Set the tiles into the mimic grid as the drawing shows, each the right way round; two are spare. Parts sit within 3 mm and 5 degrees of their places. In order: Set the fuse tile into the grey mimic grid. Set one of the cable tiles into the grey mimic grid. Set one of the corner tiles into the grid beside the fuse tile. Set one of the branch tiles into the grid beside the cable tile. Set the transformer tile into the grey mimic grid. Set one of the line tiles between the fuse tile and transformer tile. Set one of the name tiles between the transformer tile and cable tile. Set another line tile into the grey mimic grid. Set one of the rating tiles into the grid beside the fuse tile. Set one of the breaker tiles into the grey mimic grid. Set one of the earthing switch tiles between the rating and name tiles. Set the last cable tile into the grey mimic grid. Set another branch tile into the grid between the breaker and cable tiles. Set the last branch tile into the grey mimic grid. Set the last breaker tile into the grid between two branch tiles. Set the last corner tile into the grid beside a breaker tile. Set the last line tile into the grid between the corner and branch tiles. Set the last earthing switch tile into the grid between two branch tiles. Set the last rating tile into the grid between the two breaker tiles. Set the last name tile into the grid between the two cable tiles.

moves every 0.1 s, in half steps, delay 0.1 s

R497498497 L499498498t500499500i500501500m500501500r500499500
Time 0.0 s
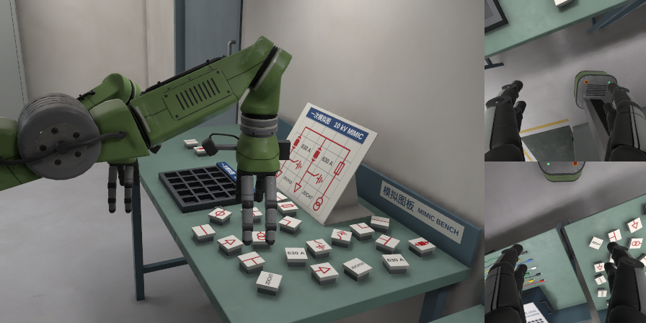C521 R508590422500600500492500600126t518426647i518574647m482574647r482426647e440547390 L432622503500600500508500400126t518574647i518426647m482426647r482574647e371586462

R485500488500506500500t500506500i500494500m500494500r500506500 L509498488500506500500t500494500i500506500m500506500r500494500
R469502473500514500500t500512500i500489500m500489500r500511500 L526498473500516500500t500488500i500512500m500512500r500488500
R450510457500526500500t500511500i500489500m500489500r500511500 L546500458500528500500t500489500i500512500m500512500r500489500
R433520446500534500500t500509499i500489499m500489499r500510499 L562502443500536500500t500491500i500511500m500511500r500489500e537508503
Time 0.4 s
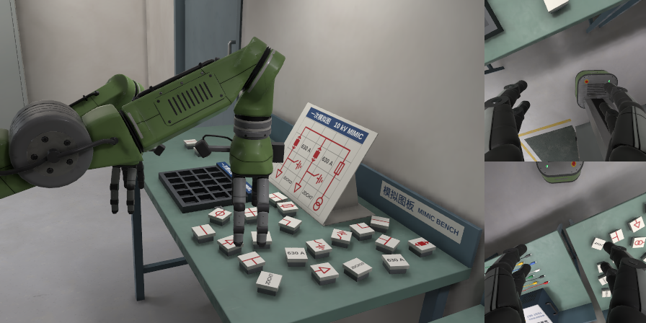C521 R503591418501600500502500600111t518437647i518563647m482563647r482437647e435551387 L437623499499600500497500400110t518563647i518437647m482437647r482563647e374585462

R420538440501542502500t500506500i500489500m500489500r500511500e463526475 L577504431499544498500t500494500i500511500m500511500r500489500e550514503
R413554438501548502500t500505500i500489500m500489500r500511500e419558453 L589506423499550498500t500495500i500511500m500511500r500489500e533508503
R410570441500550500500t500505500i500488500m500488500r500512500 L596510420499554498500t500495500i500511500m500511500r500489500
R410582446501552502500t500507500i500489500m500489500r500511500 L598514417500556500500t500493500i500511500m500511500r500489500
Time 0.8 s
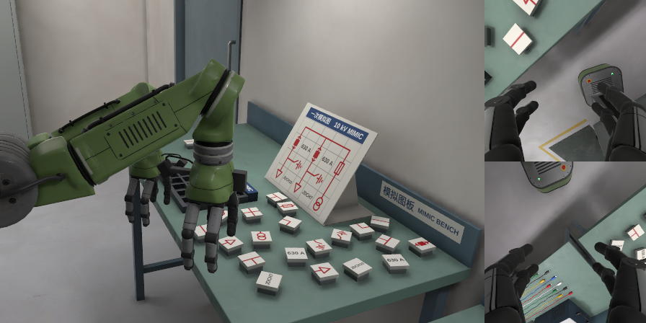C521 R488600408501600500529499596093t518443647i518552647m482552647r482448647e423559380 L453624485500600500468500405092t518556647i518449647m482449647r482552647e382586462

R417588454499552504500t500508500i500489500m500489500r500511500e454536474 L598518417499556498500t500492500i500511500m500511500r500489500e576494487
R422596461499552503500t500509500i500489500m500489500r500511500 L598522417499556498500t500492500i500511500m500511500r500489500
R424602466500552500500t500509500i500495500m500495500r500505500 L598526419499556496500t500491500i500505500m500505500r500495500
R425606470500552500500t500509500i500495500m500495500r500505500 L598530419499556496500t500491500i500505500m500505500r500495500
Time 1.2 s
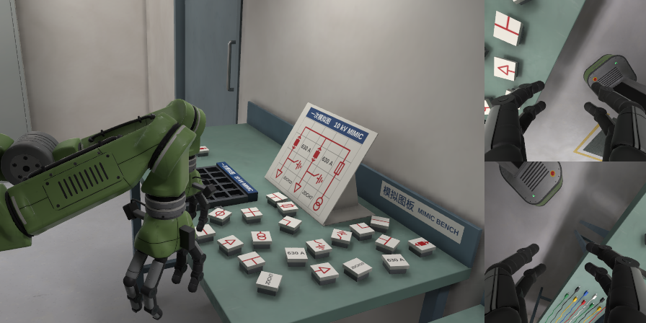C521 R471618399501600500562500579069t518453647i518539647m482539647r482461647e404572371 L473628468498600500433499425070t518547647i518461647m482461647r482539647e397584460

R438592476499546503500t500508500 L598532419501556496500t500491500
R451576482499536503500t500501500i500496500m500496500r500504500 L598536419501556496500t500500499i500504499m500504499r500496499
R465554487501526502500t500504499i500490498m500490498r500510498 L588534427499550496500t500496499i500509498m500509498r500491498
R476536492500518500500t500501500i500499500m500499500r500501500 L570530442499540496500t500499500i500501500m500501500r500499500
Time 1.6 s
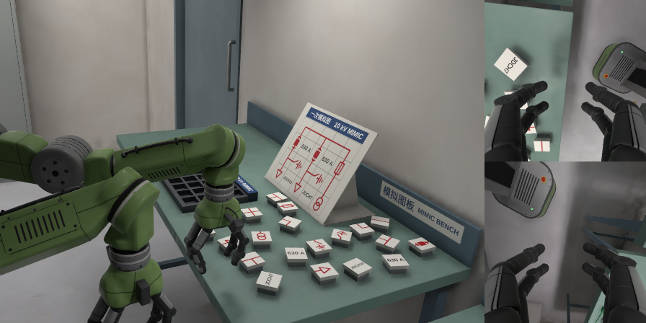C521 R460636395500600500583500556058t518461647i518535647m482535647r482465647e390582365 L493636451498600500410499457058t518540647i518465646m482465646r482535646e416584454

R486518497500510500500t500506499i500496499m500496499r500505499 L548522461499528496500t500494500i500504500m500504500r500496500
R493508498t500502501i500505501m500505501r500496501 L531514474499520496500t500498500i500496501m500496501r500504501
R496500499t500501500 L516506486t500499500
L505502496501504497500
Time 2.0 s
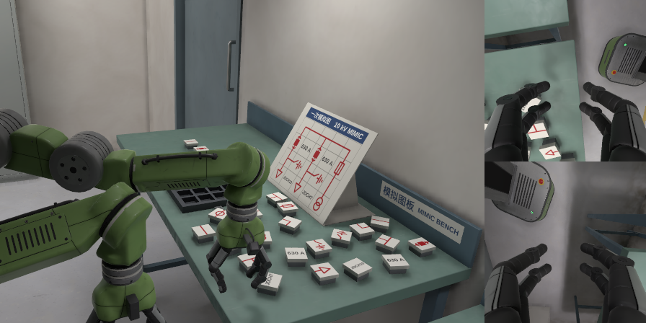C521 R458640394500600500586500551052t518465647i518533646m482533646r482468646e387584364 L503640443499600500403499475052t518535646i518467646m482467646r482533646e426580450

Rr500498500 Li500498500m500498500
hold
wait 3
L496496499
hold
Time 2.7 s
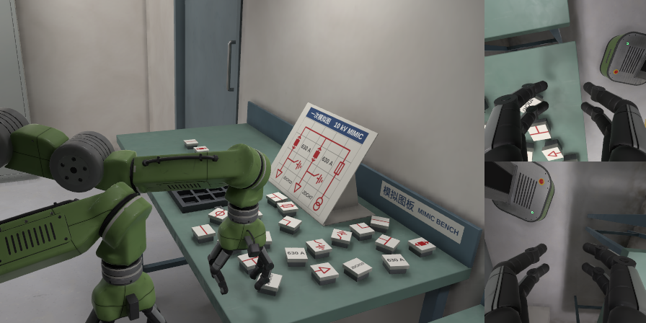C521 R458640394500600500586500551055t518464646i518535647m482535647r482465647e387584364 L504640443500600501403500476055t518535646i518465647m482465647r482535647e426580449

hold
hold
hold
B503505501
B508513502
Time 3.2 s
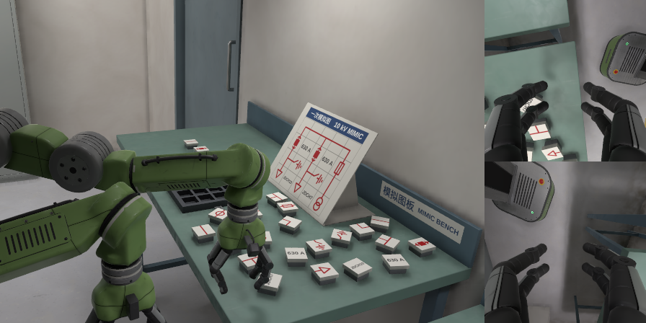C521 R458640394500600500586500551055t518464646i518535647m482535647r482465647e387584364 L503640443500600501403500476055t518535646i518465647m482465647r482535647e426580449

R497498503 B513522503
L502504510498500501500 B518531504
R502500510 B522539506
B526545507
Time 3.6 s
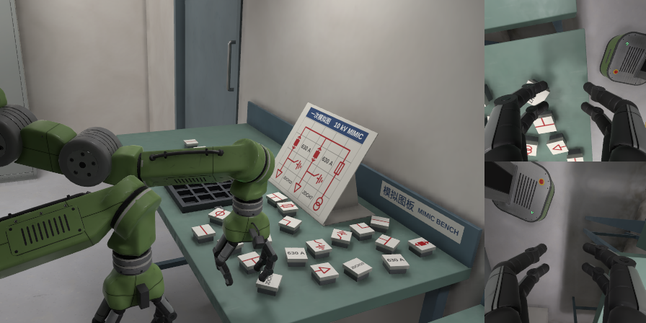C521 R462640405500600500586500552055t518464646i518535647m482535647r482465647e394584378 L508640455500600501403500475055t518535646i518465647m482465647r482535647e432579463

B529551507
B532556508
B534559509
B536560509
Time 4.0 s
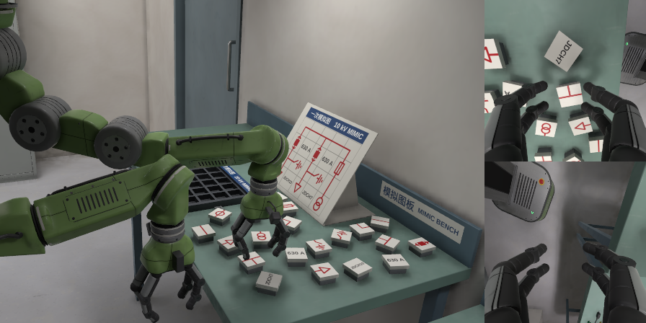C521 R473640431500600500584500554055t518464646i518535647m482535647r482465647e405584402 L518640482500600500404500473055t518535646i518465647m482465647r482535647e442579489

B536561509
L498498501 B536562509
B534560509
B532556508
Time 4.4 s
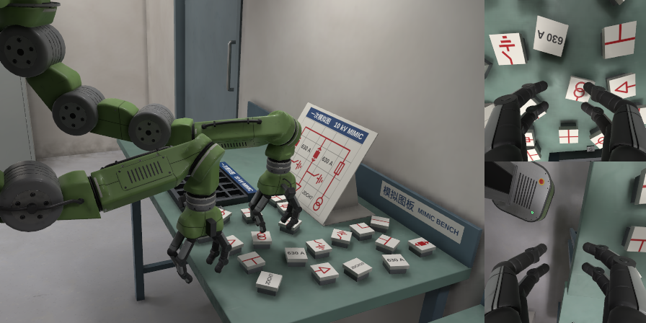C521 R484640458500600500583500556055t518464646i518535647m482535647r482465647e415584424 L527640509500600500404500470055t518535646i518465647m482465647r482535647e450579511

B530551508
B527546507
B523540506
B519532504
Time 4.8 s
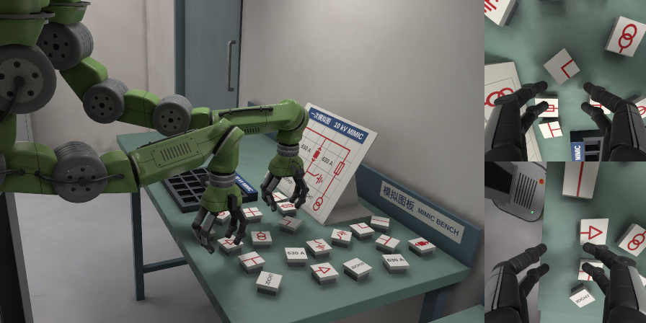C521 R494640487500600499582501558055t518464646i518535647m482535647r482465647e427584453 L536640539500600500405500468055t518535646i518465647m482465647r482535647e459580541

B514524503
B509515502
hold
hold
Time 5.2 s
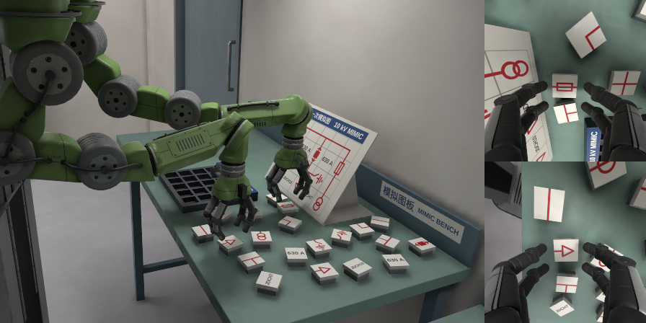C521 R498640497500600499581501558055t518464646i518535647m482535647r482465647e430584460 L540641550500600500405500467055t518535646i518465647m482465647r482535647e462580549

hold
hold
hold
hold
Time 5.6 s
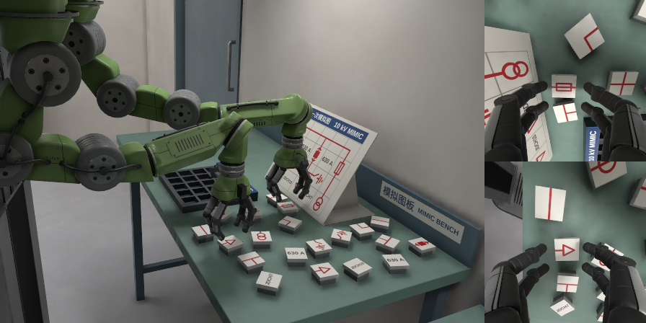C521 R498640496500600500581500558055t518464646i518535647m482535647r482465647e430584460 L539640549500600500405500467055t518535646i518465647m482465647r482535647e462580549

hold
hold
hold
hold
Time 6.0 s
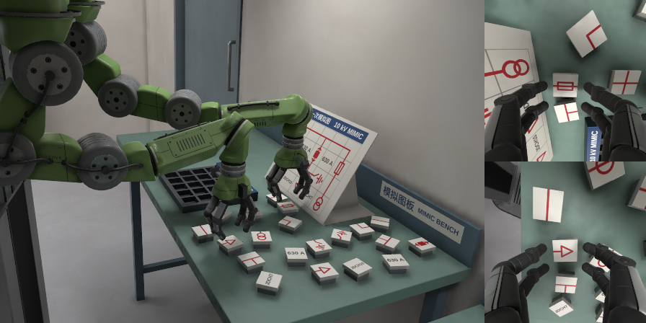C521 R498640497500600500581500558055t518464646i518535647m482535647r482465647e430584460 L540640550500600500406500467055t518535646i518465647m482465647r482535647e462579549

hold
R501498497
R504498494
hold
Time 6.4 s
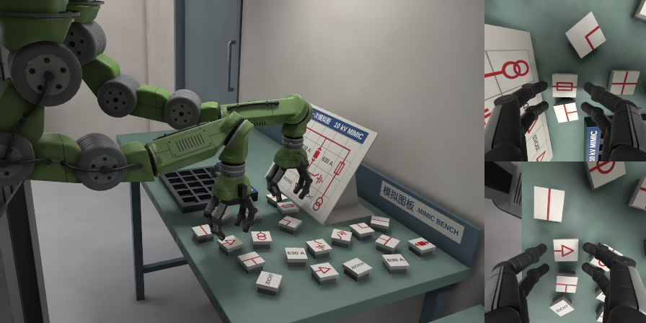C521 R498640496500600500581500558055t518464646i518535647m482535647r482465647e430584460 L539640550500600500405500467055t518535646i518465647m482465647r482535647e462579549

hold
hold
L499506496
L501516496
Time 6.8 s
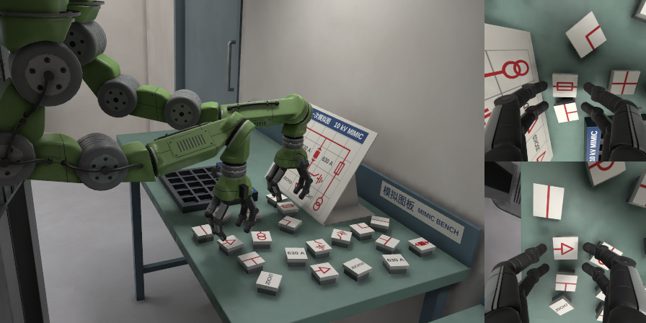C521 R499640496500600500581500558055t518464646i518535647m482535647r482465647e430584460 L539640550500600500406500467055t518535646i518465647m482465647r482535647e462579549

L501528497
L499534498
L497530499
L497522499499502498500
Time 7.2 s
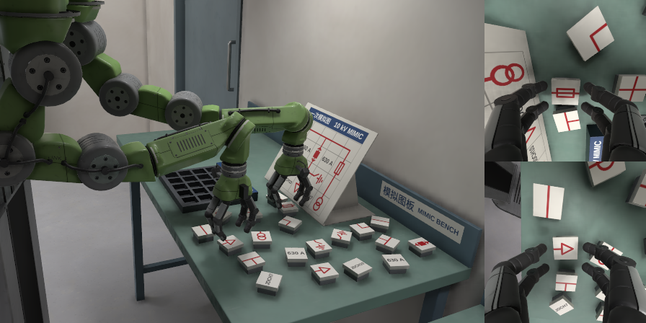C521 R499640496500600500581500558055t518464646i518535647m482535647r482465647e430584460 L540647549500600500406500467055t518535646i518465647m482465647r482535647e463581548

L496514501
L496508501t500497500i500503500m500503500r500497500
Lt500495500i500505500m500505500r500495500
L497500499t500495500i500505500m500505500r500495500
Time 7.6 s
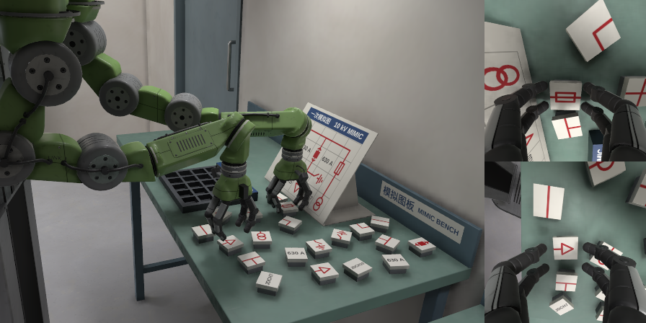C521 R499640496500600500581500558055t518464646i518535647m482535647r482465647e430584460 L540650549500600500405500468052t518534647i518466647m482466647r482534647e462582549

Lt500499500i500502500m500502500r500498500
Lt500496499i500507499m500507499r500493499
L497488499t500494499i500509498m500509498r500491498
L498476501
L498460501
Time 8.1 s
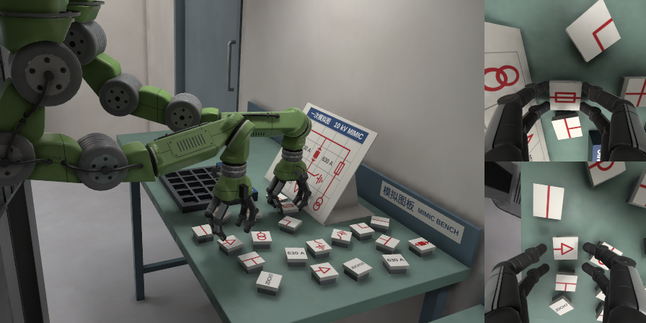C521 R499640496500600500581500558055t518464646i518535647m482535647r482465647e430584460 L540649549500600500405500468045t518531646i518469647m482469647r482531647e462582549

L494452500
L476460504500498500500
L454476513500496500500
L427484522501496502500
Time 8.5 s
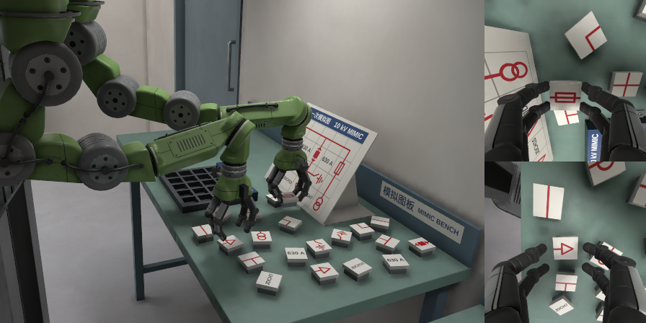C521 R499640496500600500581500558055t518464646i518535647m482535647r482465647e430584460 L539641549501600500405501468045t518531646i518470646m482470646r482531647e460581549

L410484527499496503500
L394486530499494503500
L383488534501492502500e402538510
Re500510500 L377492536501492502500
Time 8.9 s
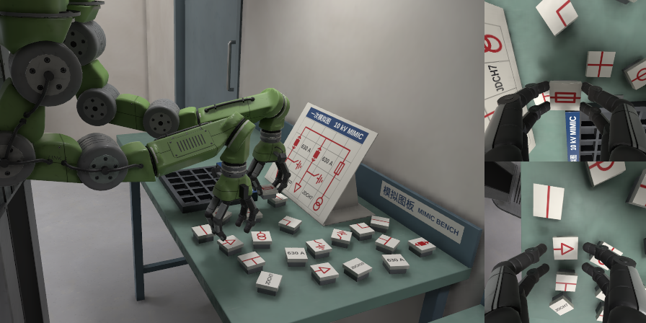C521 R499640496500600500581500558055t518464646i518535647m482535647r482465647e430584460 L521638555501600500407501464045t518531646i518470646m482470646r482531647e445588551

L381496537501494502500
L398500531499494503500
L421500523
R499500498 L446500515
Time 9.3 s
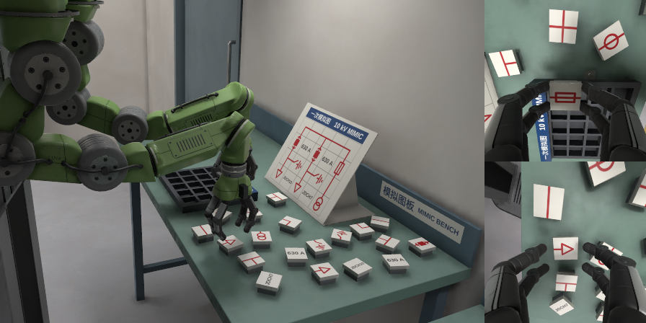C521 R498640496500600500581500558055t518464646i518535647m482535647r482465647e430584460 L498636562502600500408501460045t518531646i518470646m482470646r482531647e423594552

L466500510501498504500
L482502504
hold
L497500499
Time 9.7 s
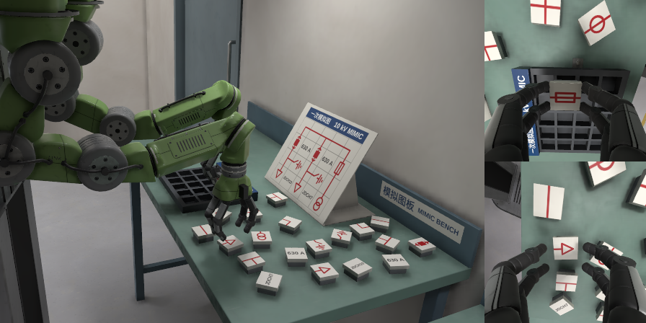C521 R499640496500600500581500558055t518464646i518535647m482535647r482465647e431585460 L490636565500600500409500459045t518531646i518470646m482470646r482531647e417594552

L497498499
hold
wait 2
R498522501e500522500 L497522499e502498499
R497542503 L496544499499500498500
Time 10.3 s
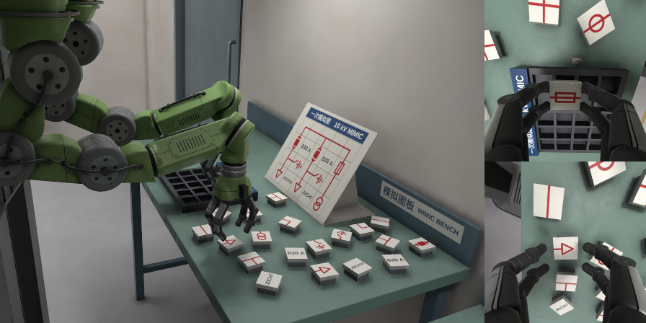C521 R499640496500600500581500558055t518464646i518535647m482535647r482465647e430585460 L490637565500600500409500459045t518531646i518470646m482470646r482531647e417594552

R497542503 L496542499
R498526501501500497500 L497524499
R497516499 L497516499
R497508499t500502500i500497500m500497500r500503500 L497518499t500496499i500505499m500505499r500494499
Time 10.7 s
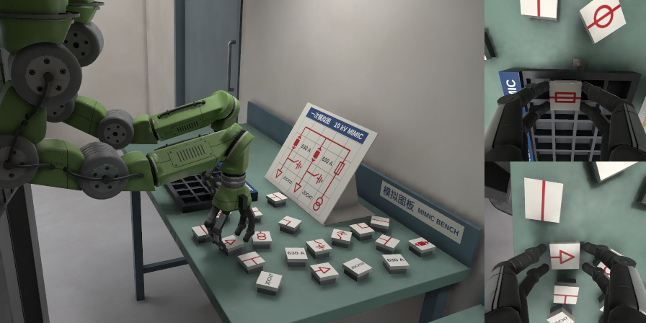C521 R499648496500600500581500558055t518464646i518535647m482535647r482465647e430589460 L490644565500600499409500459045t518531646i518470646m482470646r482531647e415596552

R497504499t500505500i500495500m500495500r500505500 L497516499t500499500i500502500m500502500r500498500
R499502498i500495500m500495500r500505500 L499510498t500501500i500499500m500499500r500501500
R499502498t500505500i500496500m500496500r500504500 Lt500502500i500499500m500499500r500501500
R497498499i500494499m500494499r500505499 Lt500502500i500498500m500498500r500502500
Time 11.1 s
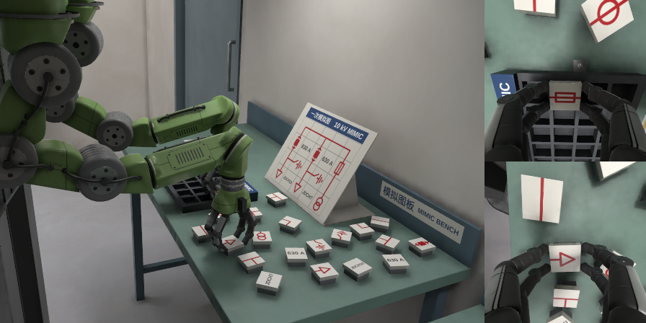C521 R499649496501600500581499558048t518468646i518532647m482532647r482468647e430590460 L490647565500600500409500459047t518531647i518469647m482469647r482531647e415598552

R497488499t500505499i500491498m500491498r500509498 Lt500503500i500498500m500498500r500503500
R497478499 L497496499i500497500m500497500r500504500
R497462499e505498502 L498474501i500498500m500497500r500504500
R497454503500498500500e508500504 L495452504t500501500
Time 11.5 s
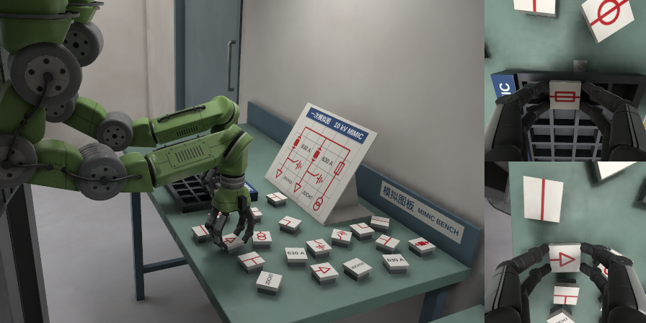C521 R498647496501600500581499558045t518469647i518530647m482530647r482469646e430589460 L490647565500600500409500459052t518534647i518466647m482466646r482533646e415598552

R490462519500482500500e507500508 L485458518500502500500i500499500m500499500r500501500
R479482535500464500500 L473482537
R469490554500442500500 L462498559500504500500
R463490569500428500500 L453500575500504500500
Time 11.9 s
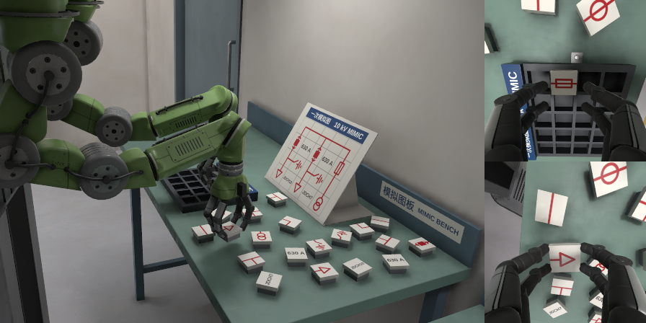C521 R496640501501600500570499572045t518469646i518530647m482530647r482469646e430590462 L486640570500600499408500460054t518535647i518465647m482465646r482535646e412595553

R456490582498414501500 L443500589500506500500
R450492591498404501500 L438500597501506502500
R448492596501398502500 L433500601501506502500
R448492596501398502500 L433500601503508501500
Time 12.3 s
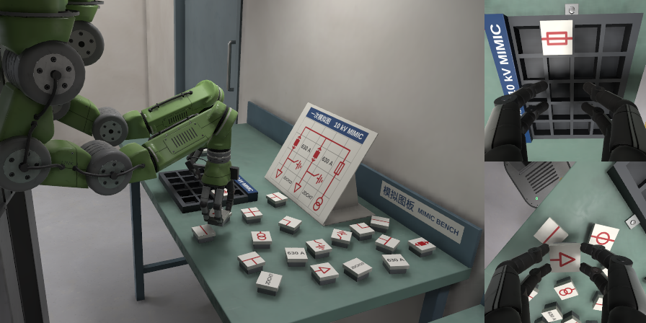C521 R488638516501600499522501598045t518469646i518530647m482530647r482469646e430590467 L476641586500600499407500463054t518535647i518465647m482465646r482535646e409596554

R448492596501400502500 L429500598502508499500
R448494596503398501500 L427500597502506499500
R449496593503398501500 L424500596503506501500
R449496593502398499500 L426498593503508501500
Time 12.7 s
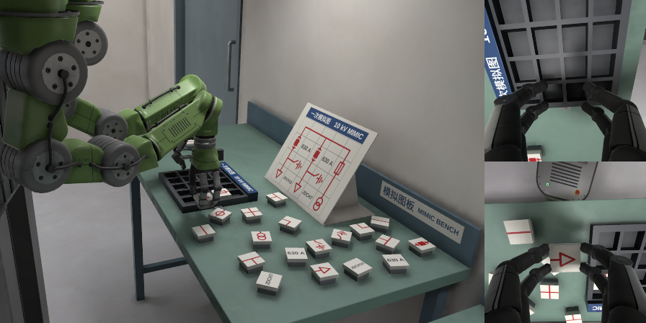C521 R478637537500600499451501587045t518469646i518530647m482530647r482469646e432590477 L462641607501600499405500468054t518535647i518465647m482465646r482535646e406597558

R447496594502400499500 L438498580
R447496594502398499500 L452498560501504502500
R449498593500398500500 L468498540
R450498591501402502500 L479498525503502501500
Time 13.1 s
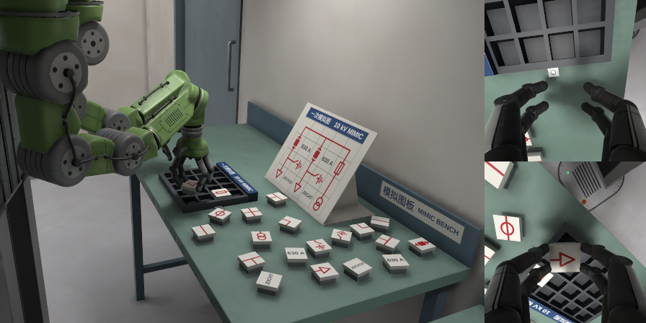C521 R466637560501600499402501522045t518469646i518530647m482530647r482469646e432589494 L449641626500600499404500472054t518535647i518465647m482465646r482535646e406597565

R457498575503418501500 L490498512
R467498557503436501500
R477498536502456499500
R485496523502470499500
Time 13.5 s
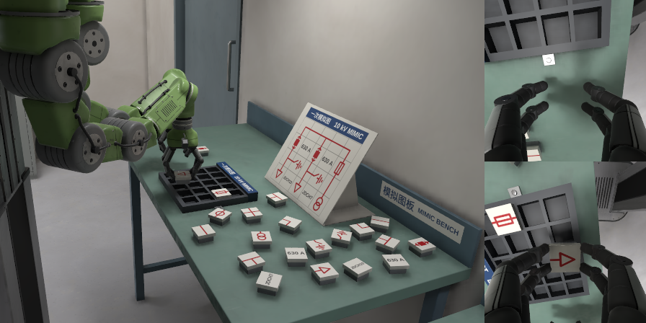C521 R459637574500600499404500472045t518469646i518530647m482530647r482469646e432586503 L447641629500600499404500473054t518535647i518465647m482465646r482535646e407598565

R493498509e499496509 Le504514505
R497498503502496499500
hold
hold
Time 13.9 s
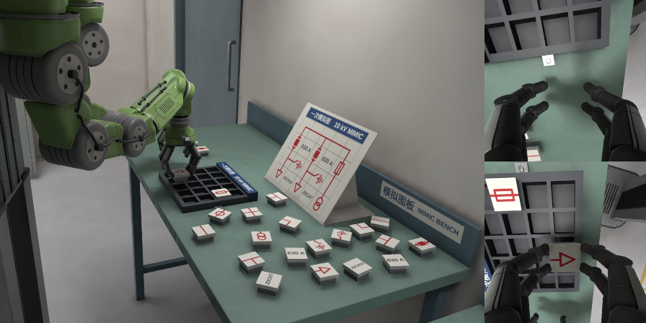C521 R457637577500600499409500459045t518469646i518530647m482530647r482469646e431585505 L447641628500600500404500473054t518535647i518465647m482465646r482535646e407600566

hold
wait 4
R499498496 L501498496
R498498494
hold
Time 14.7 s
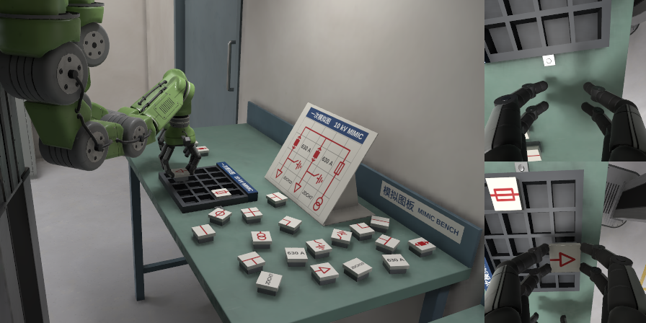C521 R457637577500600500409500459045t518469646i518530647m482530647r482469646e431585505 L447641628500600500404500473054t518535647i518465647m482465646r482535646e407599566

hold
R499498498
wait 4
R499510496
R501524496
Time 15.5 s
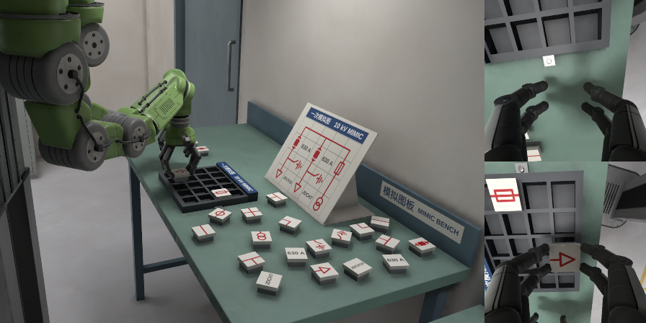C521 R457637577500600500409500459045t518469646i518530647m482530647r482469646e431586505 L447641628500600500404500473054t518535647i518465647m482465646r482535646e407599566

R501528496
R501522497
R499516498
R497516497
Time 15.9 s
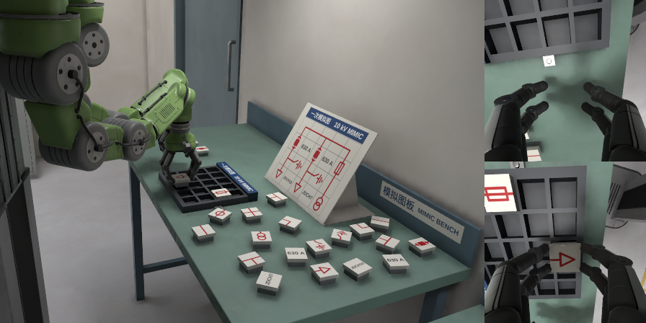C521 R457642577500600500409500459045t518469646i518530647m482530647r482469646e431588505 L447641628500600500404500473054t518535647i518465647m482465646r482535646e407599566

R497516497
R499518496t500504499i500494499m500494499r500506499
R499516498t500501500i500498500m500498500r500502500
R499510498t500499500i500501500m500501500r500499500
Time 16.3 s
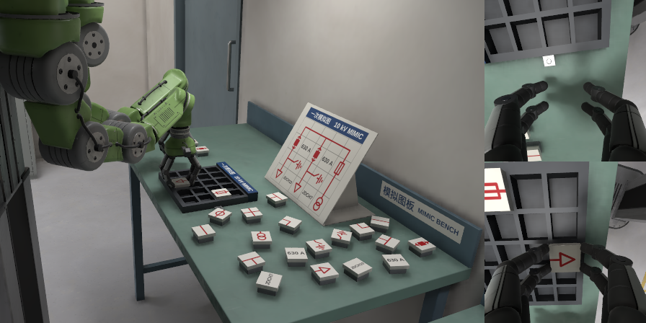C521 R457646577500600500409500459045t518469646i518530647m482530647r482469646e431589504 L447641628500600500404500473054t518535647i518465647m482465646r482535646e407599566

Ri500501500m500501500r500499500
Rt500498500i500502500m500502500r500498500
Rt500497500i500502500m500502500r500497500
R499496498t500497500i500503500m500503500r500497500
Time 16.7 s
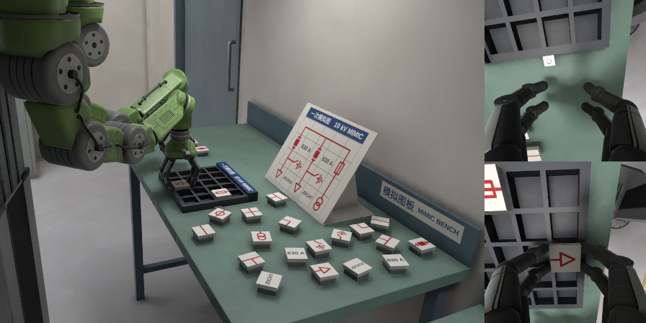C521 R457647577500600500409500459049t518467647i518532647m482532647r482468647e431590504 L447641628500600500404500473054t518535647i518465647m482465646r482535646e407599566

R499472498m500503500
R500450494
R508458476501508502500r500499500
R521484454500518500500i500501500 L500498494
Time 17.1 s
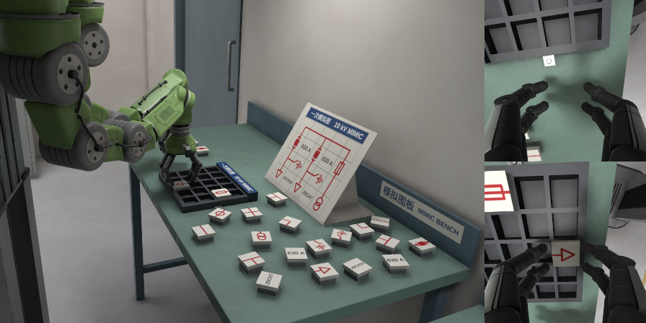C521 R457642577501600500409501459054t518465647i518535647m482535647r482465647e431588504 L447641628500600500404500473054t518535647i518465647m482465646r482535646e407599566

R538498431500530500500 L513498478500504500500
R547500413500538500500 L532496460500510500500
R556498397498544501500 L551496441500514500500
R561498386498548501500 L563496428500516500500
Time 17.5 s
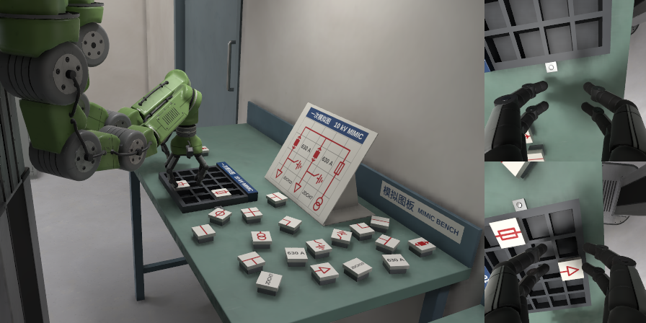C521 R464640564500600501403501477054t518465647i518535647m482535647r482465647e432591494 L450641624500600499403500476054t518535647i518465647m482465646r482535646e407599564

R565500380498550501500 L575496415500520500500
R564500379498552501500 L583496406499522498500
R567500380498552501500 L588498402499524498500
R565500380499552498500 L587498400499524498500
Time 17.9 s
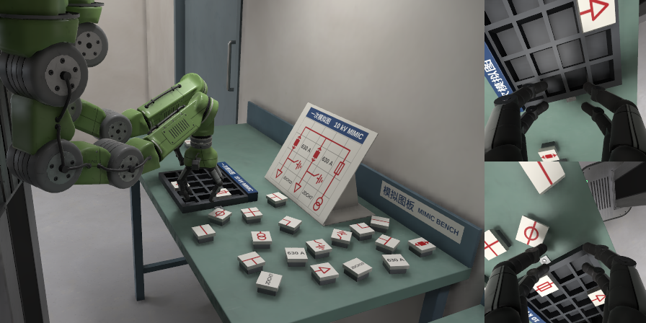C521 R477640540500600501401500513055t518465647i518535647m482535647r482465647e433593479 L466640608499600500401499489054t518535647i518465647m482465646r482535646e409598559

R565500380497552499500 L589498399499524498500
R564500379498552501500 L589496399497524499500
R567500380498552501500 L590496401497524499500
R567500380497552499500 L590498401499522498500
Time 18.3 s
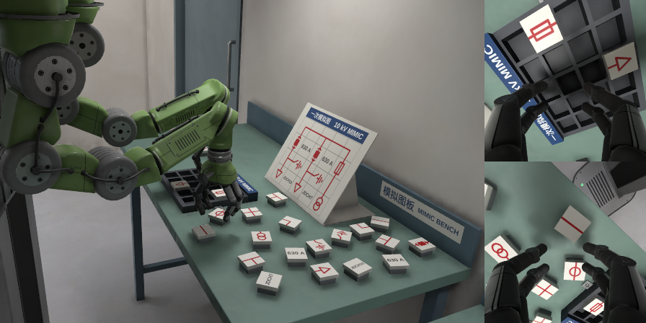C521 R491640515500600501412499548055t518465647i518535647m482535647r482465647e433594467 L484640587499600500400499507054t518535647i518465647m482465646r482535646e416596557

R565500380497552499500 L590498401499522498500
R562498384499550498500 L590496401499524498500
R552500402499542498500 L590496401499524498500
R540498424497532499500 L590496401497524497500
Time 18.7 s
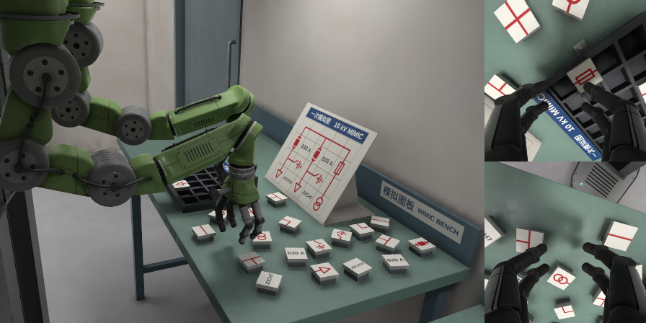C521 R506640488500600501439499579055t518465647i518535647m482535647r482465647e436593459 L505640564499600501403499525054t518535647i518465647m482465646r482535646e432592552

R528498447497522499500 L590496401497524497500
R517498466499514498500 L588498402499524498500
R507500485 L588498404499524498500
R502498495498502501500 L587496406499522496500
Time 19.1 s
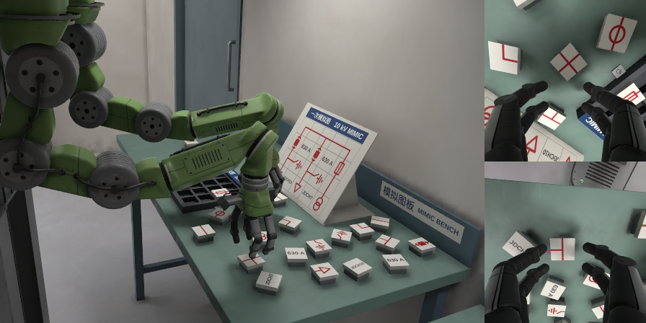C521 R511640478500600500451500587055t518465647i518535647m482535647r482465647e438592458 L521640546499600500408499539054t518535647i518465647m482465646r482535646e445588547

R498498501 L573494420499518496500
R498498501500500500500 L555496440499514496500
L537496461499510498500
L525496476499508498500
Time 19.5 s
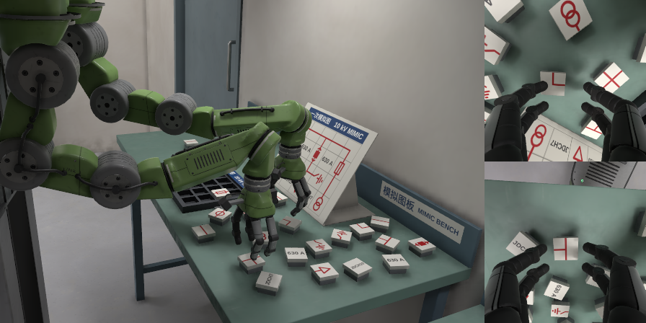C521 R512640478500600500451500587055t518465647i518535647m482535647r482465647e438592458 L537640527499600500415499552054t518535647i518465647m482465646r482535646e462578538

L511496490
L501498497
hold
hold
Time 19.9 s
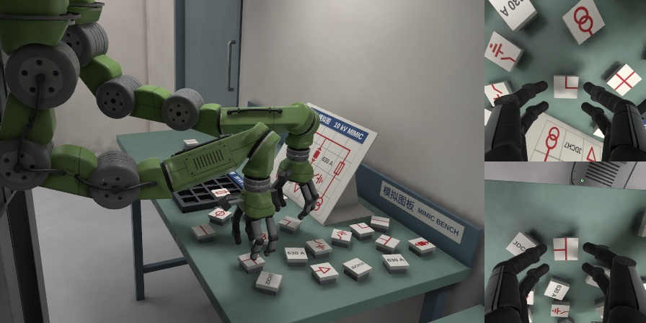C521 R512640478500600500451500587055t518465647i518535647m482535647r482465647e438592458 L540640525500600500416500555054t518535647i518465647m482465646r482535646e463576537

hold
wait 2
R497498503 L498498505
hold
hold
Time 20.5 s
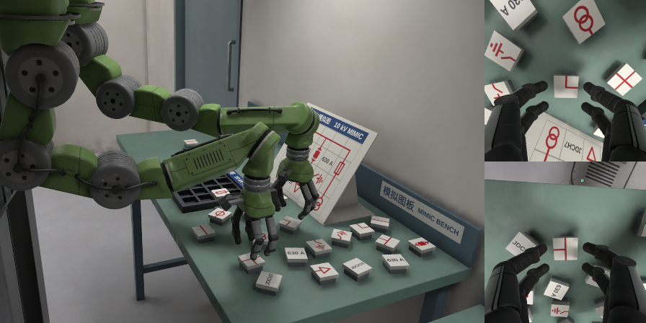C521 R512640478500600500451500587055t518465647i518535647m482535647r482465647e438592458 L540640525500600500416500554054t518535647i518465647m482465646r482535646e463576538

hold
L496510501
L494522502
L494532502
L496534501
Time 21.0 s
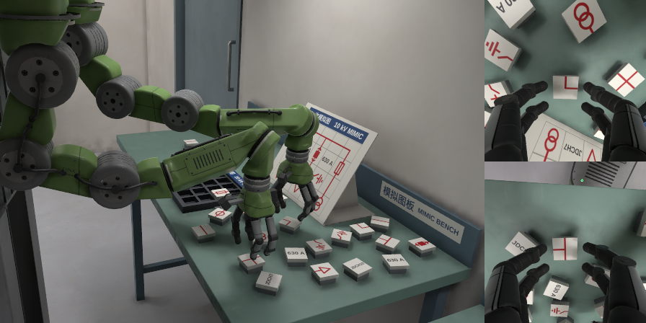C521 R511640478500600500451500587055t518465647i518535647m482535647r482465647e438592458 L540642525500600500416500554054t518535647i518465647m482465646r482535646e463577538

L498528501
L498522501
L498514501
L496506501t500497500i500503500m500503500r500497500
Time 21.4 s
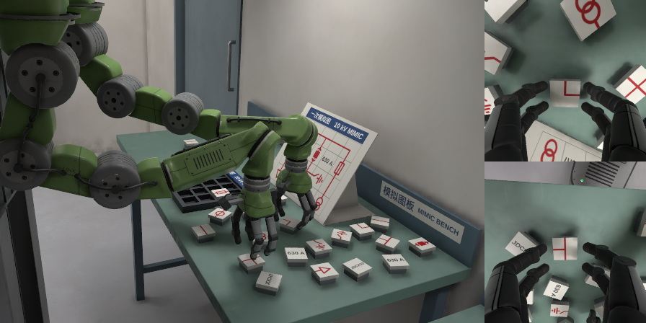C521 R512640478500600500451500587055t518465647i518535647m482535647r482465647e438592458 L540649526500600500416500554054t518535647i518465647m482465646r482535646e463579538

L496502501t500495500i500505500m500505500r500495500
L496502499t500495500
Lt500499500i500501500m500501500r500499500
L498498501t500496499i500506499m500506499r500494499
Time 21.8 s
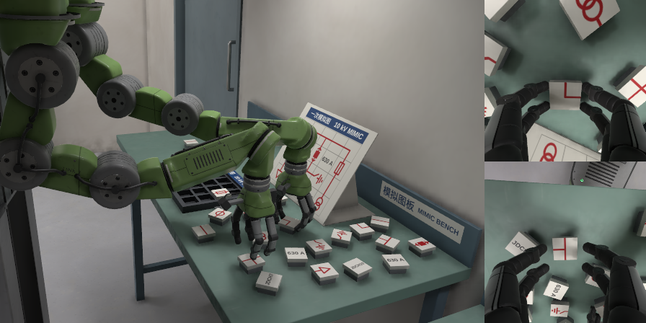C521 R511640478500600500451500587055t518465647i518535647m482535647r482465647e438592458 L540650526500600500416500554047t518531647i518468647m482468647r482532647e463580538

L498488501t500494498i500509498m500509498r500492498
L496476501t500494499
L496460501t500494499r500492499
L495450504
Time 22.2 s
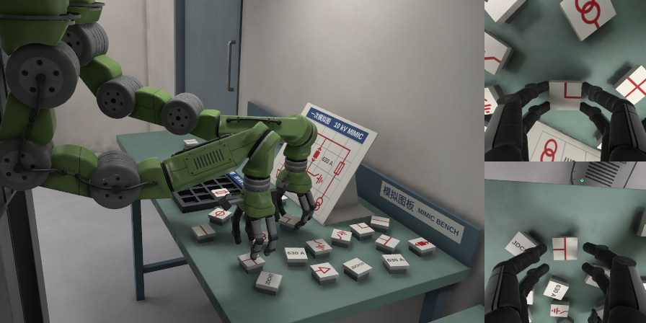C521 R512640478500600500451500587055t518465647i518535647m482535647r482465647e438592458 L540647526500600500416500554045t518530646i518469646m482470646r482531646e463579538

L484460514500506500500
L469476533500512500500i500508499
L454486549500518500500
L444484561500522500500
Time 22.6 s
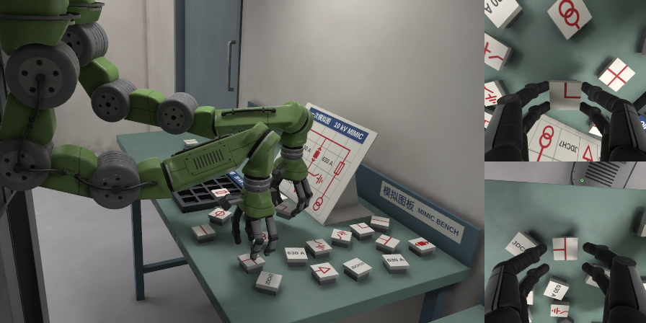C521 R512640478500600500451500587055t518465647i518535647m482535647r482465647e438592458 L536640530501600500419501559045t518530646i518469646m482469646r482530646e460579539

L433484573501526502500
L428486582501530502500
L425490585501532502500
R498500501 L423494586501532502500e438532533
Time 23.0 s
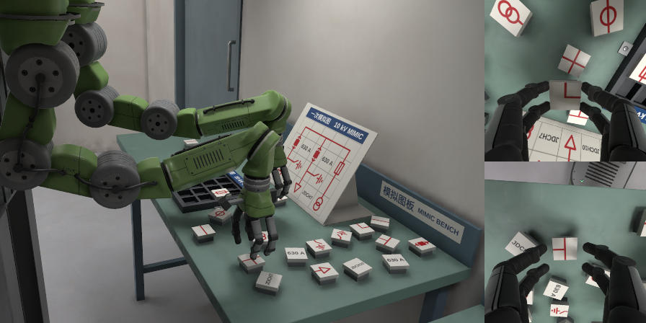C521 R511640478500600500451500587055t518465647i518535647m482535647r482465647e438592458 L521637548501600500434501575045t518530646i518469646m482469646r482530646e444588548

L425496585501532502500e441530530
L426498583501532502500e445524529
L438498569501526502500e455516523
L450500555501520502500e468512516
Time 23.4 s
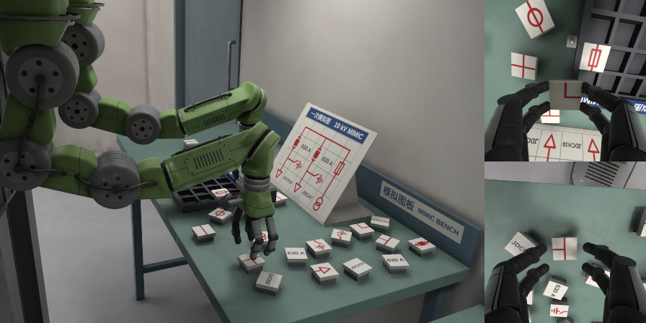C521 R511640478500600500451500587055t518465647i518535647m482535647r482465647e438592458 L506636564501600499452501588045t518530646i518469646m482469646r482530646e432593554

L466500536501514502500e481508511
L479500523501508502500e488504507
L489500510501504502500e495502504
L495500504
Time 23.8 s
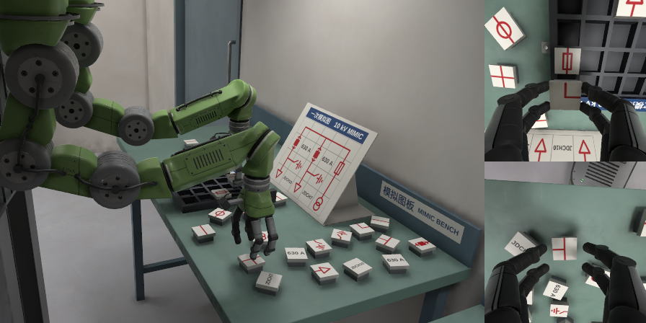C521 R511640478500600500451500587055t518465647i518535647m482535647r482465647e438592458 L501636570501600499458501591045t518530646i518469646m482469646r482530646e429594555

hold
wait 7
L499498498
hold
hold
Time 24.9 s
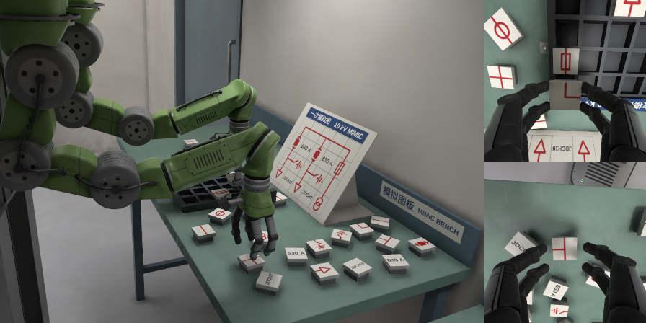C521 R511640478500600500451500587055t518465647i518535647m482535647r482465647e438593458 L501636570500600499458501591045t518530646i518469646m482469646r482530646e429594555

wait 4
R497520499 L497524499
R497542497 L497548499500502500500
R497542497 L498544501
R497528499 L500524500
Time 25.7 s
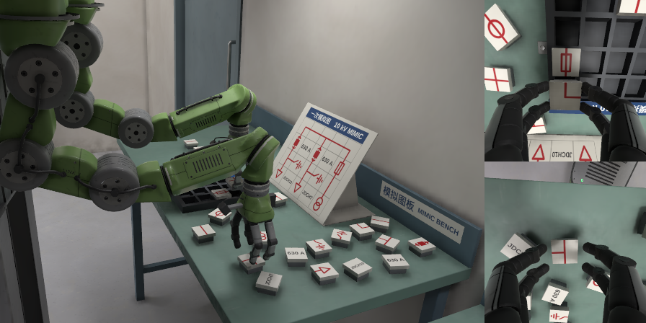C521 R511645478500600500451500587055t518465647i518535647m482535647r482465647e438595458 L501641570500600499459500591045t518530646i518469646m482469646r482530646e428597555

R498514501 L499512498
R497508499t500503500i500497500m500497500r500503500 L497510499t500496499i500506499m500506499r500494499
R497502499t500505500i500495500m500495500r500505500 L497508499t500499500i500502500m500502500r500498500
R497502499t500505500i500495500m500495500r500505500 Lt500501500i500499500m500499500r500501500
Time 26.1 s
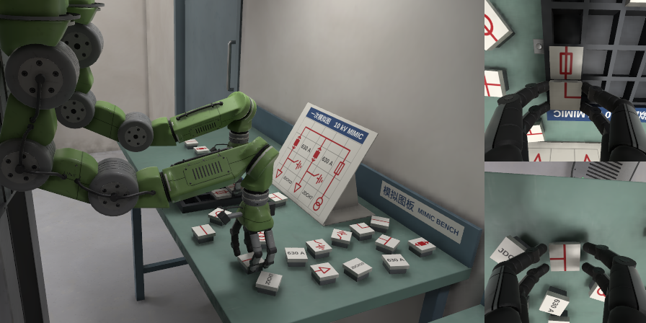C521 R511649478500600500451500587054t518465647i518535647m482535647r482465647e437596458 L502645570500600499459501591045t518530646i518469646m482470646r482531646e428599555

Rt500501500i500497500m500498500r500502500 L497502499t500501500i500499500m500499500r500501500
R498498501t500505499i500493499m500493499r500507499 Lt500502500i500498500m500498500r500502500
R498488501t500506499i500491498m500491498r500509498 Lt500502500i500497500m500497500r500502500
R497476499t500507499i500491498m500491498r500509498 L497494499t500503500r500503500
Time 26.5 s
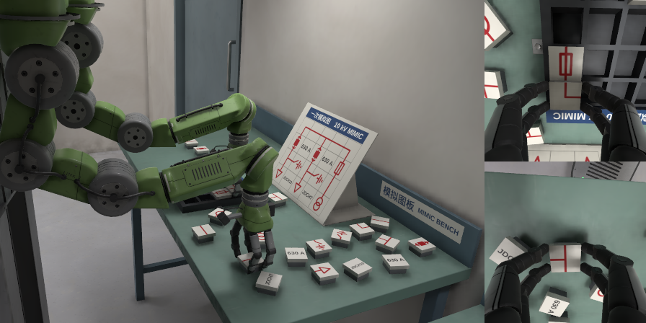C521 R511649478500600500451500587047t518469647i518531647m482531647r482469647e437597458 L502646570500600499459500591049t518532646i518468647m482468646r482532647e427599555

R497462499i500491498 L497476499t500502500
R497454503 L496460501
R489464523 L483468517502494499500i500499500m500499500
R480480544 L466488534500486500500
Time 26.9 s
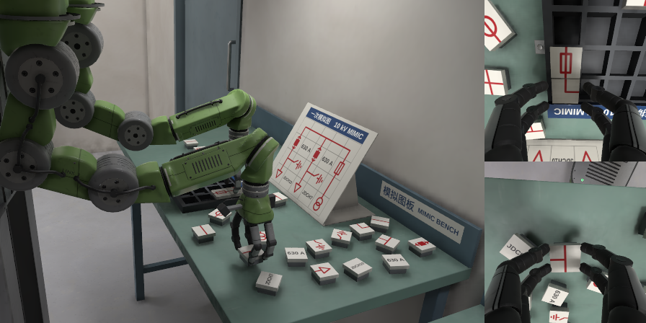C521 R511642478500600500451500587045t518470647i518531647m482530646r482470646e438594458 L501642570500600499459501591053t518535646i518466647m482466646r482535647e428597555

R468490569500502500500 L447498553500480500500t500501500
R460490589 L435498566500476500500
R452490607500502500500 L423500579500472500500
R448490619500502500500 L415500587501468502500e457508511
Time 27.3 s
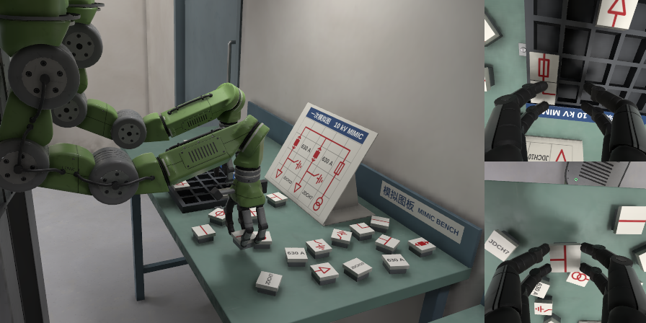C521 R506639491500600500452500588045t518470647i518531647m482530646r482470646e436591461 L492641580501600500448501585054t518535646i518465647m482465646r482535647e421598557

R447492624501504502500 L410500591501466502500e461510510
R447492624 L410500592501466502500
R447494624502502499500 L412500592501466502500
R445494622502502499500 L411500590501466502500
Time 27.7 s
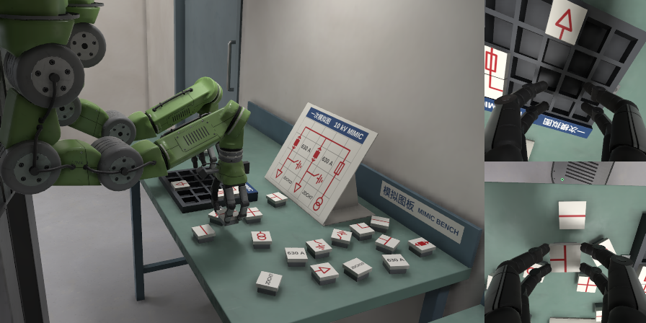C521 R495638517500600499454501589045t518470647i518531647m482530646r482470646e436588470 L474641599501600499429501571055t518536646i518465647m482465646r482535647e412599559

R445496622 L410500591503466501500
R447496622503504501500e508484569 L413500587503466501500
R447496624e509484576 L427498574501472502500e495500515
R447496624502504499500 L445498559501478502500
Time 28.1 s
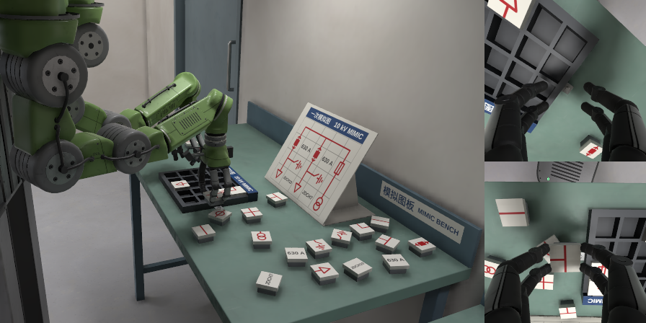C521 R484637543500600499456501590045t518470647i518531647m482530646r482470646e437584483 L456641618500600499414501551055t518536646i518465647m482465646r482535647e407599562

R447496624 L461498540501486502500
R450498619 L475498524503490501500
R455496599504502501500 L486498509
R466496576
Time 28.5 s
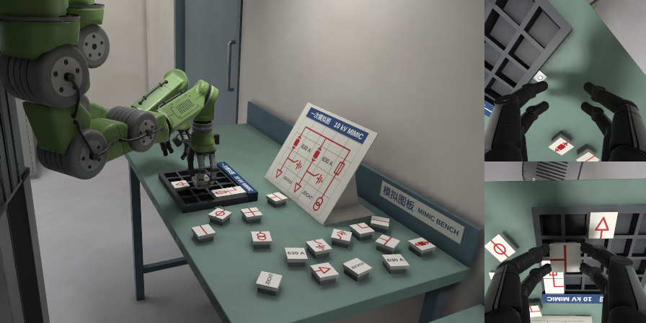C521 R474637569500600498457502590045t518470647i518531647m482530646r482470646e438578501 L447641628500600499409500540055t518536646i518465647m482465646r482535647e407599566

R478498551 L499498496500500500500
R486498533502502499500
R494498513
R497498503
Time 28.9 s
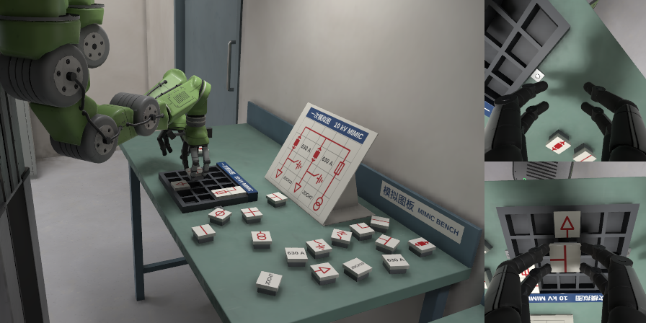C521 R468637582500600499459501591045t518470647i518531647m482530646r482470646e438573511 L447641628500600500408500540055t518536646i518465647m482465646r482535647e407599566

hold
hold
hold
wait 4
R500498494 L499498496
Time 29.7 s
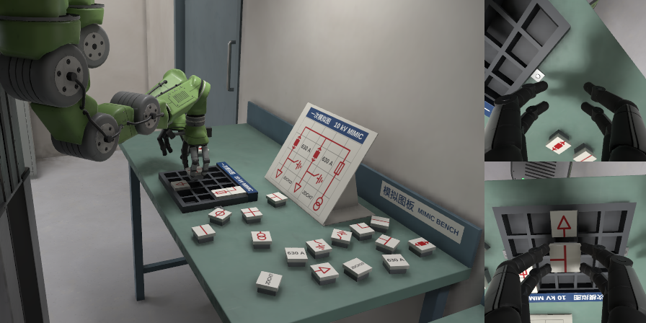C521 R468637582500600500459500591045t518470647i518531647m482530646r482470646e438573511 L447641628500600500408500540055t518536646i518465647m482465646r482535647e407599566

hold
hold
hold
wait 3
R497518497500498500500
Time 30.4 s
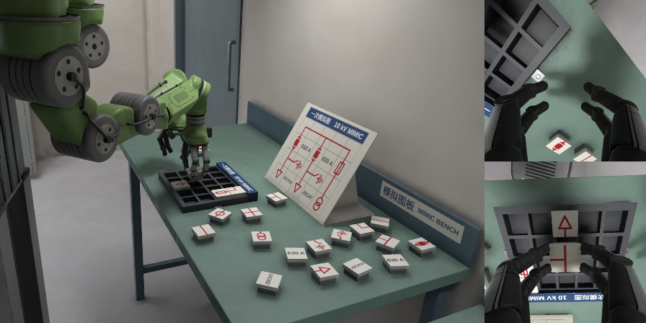C521 R468637582500600500459500591045t518470647i518531647m482530646r482470646e438573511 L447641628500600500408500540055t518536646i518465647m482465646r482535647e407599566

R496538499
R497536499
R499522498
R499516496
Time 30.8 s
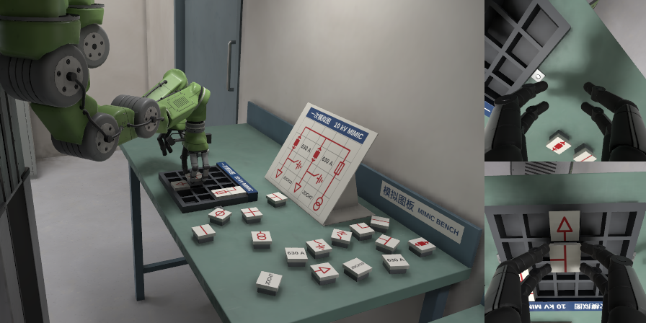C521 R468643582500600499458501591045t518470647i518531647m482530646r482470646e438575511 L447641628500600500408500540055t518536646i518465647m482465646r482535647e407599566

R497518497t500505499i500494499m500494499r500506499
R497514497t500502500i500498500m500498500r500502500
R499510498t500499500i500501500m500501500r500499500
Rt500499500i500501500m500501500r500499500
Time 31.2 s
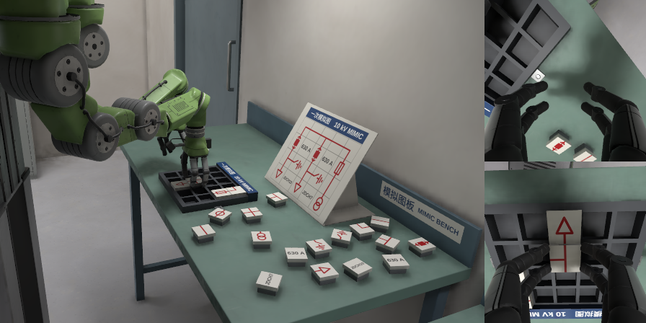C521 R468647582500600500458500591046t518469647i518531647m482531647r482469647e438577511 L447641628500600500408500540055t518536646i518465647m482465646r482535647e407599566

Rt500498500i500502500m500502500r500498500
Rt500498500i500502500m500502500r500498500
R497494497t500497500i500504500m500504500r500497500
R497472497m500503500
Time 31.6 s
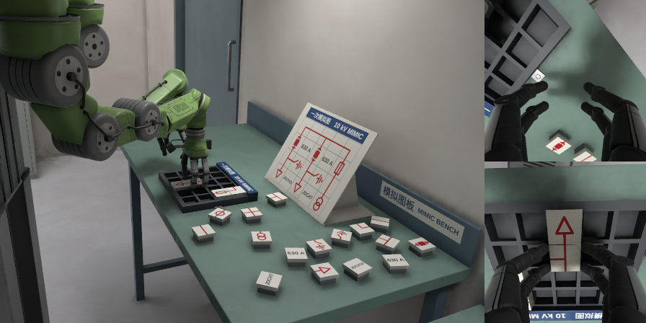C521 R468647582500600500458500591050t518467647i518533647m482533647r482467647e438577511 L447641628500600500408500540055t518536646i518465647m482465646r482535647e407599566

R500450494t500498500i500502500
R508458476500496500500
R517484453500492500500 L500496494
R527498428500486500500 L515496477500506500500
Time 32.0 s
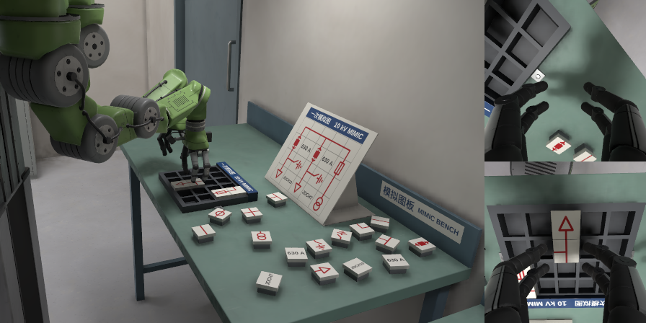C521 R469640581500600500457500590055t518465647i518536647m482535647r482465647e438575510 L447641628500600499408500540055t518536646i518465647m482465646r482535647e407599566

R536498412500482500500e503538437 L531496457500512500500
R544500394500480500500 L547496436502516499500
R549500384498478501500 L560496420500520500500
R550500380498478501500e502512459 L572496406500526500500e506504475
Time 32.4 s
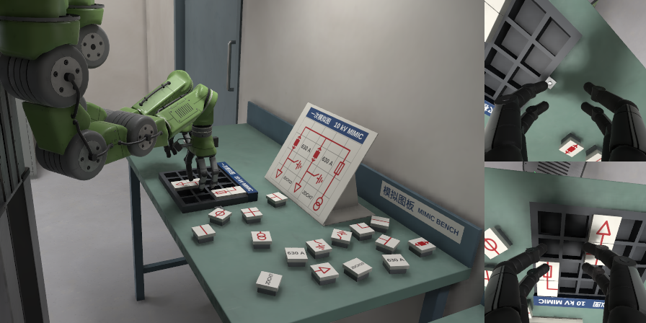C521 R476640564500600501447500585055t518465647i518536647m482535647r482465647e438583496 L453641621500600500411500546055t518536646i518465647m482465646r482535647e407599562

R550500381498478501500 L577496395499528498500e509504478
R550500380500476500500 L577498389499530498500e509502478
R549500378500476500500 L575498385497530499500
R552498379497476499500 L571496380497530499500
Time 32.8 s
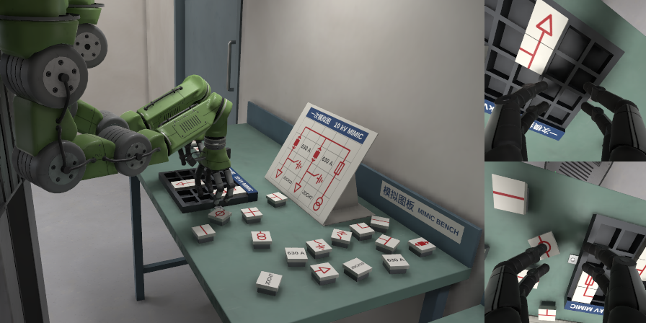C521 R486640539500600501434499575055t518465647i518536647m482535647r482465647e437587480 L468640600500600500422499563055t518536646i518465647m482465646r482535647e408599557

R552500381497478499500 L567496380499530498500
R552500379497478499500 L564498379499530498500
R550500380498478501500 L565498376497530499500
R550500381500476500500e505502479 L563498377497530499500e543498482
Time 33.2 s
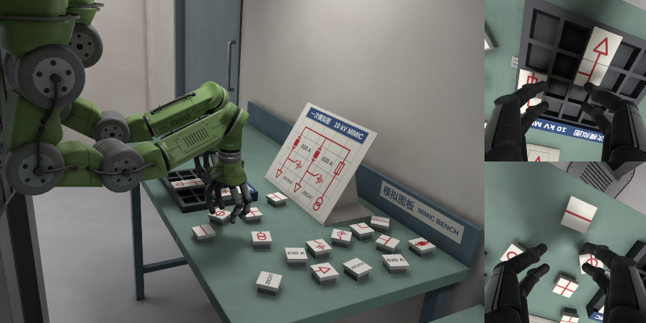C521 R498640511500600500421500561055t518465647i518536647m482535647r482465647e436591466 L484640572500600500439500580055t518536646i518465647m482465646r482535647e413597552

R552500381499476498500 L563496377499530498500
R550500380499476498500 L562498377499530498500
R550498380497478499500 L562496377497530499500
R550500381497478499500 L561498375497530499500
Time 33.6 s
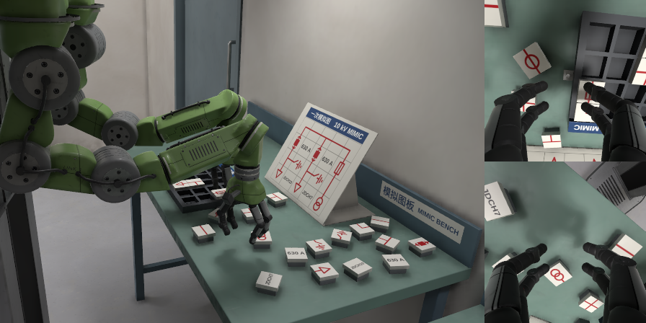C521 R508640490500600501413499549055t518465647i518536647m482535647r482465647e437591461 L496640549500600501455499590055t518536646i518465647m482465646r482535647e421596548

R550498386497478499500 L562498377497530499500
R542498404497482499500 L562498377499530498500
R530498425499486498500 L561496382499528498500
R520498450499490498500 L550496399497524499500
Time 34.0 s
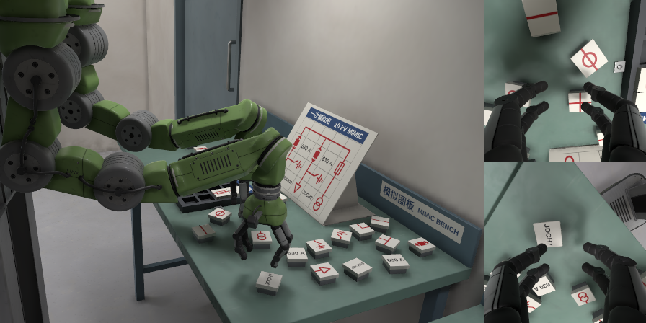C521 R517640466500600500406500535055t518465647i518536647m482535647r482465647e443592455 L508640524499600500476499597055t518536646i518465647m482465646r482535647e435593540

R512498468497494499500 L538496422497518499500
R503498486498496501500 L525496451499512498500
L516496469499508496500
L508498486
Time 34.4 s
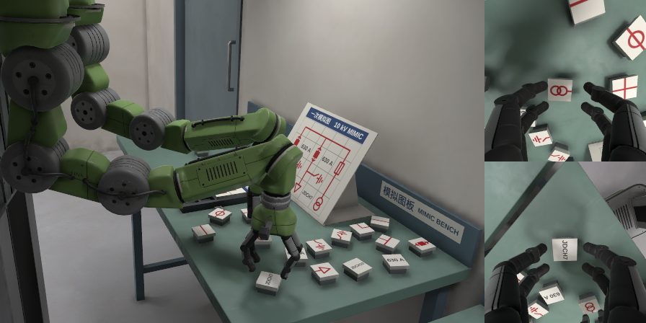C521 R521640458500600500405500530055t518465647i518536647m482535647r482465647e445592453 L517640506499600501489499599055t518536646i518465647m482465646r482535647e445588531

L501498497
R498498501
hold
hold
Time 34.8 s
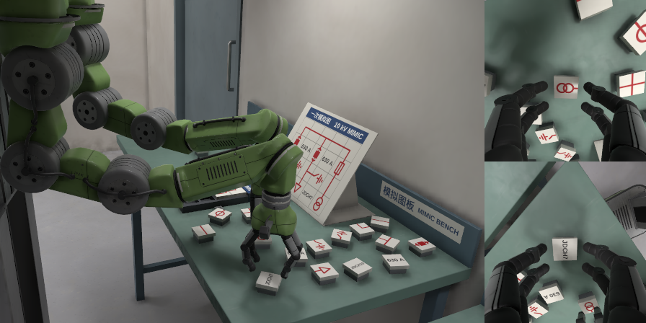C521 R521640458500600500404500529055t518465647i518536647m482535647r482465647e445592453 L518640504500600500491500600055t518536646i518465647m482465646r482535647e446588530

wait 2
R497498503
R498498505 L497498503
R498498505 L498498505
hold
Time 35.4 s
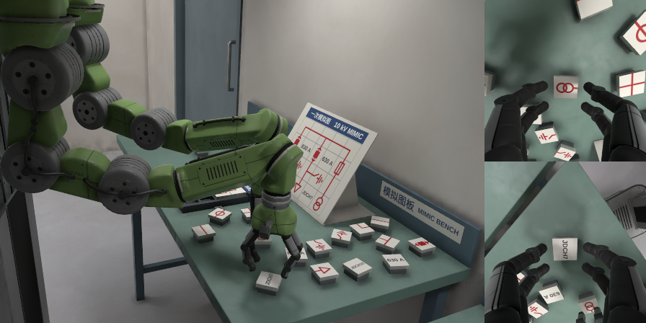C521 R521640458500600500404500529055t518465647i518536647m482535647r482465647e445592453 L518640504501600500491500600055t518536646i518465647m482465646r482535647e446588530

hold
hold
L498512501
L499524503
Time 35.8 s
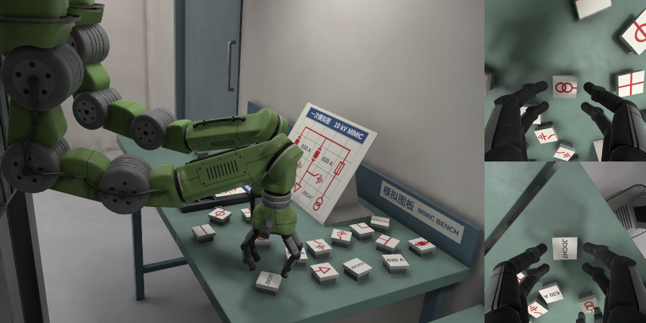C521 R521640459500600500404500529055t518465647i518536647m482535647r482465647e445592453 L518640504501600500491500600055t518536646i518465647m482465646r482535647e446588530

L499530503
L499532503
L496530501
L496524501
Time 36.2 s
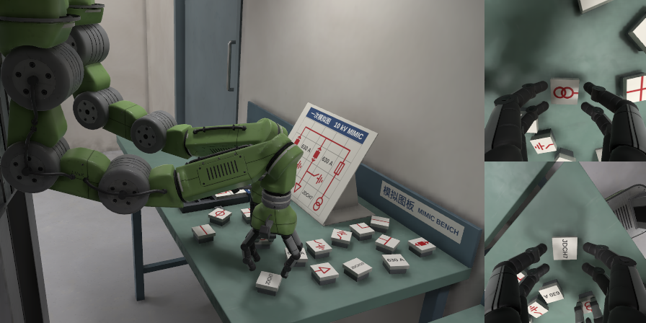C521 R521640459500600500404500529055t518465647i518536647m482535647r482465647e445592453 L519647505500600500491500600055t518536646i518465647m482465646r482535647e445591530

L496514501
L498506501t500497500i500503500m500502500r500497500
L498502501t500495500i500505500m500505500r500495500
L498502501t500495500i500505500r500495500
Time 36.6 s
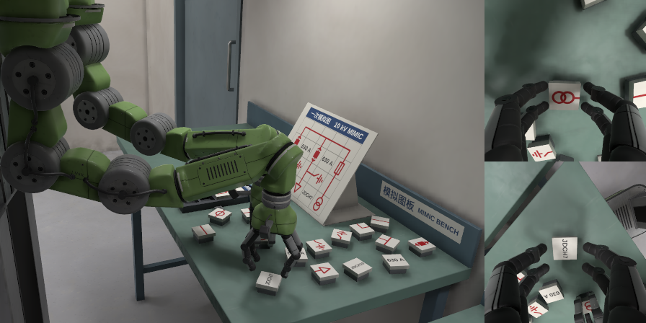C521 R521640459500600500404500529055t518465647i518536647m482535647r482465647e445592453 L518649505500600500491500600052t518534647i518466647m482466646r482534647e445592531

Lt500499500i500501500m500501500r500499500
L496498501t500497499i500506499m500505499r500494499
L496488501t500494499i500509498m500508499r500491498
L498476501
L498460501
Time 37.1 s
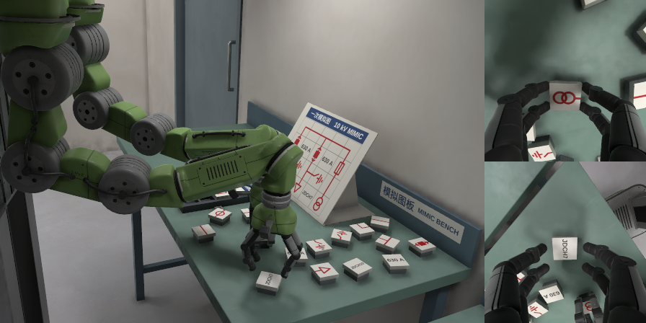C521 R521640459500600500404500529055t518465647i518536647m482535647r482465647e445592453 L518649505500600500491500600046t518531646i518469646m482469646r482531646e445592531

L495452504501502502500
L479460518501514502500
L462476537500526500500
L440486556500538500500
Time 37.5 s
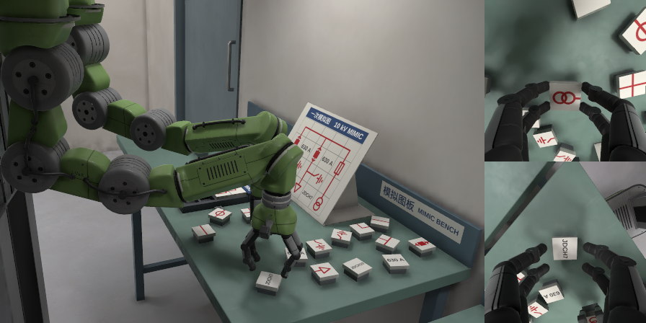C521 R521640459500600500404500529055t518465647i518536647m482535647r482465647e445592453 L517641506500600500495500600045t518531646i518470646m482469646r482530646e444589531

L425484570500548500500
L411486584501558502500
L404488593501566502500
Re503502501 L399490597501568502500e403510542
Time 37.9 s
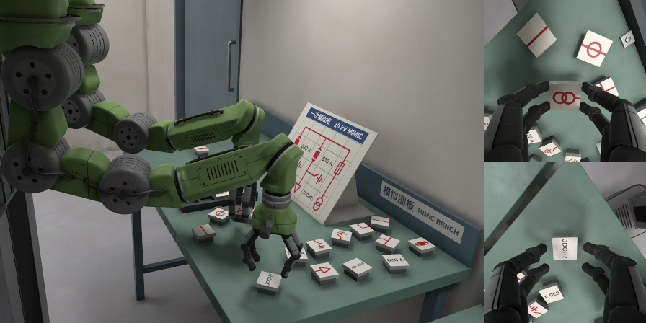C521 R521640459499600500404499529055t518465647i518536647m482535647r482465647e445592453 L503638519501600500527500596045t518531646i518470646m482469646r482530646e430594539

L397492597501570502500
L397496597501570502500
L400500594501566502500
L416500578503556501500
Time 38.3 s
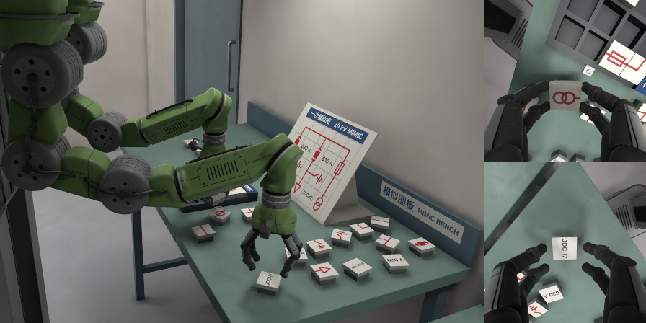C521 R521640459500600500404500529055t518465647i518536647m482535647r482465647e446593453 L480636542501600499574500568045t518531646i518470646m482469646r482530646e404598548

L435500560503544501500
L454500542503532503500
L470502528501520504500
L484502514501510502500
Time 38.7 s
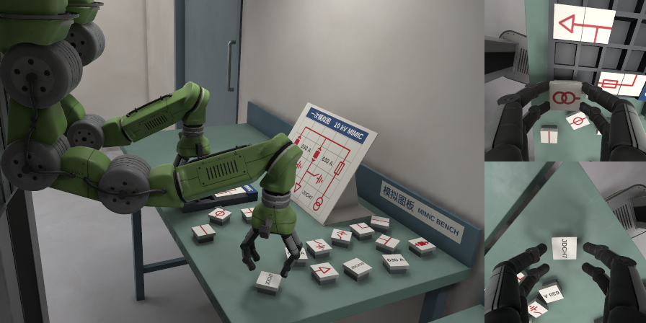C521 R521640459500600500404500529055t518465647i518536647m482535647r482465647e446593453 L469636553501600499589500545045t518531646i518470646m482469646r482530646e396600548

L493500505
hold
hold
hold
hold
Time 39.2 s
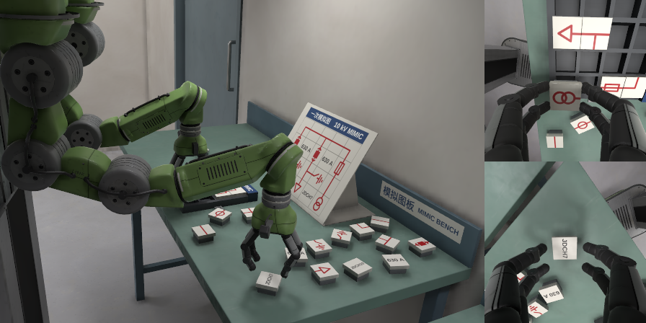C521 R521640459500600500404500529055t518465647i518536647m482535647r482465647e446593453 L467636555500600500591500541045t518531646i518470646m482469646r482530646e395600548

hold
hold
hold
L499500498
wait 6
L497524499
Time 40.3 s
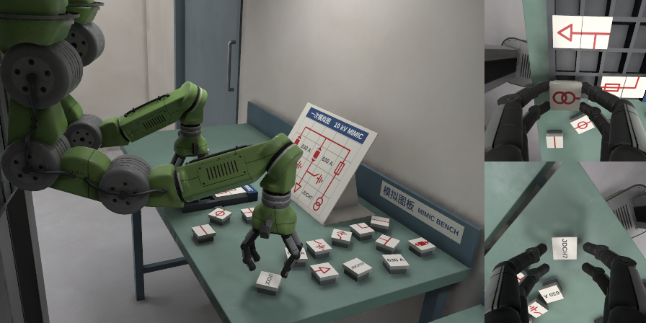C521 R521640459500600500404500529055t518465647i518536647m482535647r482465647e446593453 L467636554500600500591500541045t518531646i518470646m482469646r482530646e395600548

L497546499500498500500e491520499
L498544501e489512500
L498526501e491504499
L497518499
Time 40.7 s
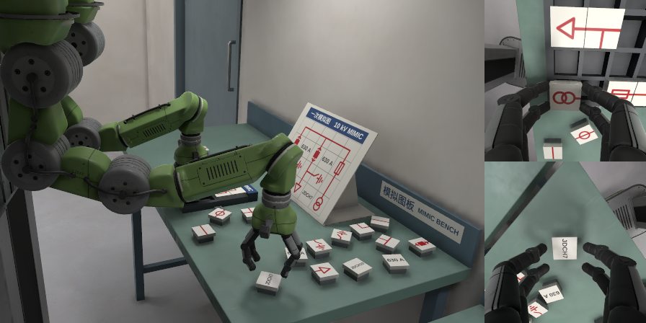C521 R521640459500600500404500529055t518465647i518536647m482535647r482465647e446592453 L467644554500600500591501542045t518531646i518470646m482469646r482530646e394603548

L497518499t500496499i500506499m500506499r500495499
L498514501t500499500i500502500m500502500r500498500
L498510501t500501500i500499500m500499500r500501500
Lt500501500i500499500m500499500r500501500
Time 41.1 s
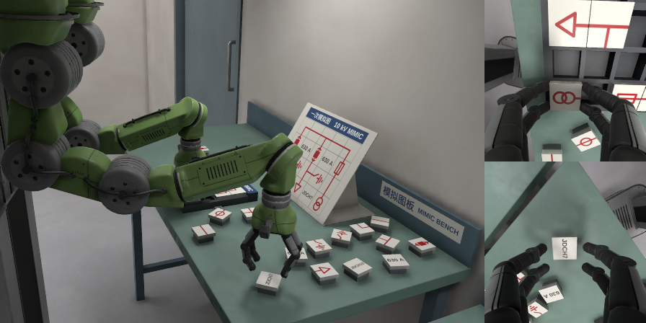C521 R521640459500600500404500529055t518465647i518536647m482535647r482465647e446593453 L467647554500600500591500542046t518531647i518469647m482469647r482531647e393604548

Lt500502500i500498500m500498500r500502500
Lt500503500i500497500m500497500r500503500
L497496499i500496500r500503500
L498474501r500503500
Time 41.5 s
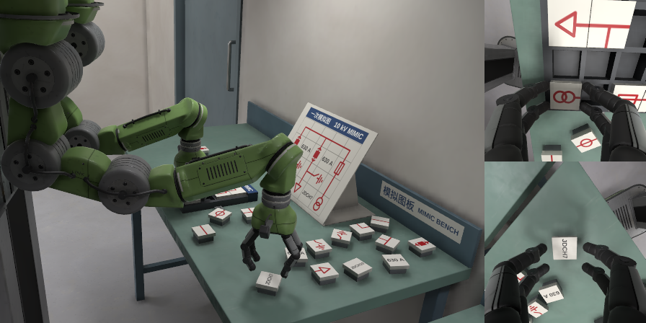C521 R521640459500600500404500529055t518465647i518536647m482535647r482465647e446593453 L467647554500600500591500542051t518534647i518467647m482466647r482533646e393604548

L499452498
Re500502500 L503460480e507466502
L510484458
L516498439
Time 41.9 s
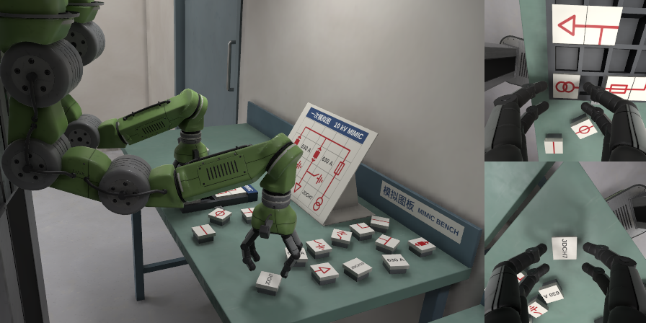C521 R521640459500600500404500529055t518465647i518536647m482535647r482465647e446593453 L468640552500600500591500542054t518535647i518465646m482465647r482535646e394600548

L523498423500498500500t500501500
R498500501 L526498408
L529498398
L531498393499498498500
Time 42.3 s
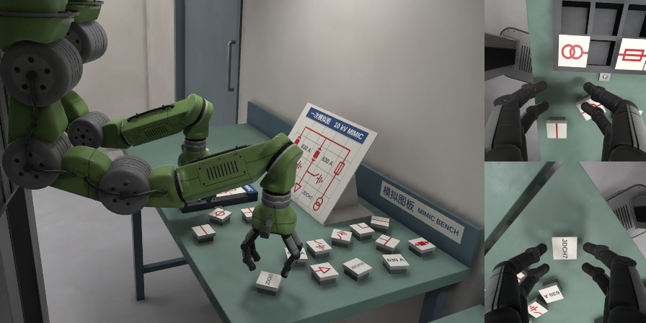C521 R521640459500600500404500529055t518465647i518536647m482535647r482465647e446593453 L473641535499600500590500543055t518536647i518465646m482465647r482535646e398598548

L530498395
L525498410
L518498432
L513498453
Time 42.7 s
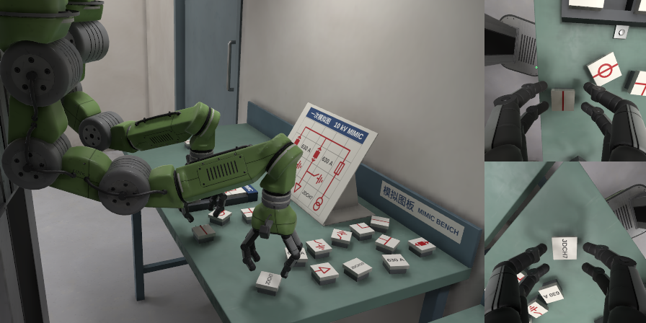C521 R521640459500600500404500529055t518465647i518536647m482535647r482465647e446593453 L479640515500600501590500544055t518536647i518465646m482465647r482535646e408596543

L507498472
L502500487
L499500496
hold
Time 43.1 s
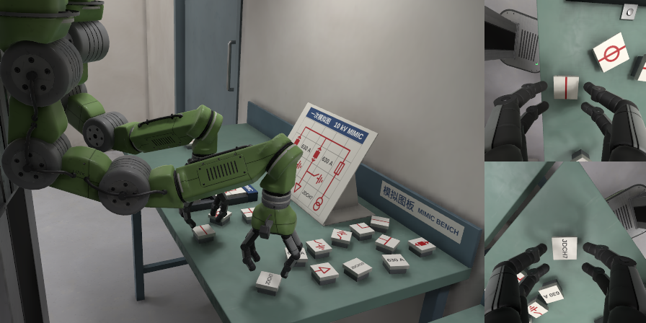C521 R521640459500600500404500529055t518465647i518536647m482535647r482465647e445593453 L480641509500600500590500544055t518536647i518465646m482465647r482535646e412595541

hold
hold
L501522502500498500500
L501542502
L501542502
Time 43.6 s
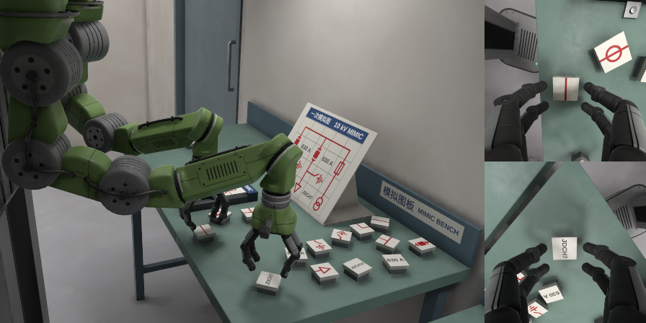C521 R521640459500600500404500529055t518465647i518536647m482535647r482465647e445593453 L480644509500600500589500545055t518536647i518465646m482465647r482535646e412596541

L501528502
L498516501
Lt500497500i500503500m500503500r500497500
L497504499t500495500i500505500m500505500r500495500
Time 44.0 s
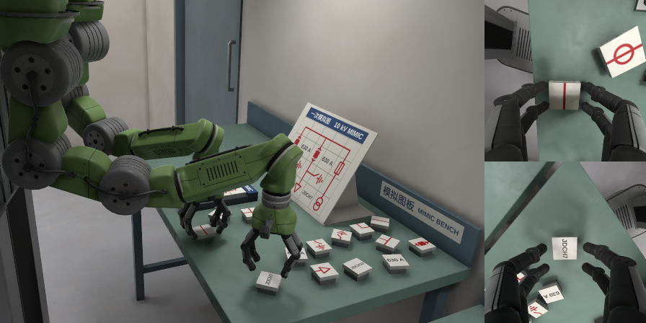C521 R521640459500600500404500529055t518465647i518536647m482535647r482465647e445593453 L481649509500600500589500545055t518536647i518465646m482465647r482535646e411599541

L498502501t500495500
Lt500499500i500501500m500501500r500499500
L498498501t500497499i500506499m500506499r500494499
L498488501t500495499i500509498m500509498r500491498
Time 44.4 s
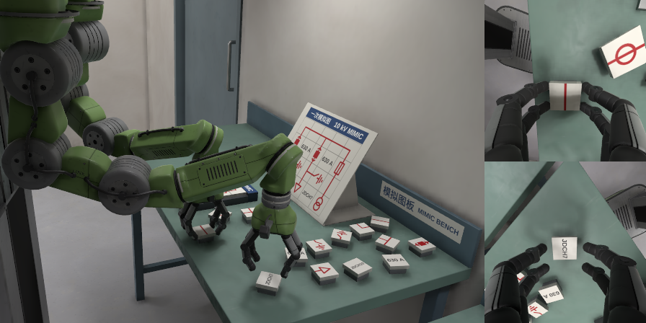C521 R521640459500600500404500529055t518465647i518536647m482535647r482465647e445593453 L481650509500600500589500545048t518532647i518468647m482468647r482532647e411599541

L498476501
L498462501t500494499
L498454505500498500500
L496462523500482500500r500491499
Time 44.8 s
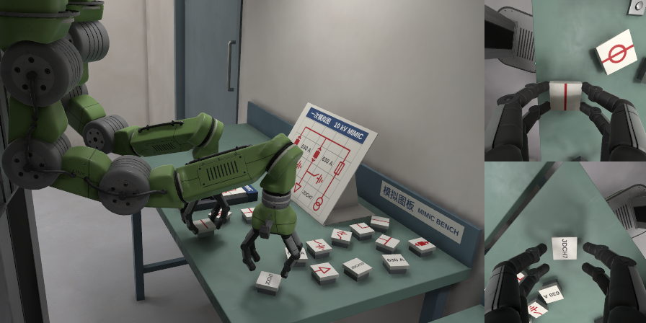C521 R521640459500600500404500529055t518465647i518536647m482535647r482465647e445593453 L481643510500600500589500545045t518531646i518470646m482470646r482531646e412596541

L495476544500460500500
L495484568498440501500
L496484587500424500500e480492520
L494486605501410502500
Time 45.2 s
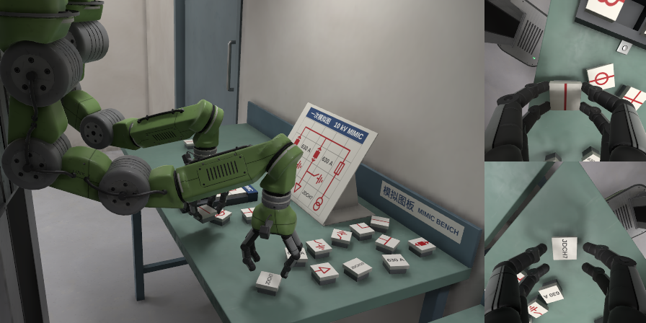C521 R521640459500600500404500529055t518465647i518536647m482535647r482465647e446593453 L480638522500600499565500576045t518531646i518470646m482470646r482531647e408593544

L493488615501400502500e479496518
L493492620500394500500e485500516
L492494618502396499500e490504514
L493496598503412501500e497500510
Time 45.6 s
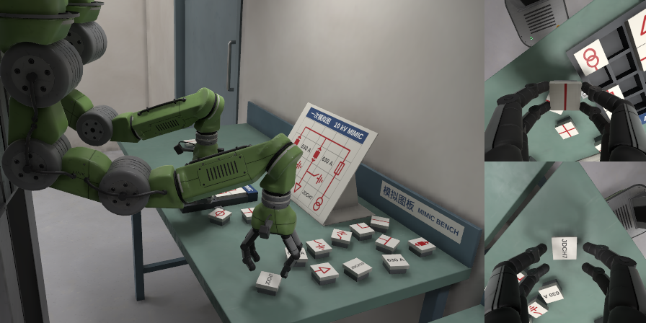C521 R521640459500600500404500529055t518465647i518536647m482535647r482465647e446593453 L479637544500600499506501600045t518531646i518470646m482470646r482531647e405593547

L494498577503434501500
L496500553503454501500
L495500534502470499500
L497498516502484499500
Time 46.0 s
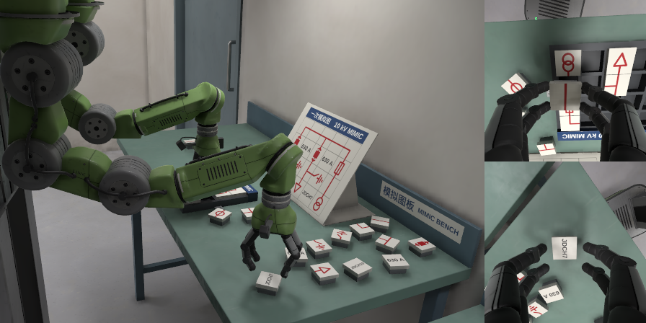C521 R521640459500600500404500529055t518465647i518536647m482535647r482465647e446593453 L479637558500600499462501593045t518531646i518470646m482470646r482531647e404592549

hold
hold
hold
hold
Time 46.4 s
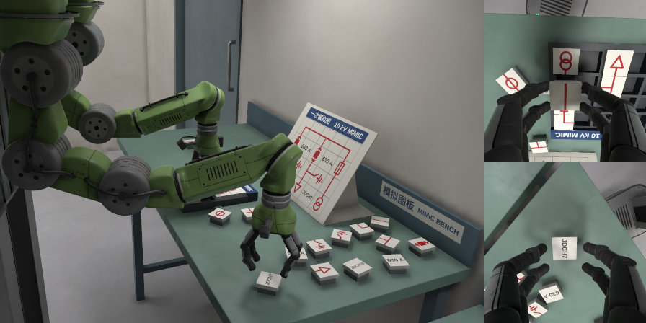C521 R521640459500600500404500529055t518465647i518536647m482535647r482465647e446593453 L479637560500600500458500591045t518531646i518470646m482470646r482531647e404592549

hold
L498500501
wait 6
R499520498 L497514499
R499542496 L499528496501502497500
R499542496 L499532496
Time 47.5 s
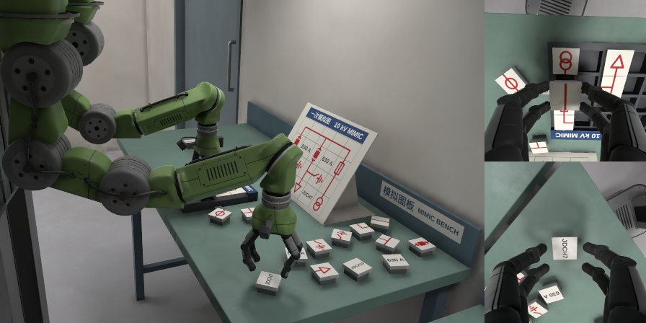C521 R521641459500600500404500529055t518465647i518536647m482535647r482465647e446594453 L479638560500600500458500591045t518531646i518470646m482470646r482531647e404593549

R497528499 L499524498
R498514501 L498518501
R498508501t500503500i500497500m500497500r500503500 L498514501
R498502501t500505500i500495500m500495500r500505500 L496516501
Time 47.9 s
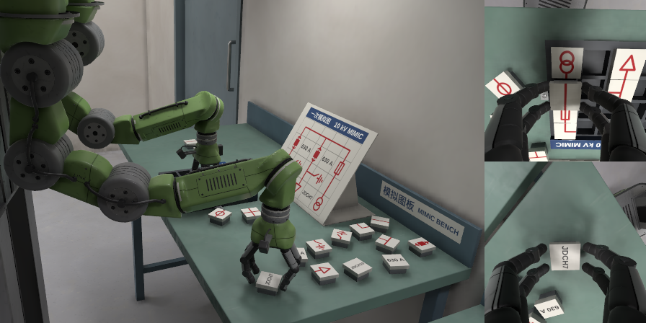C521 R521648458499600500404499529055t518465647i518536647m482535647r482465647e445597453 L479643559501600501459500591045t518531646i518470646m482470646r482531647e403596549

R497502499t500505500i500495500r500505500 L498518501t500496499i500505499m500506499r500493498
Rt500502500i500498500m500498500r500502500 L497516499t500499500i500502500m500502500r500498500
R497498499t500505499i500493499m500493499r500507499 L497510499t500501500i500499500m500499500r500501500
R498488501t500506498i500491498m500491498r500509498 Lt500501500i500499500m500499500r500501500
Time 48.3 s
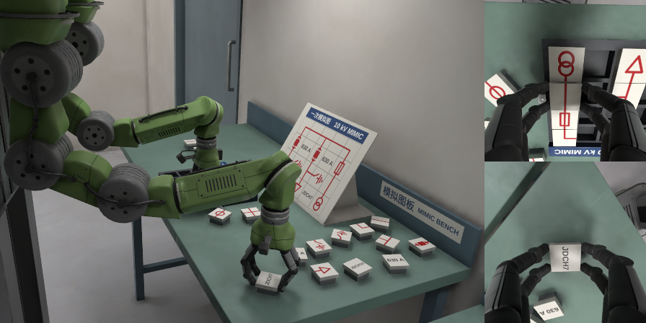C521 R521649458500600500404500529047t518469647i518532647m482532647r482469647e445597453 L479647559501600500459500591046t518531646i518469646m482469646r482531647e403597549

R498476501 Lt500502500i500498500m500498500r500502500
R500462500t500505499 L498502501t500502500i500497500m500497500r500502500
R497454503500504500500 L498496501t500503500i500496500r500503500
R486464520500514500500 L498474501498500501500t500502500r500503500
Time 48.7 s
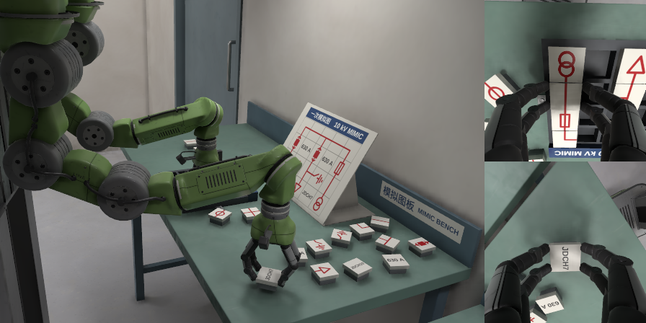C521 R521643458500600500404500530045t518470646i518531646m482531646r482470646e445594453 L479647559501600501459500591050t518534646i518468646m482467646r482533647e402597549

R473482542500526500500 L499452504499498503500m500498500r500503500
R461492563500542500500 L503460525499490503500r500501500
R453492581500554500500 L505482549498480501500
R445492599500564500500 L507496578500470500500
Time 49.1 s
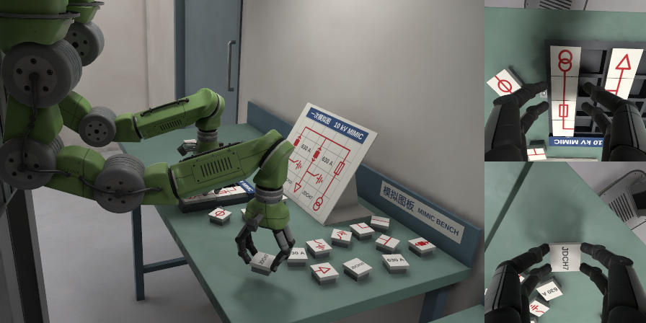C521 R517640466500600500411500546045t518470646i518531646m482531646r482470646e441592455 L479641561500600500457500590054t518535646i518465646m482465646r482535647e404594550

R438492610500570500500 L504500599500462500500
R435492613501572502500 L494500617500454500500
R435492613503574501500e479490523 L484500630502450499500
R435494613503576501500e486500526 L475498635502450499500
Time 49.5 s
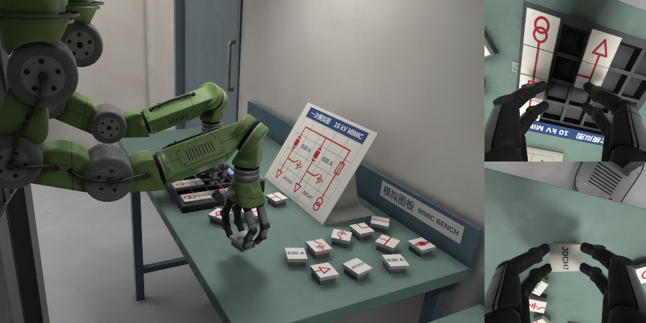C521 R505638488501600499443501582045t518470646i518531646m482531646r482470646e434589460 L480641581500600499435501576054t518535646i518465646m482465646r482535647e410593554

R435496613503574501500e491502529 L470498632502452499500
R435494613503574501500e495494534 L467498631503452501500
R433496614503574501500e497486539 L463500633503452501500
R436496615501574502500e501490544 L463498633504452501500e512492534
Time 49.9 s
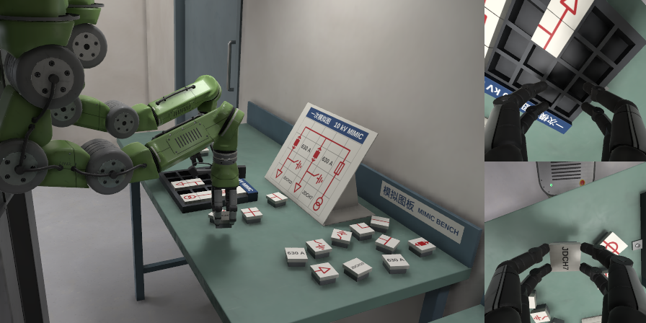C521 R490637515500600499500501600045t518470646i518531646m482531646r482470646e431587468 L474641612500600498411500545054t518535646i518465646m482465646r482535647e416591566

R436498615500574500500e504490552 L461498633504454499500
R435498613502576499500e504484556 L461500631502454499500
R435496613503576501500e502476559 L463498633503454501500
R435498613503574501500 L463498631503454501500
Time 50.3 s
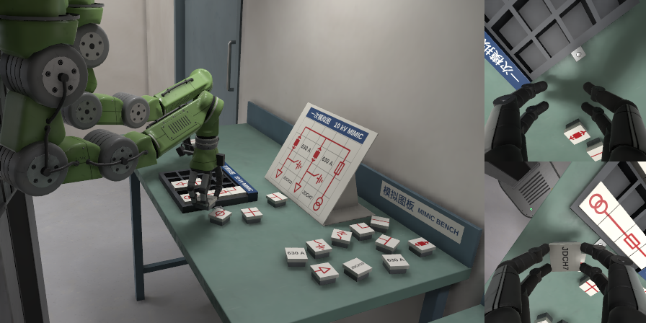C521 R478637536501600499545501589045t518470646i518531646m482531646r482470646e431585476 L467641636500600498401501517054t518535646i518465646m482465646r482535647e419588578

R437498608502572499500 L463496631502454499500
R446498592502562499500 L463496631502454499500
R458498571504548499500 L466498628504454501500
R473498548504532501500 L471496607504462501500
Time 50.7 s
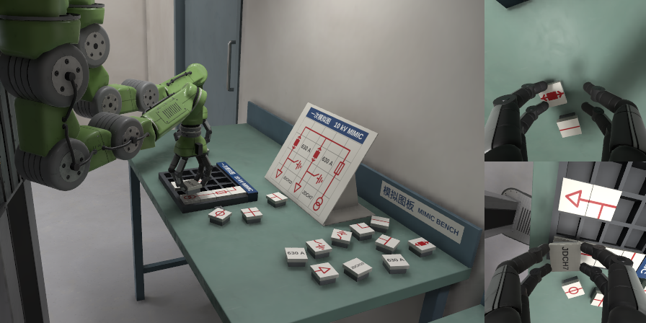C521 R466637558500600498582501557045t518470646i518531646m482531646r482470646e431579490 L460641664500600498401500484054t518535646i518465646m482465646r482535647e423581598

R483496530503520501500 L476496581504470501500
R491496512500510500500 L485496552504480501500
R496498501502504499500 L491496533504488499500
L495496515502494499500
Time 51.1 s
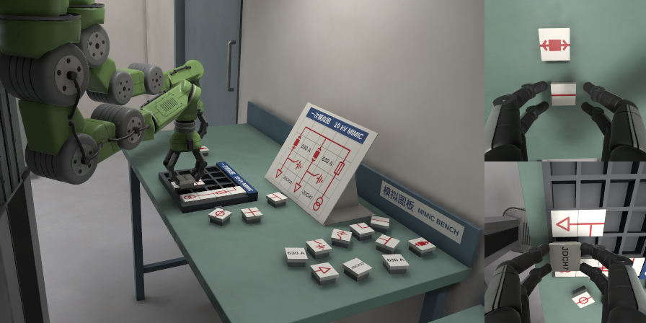C521 R462637566500600499591500542045t518470646i518531646m482531646r482470646e431577495 L455641683500600498408499462054t518535646i518465646m482465646r482535647e424572613

L497496503
L499498498
L499498498502500499500
hold
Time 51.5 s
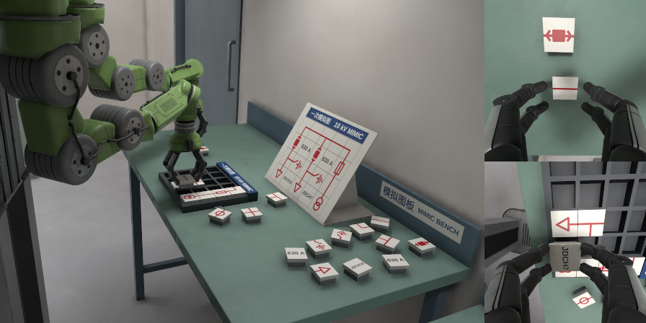C521 R462637566500600500591500541045t518470646i518531646m482531646r482470646e431577495 L454641685500600499409499459054t518535646i518465646m482465646r482535647e424570615

hold
L499496496
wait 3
R498498494 L498496494
R497498492
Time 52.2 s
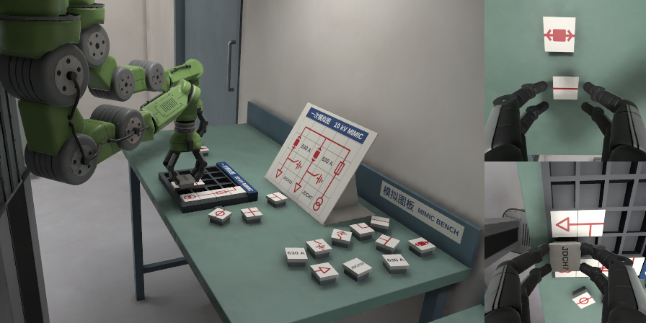C521 R462637566500600500591500541045t518470646i518531646m482531646r482470646e431577495 L455641685500600499409500459054t518535646i518465646m482465646r482535647e424570615

hold
R499498496 L498498494
hold
L499498496
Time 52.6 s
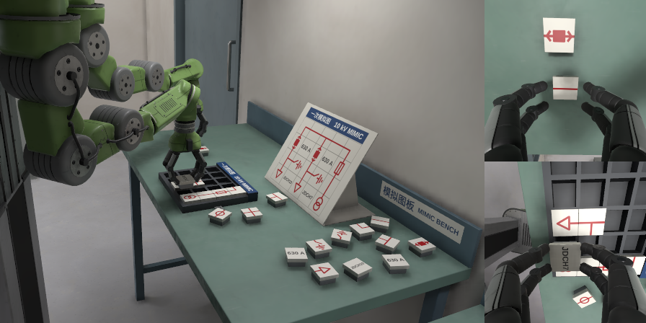C521 R462637565500600500591500541045t518470646i518531646m482531646r482470646e431577494 L455641685500600499409500459054t518535646i518465646m482465646r482535647e424570614

R499508498 L499506496
R497526499 L499526496
R497534499 L498538494
R497528499 L497532497
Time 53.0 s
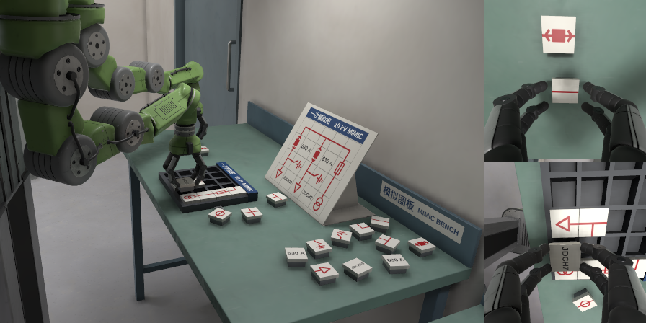C521 R462641565500600500591500541045t518470646i518531646m482531646r482470646e431578494 L455645685500600499409500459054t518535646i518465646m482465646r482535647e424571614

R499516498 L497520497
R497512499500500500500 L497510497
R497510497t500503499i500496499m500496499r500504499 L499504496t500495500i500504500m500505500r500495500
R499508496t500501500i500499500m500499500r500501500 L499500496
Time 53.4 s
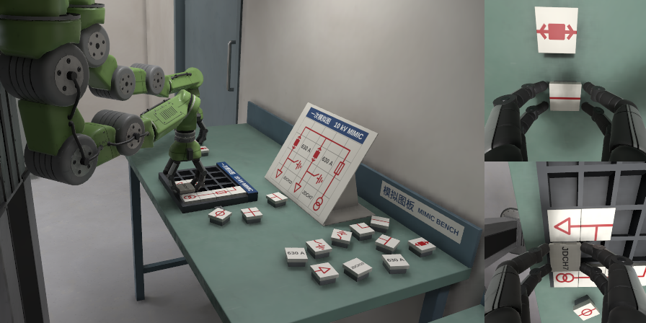C521 R462645566500600500591500541045t518470646i518531646m482531646r482470646e431580494 L455649685500600499409500459054t518535646i518465646m482465646r482535647e424573615

R499504496t500499500i500501500m500501500r500499500 Lt500495500i500504500m500505500r500495500
Rt500498500i500501500m500502500r500498500 Lt500499500i500500501m500501500r500499500
Rt500498500i500502500m500502500r500498500 L497492497t500497499i500505499m500506499r500494499
Rt500497500i500503500m500503500r500497500 L497482497t500495498i500509498m500509498r500491498
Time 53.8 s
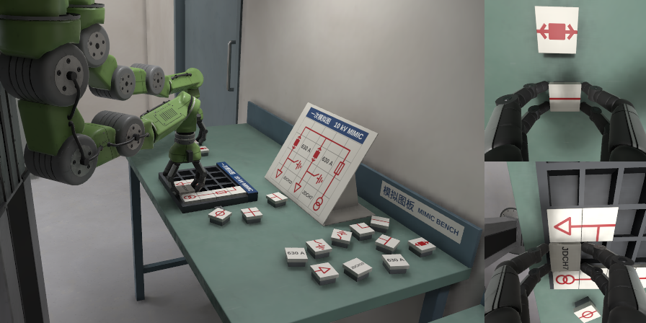C521 R462646566500600500591500541049t518468647i518532647m482533646r482468647e431581494 L455650685500600499409500459048t518531647i518467647m482468647r482532647e424573615

R497490499t500497500r500497500 L499470496t500495499r500492498e499496496
R499470498 L499456496i500507499e499494498
R507462489500496500500 L503452486500506500500m500507499
R522474473500490500500 L510466464500518500500
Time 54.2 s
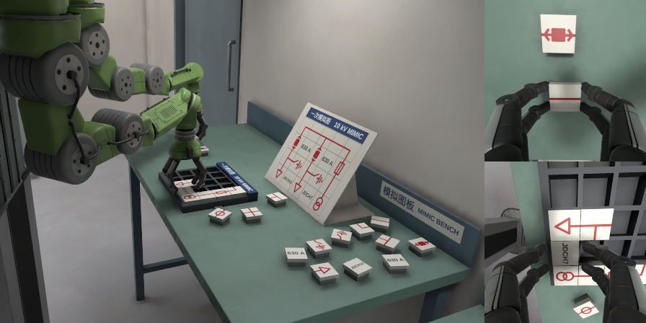C521 R462642566500600500591500542054t518465647i518535647m482535646r482465647e431579495 L455643685500600500408500460045t518530646i518469646m482470646r482531646e424573614

R540492453500482500500e513516476 L522482437500532500500
R558498436500474500500 L532484414500544500500
R571500421500468500500 L539482396500556500500
R582500410500462500500 L545484379498566501500
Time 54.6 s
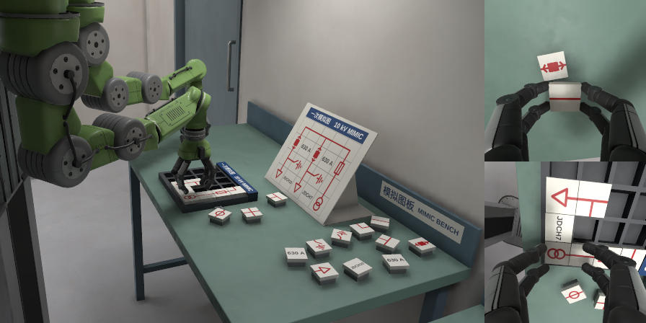C521 R472640556500600500584500555054t518465647i518535647m482535646r482465647e433581489 L460639671500600500401500484045t518530646i518469646m482469646r482530646e424578604

R589498406500460500500 L549486371498570501500
R590498403499460498500 L550488369498572501500
R591498405499460498500 L550492369497574499500
R591500405497458499500 L549494367497574499500
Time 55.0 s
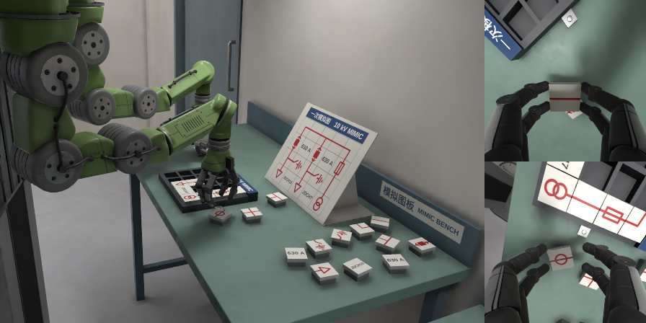C521 R490640536500600501565500576054t518465647i518535647m482535646r482465647e438584480 L470636645500600501406500533045t518530646i518469646m482469646r482530646e423585586

R591500405499458498500 L550496369498572501500
R590498403499458498500e520504484 L552496368498572501500e500518441
R590498403499458498500e520498486 L547498378496568501500e501516451
R593498404500458500500 L538500399498556501500
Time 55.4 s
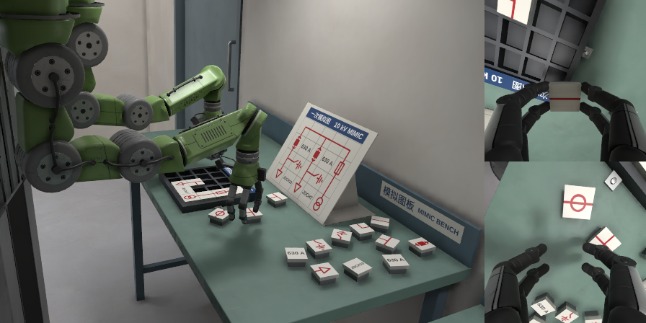C521 R512640514500600500536500593054t518465647i518535647m482535646r482465647e447585473 L481635616500600501439500579045t518530646i518469646m482469646r482530646e422590569

R593498404500458500500 L528500426498540501500
R593498404499460498500 L518500451498528501500
R583498412499462498500 L511498471497516499500
R568498428499468498500 L503498484497508499500
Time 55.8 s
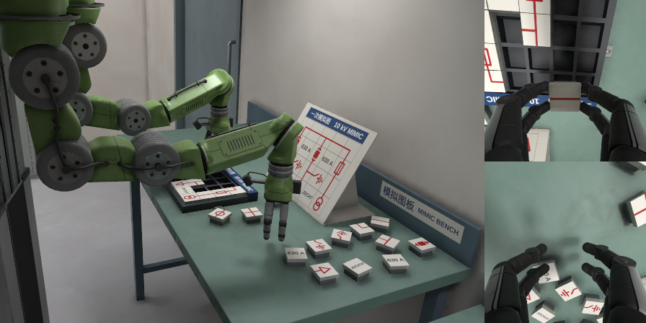C521 R531640494499600501508500600054t518465647i518535647m482535646r482465647e459584468 L486635604500600500458500591045t518530646i518469646m482469646r482530646e422591564

R547498449499478498500
R532498465499486498500
R518496479499490498500
R507498491
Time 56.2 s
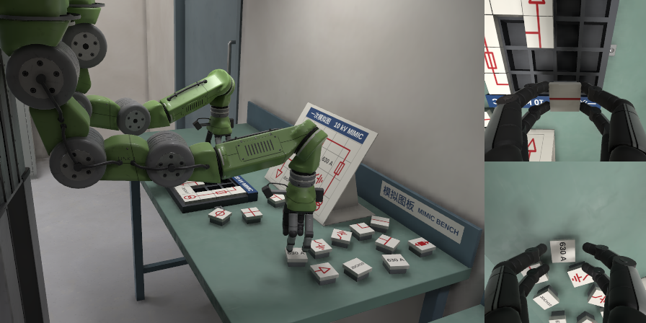C521 R538640486499600500496500600054t518465647i518535647m482535646r482465647e464583465 L486635603500600500459500591045t518530646i518469646m482469646r482530646e422591564

hold
hold
hold
R497498499
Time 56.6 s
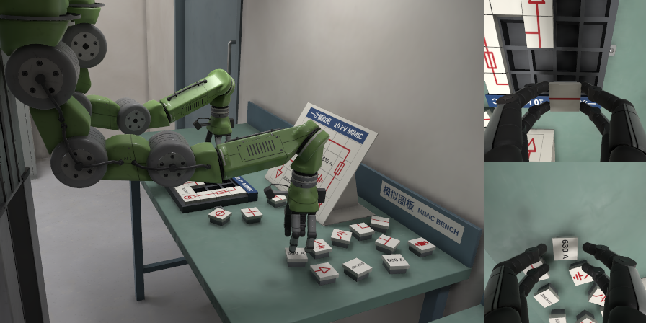C521 R539640486500600500494500600054t518465647i518535647m482535646r482465647e465583465 L486635604500600499459501591045t518530646i518469646m482469646r482530646e422591564

hold
hold
hold
L498500501
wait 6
R497522499 L497518499500502500500
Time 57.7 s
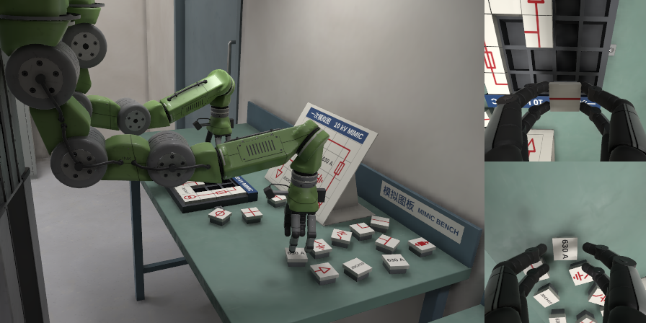C521 R539640486500600500495500600054t518465647i518535647m482535646r482465647e465583465 L486636604500600499459501591045t518530646i518469646m482469646r482530646e422591565

R497542499 L496536499500504500500
R497542499 L496536499
R499526498499500498500 L497524499
R497514499 L497518499502500499500
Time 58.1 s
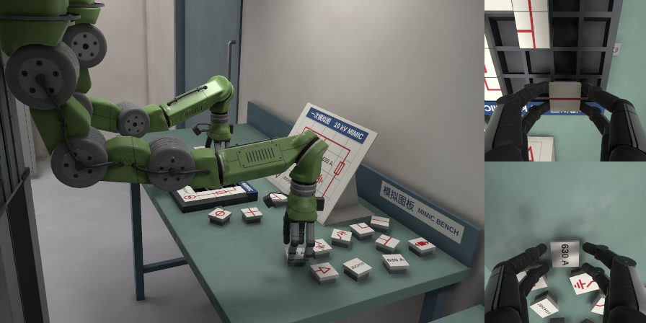C521 R539646486499600500495500600054t518465647i518535647m482535646r482465647e465585465 L485641604500600499460501592045t518530646i518469646m482469646r482530646e421594564

R496508499t500503500i500497500m500497500r500503500 L497516497
R497504499t500505500i500495500m500495500r500505500 L497516497
Rt500505500 L499516498t500497499i500506499m500506499r500495499
Rt500501500i500498500m500498500r500502500 L499514498t500499500i500502500m500502500r500498500
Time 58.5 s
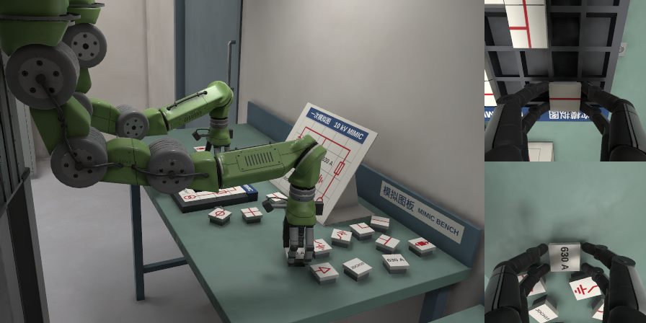C521 R539649486500600500495500600050t518467647i518533647m482533646r482467647e464587465 L485645604500600500461500592045t518530646i518469646m482469646r482530646e421596564

Rt500504499i500493499m500493499r500507499 L497510499t500501500i500499500m500499500r500501500
R497488499t500506498i500491498m500491498r500509498 L497504499t500501500r500501500
R497476497t500507499i500491498r500509498 Lt500502500i500498500m500498500r500502500
R497460499t500506499 Lt500503500i500497500m500498500r500503500
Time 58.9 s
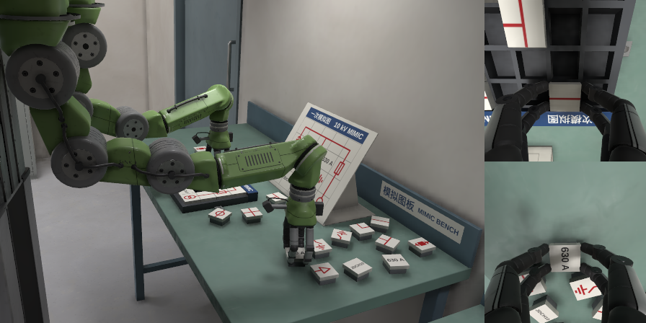C521 R539648486500600500495500600045t518469646i518531646m482531646r482469647e464587465 L485647604500600500460500592048t518531646i518468646m482468646r482531646e420597564

R496454501500502500500 L497494499i500496500m500497500r500503500
R488464519500508500500 L499472498m500498500r500504500
R474482539500514500500 L499450503500498500500t500501500i500499500r500502500
R460490559500522500500 L490460521500484500500t500501500m500499500
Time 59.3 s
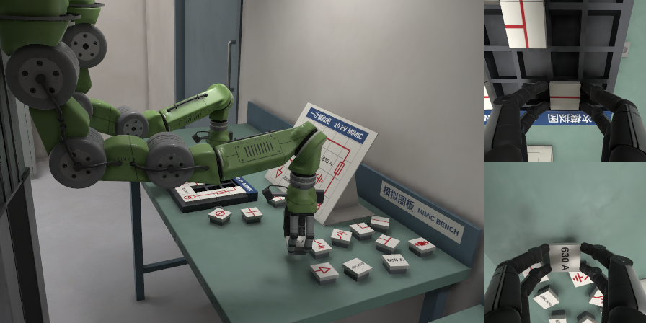C521 R537640488500600500498500600045t518470646i518530646m482530646r482469646e463583467 L486644604500600500460500592054t518534646i518464646m482466646r482535646e421595564

R451490575500530500500 L484484542500468500500t500501500
R443490593501536502500 L475498567500450500500
R436490604501540502500 L473498584500438500500
R433492608500540500500 L466498600500426500500t500501500
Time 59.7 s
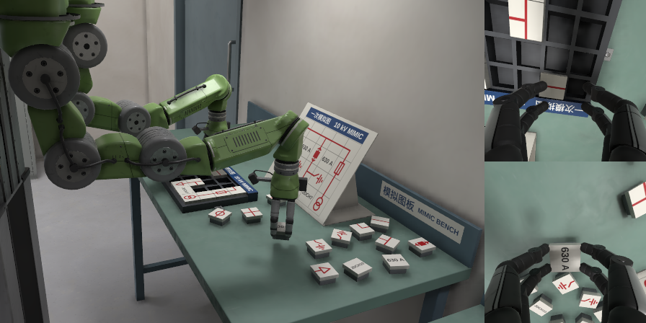C521 R529639503500600500517500599045t518470646i518530646m482530646r482469646e458582471 L483641612500600500442500582055t518535646i518464646m482465646r482535646e422592567

R432492606500542500500 L464498611500416500500
R432494604501542502500 L461498614500412500500
R432494606503542501500 L461498614502412499500
R432496606502542499500 L461498614503412501500
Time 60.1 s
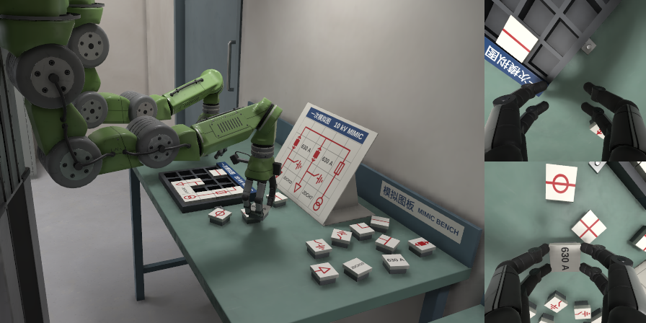C521 R515638525500600499545501589045t518470646i518530646m482530646r482469646e453579480 L476641635500600498407500537055t518536646i518464646m482465646r482535646e424587579

R433496603502540499500 L462498612503416501500
R434496605503540501500 L469496595503428501500
R434496605503542501500 L475496571504444499500
R433498603500542500500 L484496549504462499500
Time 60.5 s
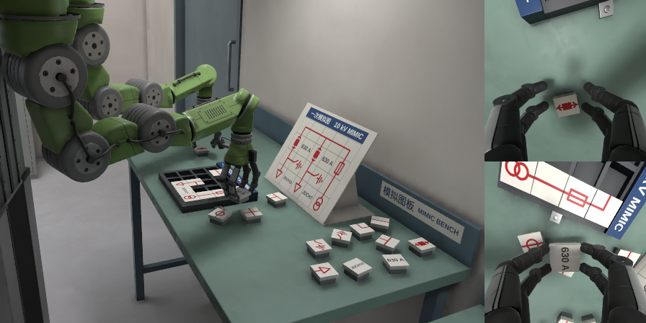C521 R500637551500600499572500569045t518470646i518530646m482530646r482469646e449572494 L468641659500600498404499474055t518536646i518464646m482465646r482535646e426579596

R434498599502540499500 L489496529502476499500
R445496584502534499500 L494496513503488501500
R456498565502526499500
R471498543502518499500
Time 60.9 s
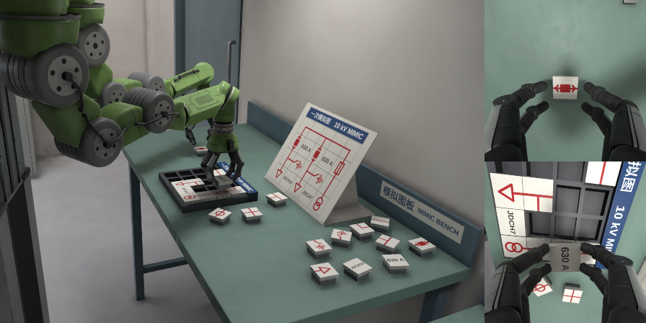C521 R489637569500600499587500550045t518470646i518530646m482530646r482469646e447568505 L467641666500600499409500459055t518536646i518464646m482465646r482535646e426577599

R480498527503512501500
R489496510
R494498502
hold
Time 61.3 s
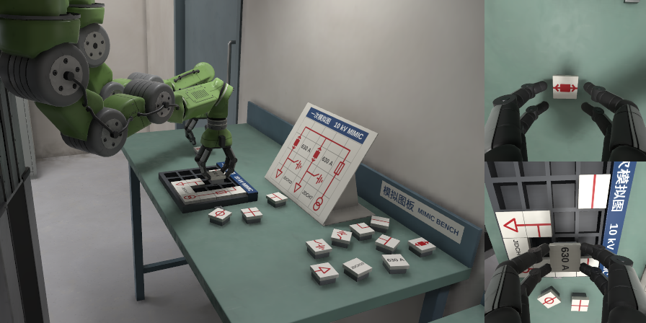C521 R485637576500600499591500541045t518470646i518530646m482530646r482469646e446565510 L467641665500600500409500459055t518536646i518464646m482465646r482535646e426578599

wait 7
L499498496
hold
hold
hold
R499518496e501518504 L499518496e501496504
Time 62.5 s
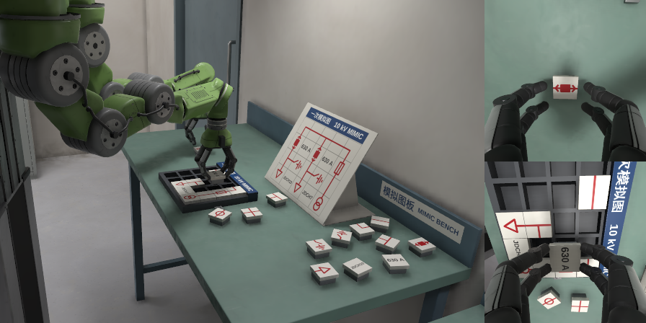C521 R485637576500600500591500541045t518470646i518530646m482530646r482469646e446565510 L467641665500600500409500459055t518536646i518464646m482465646r482535646e426578599

R499536496 L498538494499500498500
R499536496 L498540494
R499518498 L497526499
R497512497 L499514498
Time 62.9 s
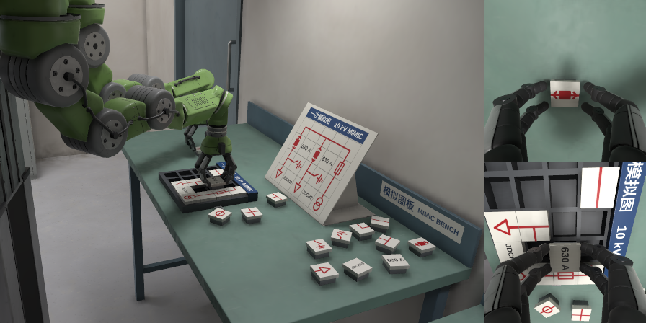C521 R485643576500600500591501541045t518470646i518530646m482530646r482469646e446569510 L467648665500600499409500459055t518536646i518464646m482465646r482535646e426579599

R496512495t500504499i500494499m500494499r500506499 L499506496t500498500i500502500m500503500r500498500
R497508497t500501500i500498500m500498500r500502500 Lt500495500i500505500m500505500r500496500
Rt500499500i500501500m500501500r500499500 L497500497r500495500
R499500496t500499500i500501500m500501500r500499500 Lt500495500i500505500m500504500r500495500
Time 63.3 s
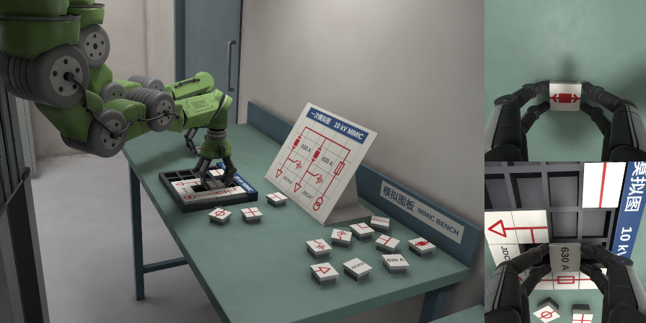C521 R485645576500600500591500541046t518469646i518531647m482531646r482469647e446570510 L467649665500600500409500459050t518533646i518467646m482468646r482533646e426580599

R499500496t500498500i500502500m500502500r500498500 Lt500499500i500502500r500498500
Rt500498500i500502500m500502500r500498500e503496503 L499488496t500496499i500507499m500508499r500493499e503508503
R497494499t500497500i500503500m500503500r500497500 L499476496t500495499i500508499m500509498r500492499
R497476497 L499460498m500508498
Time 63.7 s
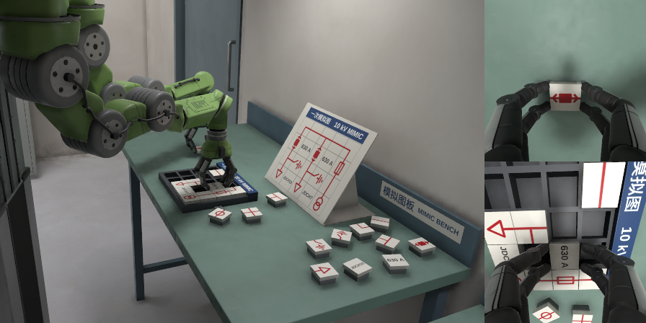C521 R485646576500600500591500541051t518467646i518533647m482533646r482467647e446570510 L467648665500600500409500459046t518531646i518469646m482470647r482531646e426580599

R500458494 L498448494i500506499
R513468478 L499458473
R528488460i500501500m500501500 L500474447
R546498440 L503482422
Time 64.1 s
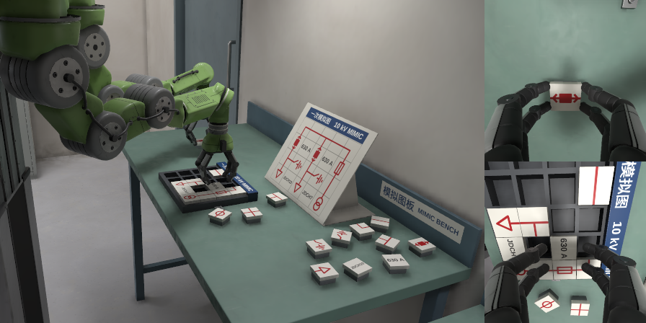C521 R487640574500600500591500542054t518465646i518535647m482535646r482465647e446568509 L467640662500600500409500459045t518531646i518469646m482470646r482531646e426578597

R561498427500502500500 L505480402
R572498416 L504482383
R579498407 L505486373
R581498402499502498500 L504490366
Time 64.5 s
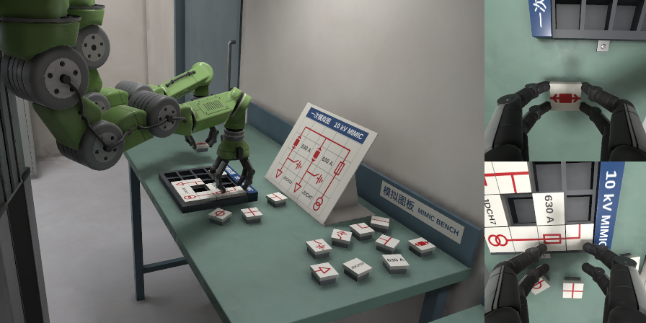C521 R500640559499600500591501541055t518465646i518535647m482535646r482465647e451570500 L468637641501600501409501459045t518531646i518469646m482470646r482531646e421581582

R581498402 L506494370
R582498404499502498500 L504496390
R582498404 L503498414
R582498404500502500500 L502500442498498501500
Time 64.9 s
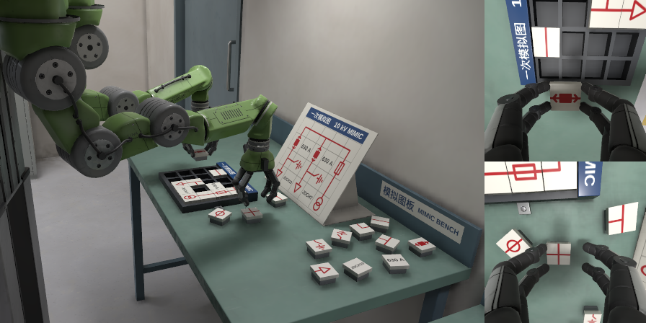C521 R520640536500600500592500539055t518465646i518535647m482535646r482465647e459571488 L469635615501600501409501459045t518531646i518469646m482470646r482531646e412584563

R582498404 L501502461
R582498404499502498500 L501500478
R584498403499502498500
R581498402499502498500 L497498497498500501500
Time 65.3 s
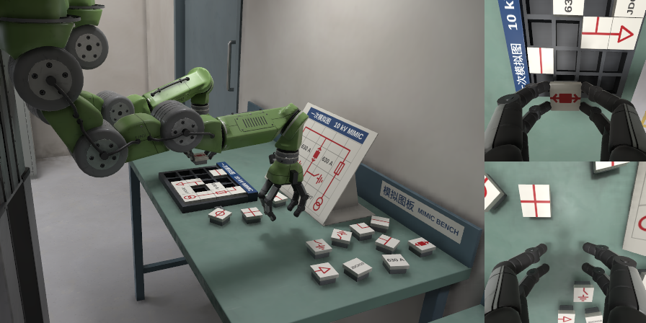C521 R535640519500600500592500538055t518465646i518535647m482535646r482465647e466571482 L469636610500600500409500458045t518531646i518469646m482470646r482531646e411585561

R580498405499502498500
R567498420499502498500
R550496439
R534498458499502498500
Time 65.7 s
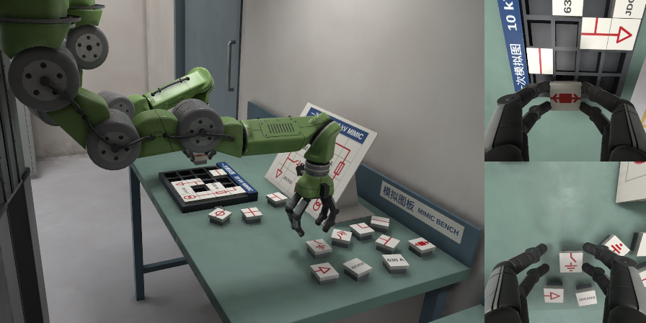C521 R551640500500600500593500537055t518465646i518535647m482535646r482465647e479567474 L469636610500600500409500458045t518531646i518469646m482470646r482531646e411585561

R519496472
R507498485
hold
hold
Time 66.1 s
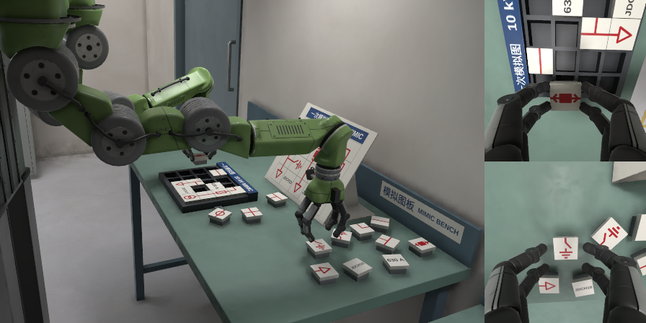C521 R555640496500600500593500536055t518465646i518535647m482535646r482465647e481566473 L469636610500600500409500458045t518531646i518469646m482470646r482531646e411585561

hold
R497498499
hold
R497498499 L498500501
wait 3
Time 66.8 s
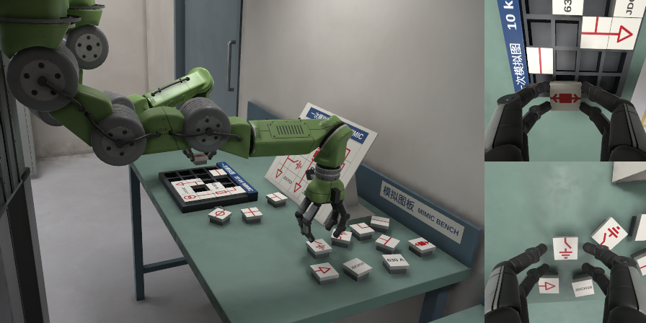C521 R555640496500600500593500536055t518465646i518535647m482535646r482465647e481566473 L469636610500600499409500458045t518531646i518469646m482470646r482531646e411585561

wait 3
R497522499 L501516496500502500500
R499544498 L500532494500504500500
R499544498 L501534496
R500526500 L499522498
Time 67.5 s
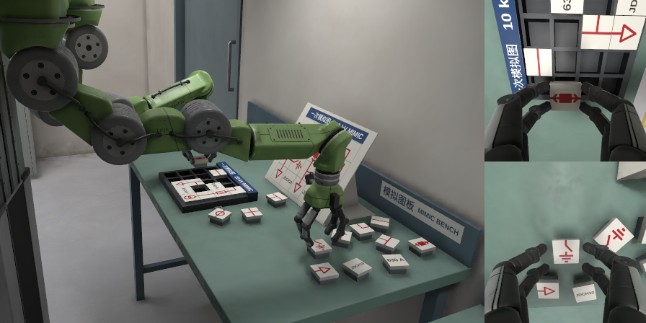C521 R554645496500600499593500536055t518465646i518535647m482535646r482465647e482568473 L469639610500600499409499460045t518531646i518469646m482470646r482531646e411587561

R497514499 L497516499
R497506497t500503500i500497500m500497500r500503500 L495514498502500499500
R497502497t500505500i500495500m500495500r500505500 L497512497
Rt500505500r500505500e500534500 L499510498t500497499i500505499m500505499r500494499e506540504
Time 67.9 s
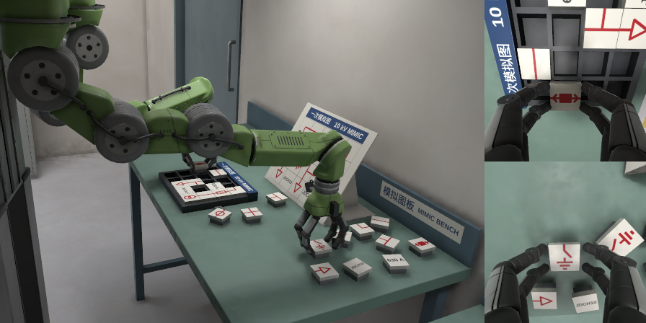C521 R555649496500600500593500536054t518465646i518535647m482535646r482465647e482569473 L469644610500600500408500460045t518531646i518469646m482470646r482531646e410589561

R497500499t500501500i500499500m500499500r500501500 L499506498t500499500i500502500m500502500r500498500
R497498499t500504499i500494499m500494499r500506499e497526499 L499504498t500501500i500499500m500499500r500501500e503514501
R497488499t500506498i500491498m500491498r500509498e497520499 Lt500501500i500499500m500499500r500501500
R495478498t500505499e499504498 Lt500502500i500498500m500498500r500502500
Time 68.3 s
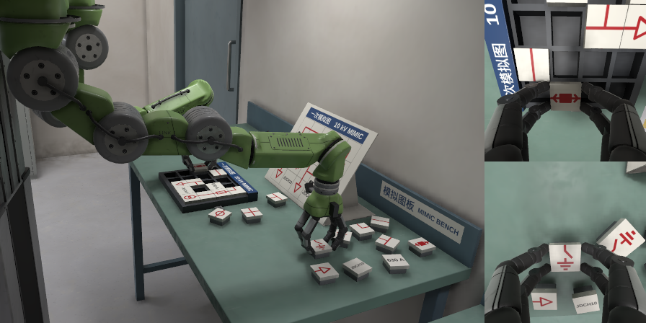C521 R555649496500600500593500536047t518469646i518532647m482532646r482469647e482572473 L470645610500600500408500460047t518532646i518469646m482469646r482532647e411594561

R499458496t500506499e502486499 L497498499t500502500i500497500m500497500r500502500
R497452497m500492499 L497498499t500497500i500503500m500503500r500497500e503504503
R497466499 L497488499t500495500i500505500m500505500r500495500e503504503
R494486502i500492499 L499478498
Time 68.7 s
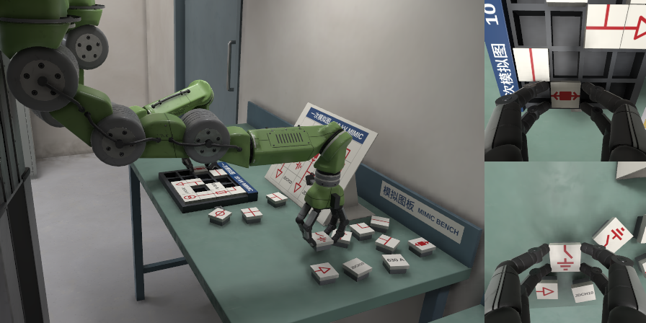C521 R555642496501600500593500536045t518470646i518531646m482531646r482470646e481572473 L469645610500600500408500460050t518533646i518467646m482468646r482533647e411593561

R480494514 L499482498t500499500i500501500m500501500r500498500
R460494532 Lt500496499i500506499m500506499r500494499
R439492550500498500500 L497502499t500498500i500502500m500502500r500498500
R427490563 L497510499t500498499i500504499m500504499r500496499
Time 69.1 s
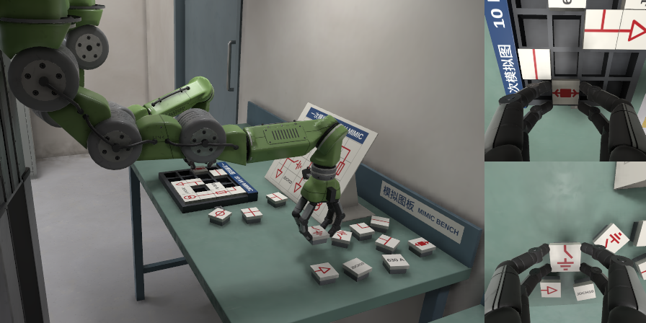C521 R551640499500600500593500536045t518470646i518531646m482531646r482470646e478573474 L470643610500600500408500460040t518528646i518472646m482472646r482528647e411593561

R412490575501498502500 L497512499t500495499i500508498m500508498r500492498
R403492584 Lt500504500i500496500m500495500r500504500
R400492588 L497486499t500510501i500488501m500488501r500511501
R400494588501498502500 L496468501
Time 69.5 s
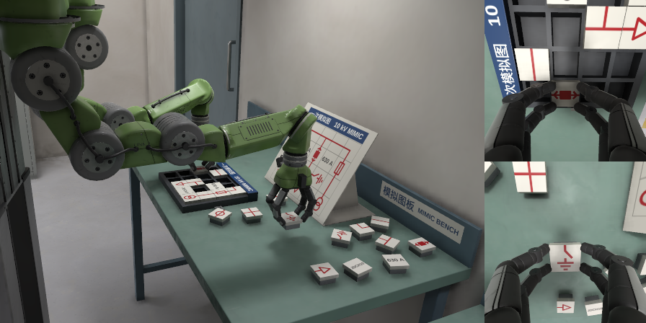C521 R534638515501600500593499538045t518470646i518531646m482531646r482470646e465577479 L469645610500600500408500460031t518525645i518478645m482478645r482523645e411594561

R400494588e450510531 L492472514500494500500
R399496586 L486488526500490500500
R399496586500498500500 L479498542500484500500
R400496588 L474500552500482500500r500501500
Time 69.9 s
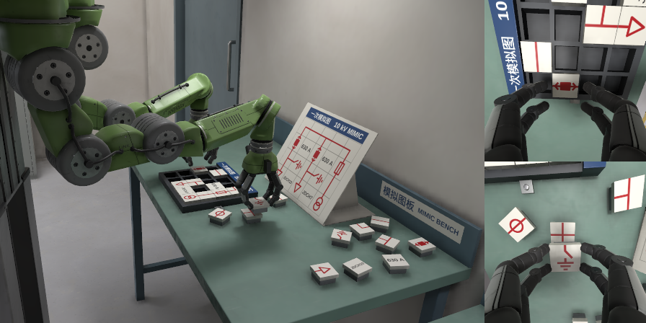C521 R512637536501600500592500539045t518470646i518531646m482531646r482470646e451579486 L468641614500600500410500456054t518535646i518465646m482465646r482535647e412591563

R400498588501498502500 L474500552500482500500
R402498587501498502500 L478500544500484500500
R401498585 L484500531502488499500
R404498582501498502500 L488498519502492499500
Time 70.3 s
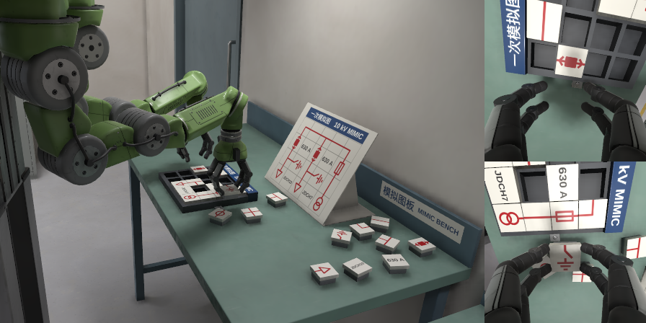C521 R494637552501600500592500540045t518470646i518531646m482531646r482470646e445578492 L463641623500600499416499446055t518535646i518465646m482465646r482535647e413591567

R417498571 L492498507
R436498553
R457498535e487500524 Le501498502
R472498523e493508515 Le501496502
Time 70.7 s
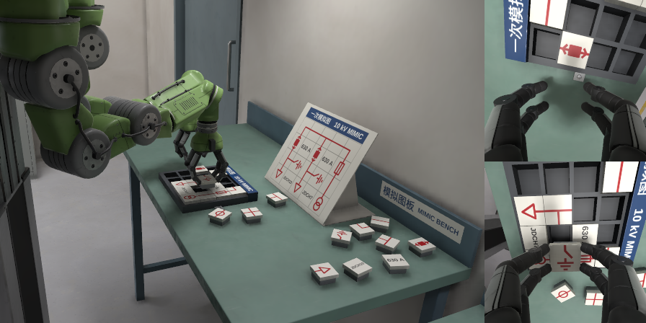C521 R477637568500600499591500541045t518470646i518531646m482531646r482470646e439575500 L462641627500600499418500443055t518535647i518465646m482465646r482535647e413591568

R484498510
hold
hold
hold
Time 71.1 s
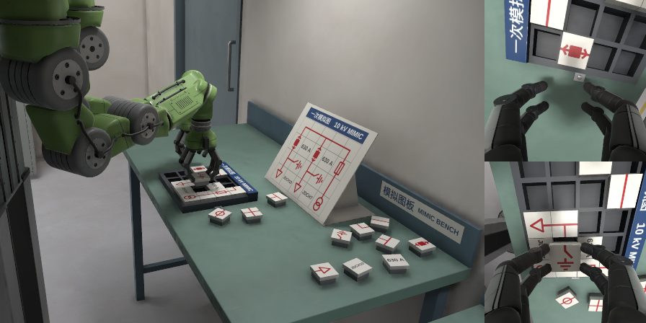C521 R473637571500600500591500541045t518470646i518531646m482531646r482470646e438576502 L462641626500600500418500443055t518535647i518465646m482465646r482535647e413590568

hold
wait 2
R499520498500498500500
R499538498
R499536496
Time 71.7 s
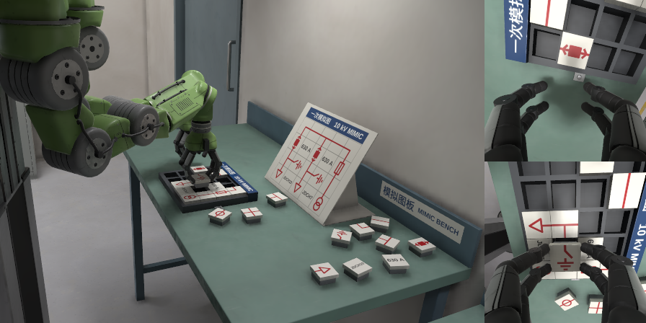C521 R473640571500600499591501541045t518470646i518531646m482531646r482470646e438577502 L462641626500600500418500443055t518535647i518465646m482465646r482535647e413590568

R499518496501500497500
R499510496
R497504499t500504500i500494499m500494499r500506499
R497504499t500501500i500498500m500498500r500502500
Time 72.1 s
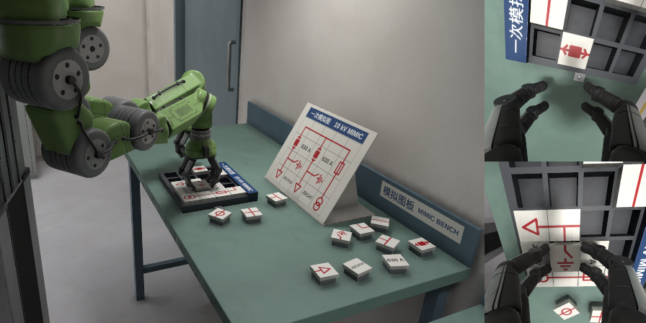C521 R473644571500600500591500542045t518470646i518531646m482531646r482470646e438579502 L462641626500600500418500443055t518535647i518465646m482465646r482535647e413590568

Rt500499500i500501500m500501500r500499500
Ri500501500m500501500r500499500
Rt500498500i500502500m500502500r500498500
Rt500498500i500503500m500503500r500498500
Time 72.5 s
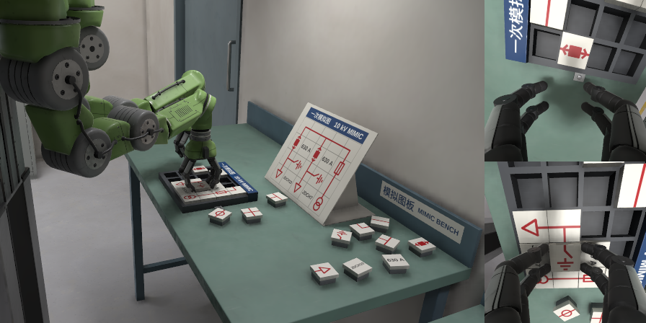C521 R473645571500600500591500542048t518468647i518532647m482532647r482468647e438580502 L462641626500600500418500443055t518535647i518465646m482465646r482535647e413590568

R499498496t500503500i500497500m500497500r500503500
R499490496t500505500i500495500m500495500r500505500
R499482496
R499484498t500501500i500499500m500499500r500501500
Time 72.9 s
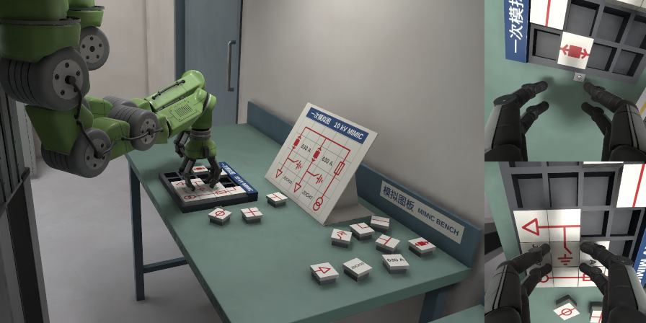C521 R473643571501600500591500542043t518471647i518530647m482530647r482470647e438579502 L462641626500600500418500443055t518535647i518465646m482465646r482535647e413590568

Rt500504499i500493499m500494499r500506499
R499504498t500502500i500498500m500498500r500502500
R497510497t500503499i500495499m500496499r500504499
R497512497t500500501i500501500m500500501r500499500
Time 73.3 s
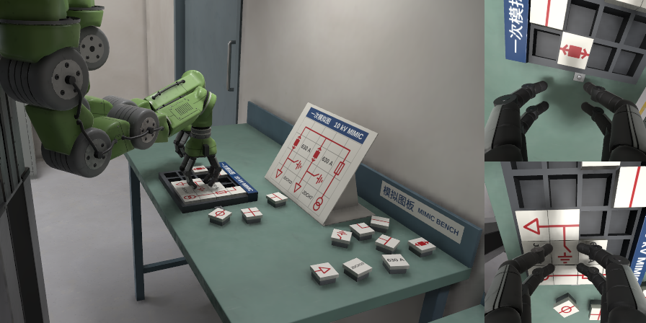C521 R473643571500600500591500542036t518474646i518526646m482526646r482474646e438579502 L462641626500600500418500443055t518535647i518465646m482465646r482535647e413590568

Rt500496500i500504500m500504500r500496500
R499486498t500490501i500510501m500510501r500490501
R502468495t500491500i500509500m500509500
R513472478500508500500
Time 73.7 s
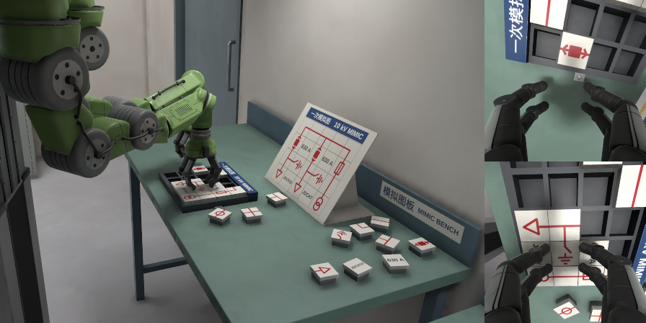C521 R474642571501600500591500542047t518468647i518531647m482531647r482469647e438579502 L462641626500600500418500443055t518535647i518465646m482465646r482535647e413590568

R529488457500520500500i500503500
R549498435500530500500
R562500420500536500500
R572500406500542500500e522512449
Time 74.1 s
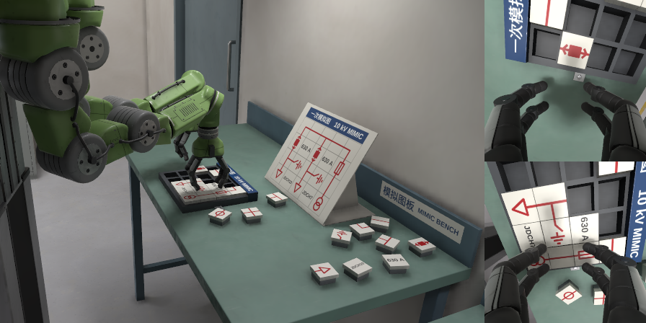C521 R481640561500600500596500527055t518464647i518535647m482535647r482465647e439578497 L462641626500600500418500443055t518535647i518465646m482465646r482535647e413590568

R579498396500548500500e523510447
R584498391498552501500e525508451 Le503506503
R585498390498552501500
R584500391500550500500
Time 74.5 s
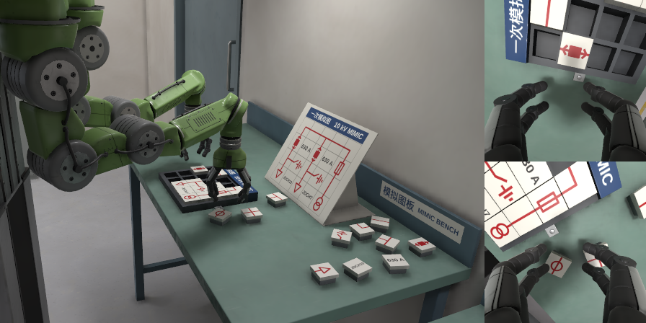C521 R500640537499600500599501488055t518464647i518535647m482535647r482465647e445581483 L462641626500600499418500443055t518535647i518465646m482465646r482535647e413591568

R584498393499550498500
R584498391497550499500
R584498393497550499500
R584498391499550498500
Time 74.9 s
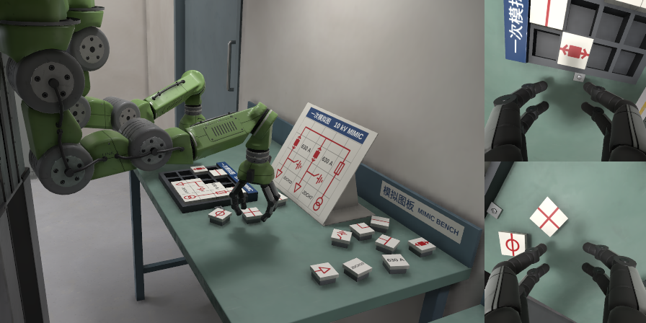C521 R516640518499600500590501457055t518464647i518535647m482535647r482465647e450580477 L462641626500600500418500443055t518535647i518465646m482465646r482535647e413591568

R584498391499552498500
R585498390499552498500
R584498393499550498500
R584498393499550498500
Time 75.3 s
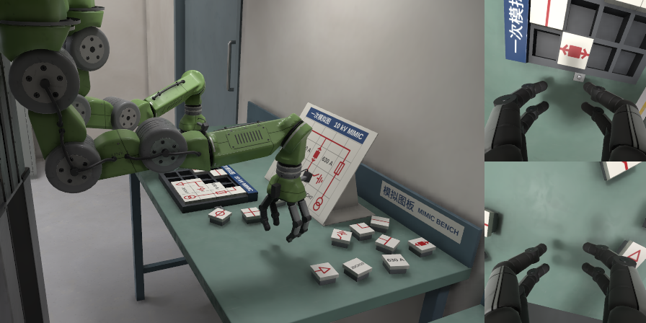C521 R533640495499600500568501427055t518464647i518535647m482535647r482465647e459577469 L462641626500600500418500443055t518535647i518465646m482465646r482535647e413591568

R583498395499548498500
R570498411499542498500
R551496430499532498500
R534496453499522498500
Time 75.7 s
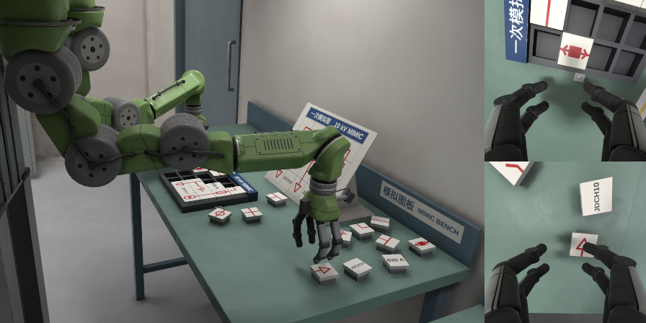C521 R549640475499600500541501409055t518464647i518535647m482535647r482465647e472572462 L462641626500600500418500443055t518535647i518465646m482465646r482535647e413591568

R521498471499514498500
R510498486
R502498495
R500498500499500498500
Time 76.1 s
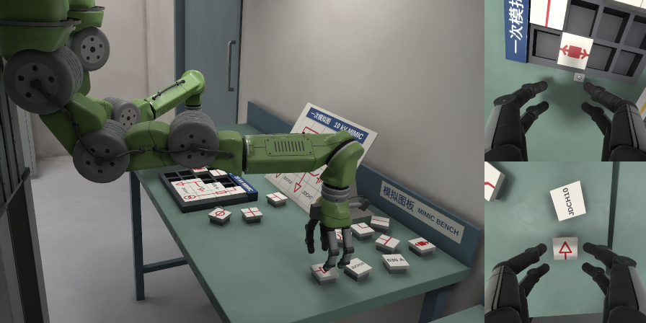C521 R554640469499600500533500406055t518464647i518535647m482535647r482465647e477570459 L462641626500600500418500443055t518535647i518465646m482465646r482535647e413591568

hold
hold
R497498499
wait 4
R496498501
hold
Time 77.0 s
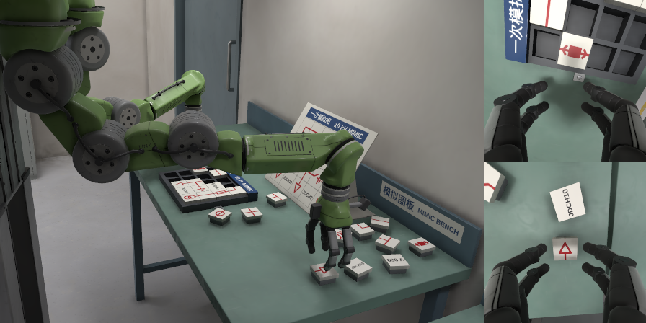C521 R554640469500600500533500406055t518464647i518535647m482535647r482465647e477570459 L462641626500600500418500443055t518535647i518465646m482465646r482535647e413591568

hold
hold
R497522499e503518501 Le503498501
R497542499
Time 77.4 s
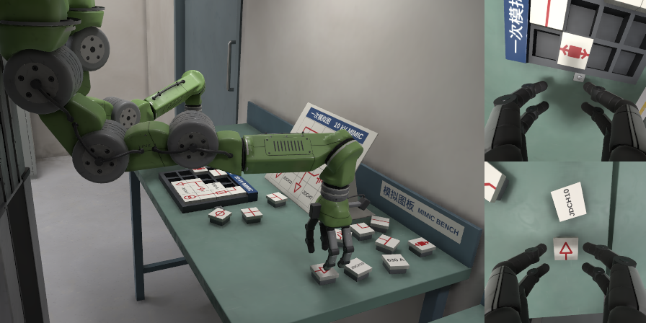C521 R553640470500600500533500406055t518464647i518535647m482535647r482465647e477570459 L462641626500600500418500443055t518535647i518465646m482465646r482535647e413591568

R497544497
R499526498
R497516497
R497508499t500503500i500497500m500497500r500503500 L497498499
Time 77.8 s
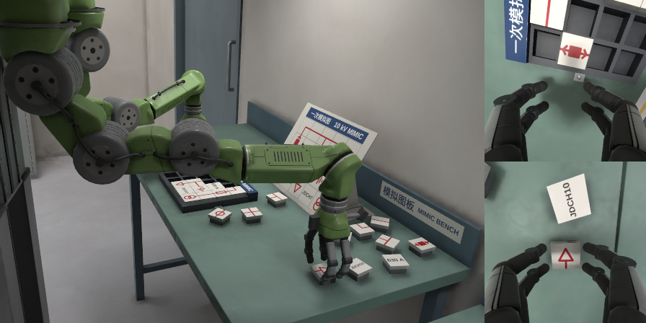C521 R554648470500600500533500406055t518464647i518535647m482535647r482465647e478574460 L462641626500600500418500443055t518535647i518465646m482465646r482535647e413591568

R497502499t500505500i500495500m500495500r500505500
R497502499t500505500i500495500m500495500r500505500
Rt500501500i500498500m500498500r500502500
R497498499t500504499i500493498m500493498r500507498
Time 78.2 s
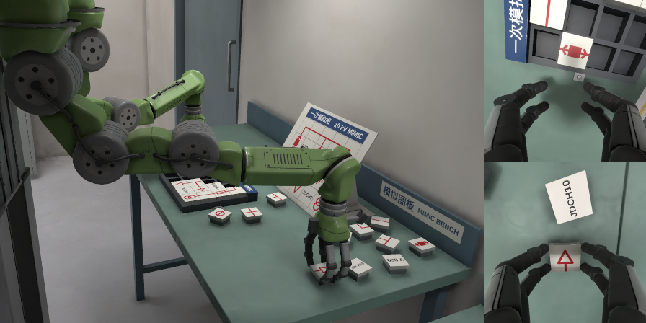C521 R554649470500600500533500406047t518468647i518532647m482532647r482469647e478575459 L462641626500600500418500443055t518535647i518465646m482465646r482535647e413591568

R497488499t500506499i500491498m500491498r500509498
R497476499
R497460499i500493499
R494452502500498500500
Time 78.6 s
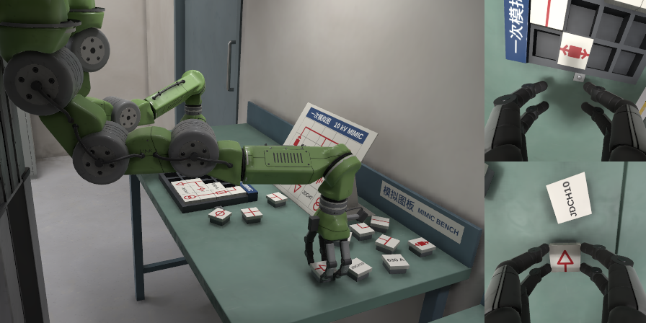C521 R554646470500600500533500406045t518469646i518530646m482531646r482470646e477573459 L462641626500600500418500443055t518535647i518465646m482465646r482535647e413591568

R483464519500486500500
R468482540500472500500
R449492559500458500500
R438490576500446500500
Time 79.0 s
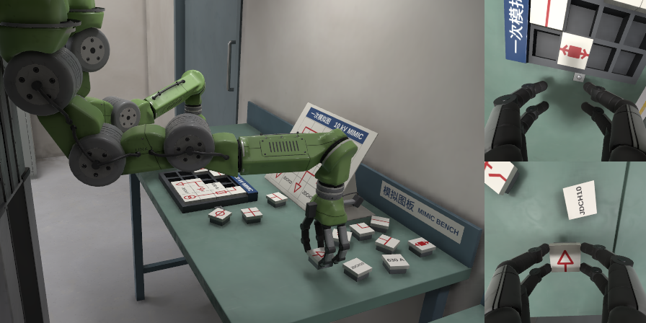C521 R551640474500600500542500409045t518469646i518531646m482531646r482470646e474572461 L462641626500600500418500443055t518535647i518465646m482465646r482535647e413591568

R427490591501436502500
R420490602499430503500
R416492607501426502500
R416494607501424502500
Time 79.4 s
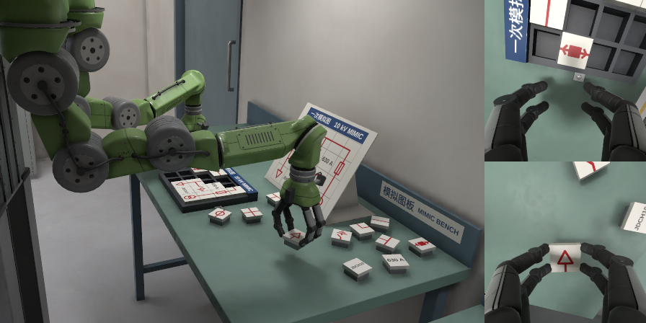C521 R537638492501600499577499436045t518469646i518531646m482531646r482470646e463575468 L462641626500600500418500443055t518535647i518465646m482465646r482535647e413591568

R415494606501424502500
R416496607501424502500
R416496607501424502500
R417496605501424502500
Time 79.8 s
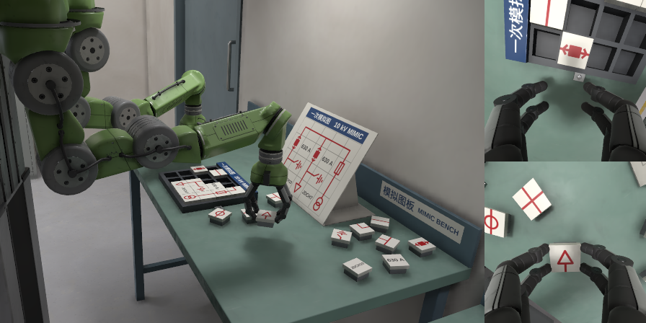C521 R520637515501600499599499485045t518469646i518531646m482531646r482470646e453578475 L462641626500600500418500443055t518535647i518465646m482465646r482535647e413591568

R417496605501426502500
R415498606501426502500
R418498607501426502500
R417500605501424502500
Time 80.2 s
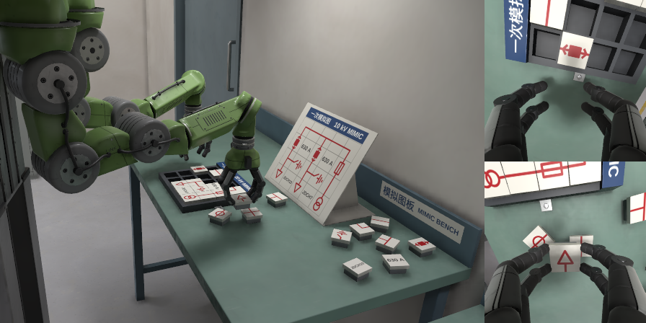C521 R503637538500600499592500538045t518469646i518531646m482531646r482470646e447578484 L462641626500600500418500443055t518535647i518465646m482465646r482535647e413591568

R417498605503426501500
R417498600503428501500
R431498585503440501500
R447498566501452502500
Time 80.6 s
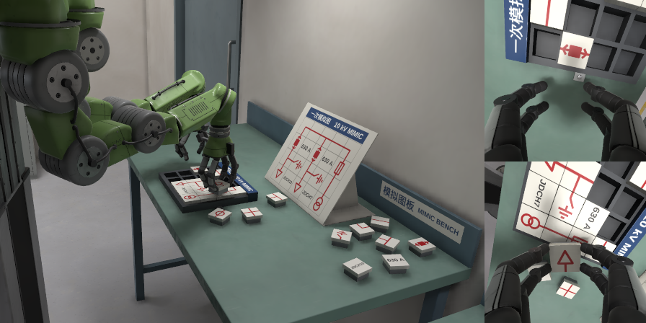C521 R486637560500600499559501580045t518469646i518531646m482531646r482470646e442577496 L462641626500600500418500443055t518535647i518465646m482465646r482535647e413591568

R465498543501468502500
R476498528503480501500
R487498511502490499500
R494498502502496499500
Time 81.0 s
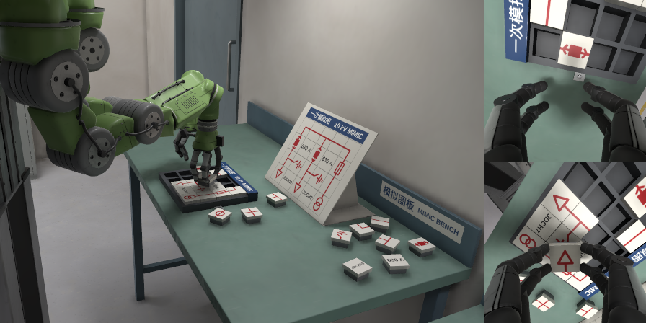C521 R477637572499600499535501594045t518469646i518531646m482531646r482470646e440576504 L462641627500600500418500443055t518535647i518465646m482465646r482535647e413591568

hold
hold
hold
hold
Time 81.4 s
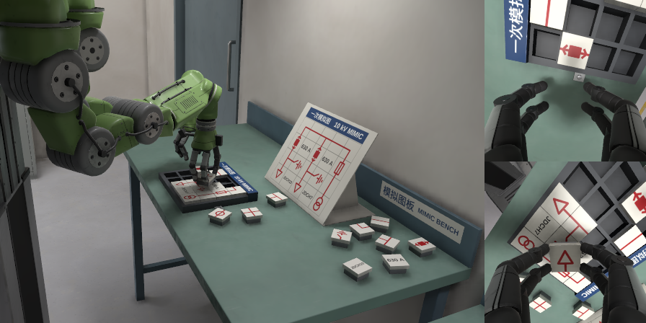C521 R477637572500600500535500594045t518469646i518531646m482531646r482470646e440576504 L462641626500600500418500443055t518535647i518465646m482465646r482535647e413591568

R501498496
hold
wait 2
B501499503
B503496510
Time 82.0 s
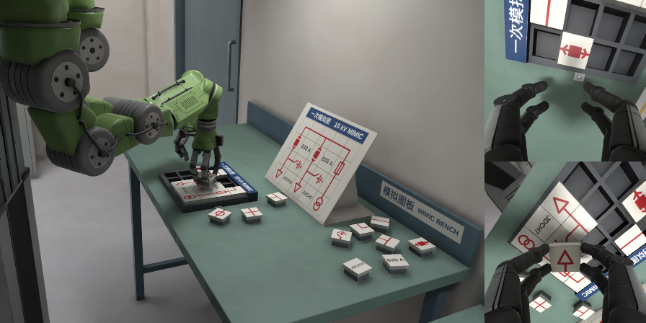C521 R477637571500600500535500594045t518469646i518531646m482531646r482470646e441576504 L462641626500600500418500443055t518535647i518465646m482465646r482535647e413591568

B507492522
B511488534
B515484546
B519481555
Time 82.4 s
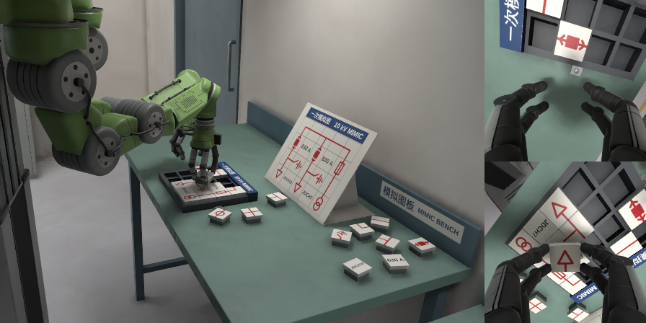C521 R475637574500600500529500596045t518469646i518531646m482531646r482470646e443576504 L457641628500600500421500438055t518535647i518465646m482465646r482535647e412591567

B522478564
B524476571
B526474577
B527473580
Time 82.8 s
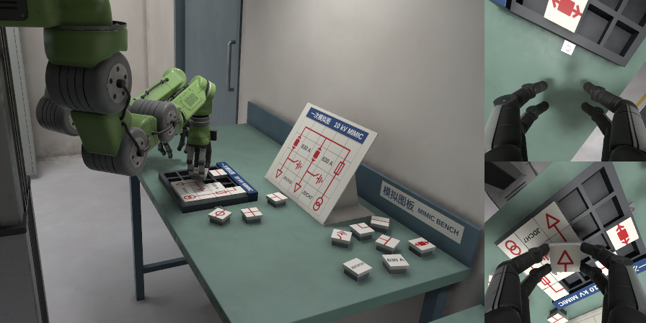C521 R470637584500600500509500600045t518469646i518531646m482531646r482470646e453576509 L441641633500600500436500423055t518535647i518465646m482465646r482535647e408591563

B528472581
B527472581
B527473579
B526475576
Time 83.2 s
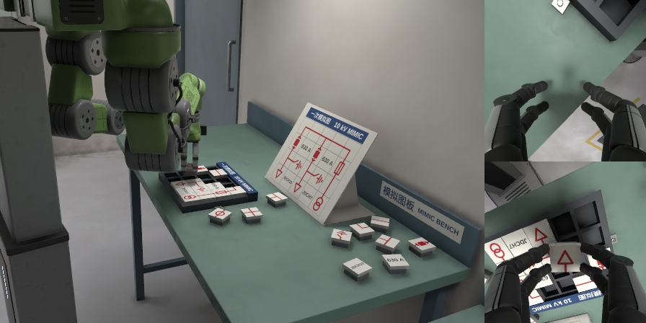C521 R462637591500600499488501599045t518469646i518531646m482531646r482470646e460576514 L424641633500600500453500412055t518535647i518465646m482465646r482535647e406591559

B524477570
B521479562
B517482553
B514485544
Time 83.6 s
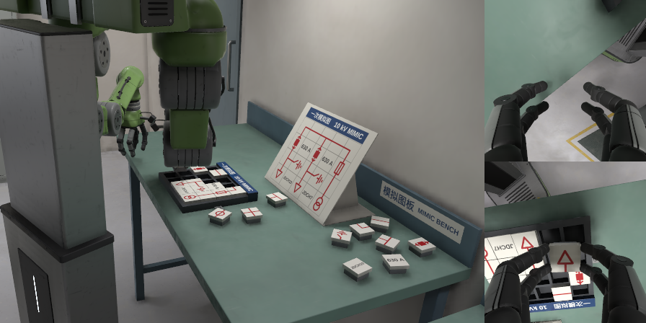C521 R452637598500600499467501594045t518469646i518531646m482531646r482470646e467576523 L405641631500600500474500404055t518535647i518465646m482465646r482535647e404591554

B510489533
B507492521
hold
hold
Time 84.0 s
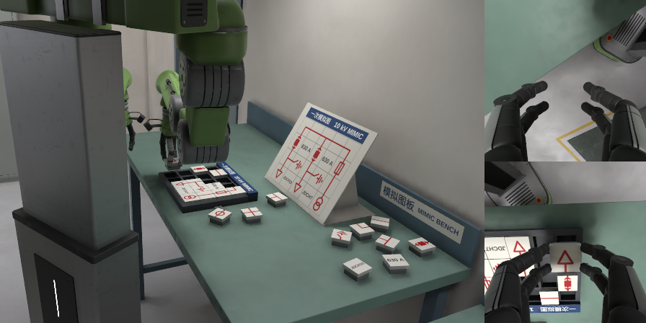C521 R447637600500600500459500591045t518469646i518531646m482531646r482470646e469576526 L398641628500600500482500402055t518535647i518465646m482465646r482535647e403591552

hold
hold
hold
hold
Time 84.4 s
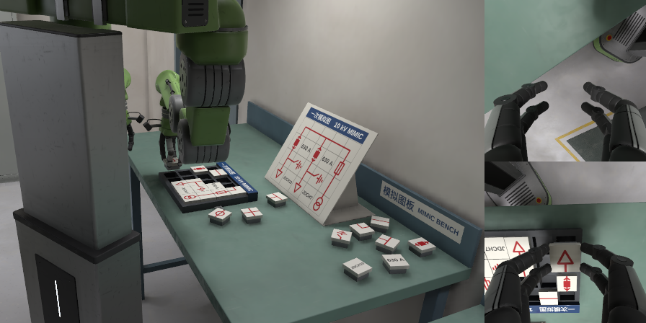C521 R447637600500600500459501591045t518469646i518531646m482531646r482470646e469576526 L398641628500600500482500402055t518535647i518465646m482465646r482535647e404591552

hold
hold
hold
hold
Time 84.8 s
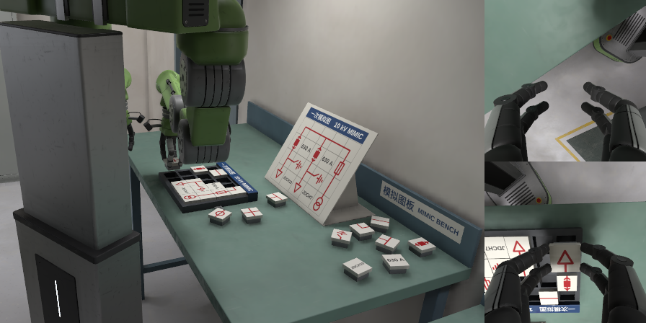C521 R447637600500600500459500591045t518469646i518531646m482531646r482470646e469576526 L398641628500600500482500402055t518535647i518465646m482465646r482535647e404591552

hold
hold
hold
R497512497
R492524496500502500500
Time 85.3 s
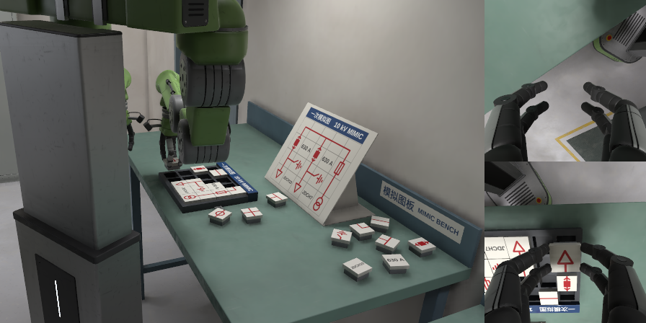C521 R447637600500600500459500591045t518469646i518531646m482531646r482470646e469576526 L398641628500600500482500402055t518535647i518465646m482465646r482535647e404591552

R494526496
R499520498
R501518497502500499500
R501516497
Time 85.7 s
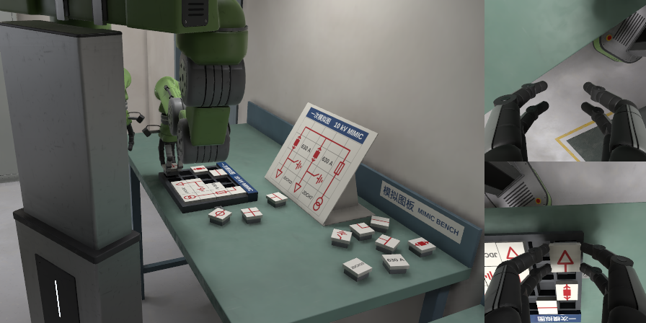C521 R446642600500600499460501591045t518469646i518531646m482531646r482470646e469578526 L398641628500600500482500402055t518535647i518465646m482465646r482535647e404591552

R501516496
R501516497t500504499i500494499m500495499r500506499
R501514497t500501500i500498500m500498500r500502500
R501508497t500499500i500501500m500501500r500499500
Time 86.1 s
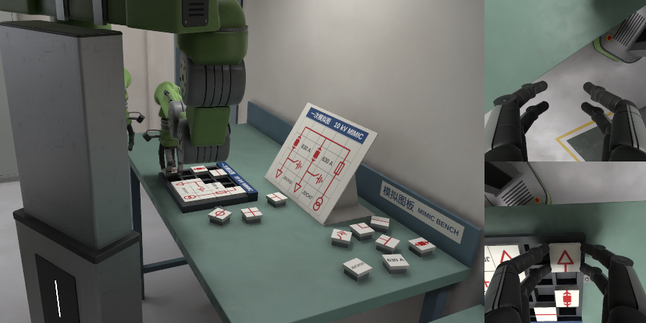C521 R446646600501600500459500591045t518469646i518531646m482531646r482470646e469580526 L398641628500600500482500402055t518535647i518465646m482465646r482535647e404591552

R499504498t500499500i500501500m500501500r500499500
Rt500498500i500502500m500502500r500498500
Rt500498500i500503500m500502500r500498500
R501494496t500497500i500504500m500503500r500497500
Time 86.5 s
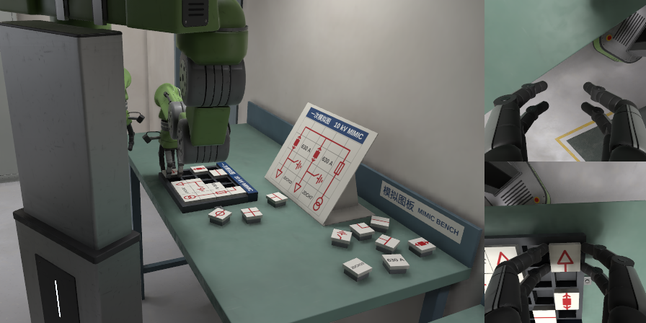C521 R446647600501600500459500591049t518467647i518532646m482533646r482467647e468580526 L398641628500600500482500402055t518535647i518465646m482465646r482535647e404591552

R501470496i500504500m500502500r500497500
R505450496501502502500i500502500
R522460485501510502500
R545484471498520501500
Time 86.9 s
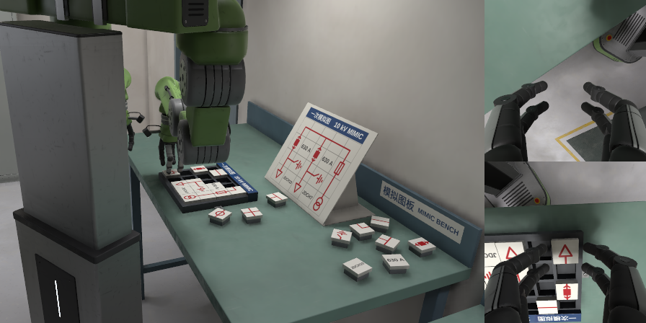C521 R448640599500600500462499592055t518465647i518535646m482535646r482465647e470578524 L398641628500600500482500402055t518535647i518465646m482465646r482535647e404591552

R567498456497532499500m500501500
R585498448500542500500
R601500438500550500500
R613500431500554500500e549518431
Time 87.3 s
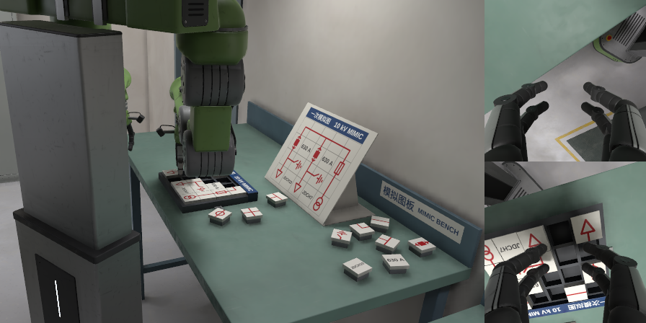C521 R462640591499600501484499599055t518465647i518535646m482535646r482465647e476580516 L398641628500600500482500402055t518535647i518465646m482465646r482535647e404591552

R617500430497558499500e545524432
R619500429497560499500
R619500429497562499500
R619500429497564499500
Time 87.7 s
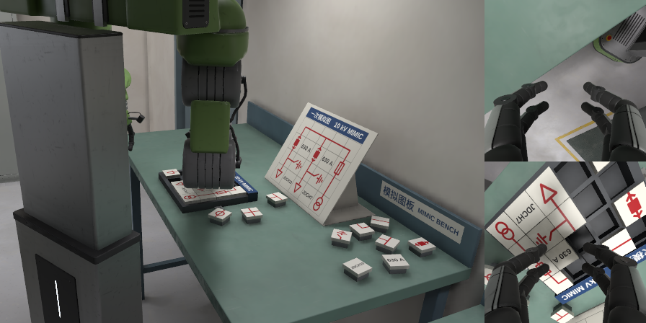C521 R486640576499600500526500597055t518465647i518535646m482535646r482465647e485584501 L398641628500600500482500402055t518535647i518465646m482465646r482535647e404591552

R618500427499566498500
R618500427499566498500
R617502425497568499500
R617502425497572499500
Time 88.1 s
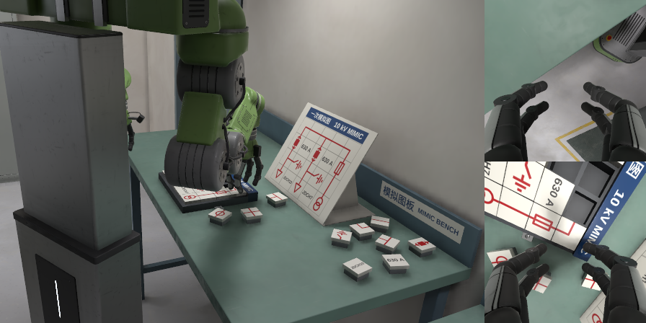C521 R510640562499600501567500575055t518465647i518535646m482535646r482465647e490587488 L398641628500600500482500402055t518535647i518465646m482465646r482535647e404591552

R615502424497574499500
R615500419497574499500
R612500416499576498500
R609500413499576496500
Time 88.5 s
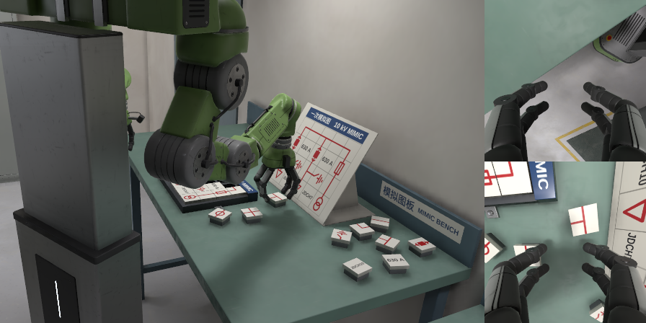C521 R536640544499600501597501524055t518465647i518535646m482535646r482465647e494589480 L398641628500600500482500402055t518535647i518465646m482465646r482535647e404591552

R602502407497570497500
R598502402497564499500
R598502402499552498500
R602500405499542498500
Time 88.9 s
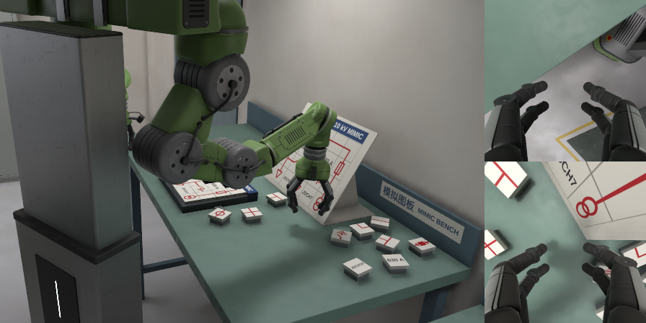C521 R554640527499600500599501483055t518465647i518535646m482535646r482465647e496589478 L398641628500600500482500402055t518535647i518465646m482465646r482535647e404591552

R607500414499536498500
R616500426497534499500
R625500441497534499500
R628500455499534498500
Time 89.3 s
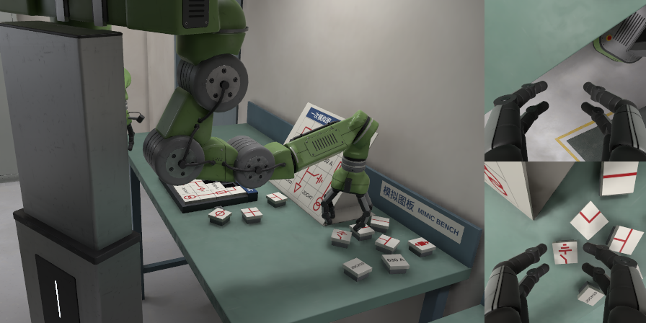C521 R576640510499600500591501458055t518465647i518535646m482535646r482465647e506588478 L398641628500600500482500402055t518535647i518465646m482465646r482535647e404591552

R610500468499530496500
R586498479499524496500
R558498485499516496500
R537498491501510497500
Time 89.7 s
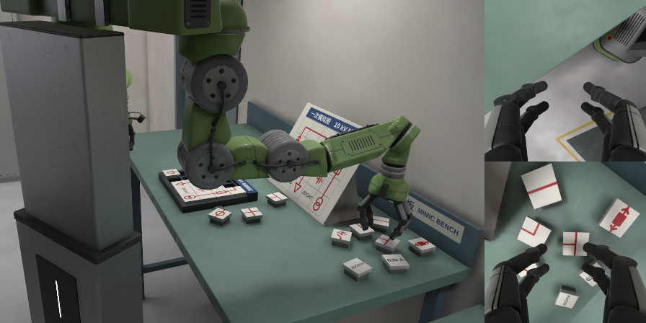C521 R599640504499600500580501440055t518465647i518535646m482535646r482465647e526584481 L398641628500600500482500402055t518535647i518465646m482465646r482535647e404591552

R518498496501506497500
hold
hold
hold
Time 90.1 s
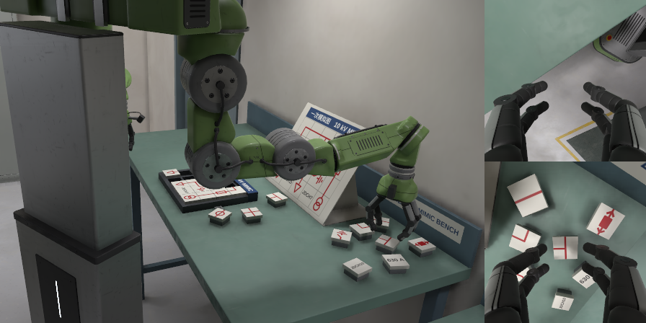C521 R601640504500600500578500438055t518465647i518535646m482535646r482465647e528584481 L398641628500600500482500402055t518535647i518465646m482465646r482535647e404591552

Re508534504
Re508534504
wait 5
R497498499
hold
hold
R500522500
R503544501
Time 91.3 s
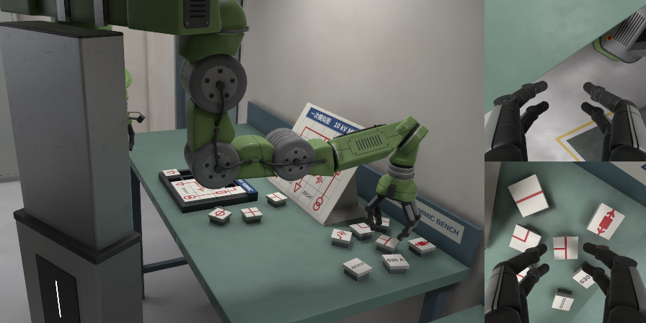C521 R601640504500600500578500438055t518465647i518535646m482535646r482465647e527584481 L398641628500600500482500402055t518535647i518465646m482465646r482535647e404591552

R501544502
R500528500
R499514498
R499506498t500503500i500498500m500498500r500503500
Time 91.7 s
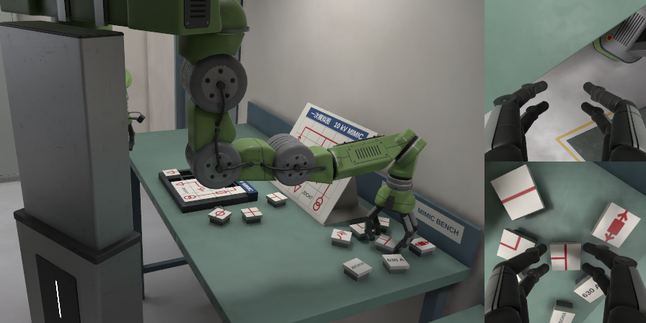C521 R601648504499600500578500438055t518465647i518535646m482535646r482465647e528587481 L398641628500600500482500402055t518535647i518465646m482465646r482535647e404591552

R497502499t500505500i500495500m500495500r500505500
R497502499t500505500r500505500
Rt500504500i500495500m500495500r500504500
Rr500504499
R499490498t500506499i500492499m500492499r500509498
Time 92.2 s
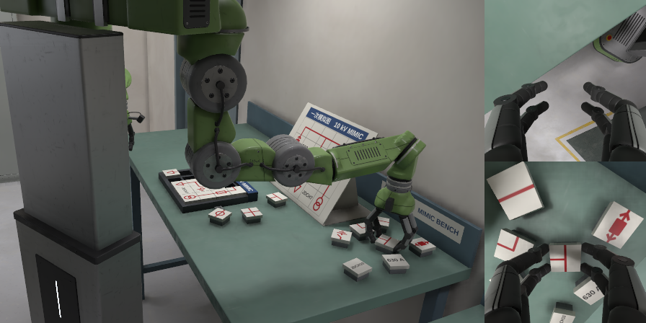C521 R601649504500600500578500438047t518469647i518532646m482532646r482469647e528588481 L398641628500600500482500402055t518535647i518465646m482465646r482535647e404591552

R497476499
R497460499
R496452499498498501500
R475464503500492500500
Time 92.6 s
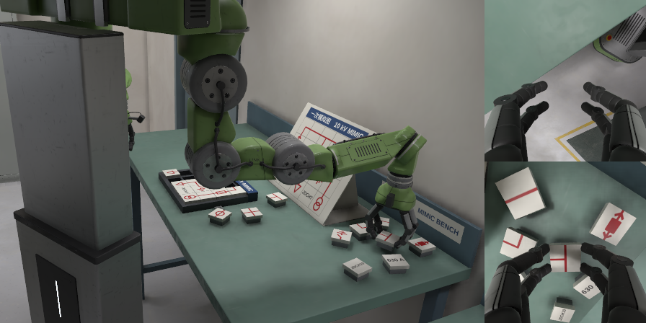C521 R601645504500600500578500438045t518470647i518531647m482531646r482470646e527586481 L398641628500600500482500402055t518535647i518465646m482465646r482535647e404591552

R451482507500484500500
R425494515500474500500
R406492524500468500500
R390492532501460502500
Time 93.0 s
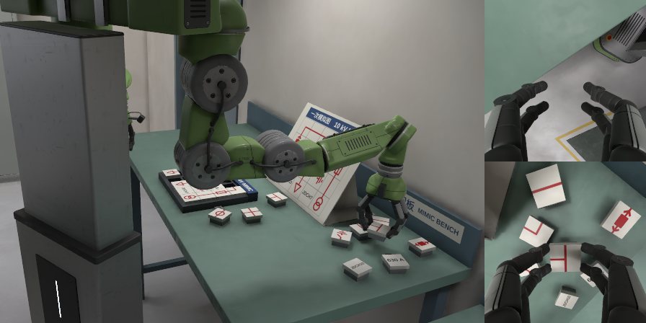C521 R593640506500600500585500447045t518470647i518531647m482531646r482470646e520585480 L398641628500600500482500402055t518535647i518465646m482465646r482535647e404591552

R381492541499454503500
R382494556499450503500
R389494568499448503500
R395494579501446502500
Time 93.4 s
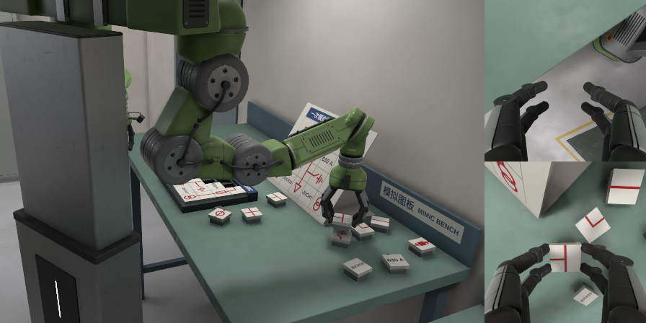C521 R569638515501600499597499475045t518470647i518531647m482531646r482470646e503587478 L398641628500600500482500402055t518535647i518465646m482465646r482535647e404591552

R402496587501444502500
R405496590501442504500
R406496592501440504500
R404496593501438502500
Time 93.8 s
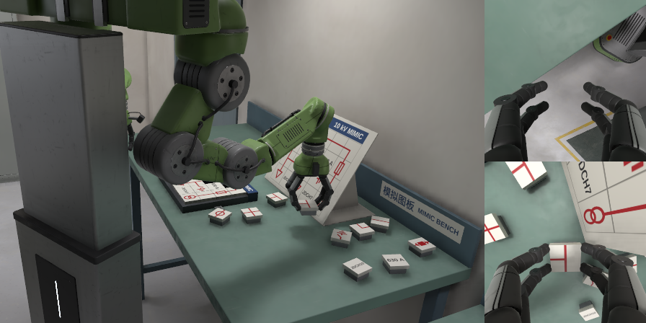C521 R547637535501600499598499520045t518470647i518531647m482531646r482470646e495589480 L398641628500600500482500402055t518535647i518465646m482465646r482535647e404591552

R401498590501438502500
R400498588501438502500
R399498584501436502500
R396498583501436504500
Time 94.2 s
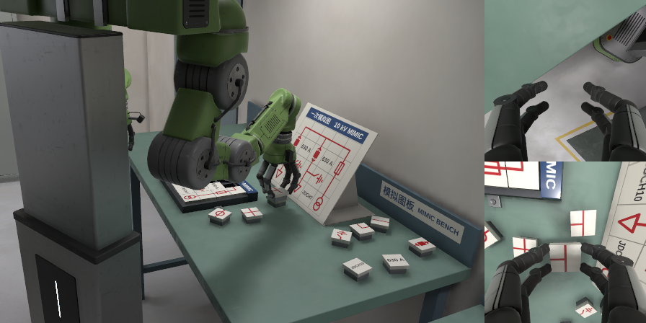C521 R529637552501600499583500556045t518470647i518531647m482531646r482470646e494589485 L398641628500600500482500402055t518535647i518465646m482465646r482535647e404591552

R396498583501438504500
R394498582501438502500
R393498580503438501500
R392498578503440501500
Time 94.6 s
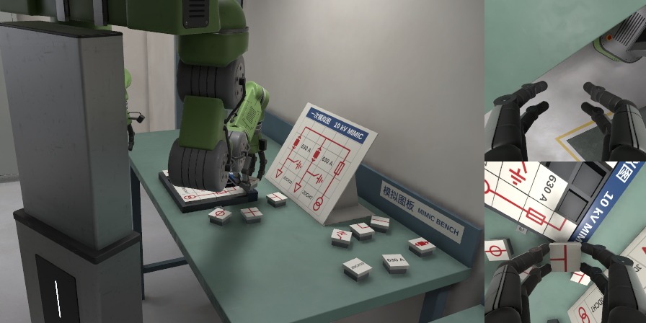C521 R508637569501600499551501586045t518470647i518531647m482531646r482470646e492588495 L398641628500600500482500402055t518535647i518465646m482465646r482535647e404591552

R391498576501440502500
R391496576501440502500
R391498576503442503500
R391498576503442503500
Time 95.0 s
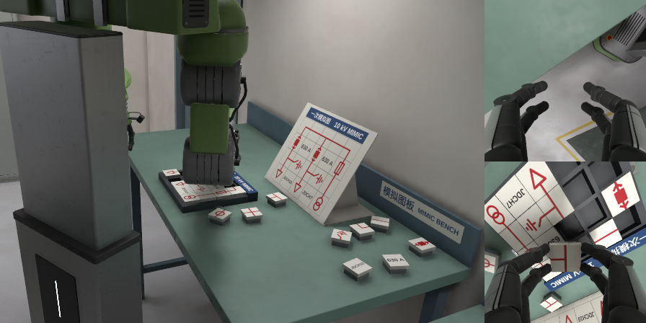C521 R486636585501600498510501599045t518470647i518531647m482531646r482470646e486586510 L398641628500600500482500402055t518535647i518465646m482465646r482535647e404591552

R393498573503444501500
R409496561503452501500
R429498545503462501500
R452498531503474501500
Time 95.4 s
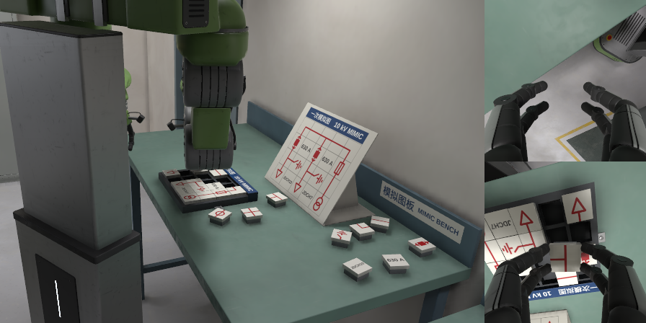C521 R465636600501600499472501596045t518470647i518531647m482531646r482470646e477581525 L398641628500600500482500402055t518535647i518465646m482465646r482535647e404591552

R469496520503484501500
R486496507501492502500
R496498501501496502500
hold
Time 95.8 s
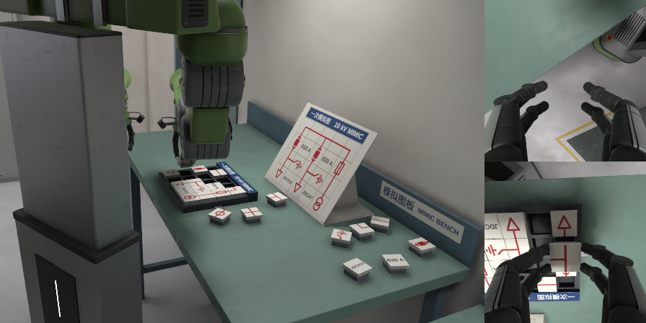C521 R457636605500600499459501591045t518470647i518531647m482531646r482470646e473578530 L398641628500600500482500402055t518535647i518465646m482465646r482535647e404591552

hold
hold
Ri500492498r500507499
hold
hold
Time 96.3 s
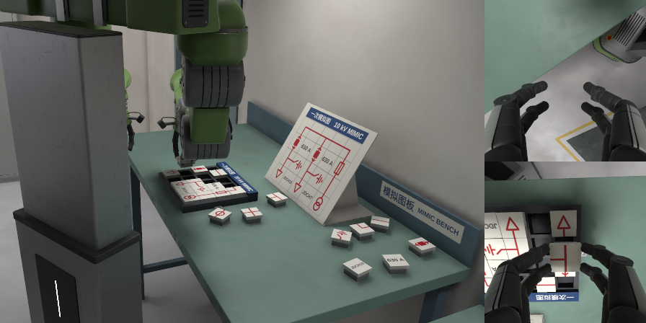C521 R457636606500600499459500591045t518470647i518531646m482531646r482470646e473578530 L398641628500600500482500402055t518535647i518465646m482465646r482535647e404591552

hold
hold
R502498495
hold
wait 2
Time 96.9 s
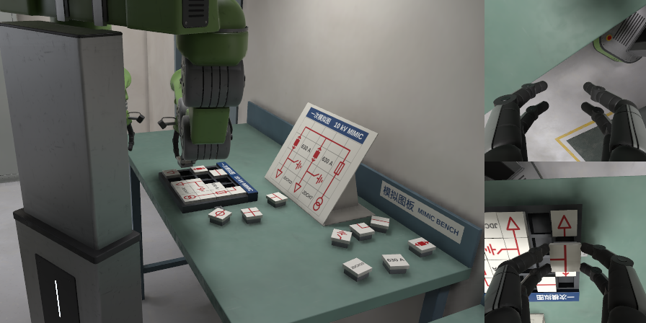C521 R458636605500600499459500591045t518470647i518531646m482531646r482470647e473579530 L398641628500600500482500402055t518535647i518465646m482465646r482535647e404591552

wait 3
R501522496
R501542496
R502540495
R501522497
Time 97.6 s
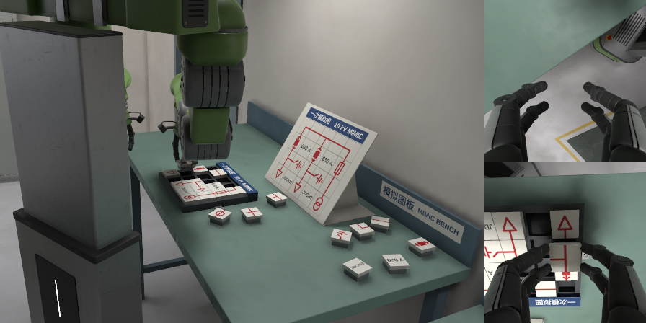C521 R458641605500600499459501591045t518470647i518531646m482531646r482470647e473581530 L398641628500600500482500402055t518535647i518465646m482465646r482535647e404591552

R501516497
R499518496t500504499i500495499m500495499r500505499
R499514496t500501500i500498500m500498500r500502500
R501510496t500499500i500501500m500501500r500499500
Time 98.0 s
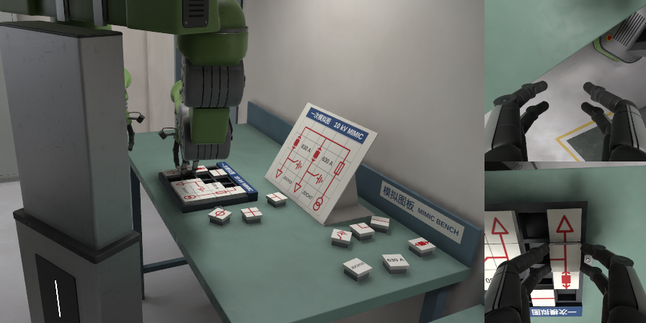C521 R458646605500600499459501591045t518470647i518531646m482531646r482470647e473583529 L398641628500600500482500402055t518535647i518465646m482465646r482535647e404591552

R501504497t500499500i500501500m500501500r500499500
Rt500498500i500502500m500502500r500498500
Rt500498500i500502500m500503500r500498500
R501494497t500497500i500503500m500504500r500496500
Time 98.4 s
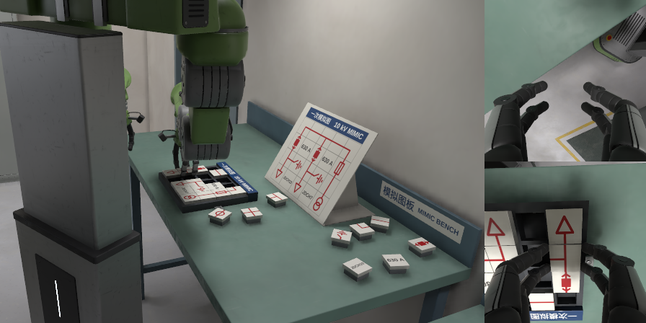C521 R458647605500600500459500591049t518468647i518533646m482532646r482468647e473583529 L398641628500600500482500402055t518535647i518465646m482465646r482535647e404591552

R501472497i500502500m500505500
R504450494t500498500m500502500r500498500
R519458482
R541482468 L504498494500502500500
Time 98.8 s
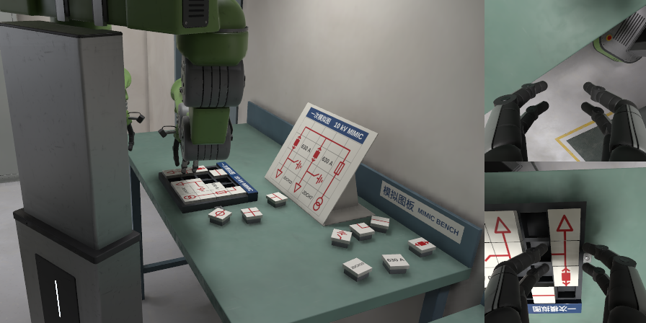C521 R458641605500600500459500591054t518465647i518535646m482536646r482465647e474581528 L398641628500600500482500402055t518535647i518465646m482465646r482535647e404591552

R566498453 L522496485500510500500
R584500444500498500500 L544496475500522500500e512510481
R599500432 L567496463500534500500e517518470
R607500425 L583498455500542500500e519518465
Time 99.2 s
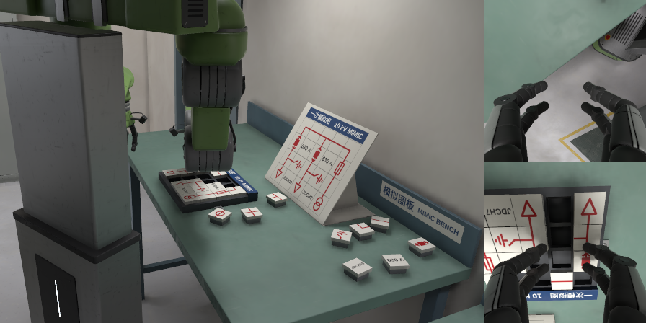C521 R473640595500600500458499591054t518465647i518535646m482536646r482465647e482587516 L404641625500600500472500404055t518535647i518465646m482465646r482535647e406593548

R611500419 L601498450500552500500
R611500419497498499500 L613498448500558500500
R610500417e532524435 L620498450500560500500e511498483
R610500417499496498500 L623498453499562498500
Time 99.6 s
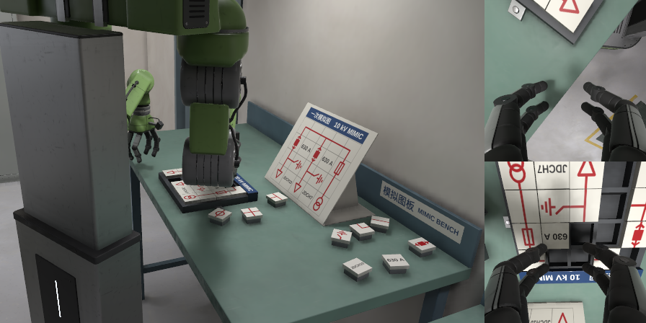C521 R492640581499600500457499590054t518465647i518535646m482536646r482465647e488591505 L422641616499600500442500418055t518535647i518465646m482465646r482535647e409594542

R610500415499496498500 L623498451499562498500
R607500414497494499500 L622496449499562498500
R606500412497494499500 L621498445499562498500
R606500410497492499500 L620498443499562498500
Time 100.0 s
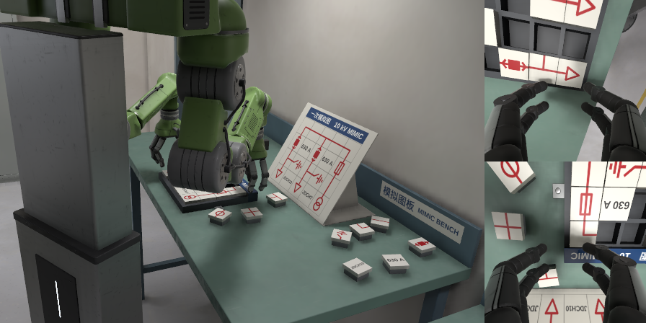C521 R515640564500600501455499589054t518465647i518535646m482536646r482465647e493595491 L447640606499600500413499451055t518535647i518465646m482465646r482535647e413594539

R603500409499492498500 L619498442499560498500
R602502407499492498500 L619498442499560498500
R602502405499490498500 L617500442499560498500
R600500406497490499500 L618500444499558498500
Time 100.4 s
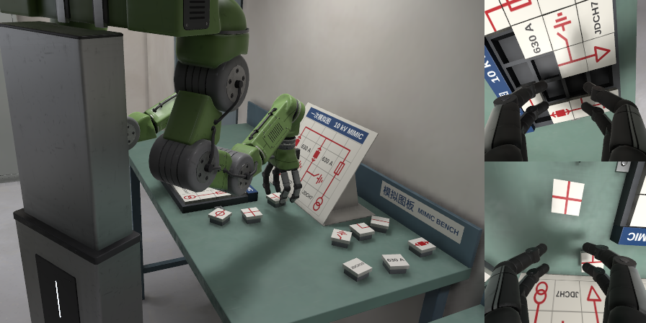C521 R536640545500600501450499587054t518465647i518535646m482536646r482465647e495596482 L472640594499600501400499493055t518535647i518465646m482465646r482535647e420594540

R599500404497490499500 L618498444499558498500
R600500406499490498500 L617498442499558498500
R604500411 L617498442499560498500
R612500421 L619498442499560498500
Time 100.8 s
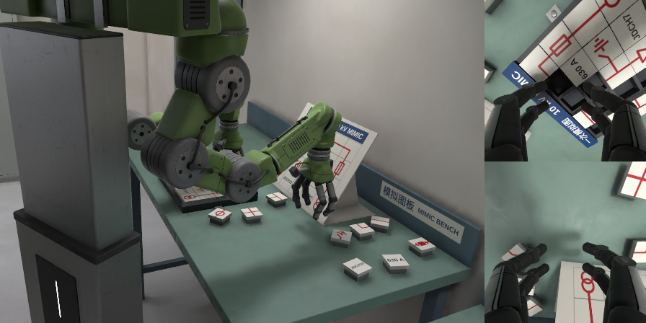C521 R557640526499600501444499583054t518465647i518535646m482536646r482465647e499598479 L496640582499600501406499535055t518535647i518465646m482465646r482535647e432593542

R620500439497502499500 L620498443499560498500
R628500455497508499500 L614498445499556498500
R634498464499512498500 L596498454499548498500
R633496466499514498500 L575496466499538498500
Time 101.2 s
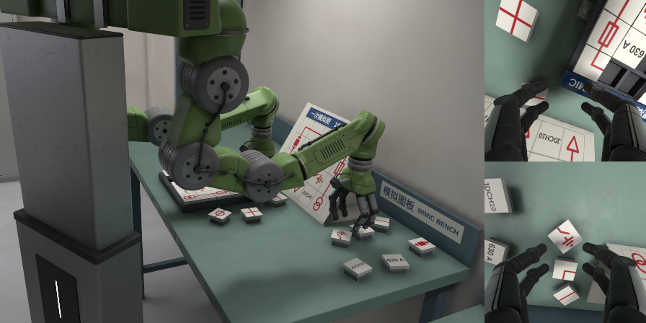C521 R585640511499600500446499584054t518465647i518535646m482536646r482465647e519596482 L523641569499600500432499573055t518535647i518465646m482465646r482535647e454588542

R633496466499516496500 L549496478499526498500
R627496468499514496500 L529496485499516498500
R607494473501512496500 L512498491
R582494481501510496500 L503498497499502498500
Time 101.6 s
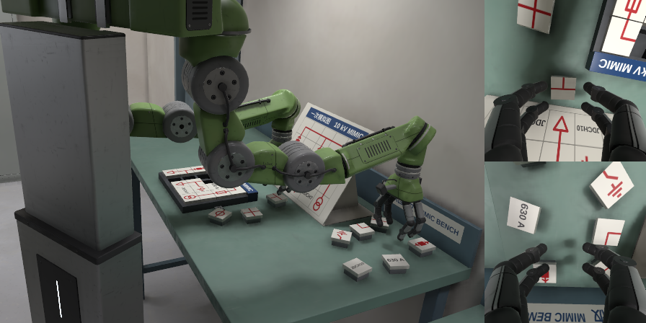C521 R609641505498600500454499589054t518465647i518535646m482536646r482465647e536590483 L533641564499600500445499584055t518535647i518465646m482465646r482535647e460586542

R555496488
R536496493501504496500e535490502 Le501514502
R518496496e517498500
Re510500503 Le503510501
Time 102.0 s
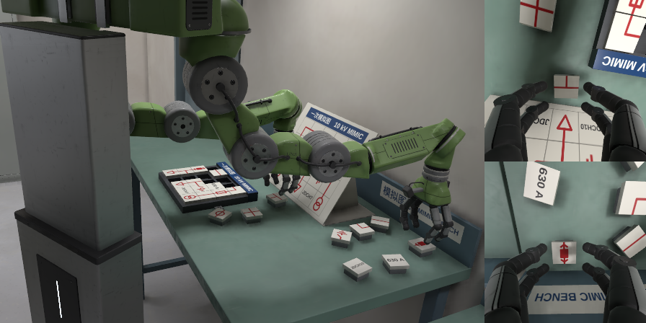C521 R623640502499600500458500591054t518465647i518535646m482536646r482465647e548585483 L534641564499600500446500584055t518535647i518465646m482465646r482535647e460587542

hold
hold
hold
R497496499500500500500
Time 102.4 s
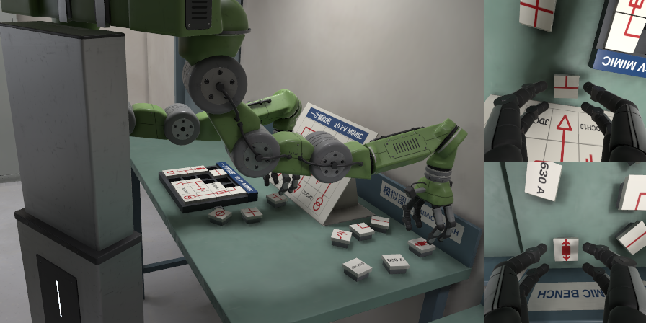C521 R623640502500600500458500591054t518465647i518535646m482536646r482465647e548585483 L534641564499600500446500584055t518535647i518465646m482465646r482535647e460588542

L494498500
hold
L494498502
hold
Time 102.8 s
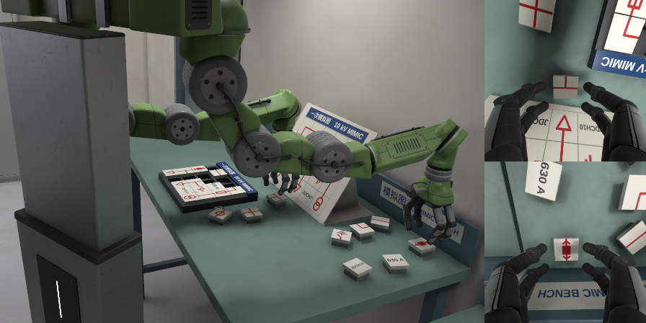C521 R623640502500600500458500591054t518465647i518535646m482536646r482465647e548585483 L533640564499600500446500584055t518535647i518465646m482465646r482535647e460588542

hold
hold
L497520497
L495540498499500498500
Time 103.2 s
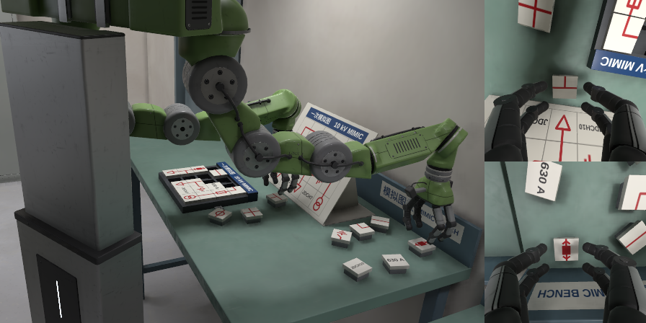C521 R623640502500600500458500591054t518465647i518535646m482536646r482465647e548585483 L533641564499600500446500584055t518535647i518465646m482465646r482535647e460588542

L496542499
R496498501 L496528501
L498514501
L497508499t500497500i500503500m500503500r500497500
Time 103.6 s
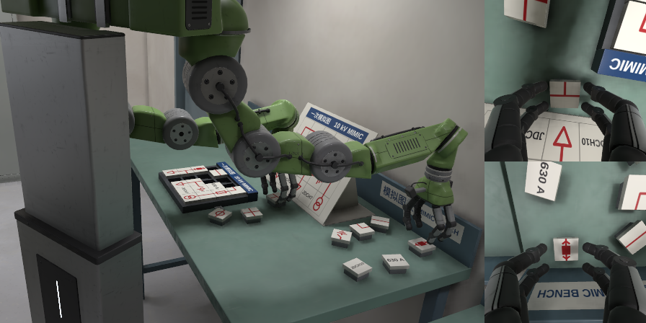C521 R623640502500600500458500591054t518465647i518535646m482536646r482465647e548585484 L533649564500600500446500584055t518535647i518465646m482465646r482535647e459592542

Lt500495500i500505500m500505500r500495500
L497502499t500495500r500495500
Lt500499500i500501500m500501500r500499500
L496498499t500496499i500506499m500506499r500494499
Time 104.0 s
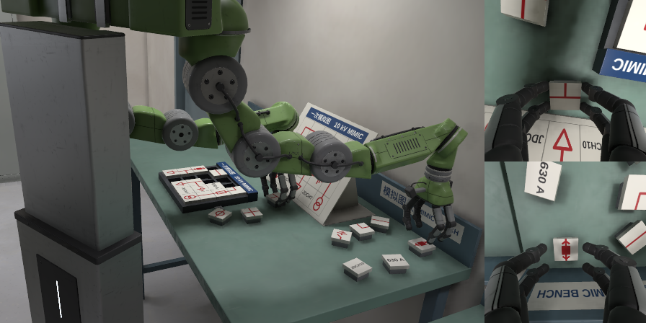C521 R623640502500600500458500591054t518465647i518535646m482536646r482465647e548585483 L533649564500600500446500584047t518531647i518468646m482468646r482532647e459592542

L496488499t500494498i500509498m500509498r500491498
L496476499t500494499
L497460499
L494452500500502500500i500508499
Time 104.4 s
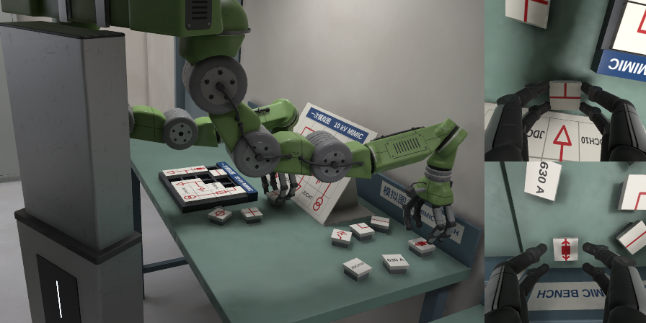C521 R623640502500600500458500591054t518465647i518535646m482536646r482465647e548585484 L533646564500600500446500584045t518530646i518469646m482470646r482531646e459591542

L479460512
L460474525500504500500
L439482537500506500500
L424482547500508500500
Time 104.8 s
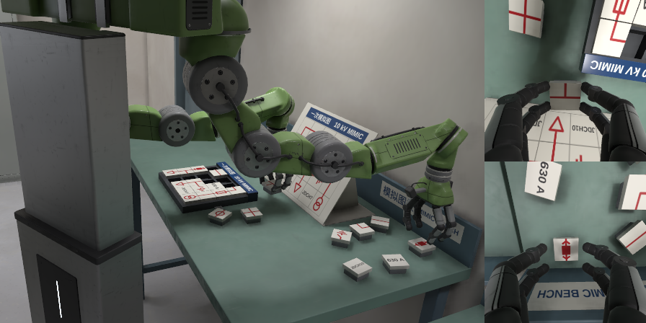C521 R623640502500600500458500591054t518465647i518535646m482536646r482465647e548585483 L528639568500600500448500585045t518530646i518469646m482470646r482531646e456589543

L408484557500508500500
L400488564501508502500
Re503496501 L395492568501510502500e443520514
L398494565501510502500
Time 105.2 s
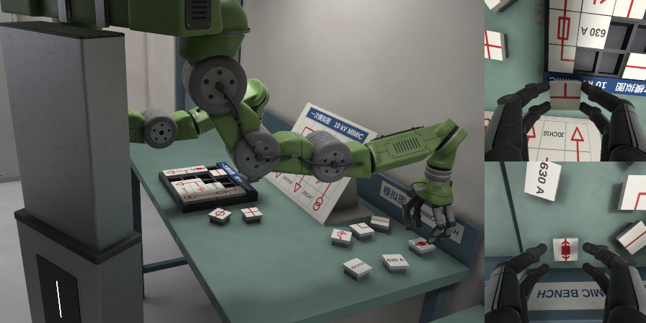C521 R623640502500600500458500591054t518465647i518535646m482536646r482465647e548585484 L510636580501600500453500588045t518530646i518469646m482470646r482531646e444592545

L414498555501508502500
R497498499 L432500542499506503500e468498505
Re503504501 L453500528e479492506
L469498520500504500500
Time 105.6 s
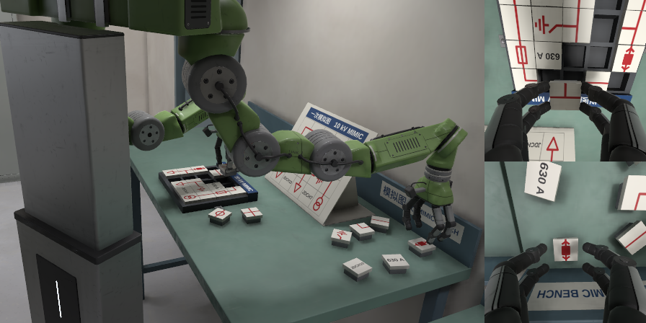C521 R623640502500600500458500591054t518465647i518535646m482536646r482465647e548584483 L494636591500600499458501591045t518530646i518469646m482470646r482531646e434595547

L482500509
hold
hold
hold
hold
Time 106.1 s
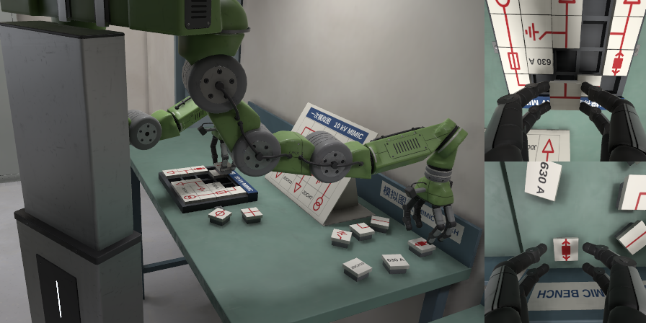C521 R623640502500600500458500591054t518465647i518535646m482536646r482465647e548585483 L491636593501600500459501591045t518530646i518469646m482470646r482531646e432594547

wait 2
R498520501 L498526501
R497540503 L498548501501500502500
R497540503 L498544501
R499524503 L500522500
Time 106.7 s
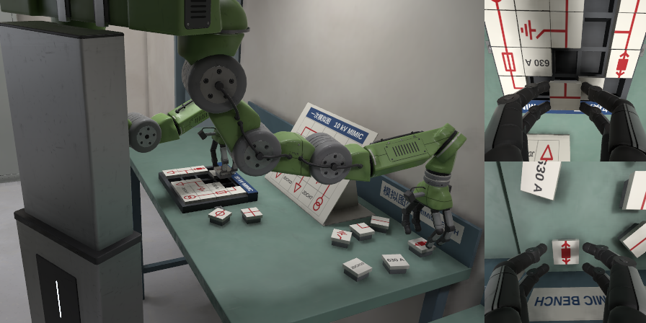C521 R623645502500600500458500591054t518465647i518535646m482536646r482465647e548587484 L491641593500600500459500591045t518530646i518469646m482470646r482531646e432597547

R497514499 L497510499
R496506499t500503500i500497500m500497500r500503500 L497506497t500496499i500506499m500506499r500494499
R496502499t500505500i500495500m500495500r500505500 L497504499t500499500i500502500m500502500r500498500
Rt500505500r500505500 L497502499t500501500i500499500m500499500r500501500
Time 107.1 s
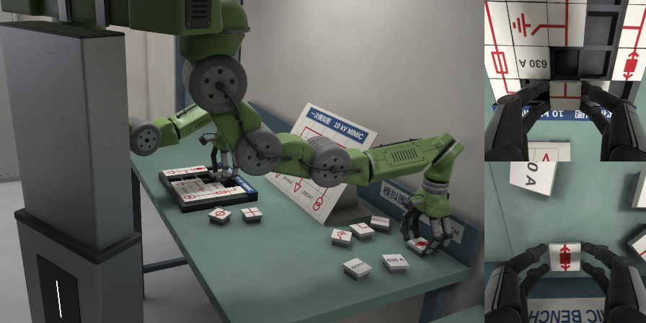C521 R623649502500600500458500591053t518465647i518534646m482536646r482465647e548588484 L491645593499600500459500591045t518530646i518469646m482470646r482531646e432599546

R497500499t500504500i500496500m500495500r500504500 Lt500501500i500499500m500499500
R497498499t500503499i500496499m500496499r500504499 Lt500502500i500498500m500498500r500502500
R497488499t500506498i500491498m500492498r500508498 Lt500503500i500498500m500498500r500503500
R497476499 Lt500497500i500503500m500503500r500501500
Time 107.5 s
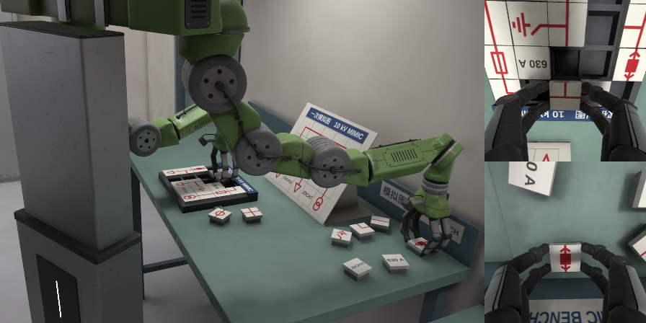C521 R623649502500600500458500591046t518469647i518532647m482532647r482469647e548588484 L491645592500600500459500591049t518532647i518468647m482468646r482532646e432599546

R497458499m500493499 L496492501t500495500i500505500m500505500
R492450501 L496484501
R472462506500498500500 L498484501t500499500i500501500m500501500r500499500
R447484513 Lt500496499i500506499m500506499r500493500
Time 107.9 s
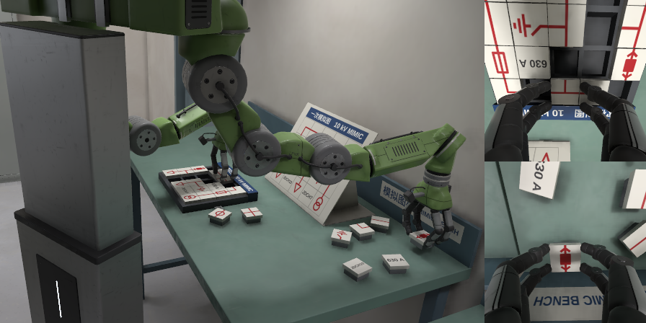C521 R622641503500600500458500591045t518470646i518531646m482531646r482470646e546586484 L491643593499600500459500591041t518529647i518471647m482471646r482533646e432598546

R421494518498496501500 L497502499t500498500i500502500m500502500r500499500
R402492523500494500500 L497510499i500502500r500496500
R382492526501494502500 L496512499t500498500i500503500m500503500r500497500
R371494530501494502500 Lt500496499i500506499m500506499r500494499
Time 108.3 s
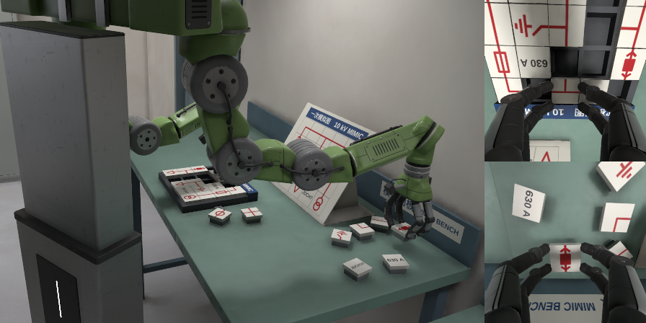C521 R609640506501600500456501590045t518470646i518531646m482531646r482470646e535591484 L491644593499600500459500591037t518526646i518474646m482474646r482529646e432599546

R365494532499492503500e401528491 L497486499t500500499i500502499m500502499r500498499
R365494532499492503500e404518488 L494470500t500507500i500494500m500493500r500505500e503492503
R368496540499492503500 L475474507499494498500t500511501i500487501m500487501r500510501
R369498548 L450490516500486500500t500509501r500509501
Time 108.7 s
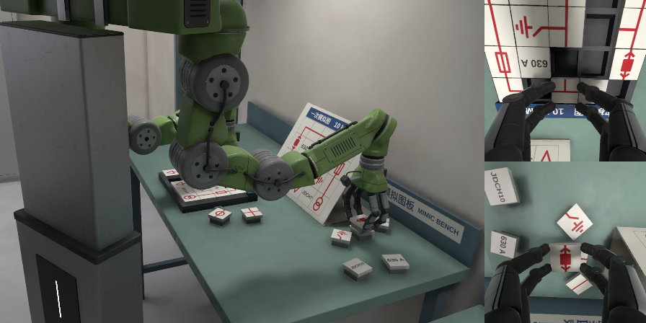C521 R579638513501600500451501587045t518470646i518531646m482531646r482470646e509597481 L490641593500600500459500591039t518529646i518474646m482474646r482528646e431598546

R376496562 L425498523500478500500
R383496575501502504500 L407498530500474500500
R391496587501504504500 L388500537500468500500
R395498592501506502500 L377500543500464500500
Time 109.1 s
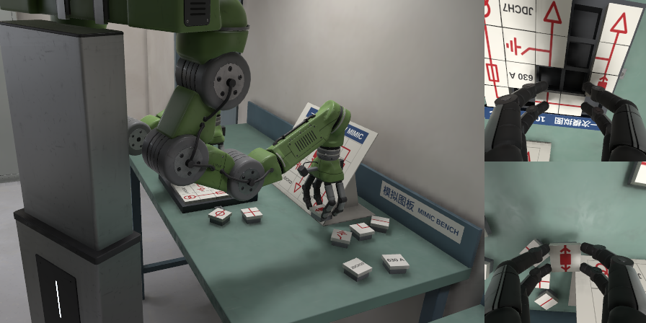C521 R557637525501600499450501587045t518470646i518531646m482531646r482470646e499596479 L477641597500600500447500585054t518535647i518465647m482465646r482535646e424598545

R396498593501506502500 L371500543501462502500
R395500592501506502500e488496526 L371500543501462502500
R394498590501506502500e490500531 L371500543501462502500
R394500588e491502539 L371500543501462502500
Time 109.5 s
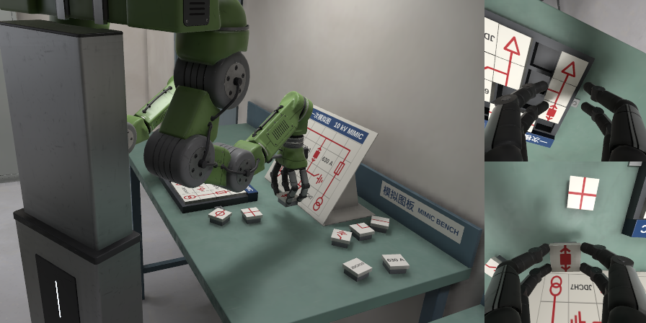C521 R536637544501600499454501589045t518470646i518531646m482531646r482470646e495593482 L451641607501600500427501568054t518535647i518465647m482465646r482535646e415599542

R391498587503504501500e489498545 L371498543501462502500
R388500584503504501500e486494548 L374500540501464502500
R387498582503504503500e483484553 L393498535501470502500
R387498582 L418500526501476502500
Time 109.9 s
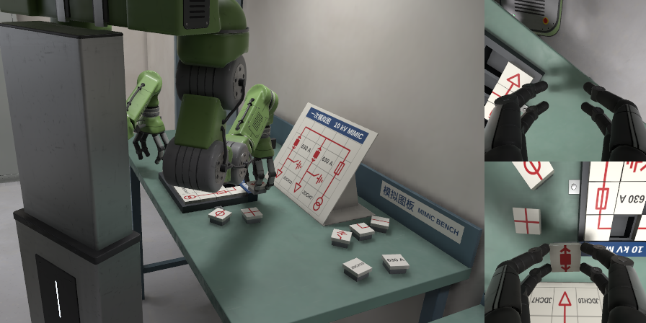C521 R514637562501600499457501590045t518470646i518531646m482531646r482470646e493593491 L425641616501600500411501546054t518535647i518465647m482465646r482535646e409600543

R387500580501502502500 L445498518501484502500
R391502576 L464498511501490502500
R406498564503502501500 L482498504501494502500
R426498548
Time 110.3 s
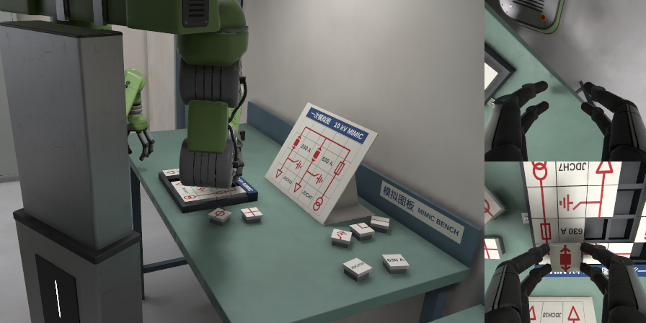C521 R492637579501600498458502591045t518470646i518531646m482531646r482470646e488588504 L412641621501600500406501534054t518535647i518465647m482465646r482535646e407599547

R450498531 L501498497501500502500
R469498520
R484498508
R494500502
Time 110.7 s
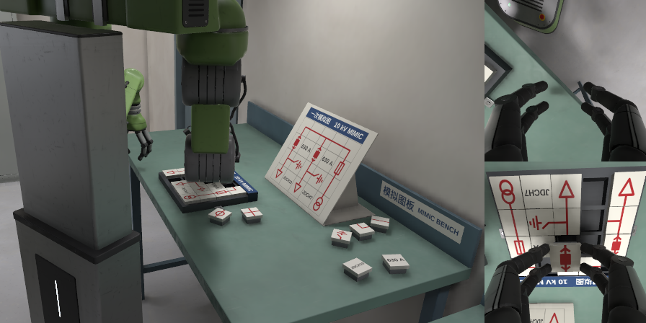C521 R480637587501600499459501591045t518470646i518531646m482531646r482470646e484586511 L411641621500600500406500533054t518535647i518465647m482465646r482535646e407599547

hold
hold
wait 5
L502498495
hold
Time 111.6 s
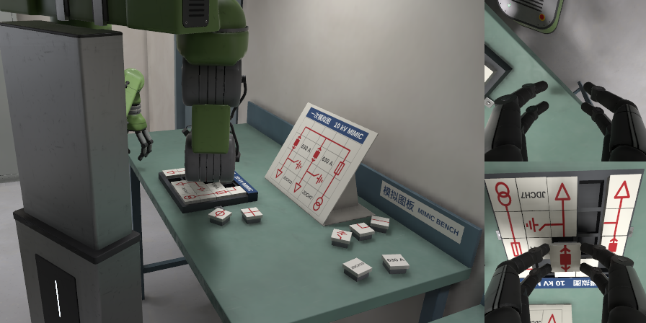C521 R479637588500600500459500591045t518470646i518531646m482531646r482470646e484586512 L411641621500600500406500533054t518535647i518465647m482465646r482535646e407599547

hold
L501498497
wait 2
R501510496
R502520493
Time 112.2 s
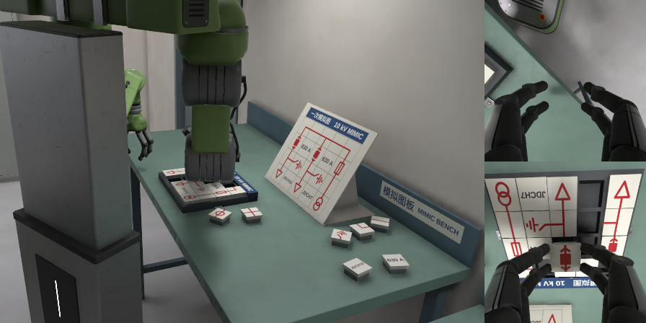C521 R479637588500600500459500591045t518470646i518531646m482531646r482470646e484586512 L411641621500600500406500533054t518535647i518465647m482465646r482535646e407599547

R502526493
R501522496
R501518497
R501514497
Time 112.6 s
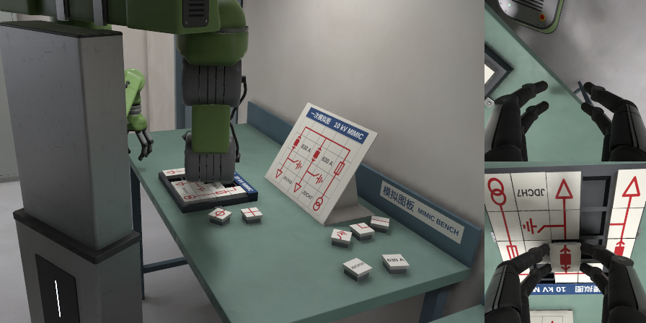C521 R479642587500600500459500591045t518470646i518531646m482531646r482470646e484588511 L411641621500600500406500533054t518535647i518465647m482465646r482535646e407599547

R499508498
R499506496t500504500i500493499m500494499r500505499
R499504496t500501500i500497500m500498500r500502500
R501504496t500499500i500501500m500501500r500499500
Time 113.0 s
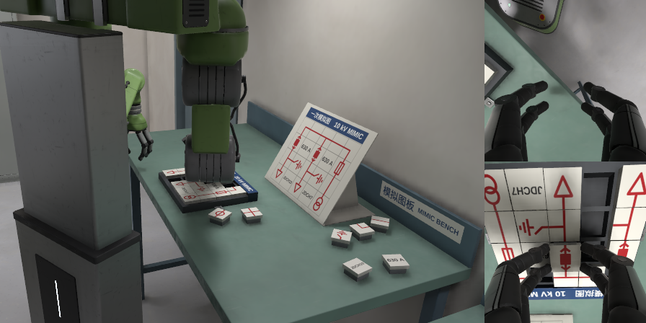C521 R479644587500600500459500591045t518470646i518531646m482531646r482470646e484590511 L411641621500600500406500533054t518535647i518465647m482465646r482535646e407599547

Ri500501500r500499500
Rt500498500i500502500m500502500r500498500
Rt500498500i500502500m500502500r500498500
R501498497t500502500i500498500m500498500r500502500
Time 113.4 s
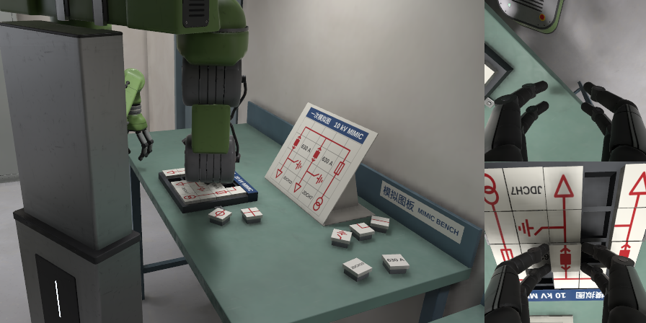C521 R479645587500600500459500591049t518468647i518533646m482533646r482468646e484590510 L411641621500600500406500533054t518535647i518465647m482465646r482535646e407599547

R501490497t500505500i500495500m500495500r500505500
R501482497
R499484498t500504500i500495500m500495500r500504500
R499492498t500503499i500495499m500495499r500504499
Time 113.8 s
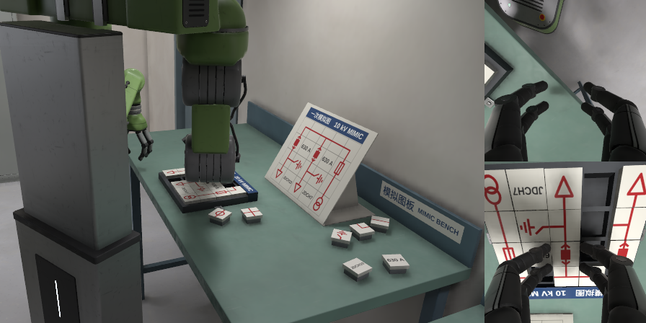C521 R479643587500600500459500591041t518472647i518529646m482529646r482472646e484589511 L411641621500600500406500533054t518535647i518465647m482465646r482535646e407599547

R501502497t500501500i500499500m500499500r500501500
R501510497t500502500i500497500m500497500r500503500
R501512497t500500501i500500501m500500501r500500501
R499508498t500497500i500503500m500503500r500497500
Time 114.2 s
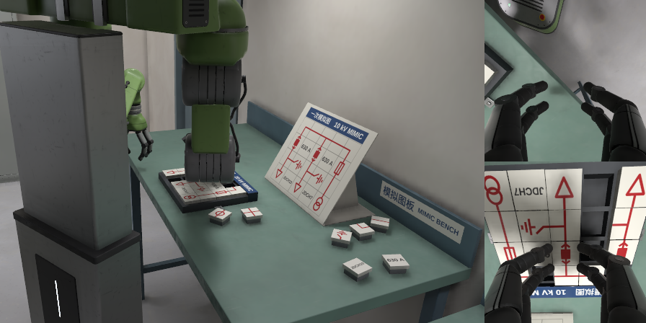C521 R480643587500600500459500591036t518474646i518526646m482526646r482474646e484589511 L411641621500600500406500533054t518535647i518465647m482465646r482535646e407599547

R501490497t500491500i500510500m500510500r500490500
R502470495500502500500t500491500
R518470485500514500500
R538486471500532500500e513504478
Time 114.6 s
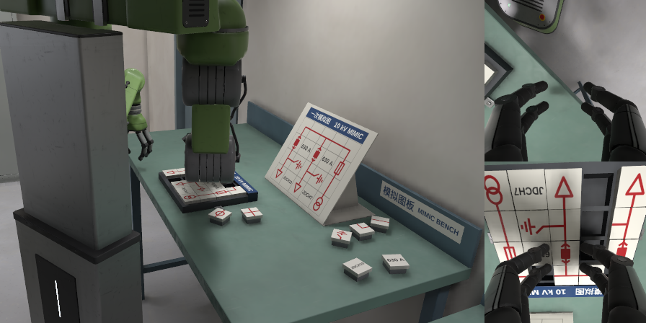C521 R480642587500600500459500591050t518467647i518533646m482533646r482467646e484588511 L411641621500600500406500533054t518535647i518465647m482465646r482535646e407599547

R561498456500550500500
R576500445500562500500
R590498433500574500500
R602498424500584500500e526506442
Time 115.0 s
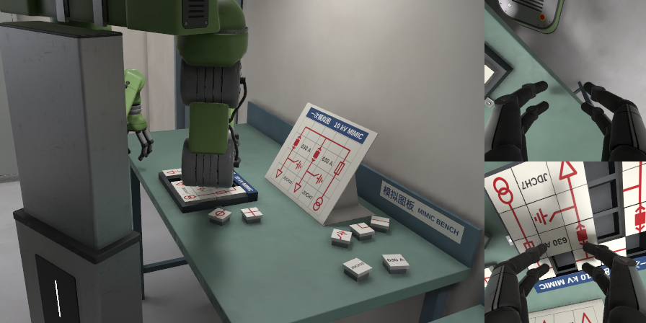C521 R491640579500600500490500599054t518465647i518535646m482535646r482465646e487589503 L411641621500600500406500533054t518535647i518465647m482465646r482535646e407599547

R606498423498588501500
R607500420497590499500
R606500418497590499500
R605500419499588498500
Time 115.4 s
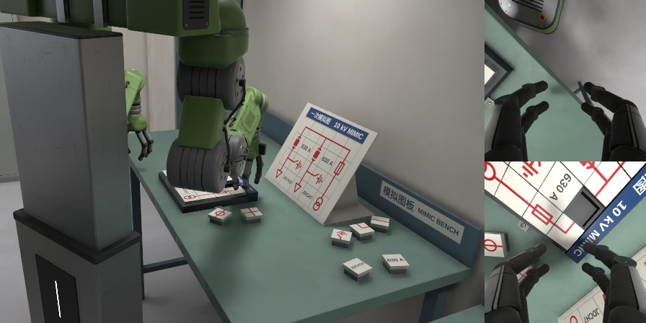C521 R512640564499600500550500587055t518465647i518535646m482535646r482465646e492589490 L411641621500600500406500533054t518535647i518465647m482465646r482535646e407599547

R604500417499588498500
R603500415497590499500
R603500414497590499500
R599500410499588498500
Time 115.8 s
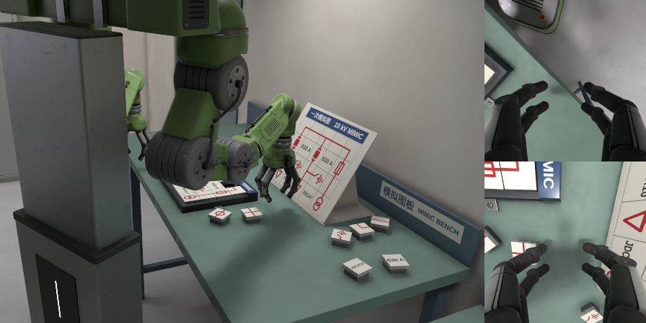C521 R536640545499600500595501532055t518465647i518535646m482535646r482465646e495589480 L411641621500600500406500533054t518535647i518465647m482465646r482535646e407600547

R596500407499586498500
R593500404497584499500
R593498411497582499500
R599498421497582497500
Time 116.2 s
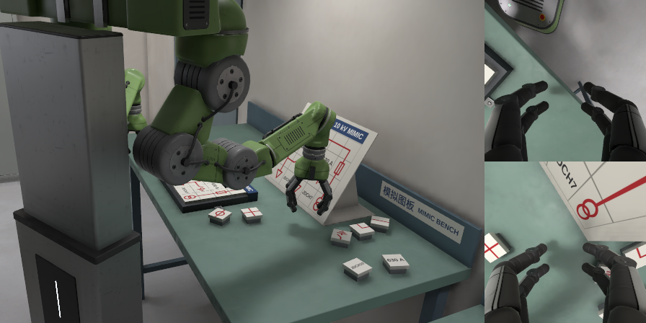C521 R553640528499600501598501478055t518465647i518535646m482535646r482465646e497590478 L411641621500600500406500533054t518535647i518465647m482465646r482535646e407600547

R610500447497586497500
R618500474499588498500
R603498496499576498500
R574498511499558498500
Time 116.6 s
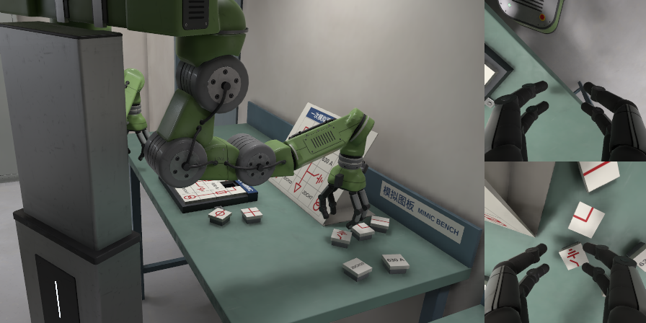C521 R575640516499600500567501426055t518465647i518535646m482535646r482465646e509587480 L411641621500600500406500533054t518535647i518465647m482465646r482535646e407600547

R549498518499540496500
R532496518501526496500 L497498497
R515496512501514497500
hold
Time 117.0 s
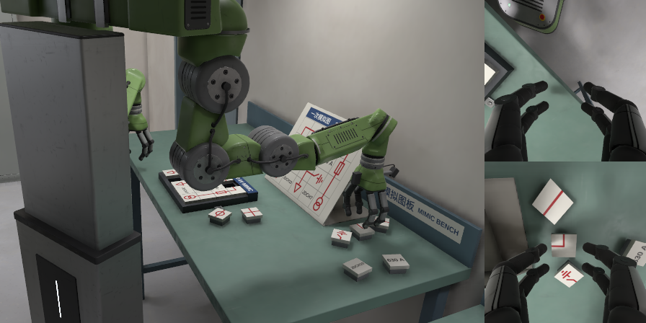C521 R588640519499600500539500408055t518465647i518535646m482535646r482465646e519583485 L412641621500600500406500533054t518535647i518465647m482465646r482535646e407600547

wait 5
R497500499
hold
hold
R498498501
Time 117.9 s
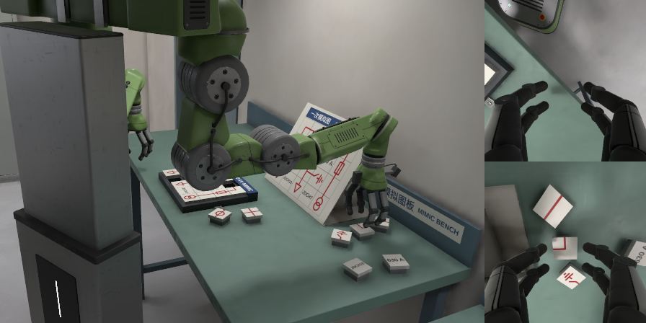C521 R588640520500600500537500407055t518465647i518535646m482535646r482465646e519583485 L411641620500600500406500533054t518535647i518465647m482465646r482535646e407599547

hold
R497502499
R499520498
R502538499
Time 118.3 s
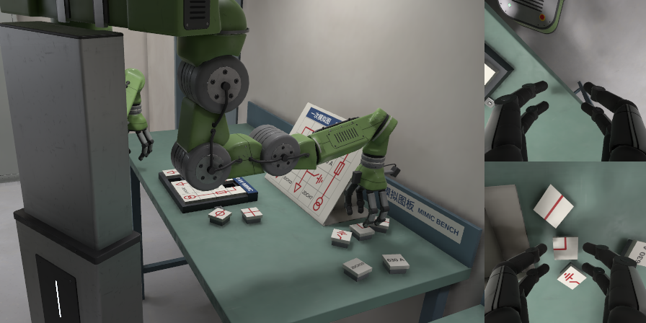C521 R588641520500600500537500407055t518465647i518535646m482535646r482465646e519583485 L411641620500600500406500533054t518535647i518465647m482465646r482535646e407599547

R502540499
R500530500
R499516498499500498500
R497506499t500502500i500498500m500498500r500502500
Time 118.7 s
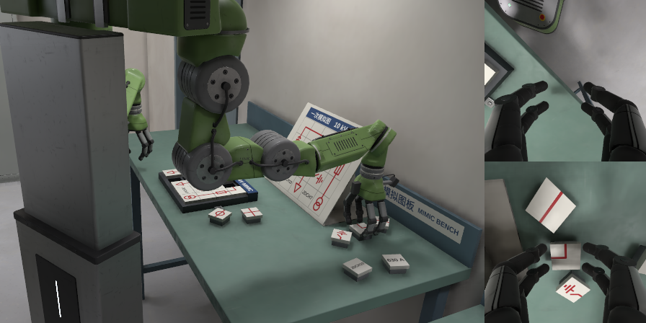C521 R588648520499600500538500407055t518465647i518535646m482535646r482465646e520586485 L412641621500600500406500533054t518535647i518465647m482465646r482535646e407599547

R497502499t500505500i500495500m500495500r500505500
R497502499t500505500
Rt500504500i500495500m500495500r500505500
Rt500503499i500495499m500495499r500505499
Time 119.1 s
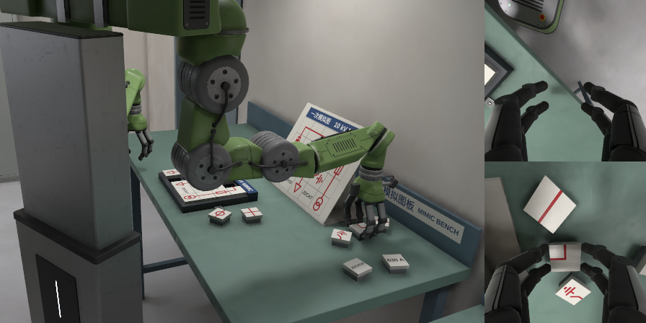C521 R588649520500600500537500407047t518469647i518532647m482532647r482469646e519587485 L411641620500600500406500533054t518535647i518465647m482465646r482535646e407599547

R499490498t500506498i500492498m500492498r500508498
R499478498
R499462498t500505499r500507499
R497452497500498500500
R479462489500484500500e486502492 Le501498502
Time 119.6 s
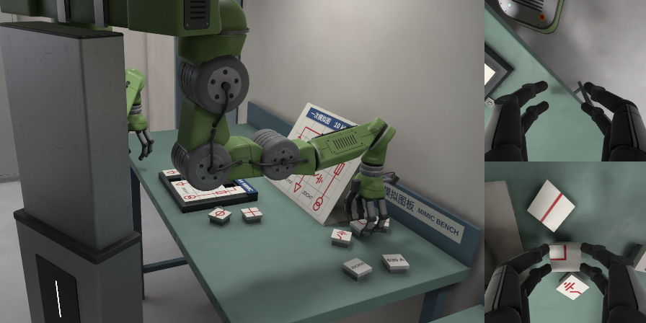C521 R588644520500600500538500407045t518470646i518531646m482531646r482470646e519584485 L412641621500600500406500533054t518535647i518465647m482465646r482535646e407599547

R458480479501464502500i500493499m500493499
R433492480501446502500
R415490489500432500500
R393492509498418501500
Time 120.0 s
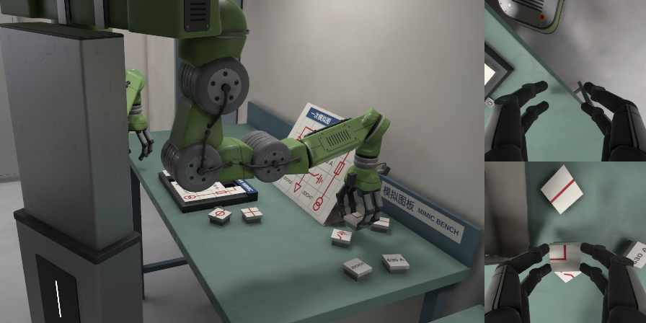C521 R579640517500600500562500422045t518470646i518531646m482531646r482469646e508587480 L412641620500600500406500533054t518535647i518465647m482465646r482535646e407599547

R382490533499410503500
R392492565499410503500
R408494591501414502500
R425496610499418503500
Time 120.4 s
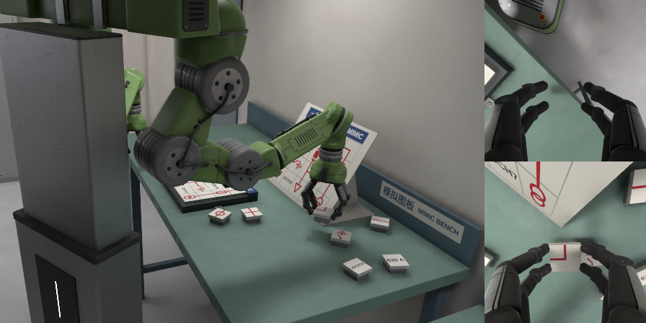C521 R559638524501600500594499465045t518470646i518531646m482531646r482469646e498590478 L411641620500600500406500533054t518535647i518465647m482465646r482535646e407599547

R436496621499422503500
R437496625501426504500
R434496622503426503500
R426496617503426501500
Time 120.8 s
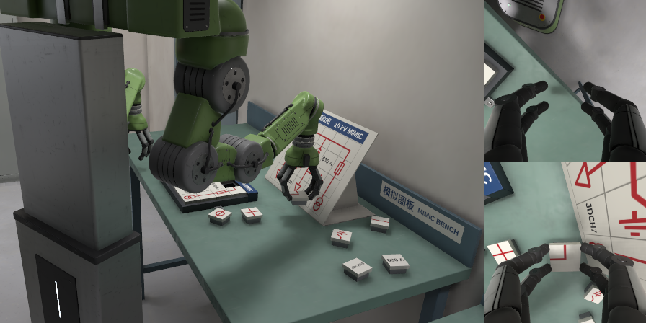C521 R545637548500600499598500520045t518470646i518531646m482531646r482469646e500589488 L412641621500600500406500533054t518535647i518465647m482465646r482535646e407599547

R417496611503424501500
R411496605503424501500
R406496603503422501500
R402498598503422501500
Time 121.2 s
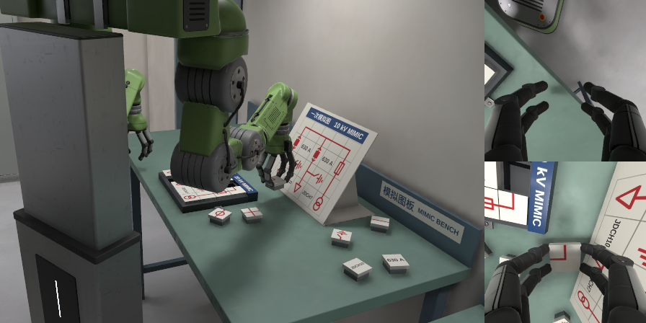C521 R527637574500600499569500572045t518470646i518531646m482531646r482469646e499588506 L411641621500600500406500533054t518535647i518465647m482465646r482535646e407599546

R398498595501422502500
R396498593501422502500
R395496592503422501500
R392498589503424501500
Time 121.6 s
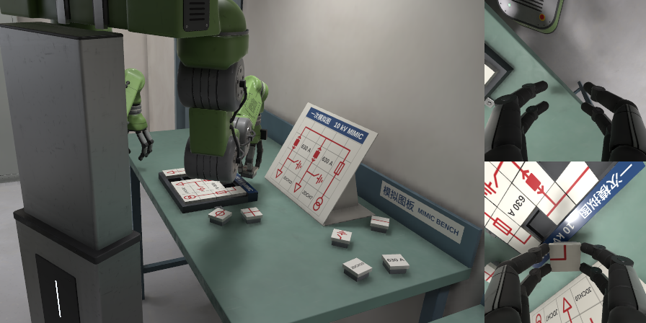C521 R506637594500600498521502598045t518470646i518531646m482531646r482469646e493584521 L411641621500600500406500533054t518535647i518465647m482465646r482535646e407599546

R395498585503426501500
R409498572503436501500
R429496556503448503500
R450496538503464501500
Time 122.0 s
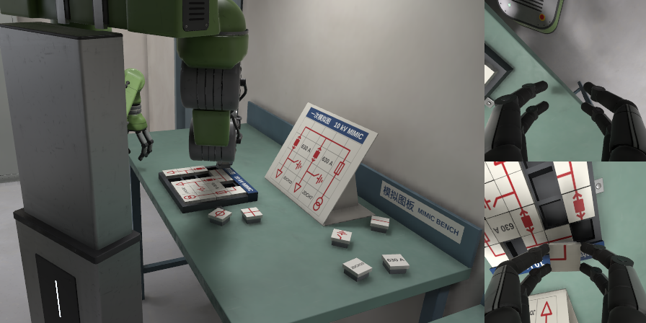C521 R486637611501600498473502596045t518470646i518531646m482531646r482469646e485578535 L411641621500600500406500533054t518535647i518465647m482465646r482535646e407599546

R467498525503476501500
R483498511503488501500
hold
hold
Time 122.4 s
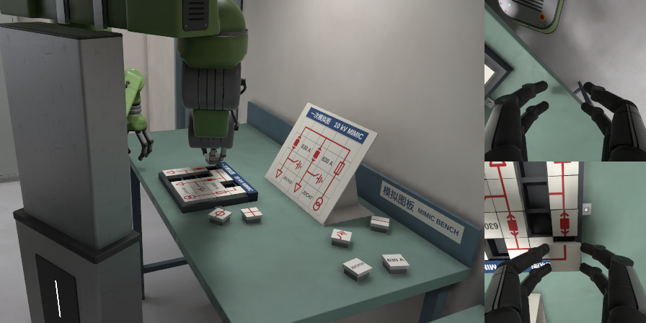C521 R481637616500600499459501591045t518470646i518531646m482531646r482469646e483576539 L411641621500600500406500533054t518535647i518465647m482465646r482535646e407599546

hold
hold
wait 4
R502498495
hold
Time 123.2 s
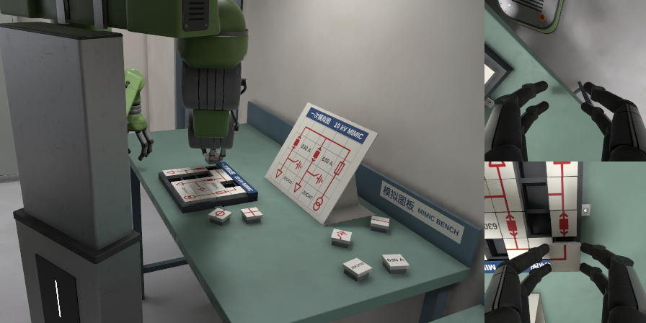C521 R480636616500600500459500591045t518470646i518531646m482531646r482469646e483576538 L411641621500600500406500533054t518535647i518465647m482465646r482535646e407599546

hold
hold
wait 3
R501520496
R501540496
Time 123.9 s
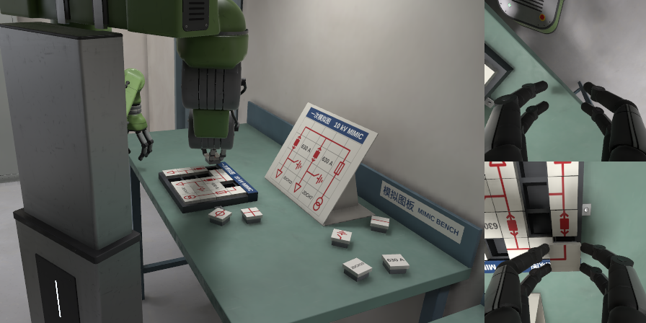C521 R481638616500600500459500591045t518470646i518531646m482531646r482469646e483577538 L411641621500600500406500533054t518535647i518465647m482465646r482535646e407599546

R501538496
R501520497502498499500
R501508497
R501506496t500504499i500495499m500495499r500506499
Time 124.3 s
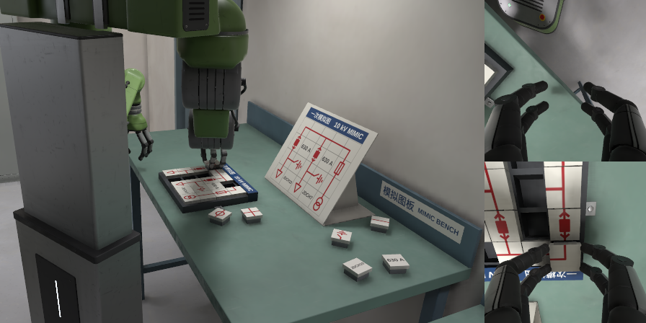C521 R481644615500600500458500591045t518470646i518531646m482531646r482469646e483579538 L411641621500600500406500533054t518535647i518465647m482465646r482535646e407599546

Rt500501500i500498500m500498500r500502500
R501502497t500499500i500501500m500501500r500499500
Rt500498500i500501500m500501500
Rt500498500i500502500m500502500r500498500
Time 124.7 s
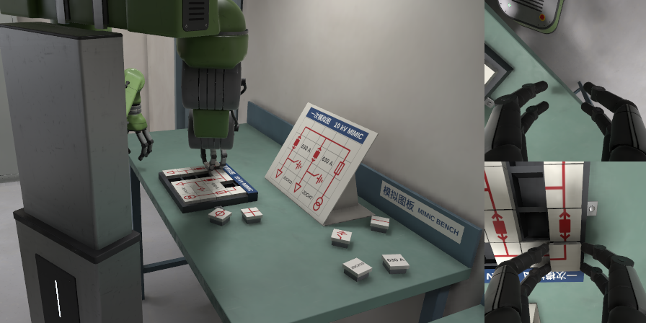C521 R481645615500600500458500591048t518468646i518532646m482532646r482468646e483580538 L411641621500600500406500533054t518535647i518465647m482465646r482535646e407599546

Rt500498500i500502500m500502500r500497500
R499496496t500503500i500497500m500497500r500503500
R499488496t500505500i500495500m500495500r500505500
R501482496
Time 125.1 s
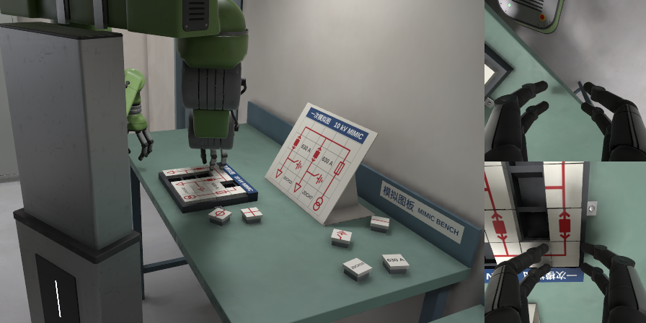C521 R481644615500600500458500591047t518468646i518532646m482532646r482468646e483580538 L411641621500600500406500533054t518535647i518465647m482465646r482535646e407599546

R501486496t500504500i500496500m500496500r500504500
Rt500503499i500495499m500495499r500505499
R501504497t500501500i500499500m500498500r500502500
R501510497t500502500i500497500m500497500r500504500
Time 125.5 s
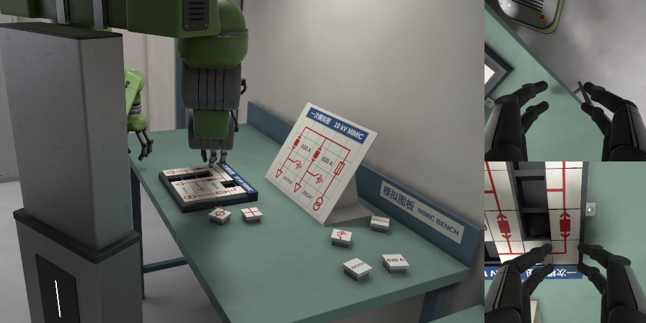C521 R481642615500600500458500591037t518474646i518526646m482526646r482474646e483579538 L411641621500600500406500533054t518535647i518465647m482465646r482535646e407599546

R501512497t500505499i500493498m500493498r500507498
Rt500500501i500500501m500501500r500499500
R499486496t500496501i500505501m500505501r500495501
R502466495t500491501i500510502m500510502r500489502
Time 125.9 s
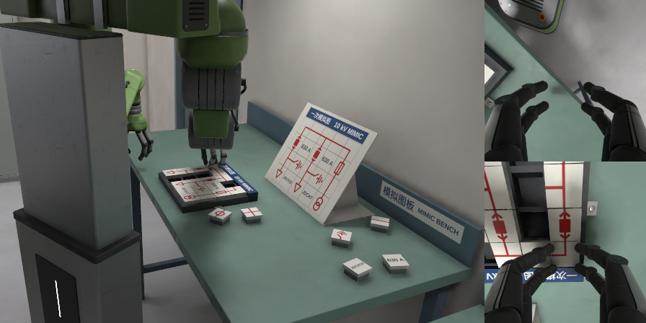C521 R481644615500600500458500591032t518475646i518524646m482523645r482477646e483580538 L411641621500600500406500533054t518535647i518465647m482465646r482535646e407599546

R521472482500496500500t500491500i500510500m500510501r500490501
R543488465500490500500t500493500r500492500
R562498449498484501500
R580498439498478501500i500502500m500502500
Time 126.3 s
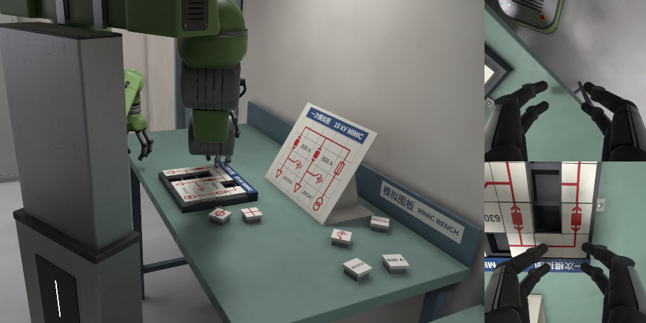C521 R486640611500600500454500589053t518465647i518534647m482534647r482466647e485581535 L411641621500600500406500533054t518535647i518465647m482465646r482535646e407599546

R595500427500474500500
R602500418500472500500
R604498413498470501500
R606498410498470501500
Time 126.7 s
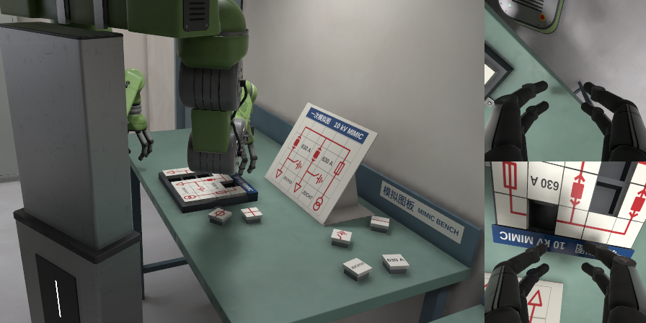C521 R506640596500600501438499579054t518465647i518535647m482535647r482464647e493589522 L411641621500600500406500533054t518535647i518465647m482465646r482535646e407599546

R604500407497470499500
R599500404497470499500
R596500401499472498500
R592500396500472500500
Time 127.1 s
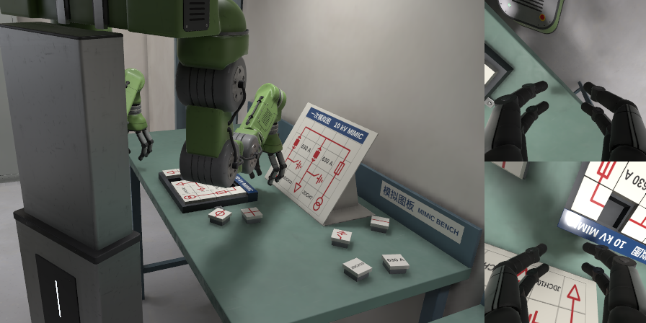C521 R529640574500600500421500562054t518465647i518535647m482535647r482464647e501595504 L411641621500600500406500533054t518535647i518465647m482465646r482535646e407599547

R580500388498476501500
R572500382497480499500
R563500377497484499500
R558500374497488499500e488500432
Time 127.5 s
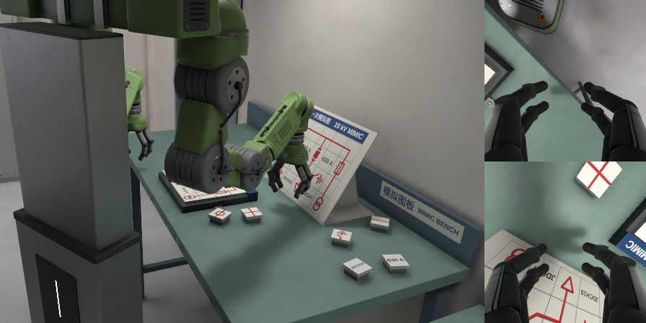C521 R543640554500600501413500550054t518465647i518535647m482535647r482464647e502598494 L411641621500600500406500533054t518535647i518465647m482465646r482535646e407599547

R557500377497490499500
R562500384498490501500
R578502403498486501500
R597502426499484498500
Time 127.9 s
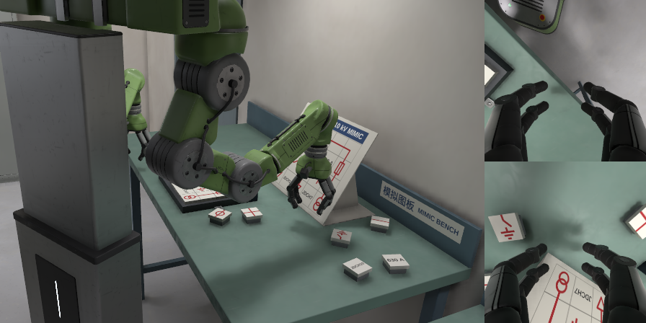C521 R557639527499600500409499541054t518465647i518535647m482535647r482464647e501599480 L411641620500600500406500533054t518535647i518465647m482465646r482535646e407599546

R617502453499480498500
R629500474497480499500
R635498495497484499500
R632498511
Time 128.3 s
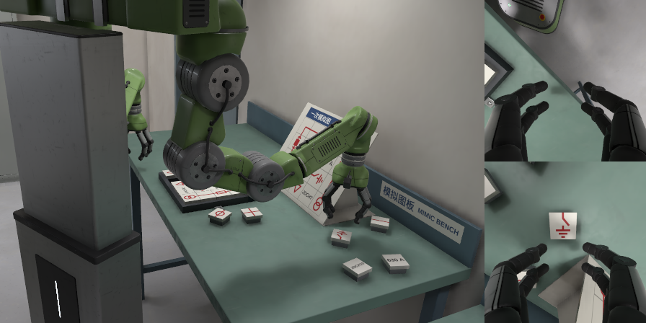C521 R579640521499600500405499530054t518465647i518535647m482535647r482464647e512599484 L411641621500600500406500533054t518535647i518465647m482465646r482535646e407599547

R610498521501502497500
R582496527501508496500
R552496526501510496500
R533496520501508497500
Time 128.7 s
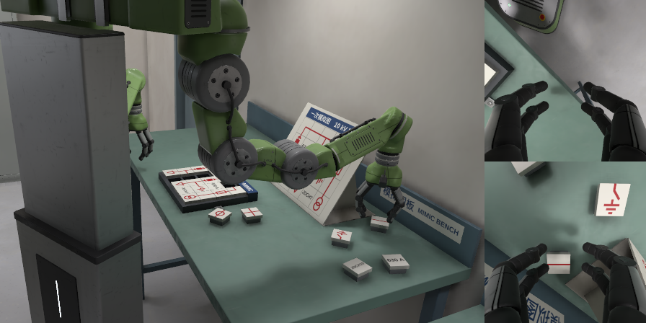C521 R601640526499600499405499532054t518465647i518535647m482535647r482464647e533592492 L412641620500600500406500533054t518535647i518465647m482465646r482535646e407599546

R516498509
R505496502501502497500
hold
hold
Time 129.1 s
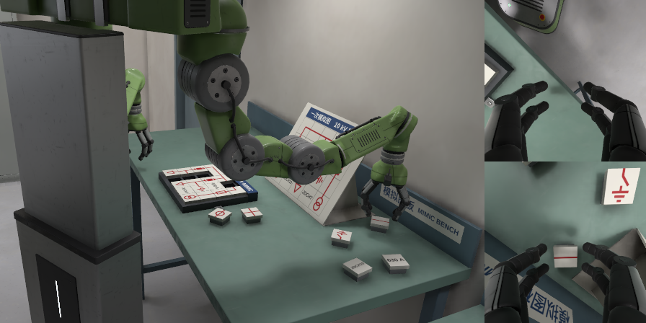C521 R603640527500600500406500534054t518465647i518535647m482535647r482464647e535591493 L411641620500600500406500533054t518535647i518465647m482465646r482535646e407599546

hold
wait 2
R498500501
R496500501
hold
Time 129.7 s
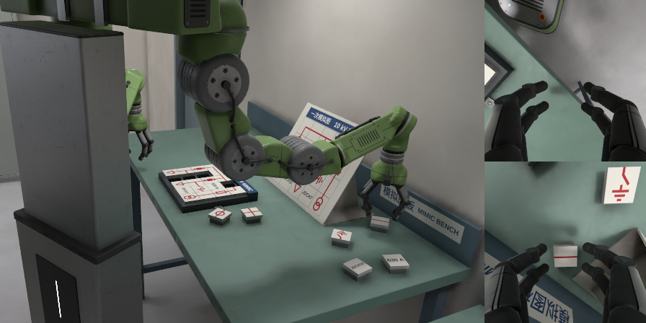C521 R603640527500600500406500534054t518465647i518535647m482535647r482464647e535591493 L411641620500600500406500533054t518535647i518465647m482465646r482535646e407599546

hold
hold
R497524499e498500501
R497546499
R497548499
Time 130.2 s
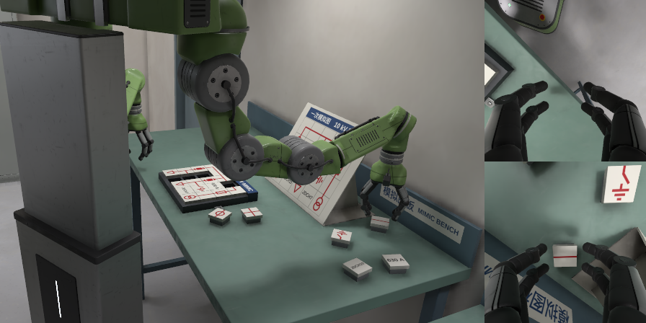C521 R603641528500600500406500534054t518465647i518535647m482535647r482464647e535592493 L411641620500600500406500533054t518535647i518465647m482465646r482535646e407599546

R499530498
R499514498
R497506499t500503500i500497500m500497500r500503500
R497502499t500505500i500495500m500495500r500505500
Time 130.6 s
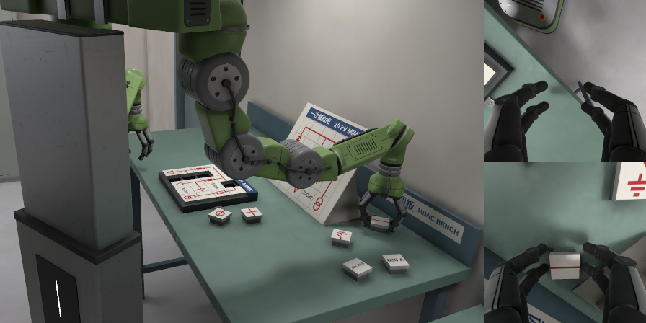C521 R603649528500600500406500534054t518465647i518535647m482535647r482464647e534594493 L412641621500600500406500533054t518535647i518465647m482465646r482535646e407598546

R497502499t500505500i500495500m500495500r500505500
Rt500505500i500495500m500494500r500505500
Rt500501500i500499500m500498500r500501500
Rt500504499i500495499m500493499r500507499
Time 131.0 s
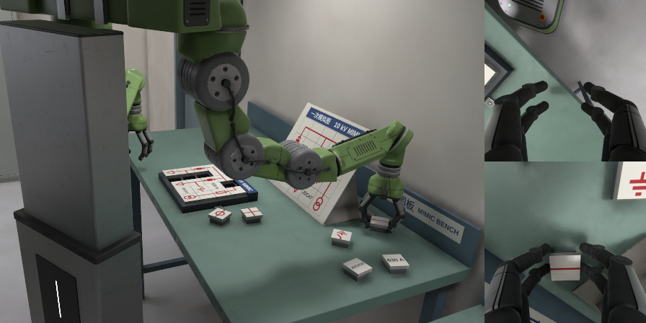C521 R603650528500600500406500534043t518471647i518529647m482531647r482468647e534594493 L411641620500600500406500533054t518535647i518465647m482465646r482535646e407598546

R499498498t500505499i500493498m500491498r500509498
R499488498t500506498i500491498m500489497r500511497
R499476498t500504499i500494499r500510498
R497460499t500498501i500503502m500497500r500504500
R497452499m500497500r500505500
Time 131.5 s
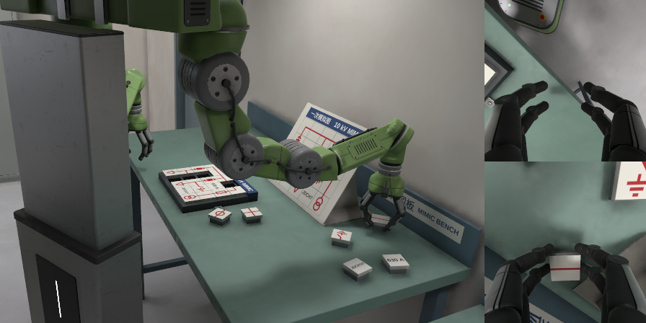C521 R603648527500600500406500534029t518477645i518522645m482530647r482469646e534593493 L412641620500600500406500533054t518535647i518465647m482465646r482535646e407598546

R498456490500496500500i500505501m500496500r500506500
R499466481500494500500m500494499r500507499
R499476479r500507499
R498482482m500493499r500508499
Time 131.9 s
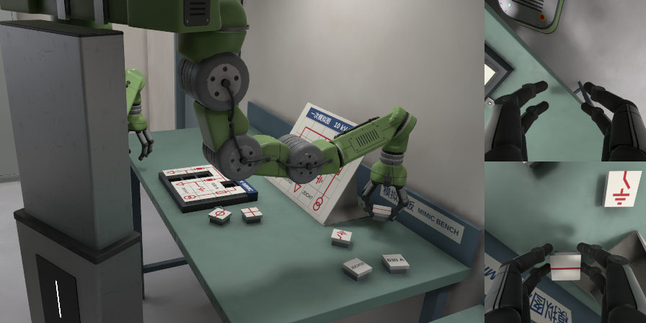C521 R603639526500600500405500532037t518474647i518526647m482531647r482469647e534590492 L411641620500600500406500533054t518535647i518465647m482465646r482535646e407598546

R493486486500502500500m500492499
R491488486500506500500m500491498r500509498
R490492484m500490498r500509498
R495500485r500510498
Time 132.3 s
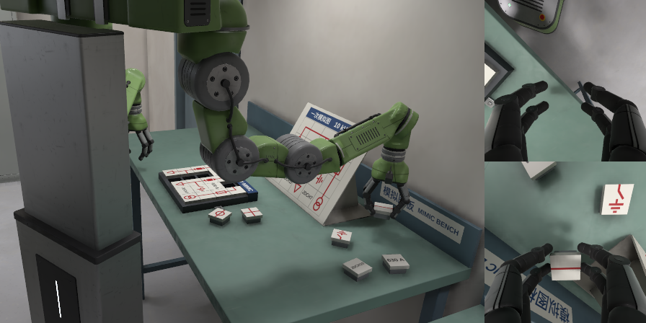C521 R602636523500600500406500534037t518474647i518527646m482531647r482470647e533590490 L412641620500600500406500533054t518535647i518465647m482465646r482535646e407598546

R497524491m500489498
R498548494r500511497
R499552496m500488497
R499540498m500487497r500512497
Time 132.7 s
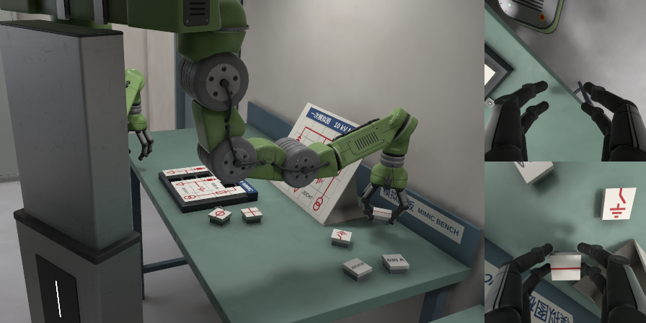C521 R601641521500600500406500534037t518474647i518527646m482531647r482470647e532592489 L411641620500600500406500533054t518535647i518465647m482465646r482535646e407598546

R497528499r500512497
R497520499m500486497r500513497
R497514499m500486496
R499508498t500496500i500503500m500488497r500511497
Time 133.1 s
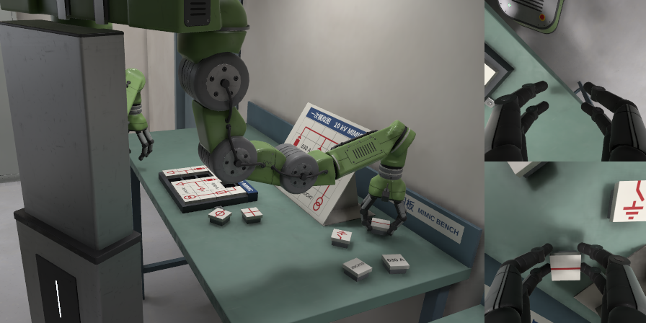C521 R601648521500600500406500534037t518474647i518527646m482530647r482470647e531596489 L412641620500600500406500533054t518535647i518465647m482465646r482535646e407598546

Rt500491500i500509500m500494497r500505498
Rt500488500i500512500m500500498r500500498
R498498501m500502498r500498498
Rm500503499r500497499
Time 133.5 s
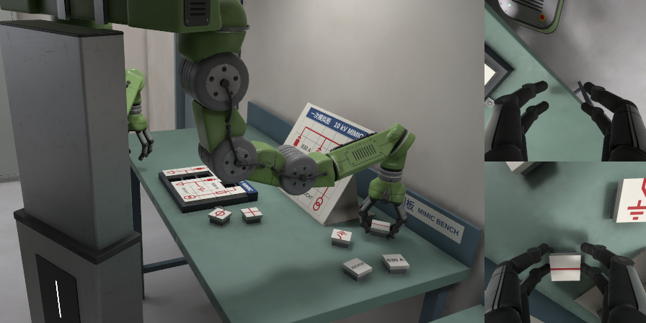C521 R601650521500600500406500534053t518465647i518534646m482531646r482469646e531596489 L412641620500600500406500533054t518535647i518465647m482465646r482535646e407598546

R497498499m500504500r500496500
Rm500506501r500495501
Rm500506501r500495501
Rm500504501r500496501
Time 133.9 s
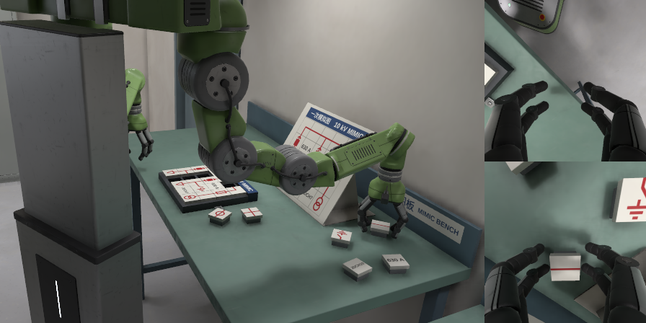C521 R601649521500600500406500534062t518461647i518539646m482536646r482464646e531596489 L411641620500600500406500533054t518535647i518465647m482465646r482535646e407598546

hold
R499496498
R499480498
R499462503
R504454516
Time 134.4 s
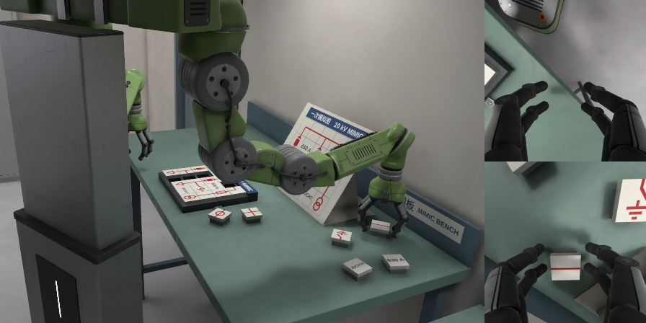C521 R601648521500600500406500534062t518461647i518539646m482539646r482461647e531596489 L412641620500600500406500533054t518535647i518465647m482465646r482535646e407598546

R508456527
R506472521
hold
hold
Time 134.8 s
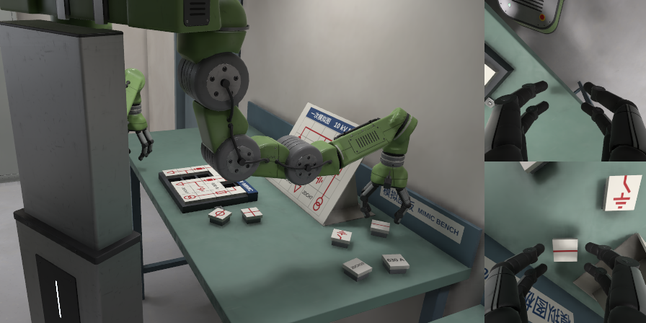C521 R602640525500600500406500534062t518461647i518539646m482539646r482461647e534591492 L411641621500600500406500533054t518535647i518465647m482465646r482535646e407598546

hold
hold
hold
R499520498t500503500i500497500m500497500r500503500
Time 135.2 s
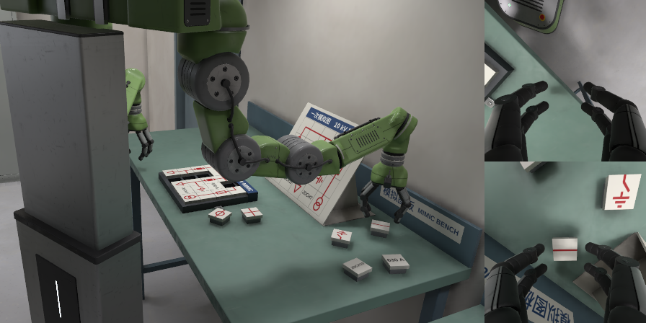C521 R602640525500600500406500534062t518461647i518539646m482539646r482461647e534591491 L411641620500600500406500533054t518535647i518465647m482465646r482535646e407598546

R499540498500502500500i500496500m500496500r500504500
R499540498t500506499i500491499m500491499r500509499
R500526500t500501500i500499500m500499500r500501500
R499514498i500501500r500499500
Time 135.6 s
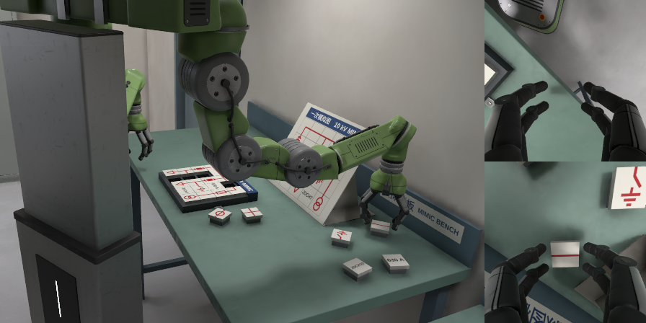C521 R603646525500600500406500535055t518464646i518535646m482535646r482465646e534593491 L411641621500600500406500533054t518535647i518465647m482465646r482535646e407598546

R497508499t500502501i500498501m500498501r500502501
R497504499t500505500i500495500m500495500r500505500
Rt500505500m500495500
hold
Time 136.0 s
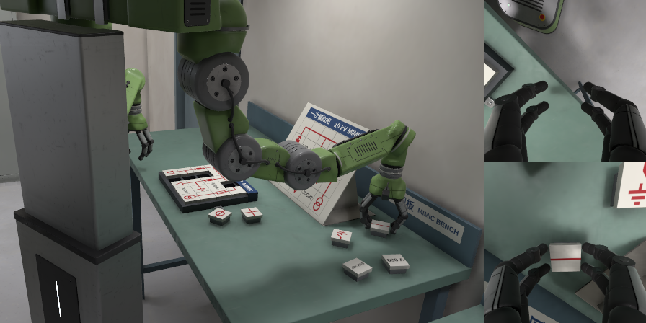C521 R603649525500600500406500535050t518467647i518532647m482532647r482468647e534594491 L411641620500600500406500533054t518535647i518465647m482465646r482535646e407598546

Rt500505499i500493499m500493499r500508499
R497488499t500506498i500491498m500491498r500509498
R497476499
R497460499
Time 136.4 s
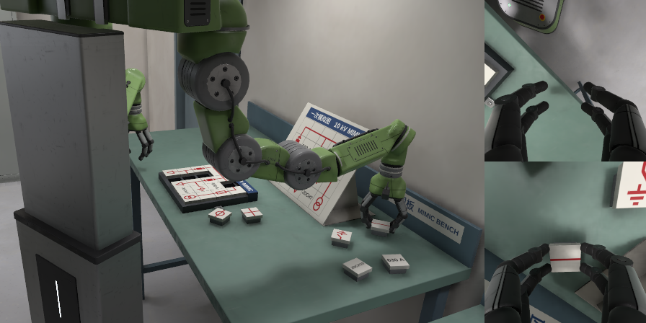C521 R603647525500600500406500535045t518470646i518531646m482531646r482470647e533594491 L412641620500600500406500533054t518535647i518465647m482465646r482535646e407598546

R494452496498498501500
R476462487500492500500i500493499
R454482479500486500500
R424492472500484500500
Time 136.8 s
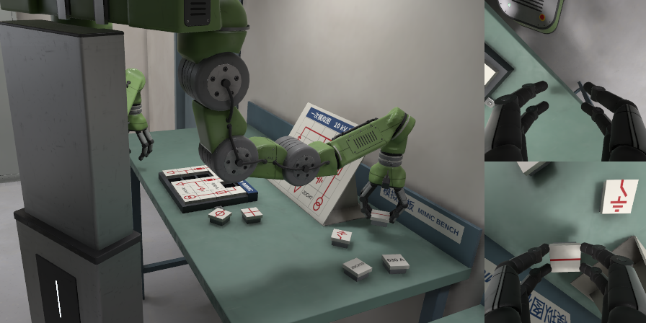C521 R598640523500600500405500530045t518469646i518530646m482531646r482470646e530593489 L412641621500600500406500533054t518535647i518465647m482465646r482535646e407598546

R402490476500486500500
R381490490499498503500
R369490508499510503500
R365492526499520503500
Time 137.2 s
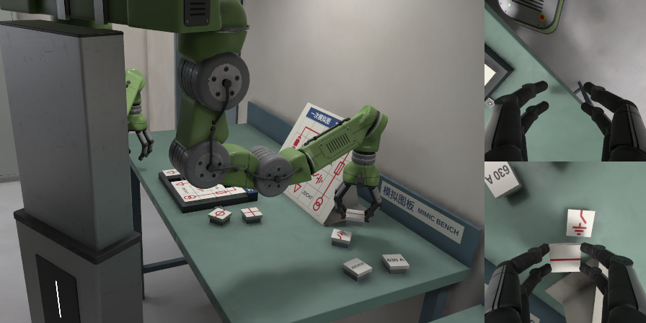C521 R579638520501600500404501527045t518469646i518531646m482531646r482470646e516596485 L411641620500600500406500533054t518535647i518465647m482465646r482535646e407598546

R366494541499528503500
R375496559501536502500
R384496574501540502500e459488498
R391496587501540504500e479494512
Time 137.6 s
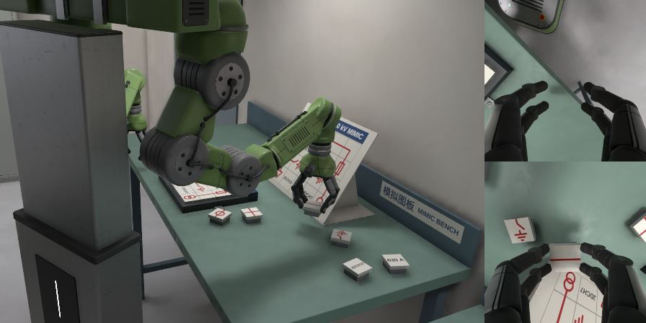C521 R552637530502600500411502547045t518469646i518531646m482531646r482470646e499594479 L411641621500600500406500533054t518535647i518465647m482465646r482535646e407598546

R395498592501540504500e487494524
R396498595501540502500e493494532
R396498595501538502500e494494541
R396500593501536502500
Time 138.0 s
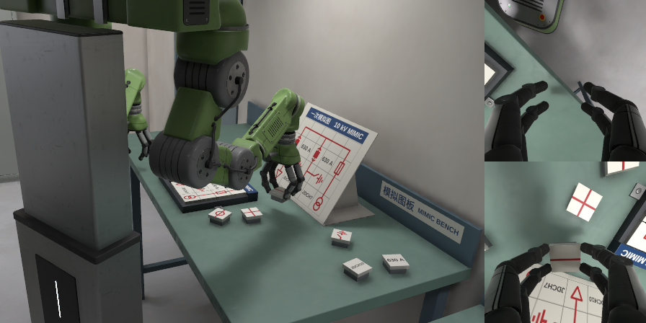C521 R531636550501600499428502569045t518469646i518531646m482531646r482470646e495593484 L411641621500600500406500533054t518535647i518465647m482465646r482535646e407598546

R395500592503534501500
R393498592503532501500
R396498589503530501500
R412498575503526501500
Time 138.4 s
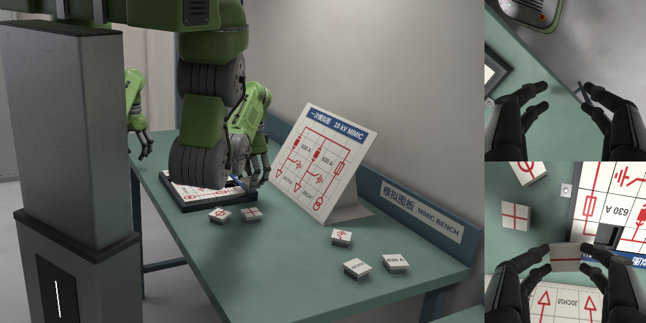C521 R510636569501600499446502584045t518469646i518531646m482531646r482470646e493590494 L411641621500600500406500533054t518535647i518465647m482465646r482535646e407598546

R431500557503520501500
R452500539503514501500
R468498524503508501500
R484498510
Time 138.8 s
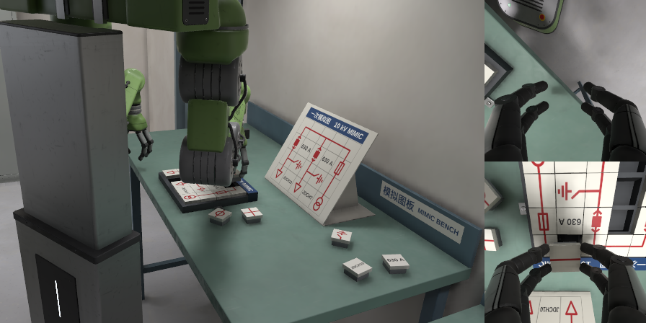C521 R497636580501600499458501591045t518469646i518531646m482531646r482470646e490586504 L411641621500600500406500533054t518535647i518465647m482465646r482535646e407598546

R494498502501502502500
hold
hold
hold
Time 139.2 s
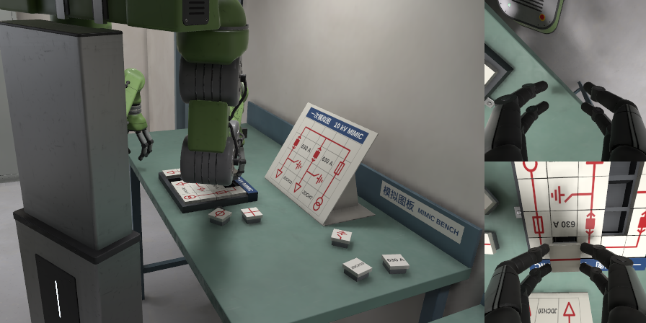C521 R496636581500600499459501591045t518469646i518531646m482531646r482470646e489585506 L411641621500600500406500533054t518535647i518465647m482465646r482535646e407598546

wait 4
R503498497
Rt500504499i500492498
hold
R501500496
hold
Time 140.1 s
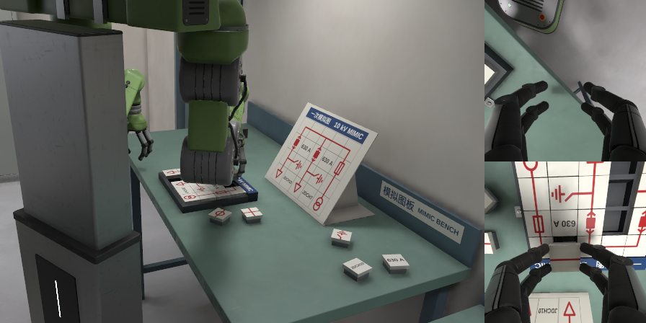C521 R496636581500600499459501591045t518469646i518530646m482530646r482469646e489585506 L411641621500600500406500533054t518535647i518465647m482465646r482535646e407598546

R501502496
R501522496
R499540496502500499500
R499538496
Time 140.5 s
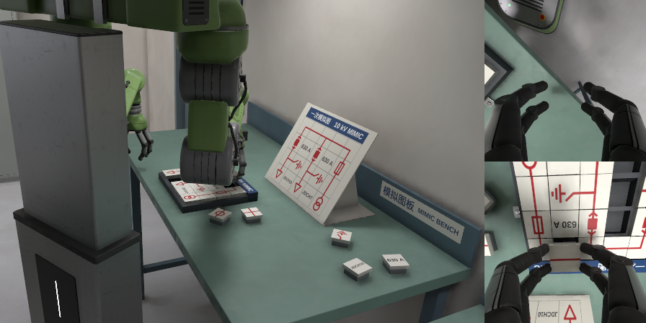C521 R496640581500600499459501591045t518469646i518530646m482530646r482469646e489586505 L411641621500600500406500533054t518535647i518465647m482465646r482535646e407598546

R499522498
R501510497
R501506497t500503500i500495499m500494499r500506499
Rt500501500i500498500m500498500r500502500
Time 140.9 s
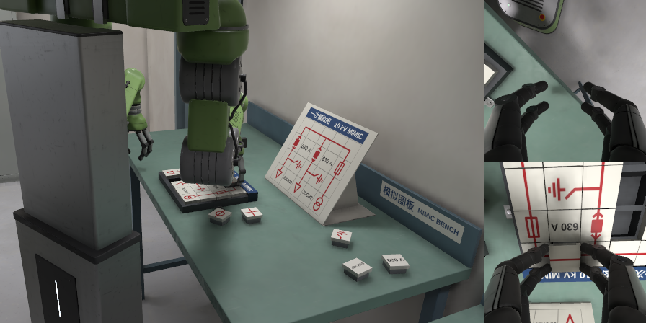C521 R496644581500600500459500591045t518469646i518530646m482530646r482470646e489589505 L411641621500600500406500533054t518535647i518465647m482465646r482535646e407598546

R501504496t500499500i500501500m500501500r500499500
Rt500499500i500501500m500501500r500499500
R501500497t500498500i500501500m500502500r500498500
Rt500497500i500502500m500502500r500497500
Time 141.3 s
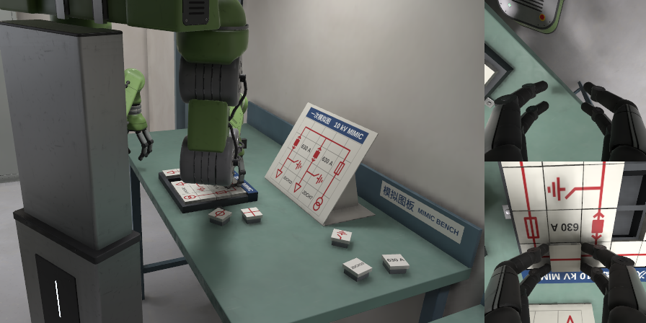C521 R496645581500600500459500591048t518468646i518532646m482532646r482468647e489590504 L411641621500600500406500533054t518535647i518465647m482465646r482535646e407598546

R501498497t500502500i500498500m500501500r500503500
R501490497t500504500i500496500r500505500
R501482497
R499484498t500504500i500496500r500504500
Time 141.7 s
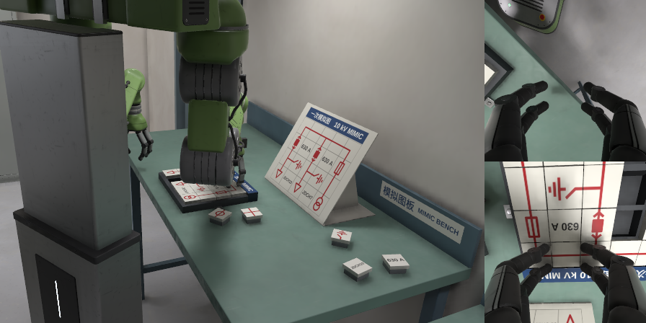C521 R496644581500600500459500591045t518469646i518530646m482533646r482471647e489590504 L411641621500600500406500533054t518535647i518465647m482465646r482535646e407598546

Rt500502500m500496500r500503500
R499504498t500505499i500492498m500490498r500508498
R501510497t500502500i500499500m500496500r500501500
R501512497t500500501i500500501m500500501r500501500
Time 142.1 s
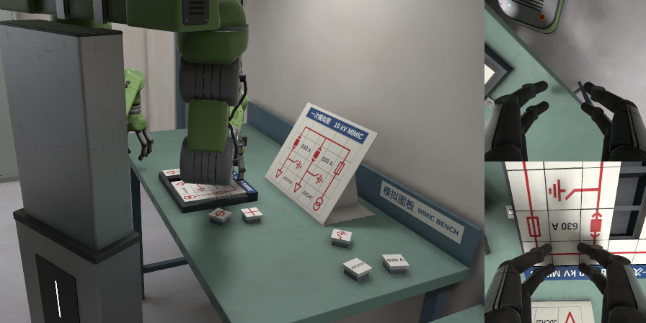C521 R496643581500600500459500591035t518474646i518525645m482527646r482476646e489589505 L411641621500600500406500533054t518535647i518465647m482465646r482535646e407598546

Rt500501500i500499500m500500501r500501500
R501486497t500499500i500501500m500501500r500499500
R502468495t500495500i500506500m500504500r500493500
R517474481500496500500t500491500i500510501m500507500r500489501
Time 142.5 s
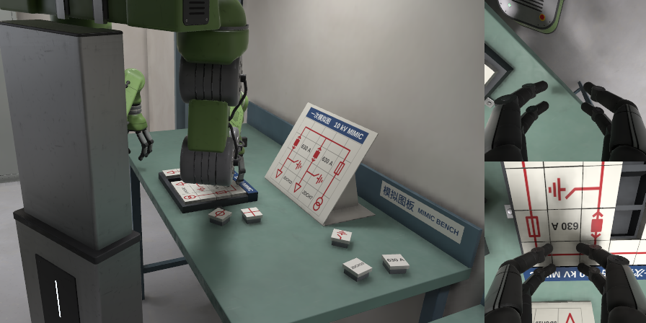C521 R496642581500600500459500591036t518474646i518525646m482528646r482476646e489589505 L411641621500600500406500533054t518535647i518465647m482465646r482535646e407598546

R534490466500490500500t500492500m500507500r500490500
R554498450501484502500i500506500m500504500r500494500
R569498439498480501500r500497500
R582500427498476501500i500501500
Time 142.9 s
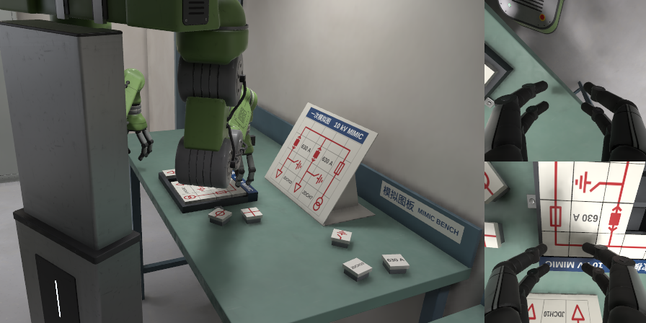C521 R504640574500600500451499587054t518465646i518535647m482535646r482465646e491589499 L411641621500600500406500533054t518535647i518465647m482465646r482535646e407598546

R589500418500474500500e515520448
R592500415500472500500e511522449
R592498415499472498500
R594498414499472498500
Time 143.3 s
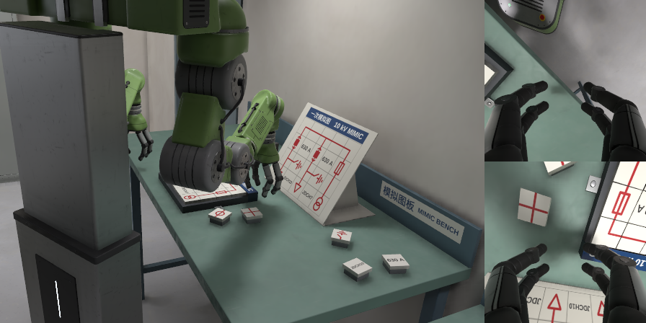C521 R523640557499600501435499576055t518465646i518535647m482535646r482465647e494593488 L411641621500600500406500533054t518535647i518465647m482465646r482535646e407599546

R592500415497472499500
R592500413497474499500
R592500413499474498500
R591500411499472498500
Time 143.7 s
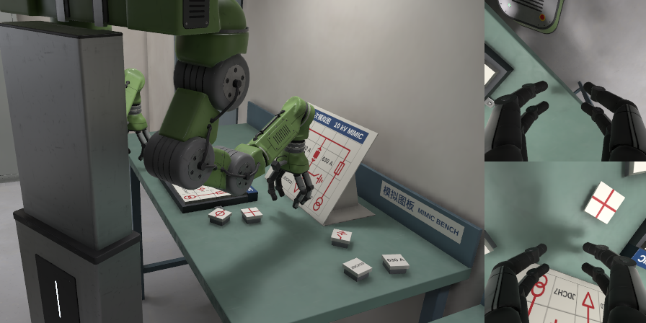C521 R542640540499600500422499562055t518465646i518535647m482535646r482465647e495595481 L411641621500600500406500533054t518535647i518465647m482465646r482535646e407599547

R590500409497472499500
R589498410499472498500
R587500413499474498500
R573500426499478498500
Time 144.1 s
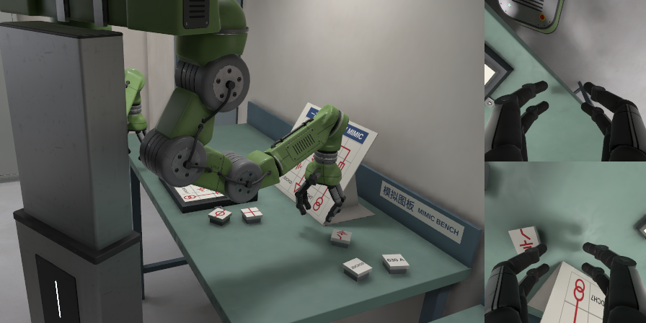C521 R560640521499600501411499545055t518465646i518535647m482535646r482465647e499597478 L411641621500600500406500533054t518535647i518465647m482465646r482535646e407599547

R559498445497482499500
R541498461497488499500
R527500475499494498500
R512498487499496498500
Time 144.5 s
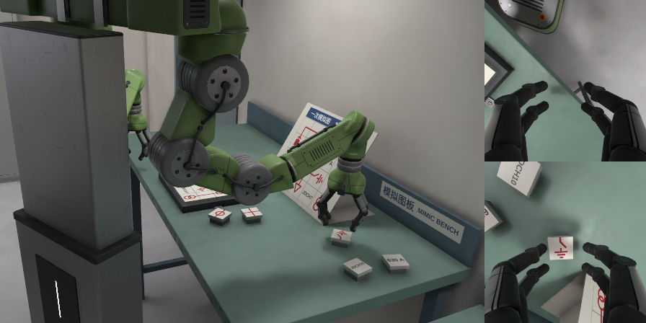C521 R571640511499600500406499535055t518465646i518535647m482535646r482465647e505598478 L411641620500600500406500533054t518535647i518465647m482465646r482535646e407599546

R502498495
R497498499499500498500
hold
hold
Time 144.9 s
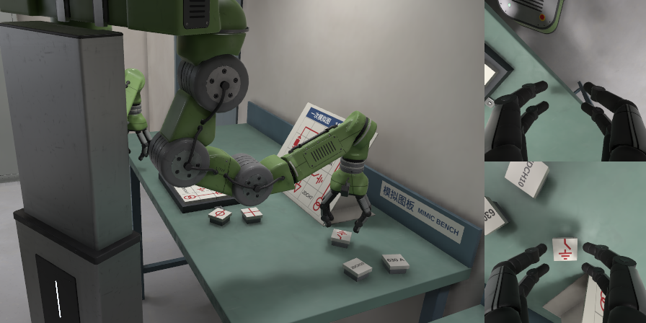C521 R572640510500600500406500534055t518465646i518535647m482535646r482465647e505598478 L411641620500600500406500533054t518535647i518465647m482465646r482535646e407599546

hold
hold
hold
R500500500
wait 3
R497520499
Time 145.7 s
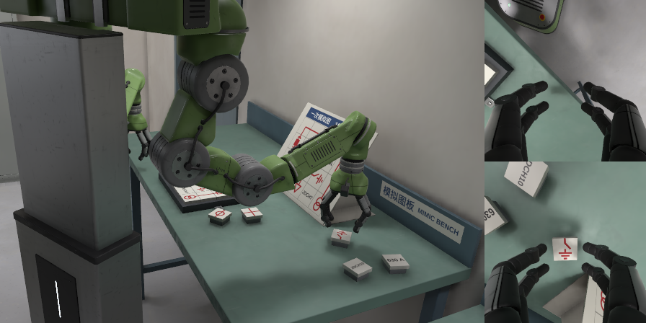C521 R572640510500600500406500534055t518465646i518535647m482535646r482465647e505599478 L411641620500600500406500533054t518535647i518465647m482465646r482535646e407599546

R499540498
R500542500
R500528500
R497516499
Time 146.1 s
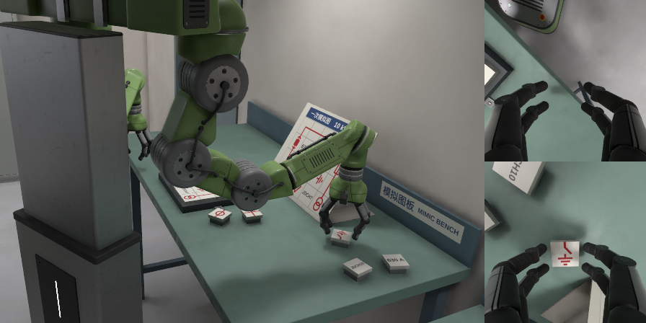C521 R572646510500600500406500534055t518465646i518535647m482535646r482465647e505602478 L411641620500600500406500533054t518535647i518465647m482465646r482535646e407599546

R497508499t500502500i500497500m500497500r500503500
R499504498t500505500i500495500m500495500r500505500
Ri500495500
Rt500505500i500496500m500496500r500504500
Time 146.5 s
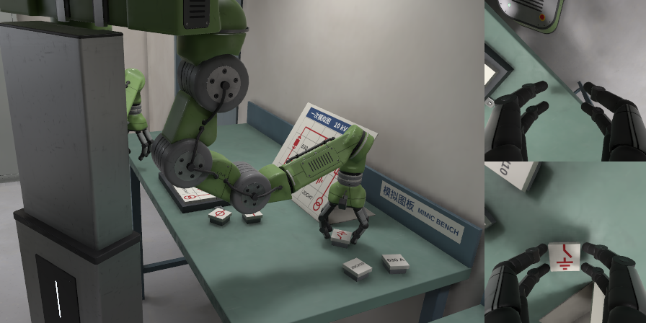C521 R572649510500600500406500534051t518466646i518533647m482533647r482467647e504603477 L411641620500600500406500533054t518535647i518465647m482465646r482535646e407599546

R499498498t500502500i500495499m500495499r500505499
R499488498t500505499i500491498m500491498r500509498
R499476498
R499460498
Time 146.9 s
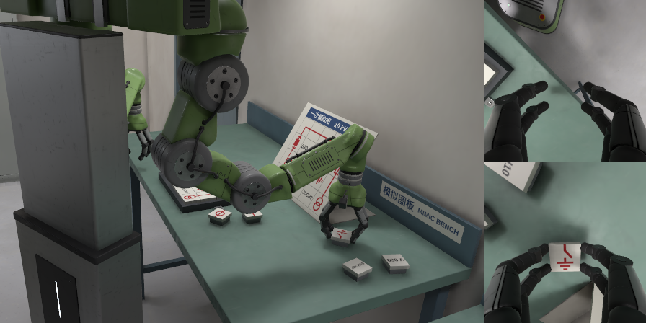C521 R572647510500600500406500534045t518469646i518530646m482530646r482469646e505602477 L411641621500600500406500533054t518535647i518465647m482465646r482535646e407599546

R494454502
R480466516500510500500
R462482531500524500500
R443492548501536502500
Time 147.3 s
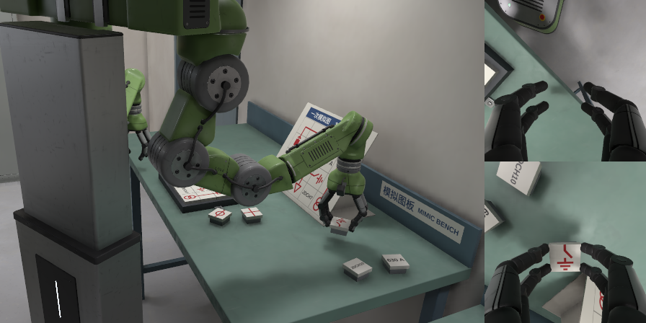C521 R569640513500600500409501542045t518469646i518530646m482530646r482469646e503598478 L411641620500600500406500533054t518535647i518465647m482465646r482535646e407599546

R429492562501546502500
R417490577500556500500
R410490586500562500500e476486509 Le500498500
R403492591501566502500e481490513
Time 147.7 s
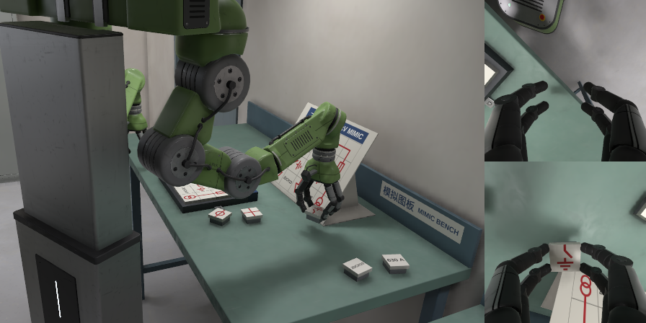C521 R555639527501600499427501568045t518469646i518530646m482530646r482469646e498595478 L411641621500600500406500533054t518535647i518465647m482465646r482535646e407599546

R400494588503566501500e485494516
R396492583503566501500e485496518
R394494577501566502500e487500522
R391494576501568502500e489496528
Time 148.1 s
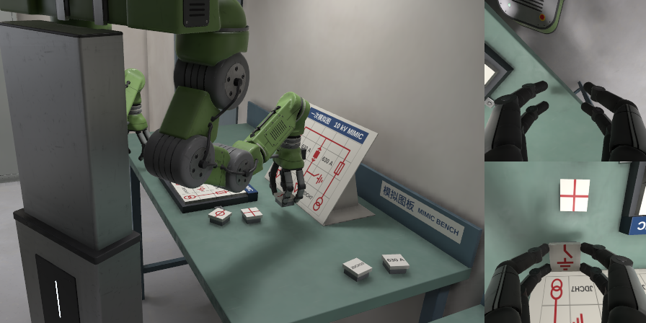C521 R531637547501600499472501596045t518469646i518530646m482530646r482469646e494593482 L411641621500600500406500533054t518535647i518465647m482465646r482535646e407598546

R391496574503568501500e488494530
R388496573503566501500e486492537
R389496570503566501500e485488542
R390496572501566502500e482488551
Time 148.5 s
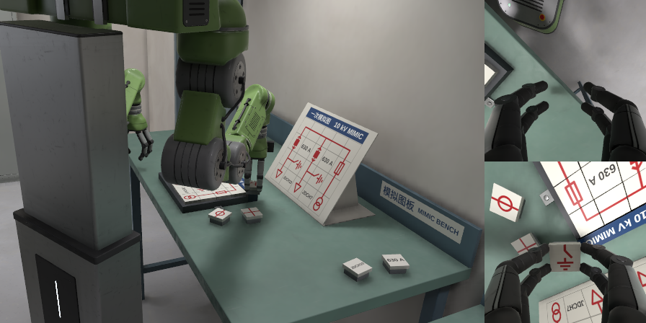C521 R509637562501600499519501598045t518469646i518530646m482530646r482469646e491591490 L411641621500600500406500533054t518535647i518465647m482465646r482535646e407598546

R388498573503566501500e479488559
R388498573503566501500e474484563
R388496573503566501500
R391496574503564501500
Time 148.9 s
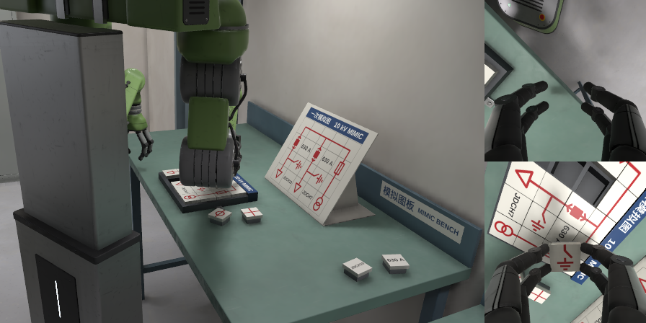C521 R489636576501600499557500582045t518469646i518530646m482530646r482469646e487589499 L411641621500600500406500533054t518535647i518465647m482465646r482535646e407598546

R394498571503562501500
R409498561503554501500
R430498547503542501500
R453498530503528501500
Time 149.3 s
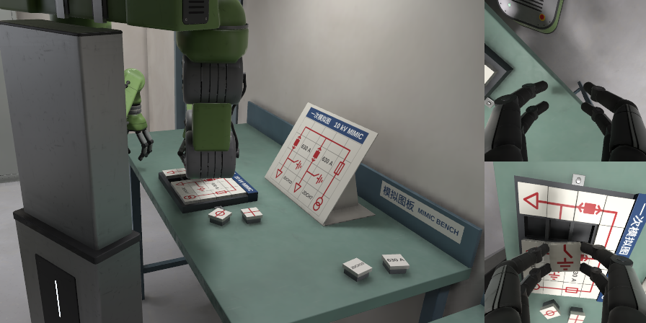C521 R467636591501600499587500549045t518469646i518530646m482530646r482469646e478581515 L411641621500600500406500533054t518535647i518465647m482465646r482535646e407598546

R471496519503518501500
R486496509503510501500
R496498501
hold
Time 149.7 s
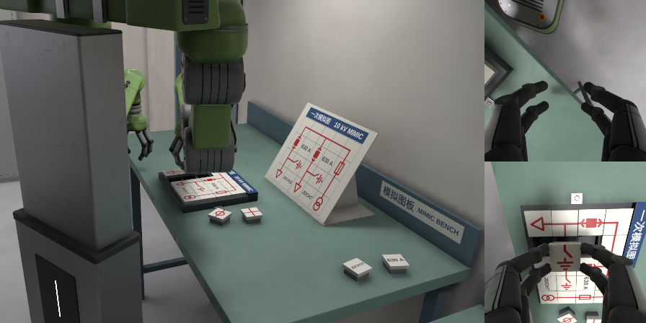C521 R463636594500600499591500541045t518469646i518530646m482530646r482469646e477579518 L411641621500600500406500533054t518535647i518465647m482465646r482535646e407598546

hold
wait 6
R502498495
hold
R501498497
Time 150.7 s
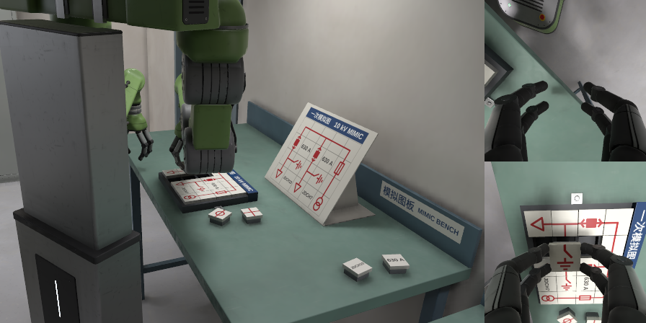C521 R463636593500600500591500542045t518469646i518530646m482530646r482469646e477579518 L411641621500600500406500533054t518535647i518465647m482465646r482535646e407598546

hold
R501502497
R501522497
R501540497
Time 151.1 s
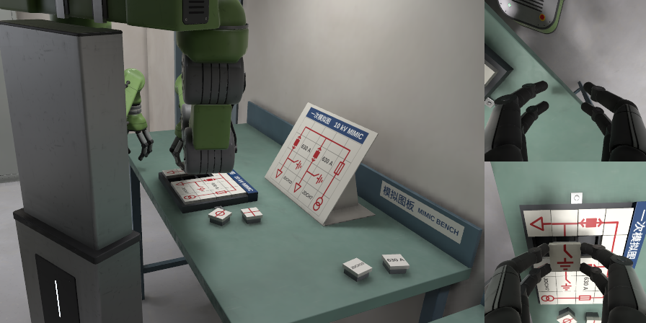C521 R463637594500600500591500542045t518469646i518530646m482530646r482469646e477579518 L411641621500600500406500533054t518535647i518465647m482465646r482535646e407598546

R503536497
R501522496
R501514496
R501510496t500504499i500495499m500495499r500506499e501512502
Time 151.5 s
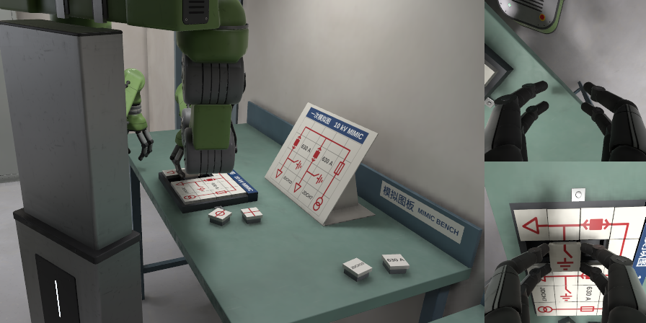C521 R463644593500600500591500542045t518469646i518530646m482530646r482469646e477582518 L411641621500600500406500533054t518535647i518465647m482465646r482535646e407598546

R501506497t500501500i500498500m500498500r500502500
R501506497t500499500i500501500m500501500r500499500
Rt500498500i500501500m500501500r500499500
Rt500498500i500502500m500502500r500498500
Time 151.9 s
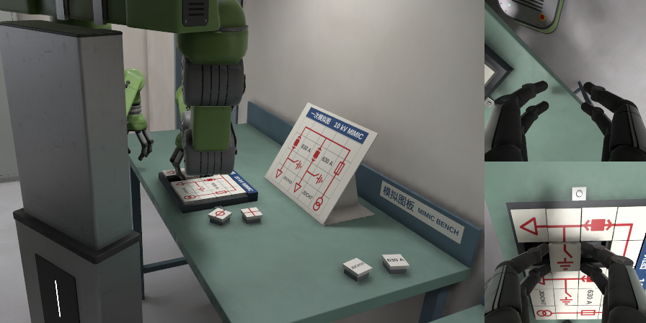C521 R463645594500600500591500542047t518468646i518532647m482532646r482468647e477584517 L411641621500600500406500533054t518535647i518465647m482465646r482535646e407598546

Rt500498500i500502500m500502500r500498500
R499496496t500503500i500497500m500497500r500503500
R499486496t500505500i500495500m500495500r500505500
R501476497
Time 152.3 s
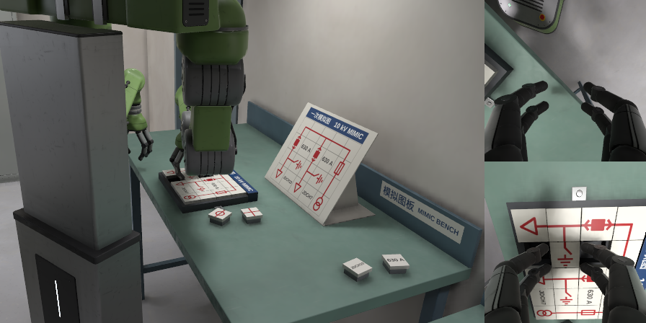C521 R463645593500600500591500542047t518468646i518532647m482531646r482468647e477584517 L411641621500600500406500533054t518535647i518465647m482465646r482535646e407598546

R501480497t500501500i500499500m500499500r500501500
Rt500504499i500494499m500494499r500506499
R501504497t500502500i500498500m500498500r500502500
R501510497t500502499i500496499m500497499r500504499
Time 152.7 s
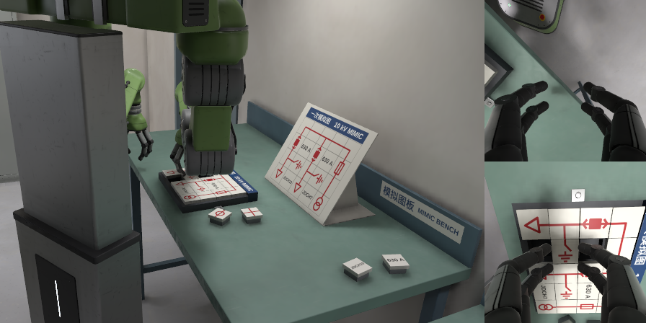C521 R463642593500600500591500542037t518473646i518526646m482526646r482474646e477583517 L411641621500600500406500533054t518535647i518465647m482465646r482535646e407598546

R501512497t500506499i500492498m500492498r500508498
R499508498t500496501i500504501m500504501r500496501
R499486498t500490501i500512501m500512501r500488501
R504468494r500487501
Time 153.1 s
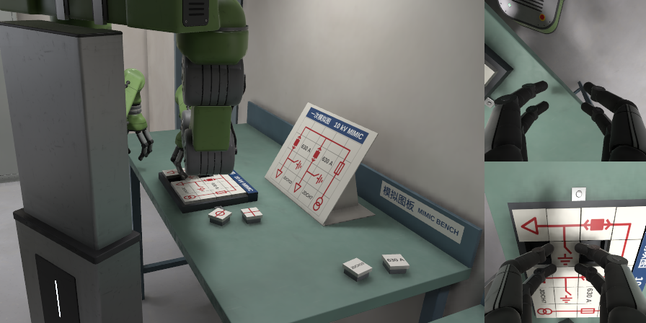C521 R463644594500600500591500542035t518473646i518525646m482525646r482475646e477584518 L411641621500600500406500533054t518535647i518465647m482465646r482535646e407598546

R520472484500496500500
R540490468500490500500m500503500
R562498454500484500500
R579498443500480500500
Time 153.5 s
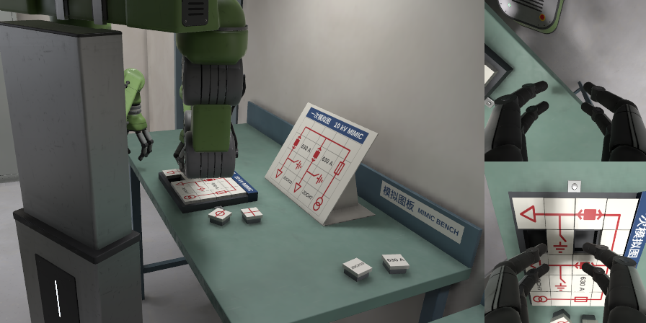C521 R468640590500600500589500546054t518465647i518535647m482535646r482465646e479583514 L411641621500600500406500533054t518535647i518465647m482465646r482535646e407598546

R593498434498476501500e536524440
R604500428498472501500e534526436
R607500425498470501500e532524435 Le501500502
R609500426499470498500e527520439 Le500496500
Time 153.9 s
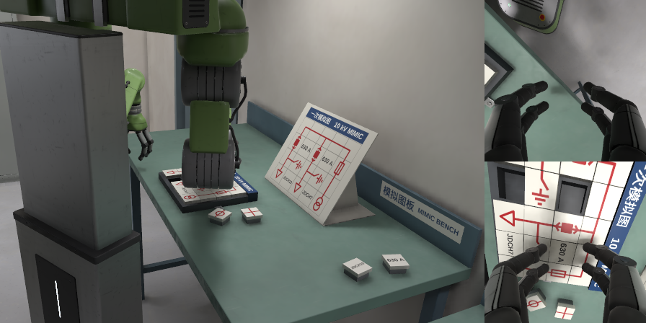C521 R491640574499600500577500563054t518465647i518535647m482535646r482464646e487589498 L411641621500600500406500533054t518535647i518465647m482465646r482535646e407598546

R609500426499470498500
R609500426497468499500
R611500425497468499500
R611500425499466498500
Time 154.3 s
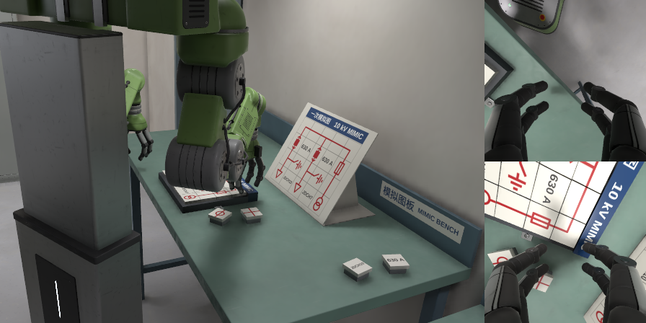C521 R510640561499600500564500577054t518465647i518535647m482535646r482464646e491591489 L411641620500600500406500533054t518535647i518465647m482465646r482535646e407598546

R610500423499464498500
R609502424499464498500
R607502420497464499500
R606500418497462499500
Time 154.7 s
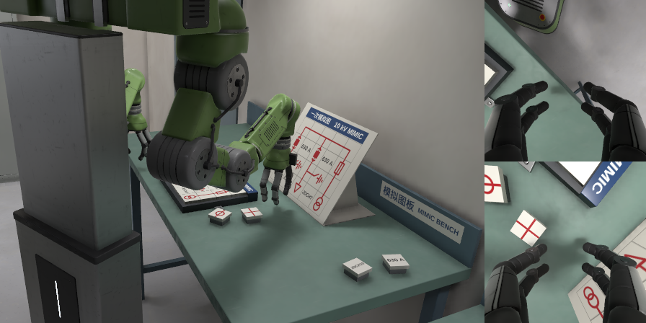C521 R533640546499600501543500591054t518465647i518535647m482535646r482464646e493594482 L411641621500600500406500533054t518535647i518465647m482465646r482535646e407598546

R601500414499460498500
R595500410499460498500
R590500401499462498500
R586498396499464498500
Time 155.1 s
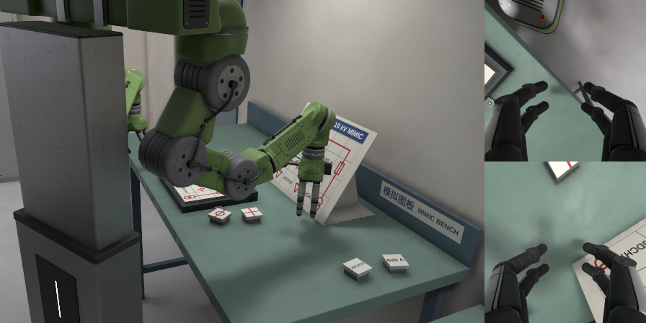C521 R553640528499600500516500599054t518465647i518535647m482535646r482464646e497596479 L411641621500600500406500533054t518535647i518465647m482465646r482535646e407598546

R583500395499470498500
R586500398497476499500
R591500405497482499500
R597500409499488498500
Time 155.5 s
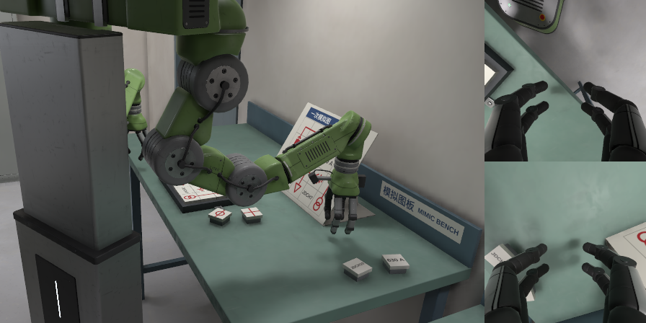C521 R571640507499600500496500600054t518465647i518535647m482535646r482464646e502598476 L411641620500600500406500533054t518535647i518465647m482465646r482535646e407598546

R599500410499490498500
R599498415499492498500
R585498430499494498500
R566498446
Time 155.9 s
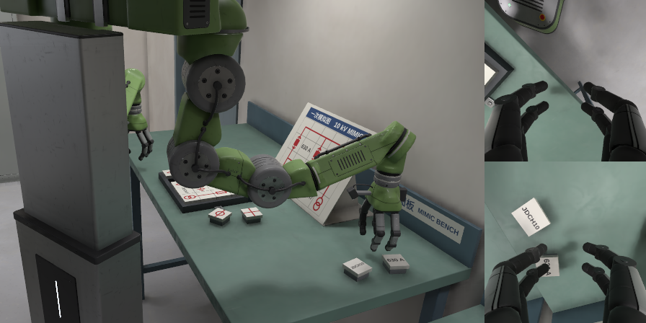C521 R590640489499600501489499599054t518465647i518535647m482535646r482464646e516598475 L412641620500600500406500533054t518535647i518465647m482465646r482535646e407598546

R544498463497498499500
R528498477
R515498488499498496500
hold
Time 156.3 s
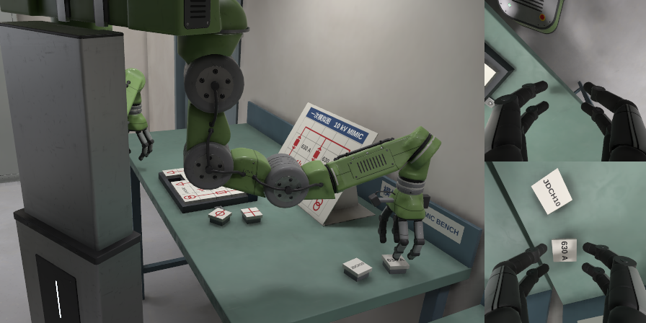C521 R599640482499600500487500599054t518465647i518535647m482535646r482464646e525596473 L412641620500600500406500533054t518535647i518465647m482465646r482535646e407598546

hold
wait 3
R497498499
R496498501
hold
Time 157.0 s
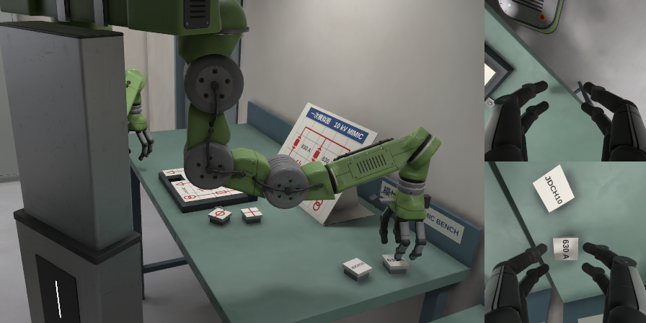C521 R599640482500600500487501599054t518465647i518535647m482535646r482464646e525597473 L412641620500600500406500533054t518535647i518465647m482465646r482535646e407598546

hold
R497498499
hold
R497502499
R499520498
R500540500
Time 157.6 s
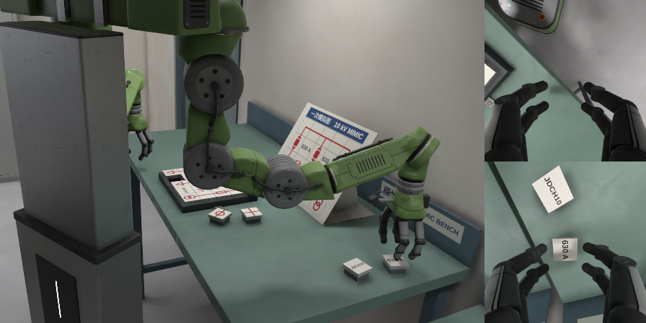C521 R599640482500600500487501599054t518465647i518535647m482535646r482464646e525597473 L412641620500600500406500533054t518535647i518465647m482465646r482535646e407598546

R498540501
R497528499
R497514499
R497508499t500503500i500497500m500497500r500503500
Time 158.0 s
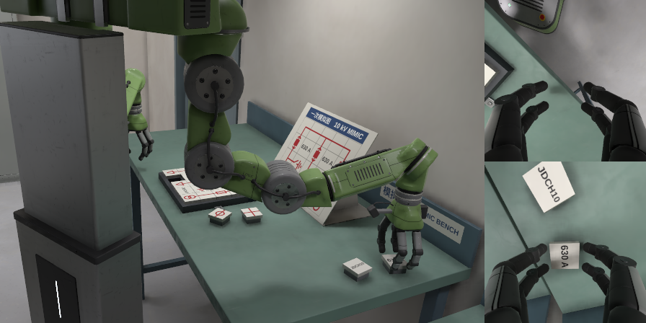C521 R599648482500600500487500599054t518465647i518535647m482535646r482464646e524600473 L412641620500600500406500533054t518535647i518465647m482465646r482535646e407598546

Rt500505500i500495500m500495500r500505500
R497502499t500505500
Rt500501500i500499500m500499500r500501500
R499498498t500503499i500494499m500495499r500505499
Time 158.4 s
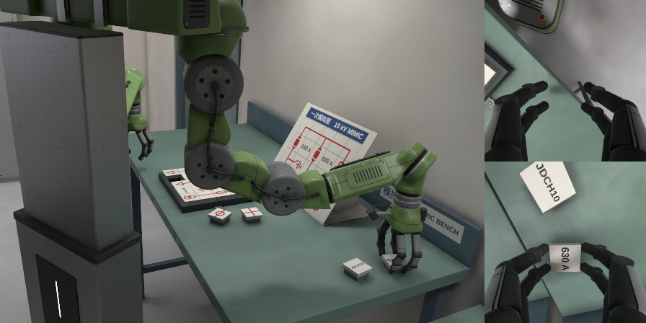C521 R599649482500600500487501599047t518469647i518532647m482532646r482468646e524601473 L411641620500600500406500533054t518535647i518465647m482465646r482535646e407598546

R499488498t500506498i500491498m500491498r500508498
R499476498t500506499
R497460499t500506499m500492499r500508499
R494454502501502502500i500492499
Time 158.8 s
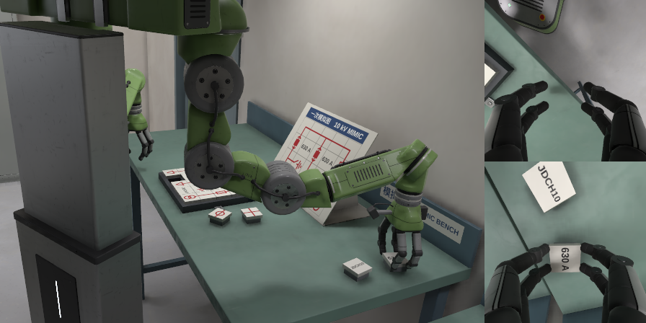C521 R599647482500600500487500599045t518470646i518531646m482530646r482469646e524600473 L412641620500600500406500533054t518535647i518465647m482465646r482535646e407598546

R480464516501506502500
R461482533500510500500
R440492552500514500500
R423492564500520500500e443508512 Le501498502
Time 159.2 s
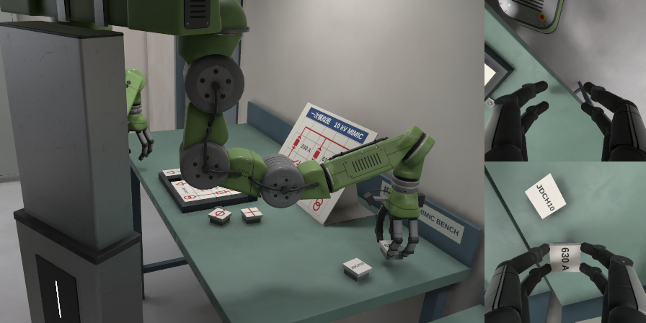C521 R594640487500600500492500600045t518470646i518531646m482530646r482469646e519597475 L412641620500600500406500533054t518535647i518465647m482465646r482535646e407598546

R410492575500524500500
R401492585501526502500
R400492592501528502500
R401492596501528502500
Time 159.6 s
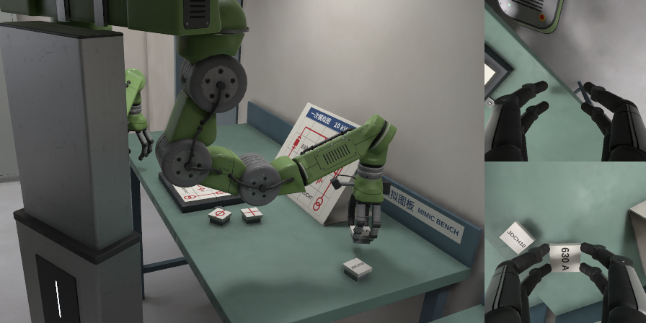C521 R578639501501600499507501600045t518470646i518531647m482530646r482469646e508597476 L411641621500600500406500533054t518535647i518465647m482465646r482535646e407598546

R404494599503528501500
R407496600503530501500e469486509
R407496600501530502500e480498514 Le500498500
R406496598501530502500e485496518
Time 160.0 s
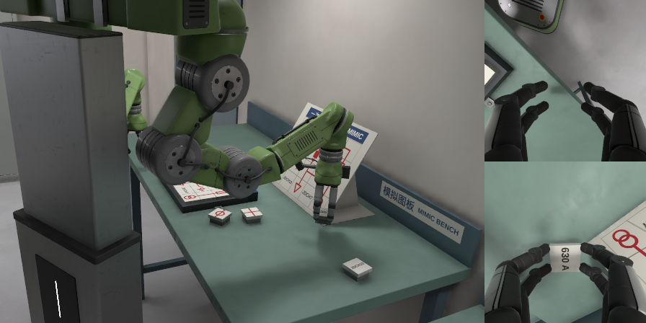C521 R558637522501600499527501596045t518470646i518531647m482530646r482469646e498594477 L411641620500600500406500533054t518535647i518465647m482465646r482535646e407598546

R403496597503530501500e489500521 Le501506502
R398496595503530501500e490496525
R398496593503530501500e492494531
R397494591503532501500e493494539 Le500496500
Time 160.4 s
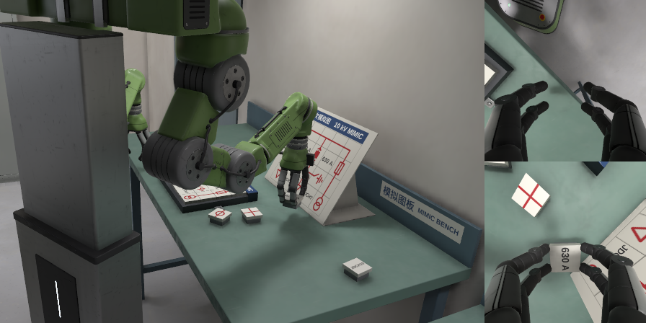C521 R536637544501600499549501587045t518470646i518531647m482530646r482469646e495593483 L411641621500600500406500533054t518535647i518465647m482465646r482535646e407598546

R396498589503532501500e493492545
R397498591503530501500e491486552
R395498592501530502500e487482558
R394498590501530504500
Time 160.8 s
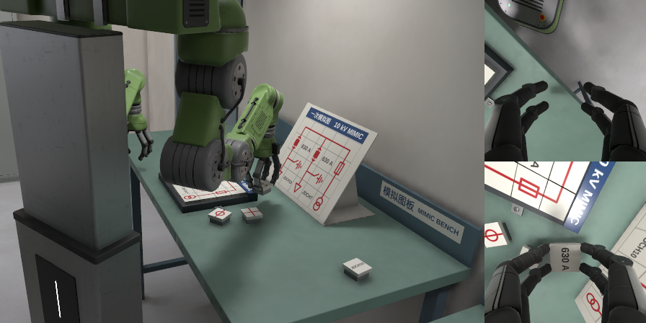C521 R518636561501600499565500576045t518470646i518531647m482530646r482469646e493591490 L411641621500600500406500533054t518535647i518465647m482465646r482535646e407598546

R394498590503530501500
R394498590503530501500
R396498589503530501500
R399498586503530501500
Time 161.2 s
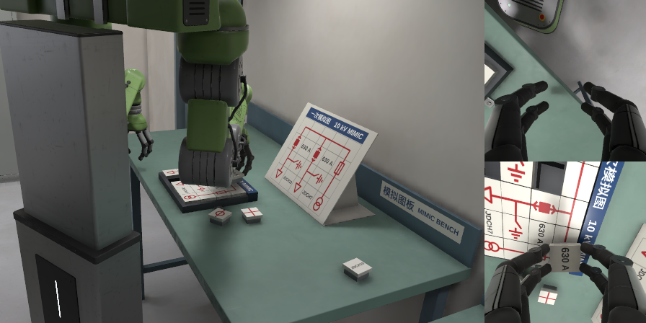C521 R493636582500600498582501558045t518470646i518531647m482530646r482469646e488584509 L411641621500600500406500533054t518535647i518465647m482465646r482535646e407598546

R414498572503524501500
R433496556503518501500
R454496538504514501500
R470496524504510501500
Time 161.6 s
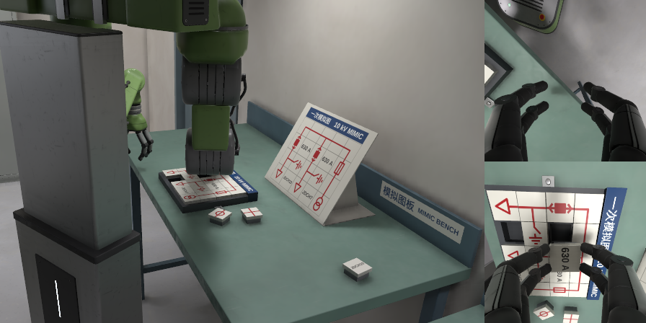C521 R478636595500600498589501545045t518470646i518531647m482530646r482469646e483580519 L411641621500600500406500533054t518535647i518465647m482465646r482535646e407598546

R486498509
hold
hold
hold
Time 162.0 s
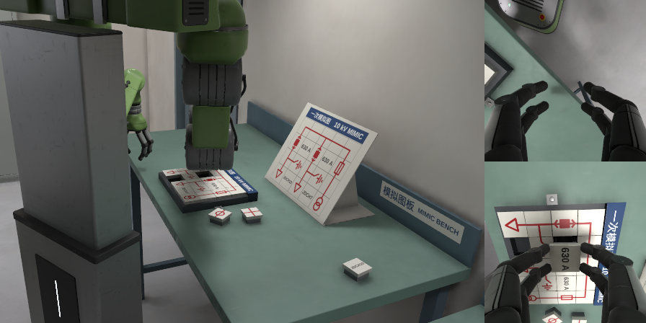C521 R474636599500600500591500541045t518470646i518531647m482530646r482469646e481578522 L411641621500600500406500533054t518535647i518465647m482465646r482535646e407598546

hold
hold
R499498498
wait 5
R502498495
hold
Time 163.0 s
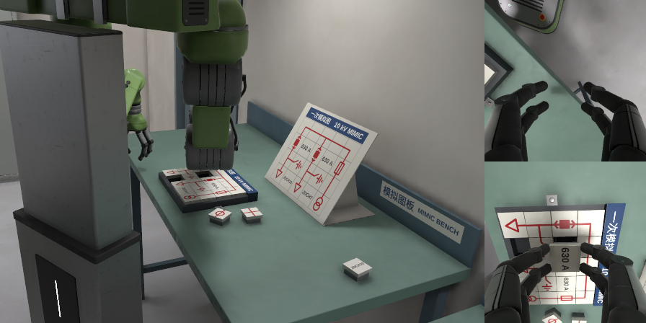C521 R474636599500600500591500541045t518470646i518531647m482530646r482469646e481578522 L411641621500600500406500533054t518535647i518465647m482465646r482535646e407598546

hold
hold
R501524497
R501544497500498500500
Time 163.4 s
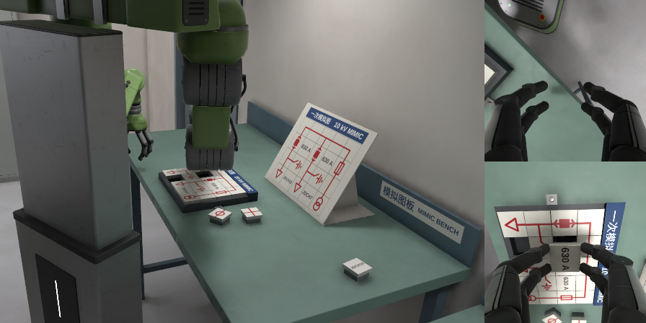C521 R475636599500600500591500541045t518470646i518531647m482530646r482469646e481579522 L411641621500600500406500533054t518535647i518465647m482465646r482535646e407598546

R501542496
R499520498
R501510497
R501506497t500504500i500494499m500494499r500506499
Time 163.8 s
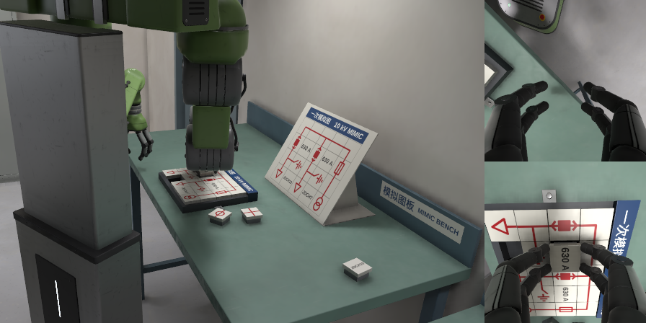C521 R475644599500600500591500542045t518470646i518531647m482530646r482469646e481582522 L411641621500600500406500533054t518535647i518465647m482465646r482535646e407598546

R501504496t500501500i500498500m500498500r500502500
R501504496t500499500i500501500m500501500r500499500
Ri500502500m500502500r500499500
R501502497t500498500i500502500m500502500r500498500
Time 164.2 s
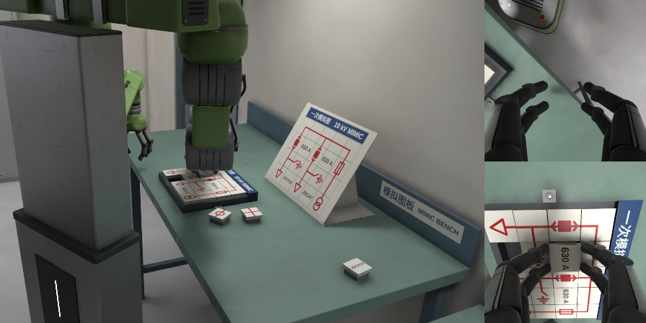C521 R474645599500600500591500542047t518468647i518532647m482532647r482468647e481582522 L411641621500600500406500533054t518535647i518465647m482465646r482535646e407598546

Rt500498500i500503500m500502500r500498500
R501498496t500503500i500497500m500497500r500503500
R501490496t500505500i500495500m500495500r500505500
R501482497i500495500
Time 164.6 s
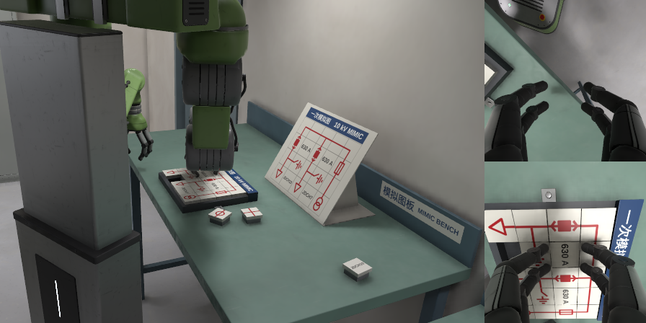C521 R475644599500600500591500542045t518470647i518531647m482530647r482469647e481582522 L411641621500600500406500533054t518535647i518465647m482465646r482535646e407598546

R499484498t500501500i500499500m500499500r500501500
Rt500504499i500494499m500494499r500506499
R499502498t500502500i500498500m500498500r500502500
R501510497t500503499i500496499m500496499r500504499e499510504
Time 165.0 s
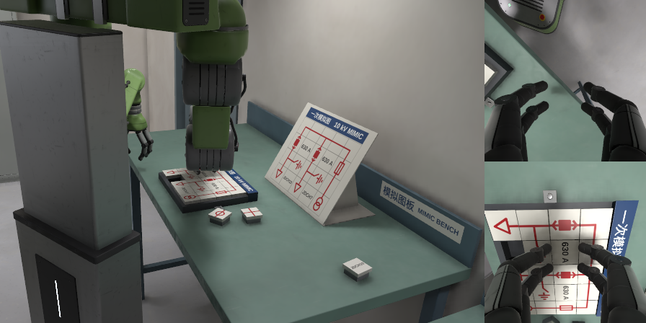C521 R474642599500600500591500542038t518473646i518527646m482526646r482473646e481581522 L411641621500600500406500533054t518535647i518465647m482465646r482535646e407598546

R501512497t500500501i500501500m500501500r500500501e501510504
R501508497t500496500i500504500m500504500r500496500e501506502
R501486497t500490501i500510501m500510501r500490501e499494503
R502468495500498500500t500491500m500509501r500491500e502488499
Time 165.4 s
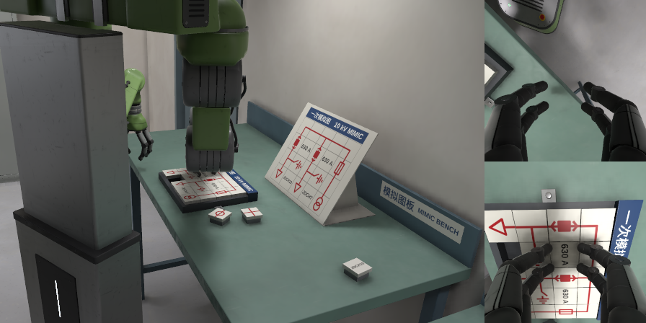C521 R475644599500600500591500542044t518470647i518529646m482529646r482471647e481583522 L411641621500600500406500533054t518535647i518465647m482465646r482535646e407598546

R517470481500492500500e508498486
R535490462500486500500m500503500
R553500442500478500500
R568498430500472500500
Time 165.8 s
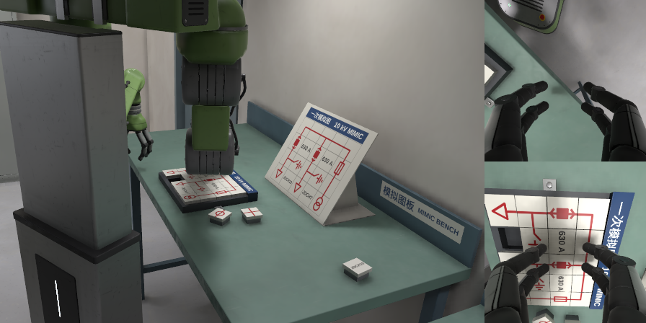C521 R479640594500600500587500549055t518464647i518535647m482535647r482465647e483583518 L411641621500600500406500533054t518535647i518465647m482465646r482535646e407598546

R582498417498466501500
R590500409498462501500
R596500407499460498500
R599500410499460498500e521526430 Le501498502
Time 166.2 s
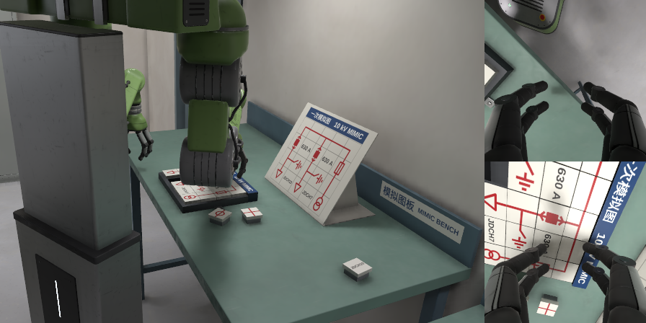C521 R496640577499600501573500569055t518464647i518535647m482535647r482465647e489588503 L411641621500600500406500533054t518535647i518465647m482465646r482535646e407598546

R602500412497458499500
R602500412497458499500
R603500415498460501500
R606502417497460499500
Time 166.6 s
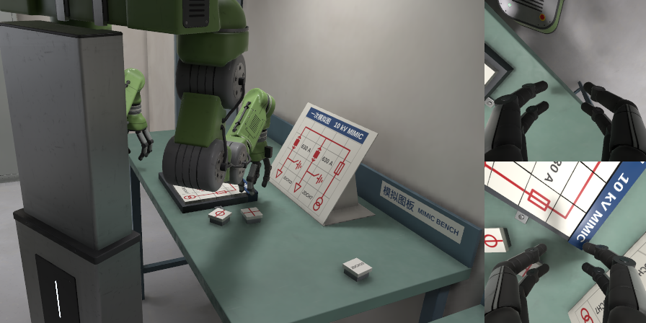C521 R517640559500600501549500587055t518464647i518535647m482535647r482465647e492593489 L411641621500600500406500533054t518535647i518465647m482465646r482535646e407597546

R608500416499460498500
R605500415499460498500
R603500414497460499500
R602500412497460499500
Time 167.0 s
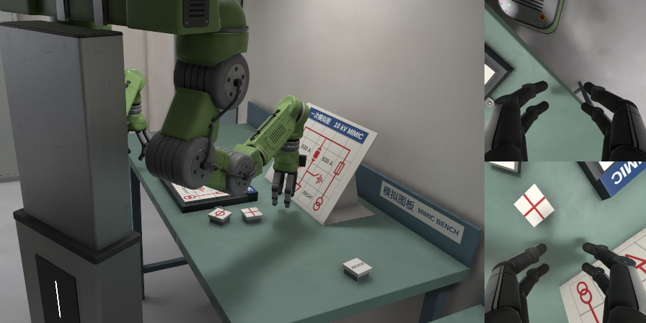C521 R538640542499600501523500597055t518464647i518535647m482535647r482465647e495596481 L411641621500600500406500533054t518535647i518465647m482465646r482535646e407597546

R598500407499460498500
R591500401499462498500
R582500393499462498500
R575500390499460498500e515498482 Le501506504
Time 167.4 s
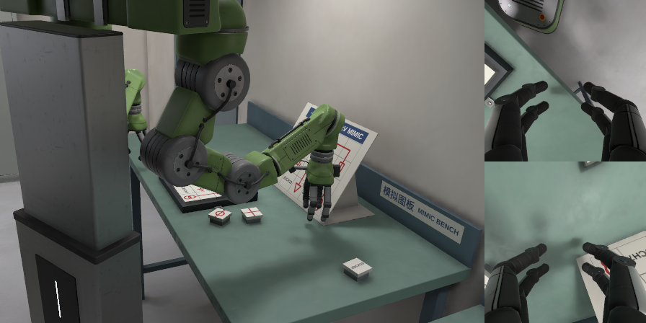C521 R558640522499600500495499600055t518464647i518535647m482535647r482465647e498598478 L411641621500600500406500533054t518535647i518465647m482465646r482535646e407597546

R566500384499458498500
R558500379497458499500e512498481
R546500375497460499500e508504480
R535498374499460498500e503502480
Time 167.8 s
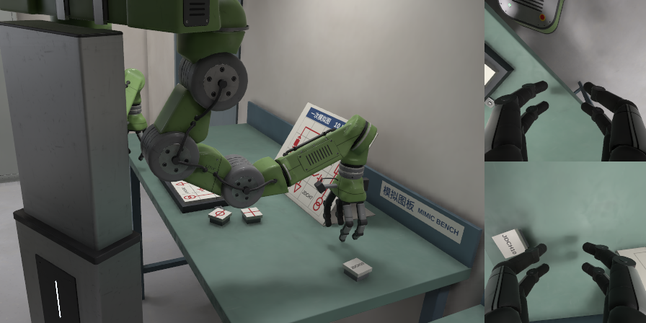C521 R571640498499600500466499594055t518464647i518535647m482535647r482465647e501598474 L411641620500600500406500533054t518535647i518465647m482465646r482535646e407598546

R520500391499466498500e499504481
R509498414497474499500e497500486
R503500439497484499500e497498491
R501498461497490499500e498498494
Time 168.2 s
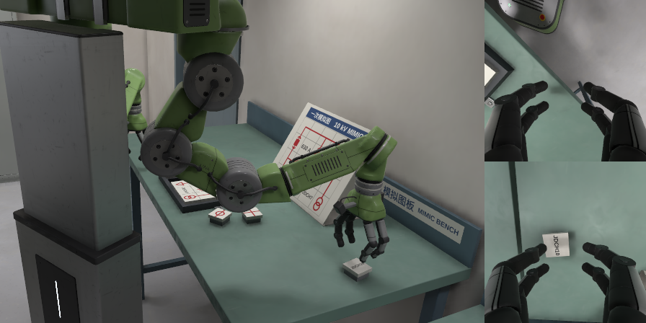C521 R574640477500600500446499584055t518464647i518535647m482535647r482465647e501598470 L411641620500600500406500533054t518535647i518465647m482465646r482535646e407598546

R499500481e499500496
R499500492e499502498
R499500498500500500500e500500500
hold
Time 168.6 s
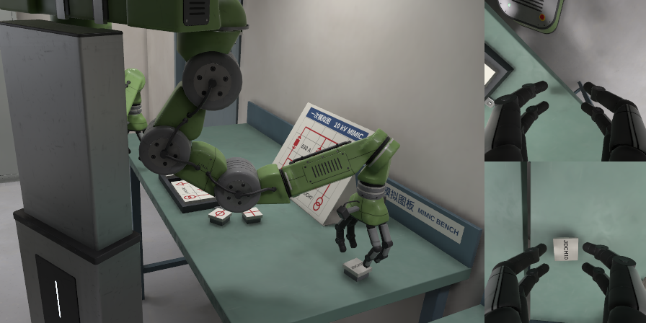C521 R574640474500600500444500583055t518464647i518535647m482535647r482465647e500598469 L411641621500600500406500533054t518535647i518465647m482465646r482535646e407598546

R499498498
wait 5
R498500501
hold
hold
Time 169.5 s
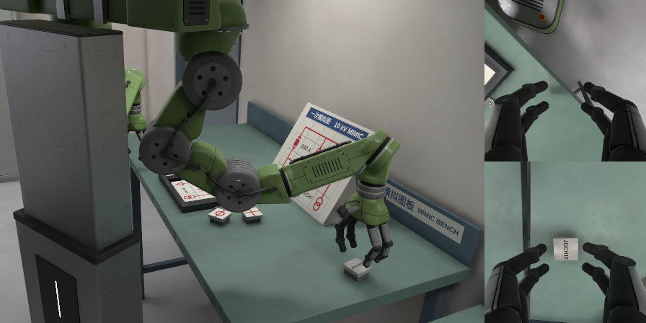C521 R574640474500600500444500583055t518464647i518535647m482535647r482465647e500598469 L411641620500600500406500533054t518535647i518465647m482465646r482535646e407598546

R497498499
hold
R497502499
R497522499
R498540501
R499540498
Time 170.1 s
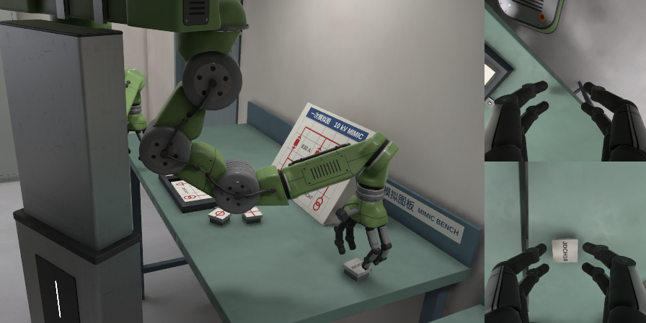C521 R574643475499600500444500583055t518464647i518535647m482535647r482465647e500599469 L411641620500600500406500533054t518535647i518465647m482465646r482535646e407598546

R499528498
R499516498
R497508499t500503500i500497500m500497500r500503500
R497502499t500505500i500495500m500495500r500505500
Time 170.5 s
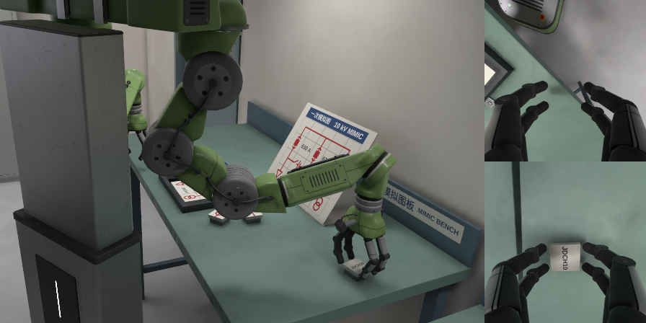C521 R574649475499600500444500583055t518464647i518535647m482535647r482465647e499602469 L412641620500600500406500533054t518535647i518465647m482465646r482535646e407598546

R497502499t500505500i500495500m500495500r500505500
Rt500501500i500498500m500498500r500502500
R499498498t500504499i500493498m500493498r500507498
R499490498t500506499i500491498m500491498r500509498
R499478498
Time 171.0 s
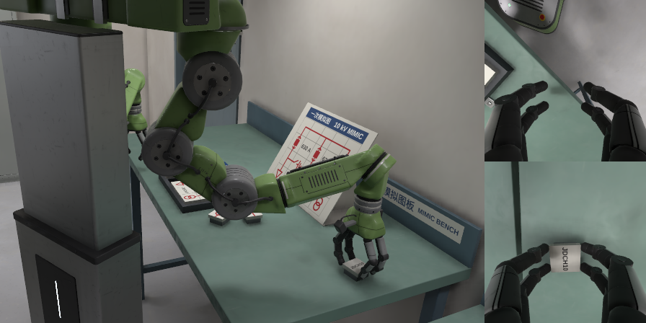C521 R574649475500600500444500583047t518468647i518531647m482531647r482469647e499602469 L411641621500600500406500533054t518535647i518465647m482465646r482535646e407598546

R499462498
R499452503
R500464523500504500500
R498484548500512500500
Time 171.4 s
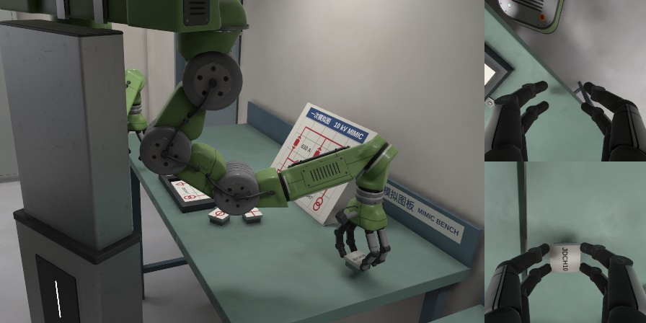C521 R574642475500600500444500583045t518469646i518530646m482530646r482469646e500599469 L411641620500600500406500533054t518535647i518465647m482465646r482535646e407598546

R495494572500518500500
R489494591500524500500
R478492608502530499500
R464492617502534499500
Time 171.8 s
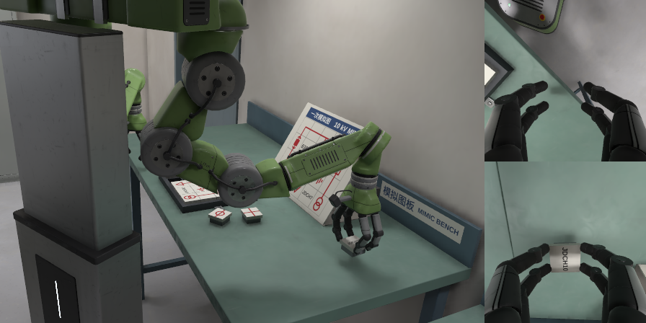C521 R573640492500600499457501590045t518469646i518530646m482530646r482469646e501595473 L412641621500600500406500533054t518535647i518465647m482465646r482535646e407598546

R449492617502536499500e492494520
R439492614502536499500e492500520
R429494609503538501500e490500519
R421494605503538501500e490498519
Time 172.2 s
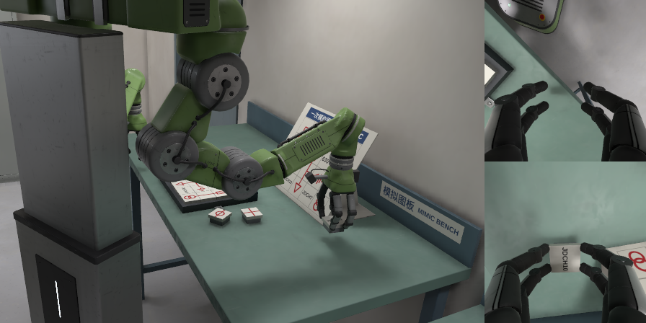C521 R564638513501600499478501598045t518469646i518530646m482530646r482469646e499594476 L411641620500600500406500533054t518535647i518465647m482465646r482535646e407598546

R412496596503538501500e487500516
R404494588503538501500e484502514
R396494576503540501500e480500509
R389496568501540502500e479500508
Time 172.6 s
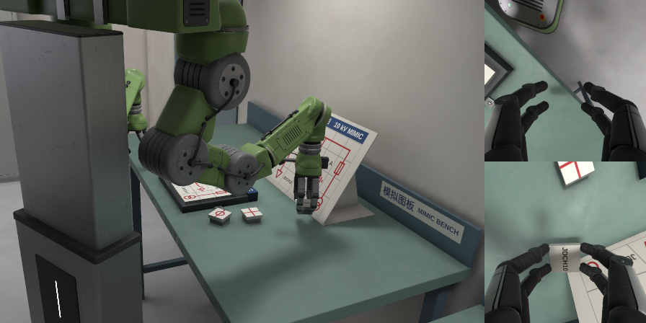C521 R547637534501600499505501600045t518469646i518530646m482530646r482469646e496594479 L411641621500600500406500533054t518535647i518465647m482465646r482535646e407598546

R383496560501540502500e481502507
R382496556501538502500e481502507
R381498554503538501500e483500511
R381498552503538501500e485496516
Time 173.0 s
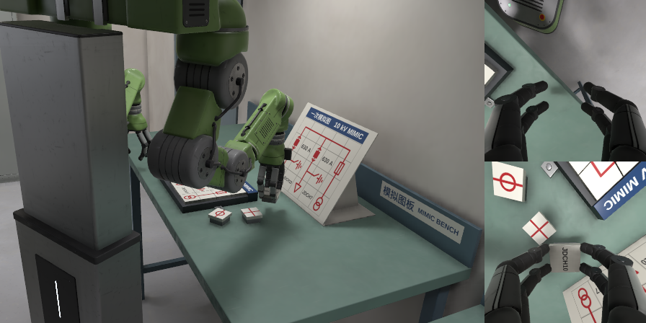C521 R523637548501600499533501594045t518469646i518530646m482530646r482469646e492594481 L411641621500600500406500533054t518535647i518465647m482465646r482535646e407598546

R381498552501540502500e484496527
R382498556501538502500e484496538
R383498558501538502500e480492545
R383498560503538503500
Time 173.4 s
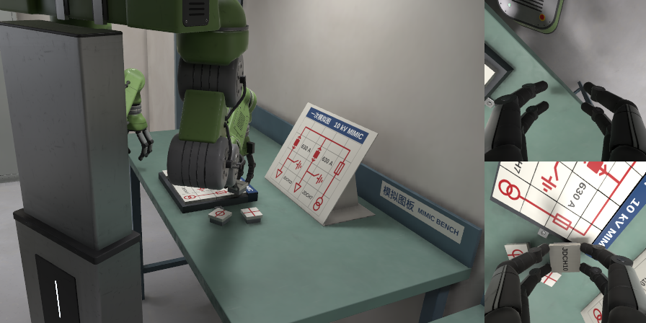C521 R499636560501600499558500582045t518469646i518530646m482530646r482469646e488593486 L411641621500600500406500533054t518535647i518465647m482465646r482535646e407598546

R385498563503536501500
R387500565501536502500
R389498568503536501500
R392498567503536501500
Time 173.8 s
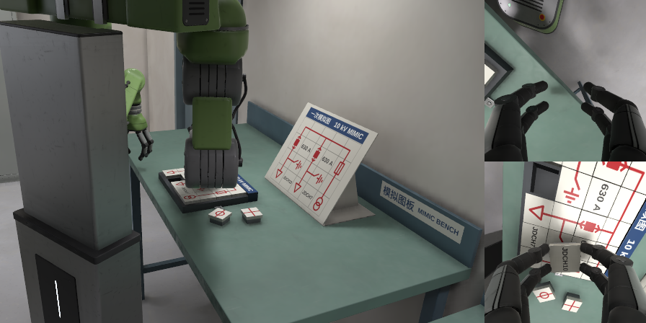C521 R475637573501600499577500564045t518469646i518530646m482530646r482469646e483588499 L411641621500600500406500533054t518535647i518465647m482465646r482535646e407598546

R410496556503530501500
R431496544503522503500
R453498530503514503500
R471498519503510501500
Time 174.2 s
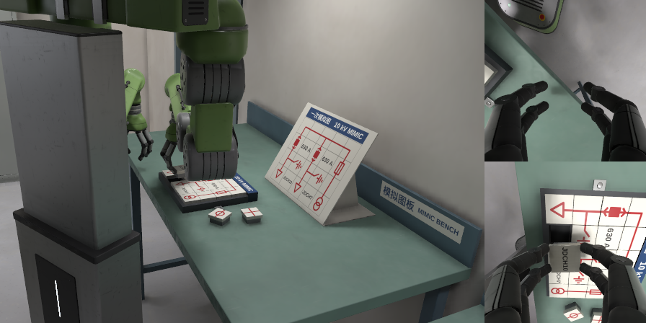C521 R454636587500600499590500544045t518469646i518530646m482530646r482469646e474582513 L411641621500600500406500533054t518535647i518465647m482465646r482535646e407598546

R486498507
hold
hold
hold
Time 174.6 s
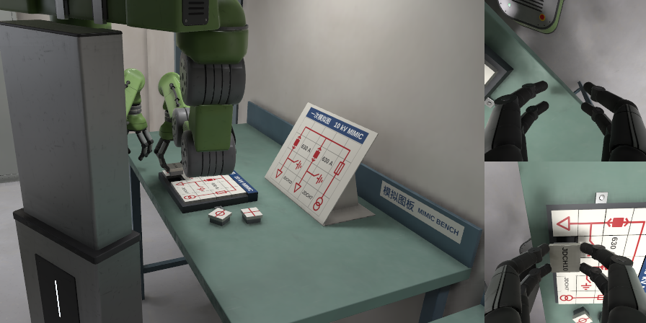C521 R451636588500600500591500541045t518469646i518530646m482530646r482469646e473581515 L411641621500600500406500533054t518535647i518465647m482465646r482535646e407598546

hold
hold
R501498497
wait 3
R501498497
R503498497
hold
hold
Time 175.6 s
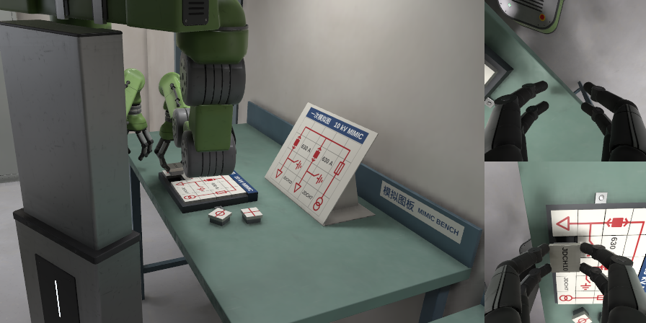C521 R452636589500600500591500542045t518469646i518530646m482530646r482469646e473582515 L411641621500600500406500533054t518535647i518465647m482465646r482535646e407598546

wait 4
R497512499
R496526501
R498528501500502500500
R499522498
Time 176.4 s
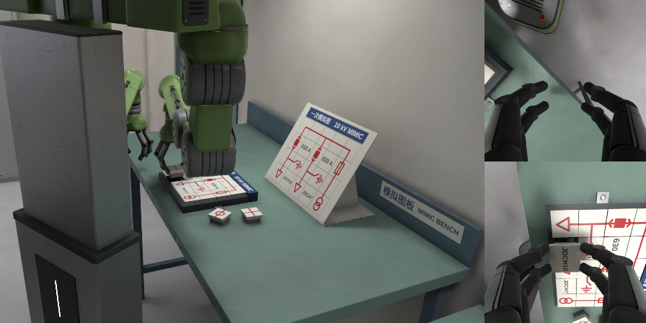C521 R451640589500600500591500542045t518469646i518530646m482530646r482469646e473583515 L411641621500600500406500533054t518535647i518465647m482465646r482535646e407598546

R501516497
R501514496
R501510496
R501506496t500504499i500494499m500495499r500506499
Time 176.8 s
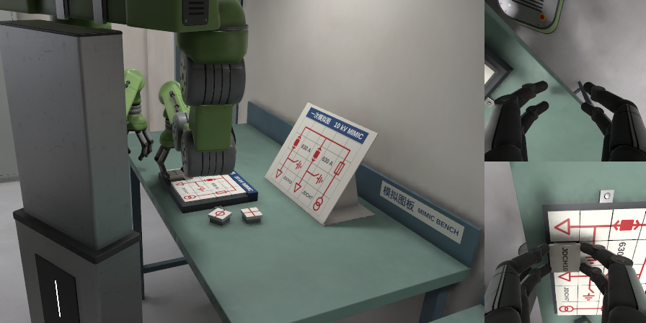C521 R451643589500600500591500541045t518469646i518530646m482530646r482469646e473584515 L411641621500600500406500533054t518535647i518465647m482465646r482535646e407598546

R501504497t500501500i500498500m500498500r500502500
Rt500499500i500501500m500501500r500499500
R499500498t500499500i500501500m500501500r500499500
Rt500498500i500502500m500502500r500498500
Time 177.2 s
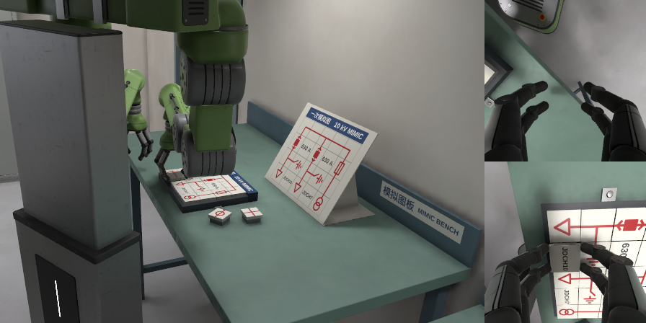C521 R451645589500600500591500541047t518468647i518531647m482531646r482469646e473585515 L411641621500600500406500533054t518535647i518465647m482465646r482535646e407598546

Rt500497500i500502500m500502500r500498500
Rt500503500i500497500m500497500r500503500
R501490497t500505500i500495500m500495500r500505500
R501482497
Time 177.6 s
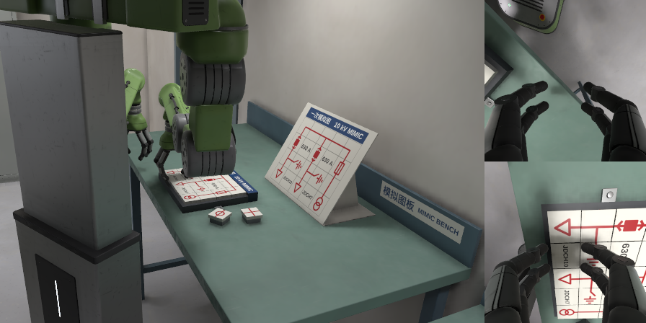C521 R451645589500600500591500541050t518467647i518532647m482533646r482467646e473585515 L411641621500600500406500533054t518535647i518465647m482465646r482535646e407598546

R501484497t500501500i500499500m500499500r500501500
Rt500505499i500494499m500494499r500506499
R501504497t500502500i500498500m500498500r500502500
R501510497t500503499i500496499m500496499r500504499
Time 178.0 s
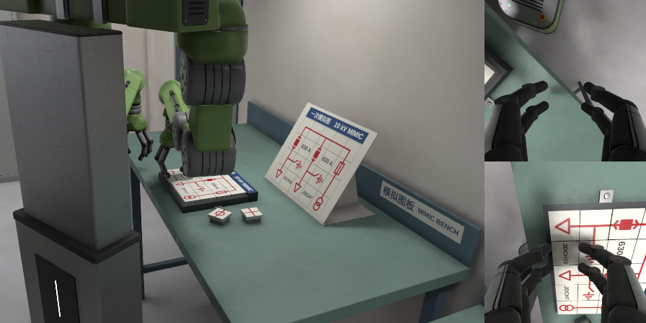C521 R451642589500600500591500541040t518472646i518528646m482528646r482472646e473584515 L411641621500600500406500533054t518535647i518465647m482465646r482535646e407598546

R499512498t500500501i500501501m500501501r500500501
Rt500496500i500504500m500504500r500496500
R501486496t500491501i500510501m500510501r500490501
R503462497t500491500i500509500m500509500r500491500
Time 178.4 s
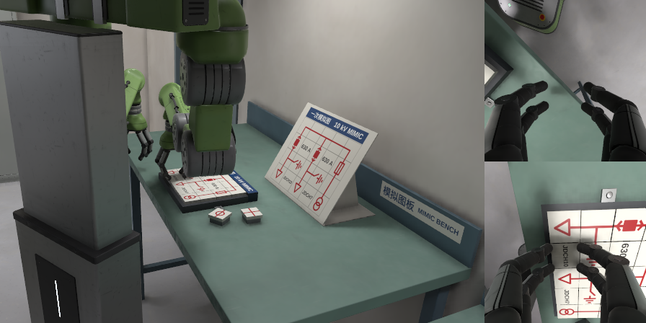C521 R451644589500600500591500541038t518473647i518527647m482527646r482474646e473585515 L411641621500600500406500533054t518535647i518465647m482465646r482535646e407598546

R512432493
R524410489t500498500
R537406484
R546418481
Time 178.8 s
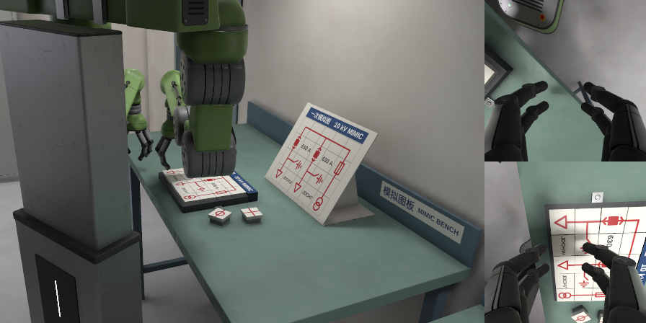C521 R453632588500600500591500541055t518464647i518535647m482535647r482465647e474579514 L411641621500600500406500533054t518535647i518465647m482465646r482535646e407598546

R544448480
R539472484
R529492487
R520498491
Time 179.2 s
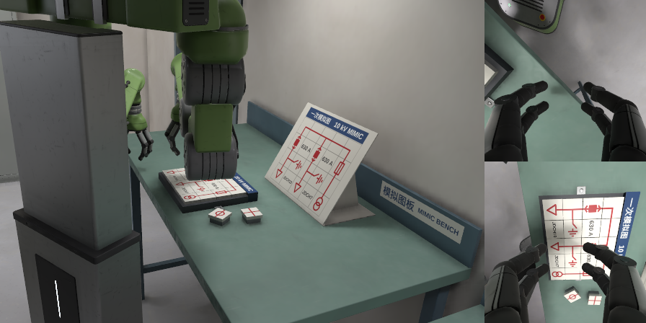C521 R462620585500600500591500541055t518464647i518535647m482536646r482465646e477574511 L411641621500600500406500533054t518535647i518465647m482465646r482535646e407598546

R509498495
hold
hold
hold
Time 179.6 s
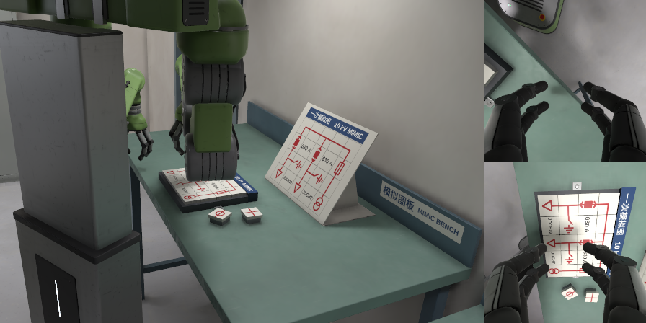C521 R465620584500600500591500541055t518464647i518535647m482536646r482465646e478573510 L411641621500600500406500533054t518535647i518465647m482465646r482535646e407598546

hold
hold
hold
hold
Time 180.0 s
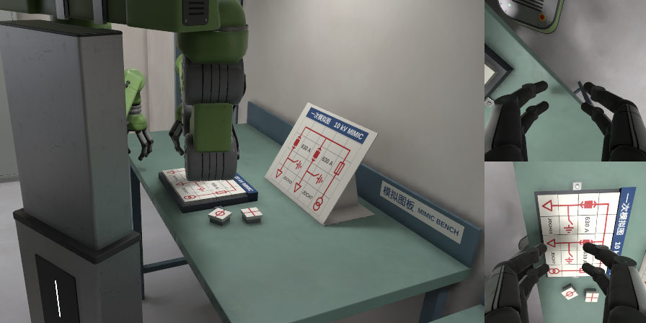C521 R465620584500600500591500541055t518464647i518535647m482536646r482465646e478573510 L411641621500600500406500533054t518535647i518465647m482465646r482535646e407598546

hold
hold
hold
hold
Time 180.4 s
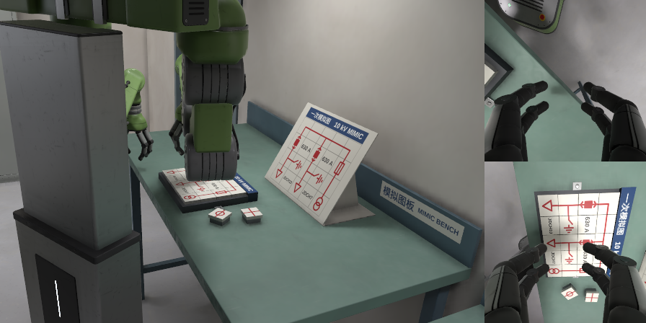C521 R465620584500600500591500541055t518464647i518535647m482536646r482465646e478573510 L411641621500600500406500533054t518535647i518465647m482465646r482535646e407598546

done
